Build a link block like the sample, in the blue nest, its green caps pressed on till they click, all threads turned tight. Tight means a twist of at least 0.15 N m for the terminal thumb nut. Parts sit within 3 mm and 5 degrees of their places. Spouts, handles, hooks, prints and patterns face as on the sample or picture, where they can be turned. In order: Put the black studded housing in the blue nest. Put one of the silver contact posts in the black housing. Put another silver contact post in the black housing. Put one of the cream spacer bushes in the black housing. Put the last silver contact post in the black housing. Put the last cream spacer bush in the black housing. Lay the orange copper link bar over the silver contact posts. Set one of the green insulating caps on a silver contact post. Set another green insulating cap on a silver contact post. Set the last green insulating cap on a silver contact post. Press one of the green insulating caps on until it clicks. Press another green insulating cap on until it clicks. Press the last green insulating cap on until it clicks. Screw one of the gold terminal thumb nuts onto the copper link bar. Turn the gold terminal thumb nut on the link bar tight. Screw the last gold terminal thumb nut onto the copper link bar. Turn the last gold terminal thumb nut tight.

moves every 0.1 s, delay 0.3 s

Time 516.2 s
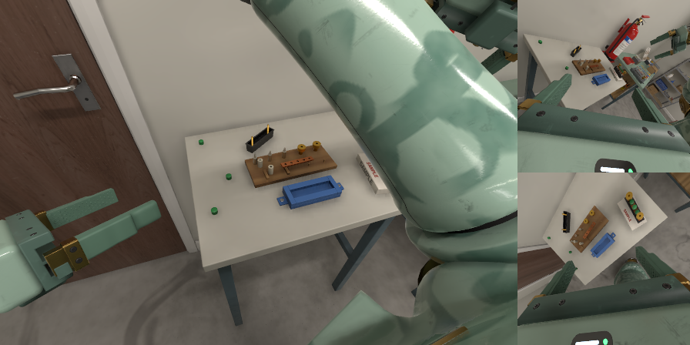C546 R560545340483593533593526475110e499504309 L459564295561527574577459451110e395597208 E464546

hold
L500499500
L498498502500499499500
L495497505501497498500
R501499499 L492494509502494497500e499499499
L489491512503492496500e497497500
L485488514504491495500e497497500
R500500500 L481486516506489494500e498499500
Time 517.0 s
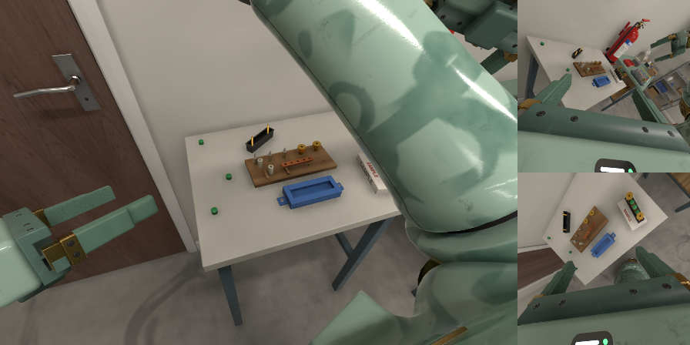C546 R560545340483593533593526475110e499504309 L457563297559524577578457454110e395597208 E464546

L478482518508487493500e498498499
L475479519509487492500e498498500
L473475518511487492500e498497500
L472472516514487492500e498497500
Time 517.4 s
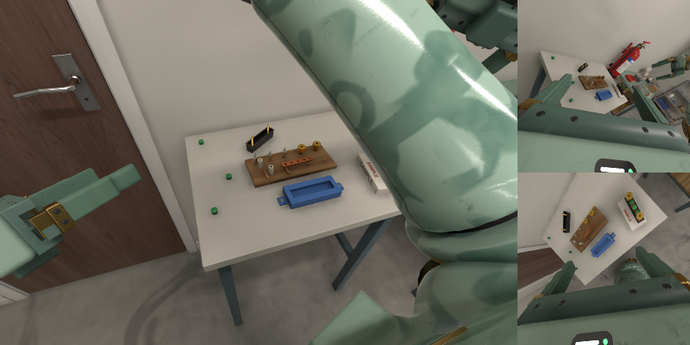C546 R560545340483593533593526475110e499503309 L450557304548513587581454463110e394595208 E464546

L472469513516488492500e497497499
L473467509518490493500e497497500
L475465505519491495500e498497500
L480464501520494496500e498497500
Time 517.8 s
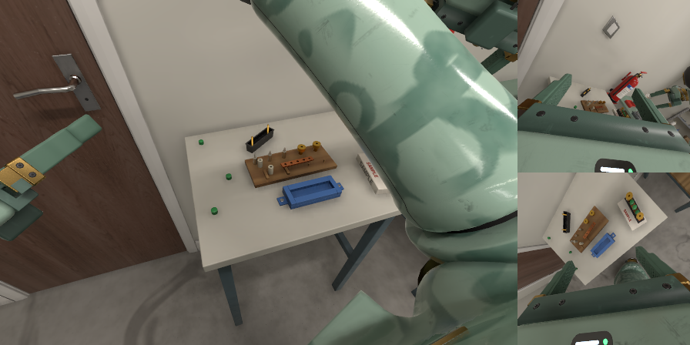C546 R560545340483593533593526475110e499504309 L438546311532492594581451468110e393593208 E464546

L485464496521497498500e498497500
L491467493521500501500e497497500
L498472490520503505500e497497500
L506479489518506508500e497496500
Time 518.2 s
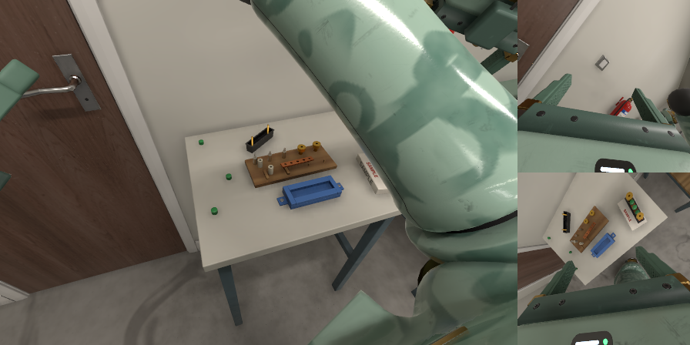C546 R560546340483593533593526475110e499504310 L430532312523465591581456462110e391591208 E464546

L513487489515508511500e497496500
L518496490511509514500e496495500
L521506492507510518500e496495500
L522516495502511520500e496494500
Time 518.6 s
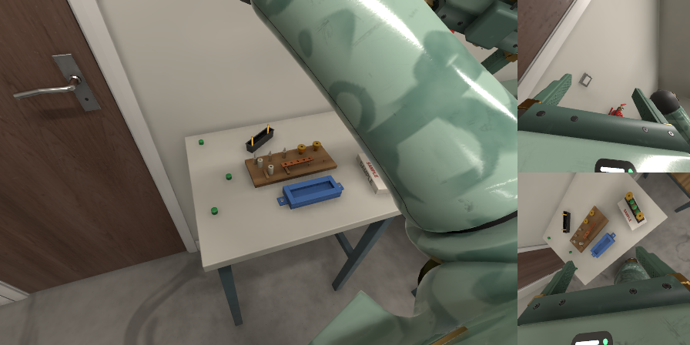C546 R560545340483593533593526475110e499504310 L431523308535446577581476446110e389589208 E464546

L520527500497511521500e496494500
L517537503492509522500e495494500
L511545506488507523500e495493499
L504550508484504523500e495493499
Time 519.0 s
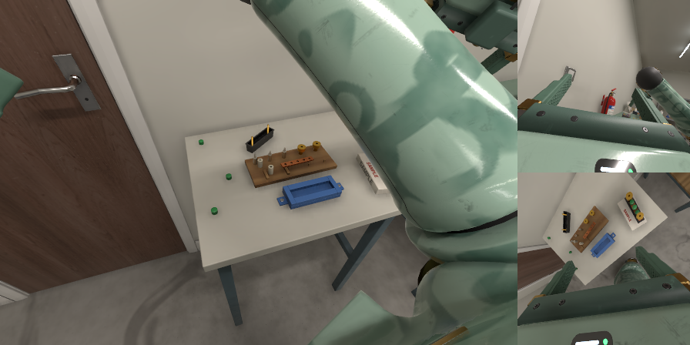C546 R560545340483593533593526475110e499504310 L440530306559456567575499434110e388587208 E464546

L496553509481501522500e495493499
L488555510479498520500e495493499
L480555510478495519500e495493499
L474553508477493517500e496493499
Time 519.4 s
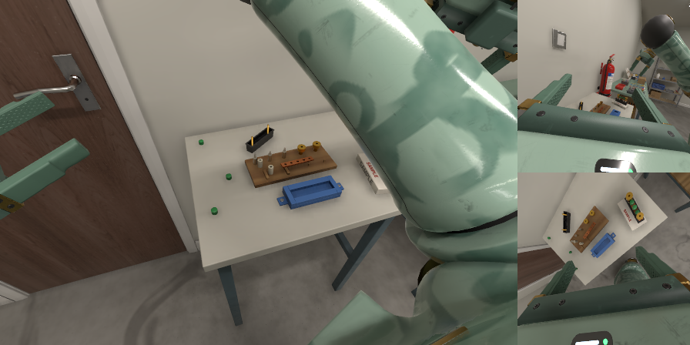C546 R560545340483593533593526475110e499504310 L442550309572492569569506428110e386585208 E464546

L469550506478490515500e496494499
L466544505479488514500e496494499
L464539502481487512500e497495500
L464533500483486510500e497495500
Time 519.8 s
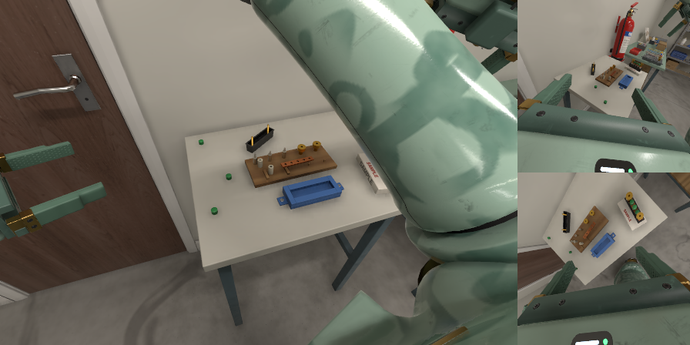C546 R560545340483593533593526475110e499504309 L431572312563531571575501434110e385583208 E464546

L466529498484486509500e498496500
L468523498486487508500e498496501
L472518497489488507500e498496501
L477514497491490505500e498498500
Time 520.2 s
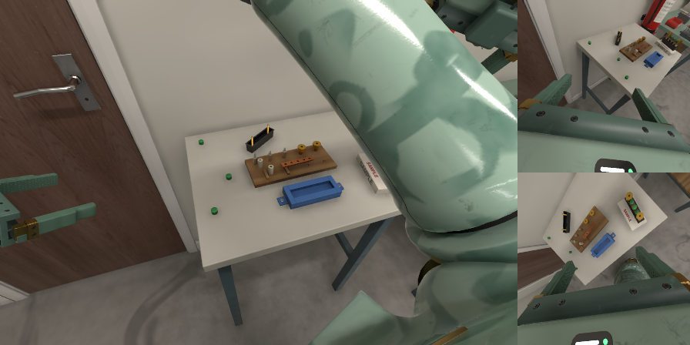C546 R560545340483593533593526475110e499504309 L416587312542557570586498449110e384581207 E464546

L482510497493492504500e499498500
L487506497495494503500e500498500
L493503498
hold
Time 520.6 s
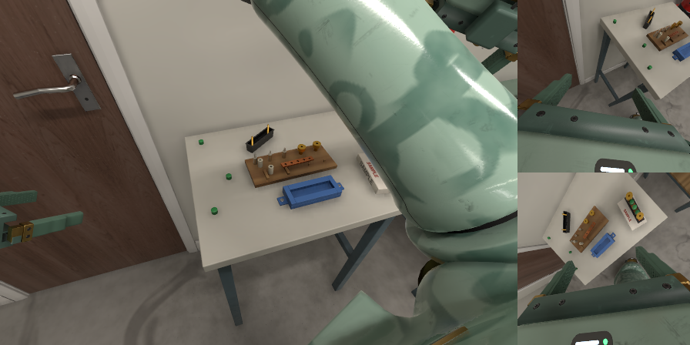C546 R560545340483593533593526475110e499503309 L406593311527569567593499463110e383580207 E464546

hold
L500500500
hold
L500499499500499500500
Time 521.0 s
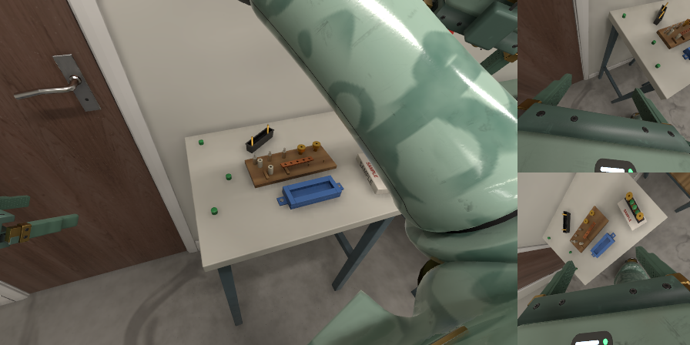C546 R560546340483593533593526475110e499504310 L403595311525571566594500465110e383580207 E464546

R502500498499501500500
R505503494496503498500 L501499500500500500500
R510506489492505496500 L501500500
R515508484488508494500e501516513
R520509478484511492500e503522518
R523508471480515490500e503527520
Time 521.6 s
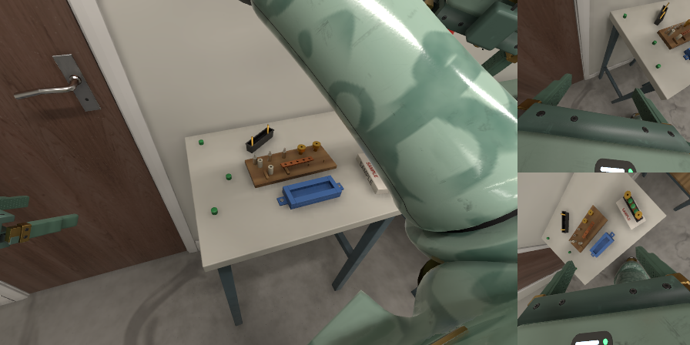C546 R561547338485594530593524471110e499505311 L404594311524571566594500466110e383580208 E464546

R525505464476519487500e506532522
R526499458473522484500e507539524
R524491453471525481500e509545524
R519482450470529477500e512550523
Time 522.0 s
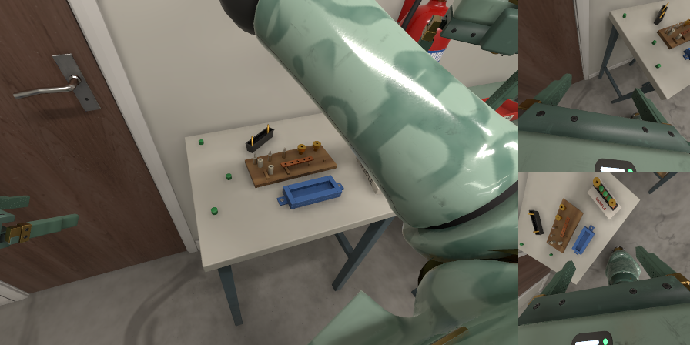C546 R569549328500600507588503452110e501515319 L404594311524571566594500466110e383580207 E464546

R512471448468532473500e515555521
R500461450467535469500e521561519
R486452456467537465500e526563515
R470448465468538460500e530566510
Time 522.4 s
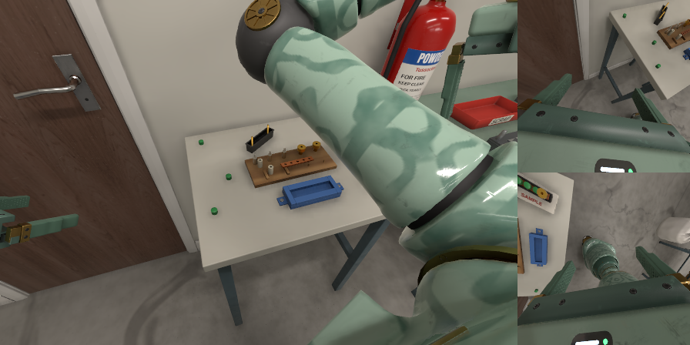C546 R578545309523590463558457431110e505535328 L404594311524571566594500466110e383580207 E464546

R452448477469539456500e534566505
R434455491470539452500e539565499
R420469504472538449500e543562493
R410487516474536446500e547558488
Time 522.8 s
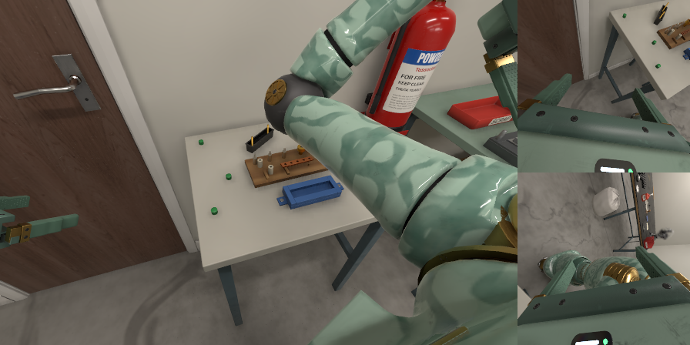C546 R570526292526548416489415448110e517561332 L404594311524571566594500466110e383580207 E464546

R405510525477534443500
R401534532478534440500
R398555536482538441500
R400570542489544445500
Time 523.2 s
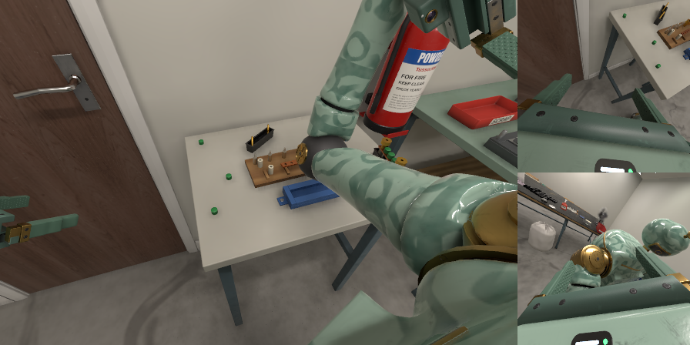C546 R537515295495502400418443503110e535585328 L404594311524571566594500466110e383580207 E464546

R410581551499548452500e555501494
R429586560508549460500e551491499
R453587567514546467500e546486500
R476581568518540472500e540485500
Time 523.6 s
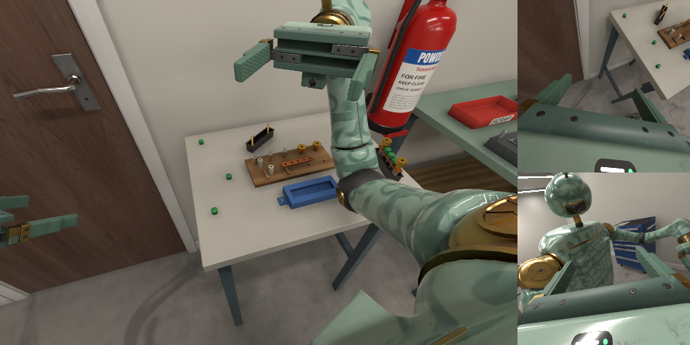C546 R496538311443505418420521557110e556593323 L404594311524571566594500466110e383580207 E464546

R494572565520534477500e536484499
R506560558520528481500e531484499
R513547549518522484500e526485499
R516535540516516488500e520487499
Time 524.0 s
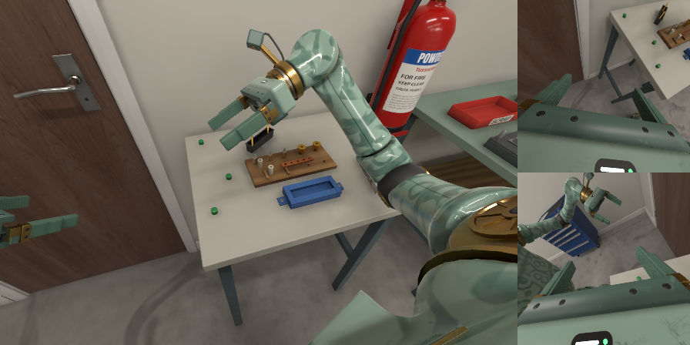C546 R478572337419549467480530593110e573587322 L404594311524571566594500466110e383580207 E464546

R515525530514511491500e515490498
R511516520510507494500e510493499
R506508510506504496500e505495500
R503503504
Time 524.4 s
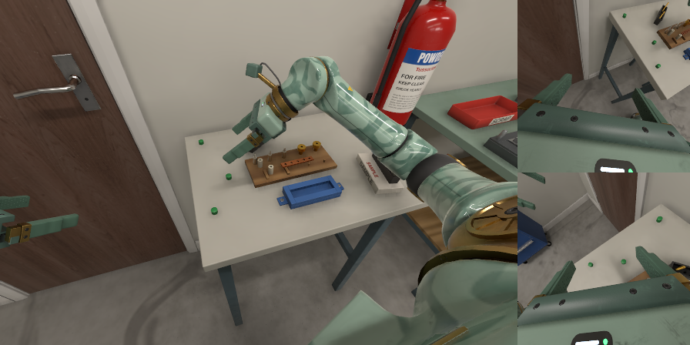C546 R483591356427568503512508599110e582582322 L404594311524571566594500466110e383580207 E464546

hold
hold
hold
hold
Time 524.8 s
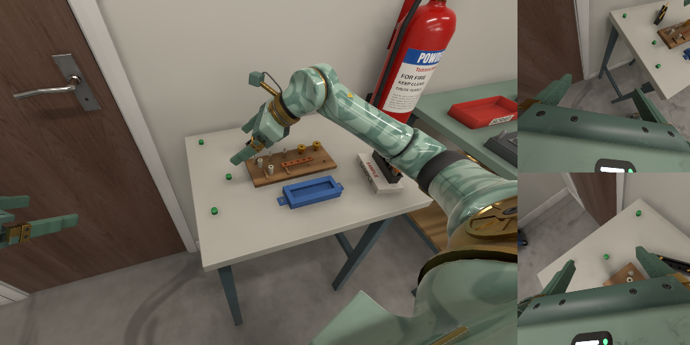C546 R485595360431571512517500599110e583581322 L404594311524571566594500466110e383580207 E464546

hold
R500499499
hold
R500499499
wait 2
B500499499
B503492491
B508480478
B513467463
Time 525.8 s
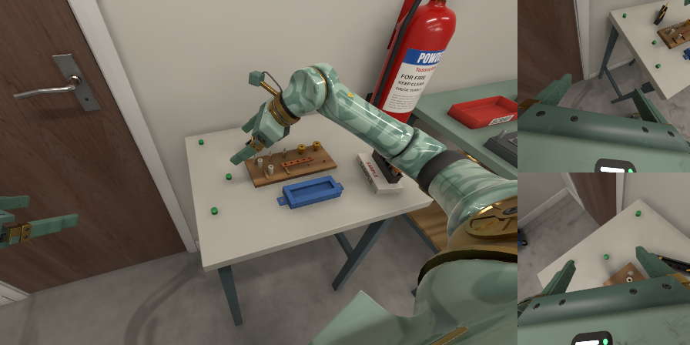C546 R485594360431571512517500599110e583581322 L404594311524571566594500466110e383580208 E464546

B516456451
B518449443
B519446440
B519446440
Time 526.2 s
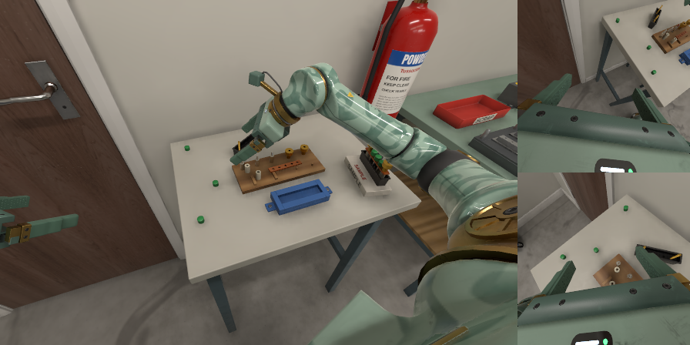C546 R485594360431571512517500599110e587581323 L404595311524571567594500466110e385580213 E464546

B517450445
B515457453
B511469465
B507482479
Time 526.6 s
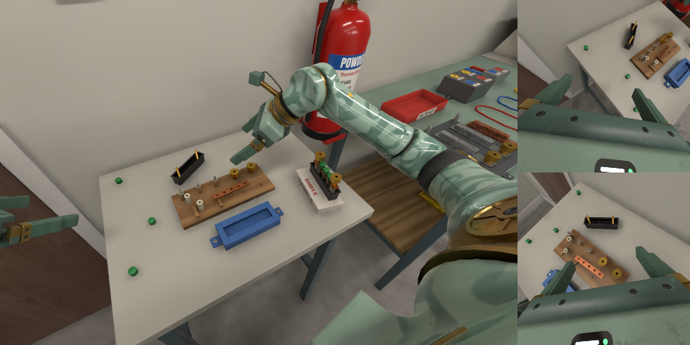C546 R485594360430571512517500599110e587581322 L404595311524571566594500466110e384580212 E464546

hold
hold
hold
hold
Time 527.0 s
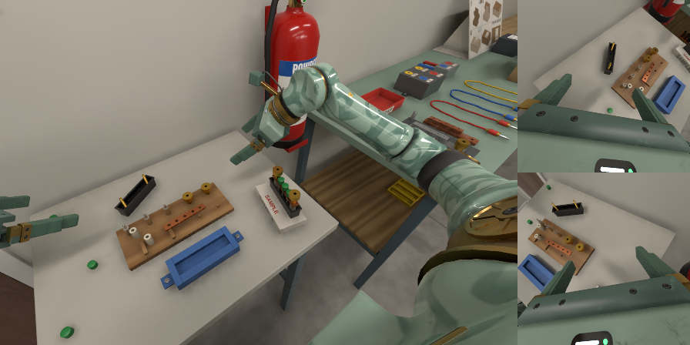C546 R485594360430571512517500599110e583581321 L403594311524571566594500466110e382580207 E464546

hold
E507502
E530508
E562518
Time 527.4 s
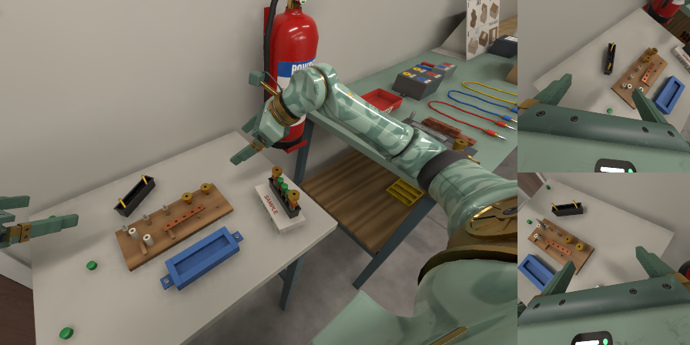C546 R485594360430571512517500599110e583581322 L404594311524571566594500466110e383580207 E464546

E591526
E604530
E595527
E567519
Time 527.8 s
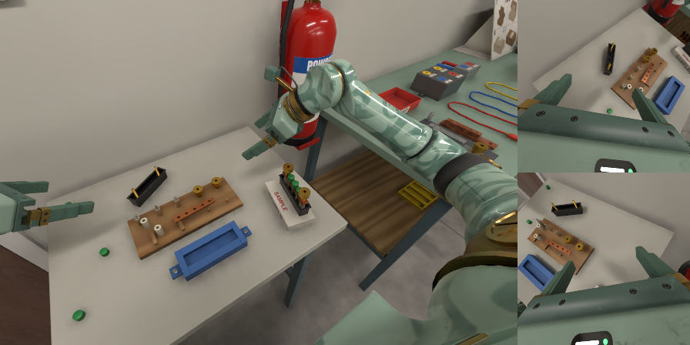C549 R503593361433571522530500595110e595580309 L416594324533571562588500453110e381579224 E472548

hold
hold
hold
hold
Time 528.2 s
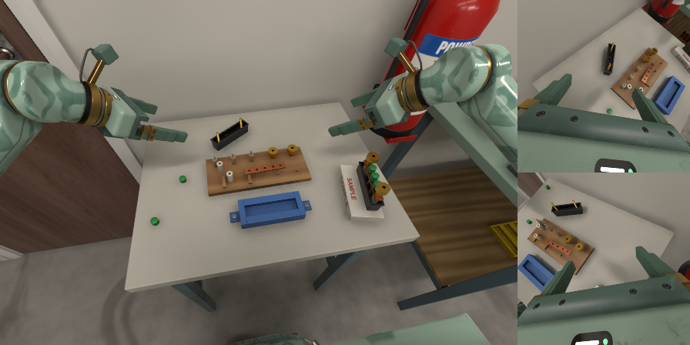C555 R550591351445571544563500578110e617578270 L455592348554571546565500424110e387577268 E493554

hold
hold
L504499502500500500460
L509499505500500500460
L518500511501500499460
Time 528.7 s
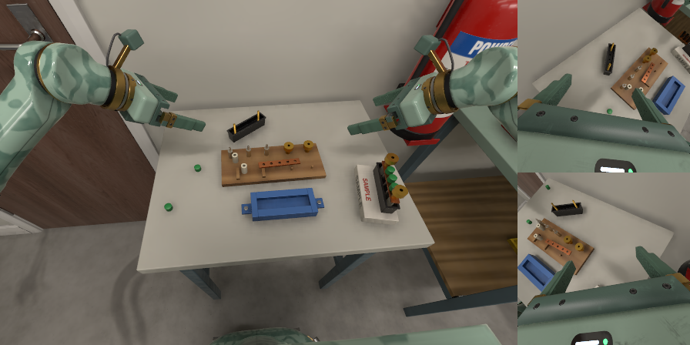C555 R554591350447571546565500576110e618578266 L459591349555571544563500422110e388577271 E495555

L526500516501500499468
L535499522501500499500
L541499525501500499500
L543499527502499499500
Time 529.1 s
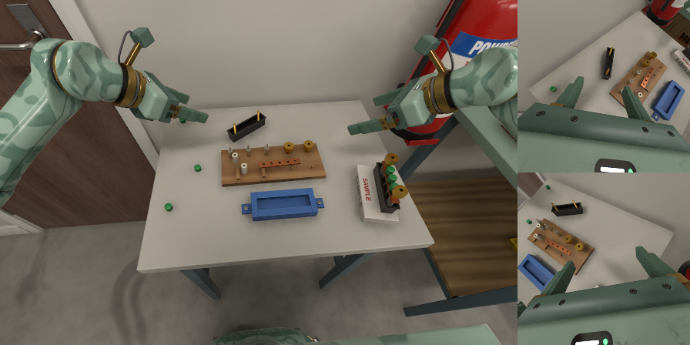C555 R554591350447571546565500576110e618578266 L466592354556570545563500422070e394578276 E495555

L543501526502499499500
L539510524502499498500
L533520520
L521528513
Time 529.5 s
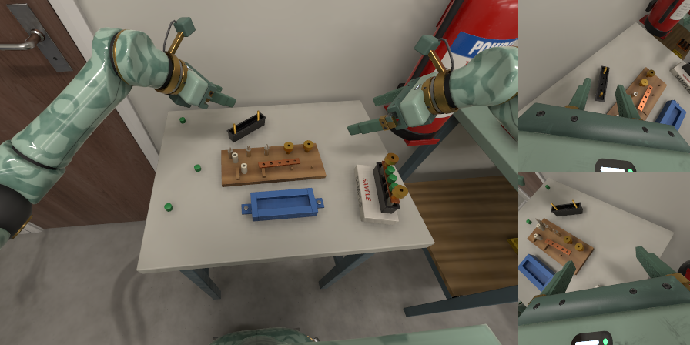C555 R554591350447571546565500576110e618578266 L483592365556569546563500422045e409576286 E495555

L511530506
L503525502e509514494
L500515500
L500507500
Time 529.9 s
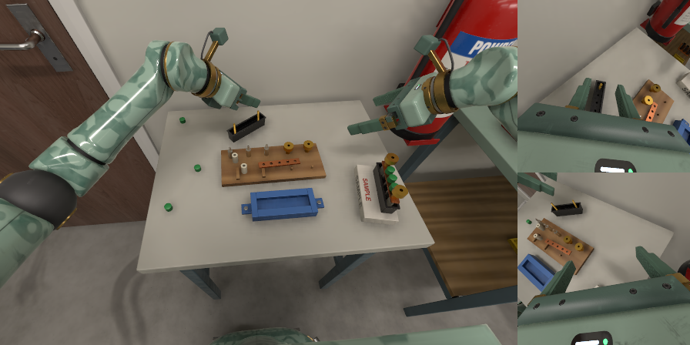C555 R554591350447571546565500576110e618578266 L493602371557567547563500423045e419580288 E495555

hold
hold
hold
hold
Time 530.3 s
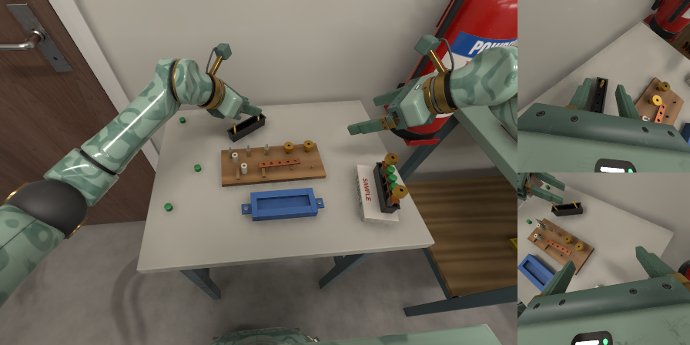C555 R554591350447571546565500576110e618578266 L493606371557567547563501423045e421582287 E495555

hold
L499499499
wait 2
L500499499
hold
L500500499
L500503499
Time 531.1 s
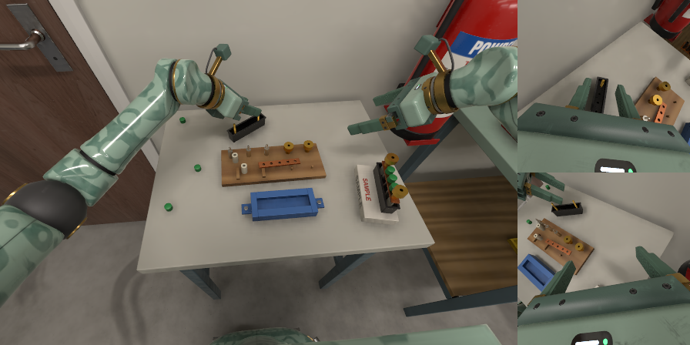C555 R554591350447571546565500576110e618578266 L493606371557567547563501423045e421582287 E495555

L500508499
L500514500
L500518500
L500519500
L500519499
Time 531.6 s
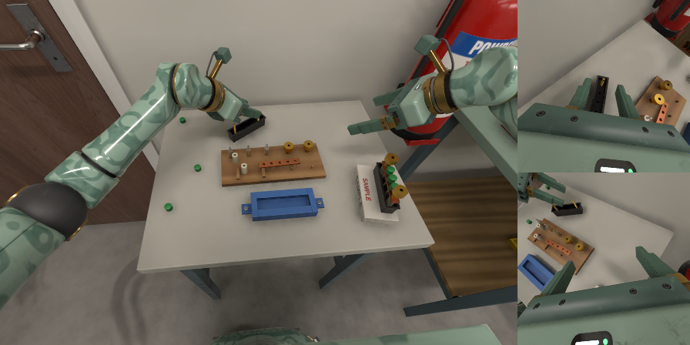C555 R554591350447571546565500576110e618578266 L493610371557567547563501423045e421584286 E495555

L500516500501501500500
L500511500
L500506499500500500500
hold
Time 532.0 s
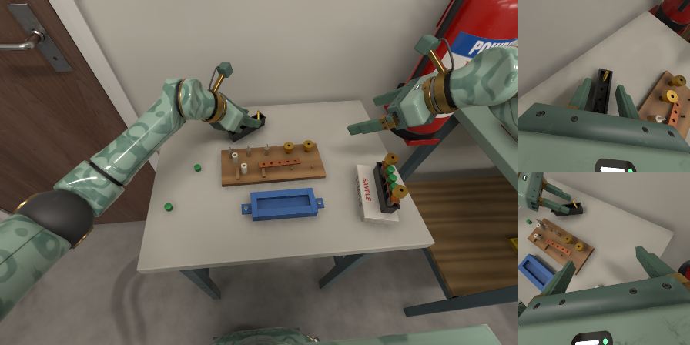C555 R554591350447571546565500576110e618578266 L493617371557567547563501422045e423586284 E495555

hold
hold
L500499500500500500460
L500499500500500500460
L500499500500500500460
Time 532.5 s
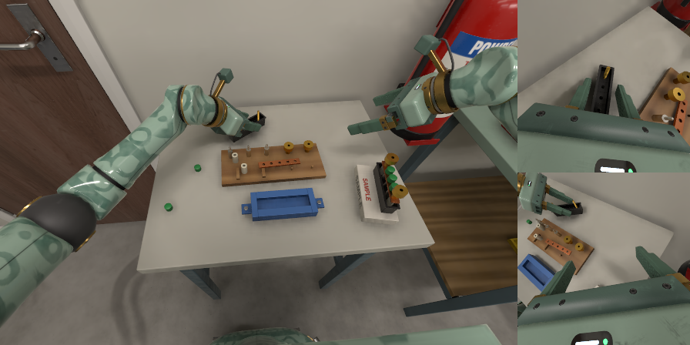C555 R554591350447571546565500576110e618578266 L493619371557567547563501422045e423587284 E495555

L500499499500500500490
L500499499500500500490
L500499500500500500490
L500496500
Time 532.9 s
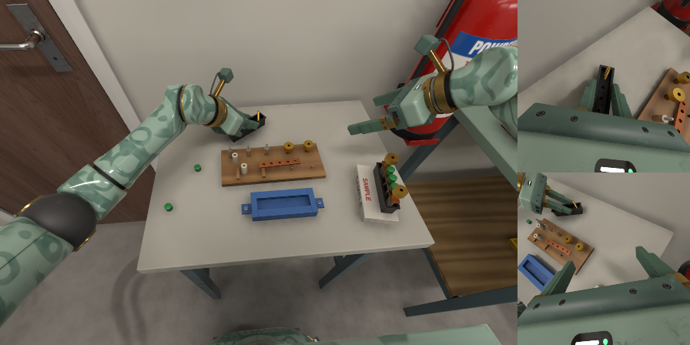C555 R554591350447571546565500576110e618578266 L493619371557567547563501422027e423587284 E495555

L500491500
L500481497
L502470494
L506465484500503500500
L511469470500509500500
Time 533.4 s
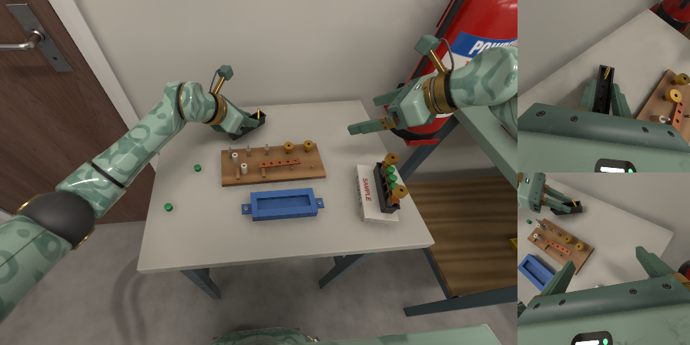C555 R554591350447571546565500576110e618578266 L493615370557567547563501422027e422586285 E495555

L516479456500514500500
L519490447500516500500e488507490
L521498444500516500500
L521500443500516500500
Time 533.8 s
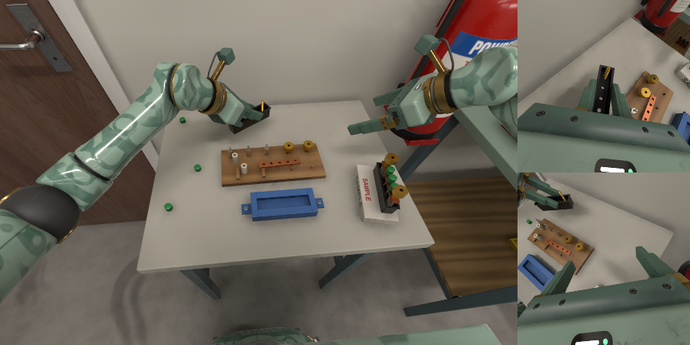C555 R554591350447571546565500576110e618578266 L497603360562567541555501416027e416583285 E495555

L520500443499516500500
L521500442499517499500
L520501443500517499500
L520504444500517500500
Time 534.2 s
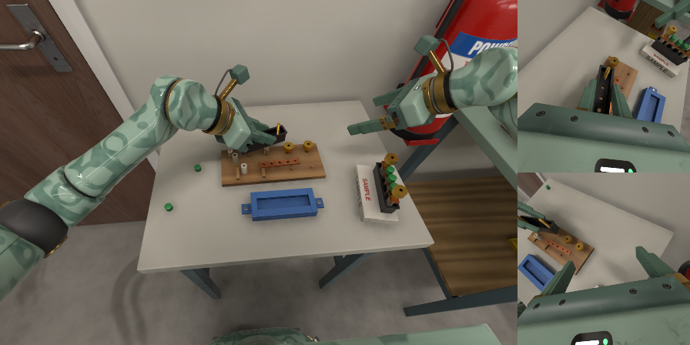C555 R554591350447571546565500576110e618578266 L505603337569567527535501406027e412587281 E495555

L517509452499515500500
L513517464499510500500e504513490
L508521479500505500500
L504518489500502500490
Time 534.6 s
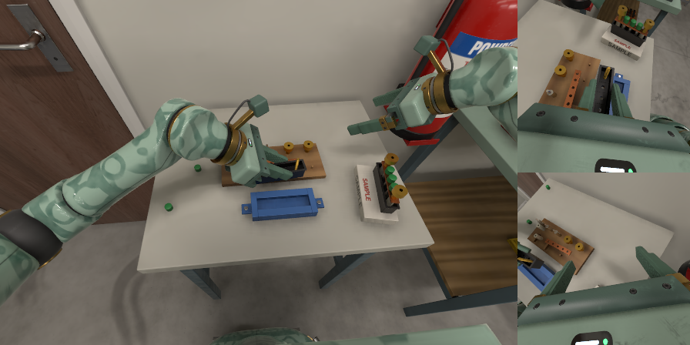C555 R554591350447571546565500576110e618578266 L513605315574567510513501401027e412589278 E495555

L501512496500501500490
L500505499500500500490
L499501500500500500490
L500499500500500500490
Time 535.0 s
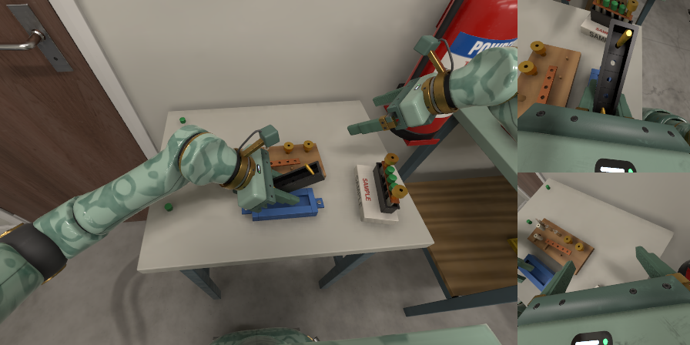C555 R554591350447571546565500576110e618578266 L515612309574567506508500400027e412594274 E495555

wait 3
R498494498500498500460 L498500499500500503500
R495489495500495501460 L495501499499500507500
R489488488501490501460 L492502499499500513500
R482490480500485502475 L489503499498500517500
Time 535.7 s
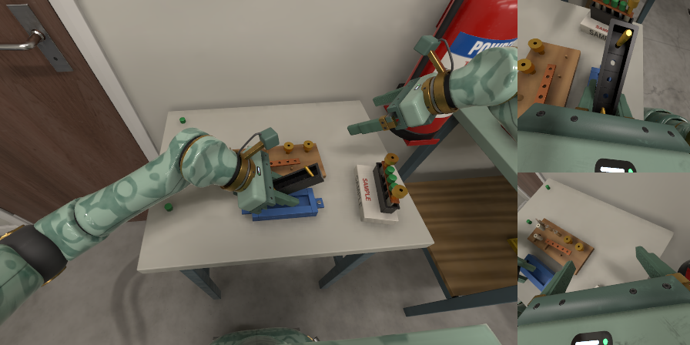C555 R554591350446571546565500576109e618578266 L515612309574567506508500400027e412593275 E495555

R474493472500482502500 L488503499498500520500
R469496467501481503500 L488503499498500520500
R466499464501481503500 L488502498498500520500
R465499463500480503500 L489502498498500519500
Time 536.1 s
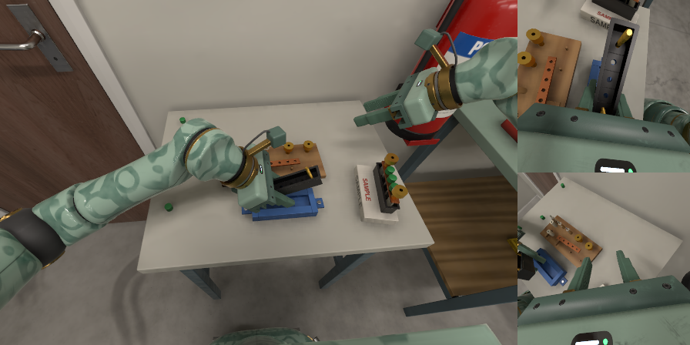C555 R548587344438570537552500586045e619576267 L511614309559580505509500400027e414585283 E495555

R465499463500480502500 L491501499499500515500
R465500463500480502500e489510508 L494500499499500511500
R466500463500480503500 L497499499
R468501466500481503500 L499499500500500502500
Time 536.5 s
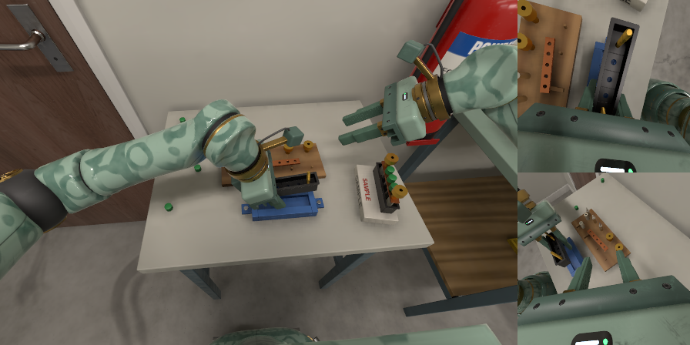C555 R534586329428567519526500596045e617578268 L507615309535593503509500400027e419574291 E495555

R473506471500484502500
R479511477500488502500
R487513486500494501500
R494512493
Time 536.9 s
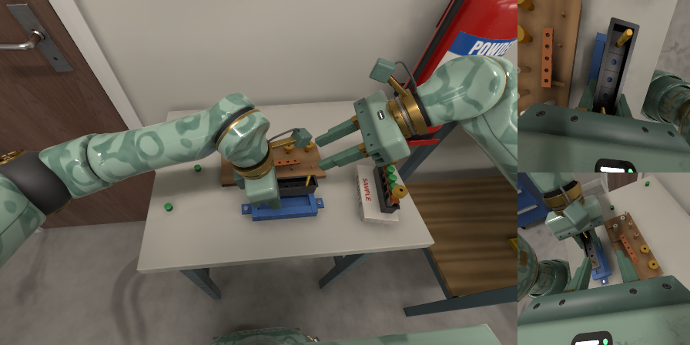C555 R521587314424565499499500600045e612582271 L505615309528596503509500400027e420572292 E495555

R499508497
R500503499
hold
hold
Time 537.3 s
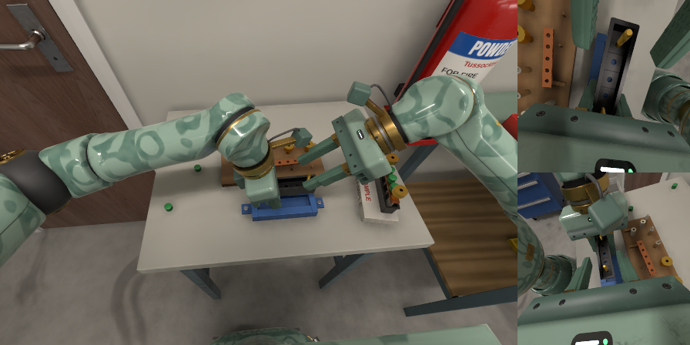C555 R516592309423564493491500600045e611585270 L505614309528596503509500400027e420572292 E495555

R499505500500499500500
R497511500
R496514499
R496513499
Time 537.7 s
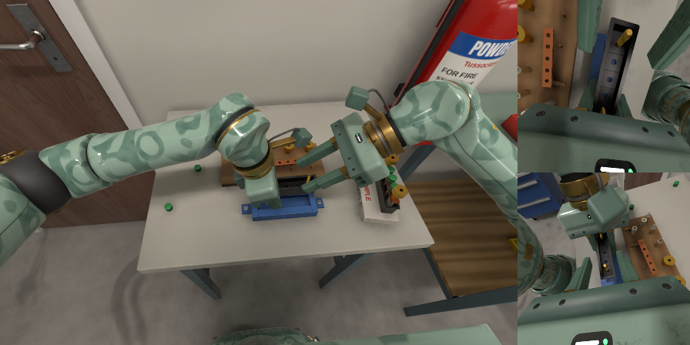C555 R516593309423564493491500600045e611585270 L505614309528596503509500400027e420572292 E495555

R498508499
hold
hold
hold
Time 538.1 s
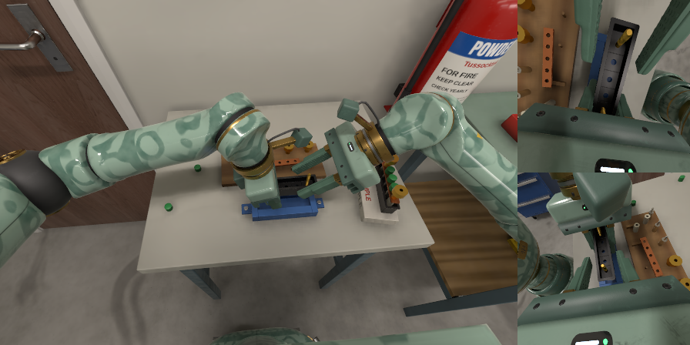C555 R515598309423564493491500600045e610587269 L505615309528596503509500400027e420572292 E495555

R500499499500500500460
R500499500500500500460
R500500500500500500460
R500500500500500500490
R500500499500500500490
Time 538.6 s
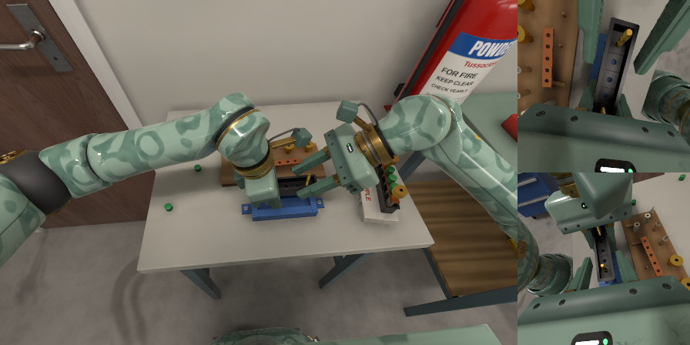C555 R515598309423564493491500600027e610587269 L505615309528596503509500400027e420572292 E495555

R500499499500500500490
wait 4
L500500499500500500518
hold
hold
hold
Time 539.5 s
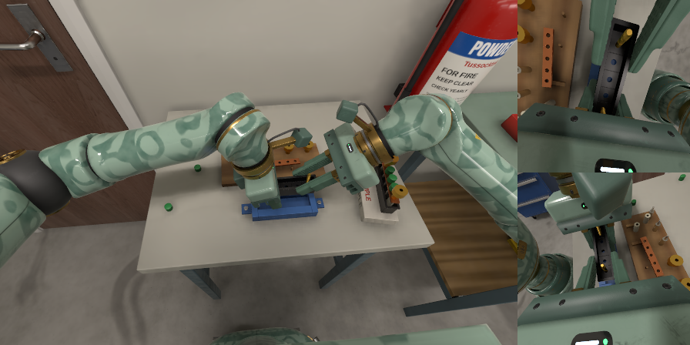C555 R515598309423564493491500600027e610587269 L505614309528596503509500400027e420572292 E495555

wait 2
L498498500
L494496499501499499500
L487492499501497497500
L478487499502494495500
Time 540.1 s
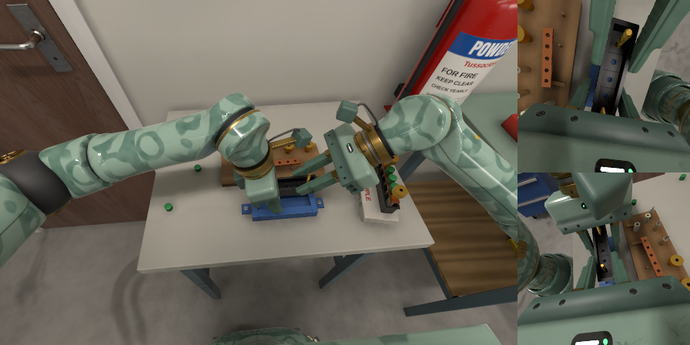C555 R515598309423564493490500600027e610587269 L505614309528596503509500400045e420572292 E495555

L469483502502492493500e464505484
L462481507503490492500
R499502500 L458482514503489491500
R500506500 L457484521504488491500
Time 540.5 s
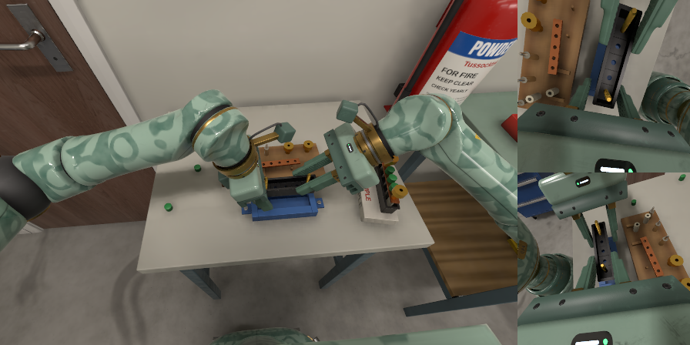C555 R515598309423564493490500600027e610587269 L497609309534594508517502401045e409573288 E495555

R500514500 L457486525504488491500
R500522500 L458487527503488491500
R500523499 L458488527503488491500
R500517499 L458488528504488491500
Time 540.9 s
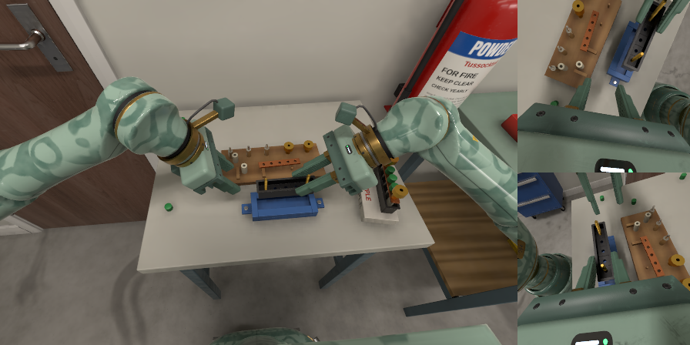C555 R515601310423564493490500600027e610588268 L479603316544588519533503406045e392574277 E495555

R500510499 L457487527504489491500
L457487528504489491500
L461488525504489492500
R501499500 L466490522503490493500
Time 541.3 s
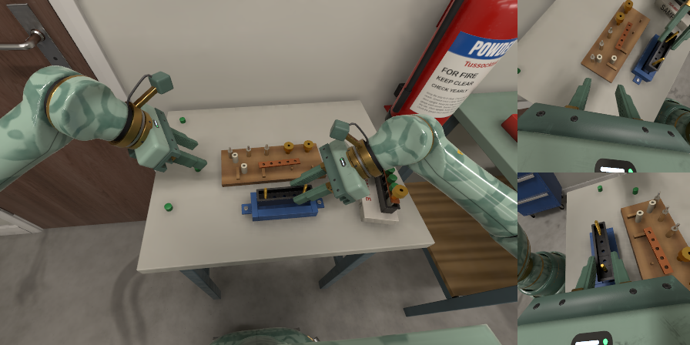C555 R514608310423564493491500600027e609590266 L462598328551580531549502413045e381573266 E495555

L474492517502492495500
L483495511502495496500
L491497505
L496498502
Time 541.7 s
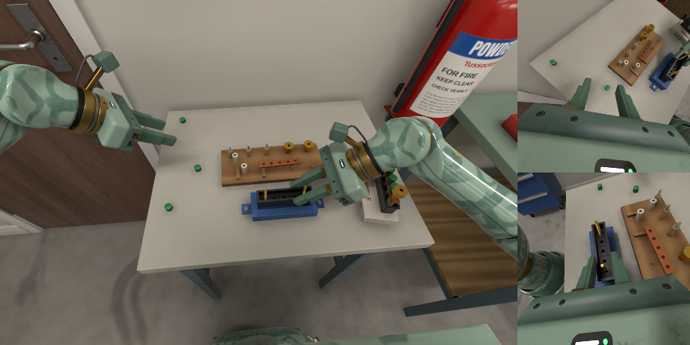C555 R515609310423564493491500600027e609590266 L448594337554573541561500420045e376572260 E495555

L499499500500499500500
hold
hold
hold
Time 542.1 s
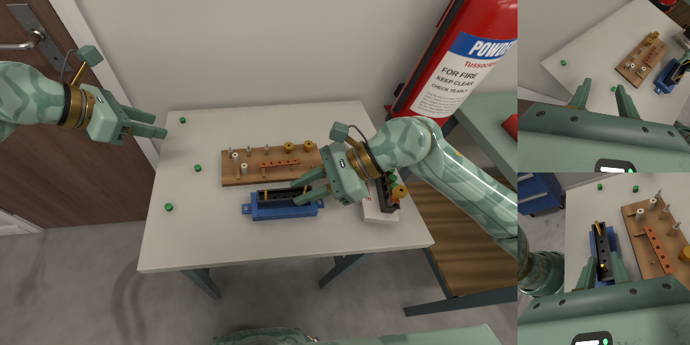C555 R515609310423564493491500600027e609590266 L445593339554572543562500422045e375572258 E495555

hold
hold
L501500500
hold
L501499500
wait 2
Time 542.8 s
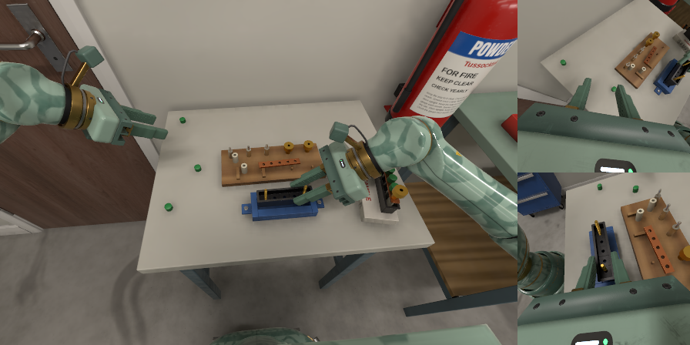C555 R515609310423564493491500600027e609590266 L445593339554572543563500422045e376572258 E495555

R500504499
R499507499e497506495
R499509499500500501500
R500509500
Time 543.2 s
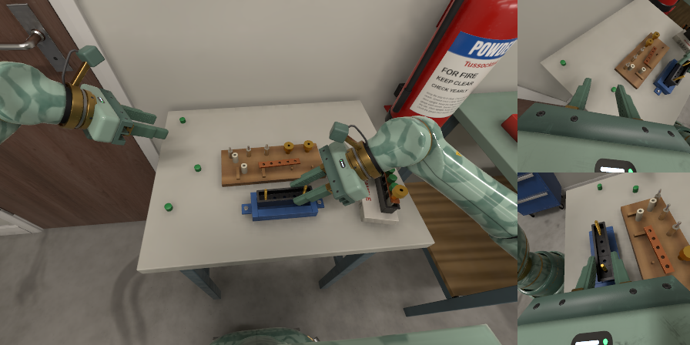C555 R515609310423564493491500600027e609590265 L445593339554572543563500422045e376572259 E495555

hold
hold
R500500499
hold
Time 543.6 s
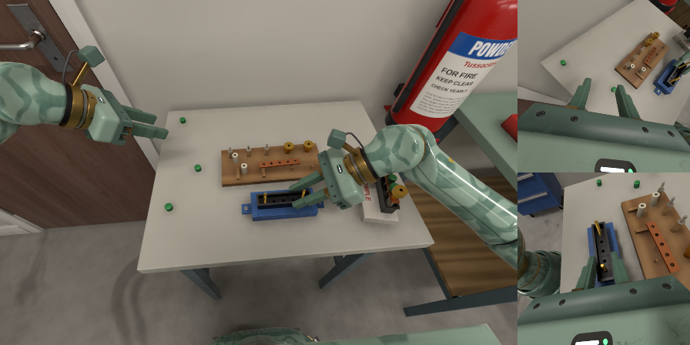C555 R514613310422563493491500600027e608592264 L445593339554572543563500422045e376572259 E495555

hold
hold
R500500500500500499510
hold
hold
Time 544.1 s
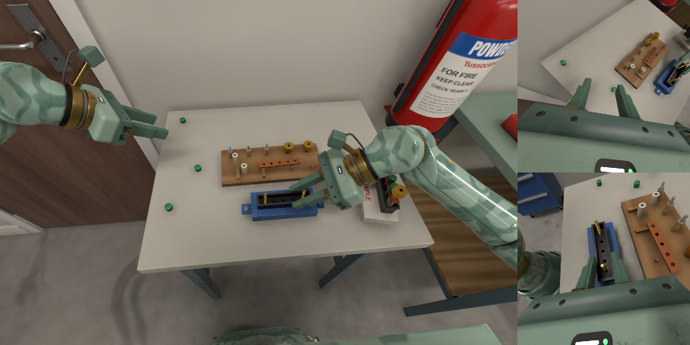C555 R514613310422563493491500600027e608592264 L445593339554572543563500422045e376572259 E495555

hold
R500497499
R500492499
R500482500
R500471502
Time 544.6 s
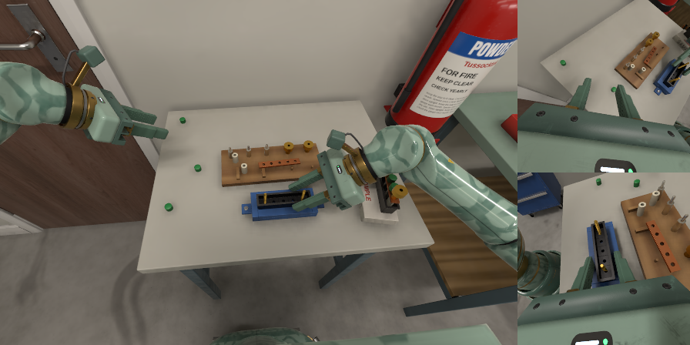C555 R514613310423563493491500600037e608592264 L445593339554572543563500422045e376572259 E495555

R496468511500498500500
R489473525501495499500
R482483539501493498500
R479492545500493497500
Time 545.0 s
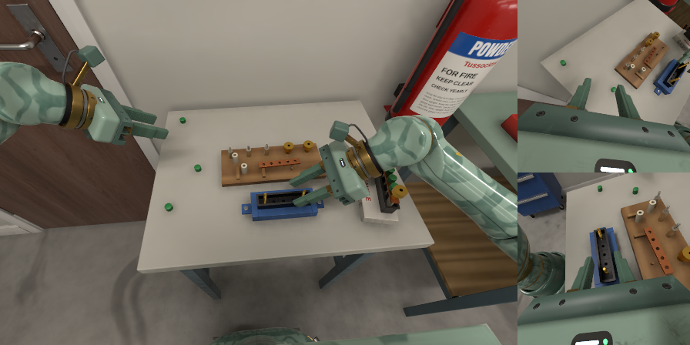C555 R514604310423563493491500600037e608589269 L445593339554572543563500422045e376572259 E495555

R479497547500493497500
R479499548501492497500
R482505543502493498500
R486515534502495498500
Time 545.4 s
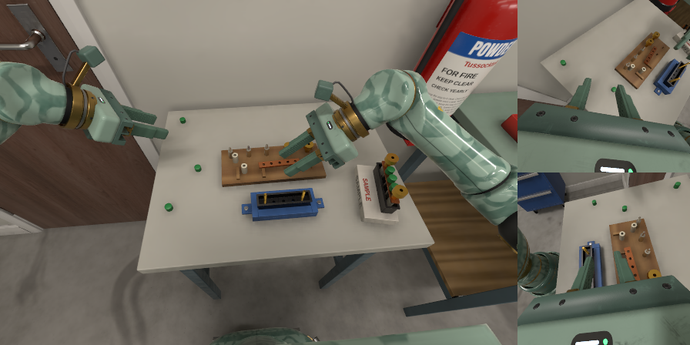C555 R507598326426566485481500598037e595583287 L445593339554572543563500422045e376572258 E495555

R491520522
R496518510
R499512502500500500500
hold
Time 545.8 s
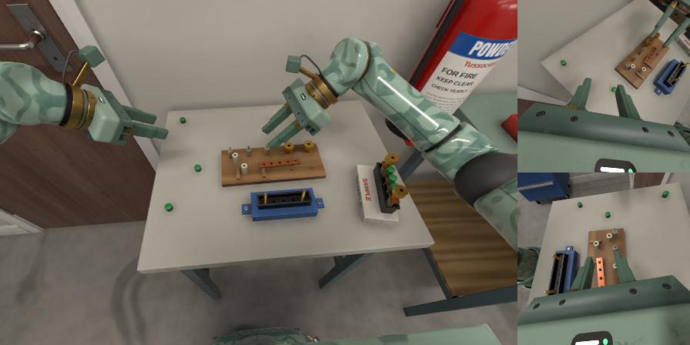C555 R500602342430569479471500596037e583577298 L445593339554572543563500422045e376572258 E495555

hold
R500500500
hold
hold
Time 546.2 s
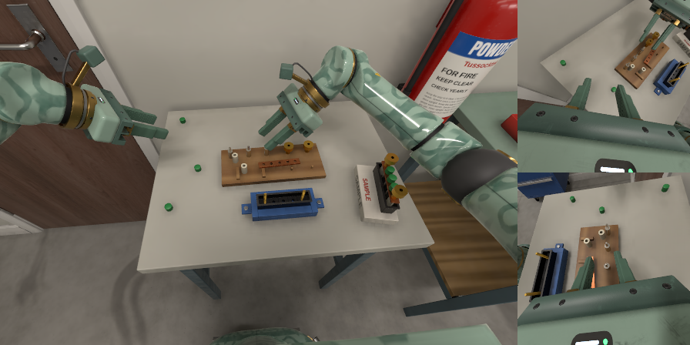C555 R499606344430569479471500596037e582578298 L445593339554572543563500422045e376572259 E495555

R501503500e498505498
R501507500
R500512499
R500514499
R500513499
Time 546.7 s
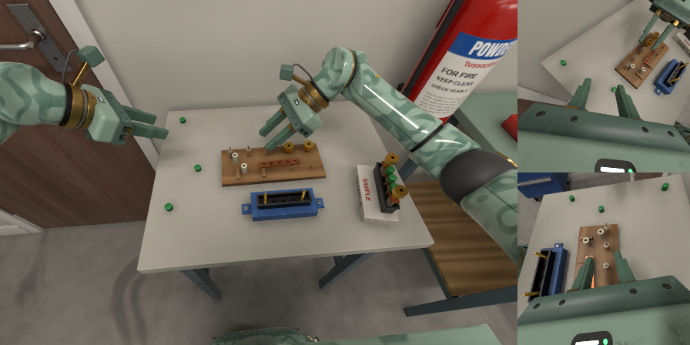C555 R499607344430569479471500596037e581580297 L445593339554572543563500422045e376572259 E495555

R500509500
R500505500
hold
hold
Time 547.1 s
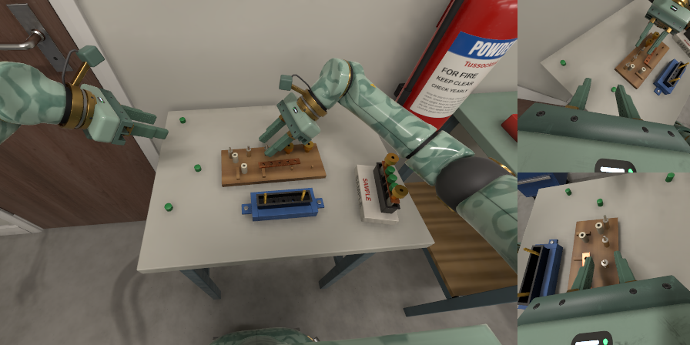C555 R499612344430568479471500596037e580581296 L445593339554572543563500422045e376572258 E495555

hold
R500499500501500499463
hold
R500499499500500500500
hold
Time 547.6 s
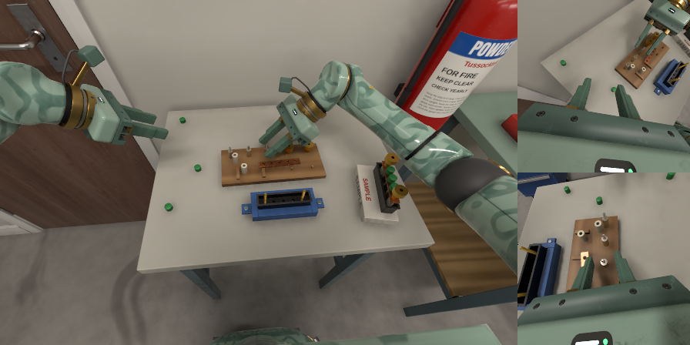C555 R499613344430569479471499596028e580581296 L445593339554572543563500422045e376572259 E495555

hold
hold
R500497500
R500492500
R500482499
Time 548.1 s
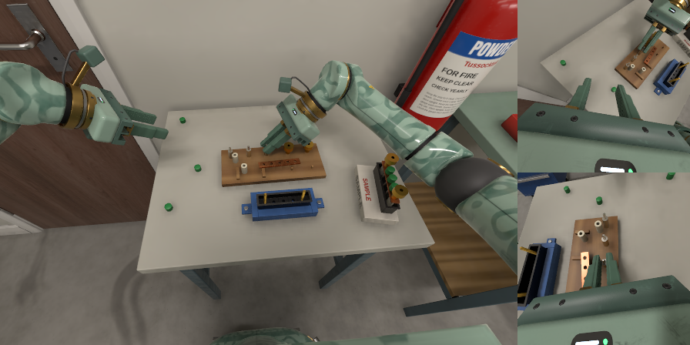C555 R499613344430569479471499596010e580581296 L445593339554572543563500422045e376572259 E495555

R501471498
R502468488500503500500
R502474472500508500500
R503483458500511501500e528519474
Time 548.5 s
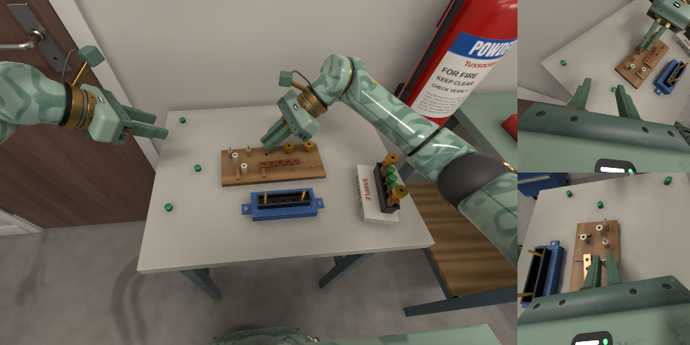C555 R499606344431569480471499596010e581579297 L445593339554572543563500422045e376572258 E495555

R505492451499513501500e528524467
R505498449499514501500
R504501449499513501500
R504506454500511500500
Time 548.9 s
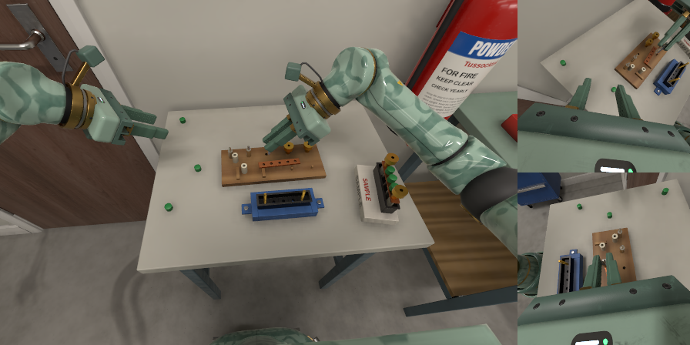C555 R501599329428569490486499599010e592585288 L445593339554572543563500422045e376572259 E495555

R503513465500509500500
R502517478499506500500
R501516490
R500511497
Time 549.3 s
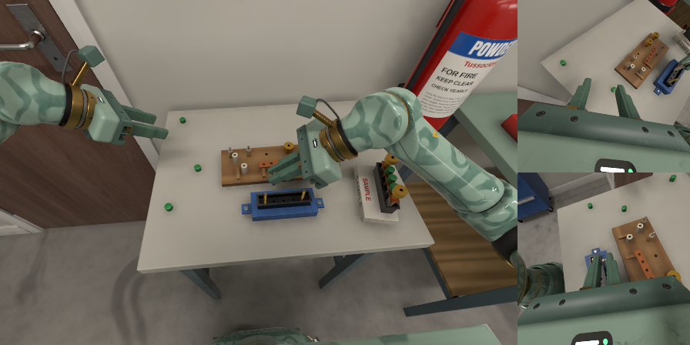C555 R503601311427568503503499600010e601591275 L445593339554572543563500422045e376572259 E495555

R500506499
hold
hold
hold
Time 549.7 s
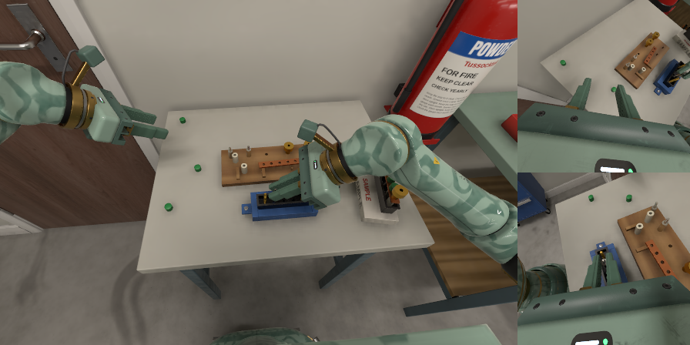C555 R503606308427568504505500600010e602593271 L445593339554572543563500422045e376572259 E495555

R500502500
R500506500
R500508499
R500507499
R500504499
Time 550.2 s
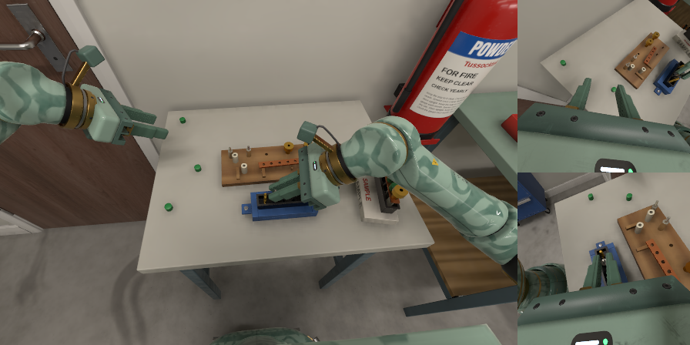C555 R503607309427568504505500600010e602593271 L445593339554572543563500422045e376572259 E495555

hold
hold
R500501500500500500518
hold
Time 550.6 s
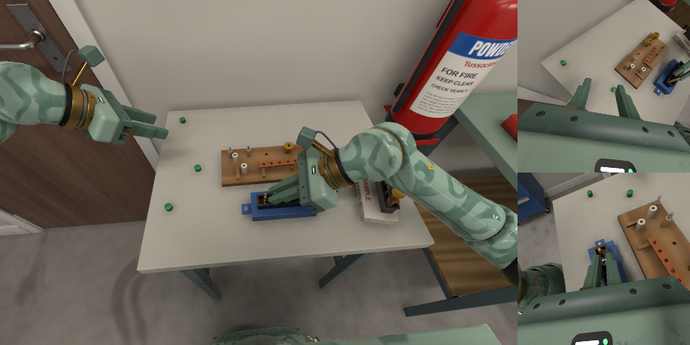C555 R503609308427568504505500600010e602594270 L445593339554572543563500422045e376572259 E495555

hold
hold
R500497500
R500492500e498501502
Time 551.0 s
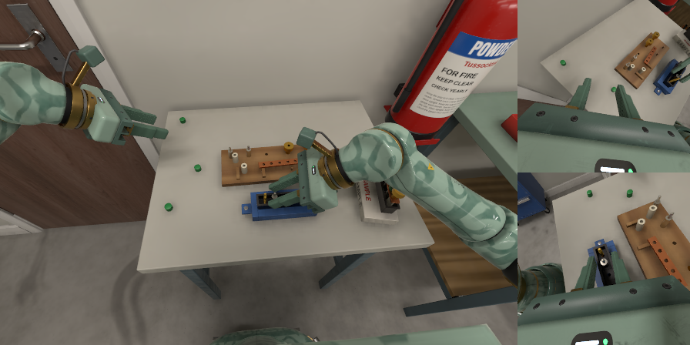C555 R503609309427568504505500600028e602594269 L445593339554572543563500422045e376572259 E495555

R500482500
R499471500
R497464506500498500500
R493464516500494500500
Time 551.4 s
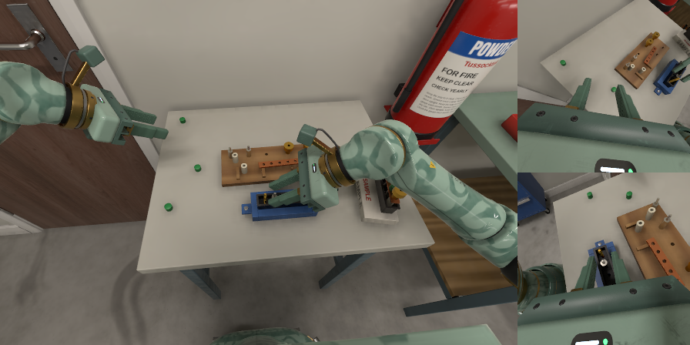C555 R503606308427568504505500600028e601594271 L445593339554572543563500422045e376572259 E495555

R488473528500490500500
R483485538500486501500
R481494544500484501500
R480498547500483500500
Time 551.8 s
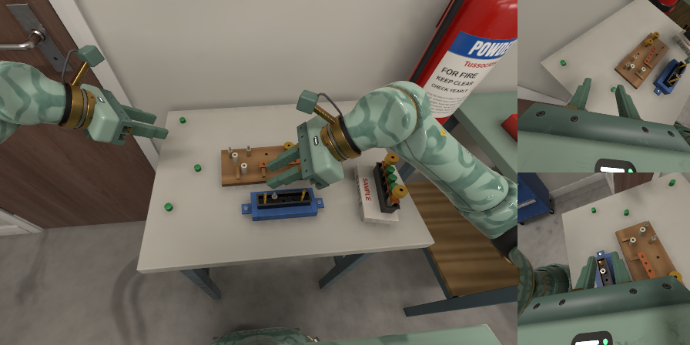C555 R500593315427568498497500600028e597587283 L445593339554572543563500422045e376572259 E495555

R482504545501484500500
R483512540501484500500
R488522530501488500500
R493530518e476502505
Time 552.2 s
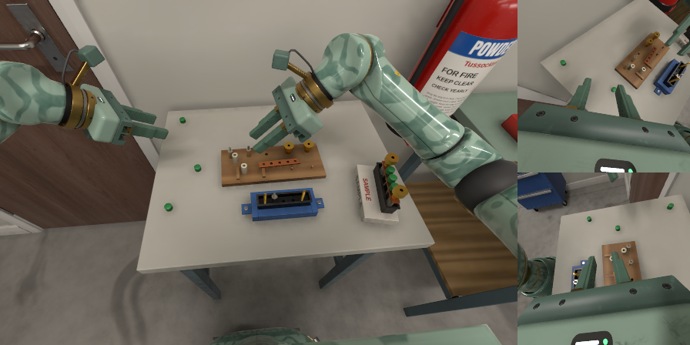C555 R492592333429568480473500596028e583577298 L445593339554572543563500422045e376572258 E495555

R497531508
R499524502
R500514500
hold
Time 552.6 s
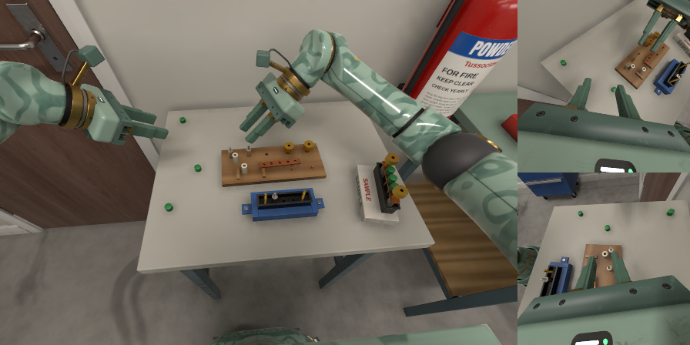C555 R488602342432568473463500593028e572576302 L445593339554572543563500422045e376572258 E495555

R501501500500500500500
hold
hold
R500503499
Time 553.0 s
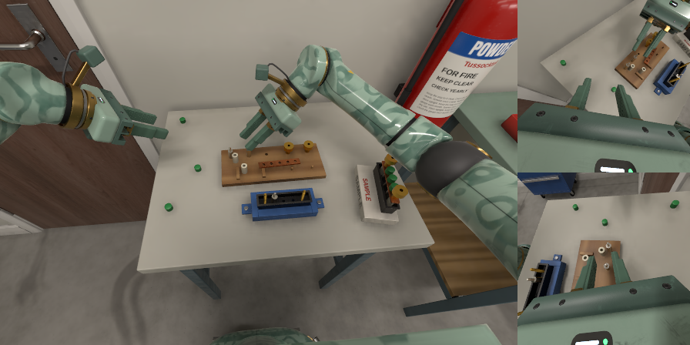C555 R488606343432568474463499593028e572577301 L445593339554572543563500422045e376572259 E495555

R500507499
R500512499
R500515500
R500513500
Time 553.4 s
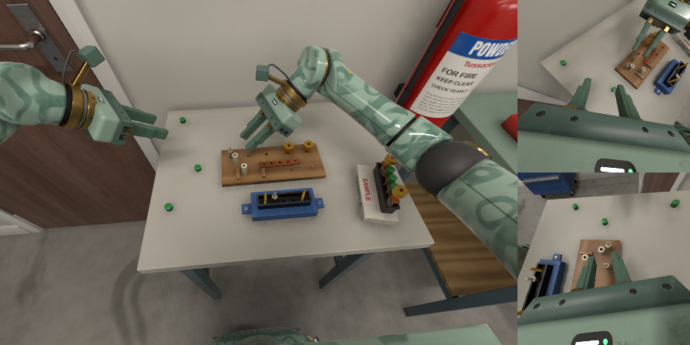C555 R488607342432568473463499593028e572578301 L445593339554572543563500422045e376572259 E495555

R500509500
hold
hold
R500500499
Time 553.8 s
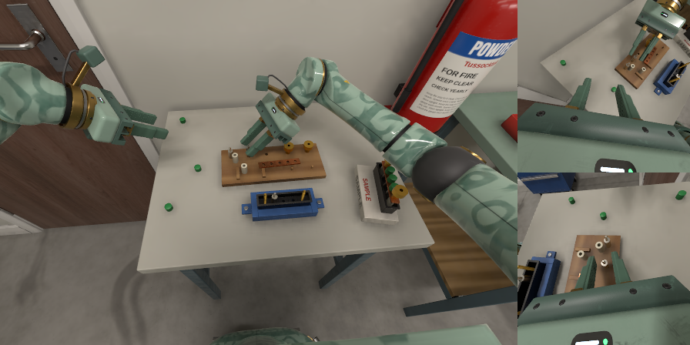C555 R488612343432568473463499593028e571579300 L445593339554572543563500422045e376572259 E495555

hold
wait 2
R501499500500500500472
hold
hold
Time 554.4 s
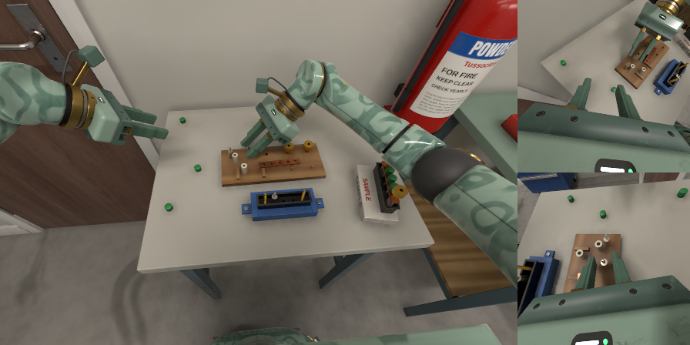C555 R488613343432568474463499593028e571580300 L445593339554572543563500422045e376572259 E495555

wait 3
R500496499
R500491499
R500480499
R501468497
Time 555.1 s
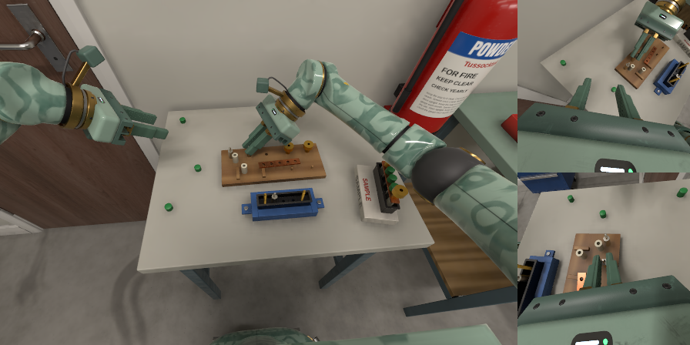C555 R488613343432568473463499593010e571579300 L445593339554572543563500422045e376572259 E495555

R507465488500504500500
R515474473500510500500
R523486461500514501500e544524470
R526494454499515501500e545527462
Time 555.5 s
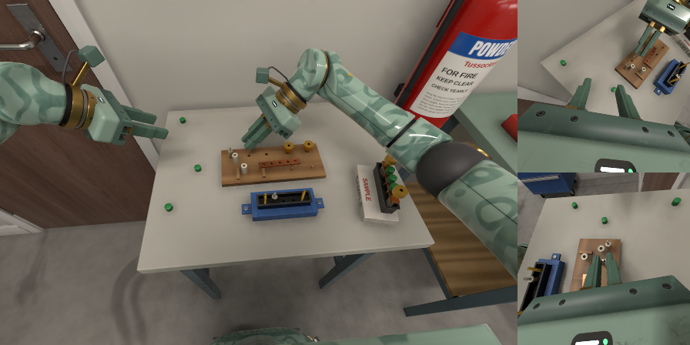C555 R489603342432568474464499593010e575577301 L445593339554572543563500422045e376572258 E495555

R527499452499516501500e543523458
R527500452499516500500e542517455
R524505456499515500500
R519514465499512500500
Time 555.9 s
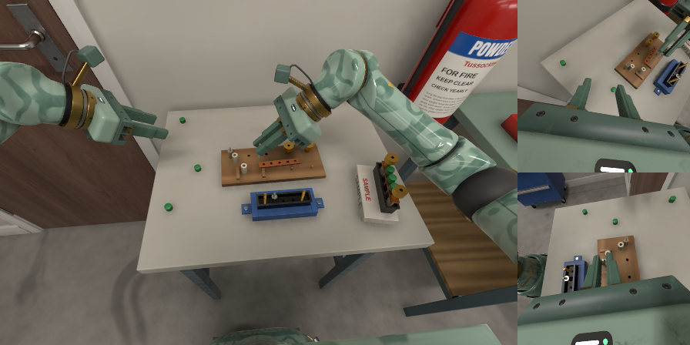C555 R498598326427568489484499599010e593586286 L445593339554572543563500422045e376572258 E495555

R512519477499507500500
R506518489500503500500
R502512497
R500506499
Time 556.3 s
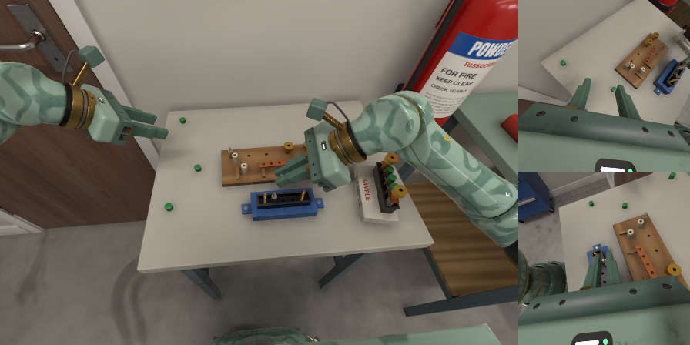C555 R507602310426567503504500600010e605591270 L445593339554572543563500422045e376573259 E495555

hold
hold
R500499500
R500501500
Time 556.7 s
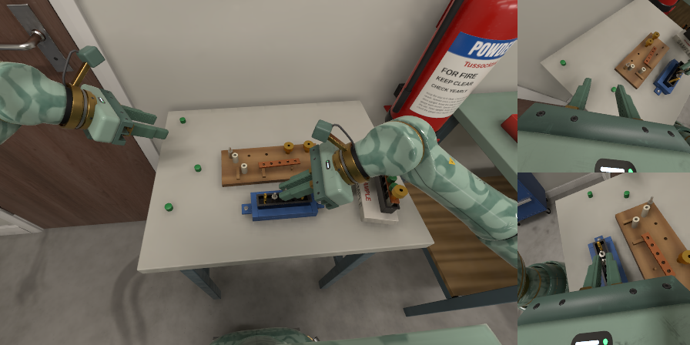C555 R508606309426567504505500600010e606592268 L445593339554572543563500422045e376572259 E495555

R500504500
R500507500
R500508500
R500506500
hold
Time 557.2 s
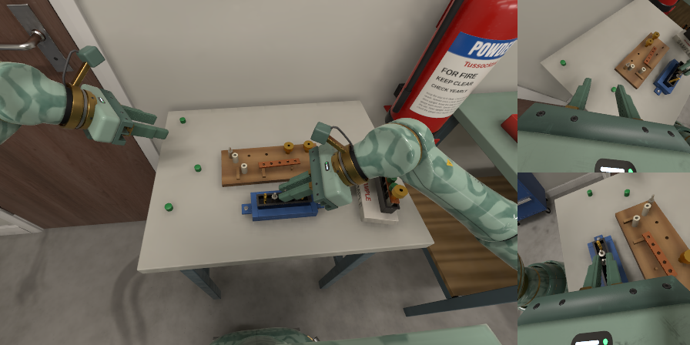C555 R508608309426567504505500600010e606592267 L445593339554572543563500422045e376572259 E495555

hold
R501500499500500500520
hold
R500500500
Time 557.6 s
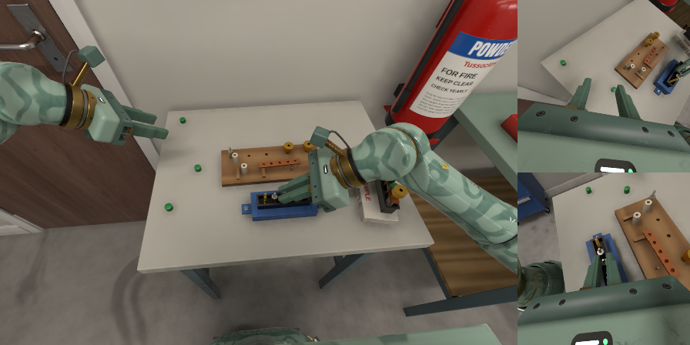C555 R508609309426567504505500600010e606593267 L445593339554572543563500422045e376572259 E495555

hold
R500499500
R500494499
R500486499
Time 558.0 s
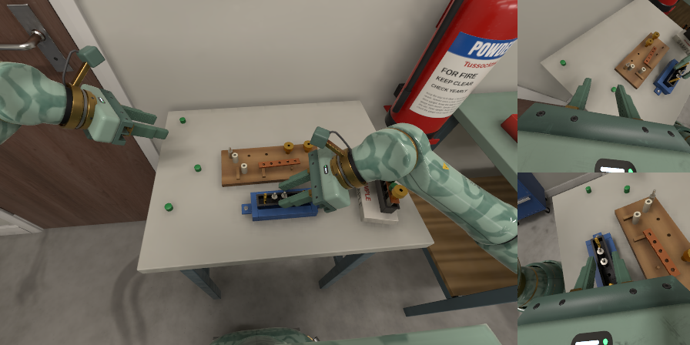C555 R508609309426567504505500600030e606593267 L445593339554572543563500422045e376572259 E495555

R499475501
R497468504500499500500
R492472508500494500500
R486481512500487500500
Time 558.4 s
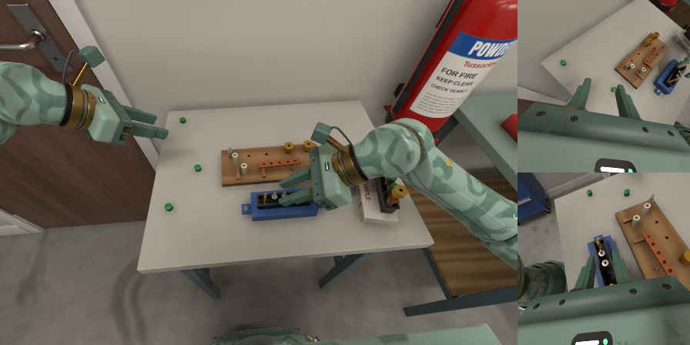C555 R508604309426567504505500600030e606591269 L445593339554572543563500422045e376572259 E495555

R481490517500483499500
R479495520500481499500
R478498520500480499500
R478499521500480500500
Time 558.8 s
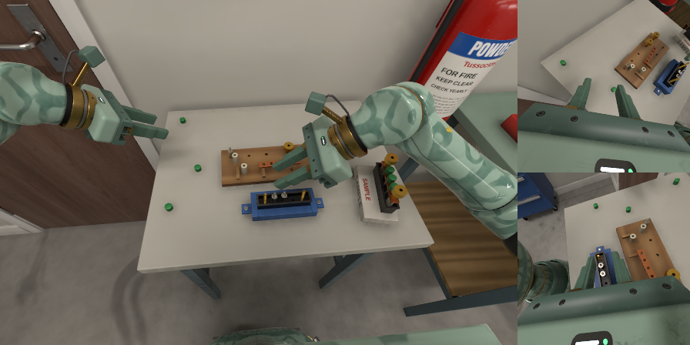C555 R503596314427568493490500599030e600586281 L445593339554572543563500422045e376572259 E495555

R478500521500481500500
R479501521501481500500
R481505519501482499500
R485511515501484499500
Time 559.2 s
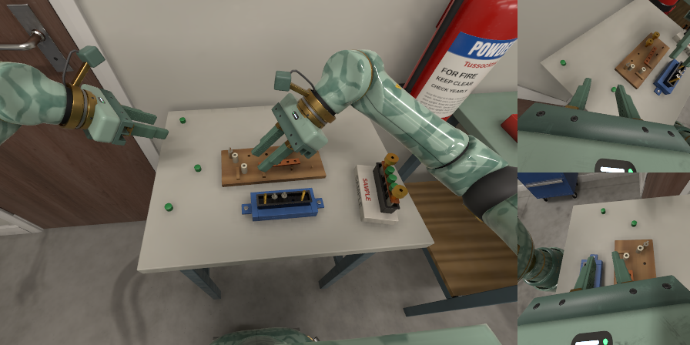C555 R493595322433569472462500592030e586579295 L445593339554572543563500422045e376572259 E495555

R490522510501490500500
R495531506e485510499
R498528502
R500519500
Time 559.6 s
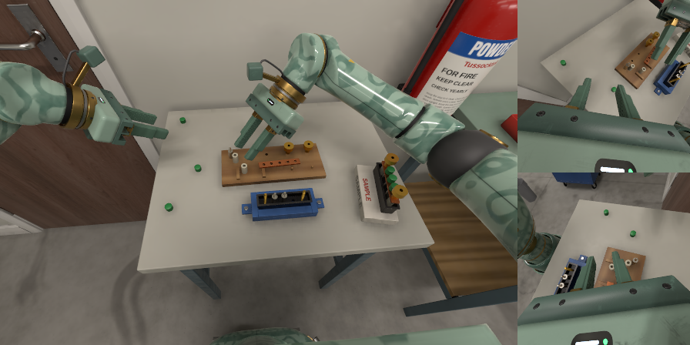C555 R487600329441569458442500581030e573573303 L445593339554572543563500422045e376572259 E495555

R500509500
hold
hold
hold
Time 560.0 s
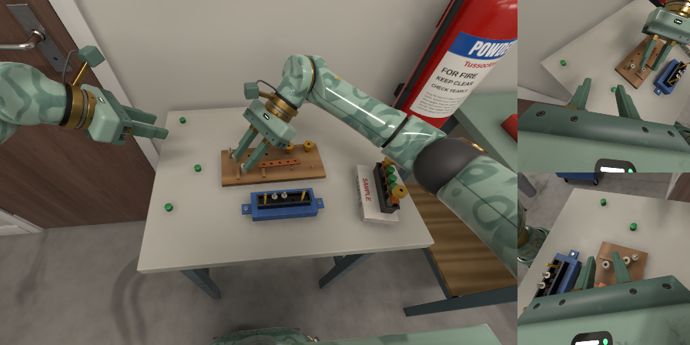C555 R486609330441569458442499581030e571577302 L445593339554572543563500422045e376572259 E495555

R500503499
R500507499
R500509499
R500508500
R500505500
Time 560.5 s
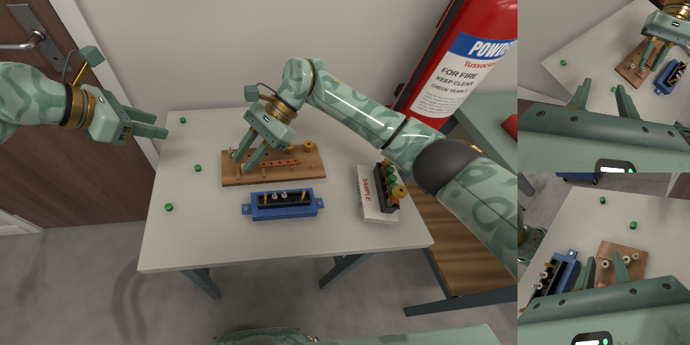C555 R486611330441570459442499581030e571577301 L445593339554572543563500422045e376572259 E495555

hold
hold
hold
R500499499500500499470
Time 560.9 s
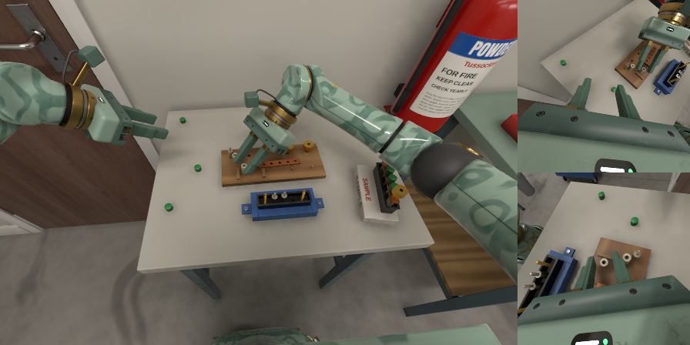C555 R486613330441570459442499581030e570578301 L445593339554572543563500422045e376572259 E495555

hold
R500499499500500500500
hold
hold
hold
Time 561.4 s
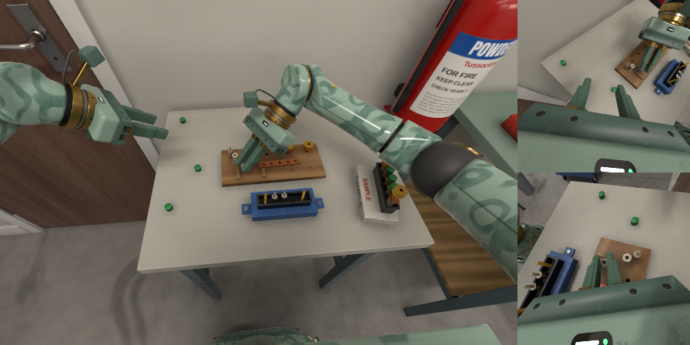C555 R486613330441570459442500581012e570578301 L445593339554572543563500422045e376572259 E495555

R500497500
R500492500
R501483499
R501473498
R503469494500501500500
R506471489500504500500
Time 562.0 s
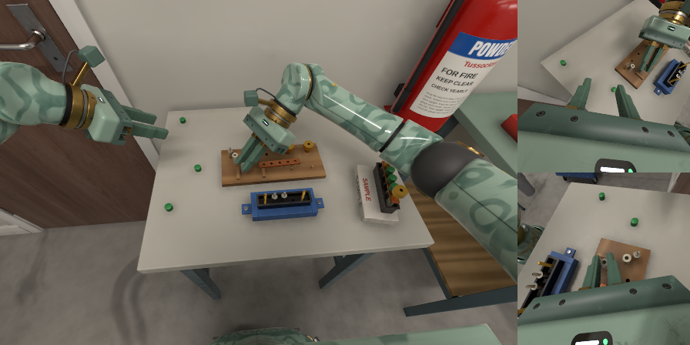C555 R486611330441570459442499581012e571577302 L445593339554572543563500422045e376572258 E495555

R507477486500509500500
R507485485500514500500
R508492484499517501500e523520482
R509495483499517501500e523521479
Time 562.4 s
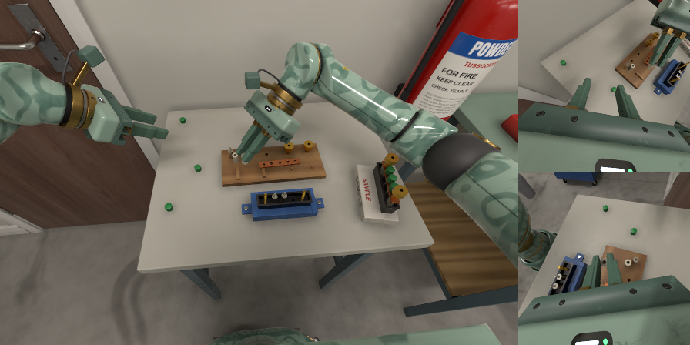C555 R488599327440570462446499584012e577575301 L445593339554572543563500422045e376572258 E495555

R510498482500518500500e523519478
R510499480500518500500
R510500480500518500500
R509500483500518500500
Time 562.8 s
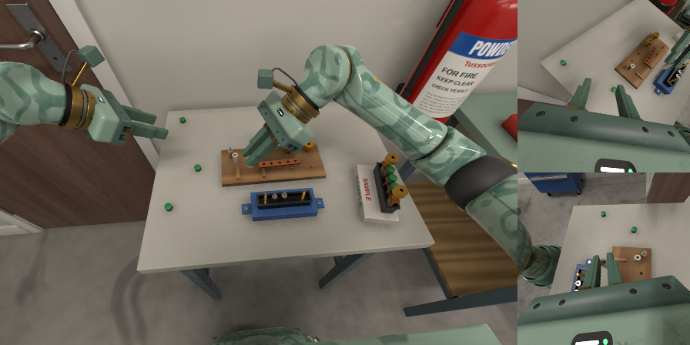C555 R491596320432569477467499594012e587583293 L445593339554572543563500422045e376572258 E495555

R508501484499516501500
R508503484499514501500
R507505486500510500500
R505507490500505500500
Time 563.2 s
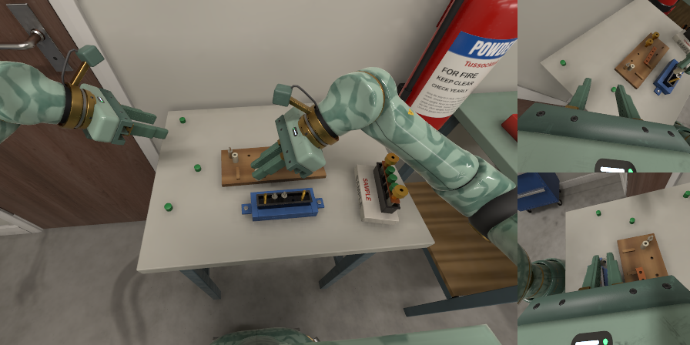C555 R495596313428569496493499600012e595588283 L445593339554572543563500422045e376572259 E495555

R503507494
hold
hold
hold
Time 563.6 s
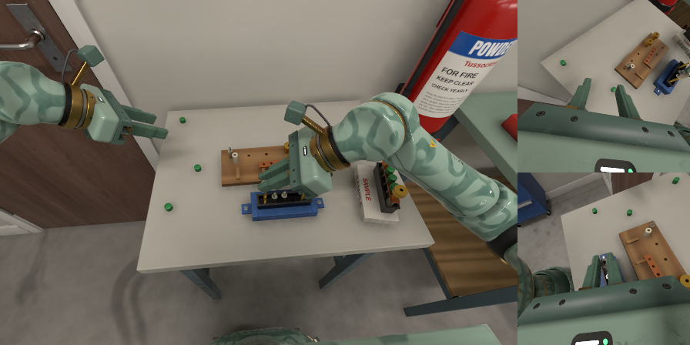C555 R498598308427569504505500600012e599591278 L445593339554572543563500422045e376572259 E495555

R500505499
R500511499
R500517500
R500520500
R500519500
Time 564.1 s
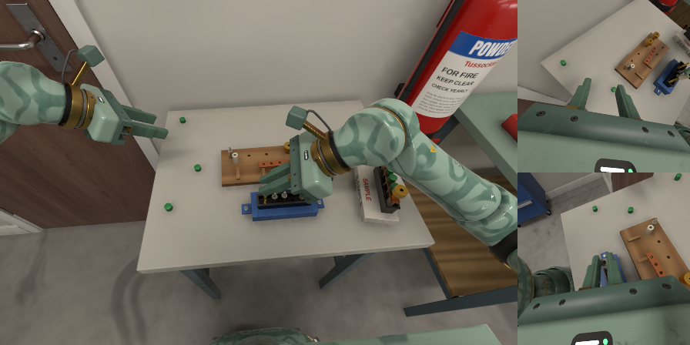C555 R498600308427569504505500600012e599591277 L445593339554572543563500422045e376572259 E495555

R500515500
R500508499
hold
hold
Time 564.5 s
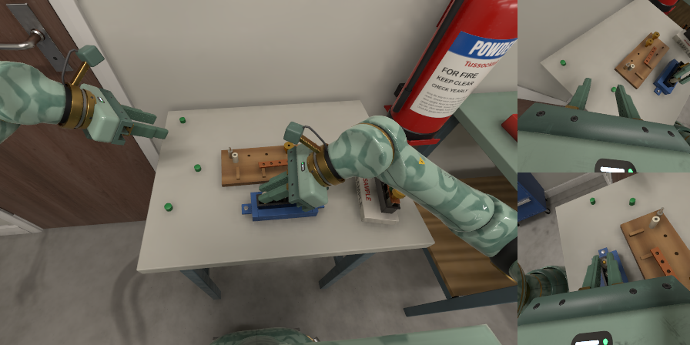C555 R498607308427569504505500600012e599594273 L445593339554572543563500422045e376572259 E495555

R500500499500500499516
hold
hold
R500499500
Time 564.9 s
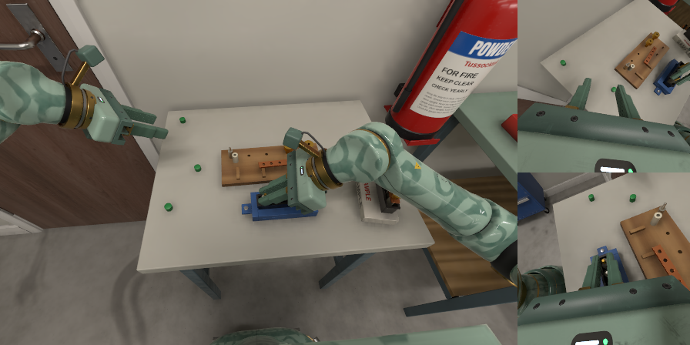C555 R498609308427569504505500600015e599594273 L445593339554572543563500422045e376572259 E495555

R500497500e498502498
R500493500
R500484500
R500473501
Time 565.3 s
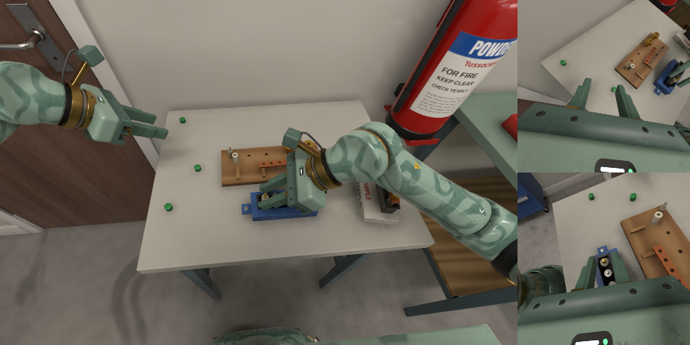C555 R498609308428569504505500600028e599594273 L445593339554572543563500422045e376572258 E495555

R495469507500501498500
R488472519499503495500
R480481531499505491500
R476491539498506489500
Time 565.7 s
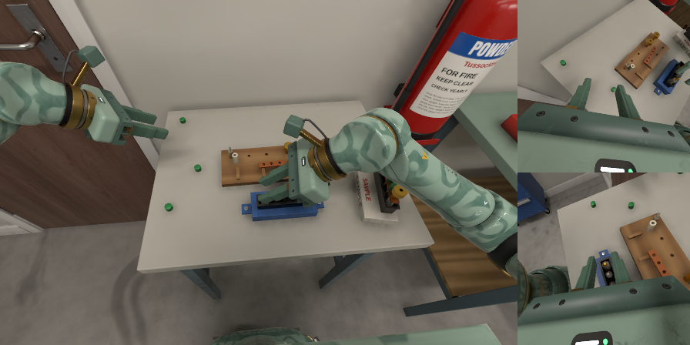C555 R497600309429570504506500600028e597591279 L445593339554572543563500422045e376572259 E495555

R474498542498507488500
R474500543499507488500
R475502542499508487500
R475506541499508487500
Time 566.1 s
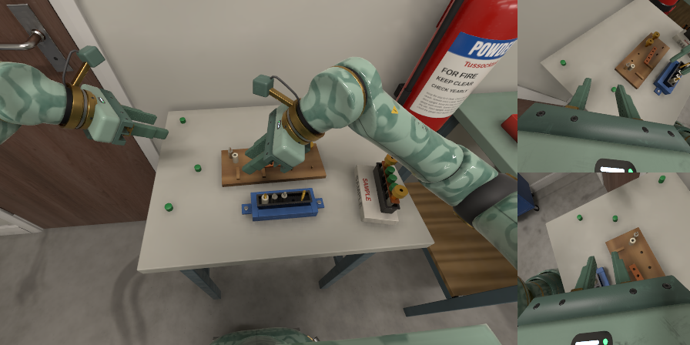C555 R488595324440580507513502599028e583582295 L445593339554572543563500422045e376572259 E495555

R480514533499507489500e464478517
R488523521
R496525510
R499520503
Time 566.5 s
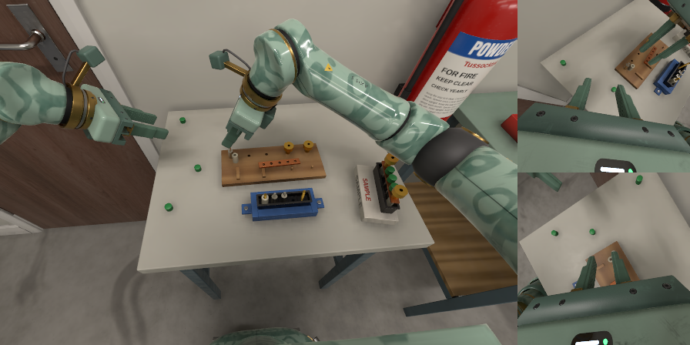C555 R478598340456589510523501597028e566571305 L446593339554572543563500422045e376572259 E495555

R500512500
R500505499
hold
hold
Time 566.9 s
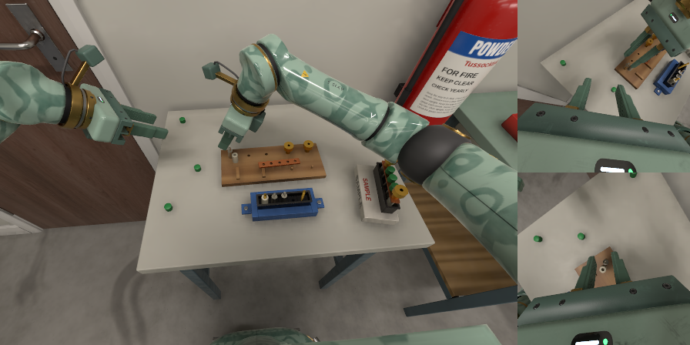C555 R476606342457590510524500597028e563573304 L445593339554572543563500422045e376572259 E495555

hold
R500503500
R500507500
R501512499
R501515499
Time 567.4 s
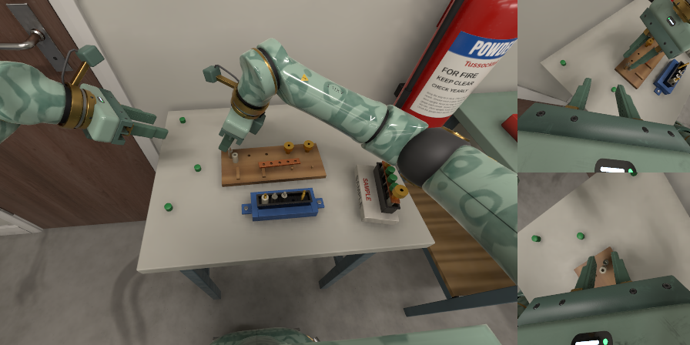C555 R476606342457590511524500597028e564574304 L445593339554572543563500422045e376572258 E495555

R501513500
R500509500
R500504499
hold
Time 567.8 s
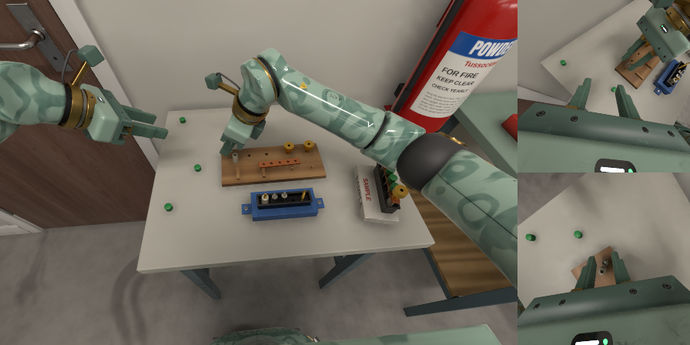C555 R476612342457590511525500597028e564576303 L445593339554572543563500422045e376572259 E495555

hold
hold
R500500500500500500472
hold
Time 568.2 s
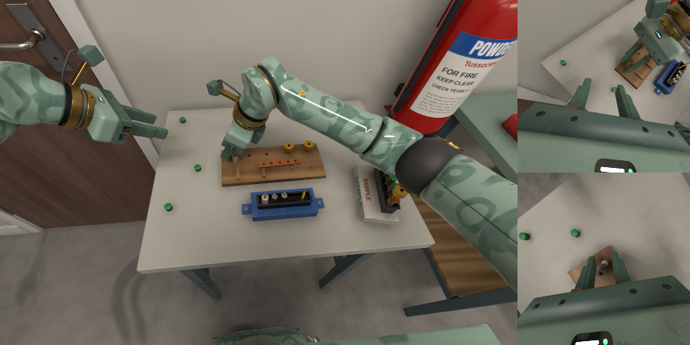C555 R476613342457590511525500597028e564577302 L445593339554572543563500422045e376572259 E495555

hold
hold
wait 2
R500496499
R500491499
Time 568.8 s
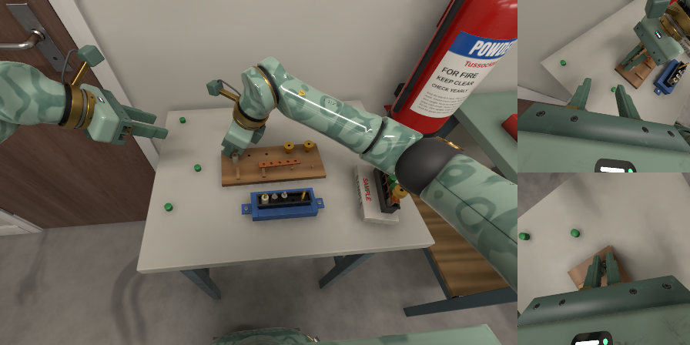C555 R476613342457590511525500597010e564577302 L445593339554572543563500422045e376572259 E495555

R501481499
R501469499
R508465492500499500500
R521470480500496500500
R533481469500494500500e536499494
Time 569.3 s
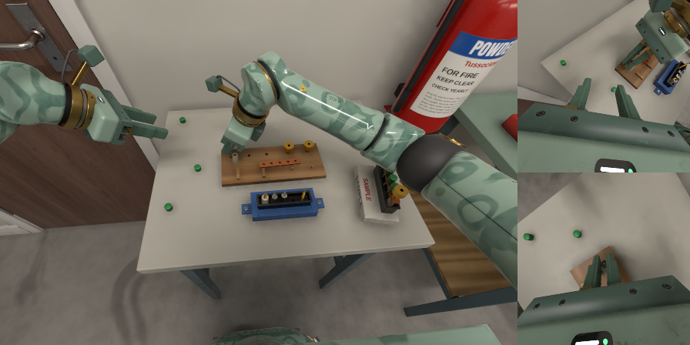C555 R476608342457590511525500597010e564573304 L445593339554572543563500422045e376572258 E495555

R539491464499493500500
R541498461499493500500
R541501460499493499500
R542502460499493499500
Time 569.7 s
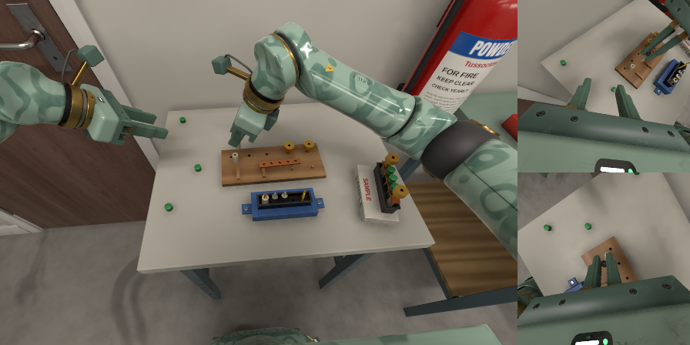C555 R486598333456589509519499598010e578571303 L445593339554572543563500422045e376572258 E495555

R541502461499493500500
R535508467499494500500
R525517476499496500500
R514522486499497500500
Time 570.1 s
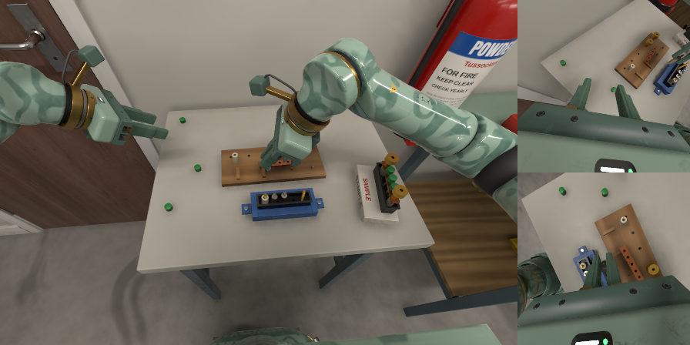C555 R503598318456590505510499600010e596572294 L445593339554572543563500422045e376572258 E495555

R506519493
R502512498e500508494
R500505500
hold
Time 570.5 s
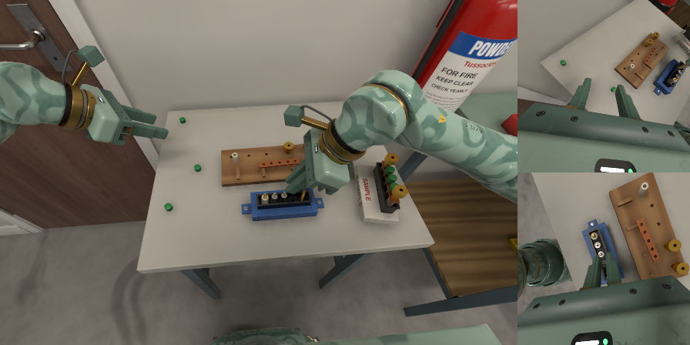C555 R512605309455589502504500600010e604575286 L445593339554572543563500422045e376572259 E495555

hold
hold
R500503499
R500506499501501499500
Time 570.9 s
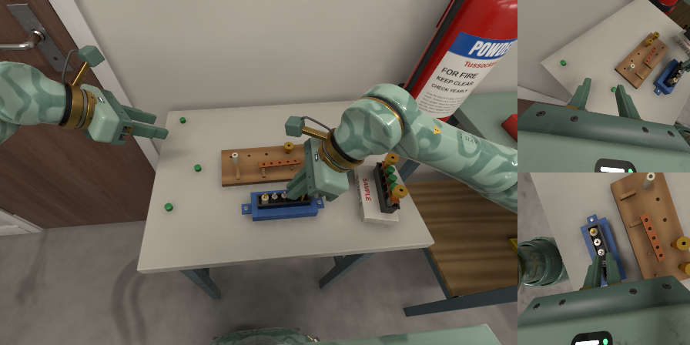C555 R512607309455589502504500600010e604576286 L445593339554572543563500422045e376572259 E495555

R500508499
R500507499500500500500
hold
hold
hold
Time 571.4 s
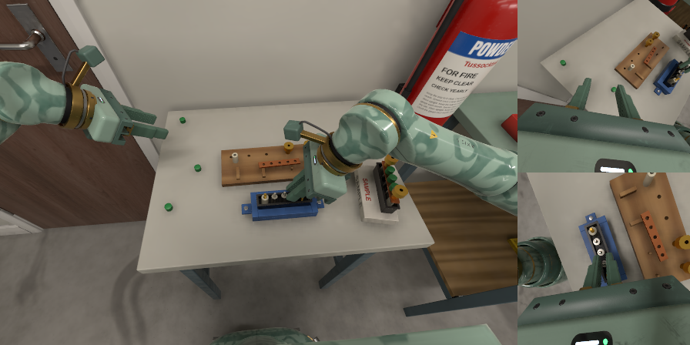C555 R512609309456590503505499600010e604578285 L445593339554572543563500422045e376572259 E495555

R500501500500500500520
hold
hold
hold
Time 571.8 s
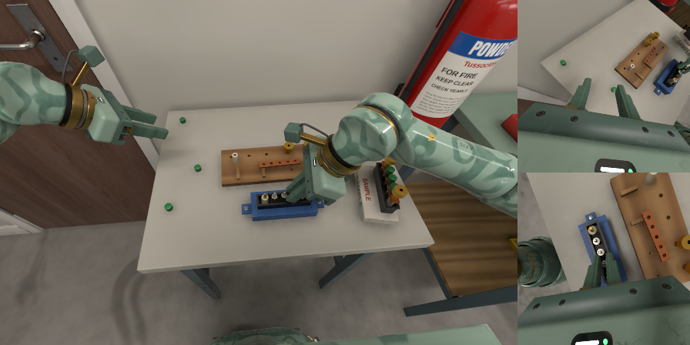C555 R512610309455589502505500600013e604578285 L445593339554572543563500422045e376572259 E495555

R500496499
R500491499
R500481500
R499470500
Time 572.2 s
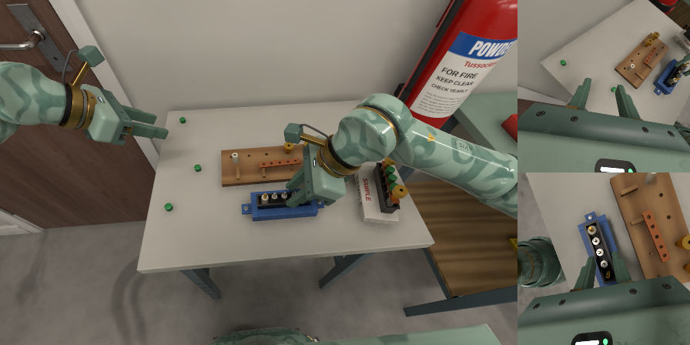C555 R512610309455589502505500600030e604578285 L445593339554572543563500422045e376572259 E495555

R494466505500498501500
R486471511499494504500
R477481520498490507500
R470490527498487510500
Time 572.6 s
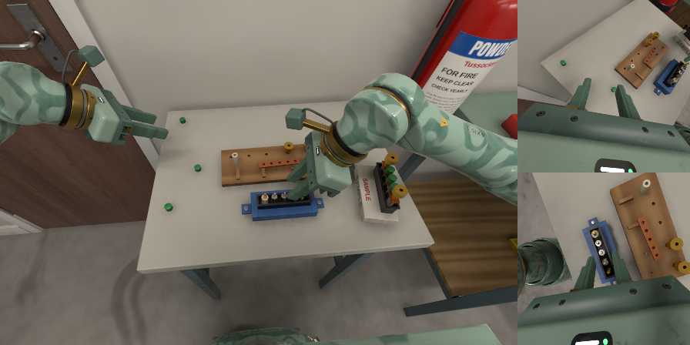C555 R512600310455589502504500600030e603573289 L445593339554572543563500422045e376572259 E495555

R465496531498485512500
R464499531498484512500
R464500532498484512500
R465499532498485512500
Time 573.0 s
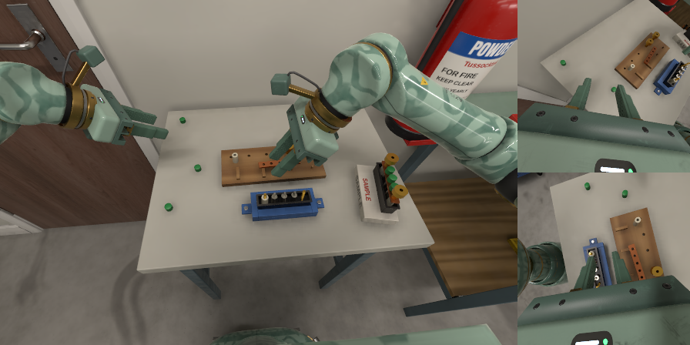C555 R500594320445583491486502599030e593573296 L445593339554572543563500422045e376572259 E495555

R467503529498486512500
R472511524499488510500
R481522517500492507500
R491533509500496503500
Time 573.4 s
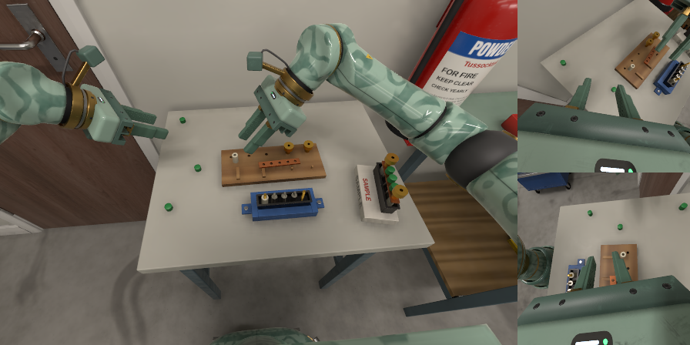C555 R486594333436572474464502593030e577572303 L445593339554572543563500422045e376572259 E495555

R497534503e490516494
R500526501
R500514500
hold
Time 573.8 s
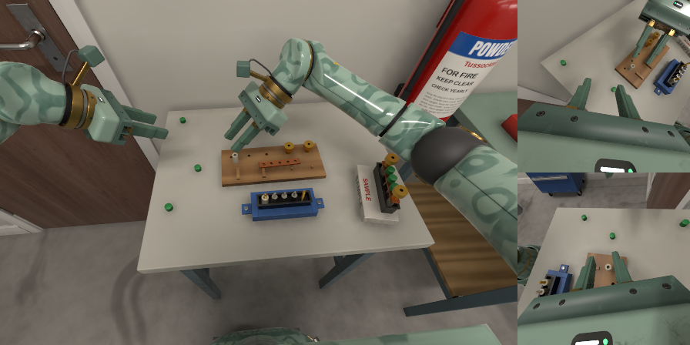C555 R480605338434568468456500590030e567574303 L445593339554572543563500422045e376572259 E495555

hold
hold
R500503499
R500507499
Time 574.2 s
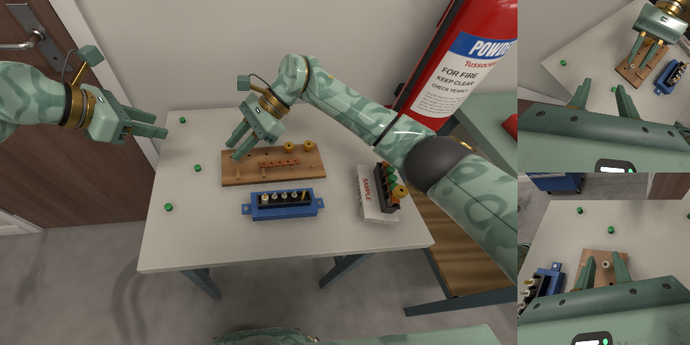C555 R480609338434568469457500590030e567576302 L445593339554572543563500422045e376572259 E495555

R500509499
R501509500
hold
hold
hold
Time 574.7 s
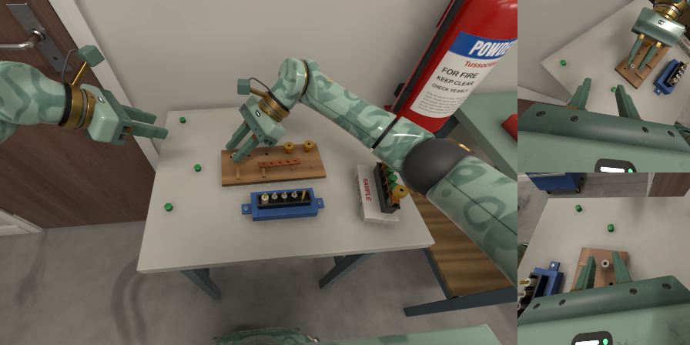C555 R480612338434568469457500590030e566578302 L445593339554572543563500422045e376572258 E495555

R500499499500500500470
hold
R500500500
R500500500
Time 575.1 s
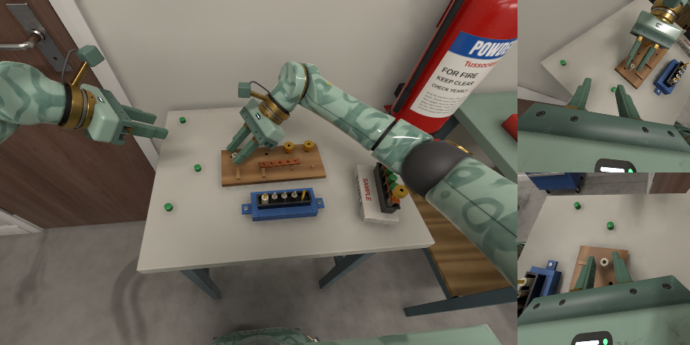C555 R480613338434568469457500590029e566578302 L445593339554572543563500422045e376572259 E495555

hold
hold
R500497500
R500492500
R500481499
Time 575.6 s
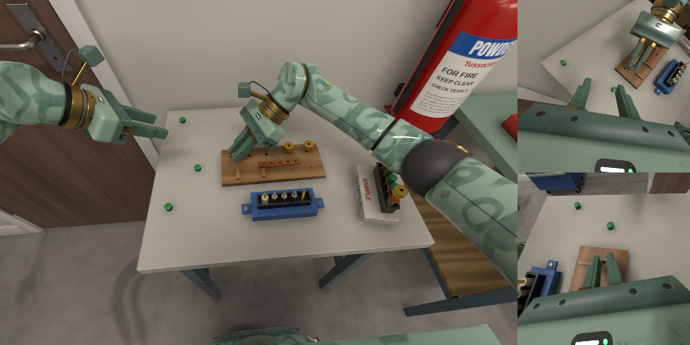C555 R480613338434568468457500590013e566578302 L445593339554572543563500422045e376572259 E495555

R501470498
R507463495500502501500
R515461488500505501500
R526469480500509500500
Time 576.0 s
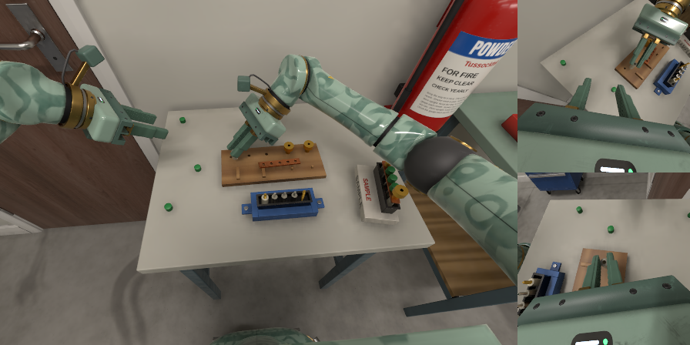C555 R480606337434568469457500590012e568575303 L445593339554572543563500422045e376572258 E495555

R535482472499513500500e548514477
R541493468499516500500e553520467
R542498467499516500500
R542500467499516500500
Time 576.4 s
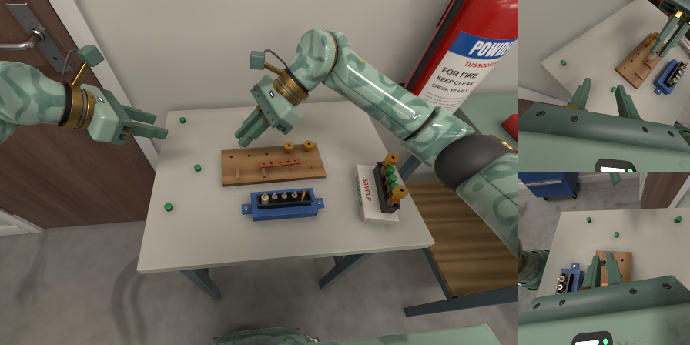C555 R490593330430568478469499595012e583576298 L445593339554572543563500422045e376572258 E495555

R542501467499516500500
R539505469500514500500
R533510474500512500500
R523513482499508500500
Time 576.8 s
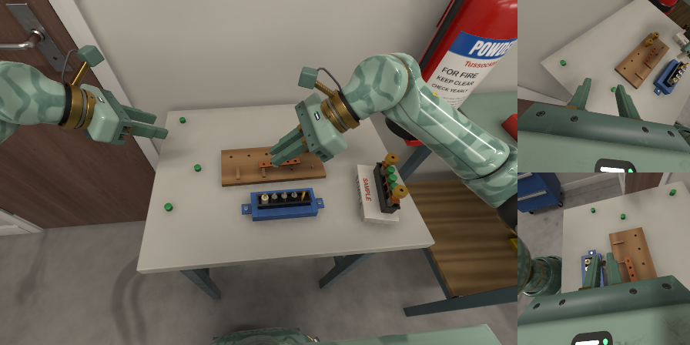C555 R508593317427568495492500600012e605581282 L445593339554572543563500422045e376572258 E495555

R512513490499504500500
R504510496
R501505499
hold
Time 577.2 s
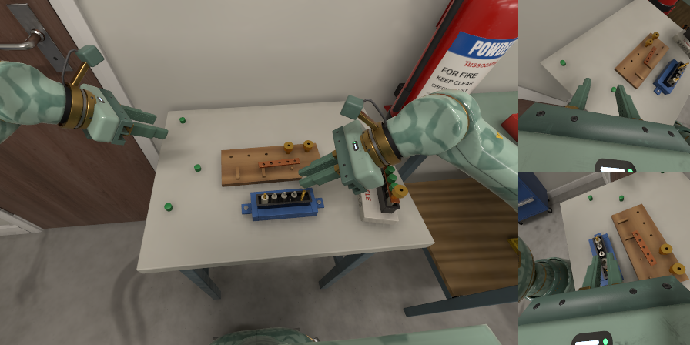C555 R518597310426568504505500600012e616580268 L445593339554572543563500422045e376572259 E495555

hold
hold
R500505499
R500512499
R500518499
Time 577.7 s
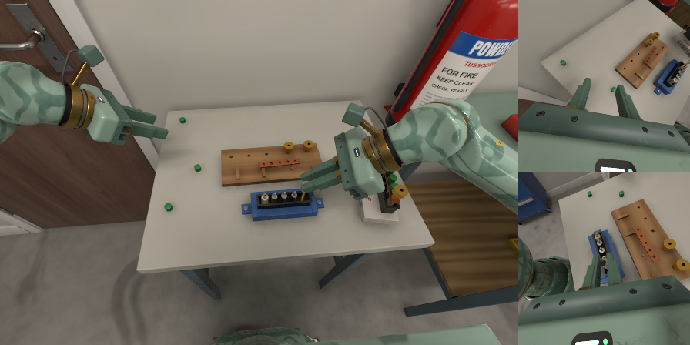C555 R518599309427568504505500600012e616580267 L445593339554572543563500422045e376572259 E495555

R500519500
R500518500
R500514500e497508494
R500508499
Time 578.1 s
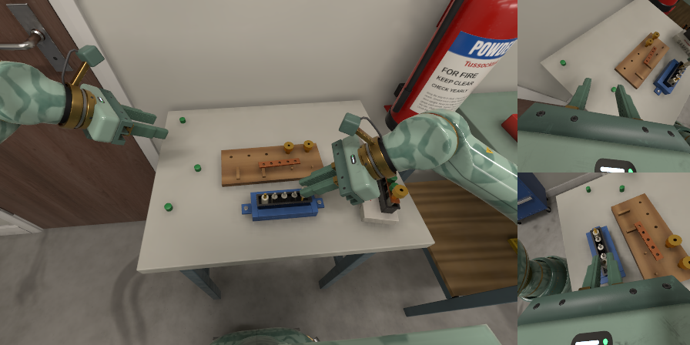C555 R518605309426568504505500600013e616582265 L445593339554572543563500422045e376572259 E495555

R500503499
hold
hold
R500501499500500500513
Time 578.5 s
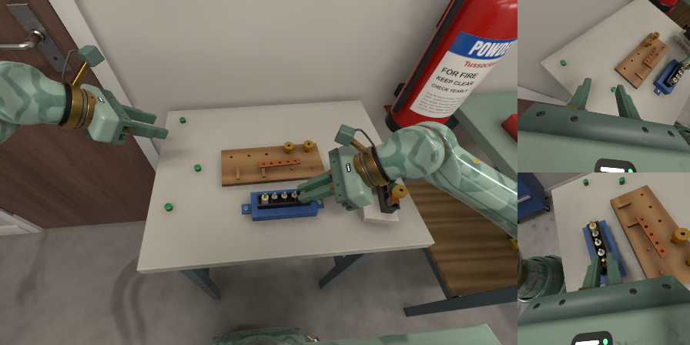C555 R518609310426567504505500600013e615585264 L445593339554572543563500422045e376572259 E495555

hold
hold
hold
R500497500
R500492500
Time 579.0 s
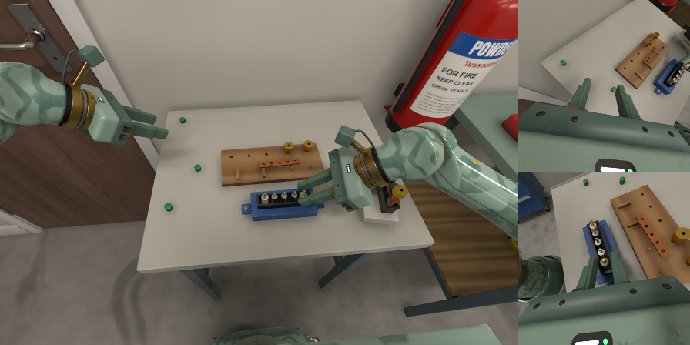C555 R518609309426567504505500600025e615585263 L445593339554572543563500422045e376572259 E495555

R500483501
R499474502
R495471511500497498500
R487476524500493496500
R481486536500489494500
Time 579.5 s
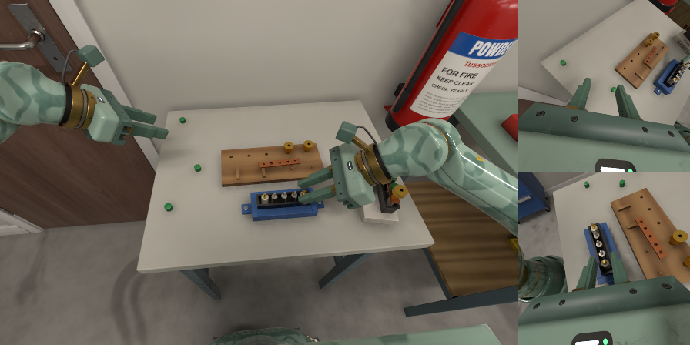C555 R518605310426567504505500600025e615583266 L445593339554572543563500422045e376572259 E495555

R478494543501488493500
R480503542501488493500
R482511537501489494500
R487521527501492496500
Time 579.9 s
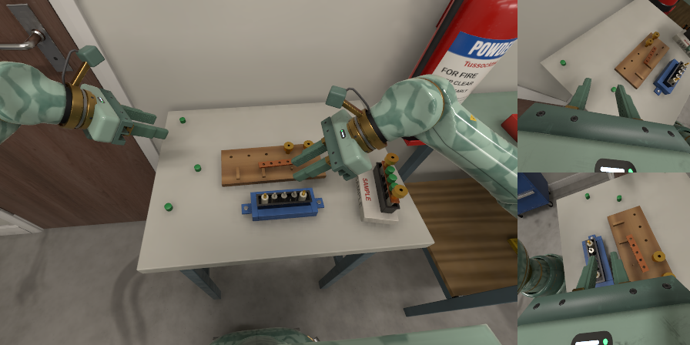C555 R512597321431572496494500600025e604579284 L445593339554572543563500422045e376572258 E495555

R493530515
R498529505
R500522500
R500512499
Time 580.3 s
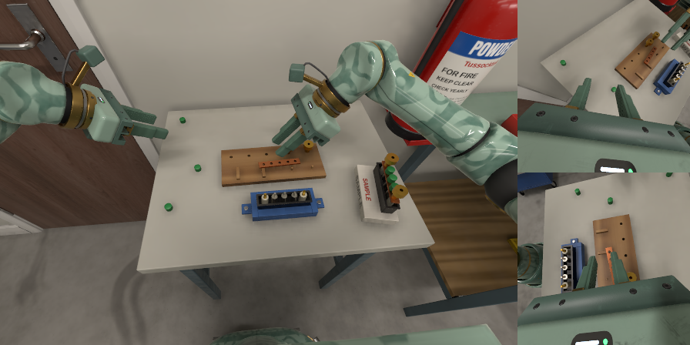C555 R505603334438577487480500598025e592576294 L445593339554572543563500422045e376572258 E495555

hold
hold
hold
R500505500
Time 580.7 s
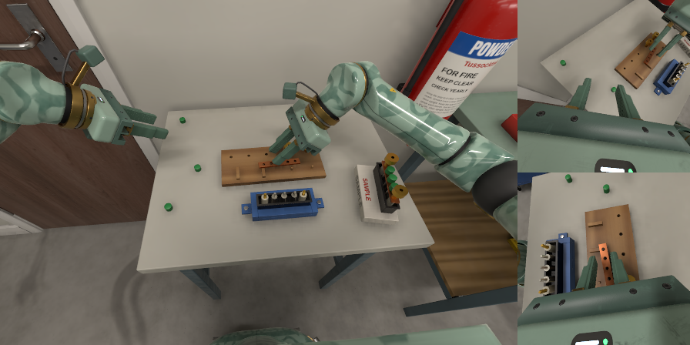C555 R505610335438577488480500598025e592579293 L445593339554572543563500422045e376572258 E495555

R500511500500500499500
R500513499
R500511499
R501507499
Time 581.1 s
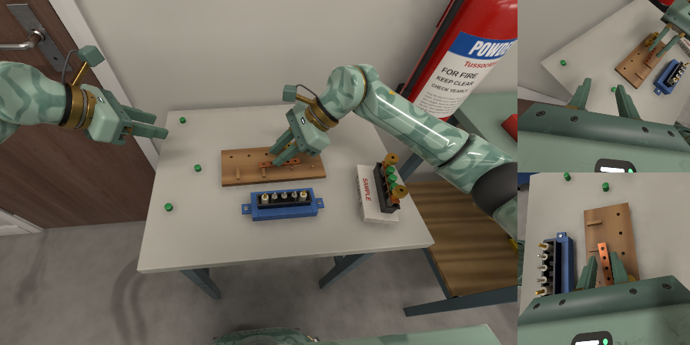C555 R505613335438577488480500598025e592580292 L445593339554572543563500422045e376572259 E495555

hold
hold
hold
R500500500500500500475
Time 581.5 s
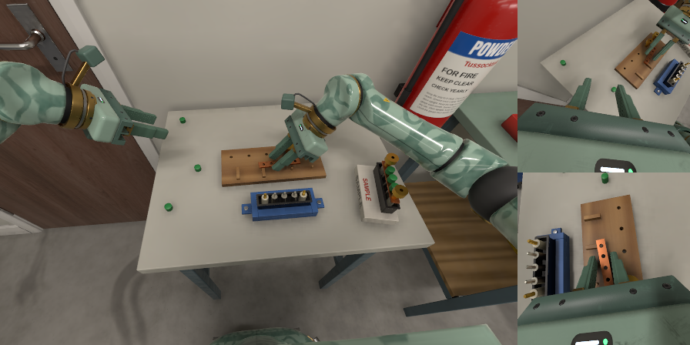C555 R505616335438578488480500598025e591581292 L445593339554572543563500422045e376572258 E495555

hold
hold
hold
hold
hold
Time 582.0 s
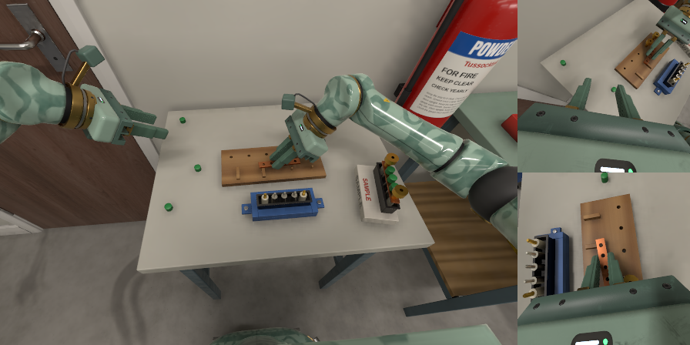C555 R505616335438578488480500598015e591581292 L445593339554572543563500422045e376572259 E495555

R500497499
R500492499
R500483499
R500474497
R500468489500501499500e506493501
R500468476500502498500
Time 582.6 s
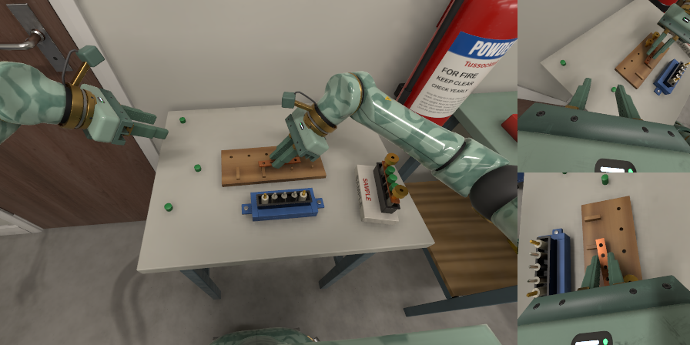C555 R505613335438578488480500598015e592579292 L445593339554572543563500422045e376572258 E495555

R501475463501504497500
R501487454501505496500
R501498454500505495500
R501504459499505496500
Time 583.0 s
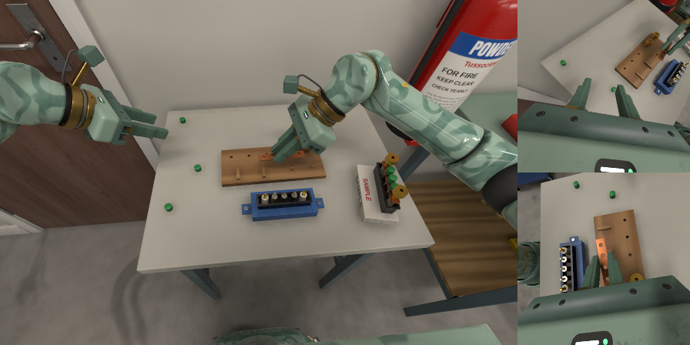C555 R505601326440580491484499599015e596577291 L445593339554572543563500422045e376572258 E495555

R500507470499503497500
R500508482
R500506492500500500500
R500503497
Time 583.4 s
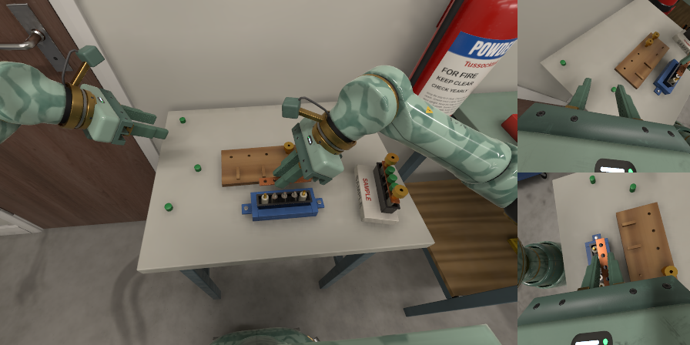C555 R506602310444583495491500600015e601578287 L445593339554572543563500422045e376572259 E495555

hold
hold
R500504500
R501508500
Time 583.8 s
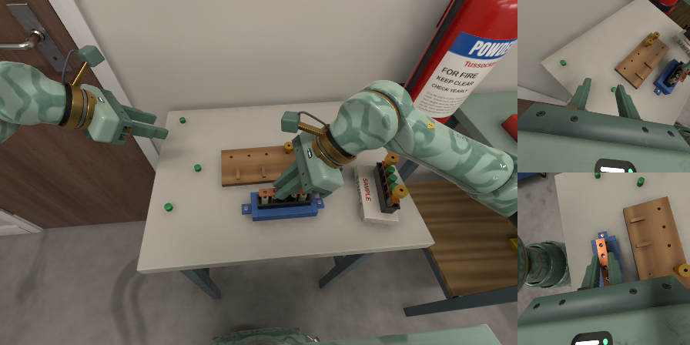C555 R506603308444583495491500600015e601579285 L445593339554572543563500422045e376572259 E495555

R501511500
R500510500
R500506500
hold
hold
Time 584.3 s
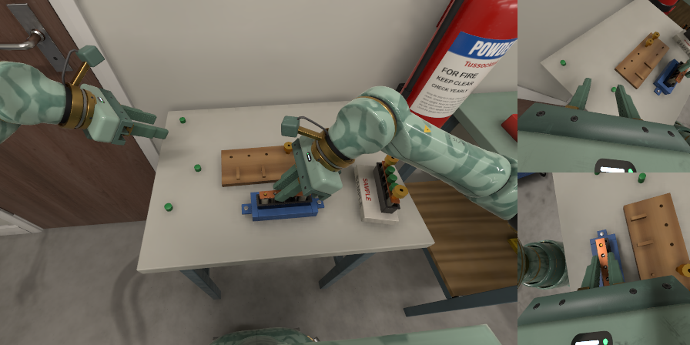C555 R506607308444583495491500600015e602581284 L445593339554572543563500422045e376572259 E495555

R500500499500501499510 L503503499500501500487
R500499499500501499509 L507508498500503500500
R500495499500500500500 L514516496500505500500
R500489500 L519523495500506501500
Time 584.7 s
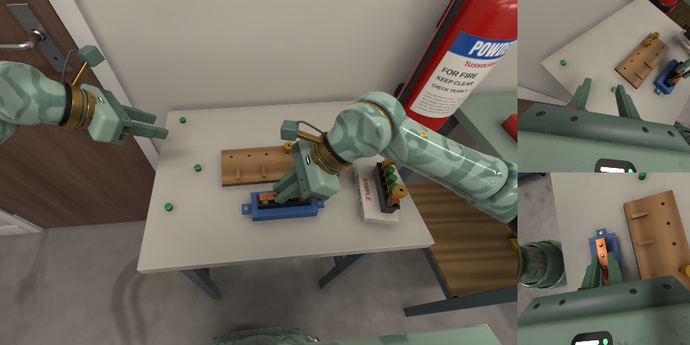C555 R506608308444583495491500600020e602581284 L446593339554572543562500422034e376573259 E495555

R500478500 L525531493500508501500
R501467500 L527536493500510501500
R503459502e498484513 L523536494500508500500e515520502
R507457506500501500500e500482512 L517531495500505500500e513518499
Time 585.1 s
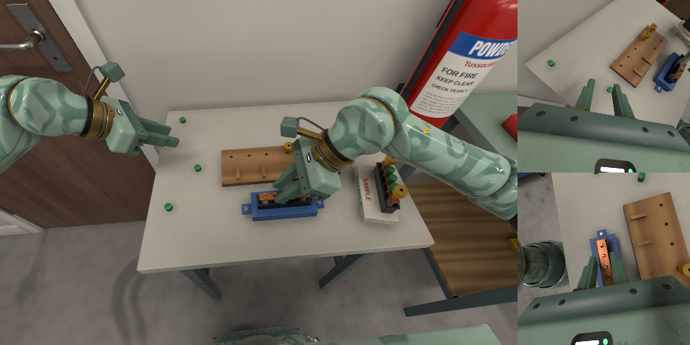C555 R506603308444583495491500600024e601579286 L453603337557573538555500417032e379577260 E495555

R513465511500505501500 L509522497
R520476517501511503500 L503514499
R527487523501515504500 L501507499
R532494527501517505500
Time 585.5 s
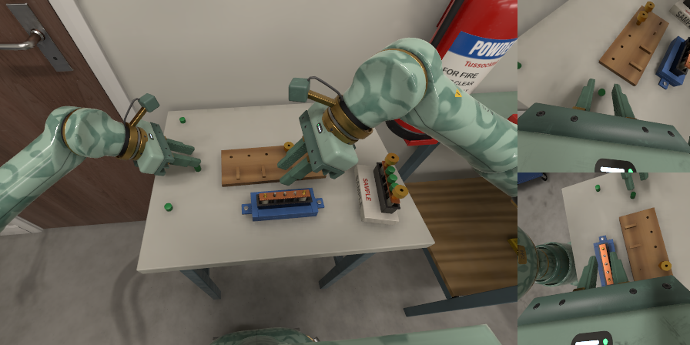C555 R509587310444583497494499600024e602572290 L461616335560573533547500412032e384584260 E495555

R535498530502517505500
R536500531502518505500
R536500531502518504500
R536500531502518504500e515501479
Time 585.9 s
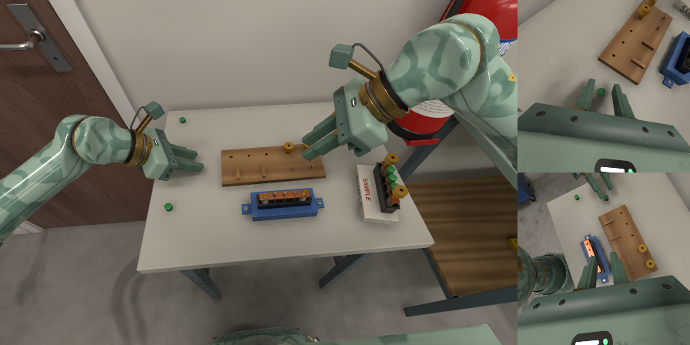C555 R521584321439579511517499599024e612571281 L461618335560573533548500412032e385585260 E495555

R536499531502518504500
R536499530502517505500
R534501529502517505500
R532503527501517504500
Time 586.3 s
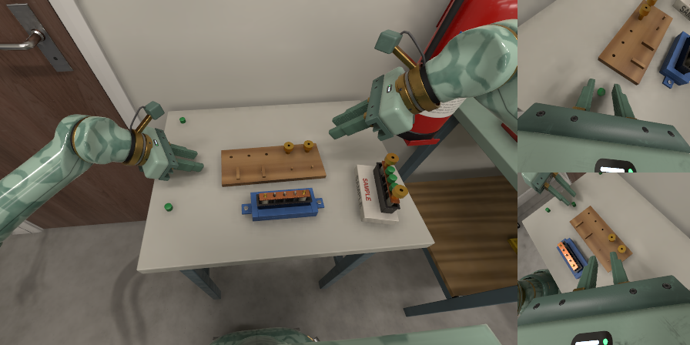C555 R536584335440574529542498591024e619571273 L461618335560573533548500412032e385585260 E495555

R526507522501514503500
R520511517501510502500
R513513510
R506512504501502500500
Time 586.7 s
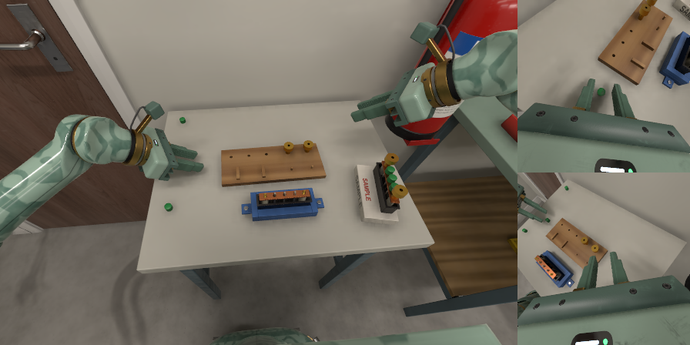C555 R549585346443570543561501579024e622571267 L461618335560573533548500412032e385585260 E495555

R501507501
hold
hold
hold
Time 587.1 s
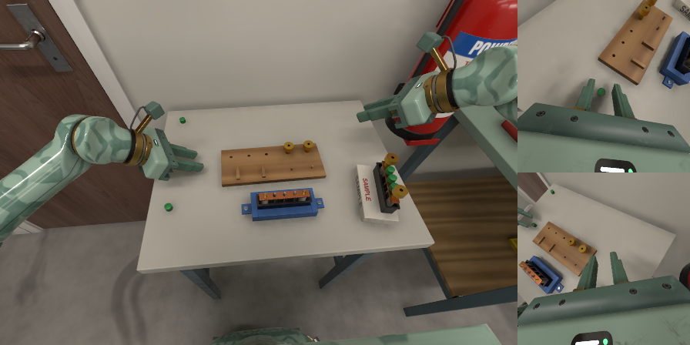C555 R553590349445569547565501576024e622573265 L461618335560573533548500412032e385585260 E495555

L500504500
L500510500
L500513500
L500512499
L500507499
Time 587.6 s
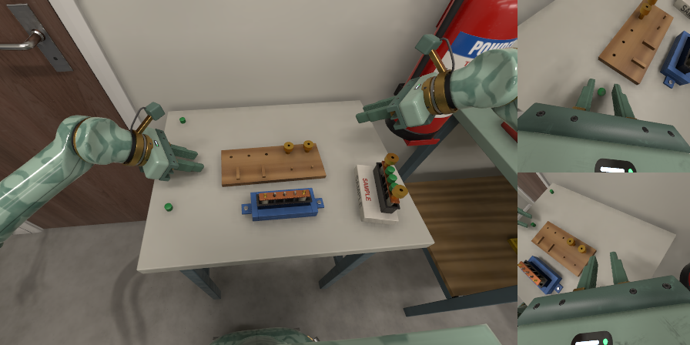C555 R553590349445569547565501576024e622573265 L461619335560573533548500412032e385585260 E495555

hold
hold
hold
hold
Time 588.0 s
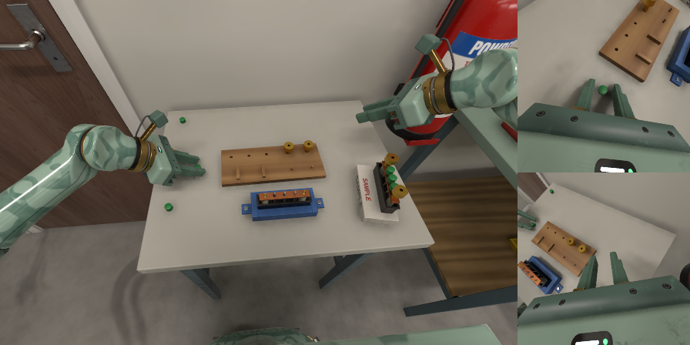C555 R553590349445569547565501576024e622573265 L461623335560573533548500412032e386587259 E495555

hold
L499499500
hold
hold
hold
L500499500500500500468
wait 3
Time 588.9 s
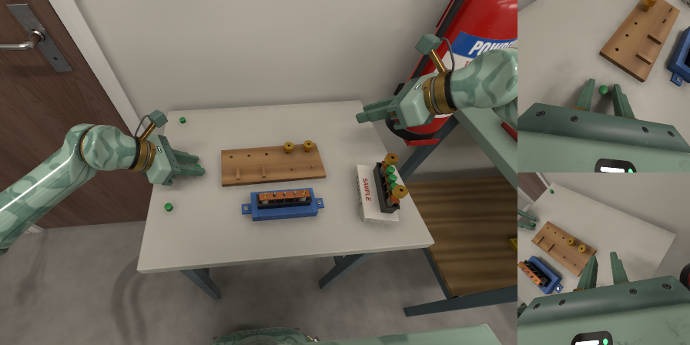C555 R553590349445569547565501576024e622573265 L461623335560573533548500412017e386586259 E495555

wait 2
L500497499
L500491499
L500480499
L500468500
L505459497
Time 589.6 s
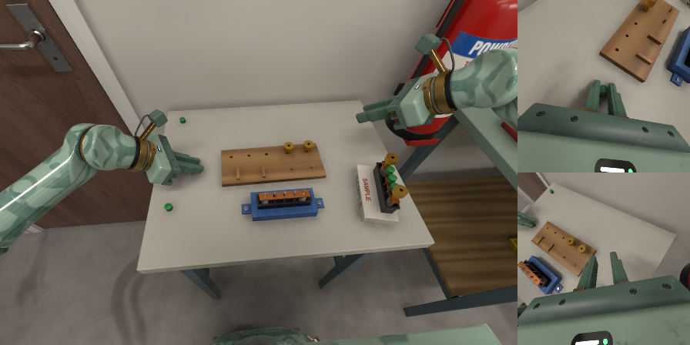C555 R553590349445569547565501576024e622573265 L461622335560573533548500412014e385586259 E495555

L515453493500502500500
L528460487500504500500
L541476481500506500500
L550491477500508500500
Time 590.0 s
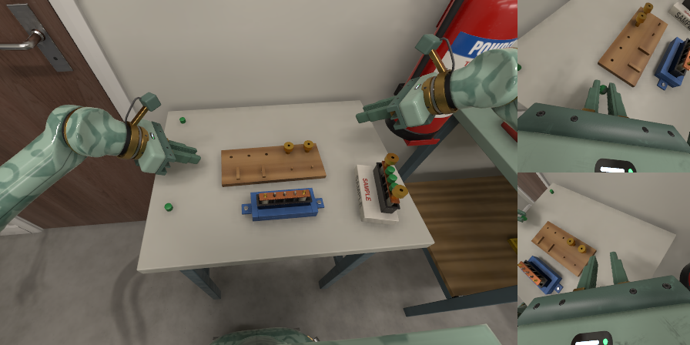C555 R553590349445569547565501576024e622573265 L462608334560573533548500412014e384580263 E495555

L553497476500508500500
L554499475500508500500
L553500475500508499500e533511518
L553499475500507499500e535511517
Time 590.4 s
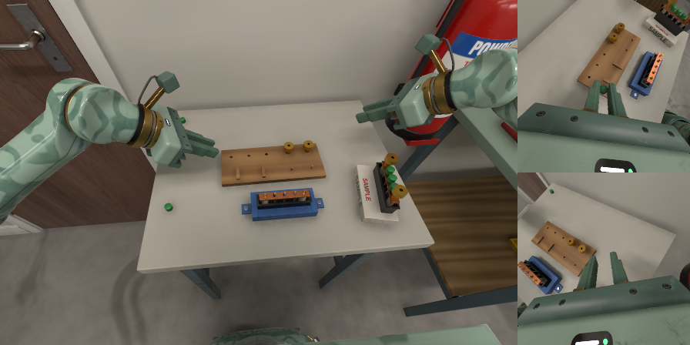C555 R553590349445569547565501576024e622573265 L479599327563573528540501408014e391580272 E495555

L553500475500507500500e537508518
L548503477500507500500e535506515
L539509481500506500500e530508508
L527513487500504500500
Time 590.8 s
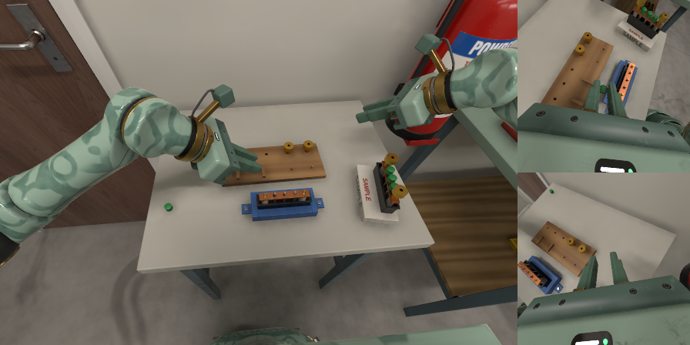C555 R553590349445569547565501576024e622573265 L502599317566573521530500405014e406584279 E495555

L514514493
L504511497
hold
hold
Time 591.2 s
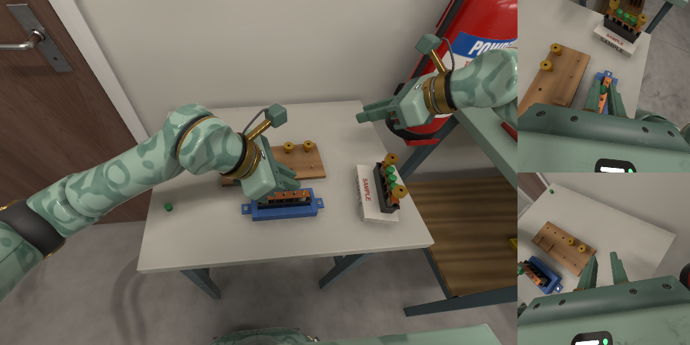C555 R553590349445569547565501576024e622573265 L516604310566573516523500403014e415587281 E495555

hold
L501502499
L501505499
L501507499
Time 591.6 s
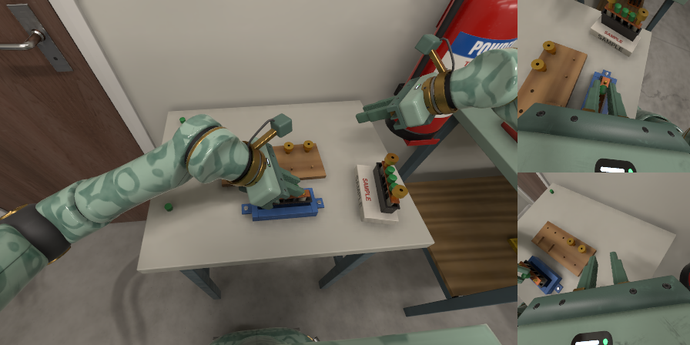C555 R553590349445569547565501576024e622573265 L517606310567573516523500403014e415588281 E495555

L500507499
hold
L500501500
L500501500500500500500
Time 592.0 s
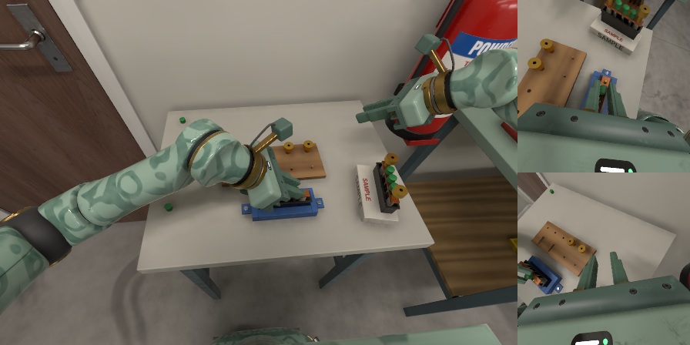C555 R553590349445569547565501576024e622573265 L517608309567573516523500403014e415590280 E495555

hold
L500501500500500500517
hold
hold
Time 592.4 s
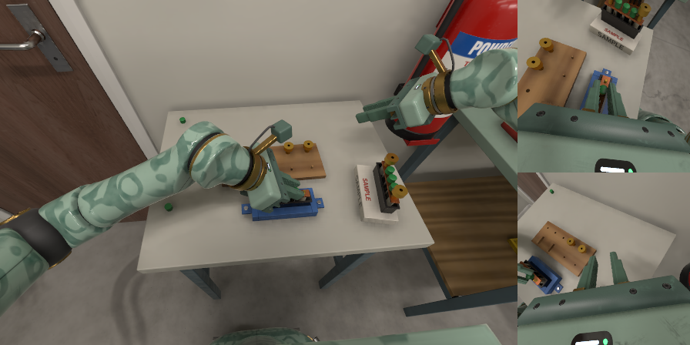C555 R553590349445569547565501576024e622573265 L517608309567573516523500403014e415590279 E495555

hold
L500498499
L500494499
L499488499
L497477500
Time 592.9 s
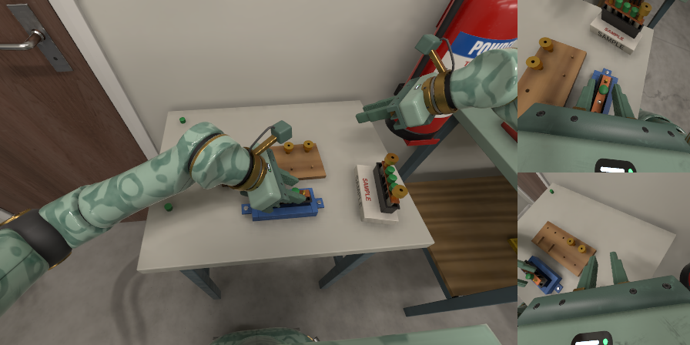C555 R553590349445569547565501576024e622573265 L517609309567573516523500403031e415590279 E495555

L493470500
L477473499500497500500
L460482499499494501500
L449491499499492501500
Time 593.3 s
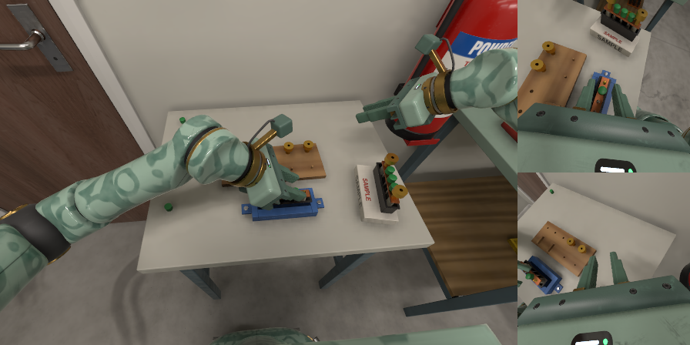C555 R553590349445569547565501576024e622573265 L516602309567573516523500403031e414586282 E495555

L446497499499492501500
L446500499500492501500
L445500499500492502500
L445501499499492502500e460492465
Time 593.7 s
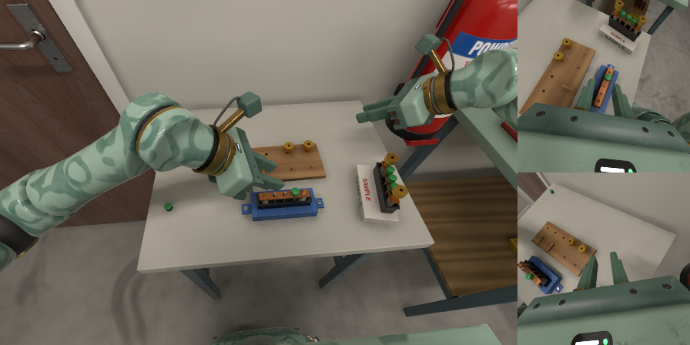C555 R553590349445569547565501576024e622573265 L500595309565573521531500405031e399582276 E495555

L445501499499492501500
L445501499499492501500
L446501499499492502500
L448505499499492502500
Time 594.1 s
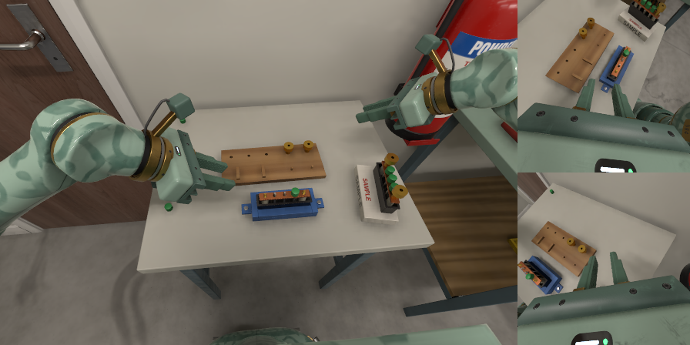C555 R553590349445569547565501576024e622573265 L477595309560575528542500409031e381579262 E495555

L453512499499492501500
L467525499
L484535500500498501500
L495540500
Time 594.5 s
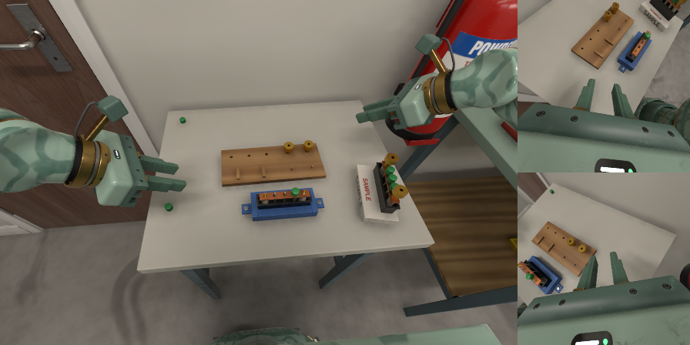C555 R553590349445569547565501576024e622573265 L455597309556576534552500415031e369570245 E495555

L499536499
L500527499
L500517499
L500508500
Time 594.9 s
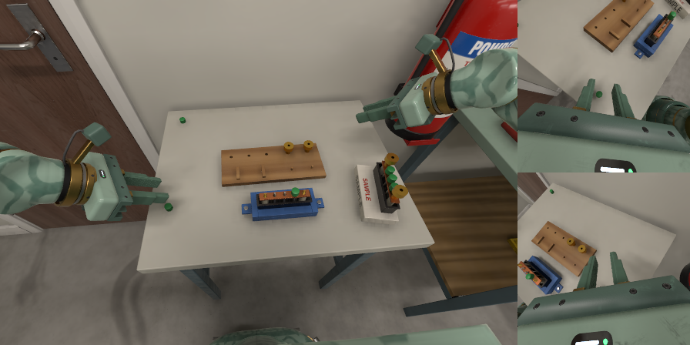C555 R553590349445569547565501576024e622573265 L449611308554577535554500416031e368573238 E495555

hold
hold
hold
L500504500
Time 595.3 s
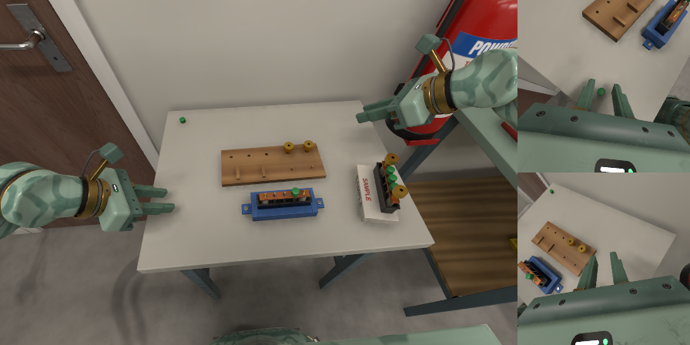C555 R553590349445569547565501576024e622573265 L449617308554577535554500416031e369575238 E495555

L500509500
L500513499
L499512499
L500507499
hold
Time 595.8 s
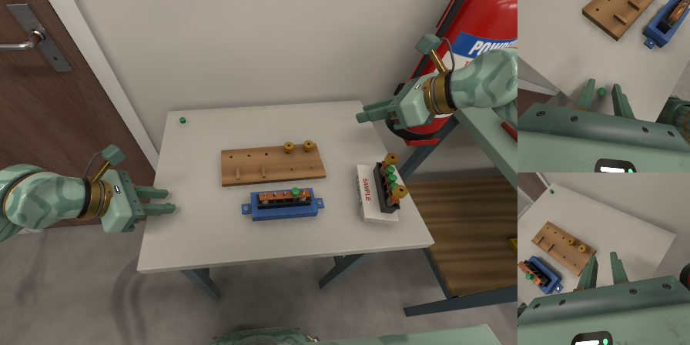C555 R553590349445569547565501576024e622573265 L449620308554577535554500416031e369576237 E495555

L500500500
hold
L500499500500500500468
hold
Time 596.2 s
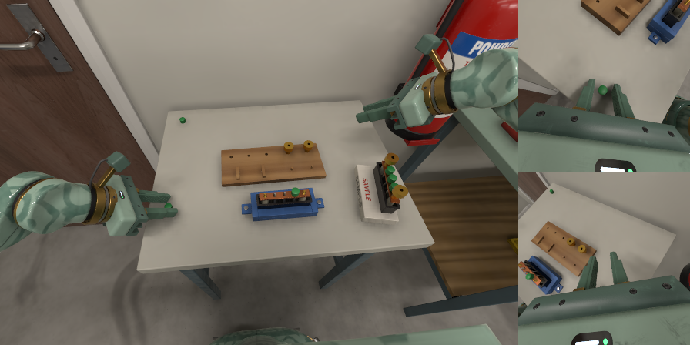C555 R553590349445569547565501576024e622573265 L449622308554577535554500416031e370577237 E495555

hold
hold
hold
hold
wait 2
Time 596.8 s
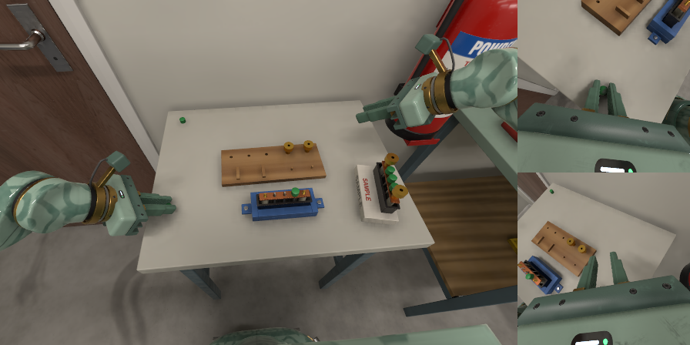C555 R553590349445569547565501576024e622573265 L449622308554577535554500416014e370577237 E495555

hold
L500495499
L500489499
L500478500
L501468500
L506459500
L513456500
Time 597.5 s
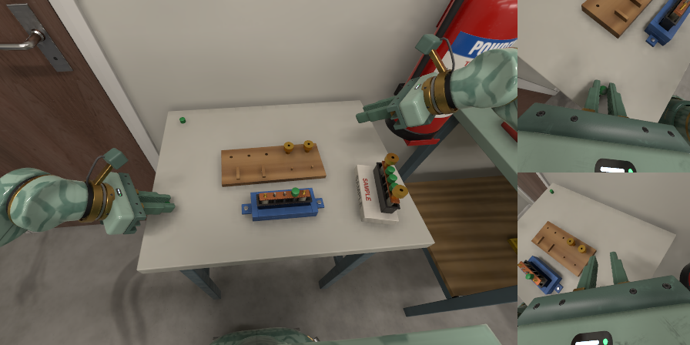C555 R553590349445569547565501576024e622573265 L449618308554577535555500416014e369575237 E495555

L528464500500504500500
L542477500500508500500
L551489500500510500500
L554496500500509499500
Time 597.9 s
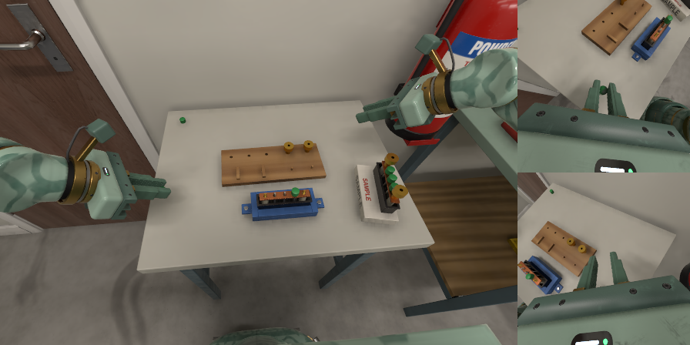C555 R553590349445569547565501576024e622573265 L455602309554577534553500415014e370573245 E495555

L553499500501509499500
L553500499500509500500
L553500499500508500500
L553499499500508500500
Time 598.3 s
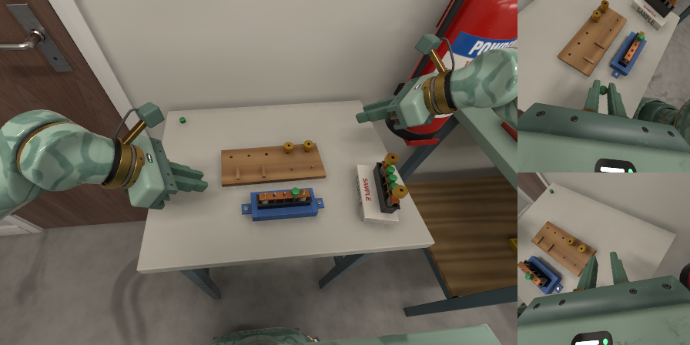C555 R553590349445569547565501576024e622573265 L476599309559576527542500409014e383580263 E495555

L552500499500509499500
L549502500501509499500
L541507500501507499500
L531512500500504500500
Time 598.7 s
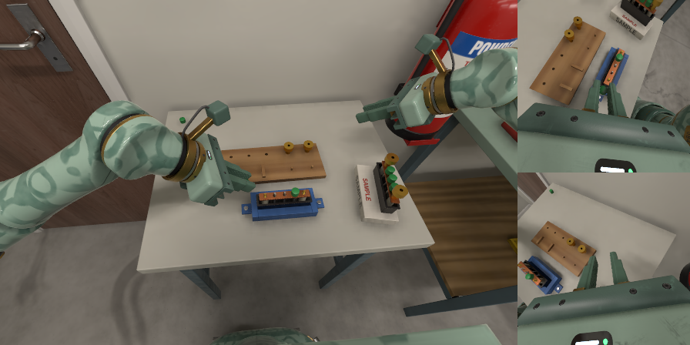C555 R553590349445569547565501576024e622573265 L498599309561577519530500405014e401583277 E495555

L518514500500502500500
L507512499
hold
L499502500
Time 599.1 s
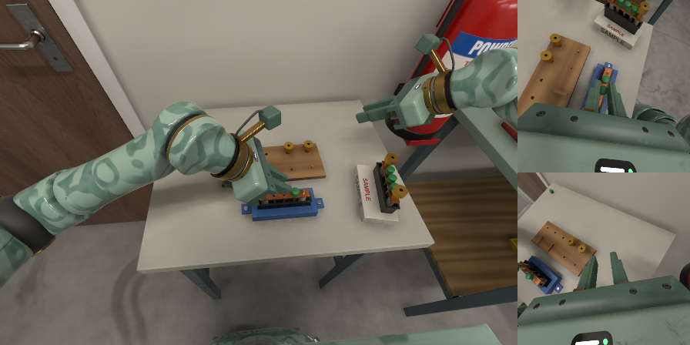C555 R553590349445569547565501576024e622573265 L512604309562577515523500403014e412585282 E495555

hold
hold
L500502499
L500505499
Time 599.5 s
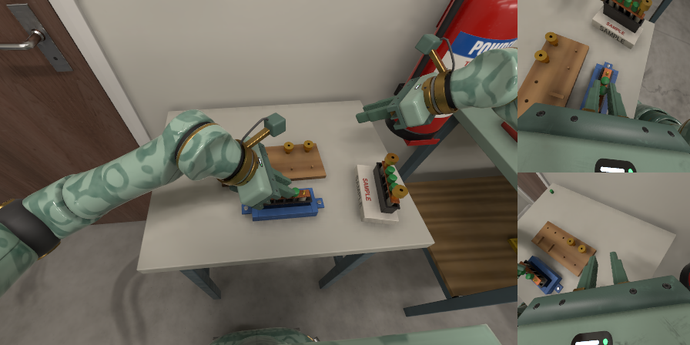C555 R553590349445569547565501576024e622573265 L512606309563577515523500403014e412586281 E495555

L500507500
L500507500
hold
hold
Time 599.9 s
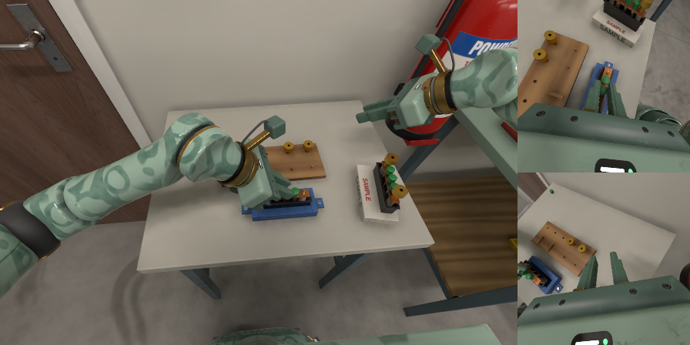C555 R553590349445569547565501576024e622573265 L512607309563576515523500403014e412587281 E495555

hold
L500501499499500500517
Le502503498
L500501500500500500500
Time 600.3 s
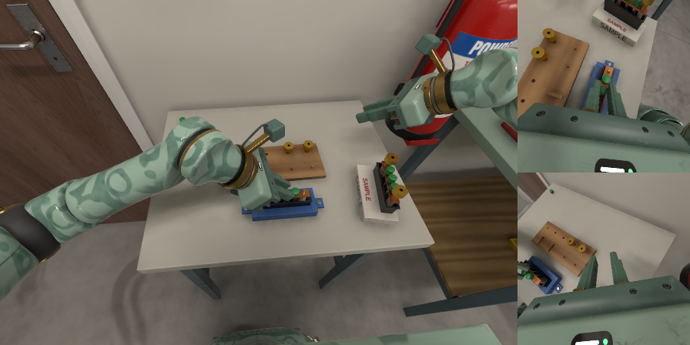C555 R553590349445569547565501576024e622573265 L512608309563576515523500403014e412587280 E495555

L500499500
L500498500
L500493499
L500486500
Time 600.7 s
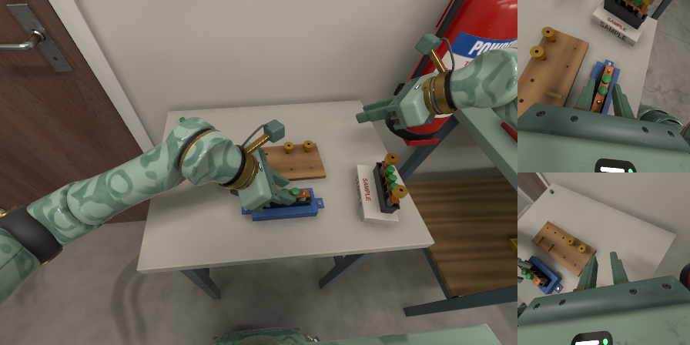C555 R553590349445569547565501576024e622573265 L512609309563576515523500403031e412588280 E495555

L499473501
L495464504
L484465516501496499500
L471474529501492499500
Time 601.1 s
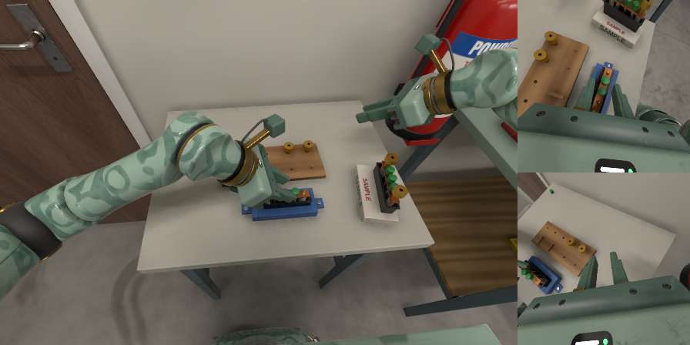C555 R553590349445569547565501576024e622573265 L512603309563576515523500403031e412585282 E495555

L462486537501490498500
L459495540501490498500
L458499542501489498500e479501488
L457499543502489498500
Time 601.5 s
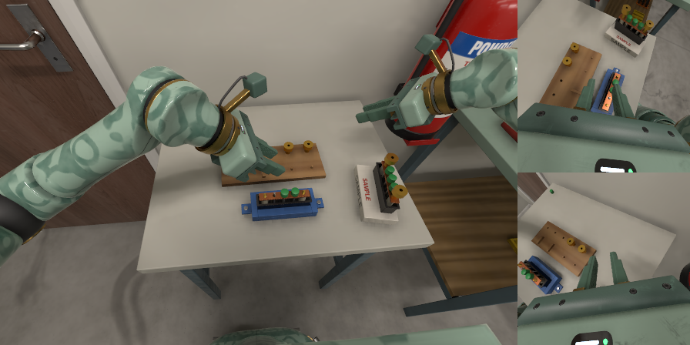C555 R553590349445569547565501576024e622573265 L502592320562575521532501405031e406579283 E495555

L458500542502489498500
L458499542502489498500
L458500541501489498500
L458500542501489498500
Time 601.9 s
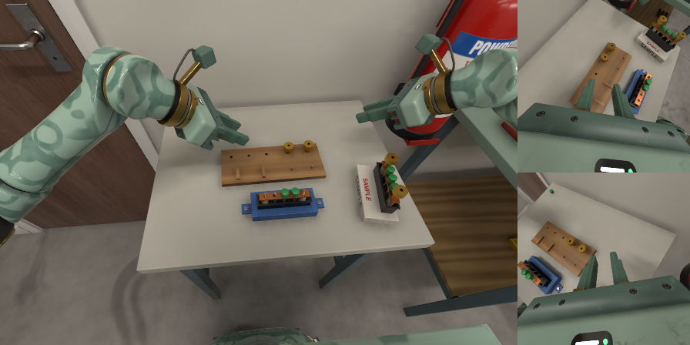C555 R553590349445569547565501576024e622573265 L484592337560573532546501411031e398578279 E495555

L457499542502489498500
L457499542502489498500
L457499542502489498500
L458500542502489498500
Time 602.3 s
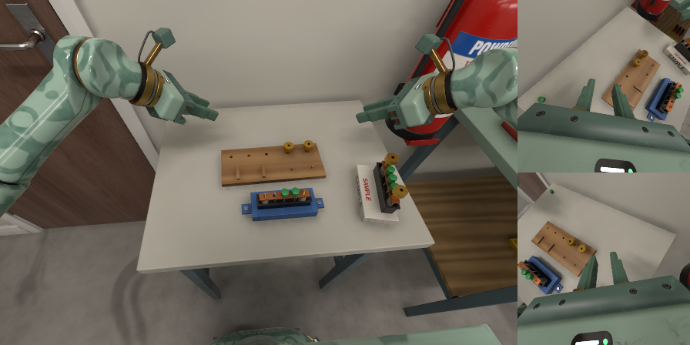C555 R553590349445569547565501576024e622573265 L467592355557570542559501419031e394576277 E495555

L461507539502489498500
L465516535501489498500
L477529523501493499500e511511501
L490540511
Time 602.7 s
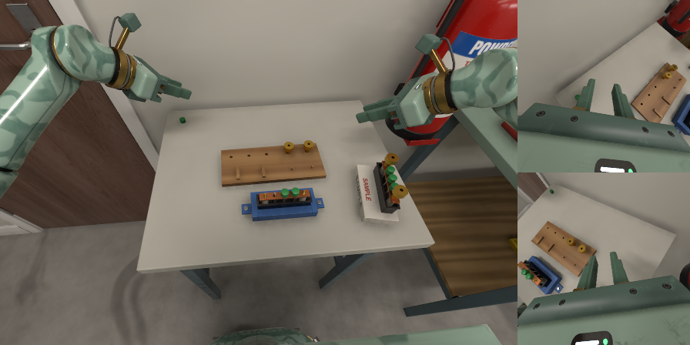C555 R553590349445569547565501576024e622573265 L449593372552568552570500429031e394574279 E495555

L498545503
L500541500
L500531499
L501519499
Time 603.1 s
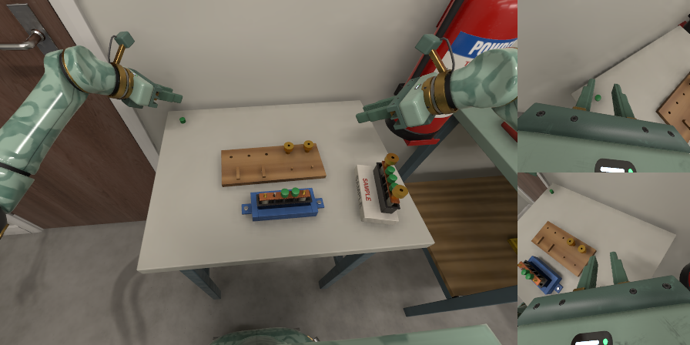C555 R553590349445569547565501576024e622573265 L443608378550567555574500433031e399579279 E495555

L501509499
hold
hold
hold
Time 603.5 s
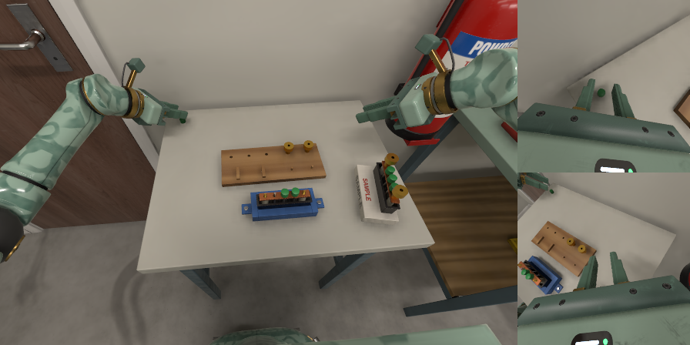C555 R553590349445569547565501576024e622573265 L443617378550567555574500433031e401583277 E495555

L500504500
L500509500
L500512500500500501500
L500511500
L500507499
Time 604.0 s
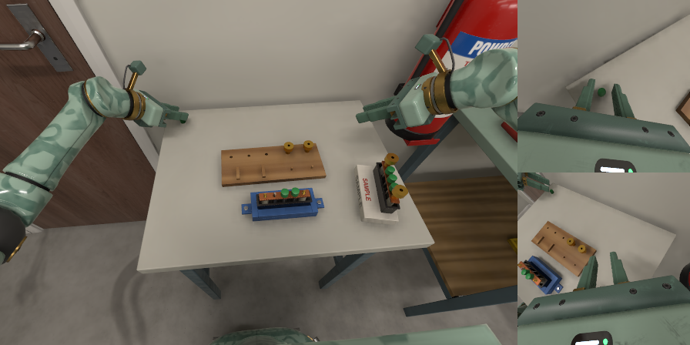C555 R553590349445569547565501576024e622573265 L443619378550567555574501433031e401584277 E495555

hold
hold
hold
L500499500500500500468
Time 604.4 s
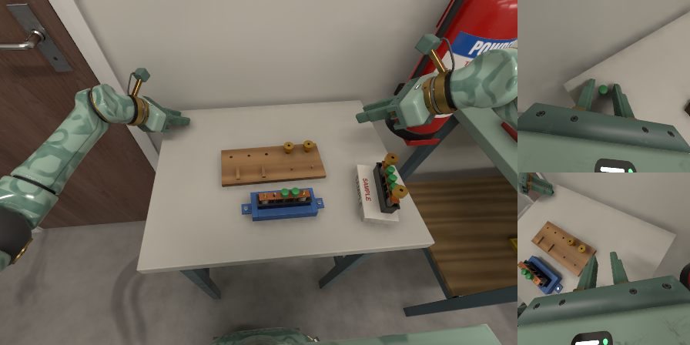C555 R553590349445569547565501576024e622573265 L443623378549567555574501433031e402584277 E495555

hold
hold
hold
hold
hold
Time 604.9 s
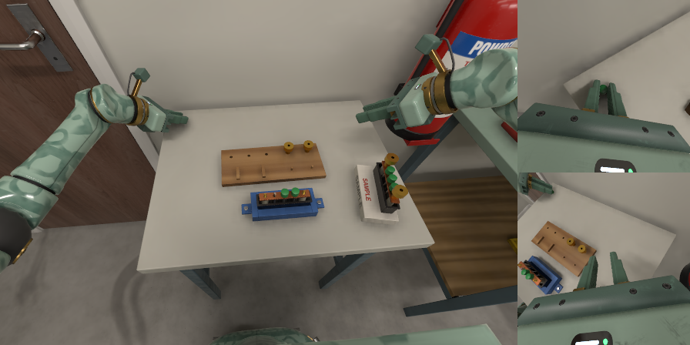C555 R553590349445569547565501576024e622573265 L443622378549567555574501433015e402584277 E495555

hold
L500494499
L500487500
L500475500
L501465498
L506456493500501500500
L512454486500502500500e489490500
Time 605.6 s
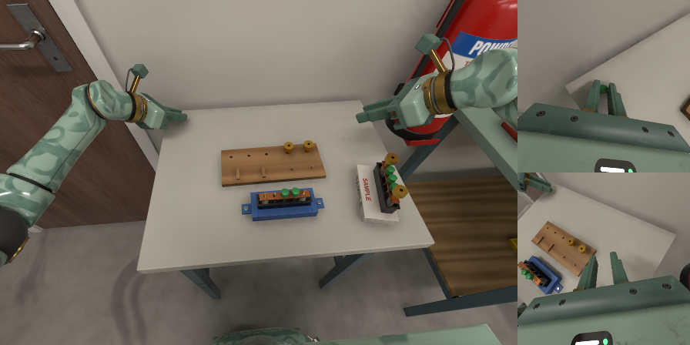C555 R553590349445569547565501576024e622573265 L443617378549567555574501433015e401583278 E495555

L523466475500506500500
L533482464500510499500
L538493458500512499500
L539498457500512500500
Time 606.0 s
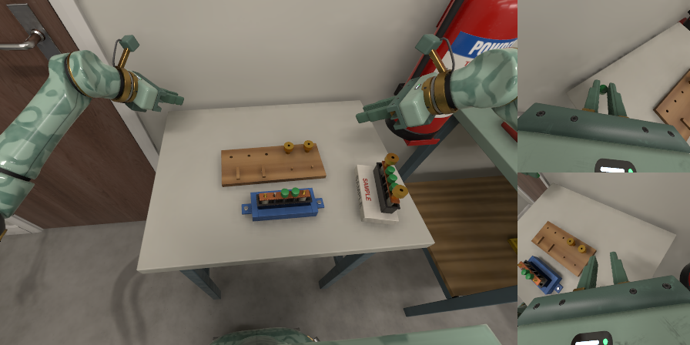C555 R553590349445569547565501576024e622573265 L448601373550567554572502431015e396578277 E495555

L539500457499512500500
L540500456499512500500
L540500456499512499500
L540501456500511499500
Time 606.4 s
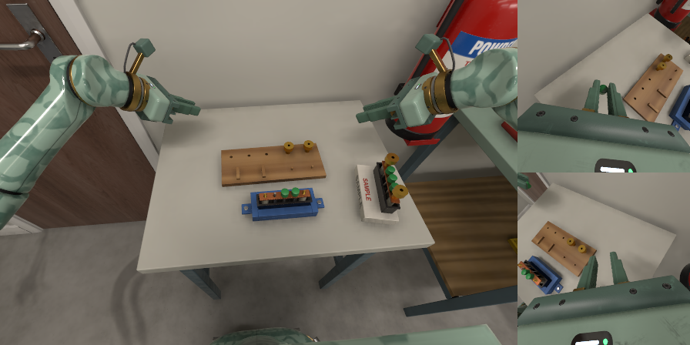C555 R553590349445569547565501576024e622573265 L464599356558567545560502420015e394581273 E495555

L539500457500511500500
L540501456500512500500
L539500457500512500500e512509501
L539500457499511500500
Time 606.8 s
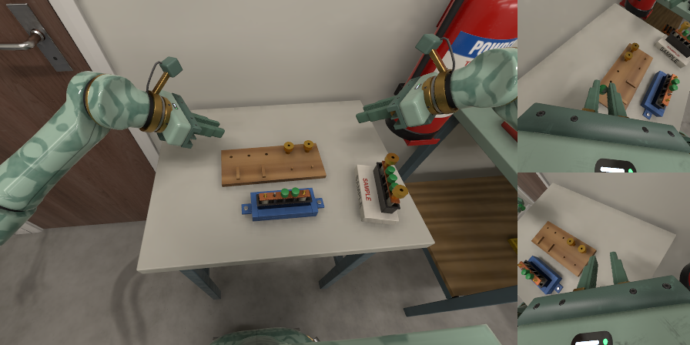C555 R553590349445569547565501576024e622573265 L480599338565567536547501412015e395584271 E495555

L539500457499511500500
L537502459500511500500
L531507465500509499500
L524512472500507500500
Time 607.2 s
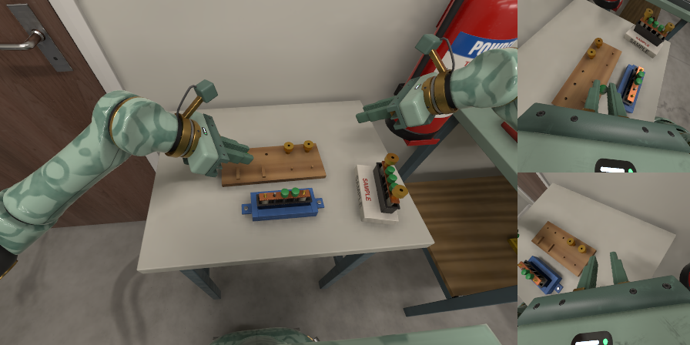C555 R553590349445569547565501576024e622573265 L496599320570567524532501405015e400588273 E495555

L514513483500504500500
L506512493
L501507498
hold
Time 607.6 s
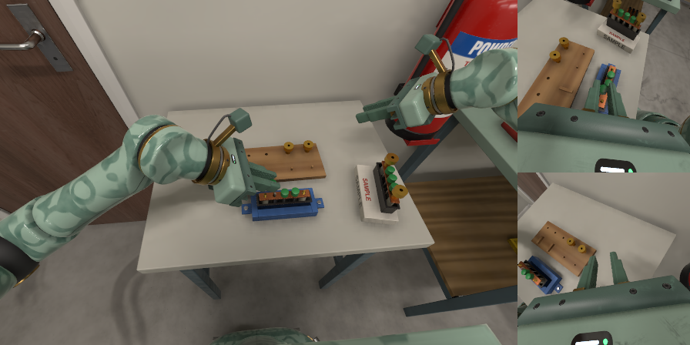C555 R553590349445569547565501576024e622573265 L506603309572567517523501403015e405591273 E495555

hold
hold
L500503500
L500506500
L500508500
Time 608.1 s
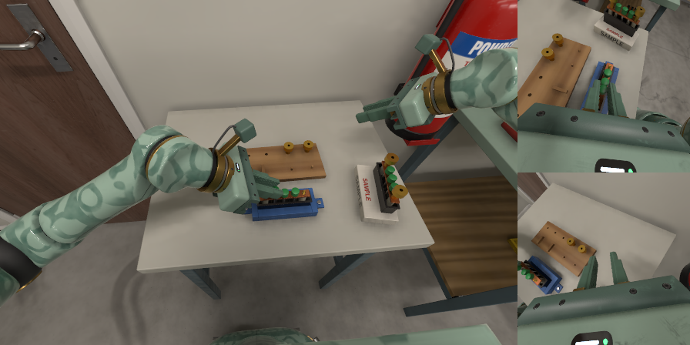C555 R553590349445569547565501576024e622573265 L507605308572567517523501403015e405592272 E495555

L499507499
L499504499
L500501500
L500501500
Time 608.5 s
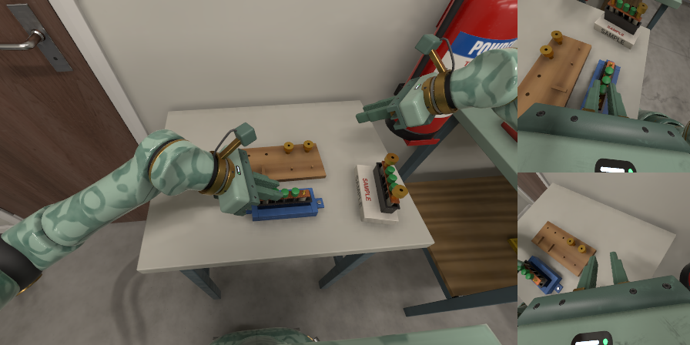C555 R553590349445569547565501576024e622573265 L507608308572567517522500403015e405593270 E495555

hold
L500501500500500500510
L500501500499500500509
hold
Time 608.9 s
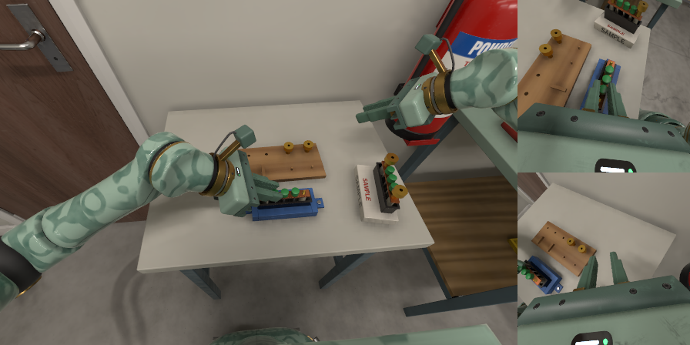C555 R553590349445569547565501576024e622573265 L506608308572567517522501403015e405593270 E495555

L500499500500500500500
hold
L500495499
L500491500
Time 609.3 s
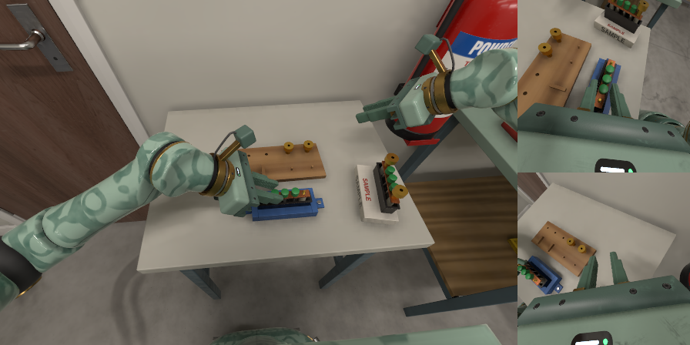C555 R553590349445569547565501576024e622573265 L507608308572567517522500403024e405593270 E495555

L500489500
L500489499
L500493499
hold
hold
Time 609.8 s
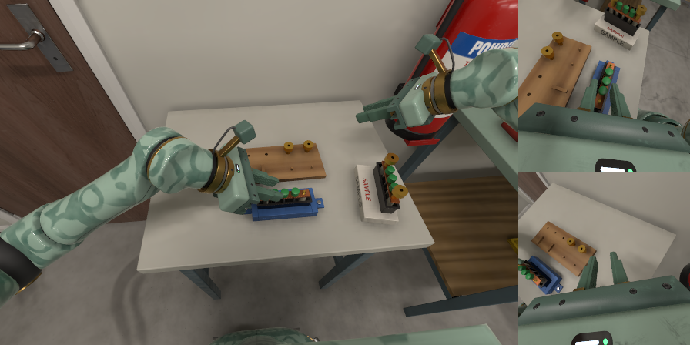C555 R553590349445569547565501576024e622573265 L506605308572567517523500403024e405592272 E495555

L501499500500500500476
L501500500
L500504500
L500508499
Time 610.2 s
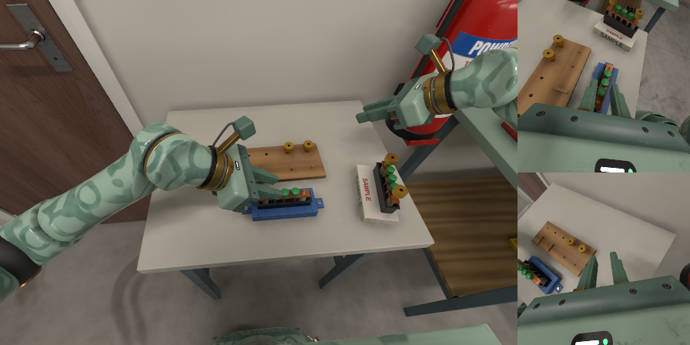C555 R553590349445569547565501576024e622573265 L507604308572567517522500403024e405592272 E495555

L500511499
L500511499
L499511499
hold
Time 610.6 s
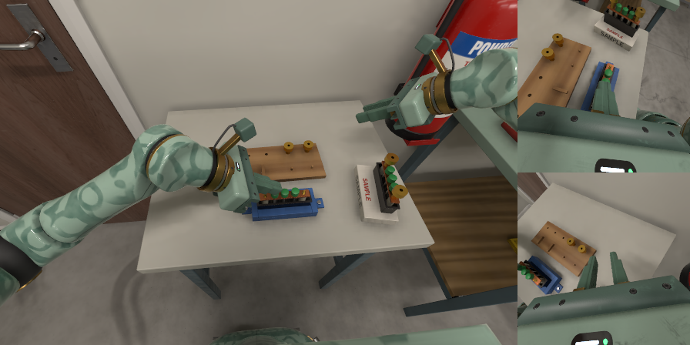C555 R553590349445569547565501576024e622573265 L507606308573567517522500403000e405593271 E495555

hold
hold
L500504500
L500498500
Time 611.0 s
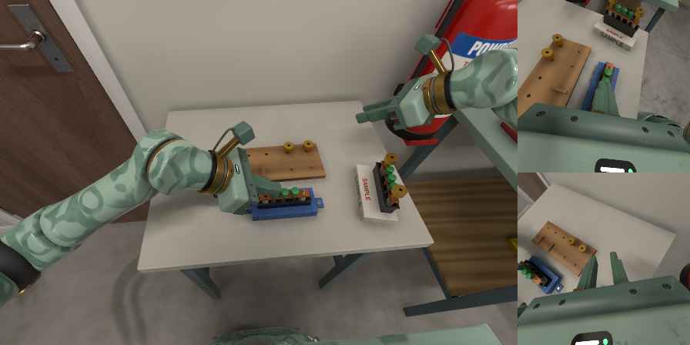C555 R553590349445569547565501576024e622573266 L507606309574565517522501403000e405593271 E495555

L504494500
L507493500
L512496500
L514500501e514504504
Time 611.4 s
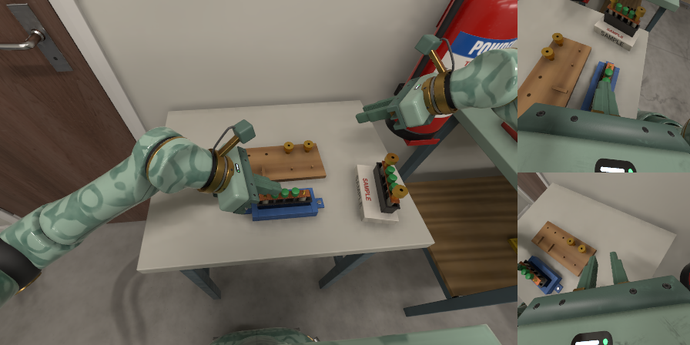C555 R553590349445569547565501576024e622573265 L507605308573567517523500403000e405592272 E495555

L510504501
L503508500
L500510499
L499512499
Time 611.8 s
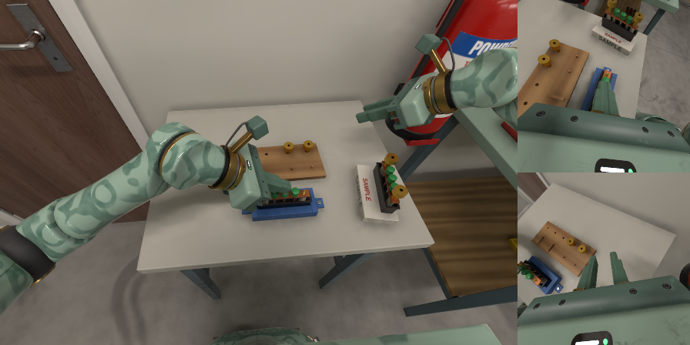C555 R553590349445569547565501576024e622573265 L512605309572567517522500403000e410593274 E495555

hold
hold
L499504500
L500498500
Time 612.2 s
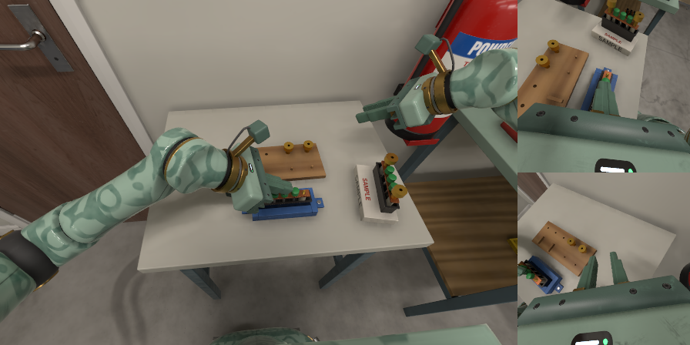C555 R553590349445569547565501576024e622573266 L512606309574565518522501403000e410594273 E495555

L504494500
L507492500
L511495500
L514501501
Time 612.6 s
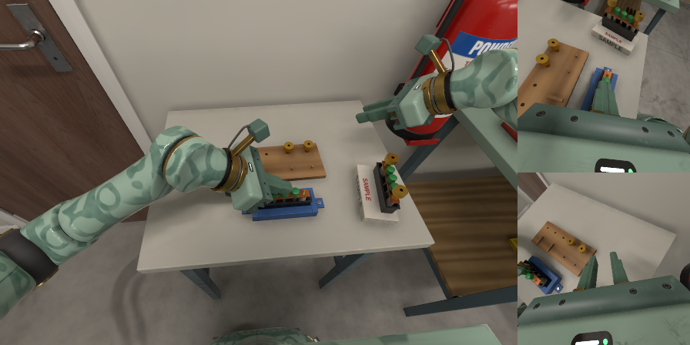C555 R553590349445569547565501576024e622573265 L513605309573567517523500403000e410593274 E495555

L510505501
L504508500
L500510499
L499512499
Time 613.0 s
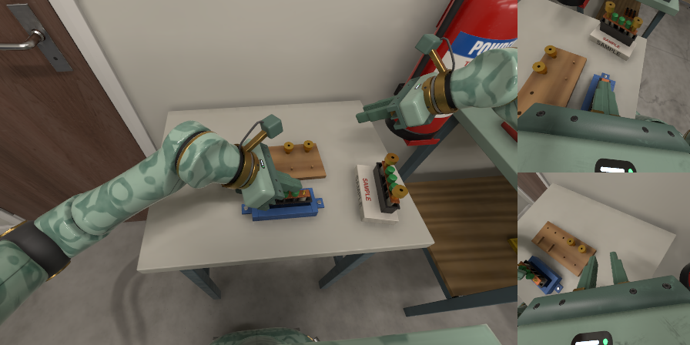C555 R553590349445569547565501576024e622573265 L517605309572567517522500403000e414593276 E495555

hold
hold
L499506500
L500501499
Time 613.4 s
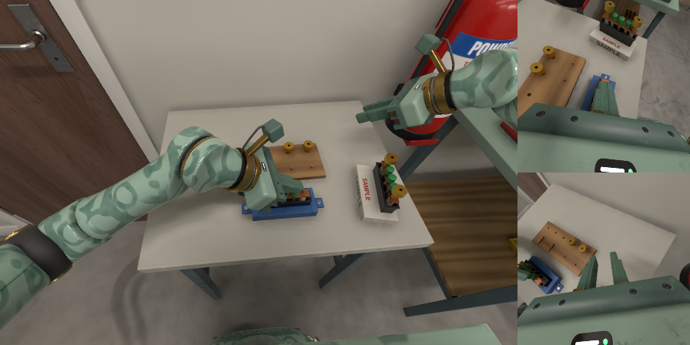C555 R553590349445569547565501576024e622573266 L517606310574565518522501403000e414594275 E495555

L500496500
L500492500
L500492499
L500496499
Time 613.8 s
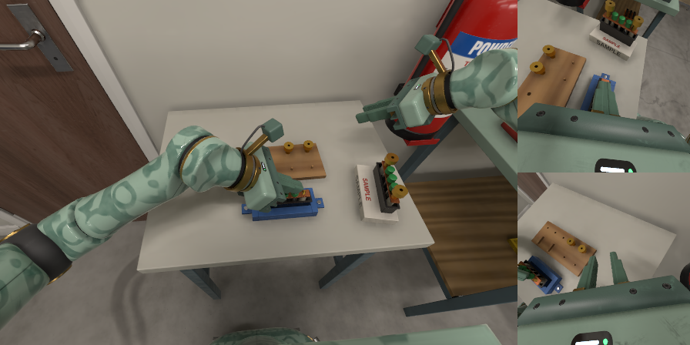C555 R553590349445569547565501576024e622573265 L517606309573567517523500403000e414593276 E495555

hold
hold
R497500499499498498516 L500499499500500500524
R493500499497496495500
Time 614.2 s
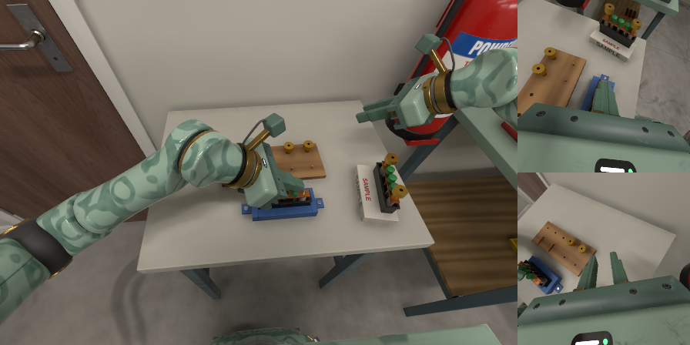C555 R553590349445569547565501576024e622573265 L517604309572567517523500403000e415592277 E495555

R488500499495494491500 L500494500
R484500499494492488500 L499488500
R482500499493490486500 L498476500
R481500498493490485500 L493467502
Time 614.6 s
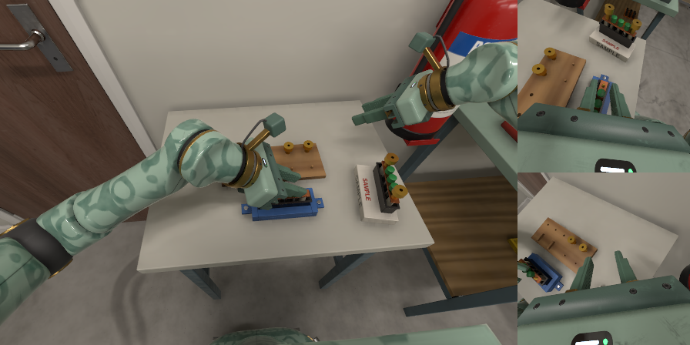C555 R550590349447574541561499579040e620571270 L517603309572567517523500403024e415592277 E495555

R481501498493490485500 L480465508500497500500
R482501498493490485500 L466470514500494500500
R482501498493490485500 L455482518499492501500e471490493
R483501498493490485500 L450492520499491501500
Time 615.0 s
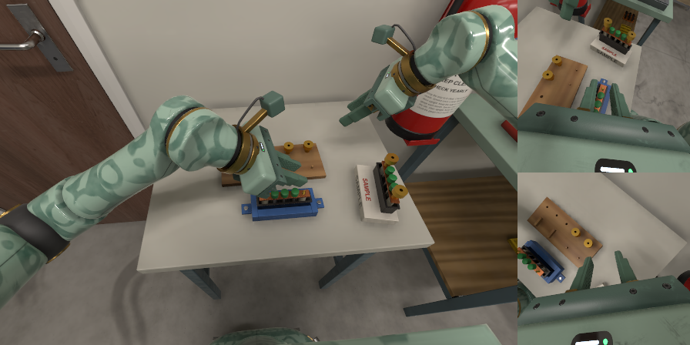C555 R542591348460588527548495588040e612566284 L514591311572567518524500403024e412586282 E495555

R484503498493490485500 L448499521499490502500
R486504498493490486500 L447500521500490502500
R487506498493490486500 L447501521500491501500
R488508498493490486500 L447500521499491501500
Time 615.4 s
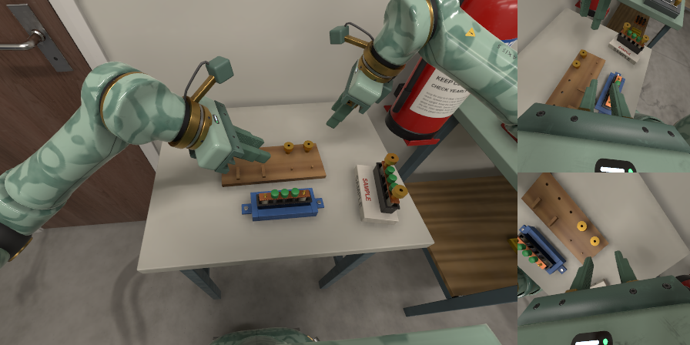C555 R535592348477597513534495594040e602559296 L494586319568568526537500407024e399582277 E495555

R487514498495492489500 L448500522499490502500
R487521498497495493500 L448500522499490502500
R490530499499498496500 L448501521500491502500
R494534499 L448501520500491501500
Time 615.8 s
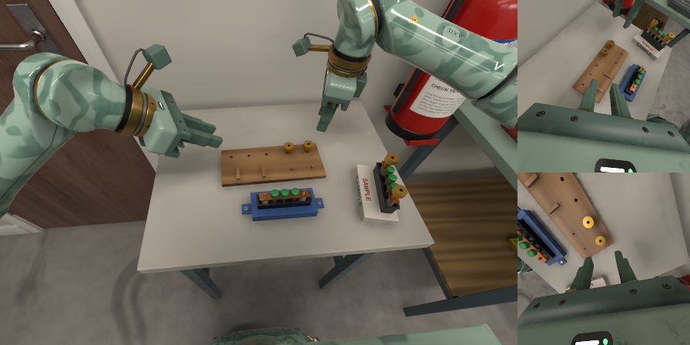C555 R530596347495600502520499598040e591553303 L472587328563570535549499413024e387578269 E495555

R498528499 L455507518499491501500e487497484
R500518499 L464512514499493501500e492501487
L479514508500496501500
R500502500 L491512503
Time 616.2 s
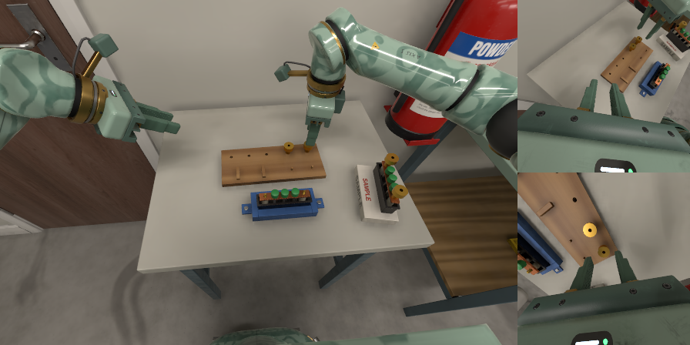C555 R527609347499600500518500598040e587559304 L451588337557571542560500420024e379575261 E495555

L498508501
L500503500
R500499499
hold
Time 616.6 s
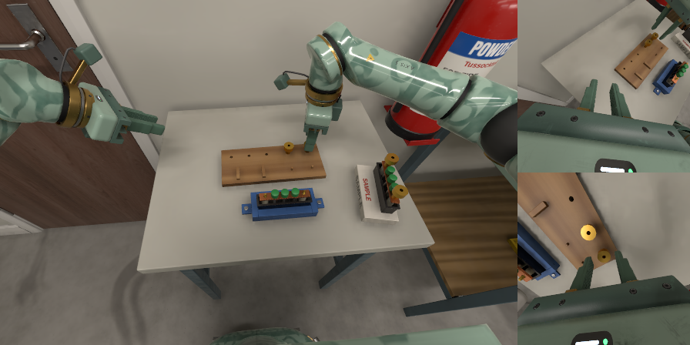C555 R527611347498600501518500598040e587560304 L445593339555572543562500422024e378576258 E495555

hold
R500503500
R500507500
R500510499
R501509499e499509498
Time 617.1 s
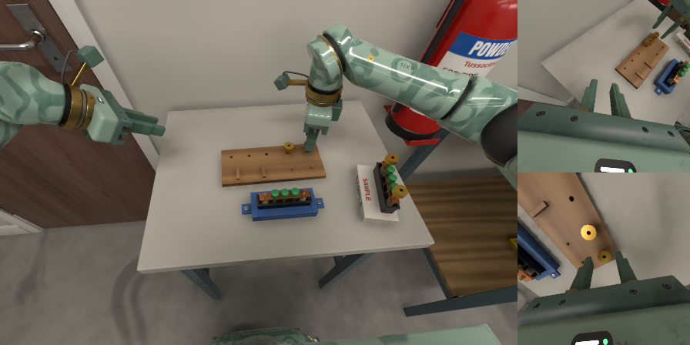C555 R527611347498600501518499598040e587560304 L445593339554572543562500422024e378577258 E495555

R501506500
R500502500
hold
hold
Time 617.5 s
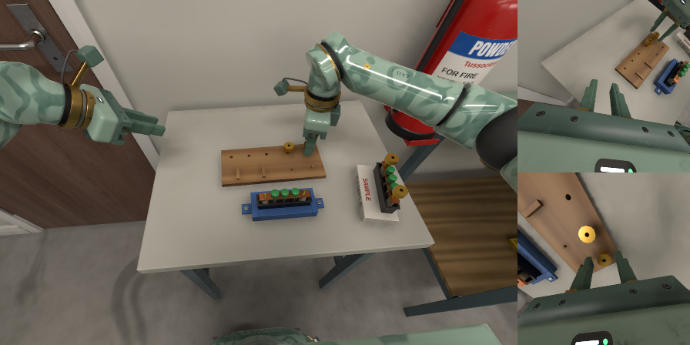C555 R527615347498600501518500598040e586563303 L445593339554572543562500422024e378576258 E495555

R500499499500500500460
hold
hold
hold
hold
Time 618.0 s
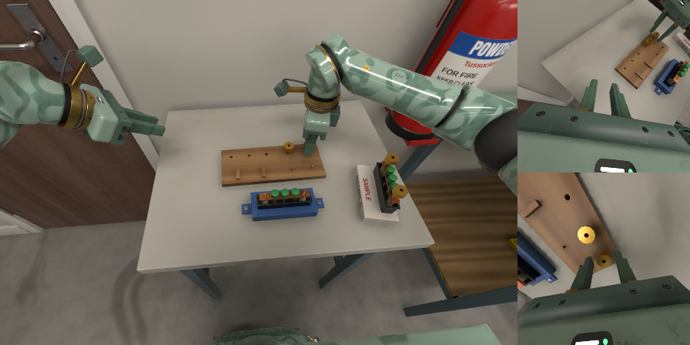C555 R527615347498600501518500598023e586563303 L445593339554572543562500422024e378576258 E495555

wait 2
R500494500
R500488500
R500477499
R500468496500499500500
R499464490500497500500
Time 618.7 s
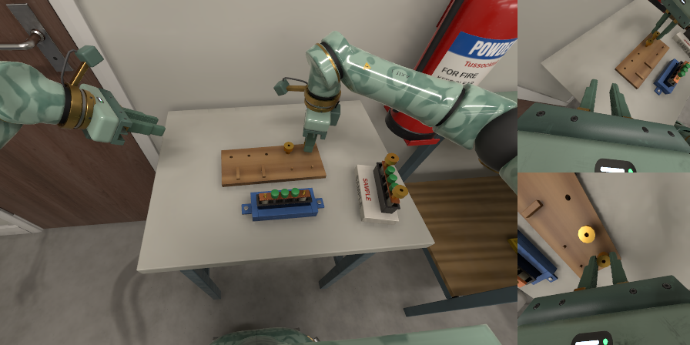C555 R527613347498600501518500598022e587562303 L445593339554572543562500422024e378576258 E495555

R496467482499494500500
R494477472499489500500
R493487465500485500500
R492494459500482500500
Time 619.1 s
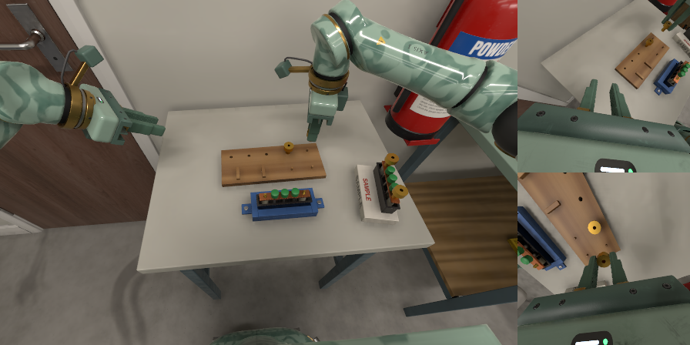C555 R526599343498600501514499599022e589554304 L445593339554572543562500422024e378576258 E495555

R491498456500481500500e506504496
R491500455499481500500
R491502457499482500500
R492505463499485500500
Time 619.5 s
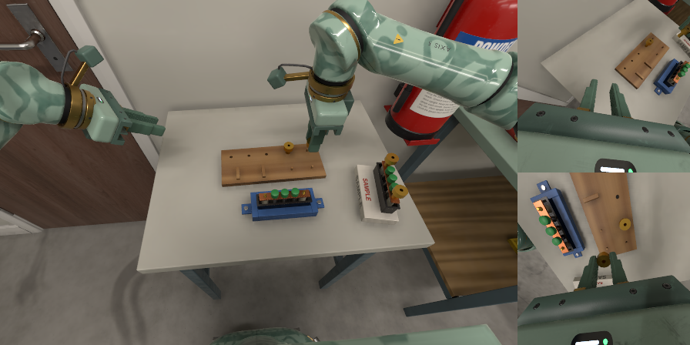C555 R523596327499600501490499599022e592553303 L445593339554572543562500422024e378576258 E495555

R494508470499488500500
R496510481499493500500
R498509490
R499506496
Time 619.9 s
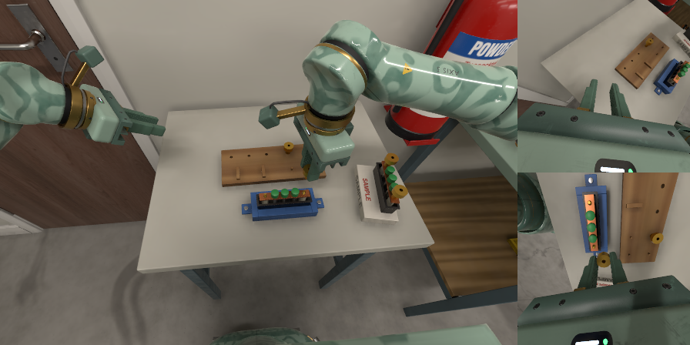C555 R520598312499600500468499595022e593555302 L445593339554572543562500422024e378577258 E495555

hold
hold
hold
R499502500501500501500
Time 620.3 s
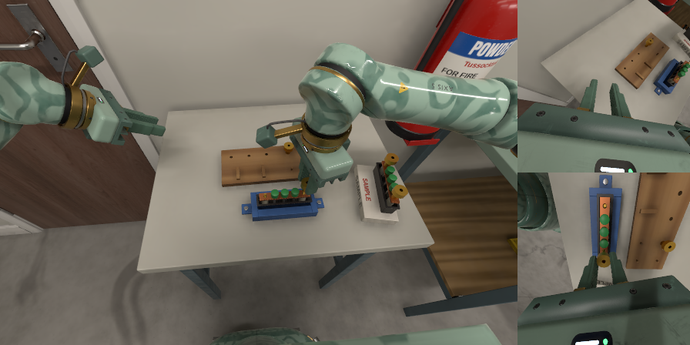C555 R520601309499600500466500594022e593557302 L445593339554572543562500422024e378577258 E495555

R499505500
R500506500
R500506499
R500504499
hold
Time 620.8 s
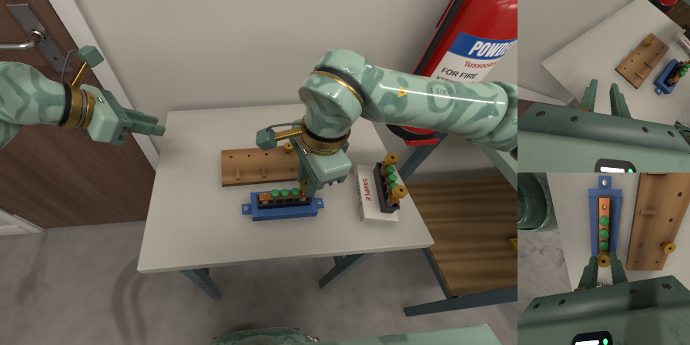C555 R519603309498600501466499594022e593558301 L445593339554572543562500422024e378577258 E495555

hold
R500501500500513500500
R500501500500527500500
R500501500500540500500
R500500500500548500500e499506499
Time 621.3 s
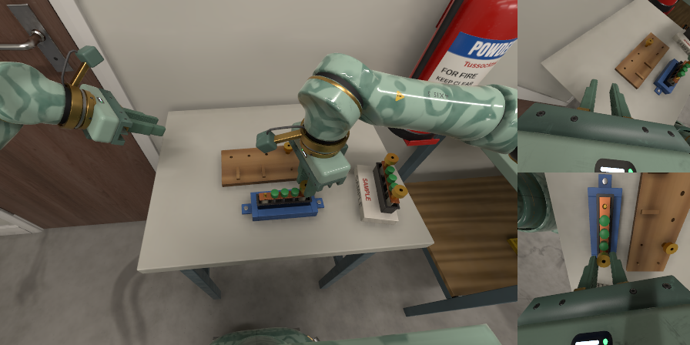C555 R519603309498600501467499595022e593559301 L445593339554572543562500422024e378577258 E495555

R500500500500553500500e500502500
R500500500500554500500e500500500
R500500500500553501500e501499500
R500500500500553501500e501499500
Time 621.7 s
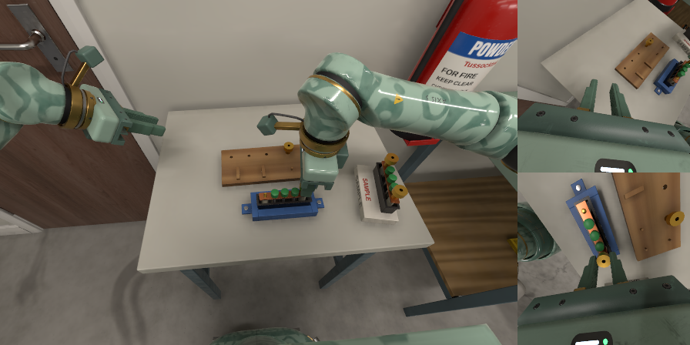C555 R519603309498600501526500597022e592561301 L445593339554572543562500422024e378577258 E495555

R500500499500553500500e500500500
R500500499500553500500e499501500
R500500499500553501500e500502499
R500500499500552501500e500502499
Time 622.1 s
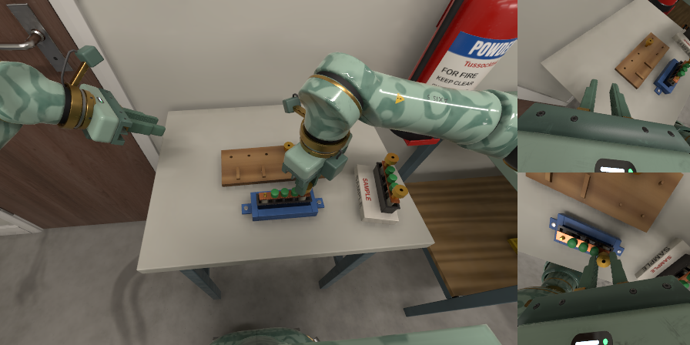C555 R519603309498600501586501552022e592560301 L445593339554572543562500422024e378576258 E495555

R500500499499553501500e499503499
R500500499499553501500e499500500
R500500499499553501500e500500500
R500500499500553501500e500500500
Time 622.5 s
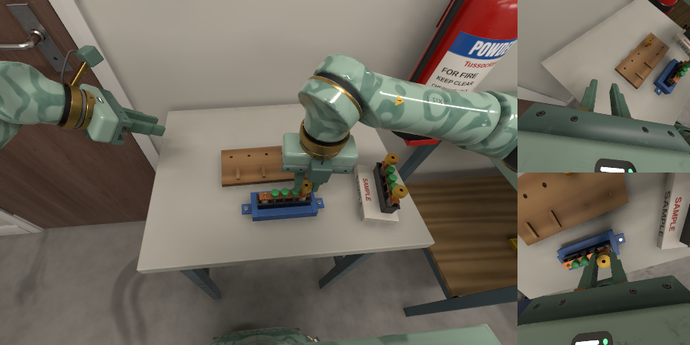C555 R519603309498600502598502479022e592561301 L445593339554572543562500422024e378577258 E495555

R499500499500553501500e499501500
R499500500500553501500e499500500
R499500500499552501500e500500500
R499500500499552501500
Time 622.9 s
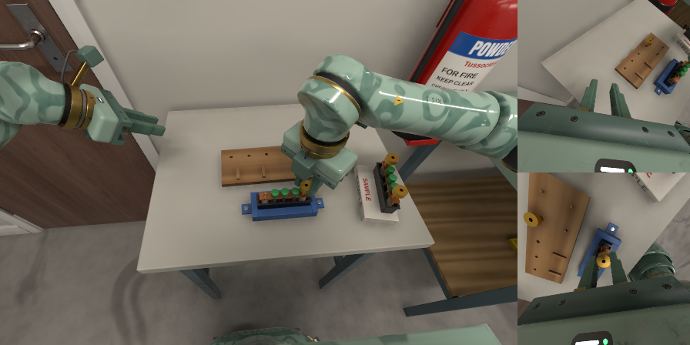C555 R520603309499600502556502417022e592561301 L445593339554572543562500422024e378576258 E495555

R499500499500553501500
R499500499500552501500
R499500499500545501500
R499501499500535501500
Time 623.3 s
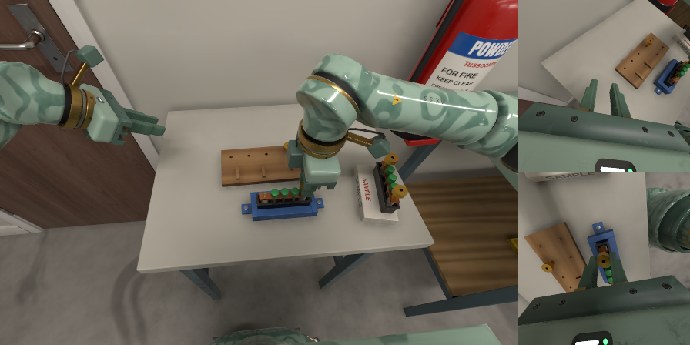C555 R519603309499600501484501401022e591563301 L445593339554572543562500422024e378576258 E495555

R499501499500520501500
hold
hold
R499501500500487500511
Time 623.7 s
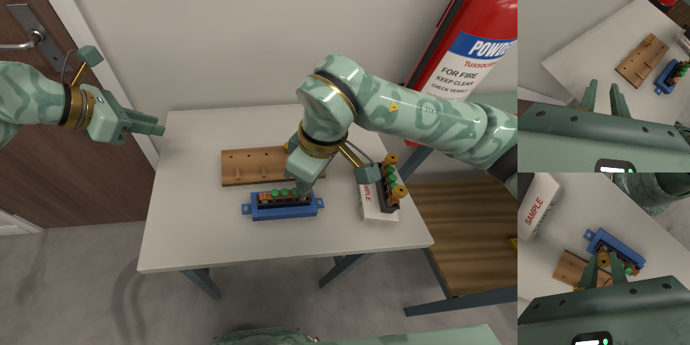C555 R519603309499600501432500426022e590567300 L445593339554572543562500422024e378576258 E495555

R499501500500472500500
R500500500500458500500
R500499499500450500500
R500499499500446500500
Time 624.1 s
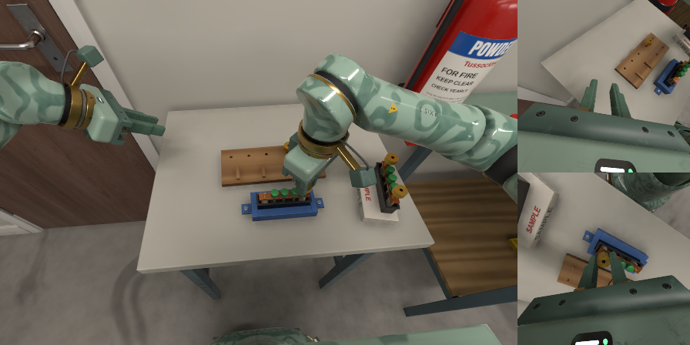C555 R519604309499600501439501421033e590566300 L445593339554572543562500422024e378576258 E495555

R500499499500445500500
R501499500500446500500
R501499500500446500500
R500499499500446500500
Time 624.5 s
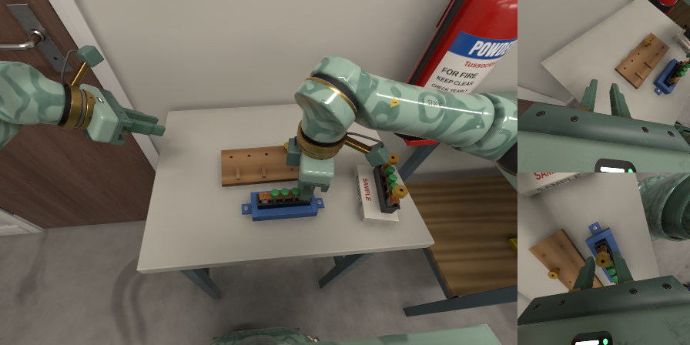C555 R519604309499600501506501400033e592559302 L445593339554572543562500422024e378576258 E495555

R500499499500445500500
R500500500500445500500
R500500500500446500500
R500499500500446500500
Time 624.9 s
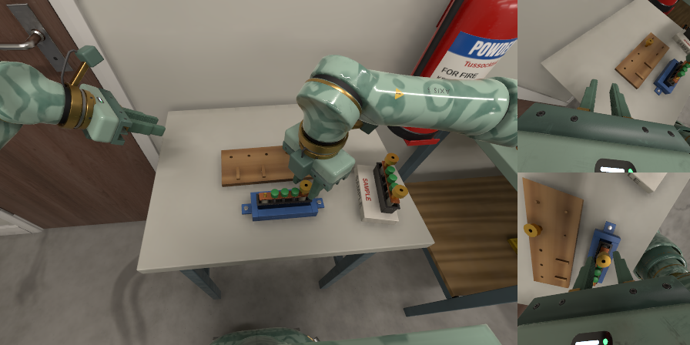C555 R519604309499600501574502433033e593552302 L445593339554572543562500422024e378576258 E495555

R501499499501446500500
R501499500501446500500
R500499500500446500500
R500499500500446500500
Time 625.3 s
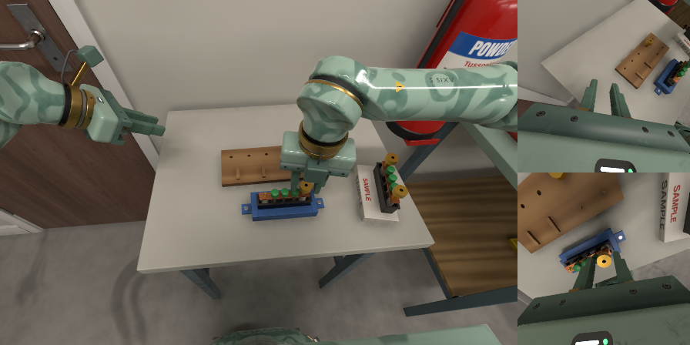C555 R519604309498600501600501506033e593546303 L445593339554572543562500422024e378576258 E495555

R500499499500446500500
R500499499500446500500
R500500500500445500500
R500500500500446500500
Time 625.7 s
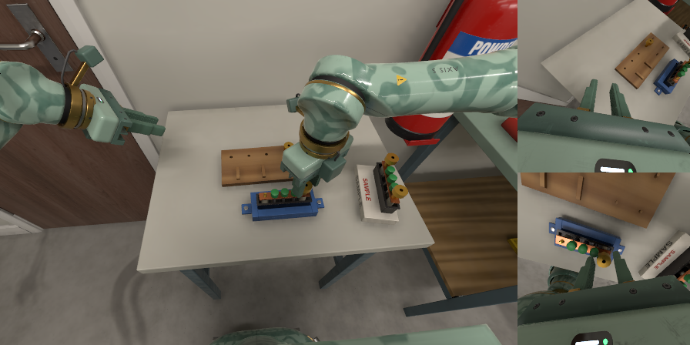C555 R520604309498600501567501574033e593540303 L445593339554572543562500422024e378576258 E495555

R500499500500446500500
R500499500501446500500
R500499500501446500500
R500499499500446500500
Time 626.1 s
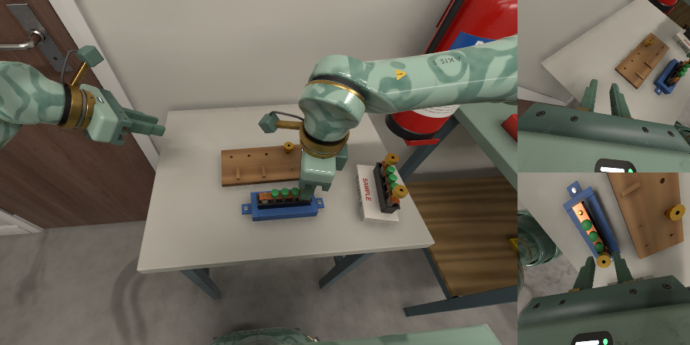C555 R520604309498600500495500600033e592535304 L445593339554572543562500422024e378576258 E495555

R500499500500446500500
R501500499500445499500
R501500499500445499500
R500499500500445500500
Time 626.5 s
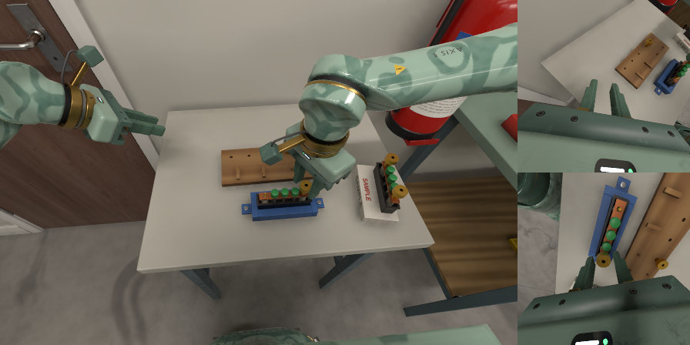C555 R520604309499600500426499568033e591530304 L445593339554572543562500422024e378576258 E495555

R499499500500446500500
R500499500500446500500
R500500499500447500500
R500500500500454500500
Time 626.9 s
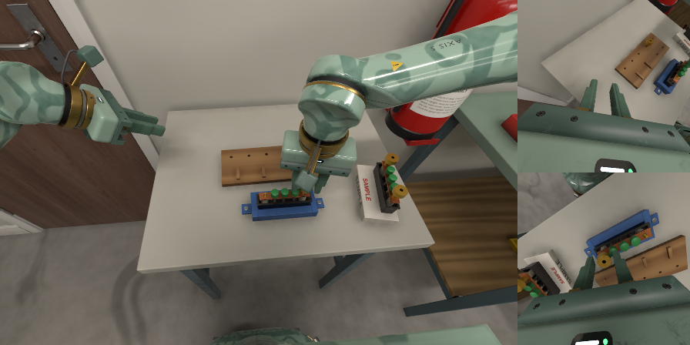C555 R520604309499600500400499496033e589526304 L445593339554572543562500422024e378576258 E495555

R500499499500463500500
R500499500501479500500
hold
R500500499500499500500
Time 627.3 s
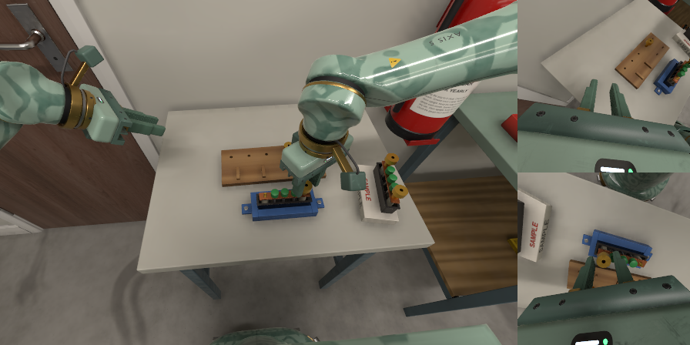C555 R520604309500600499426499432033e588523304 L445593339554572543562500422024e378576258 E495555

hold
hold
R500499500500500500467
hold
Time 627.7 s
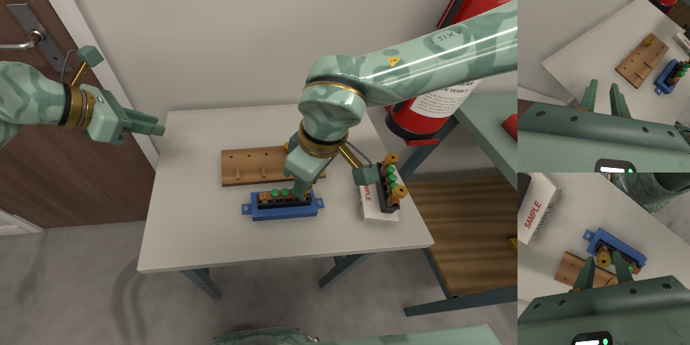C555 R520604309499600500435500424033e588522304 L445593339554572543562500422024e378576258 E495555

hold
hold
R500500499500503500500
R500500499500514500500
R500500499500528500500
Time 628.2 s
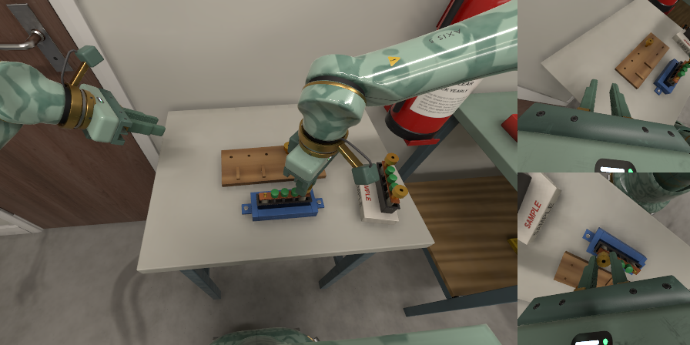C555 R520604309500600500436500424022e588522304 L445593339554572543562500422024e378576258 E495555

R500500500500542500500
R500500500500551500500
R500500500500555500500
R500500499500555500500
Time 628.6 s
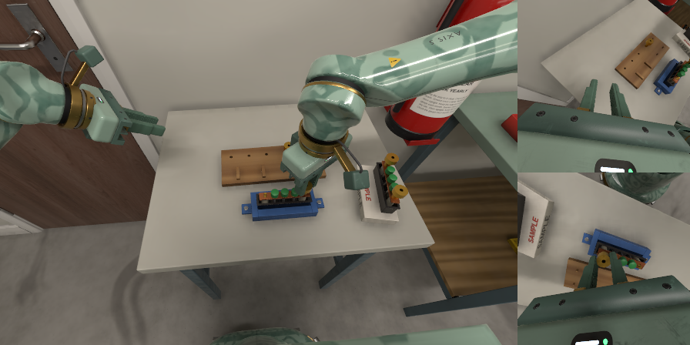C555 R520604309500600500413500451022e589524304 L445593339554572543562500422024e378576258 E495555

R500500499500556500500
R500500500500556500500
R500500500500557500500
R500500500500556500500
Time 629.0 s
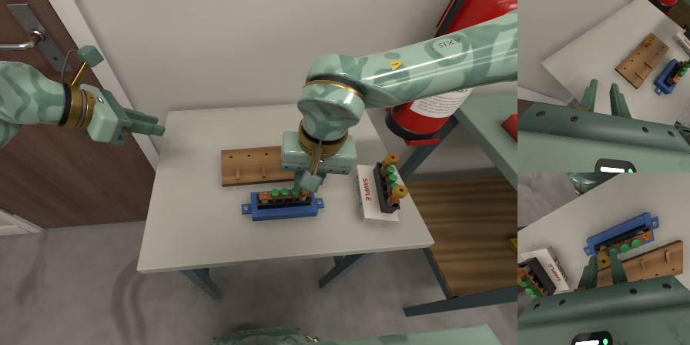C555 R520604309500600500404500528022e590528304 L445593339554572543562500422024e378576258 E495555

R500500499500556501500
R500500499500556501500
R500500499500556500500
R500500500500556500500
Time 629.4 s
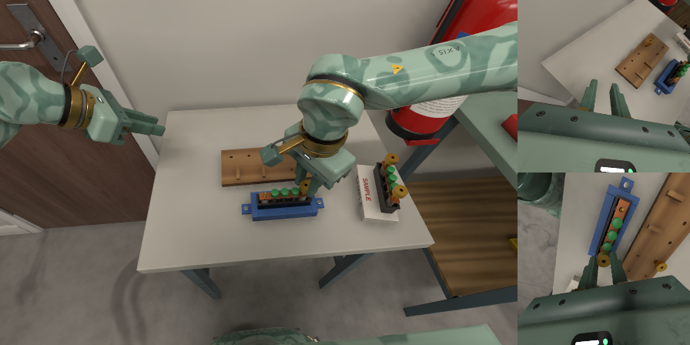C555 R520604309499600500454500589022e592533304 L445593339554572543562500422024e378576258 E495555

R500500500500556500500
R500500500500556500500
R500500499500555500500
R500500499500555500500
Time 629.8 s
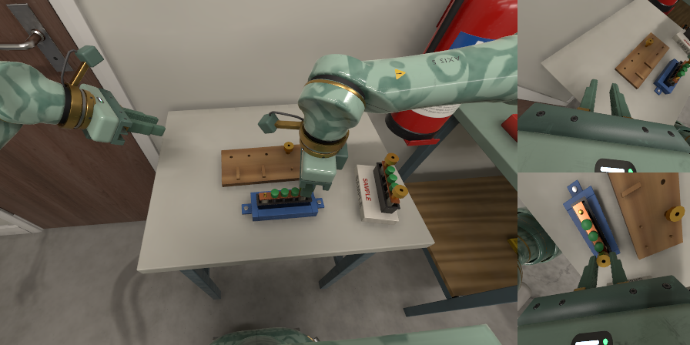C555 R520604309499600500533500595022e593539304 L445593339554572543562500422024e378576258 E495555

R500500499501556500500
R500501499500557500500
R500501499500556500500
R500501499500555500500
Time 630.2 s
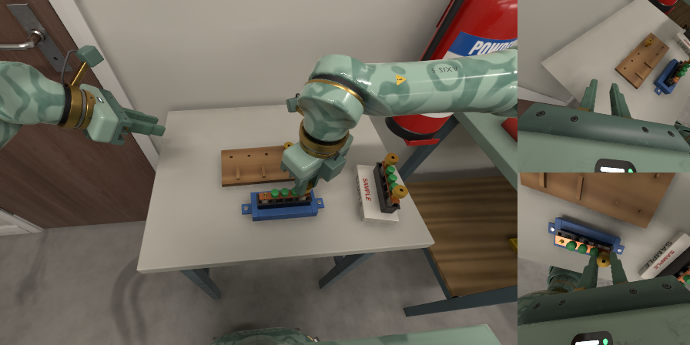C555 R520604309499600501590501543022e593544303 L445593339554572543562500422024e378576258 E495555

R500501499500556500500
R500501499500556500500
R500501499500556500500
R500501499500555500500
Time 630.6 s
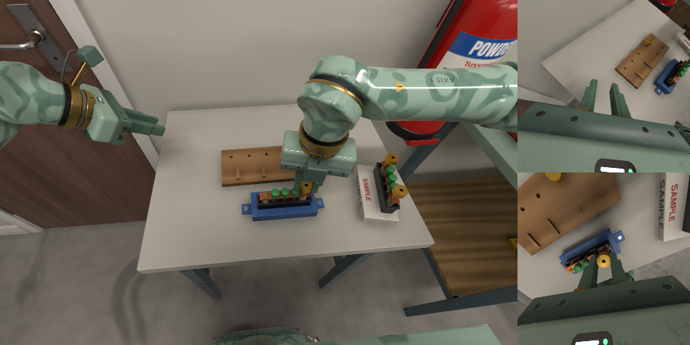C555 R520604309499600501594501465022e593550303 L445593339554572543562500422024e378576258 E495555

R500501499500556500500
R499501499500556500500
R499501499500556500500
R499501499500555501500
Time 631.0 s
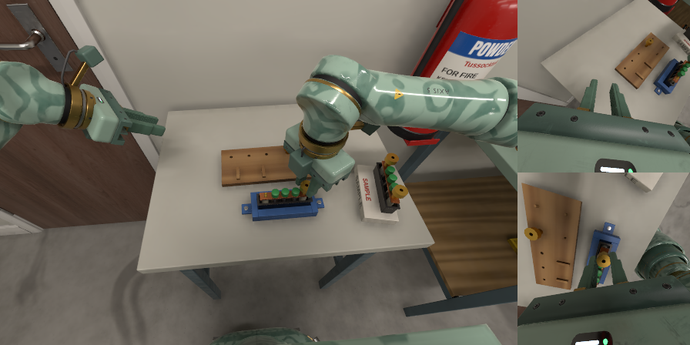C555 R520604309499600501539501408022e592557302 L445593339554572543562500422024e378576258 E495555

R499501500500548501500
R500501500500538501500
R500501500500521500500
R500501499500508500500
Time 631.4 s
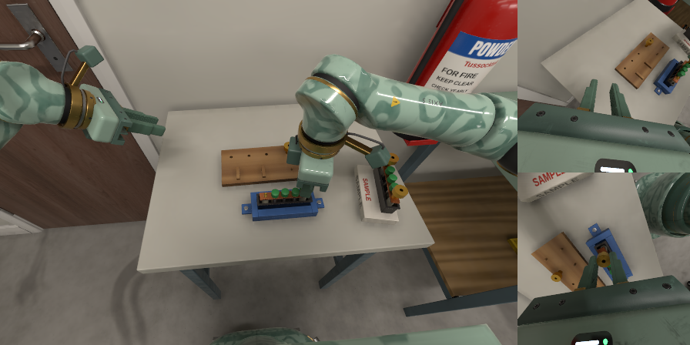C555 R520604309499600501465501407022e591563301 L445593339554572543562500422024e378576258 E495555

hold
hold
R499501499500485500511
R499501500500470500500
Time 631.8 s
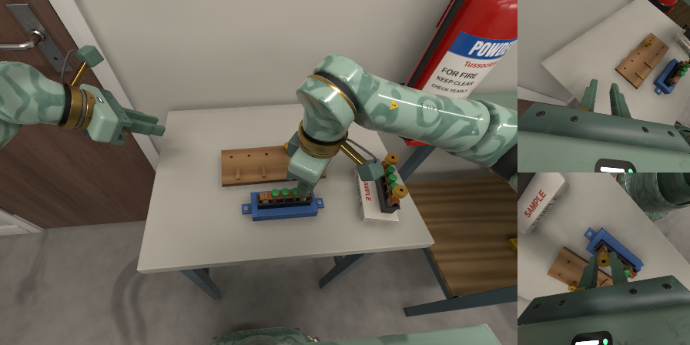C555 R520604309499600501447500415022e591565300 L445593339554572543562500422024e378576258 E495555

R500500500500456500500
R501499499500448500500
R501499499500444500500
R500499499500443500500
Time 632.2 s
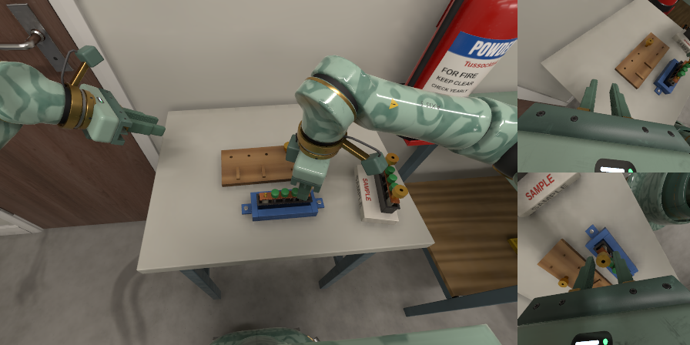C555 R519604309499600501481501402033e591562301 L445593339554572543562500422024e378576258 E495555

R500499500500444500500
R500499500500444500500
R500499500500444500500
R500499500500443500500
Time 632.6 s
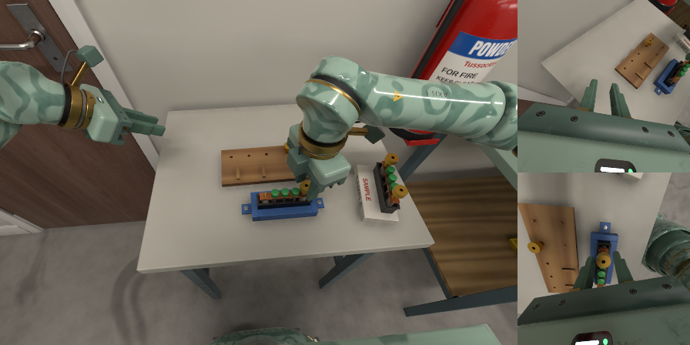C555 R520604309499600501558501418033e593555302 L445593339554572543562500422024e378576258 E495555

R500500499500444500500
R501500499500444500500
R501499500500443500500
R500499500500443500500
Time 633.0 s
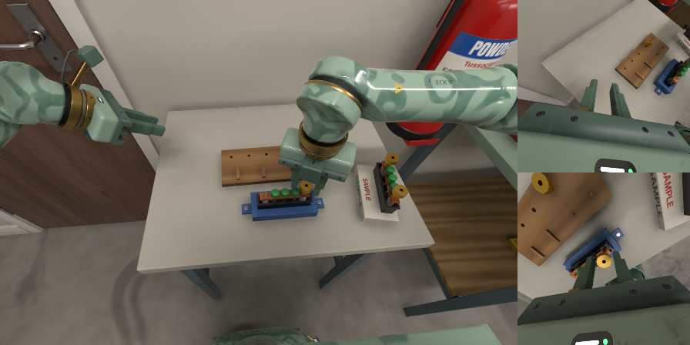C555 R520604309499600501599501485033e593548303 L445593339554572543562500422024e378576258 E495555

R500499500500444500500
R500499499500444500500
R500499499500444500500
R500500500500444500500
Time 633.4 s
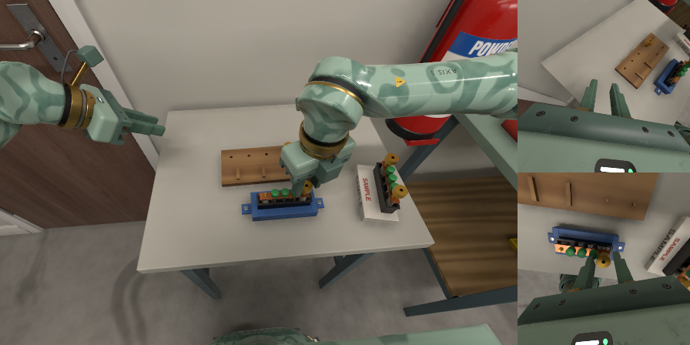C555 R520604309499600501578500562033e593542304 L445593339554572543562500422024e378576258 E495555

R501500500500444500500
R501499500500444500500
R500499500500444500500
R499499499500443500500
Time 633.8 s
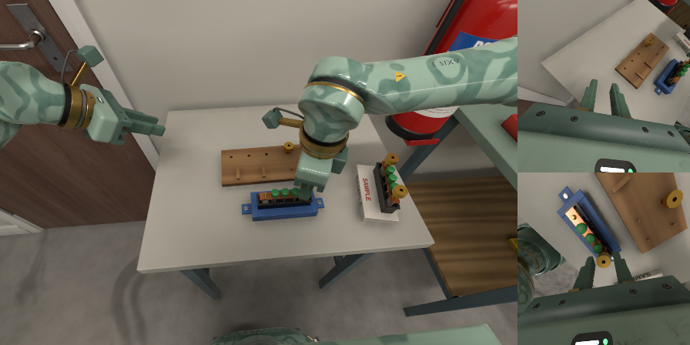C555 R520604309499600500510500600033e593536304 L445593339554572543562500422024e378576258 E495555

R500499499500444500500
R500499500500444500500
R500499500500443500500
R500499500500444500500
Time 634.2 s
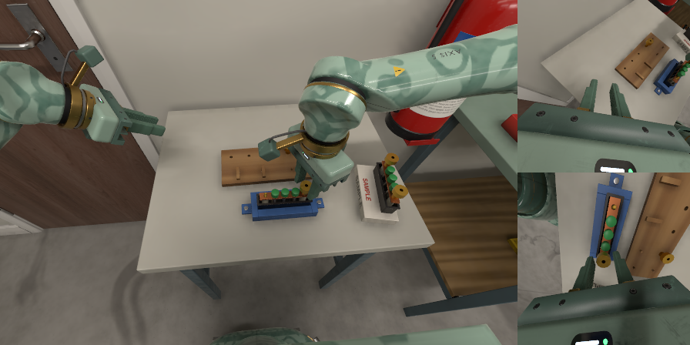C555 R520604309499600500435499576033e591531304 L445593339554572543562500422024e378576258 E495555

R500499500500444499500
R500500499500444499500
R500500499500444500500
R501499499500445500500
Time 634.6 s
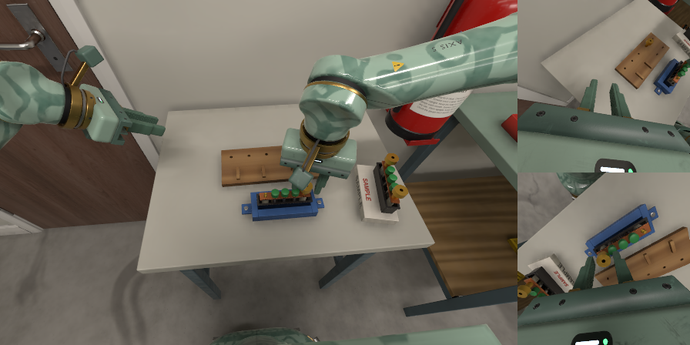C555 R520604309500600500400500505033e590526304 L445593339554572543562500422024e378576258 E495555

R501499500500452500500
R500499500500462500500
R500499499500478500500
R500500499
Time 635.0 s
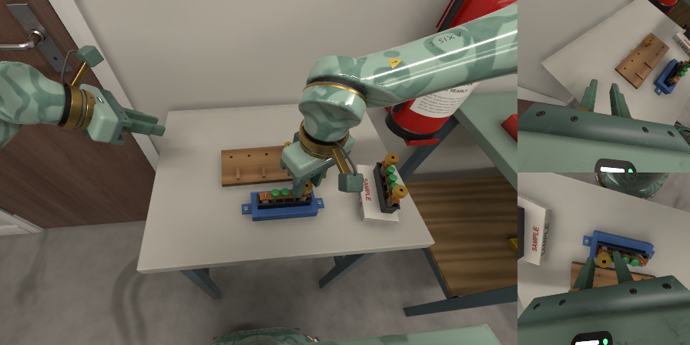C555 R520604309500600500425500434033e588522304 L445593339554572543562500422024e378576258 E495555

hold
hold
R500499500500500500467
hold
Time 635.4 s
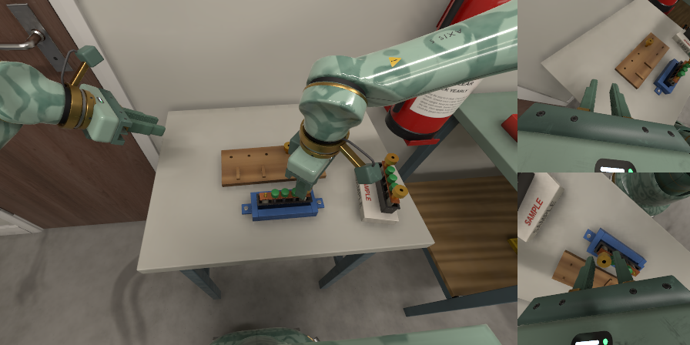C555 R520604309500600500439500421033e588522303 L445593339554572543562500422024e378576258 E495555

R500499499
hold
R500499499500503500500
R500499499500514500500
R500500499500528500500
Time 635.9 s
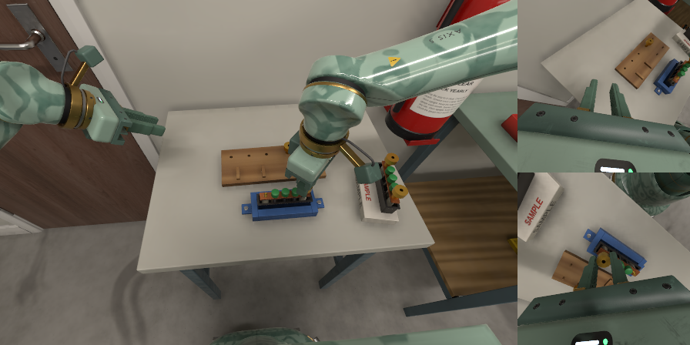C555 R520604309500600500439500421023e588522303 L445593339554572543562500422024e378576258 E495555

R500500499500542500500
R499500500500552500500
R499500500500556500500
R500500500500557500500
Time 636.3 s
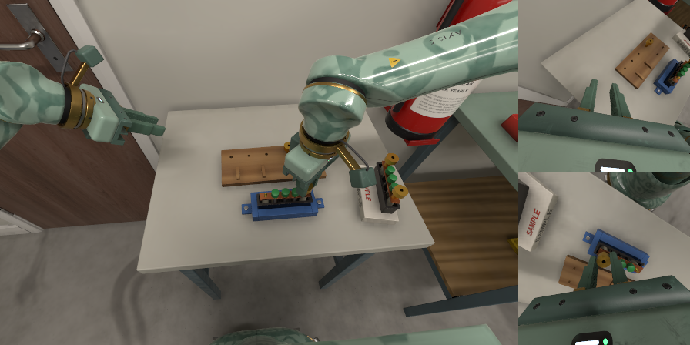C555 R520604309500600500420500440023e589523304 L445593339554572543562500422024e378576258 E495555

R500500499500557500500
R500500499500556500500
R500500500500556500500
R500500500500557500500
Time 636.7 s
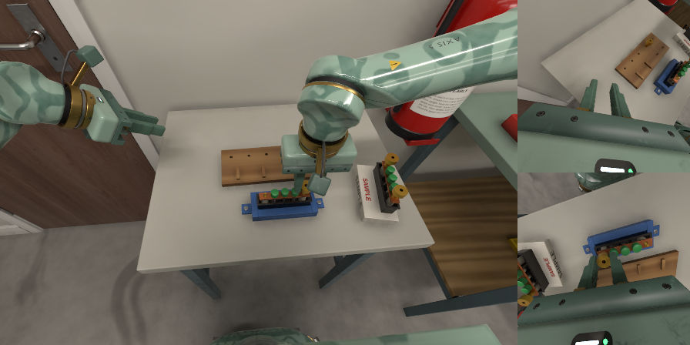C555 R520604309500600499401500516022e590528304 L445593339554572543562500422024e378576258 E495555

R500500500500557500500
R500500500500556500500
R500500500500556500500
R500500499500556500500
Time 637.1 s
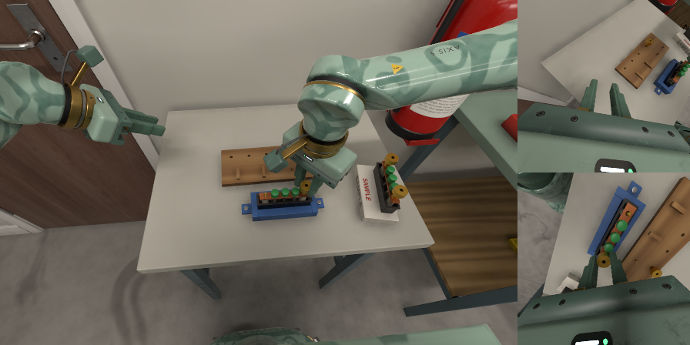C555 R520604309499600500443500582022e591533304 L445593339554572543562500422024e378576258 E495555

R500500499501556500500
R500500499500557500500
R500500500500557500500
R500500500500557500500
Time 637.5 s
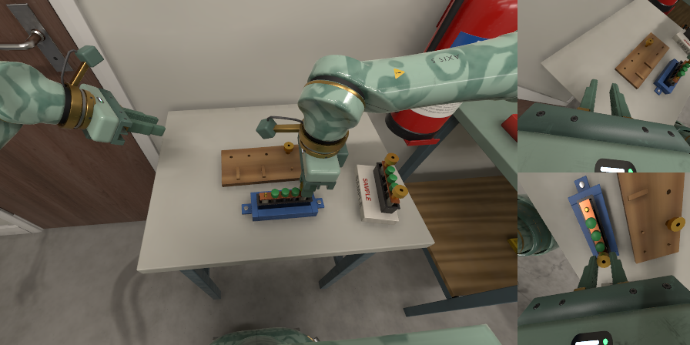C555 R520604309499600500520500598022e593538304 L445593339554572543562500422024e378576258 E495555

R500500500500556500500
R500500499500556500500
R500500499501557500500
R500500499501557500500
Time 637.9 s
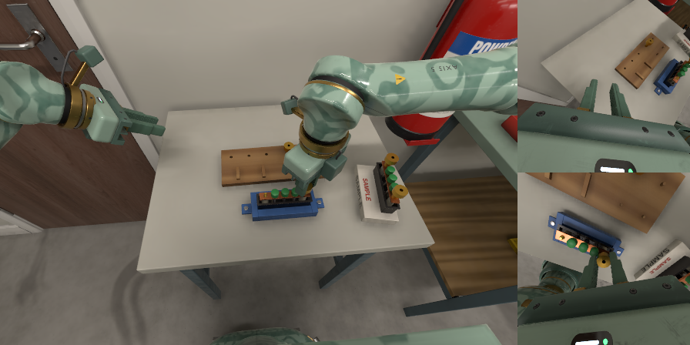C555 R520604309499600500585501553022e593544303 L445593339554572543562500422024e378576258 E495555

R500500499500556500500
R500500499500556500500
R500500500500556500500
R500501499500557500500
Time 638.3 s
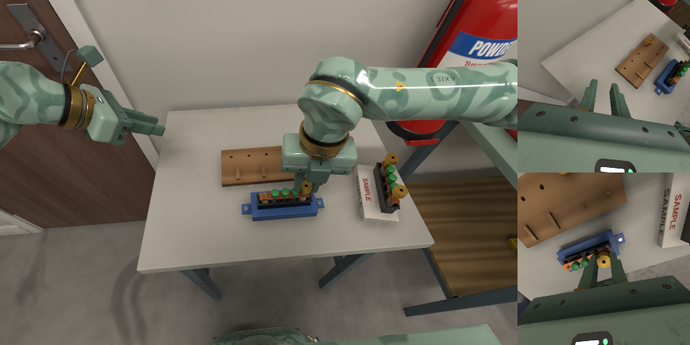C555 R520604309499600501597501474022e593550303 L445593339554572543562500422024e378576258 E495555

R500501499500557500500
R500501499500556500500
R500501499500556500500
R500501499500555500500
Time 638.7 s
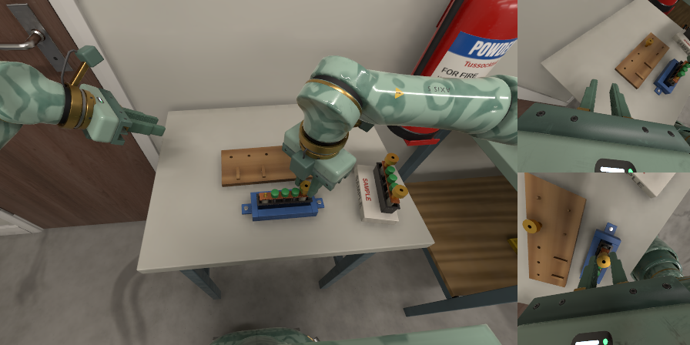C555 R520604309499600501548501412022e593557302 L445593339554572543562500422024e378576258 E495555

R500501499500548500500
R500501499500538500500
R499501499500522500500
hold
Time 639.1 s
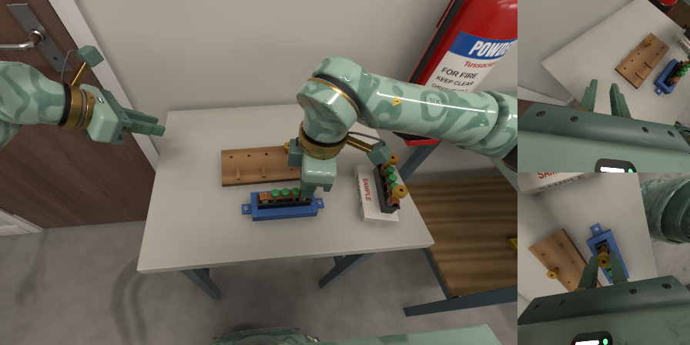C555 R520604309499600501472501404022e592563301 L445593339554572543562500422024e378576258 E495555

R500501500
hold
R500501500500497500511
R500501500500485500500
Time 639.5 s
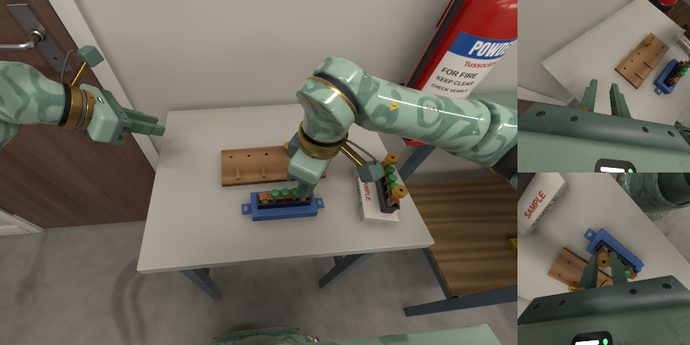C555 R520604309499600501447500415022e591565300 L445593339554572543562500422024e378576258 E495555

R500500499500471500500
R500499499500458500500
R500499499500448500500
R500499500500444500500
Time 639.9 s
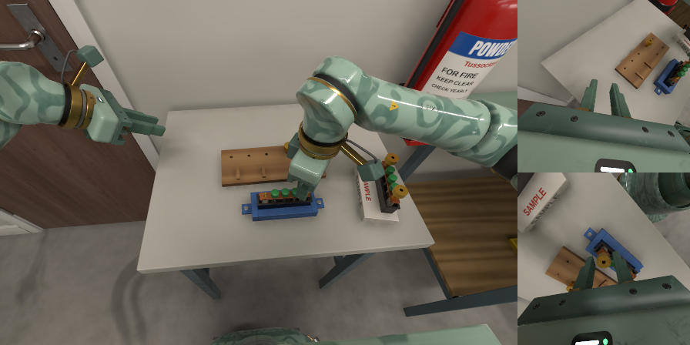C555 R520604309499600500458500409033e591563300 L445593339554572543562500422024e378576258 E495555

R500499500500443500500
R500499499500444500500
R500499499500444500500
R501499499500444500500
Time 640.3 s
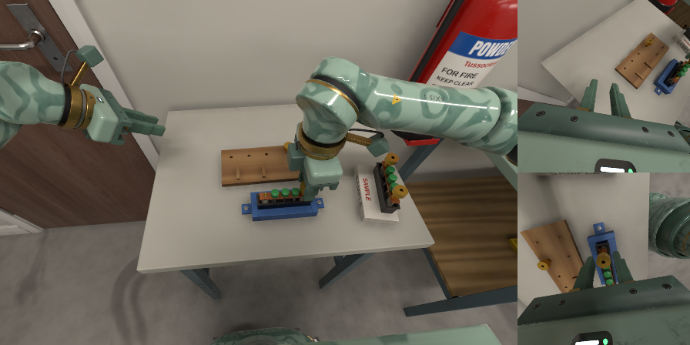C555 R520604309499600501530501405033e593556302 L445593339554572543562500422024e378576258 E495555

R501499500500443500500
R501499500500443500500
R500499500500444500500
R500499500500444500500
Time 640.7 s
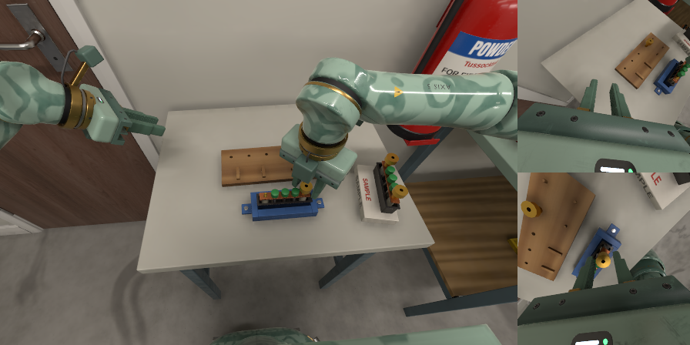C555 R520604309499600501590501456033e593549303 L445593339554572543562500422024e378576258 E495555

R500499500500444500500
R500499500500444500500
R500499499499443500500
R500499499499443500500
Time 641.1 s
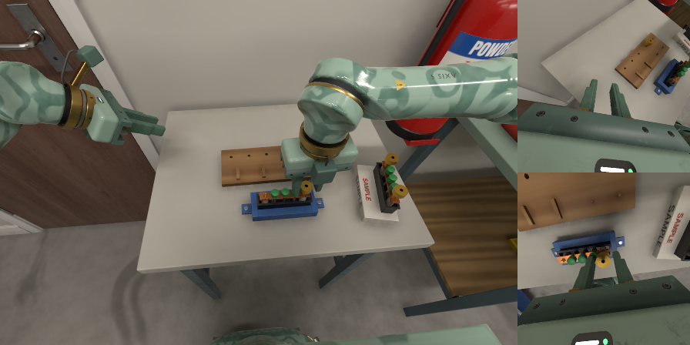C555 R520604309499600501594500535033e593543303 L445593339554572543562500422024e378576258 E495555

R500499500500444500500
R500499500500443500500
R500499500500443500500
R500499500500443500500
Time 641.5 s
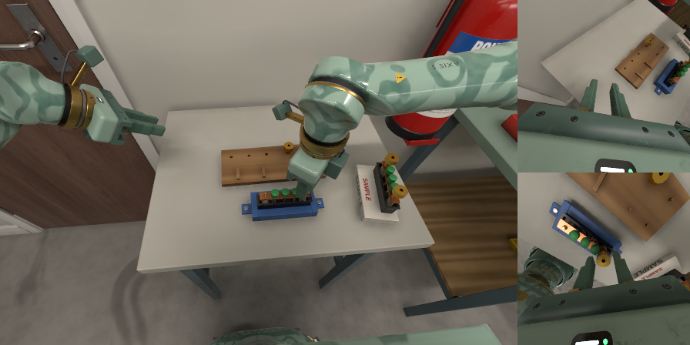C555 R520604309499600500539500592033e593537304 L445593339554572543562500422024e378576258 E495555

R500499500500444500500
R500500499499444500500
R500500500499444500500
R500499500500443500500
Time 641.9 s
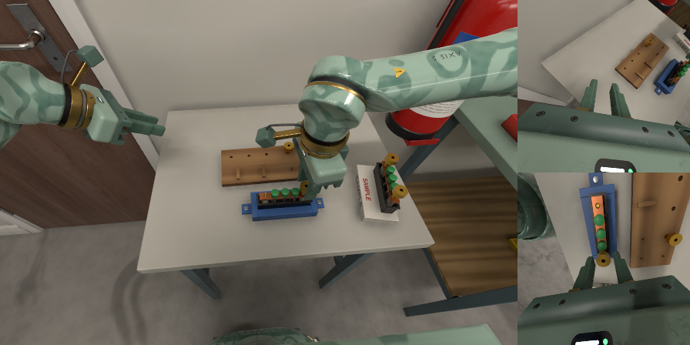C555 R520604309499600500459500591033e591532304 L445593339554572543562500422024e378576258 E495555

R500499500500443500500
R500499499500443500500
R500499499500444500500
R500499499500444500500
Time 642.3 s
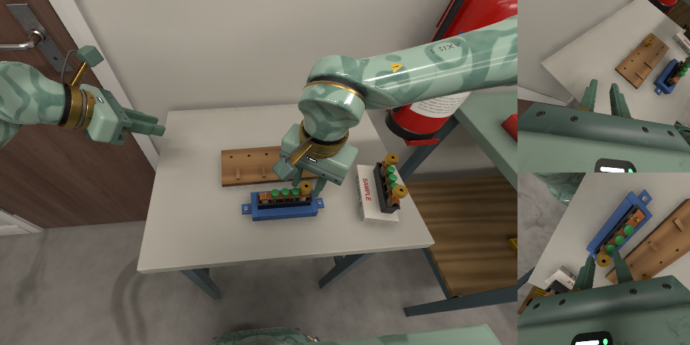C555 R520604309500600500406500533033e590527304 L445593339554572543562500422024e378576258 E495555

R500500500500445500500
R500500500500452500500
R500499500500462500500
R500499499500478500500
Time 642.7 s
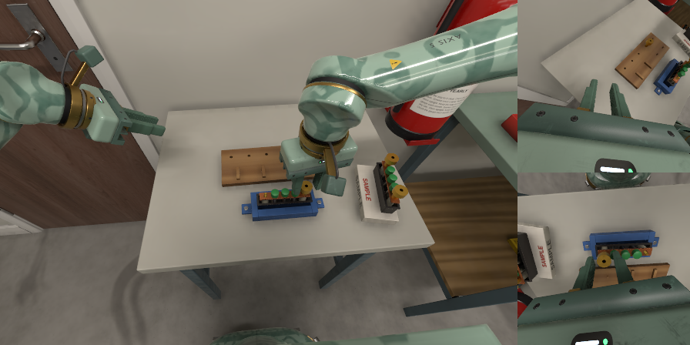C555 R520604309500600500411500455033e588523304 L445593339554572543562500422024e378576258 E495555

R500499499500492500500
hold
hold
R500500500500500500467
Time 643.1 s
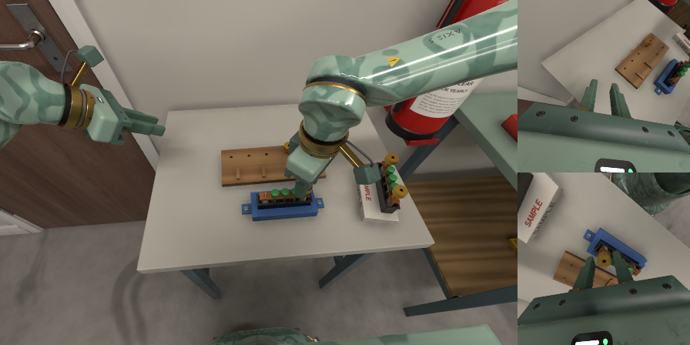C555 R520604309500600500440500420033e588521304 L445593339554572543562500422024e378576258 E495555

hold
hold
R500499499
hold
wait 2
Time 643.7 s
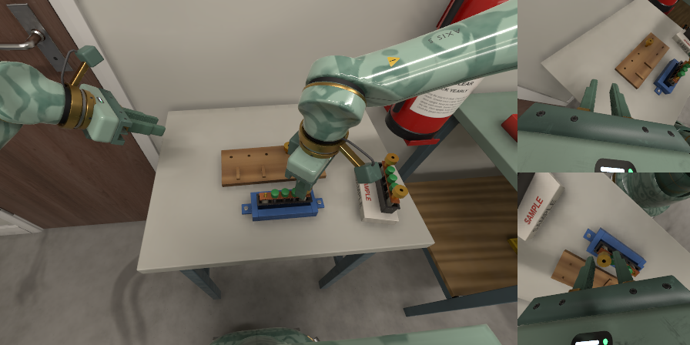C555 R520604309500600500440500420033e588521304 L445593339554572543562500422024e378576258 E495555

hold
R500499499500503500500
R500499499500514500500
R500499499500528500500
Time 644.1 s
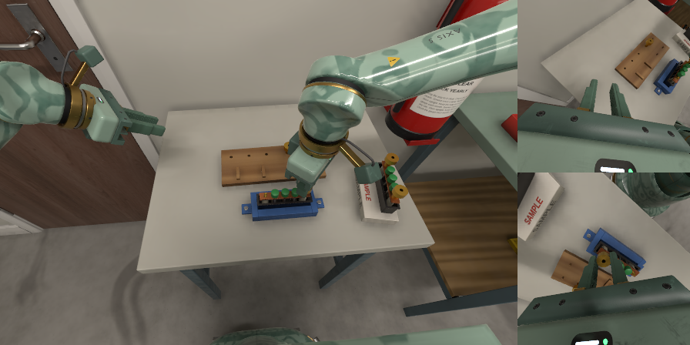C555 R520604309500600500440500420022e588521304 L445593339554572543562500422024e378576258 E495555

R500500499500542500500
R500500499500551500500
R500500499500556500500
R500500499500557500500
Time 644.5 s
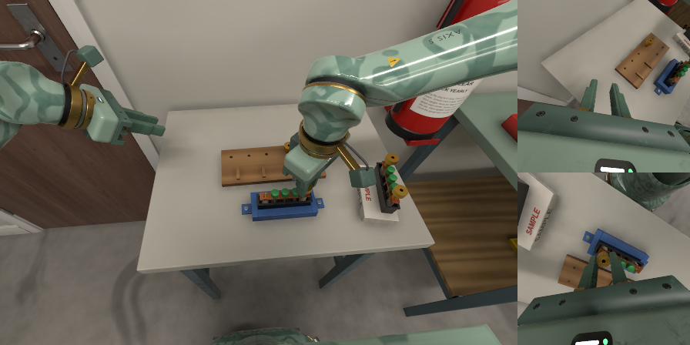C555 R520604309500600500421500439022e588523304 L445593339554572543562500422024e378576258 E495555

R500500499500557500500
R500500500500557500500
R500500500500556500500
R500500500500557500500
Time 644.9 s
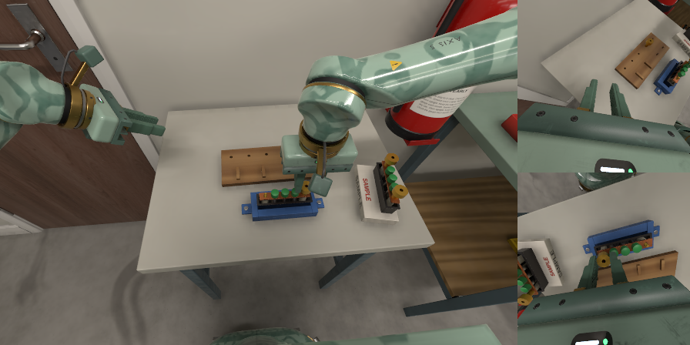C555 R520604309500600500401500514022e590527304 L445593339554572543562500422024e378576258 E495555

R500500499500556500500
R500500500500557500500
R500500500500557500500
R500500500500556500500
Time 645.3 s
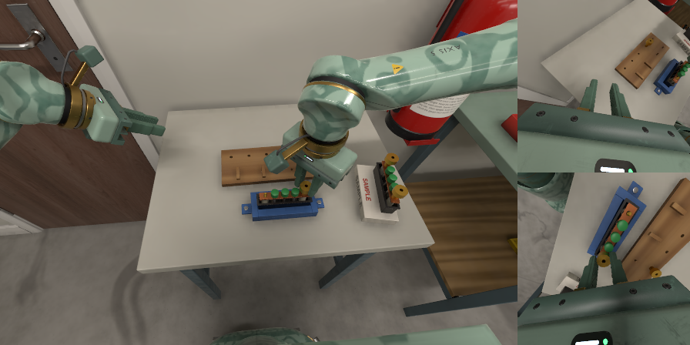C555 R520604309499600500442500582022e591532304 L445593339554572543562500422024e378576258 E495555

R500500499501556500500
R500500499500557500500
R500500500500557500500
R500500500500557500500
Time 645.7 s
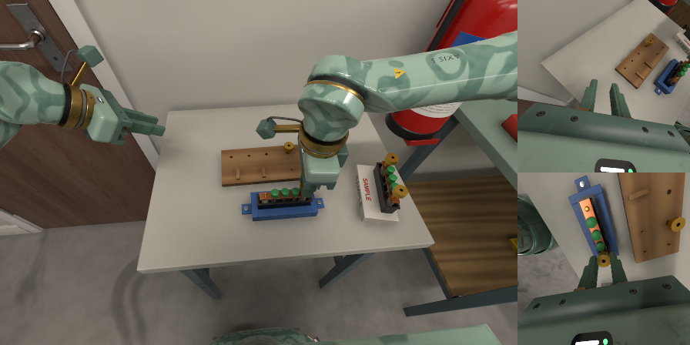C555 R520604309499600500519500598022e592538304 L445593339554572543562500422024e378576258 E495555

R500500500501557500500
R500500499501556500500
R500500499500557500500
R500500500500556500500
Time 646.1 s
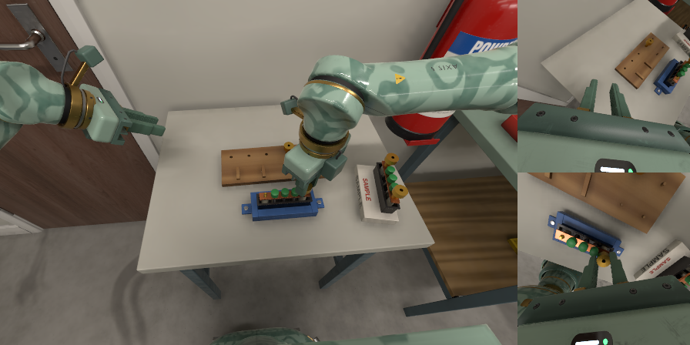C555 R520604309499600500585501553022e593543303 L445593339554572543562500422024e378576258 E495555

R500500500500556500500
R500500499500556500500
R500500499500557500500
R500500499500557500500
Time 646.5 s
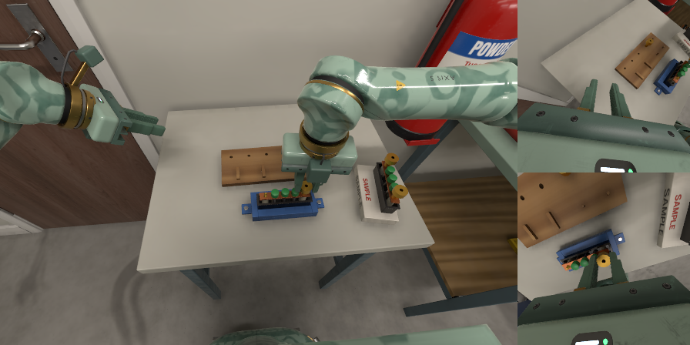C555 R520604309499600501597501476022e593550303 L445593339554572543562500422024e378576258 E495555

R500500499500557500500
R500500499500556500500
R500500499500556500500
R500501499500555500500
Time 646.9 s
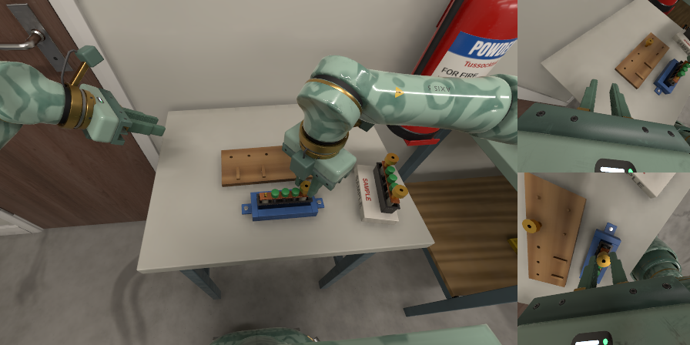C555 R520604309499600501548501413022e593556302 L445593339554572543562500422024e378576258 E495555

R500501499500548500500
R499501499500538500500
R499500499500522500500
hold
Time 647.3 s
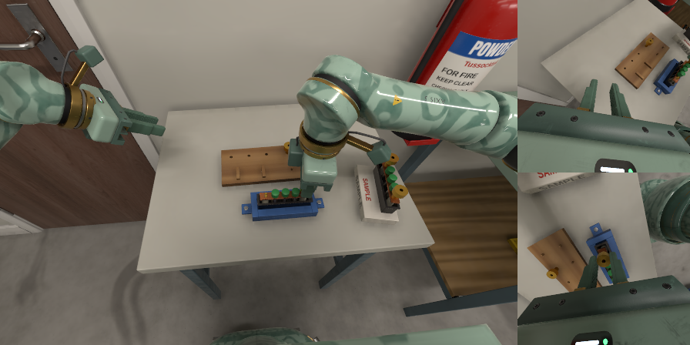C555 R520604309499600501472500404022e592563300 L445593339554572543562500422024e378576258 E495555

hold
hold
R500500500500486500511
R500500500500470500500
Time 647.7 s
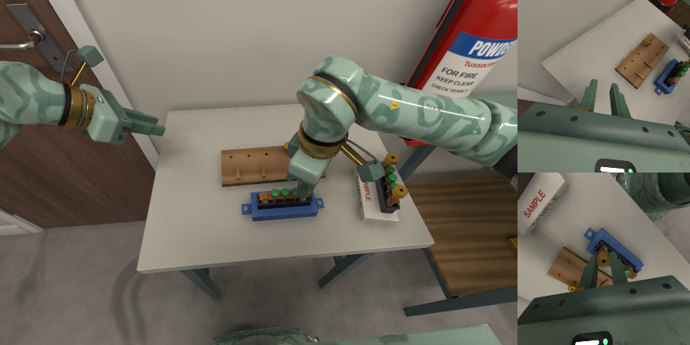C555 R520604309499600501447500415022e591565300 L445593339554572543562500422024e378576258 E495555

R500500500500456499500
R501500499500449500500
R501500499500444500500
R501499499500443500500
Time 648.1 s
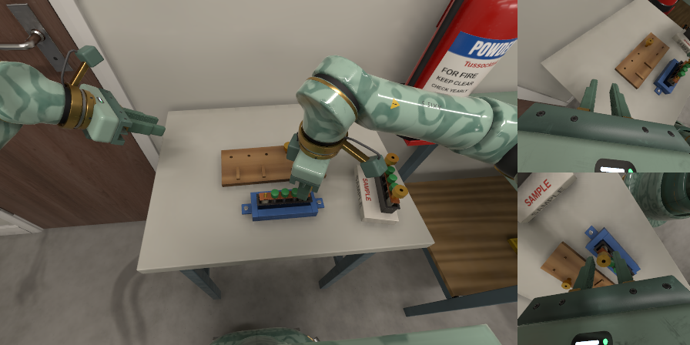C555 R520604309499600501472500404033e592561301 L445593339554572543562500422024e378576258 E495555

R500499500500444500500
R500499500500444500500
R500499499500443500500
R501499499500443500500
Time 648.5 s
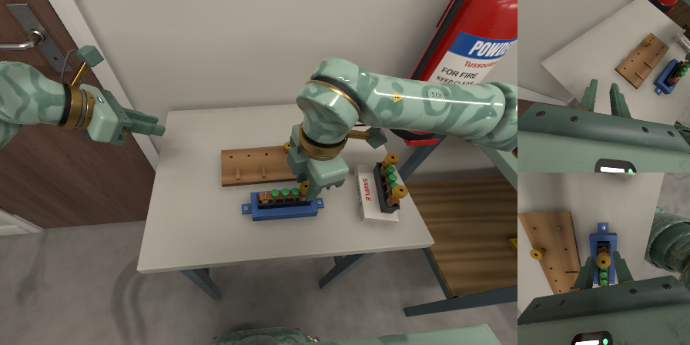C555 R520604309499600501549501413033e593554302 L445593339554572543562500422024e378576258 E495555

R501499500500444500500
R500499500500444500500
R500500500500444500500
R500500500500443500500
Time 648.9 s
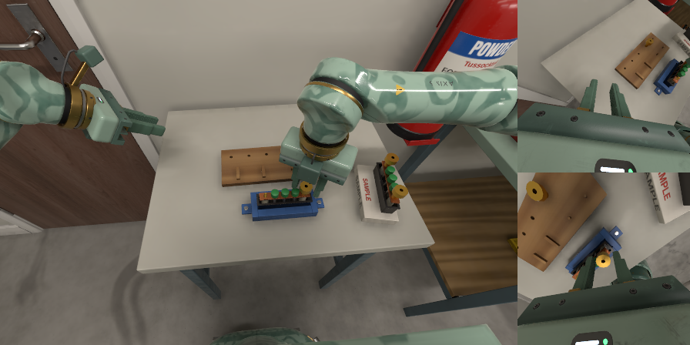C555 R520604309499600501597501476033e594547303 L445593339554572543562500422024e378576258 E495555

R500499500500443500500
R500499499500444500500
R500499499500444500500
R500499500500444500500
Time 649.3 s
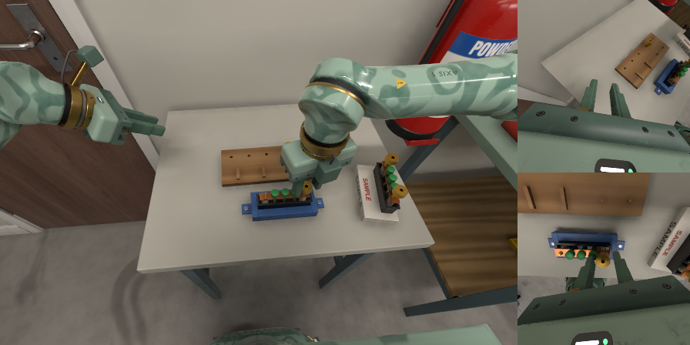C555 R520604309499600501584501554033e593541303 L445593339554572543562500422024e378576258 E495555

R500499500500444500500
R500500500500443500500
R500500499500443500500
R500499500500443500500
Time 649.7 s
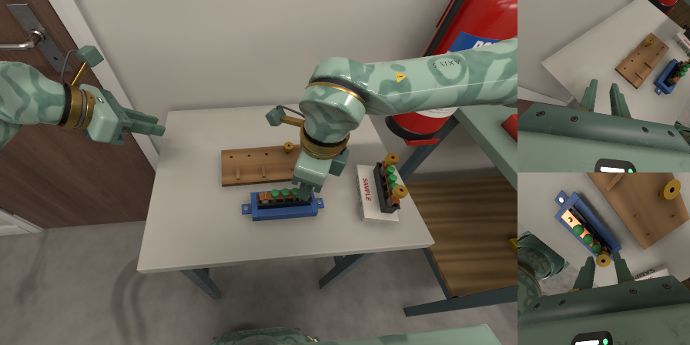C555 R520604309499600500519500598033e592536304 L445593339554572543562500422024e378576258 E495555

R500499499500444500500
R500499500500444500500
R501499500500443500500
R501499500500443499500
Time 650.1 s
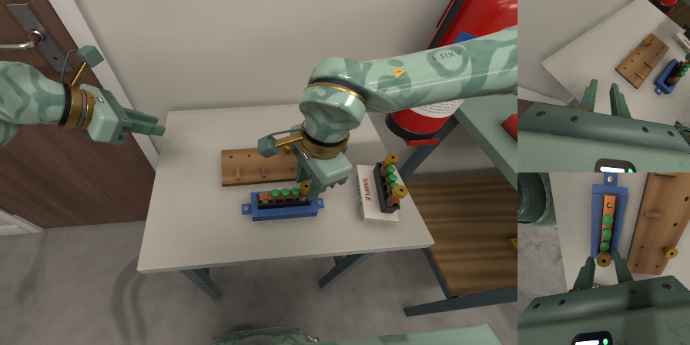C555 R520604309499600500442499581033e591531304 L445593339554572543562500422024e378576258 E495555

R500500499500444499500
R500500499500444500500
R500499499499443500500
R500499500500445500500
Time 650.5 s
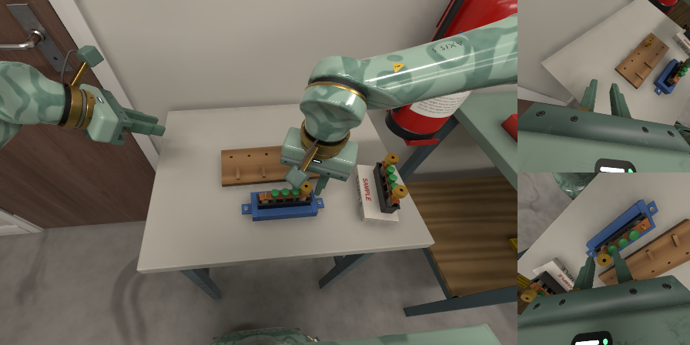C555 R520604309500600500401500513033e589526304 L445593339554572543562500422024e378576258 E495555

R500500500500452500500
R500499499500462500500
R500499499500478500500
R500499500500492500500
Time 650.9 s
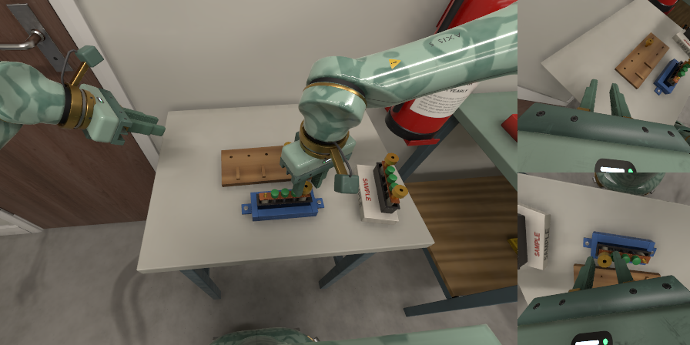C555 R520604309500600500421500439033e588522304 L445593339554572543562500422024e378576258 E495555

R500500500
hold
hold
hold
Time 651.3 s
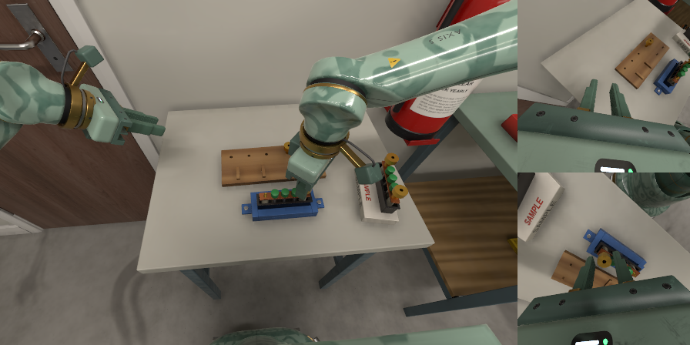C555 R520604309500600500441500420033e588521303 L445593339554572543562500422024e378576258 E495555

R500499499500500500467
hold
hold
hold
R500499499500508500500
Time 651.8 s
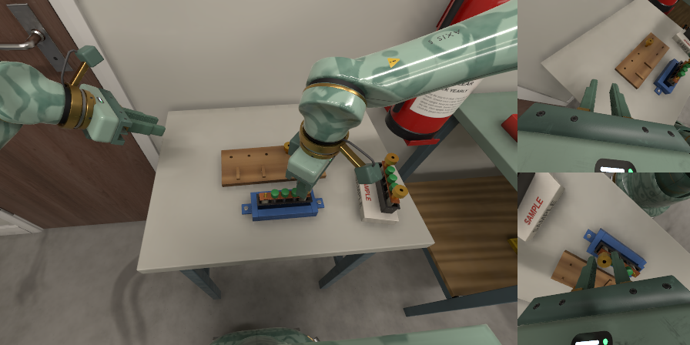C555 R520604309500600500440500420023e588521303 L445593339554572543562500422024e378576258 E495555

R499499499500521500500
R499499499500535500500
R499499499500545500500
R500500499500552500500
R500500499500555500500
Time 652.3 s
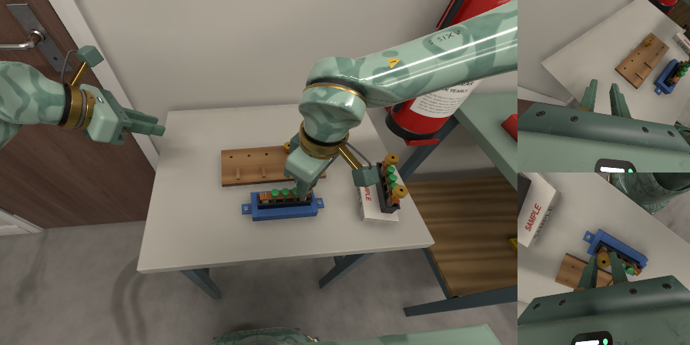C555 R520604309500600500426500433023e588523304 L445593339554572543562500422024e378576258 E495555

R500500500500555500500
R500499500500554500500
R500499500500554500500
R500500499501555500500
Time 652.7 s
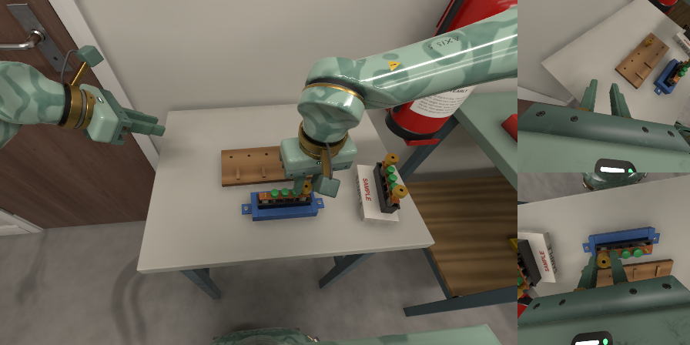C555 R520604309500600499400500501023e589527304 L445593339554572543562500422024e378576258 E495555

R500500500501555500500
R500500499500555501500
R500500500500555501500
R500500500500555500500
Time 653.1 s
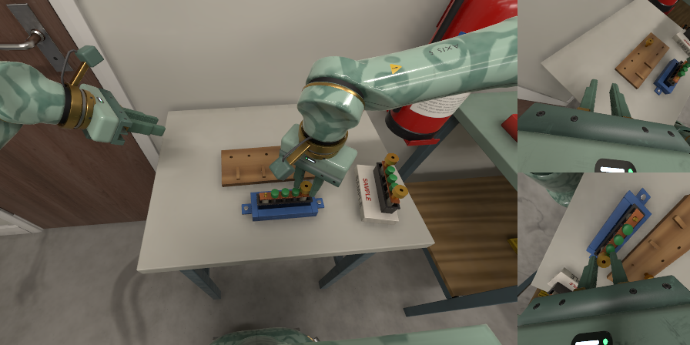C555 R520604309500600500430500571023e591531304 L445593339554572543562500422024e378576258 E495555

R500500500500555500500
R500500500500555500500
R500500500500556500500
R500500500500556500500
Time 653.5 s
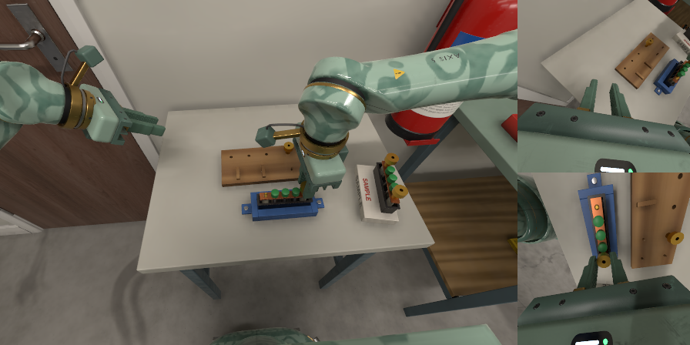C555 R520604309499600500500500600023e592537304 L445593339554572543562500422024e378576258 E495555

R500500499500556500500
R500500499500555500500
R500500499500555500500
R500500500500555500500
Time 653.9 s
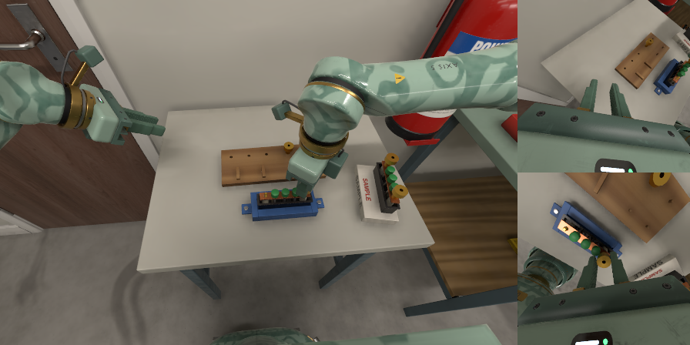C555 R520604309499600500571501570025e593542304 L445593339554572543562500422024e378576258 E495555

R500500499500556500500
R500500499500556500500
R500500499500552500500
R500501499500543500500
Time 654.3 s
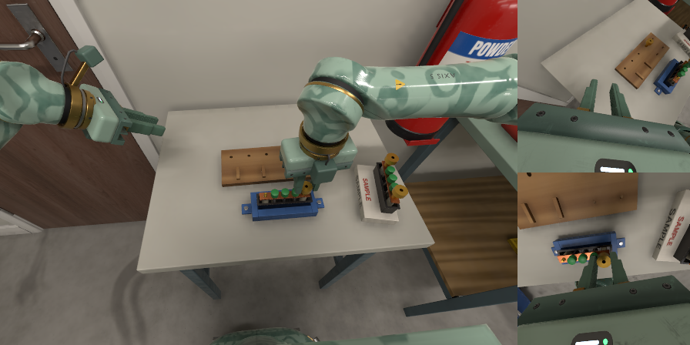C555 R520604309499600501600501500025e593548303 L445593339554572543562500422024e378576258 E495555

R500501499500530500500
R500500499500515500500
hold
hold
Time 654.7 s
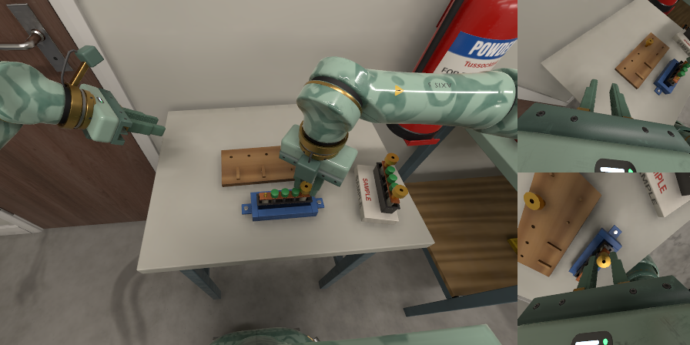C555 R520604309499600501578501438024e593553302 L445593339554572543562500422024e378576258 E495555

hold
hold
R500501499
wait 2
R501501499500501500516
R501500499500499500500
R500499499500488500500
R500498500500474500500
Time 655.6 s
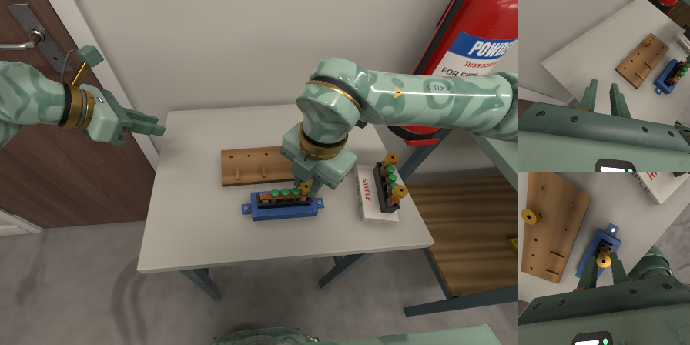C555 R520604309499600501574501432024e593553302 L445593339554572543562500422024e378576258 E495555

R500498500500461500500
R500499500500453500500
R500499499500449500500
R500499499500449500500
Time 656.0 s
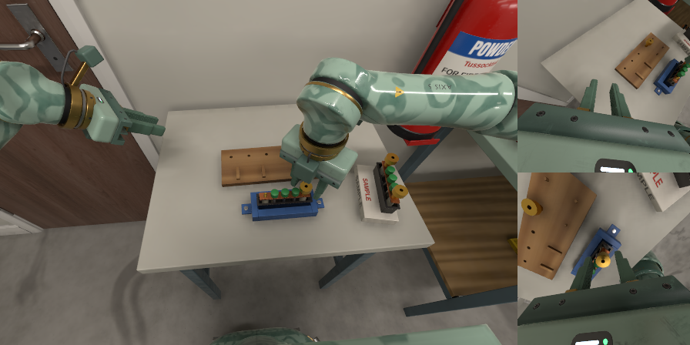C555 R520604309499600501588501452040e593550303 L445593339554572543562500422024e378576258 E495555

R501498500500449500500
R501499500500449500500
R500499500500448500500
R500499499500448500500
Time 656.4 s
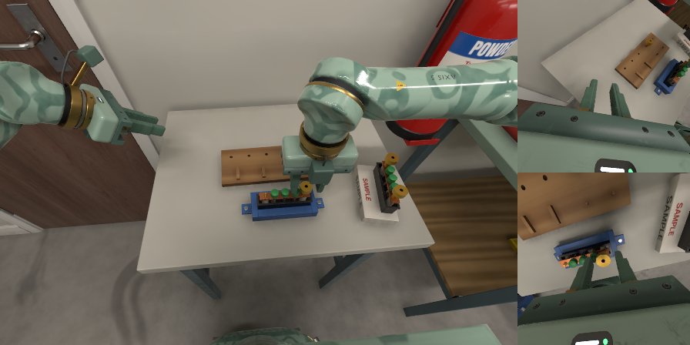C555 R520604309499600501597501523040e593544303 L445593339554572543562500422024e378576258 E495555

R500498500500448500500
R500499500500448500500
R500499500500448500500
R500499499500449500500
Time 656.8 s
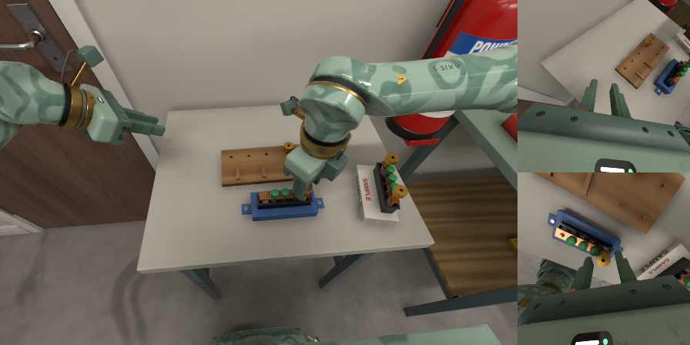C555 R520604309499600501556500583040e593539303 L445593339554572543562500422024e378576258 E495555

R500499500500457500500
R500498500500466500500
R500494500500480500500
R500488499500492500500
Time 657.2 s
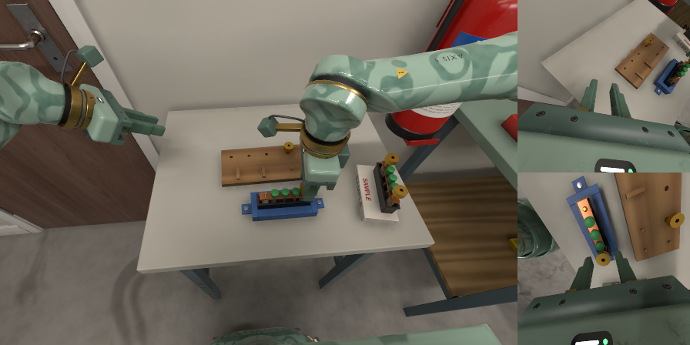C555 R520604309499600500487500599040e592534304 L445593339554572543562500422024e378576258 E495555

R500478501
R499471504500499500500
R498473511500495500500
R497481517500489500500
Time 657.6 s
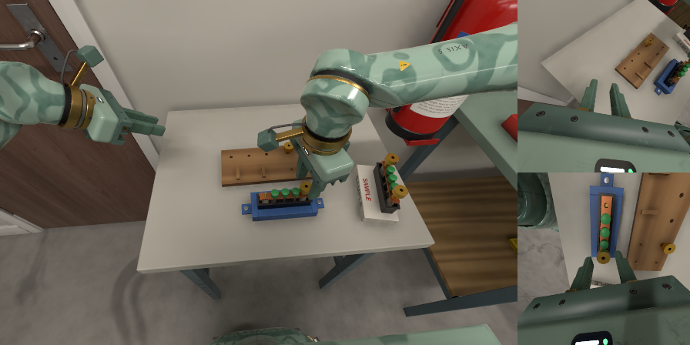C555 R520600309499600500463499593040e592530303 L445593339554572543562500422024e378576258 E495555

R497491523500484499500
R497497526500482499500
R496499528500482500500
R496499529500481500500
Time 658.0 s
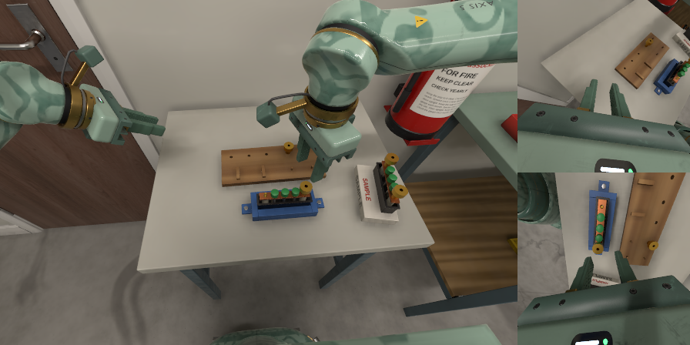C555 R519591314499600500453499588040e591525303 L445593339554572543562500422024e378576258 E495555

R496499530500481500500
R496499530500481500500
R496500529501482500500
R497501528501482500500
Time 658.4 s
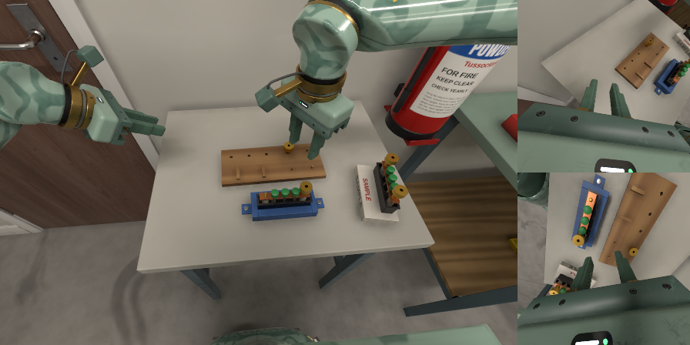C555 R518591326500600499431500572040e586524305 L445593339554572543562500422024e378576258 E495555

R497503525501481500500
R497508522500482500500
R498520516500489500500
R499532511
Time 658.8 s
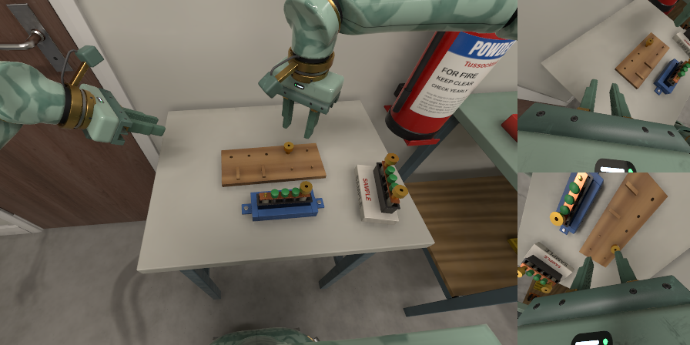C555 R516591339500600499415500552040e580524307 L445593339554572543562500422024e378576258 E495555

R500538506501499500500
R499536502
R499527499
R500517499
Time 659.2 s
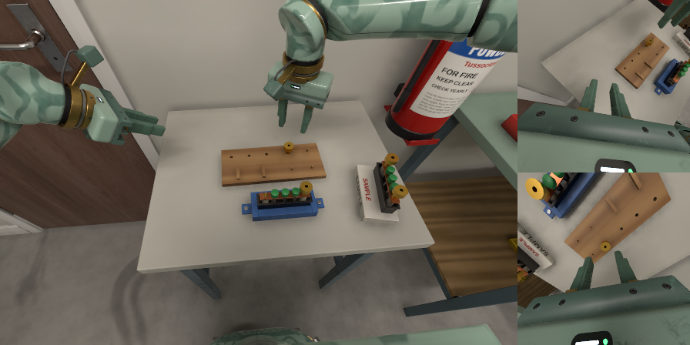C555 R515601345500600499408500540040e576531309 L445593339554572543562500422024e378576258 E495555

R501507499
hold
hold
hold
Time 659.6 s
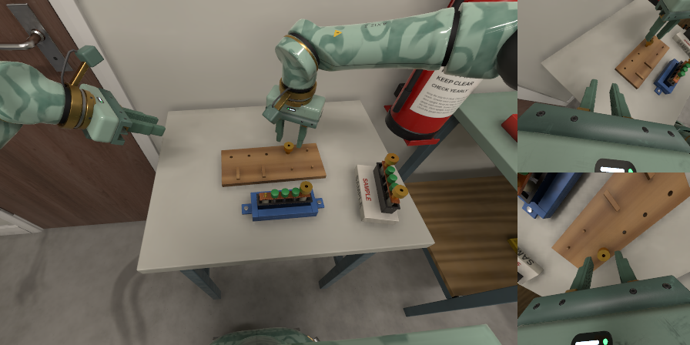C555 R514611345500600500408500539040e575535310 L445593339554572543562500422024e378576258 E495555

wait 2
R500504500
R500508500500500501500
R500510500
R500509500
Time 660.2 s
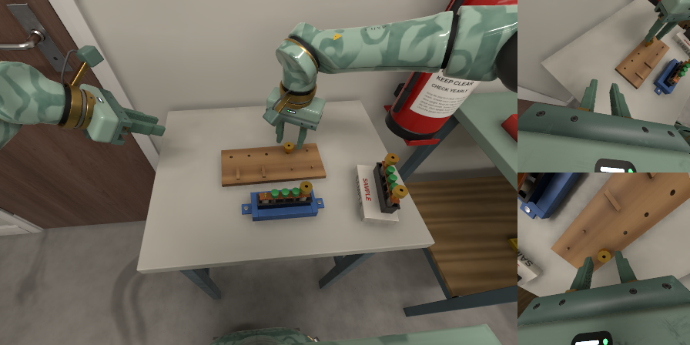C555 R514611345500600500408500539040e575536310 L445593339554572543562500422024e378576258 E495555

R499506500
hold
hold
R501499499
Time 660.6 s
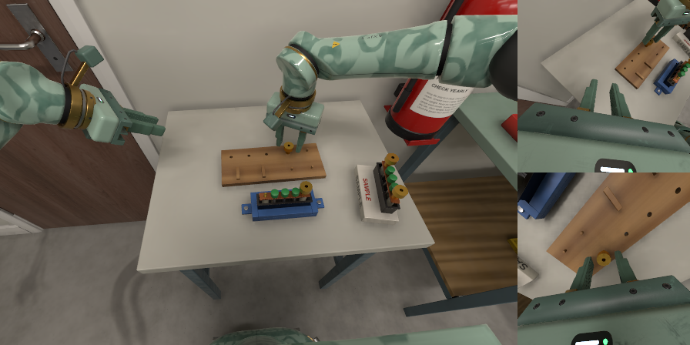C555 R514615345499600500408499540040e575538310 L445593339554572543562500422024e378576258 E495555

R501499499500500500460
hold
hold
hold
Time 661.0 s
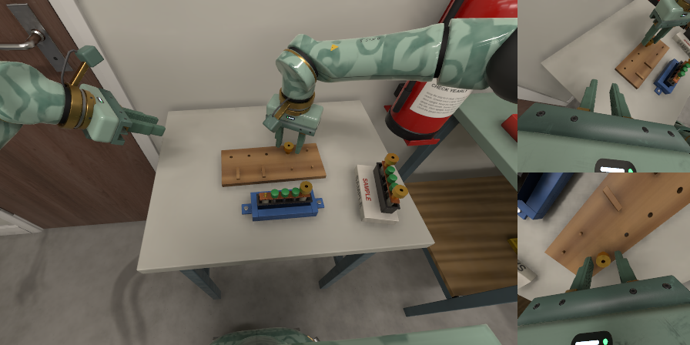C555 R514615345499600500408499540038e575538310 L445593339554572543562500422024e378576258 E495555

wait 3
R500494499
R500487499
R500476499
R499468497
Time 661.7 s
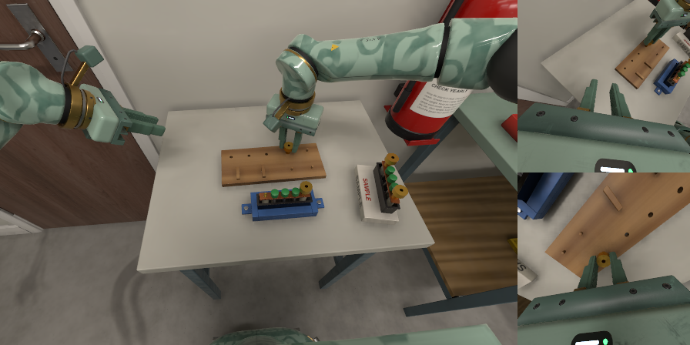C555 R514615345499600500408499539022e575538310 L445593339554572543562500422024e378576258 E495555

R496464490500498500500
R493467481500494500500
R489477472499489500500
R486487464499485500500
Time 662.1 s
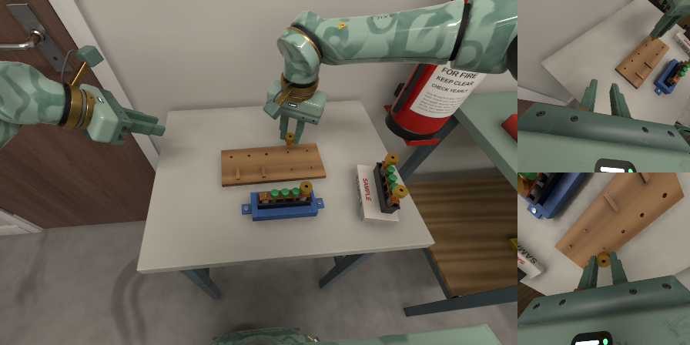C555 R514603344499600500408499539022e577531309 L445593339554572543562500422024e378576258 E495555

R483494458500482500500
R482498455500481500500
R482500455499481500500
R483501457499482500500
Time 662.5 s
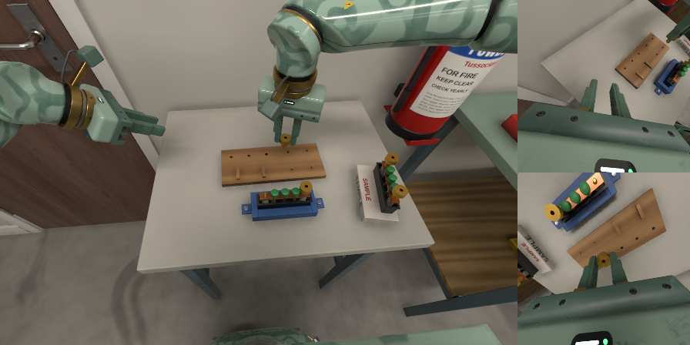C555 R509597330499600500402499519022e577525308 L445593339554572543562500422024e378576258 E495555

R486505463500485500500
R489508471500488500500
R493510481
R496510491
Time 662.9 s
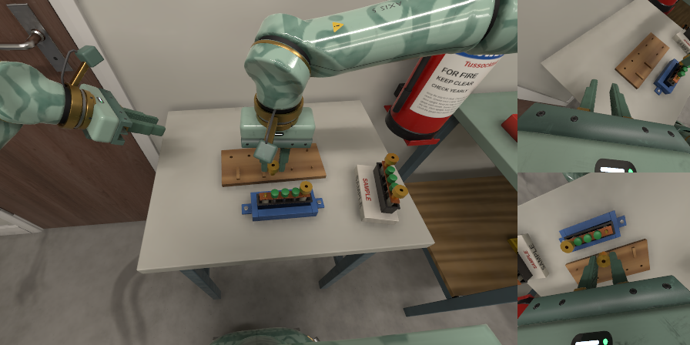C555 R502597312499600500400499494022e573524309 L445593339554572543562500422024e378576258 E495555

R499507497
R500502499500499501500
hold
R500499499500500500500
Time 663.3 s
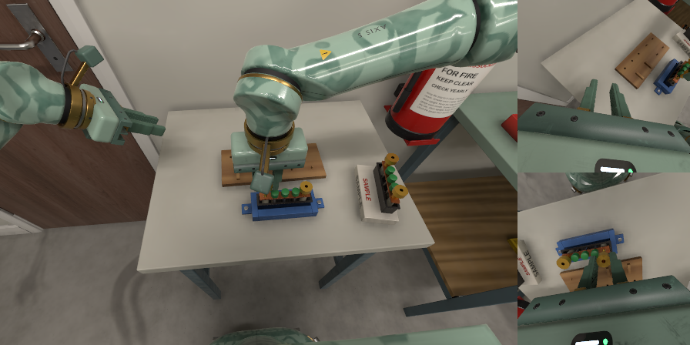C555 R500601307499600499401499489022e571526309 L445593339554572543562500422024e378576258 E495555

hold
R499502499
R499504499
R500506499
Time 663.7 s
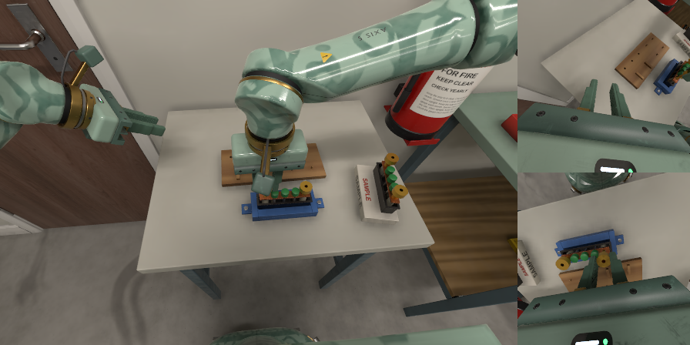C555 R500601307499600499401499488022e571526309 L445593339554572543562500422024e378576258 E495555

R501506500
hold
hold
hold
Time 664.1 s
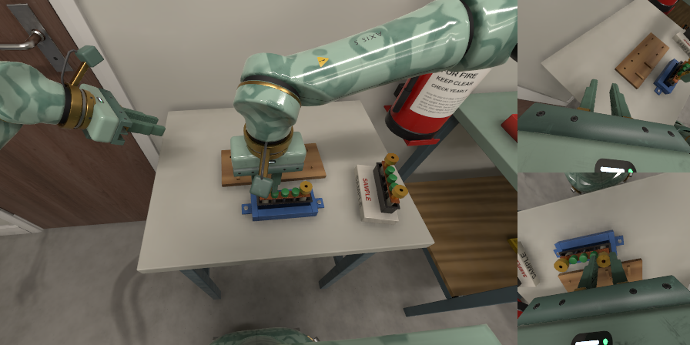C555 R500603307499600500401499488022e571527310 L445593339554572543562500422024e378577259 E495555

hold
R501503500
R501501500
R501498500
R501496500
R500496499
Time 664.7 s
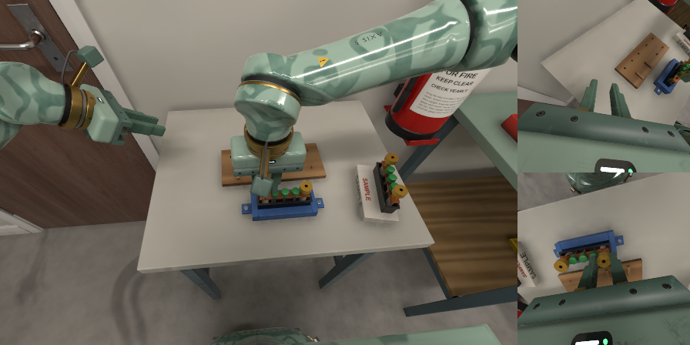C555 R500602307499600499401499488022e571527310 L445593339554572543562500422024e378577258 E495555

hold
hold
R500499500
hold
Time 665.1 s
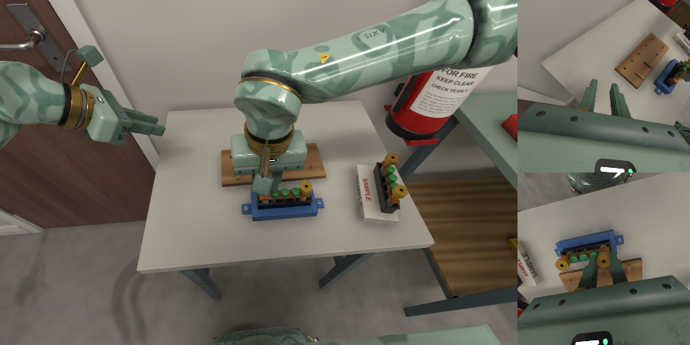C555 R500602307499600499401499488022e571527310 L445593339554572543562500422024e378576258 E495555

hold
R500502500
R501504500
R501506499
R500505499
R500503499
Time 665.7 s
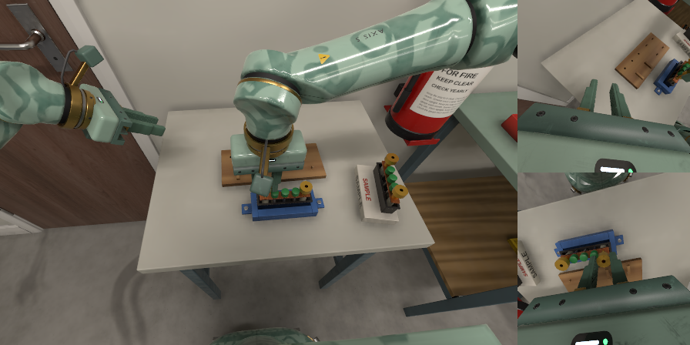C555 R500602307499600499401499488022e571527310 L445593339554572543562500422024e378576258 E495555

hold
hold
R500500500500513500500
R500500500500529500500
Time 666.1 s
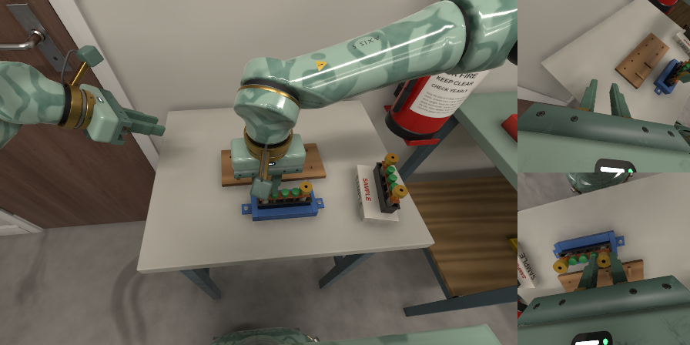C555 R500604307499600499401499488022e571528310 L445593339554572543562500422024e378576258 E495555

R500500500500542500500
R500500499500550500500
R500500499500554500500
R500500499500555500500
R500500500500555499500
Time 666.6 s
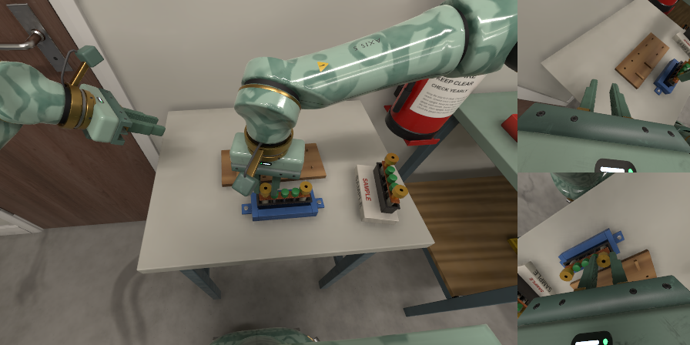C555 R500604307499600499405499532022e572531310 L445593339554572543562500422024e378576258 E495555

R500500500500556499500
R500500499500556500500
R501500499500555500500
R501500499500555500500
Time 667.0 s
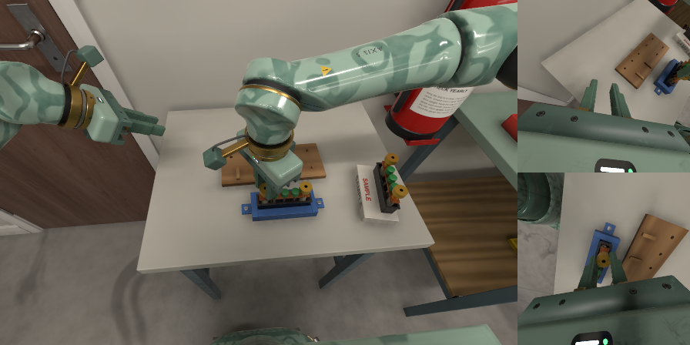C555 R500604307499600500456500590022e572535310 L445593339554572543562500422024e378576258 E495555

R500500499500555500500
R500500499500555500500
R500500499500556500500e501519499
R500500499500555500500
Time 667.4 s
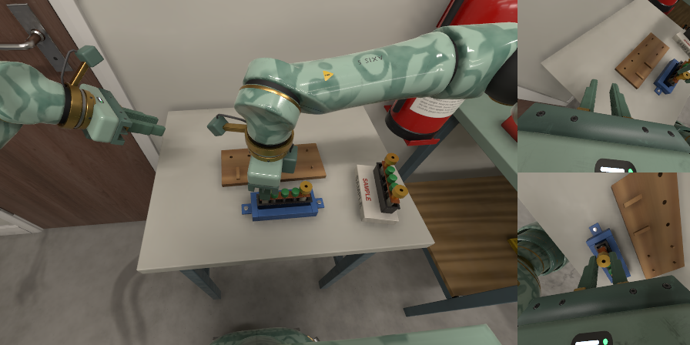C555 R500604307499600500533500594022e574541310 L445593339554572543562500422024e378576258 E495555

R500500499500555500500
R500500499500555500500
R500500499500555500500
R500500499500555501500
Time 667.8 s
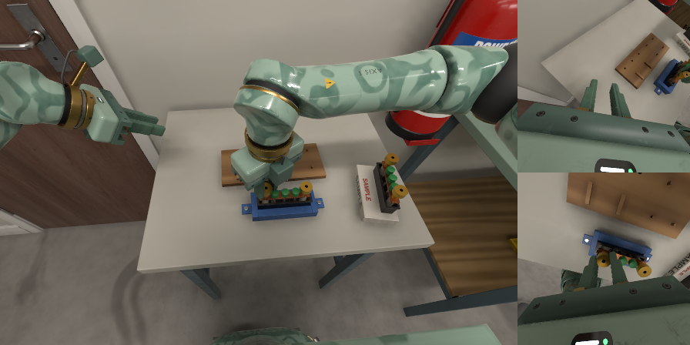C555 R500604307499600501591501543022e574548310 L445593339554572543562500422024e378576258 E495555

R500500499500555501500
R500500499500555500500
R499500499500555500500
R499500499500555501500e498512498
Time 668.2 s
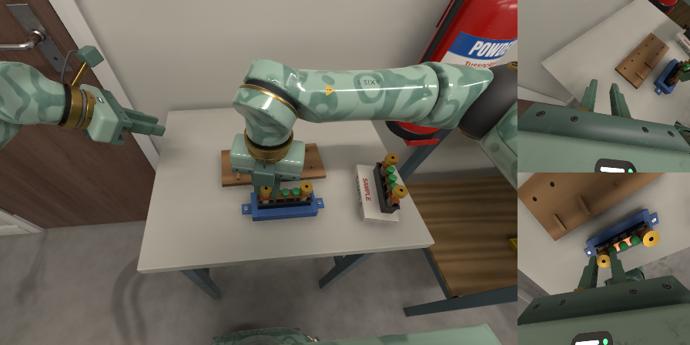C555 R500604307499600501594501465022e574554309 L445593339554572543562500422024e378576258 E495555

R500500499500555501500e500505499
R500500500500555500500
R500500500500554500500
R500500499500547501500
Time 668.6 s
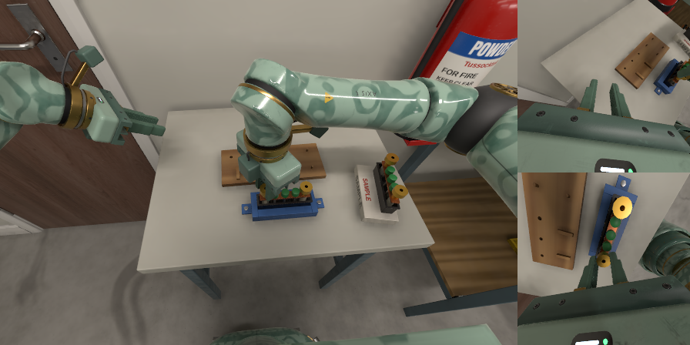C555 R500603307499600501541501409022e573559308 L445593339554572543562500422024e378576258 E495555

R500500499500536501500
R500500499500521500500
R500500500500508500500
hold
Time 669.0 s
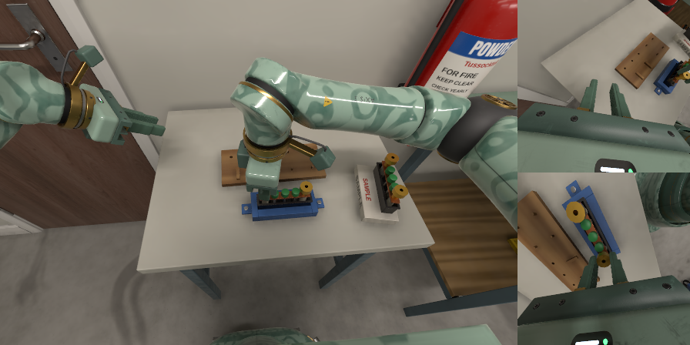C555 R500603307499600501471501404022e572564307 L445593339554572543562500422024e378576258 E495555

hold
R500500499500486500511
R500500499500471500500
R500500499500457500500
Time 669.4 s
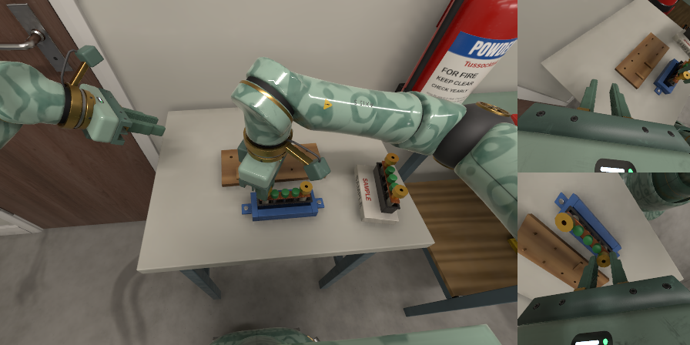C555 R500603307499600500459500409022e572564307 L445593339554572543562500422024e378576258 E495555

R500499500500449500500
R500499500500445500500
R501499500500444500500
R501499499500444500500
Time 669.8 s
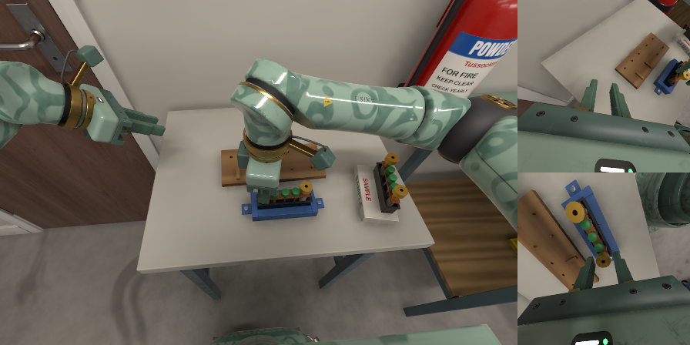C555 R500604307499600500504500400033e573559308 L445593339554572543562500422024e378576258 E495555

R500499499500444500500
R500499499500444500500
R500499500500444500500
R501500500500444500500
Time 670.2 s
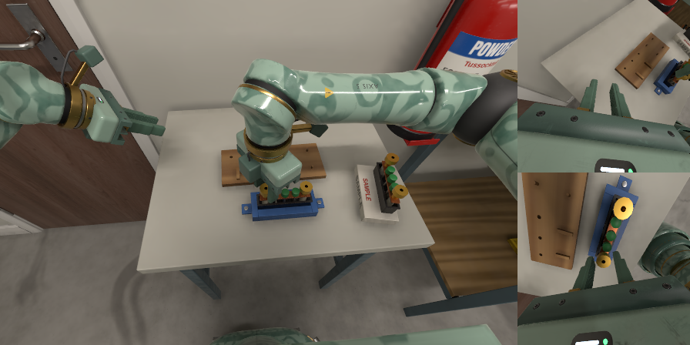C555 R500604307499600500575501434033e573551309 L445593339554572543562500422024e378576258 E495555

R500500500500444500500
R500499499500444500500
R500499499500443500500
R500499500500443500500
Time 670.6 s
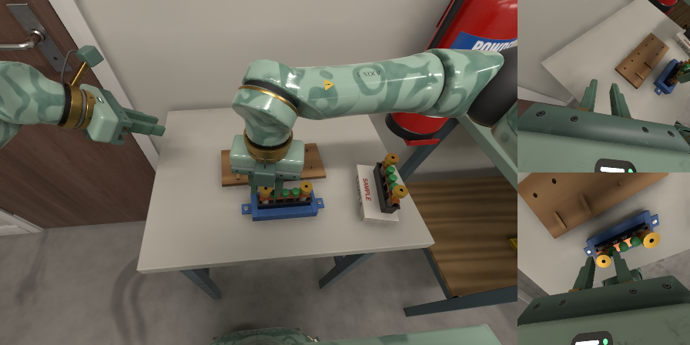C555 R500604307499600501600501508033e573544310 L445593339554572543562500422024e378576258 E495555

R500499500500444500500
R500499500500445500500
R500499500500445500500
R500499500500444500500
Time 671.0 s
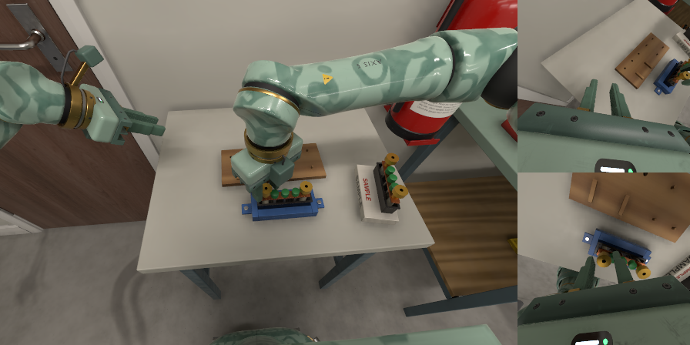C555 R500604307499600501562500578033e573538310 L445593339554572543562500422024e378576258 E495555

R500499500499444500500
R501499499499444500500
R500500499500444500500
R500500499500443500500
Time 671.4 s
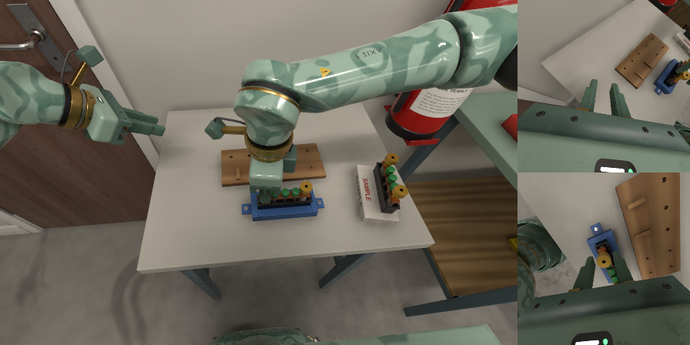C555 R500604307499600500487500599033e572532310 L445593339554572543562500422024e378576258 E495555

R500499500500444500500
R500499500500444500500
R500499500500444500500
R500499499500444500500
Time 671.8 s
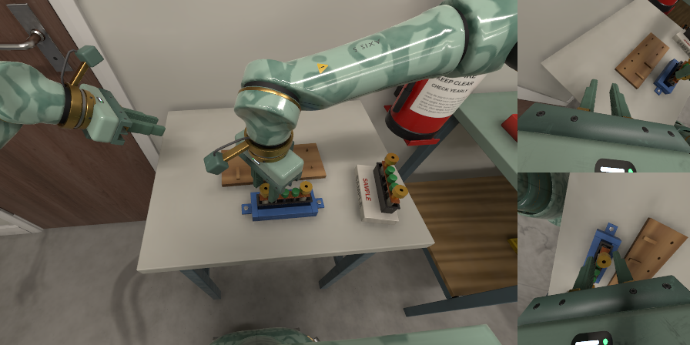C555 R500604307499600499419500559033e570527310 L445593339554572543562500422024e378576258 E495555

R500499499500443500500
R500500499500443500500
R500500499500445499500
R500499499500452500500
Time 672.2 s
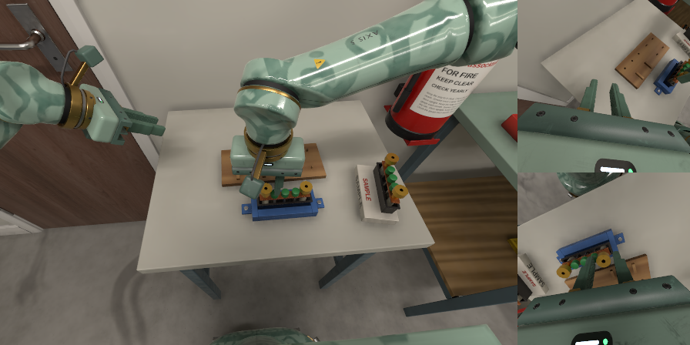C555 R500604307499600499401499483033e569523309 L445593339554572543562500422024e378576258 E495555

R500499500500463500500
R500499500500479500500
hold
R500500499500499500500
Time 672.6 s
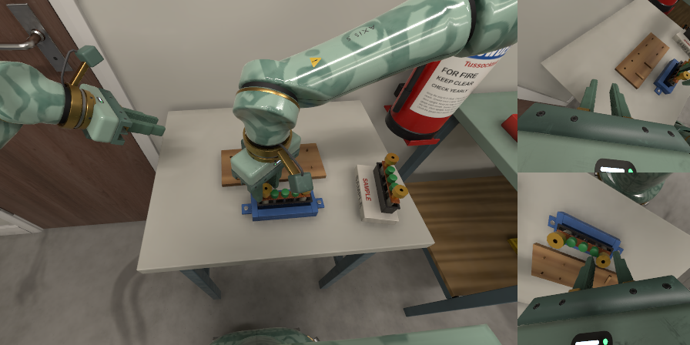C555 R500604307500600499438499421033e568520309 L445593339554572543562500422024e378576258 E495555

hold
R501500499500500500467
hold
R500499500
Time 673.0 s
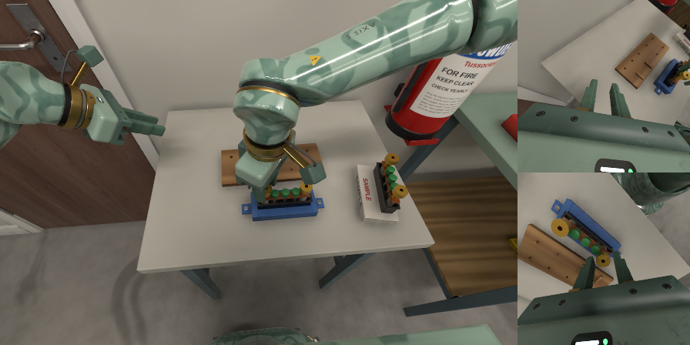C555 R500604307500600500449500414033e567520309 L445593339554572543562500422024e378576258 E495555

hold
R500499500500502500500
R500499500500514500500
R500499500500528500500
R500499499500542500500
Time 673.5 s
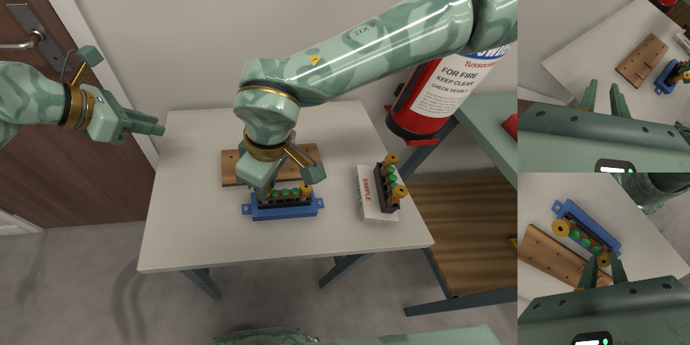C555 R500604307500600499448500414023e567520309 L445593339554572543562500422024e378576258 E495555

R501499499500551500500
R501499500500555500500e506512502
R501499500500556500500
R500499499500556500500
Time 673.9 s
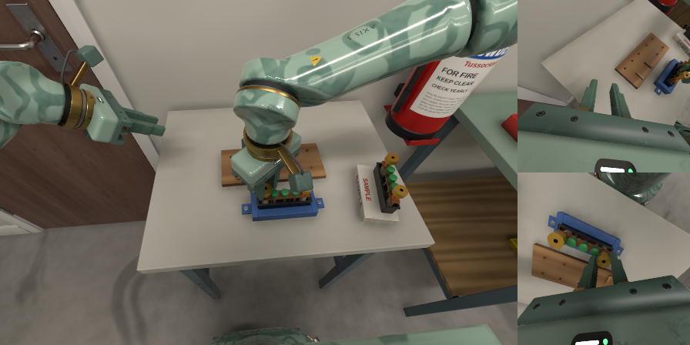C555 R500604307500600499416499445023e568522309 L445593339554572543562500422024e378576258 E495555

R500499499500556500500
R500499499500557500500
R501499499500557500500
R501499499500556500500
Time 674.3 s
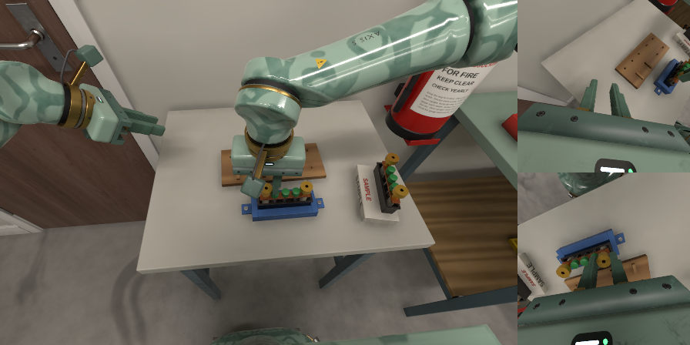C555 R500604307499600499403500522023e570527310 L445593339554572543562500422024e378576258 E495555

R500500499500556500500
R500500499500556500500
R500499499500556500500
R501500499500556500500
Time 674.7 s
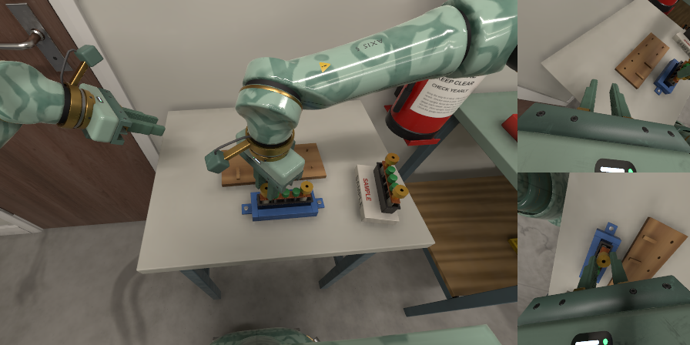C555 R500604307499600499449500586023e572531310 L445593339554572543562500422024e378576258 E495555

R500500499500556500500
R500500499500557500500
R500500499500556500500
R500500499500556500500
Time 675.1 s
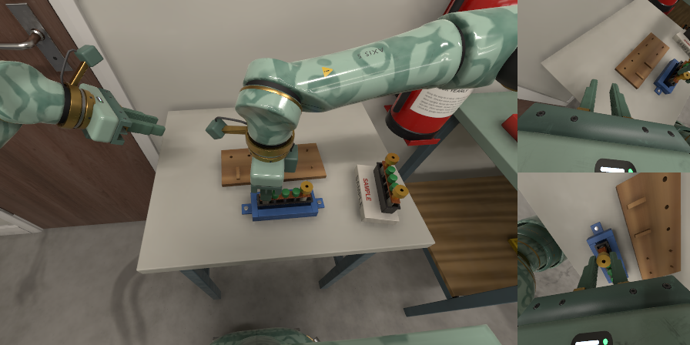C555 R500604307499600500527500596023e573536310 L445593339554572543562500422024e378576258 E495555

R500500499500556500500
R500500499500556500500
R500500499500556500500e500519499
R500500499500557500500
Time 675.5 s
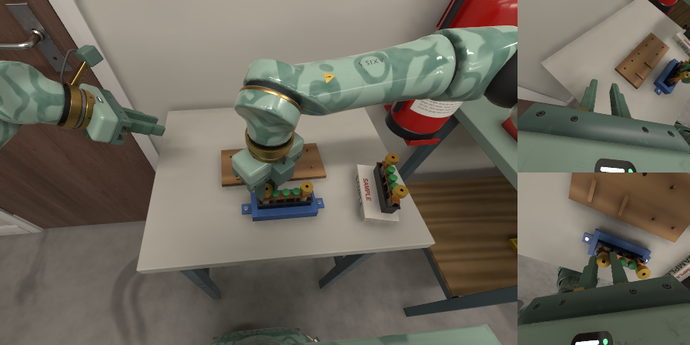C555 R500604307499600501588501547023e574542310 L445593339554572543562500422024e378576258 E495555

R500500499500556500500
R499500499500556500500
R499500499500557500500
R499500499500556500500
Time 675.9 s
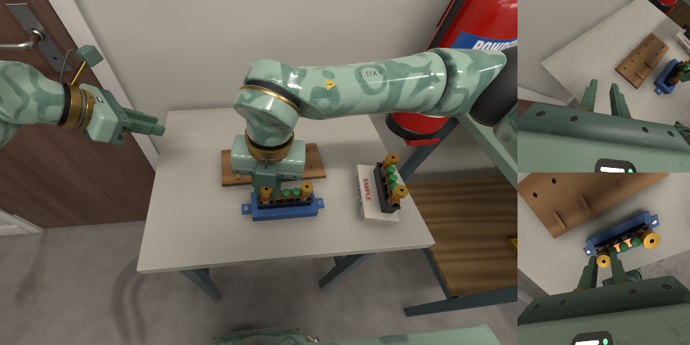C555 R500603307499600501595501469023e574549310 L445593339554572543562500422024e378576258 E495555

R500500499500556500500
R500501499500556500500
R500501499500555501500
R500501499500547501500
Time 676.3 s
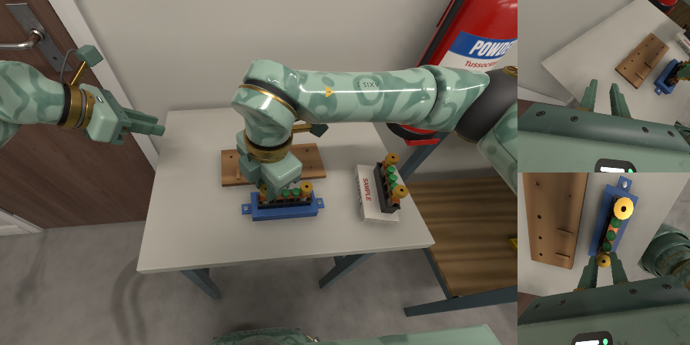C555 R500603307500600501544501410023e573556309 L445593339554572543562500422024e378576258 E495555

R500501499499537500500
R500501500499522500500
hold
hold
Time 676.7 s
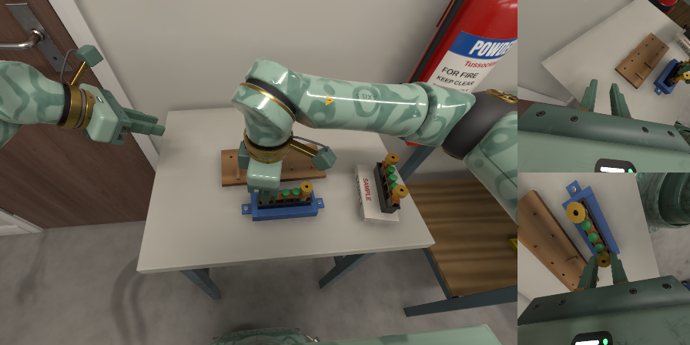C555 R500603307499600501472501404023e572562307 L445593339554572543562500422024e378576258 E495555

hold
R500500499500485500511
R500500499500470500500
R500500499501456500500
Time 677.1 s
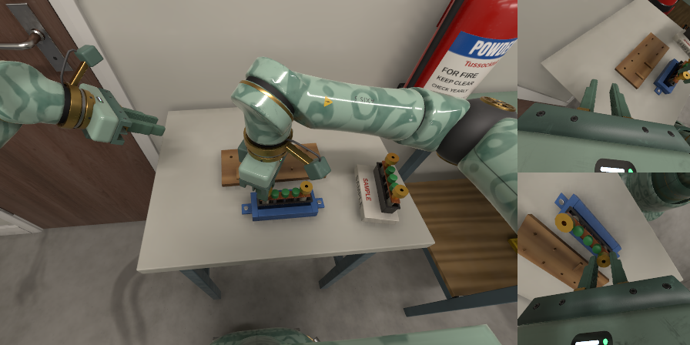C555 R500603307499600500460500408022e572563307 L445593339554572543562500422024e378576258 E495555

R500499499501448501500
R500499499500444500500
R500499500500444500500
R500500500500444500500
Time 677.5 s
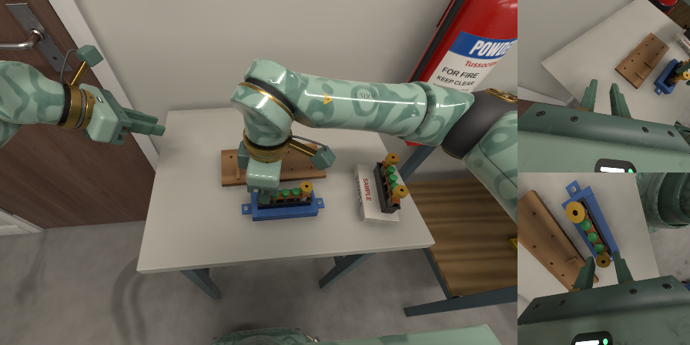C555 R500604307500600501506501400033e573557308 L445593339554572543562500422024e378576258 E495555

R501500499500444500500e502487501
R501499499500444500500
R500499500500444500500
R500499500500444500500
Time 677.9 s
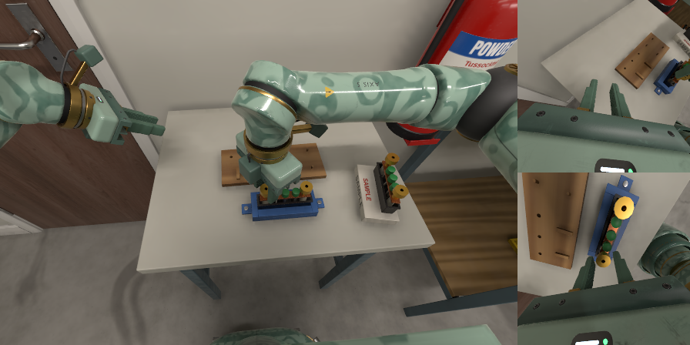C555 R500604307499600501576501435033e574551309 L445593339554572543562500422024e378576258 E495555

R500499500500444500500
R500499499500443500500
R500500499500444500500
R501500499500444500500
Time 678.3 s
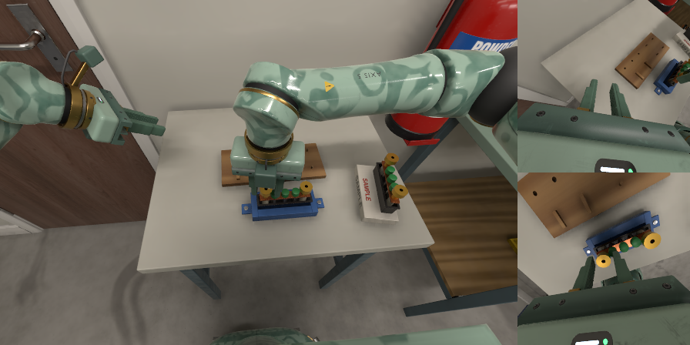C555 R500604307499600501599501510033e574544310 L445593339554572543562500422024e378576258 E495555

R501499500500444500500
R500499500500444500500
R500499500500443500500
R500499500500443500500
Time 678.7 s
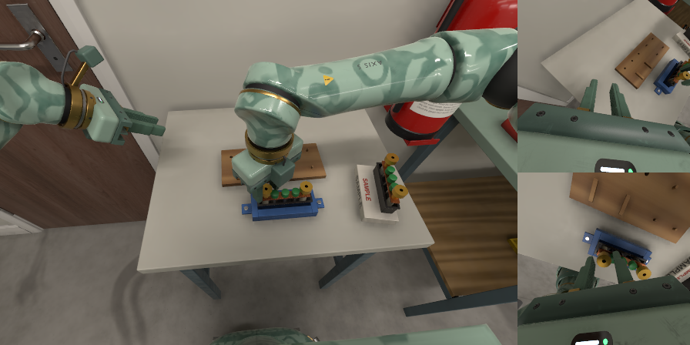C555 R500604307499600500561501579033e573538310 L445593339554572543562500422024e378576258 E495555

R500499500500444500500
R500499500500444500500
R500499499500444500500
R500499499500444500500
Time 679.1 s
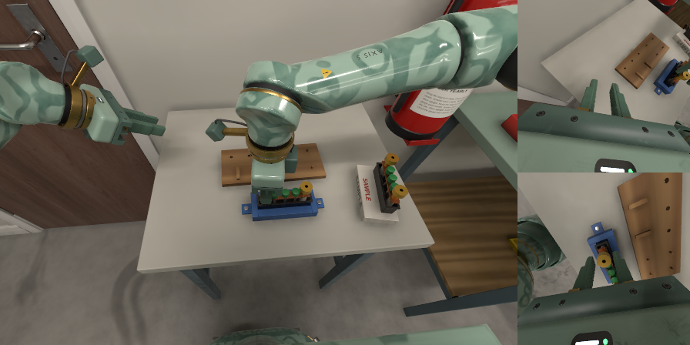C555 R500604307499600500485500599033e572532310 L445593339554572543562500422024e378576258 E495555

R500500499500443500500
R500500500500444500500
R500499500500444500500
R501499499500444500500
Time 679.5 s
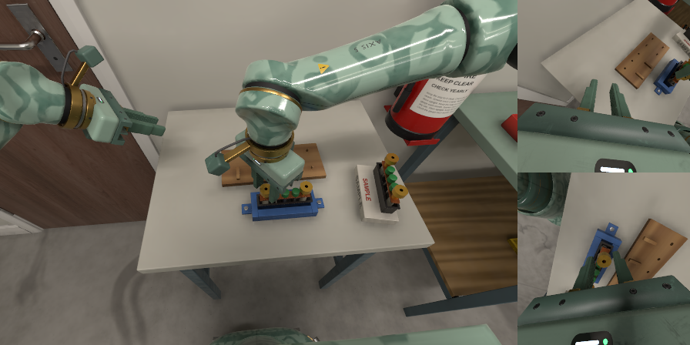C555 R500604307499600499418500557033e570527310 L445593339554572543562500422024e378576258 E495555

R500499499500443500500
R500500499500443500500
R500499500501445500500
R500499500501453500500
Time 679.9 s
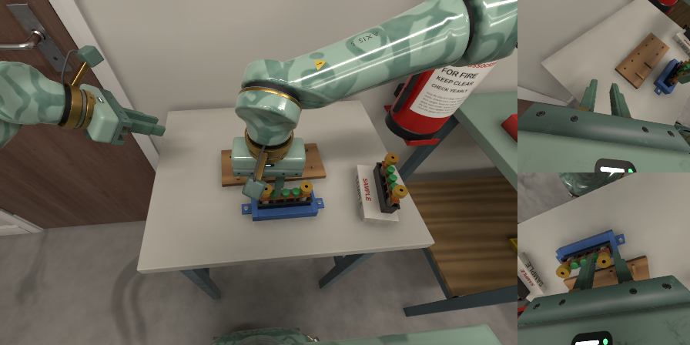C555 R500604307499600499402499480033e569523309 L445593339554572543562500422024e378576258 E495555

R500499499500463499500
R500500499500478499500
hold
hold
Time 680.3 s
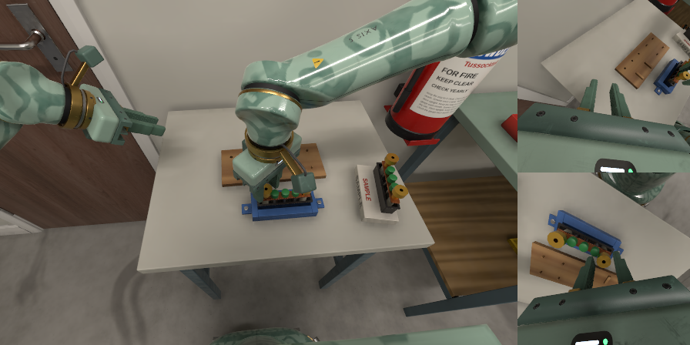C555 R500604307500600500440500420033e567520309 L445593339554572543562500422024e378576258 E495555

hold
R500499500500500500467
hold
hold
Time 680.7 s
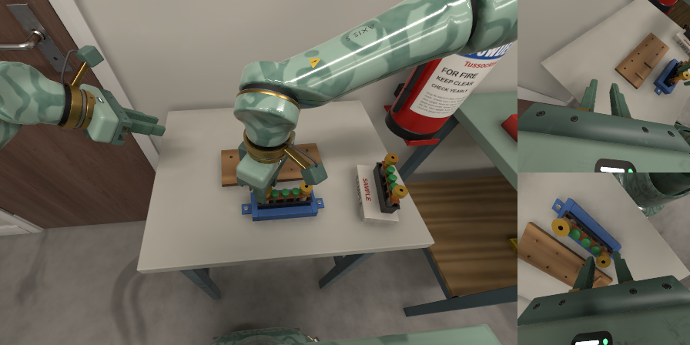C555 R500604307500600500451500413033e567520309 L445593339554572543562500422024e378576258 E495555

hold
R501499499500508500500
R501499499500521500500
R500499499500536500500
R500500500500548500500
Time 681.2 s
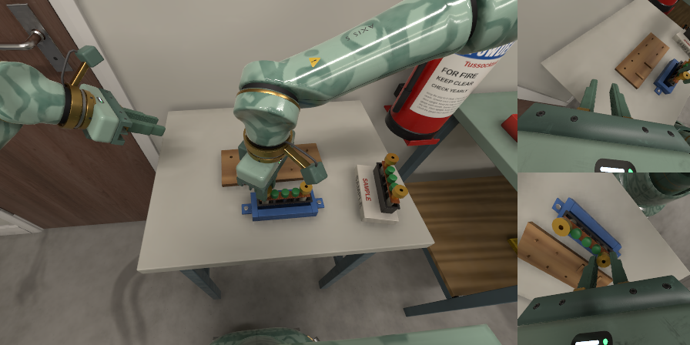C555 R500604307500600500451500413023e567520309 L445593339554572543562500422024e378576258 E495555

R500500500500554501500
R500500500500556501500
R500500499500556500500
R500500499500556500500
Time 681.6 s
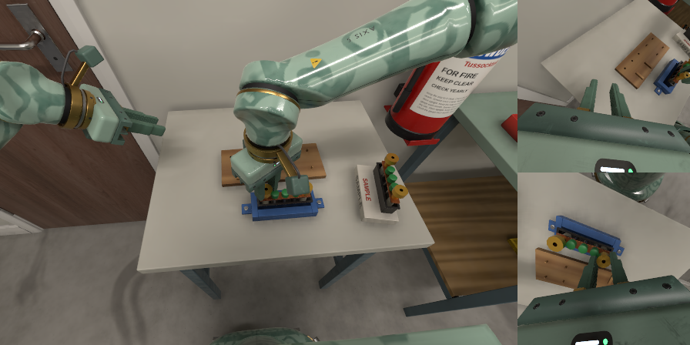C555 R500604307500600499412500452023e568522309 L445593339554572543562500422024e378576258 E495555

R500500499500556500500
R500500499500557500500
R500500500500557500500e506516502
R500500500500557501500
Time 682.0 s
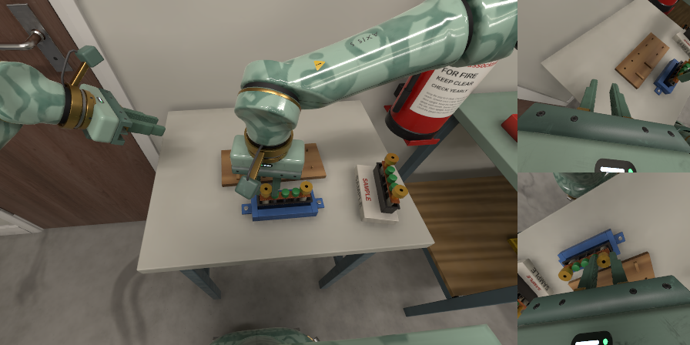C555 R500604307499600499405500530022e570526310 L445593339554572543562500422024e378576258 E495555

R500500499500556501500
R500500499500556501500
R500500499500556500500
R501500500500557500500
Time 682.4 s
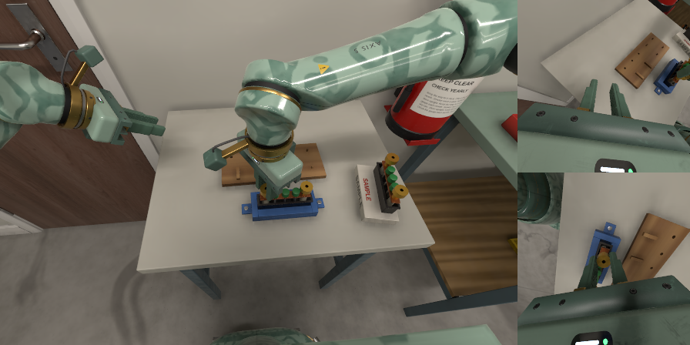C555 R500604307499600500457500590022e572532310 L445593339554572543562500422024e378576258 E495555

R501500500500556500500
R500500499500557500500
R500500499500556500500
R500500499500556500500
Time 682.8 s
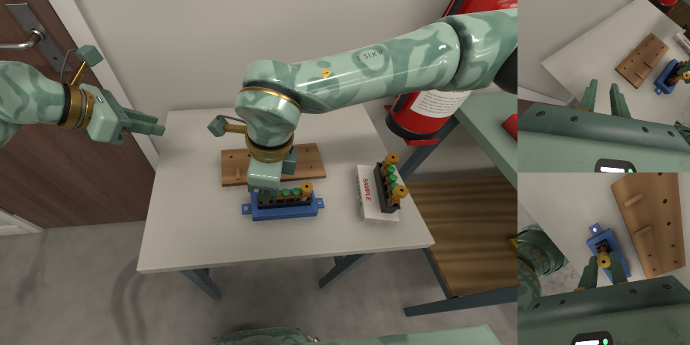C555 R500604307499600500535500594022e573537310 L445593339554572543562500422024e378576258 E495555

R500500499500557500500
R500500499500557501500
R500501499500556501500
R500501499500556500500
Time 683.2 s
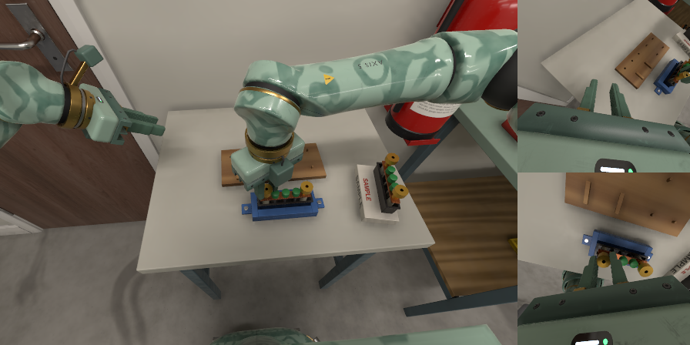C555 R500604307499600501592501539022e574543310 L445593339554572543562500422024e378576258 E495555

R500501499500556500500
R500501499499556501500
R500501499499556501500
R500501499500556500500
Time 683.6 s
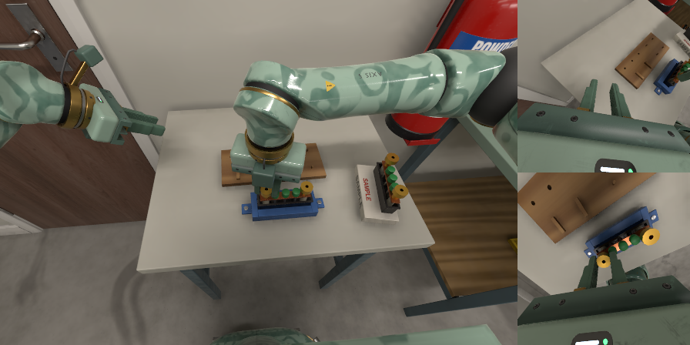C555 R500604307499600501592501460022e574549310 L445593339554572543562500422024e378576258 E495555

R500501499500556500500
R500501499500556500500
R500501499499552500500
R500501499499544501500
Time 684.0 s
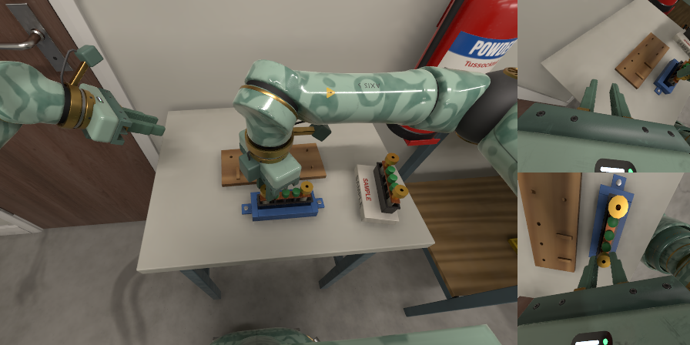C555 R500604307499600501534501406022e573556309 L445593339554572543562500422024e378576258 E495555

R500501499500530501500
R500501499500514500500
hold
R500501499500500500500
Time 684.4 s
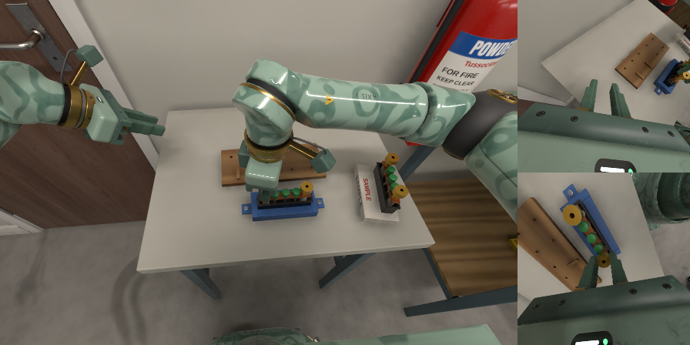C555 R500604307499600500467500406022e573562307 L445593339554572543562500422024e378576258 E495555

hold
hold
R500501499500485500511
R500501499500470500500
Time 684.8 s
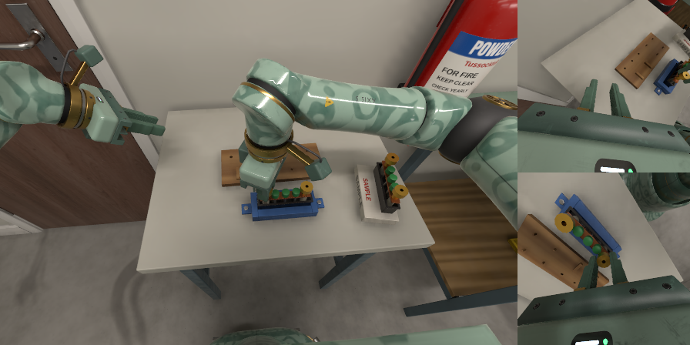C555 R500604307499600500460500408022e573562307 L445593339554572543562500422024e378576258 E495555

R500500500500456500500
R500499500500448500500
R500499500500444500500
R500499499500443500500
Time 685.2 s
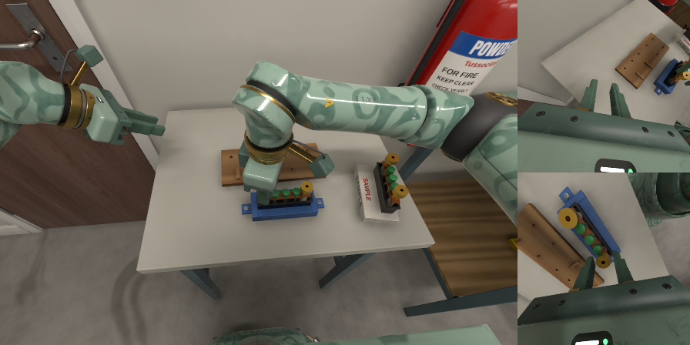C555 R500604307499600501486500401033e573559308 L445593339554572543562500422024e378576258 E495555

R500499499500444500500
R500499499500444500500
R500499500500444500500
R500499500500443500500
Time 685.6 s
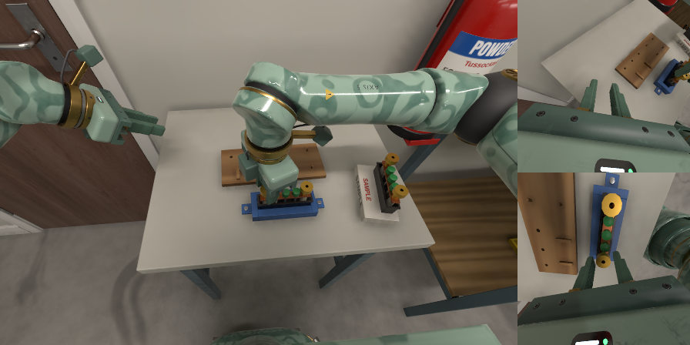C555 R500604307499600501561501421033e574551309 L445593339554572543562500422024e378576258 E495555

R500499500500443500500
R500499499500444500500
R501499499500444500500
R501499499500444500500
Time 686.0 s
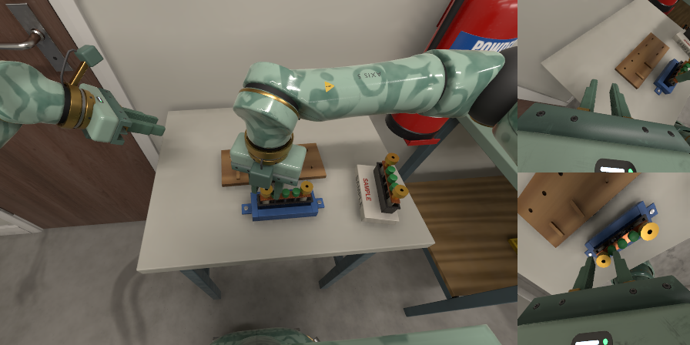C555 R500604307499600501600501490033e574544310 L445593339554572543562500422024e378576258 E495555

R500499500500443500500
R500500500500443500500
R500500500500444500500e499491499
R500499500500443500500
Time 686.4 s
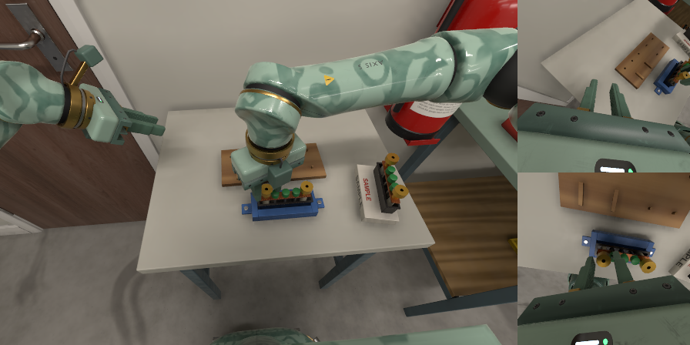C555 R500604306499600501576500565033e573538310 L445593339554572543562500422024e378576258 E495555

R500499499500444500500
R501500499500444500500
R500499500500444500500
R500499500500443500500
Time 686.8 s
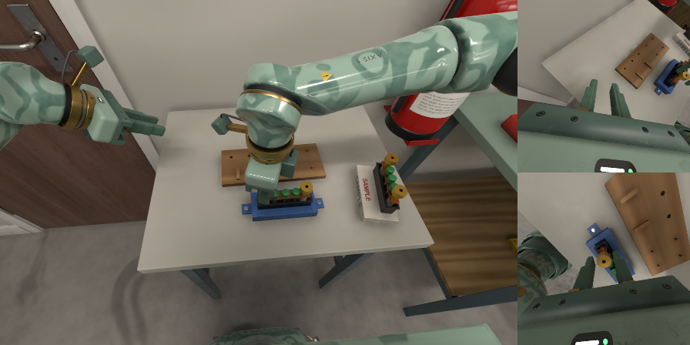C555 R500605307499600500504500600033e572534310 L445593339554572543562500422024e378577258 E495555

R500499500500444500500
R500499500500443500500
R500499499500443500500
R500499499500444500500
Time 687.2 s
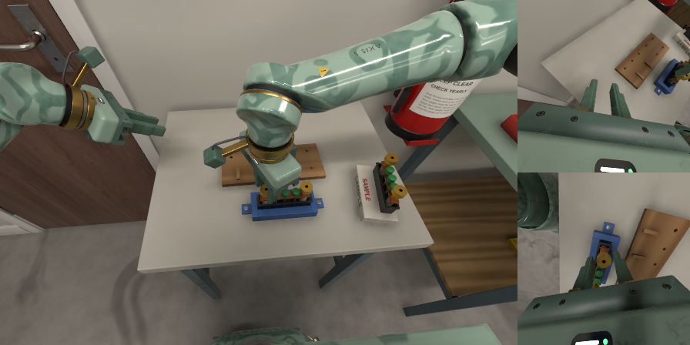C555 R500605307499600500431499572033e571529310 L445593339554572543562500422024e378577258 E495555

R500499499500444500500
R500499500500444500500
R500500500500443499500
R500499500500445500500
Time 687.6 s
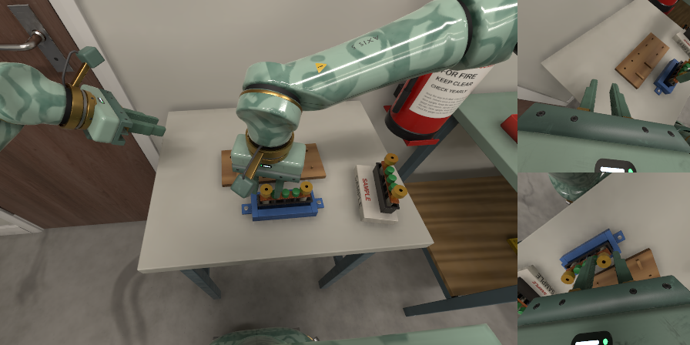C555 R500605307499600499400499500033e569524309 L445593339554572543562500422024e378577258 E495555

R500499499500452500500
R500499499500462500500
R500500499501478500500
hold
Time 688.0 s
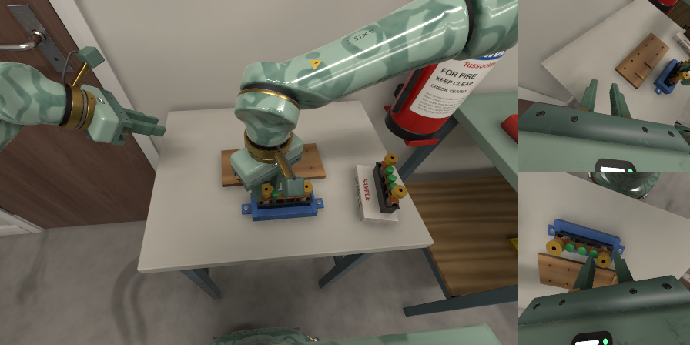C555 R500605307500600499430499429033e568521309 L445593339554572543562500422024e378577258 E495555

R501500500500499500500
R501499500
hold
R500499499500500500467
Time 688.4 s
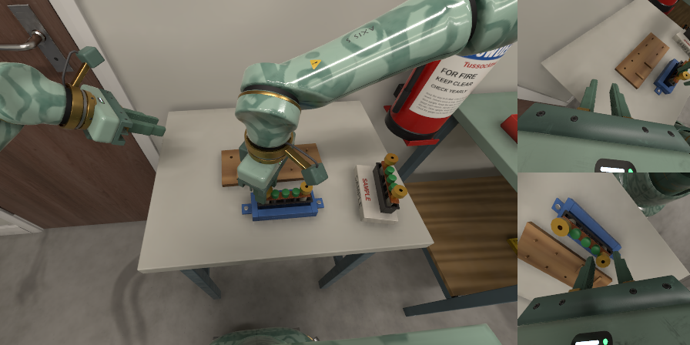C555 R500605307500600500452500412033e567520309 L445593339554572543562500422024e378577258 E495555

hold
hold
hold
R500500499500503500500
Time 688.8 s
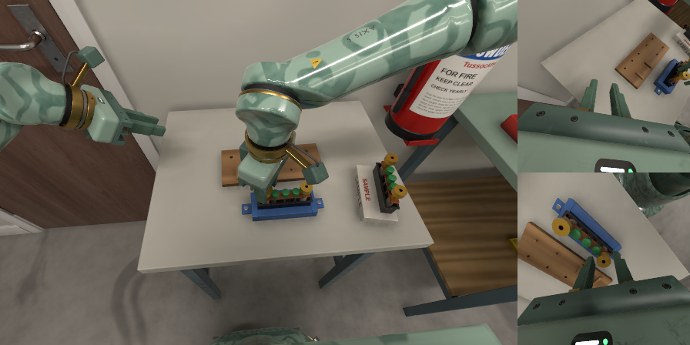C555 R501605307500600500452500412023e567520309 L445593339554572543562500422024e378577258 E495555

R500500499500514500500
R500500499500528500500
R500500499500542500500
R500500500500552500500
R500500500500555500500
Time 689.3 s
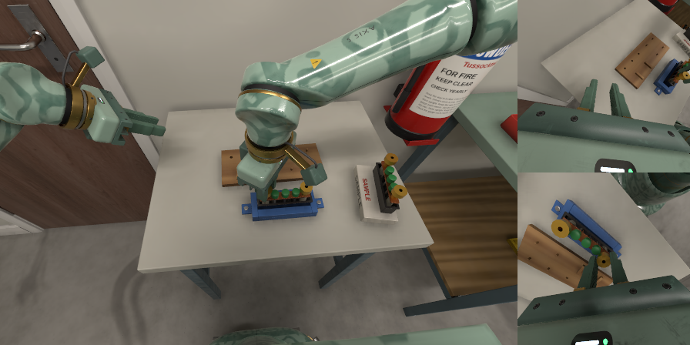C555 R500605307500600500441500419023e568521309 L445593339554572543562500422024e378577258 E495555

R500500500500557500500
R500500499500557500500
R500500499500556500500
R500500499500556500500
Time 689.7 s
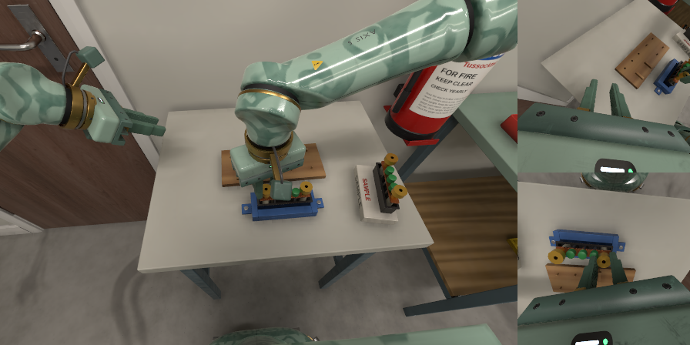C555 R500605307500600499402500479022e569524309 L445593339554572543562500422024e378577258 E495555

R500500499500557500500
R500500499500557500500
R500500499500556500500
R500500499500556501500
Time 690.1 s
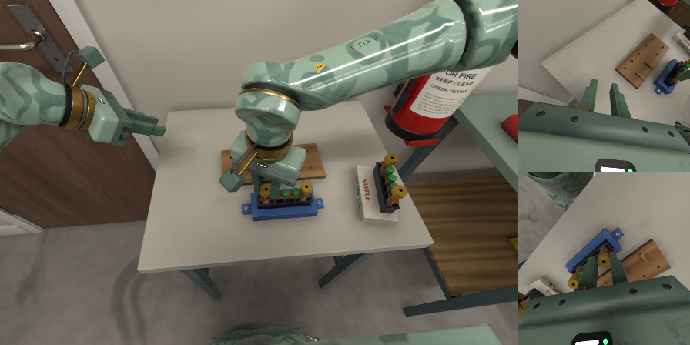C555 R500605307499600500418500557022e570528310 L445593339554572543562500422024e378577258 E495555

R501500500500557501500
R501500500500557500500
R501500500499556500500e503517501
R501500499500556500500
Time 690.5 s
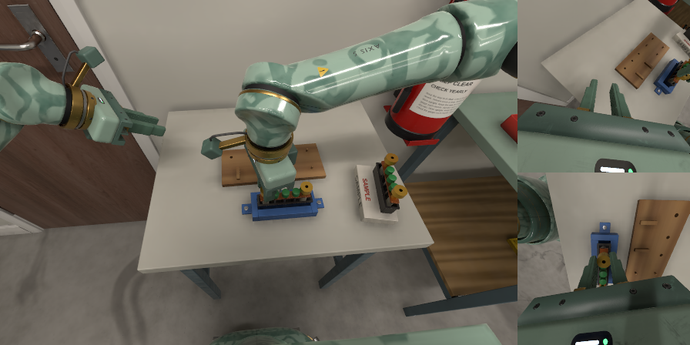C555 R500605307499600500485500599022e572533310 L445593339554572543562500422024e378577258 E495555

R501500499500557500500
R501500499500557500500
R500501499500557500500
R500501499500557500500
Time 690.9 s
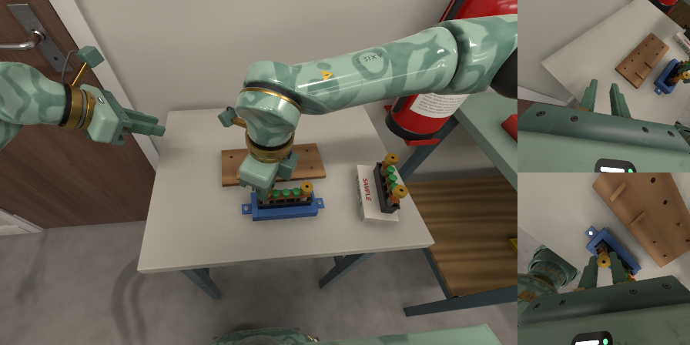C555 R500604307499600501561500579022e573538310 L445593339554572543562500422024e378576258 E495555

R500501499499557500500
R500501499499556500500
R500501498500556500500
R500501498500556500500
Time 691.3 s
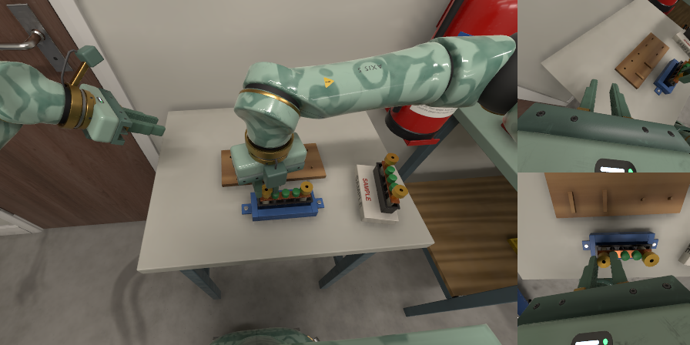C555 R500604307499600501600501510022e574545310 L445593339554572543562500422024e378576258 E495555

R500501498499557500500
R500501499499556500500
R500501499499556500500
R499501498500556501500
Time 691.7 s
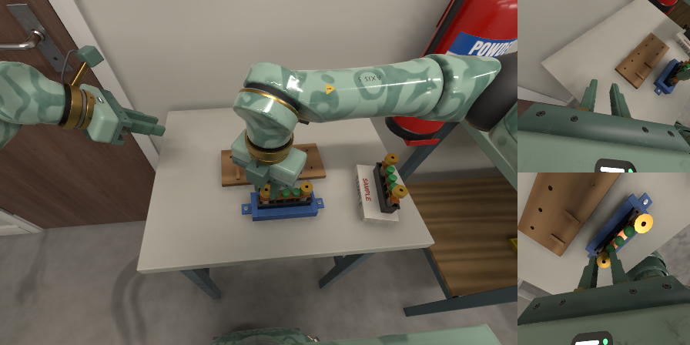C555 R500604307499600502576502435022e574551309 L445593339554572543562500422024e378576258 E495555

R499501498500555501500
R499501499500548501500
R499501499499538500500
R499501499499521500500
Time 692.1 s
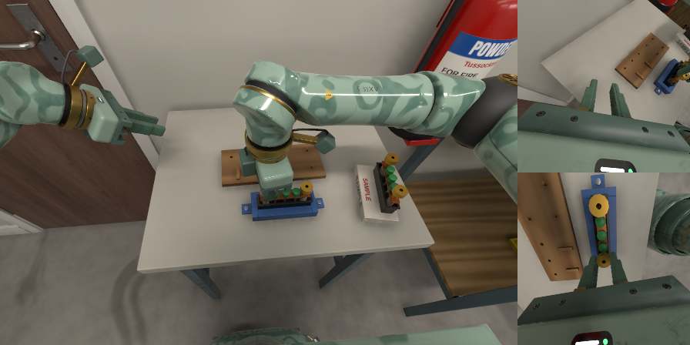C555 R500604307499600501505501400022e573558308 L445593339554572543562500422024e378576258 E495555

R500501499500508500500
hold
hold
R500501499500486500511
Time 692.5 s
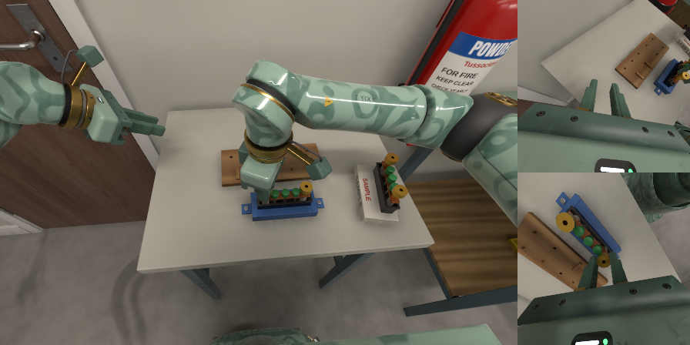C555 R500604307499600500460500408022e573562307 L445593339554572543562500422024e378576258 E495555

R499501499500472500500
R499500499500459500500
R500499499500451500500
R501499500500447500500
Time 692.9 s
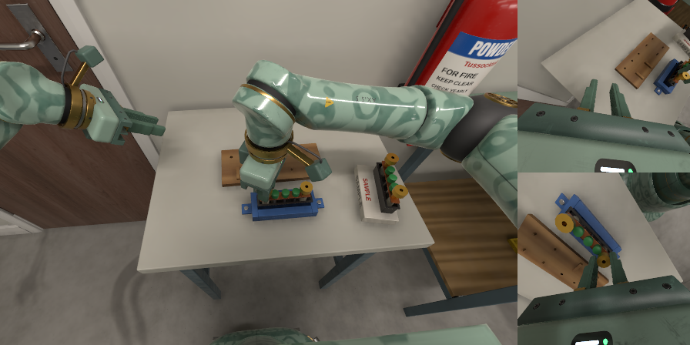C555 R500604307499600500471500404033e573560308 L445593339554572543562500422024e378577258 E495555

R500499500500447500500
R500499500500447500500
R500499499500448500500e501488502
R500499499500448500500
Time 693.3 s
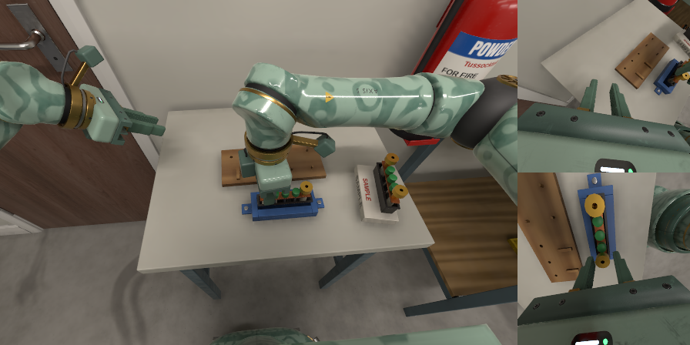C555 R500604307499600501539501408033e574553309 L445593339554572543562500422024e378576258 E495555

R500500500500447500500
R500499500500447500500
R501499499500448500500
R501499499500447500500
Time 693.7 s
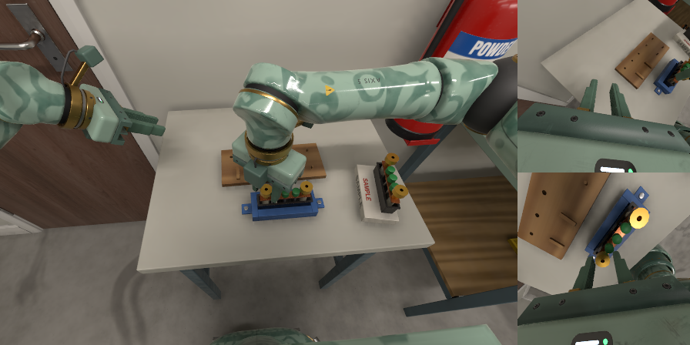C555 R500604306499600501592501460033e574547310 L445593339554572543562500422024e378576258 E495555

R500500500500447500500
R500500500500447500500
R500499500500447500500
R500499500500448500500
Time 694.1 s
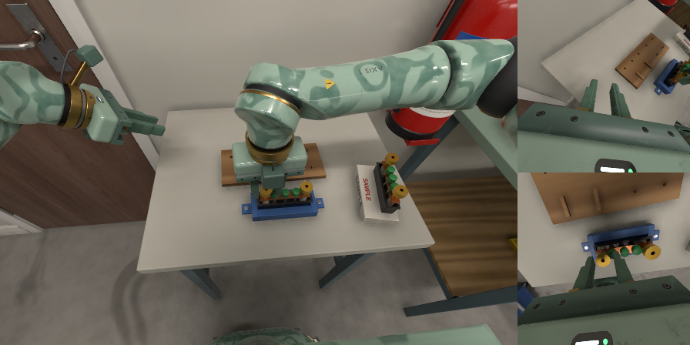C555 R500604306499600501594501534033e574541310 L445593339554572543562500422024e378576258 E495555

R500499500500447500500
R500499499500447500500
R500499499500447500500
R500499500500448500500
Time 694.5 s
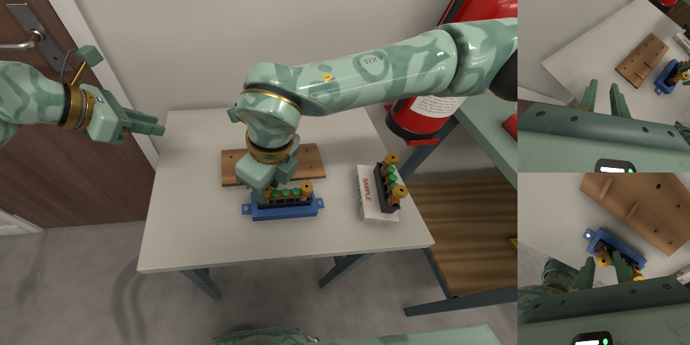C555 R500605307499600500545500589033e573535310 L445593339554572543562500422024e378576258 E495555

R500500500500448500500
R500499500500455500500
R500499499500464500500
R500499500500480500500
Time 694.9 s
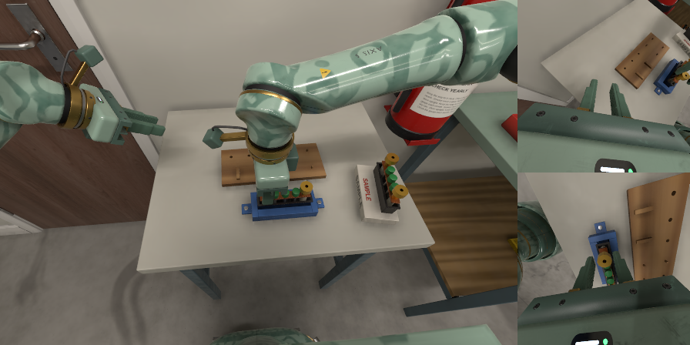C555 R500604307499600500471500596033e572530310 L445593339554572543562500422024e378576258 E495555

R500500499500493500500
R500500500500499500500
hold
hold
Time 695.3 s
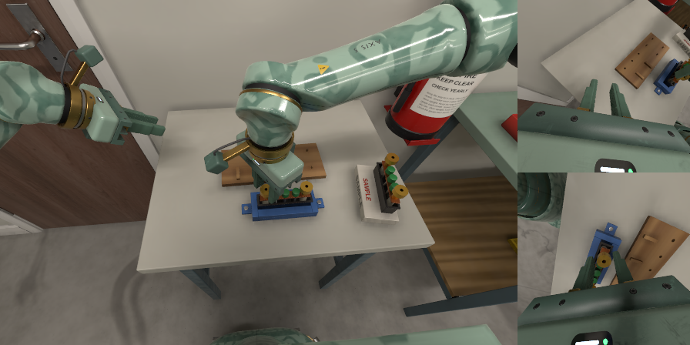C555 R500604307499600500434500575033e571528310 L445593339554572543562500422024e378576258 E495555

R500500499500500500467
hold
R500499499
hold
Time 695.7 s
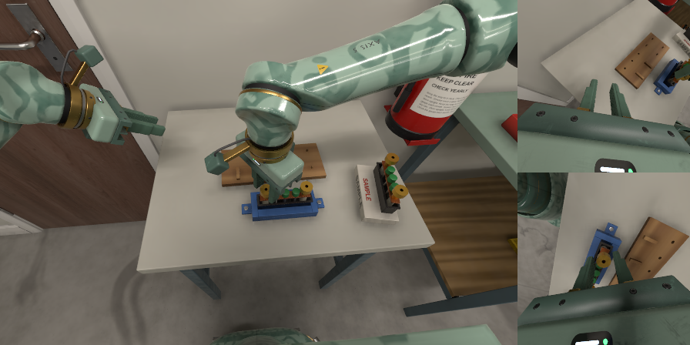C555 R500604307499600500434500575028e571528310 L445593339554572543562500422024e378576258 E495555

R500499499500502500500
R500499499500513500500
R500499499500526500500
R500499499500539500500
R500499499500547500500
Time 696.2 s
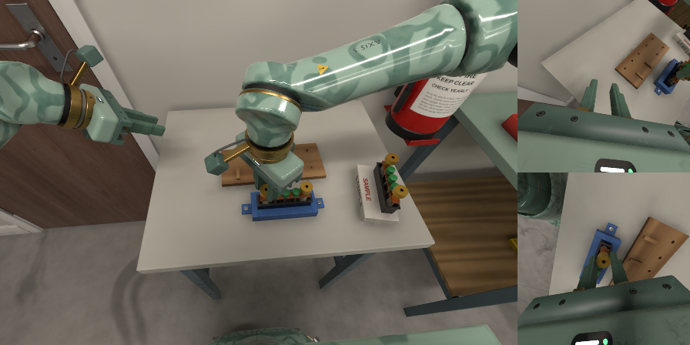C555 R500604307499600500436499577024e571529310 L445593339554572543562500422024e378576258 E495555

R500500499499551500500
R500500499499552500500
R500500499500552500500
R500500499500552500500
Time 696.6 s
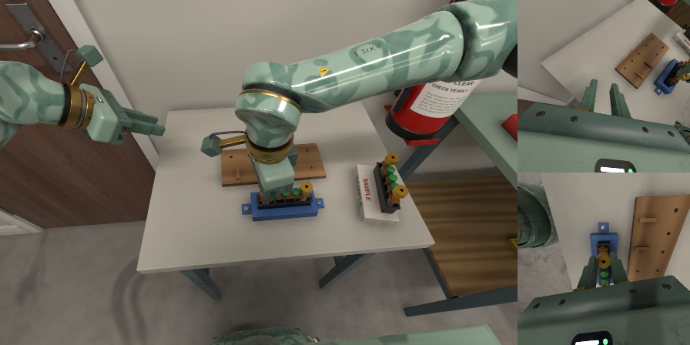C555 R500604307499600500488500599024e572532310 L445593339554572543562500422024e378576258 E495555

R500500499500552501500
R500500499500552501500
R501500499500552500500
R501500499499552500500
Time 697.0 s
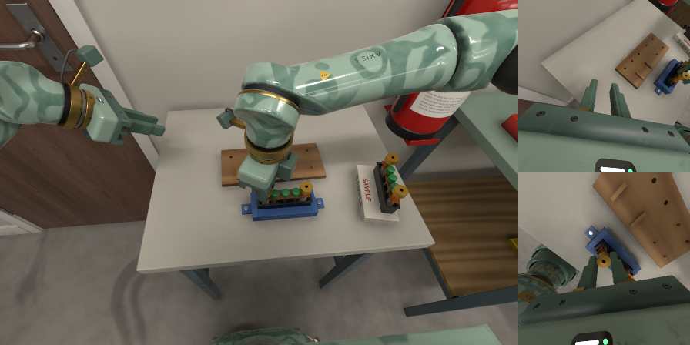C555 R500604307499600500559500581024e573537310 L445593339554572543562500422024e378576258 E495555

R500500499499553500500
R500500499500554500500
R500500499500554500500
R500501499500553500500e501520498
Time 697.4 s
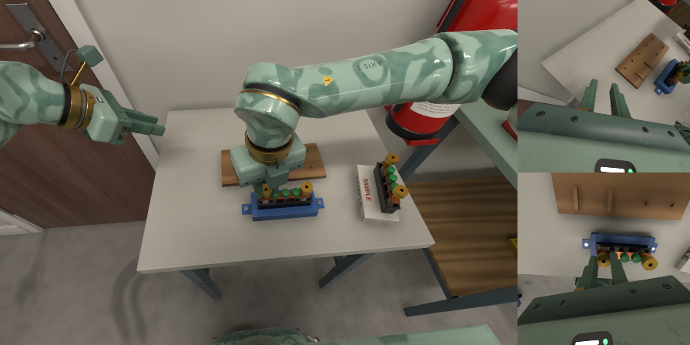C555 R500604307499600501598501521022e574543310 L445593339554572543562500422024e378576258 E495555

R501501500500553500500
R501501499500553500500
R500501499500553500500
R500501499500551500500
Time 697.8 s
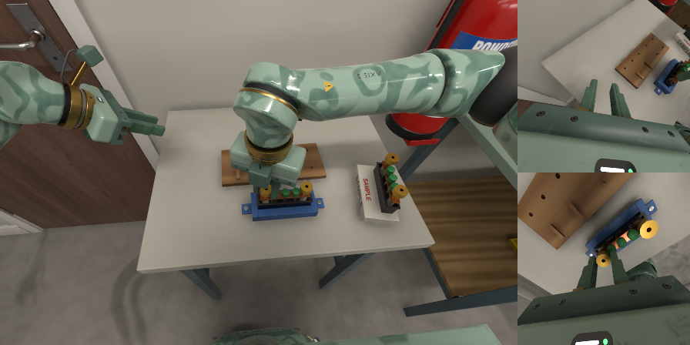C555 R500604307499600501586501448024e574550310 L445593339554572543562500422024e378576258 E495555

R501501499500545500500
R501500499500536500500
R500500498499521499500
hold
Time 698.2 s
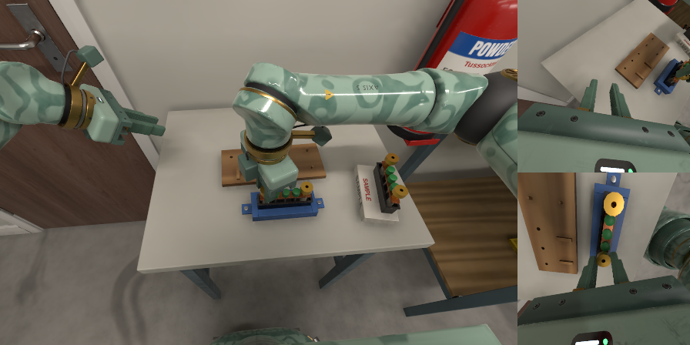C555 R500604307499600501529501404025e574556309 L445593339554572543562500422024e378576258 E495555

hold
R500500499500505500500
R500500499500511500500
R500500498499515500500
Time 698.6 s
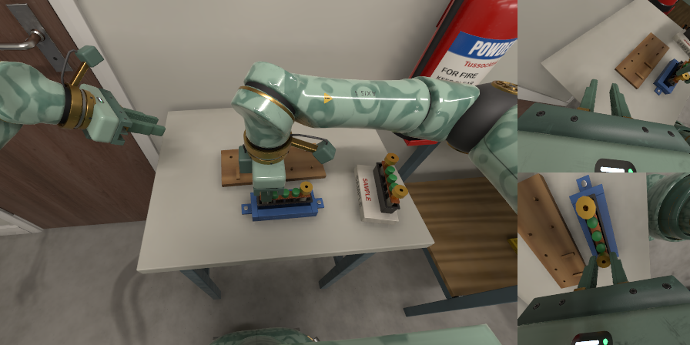C555 R500604307500600500504500400022e573558308 L445593339554572543562500422024e378576258 E495555

R500500498499515500500
R501501498499510500500
hold
R500500498500502500500
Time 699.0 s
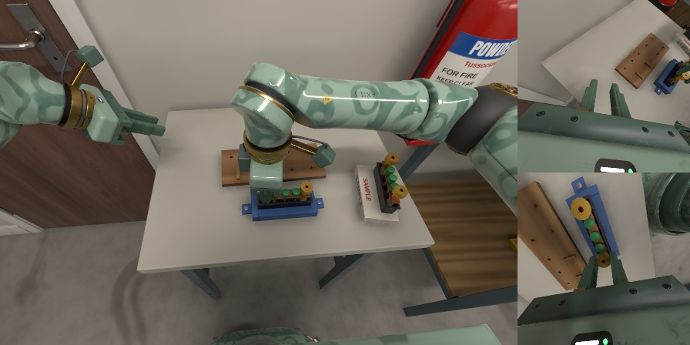C555 R500604307499600501490500401023e573559308 L445593339554572543562500422024e378576258 E495555

hold
hold
R501501498499500500536
hold
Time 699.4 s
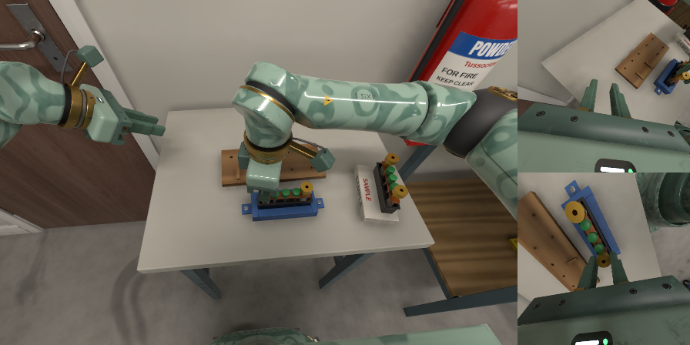C555 R500604307499600501484501401023e573560308 L445593339554572543562500422024e378576258 E495555

hold
R500499500
R499498500
R499493500
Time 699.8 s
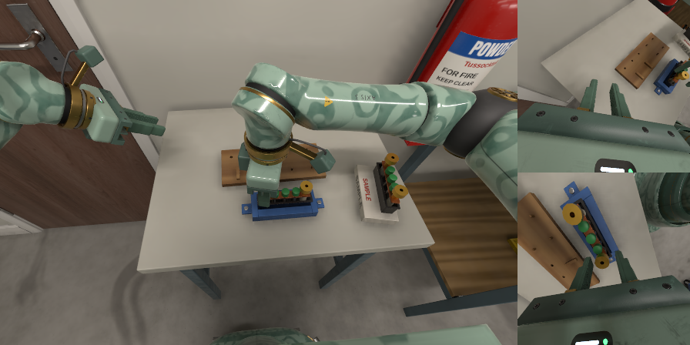C555 R500605307499600500484500401059e573560308 L445593339554572543562500422024e378576258 E495555

R500487499
R501474499
R501463499
R503453500
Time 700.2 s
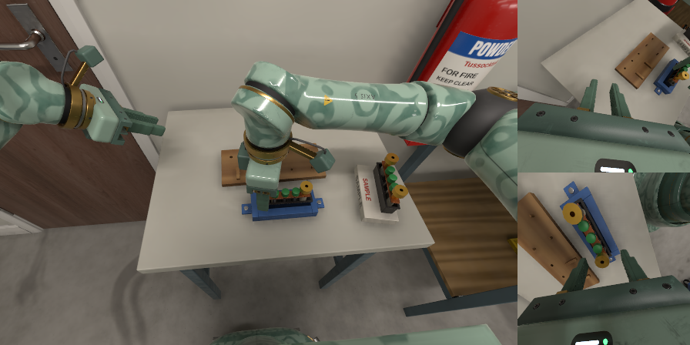C555 R500603307499600500483500401059e573558308 L445593339554572543562500422024e378576258 E495555

R509449501
R525457502
R541471502
R552486503
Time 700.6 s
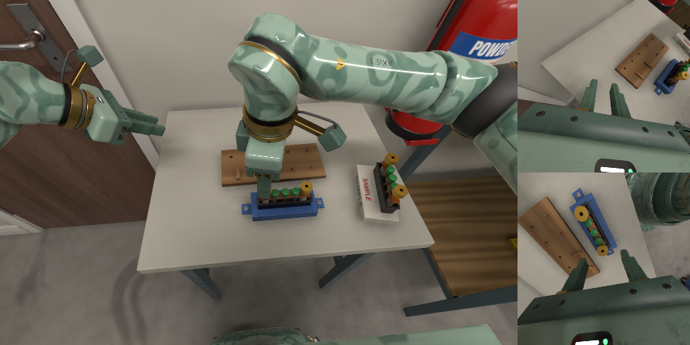C555 R501587307499600500484500401059e573547310 L445593339554572543562500422024e378576258 E495555

R556495504
R557500504
R557502504
R551506503
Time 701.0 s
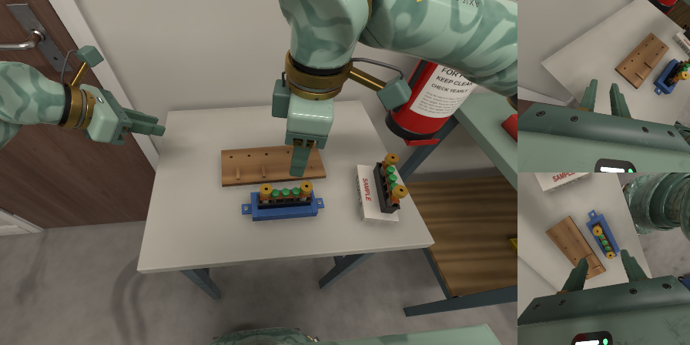C555 R518577308499600501484501401059e592541304 L445593339554572543562500422024e378576258 E495555

R542510503
R526513501
R512513500
R504508500
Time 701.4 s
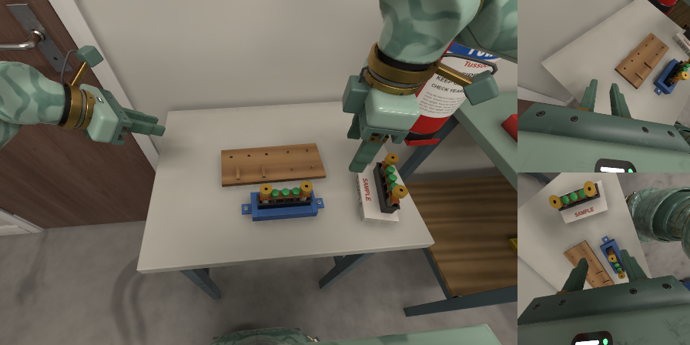C555 R540578310499600501484501401059e610542292 L445593339554572543562500422024e378577258 E495555

hold
hold
hold
hold
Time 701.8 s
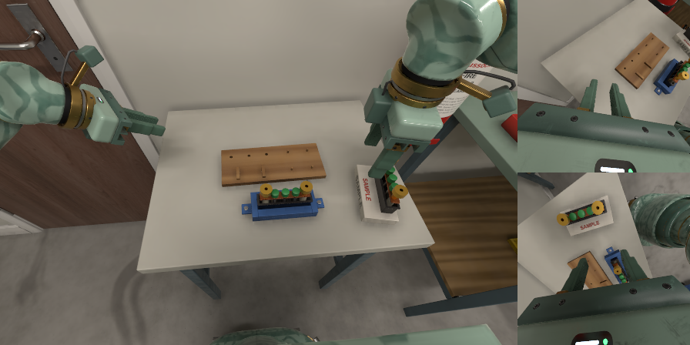C555 R545582311500600501484501401059e613543289 L445593339554572543562500422024e378576258 E495555

hold
hold
hold
hold
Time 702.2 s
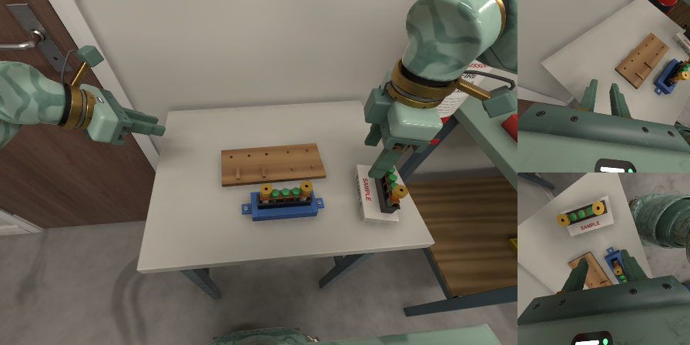C555 R545582311500600501484501401059e613543289 L445593339554572543562500422024e378576258 E495555

hold
hold
hold
hold
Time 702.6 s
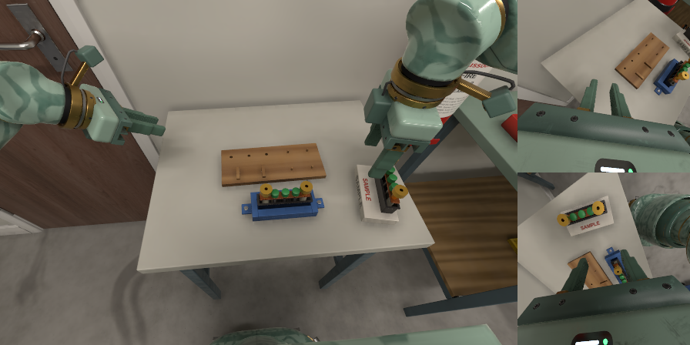C555 R545582311500600501484501401059e613543289 L445593339554572543562500422024e378576258 E495555

done
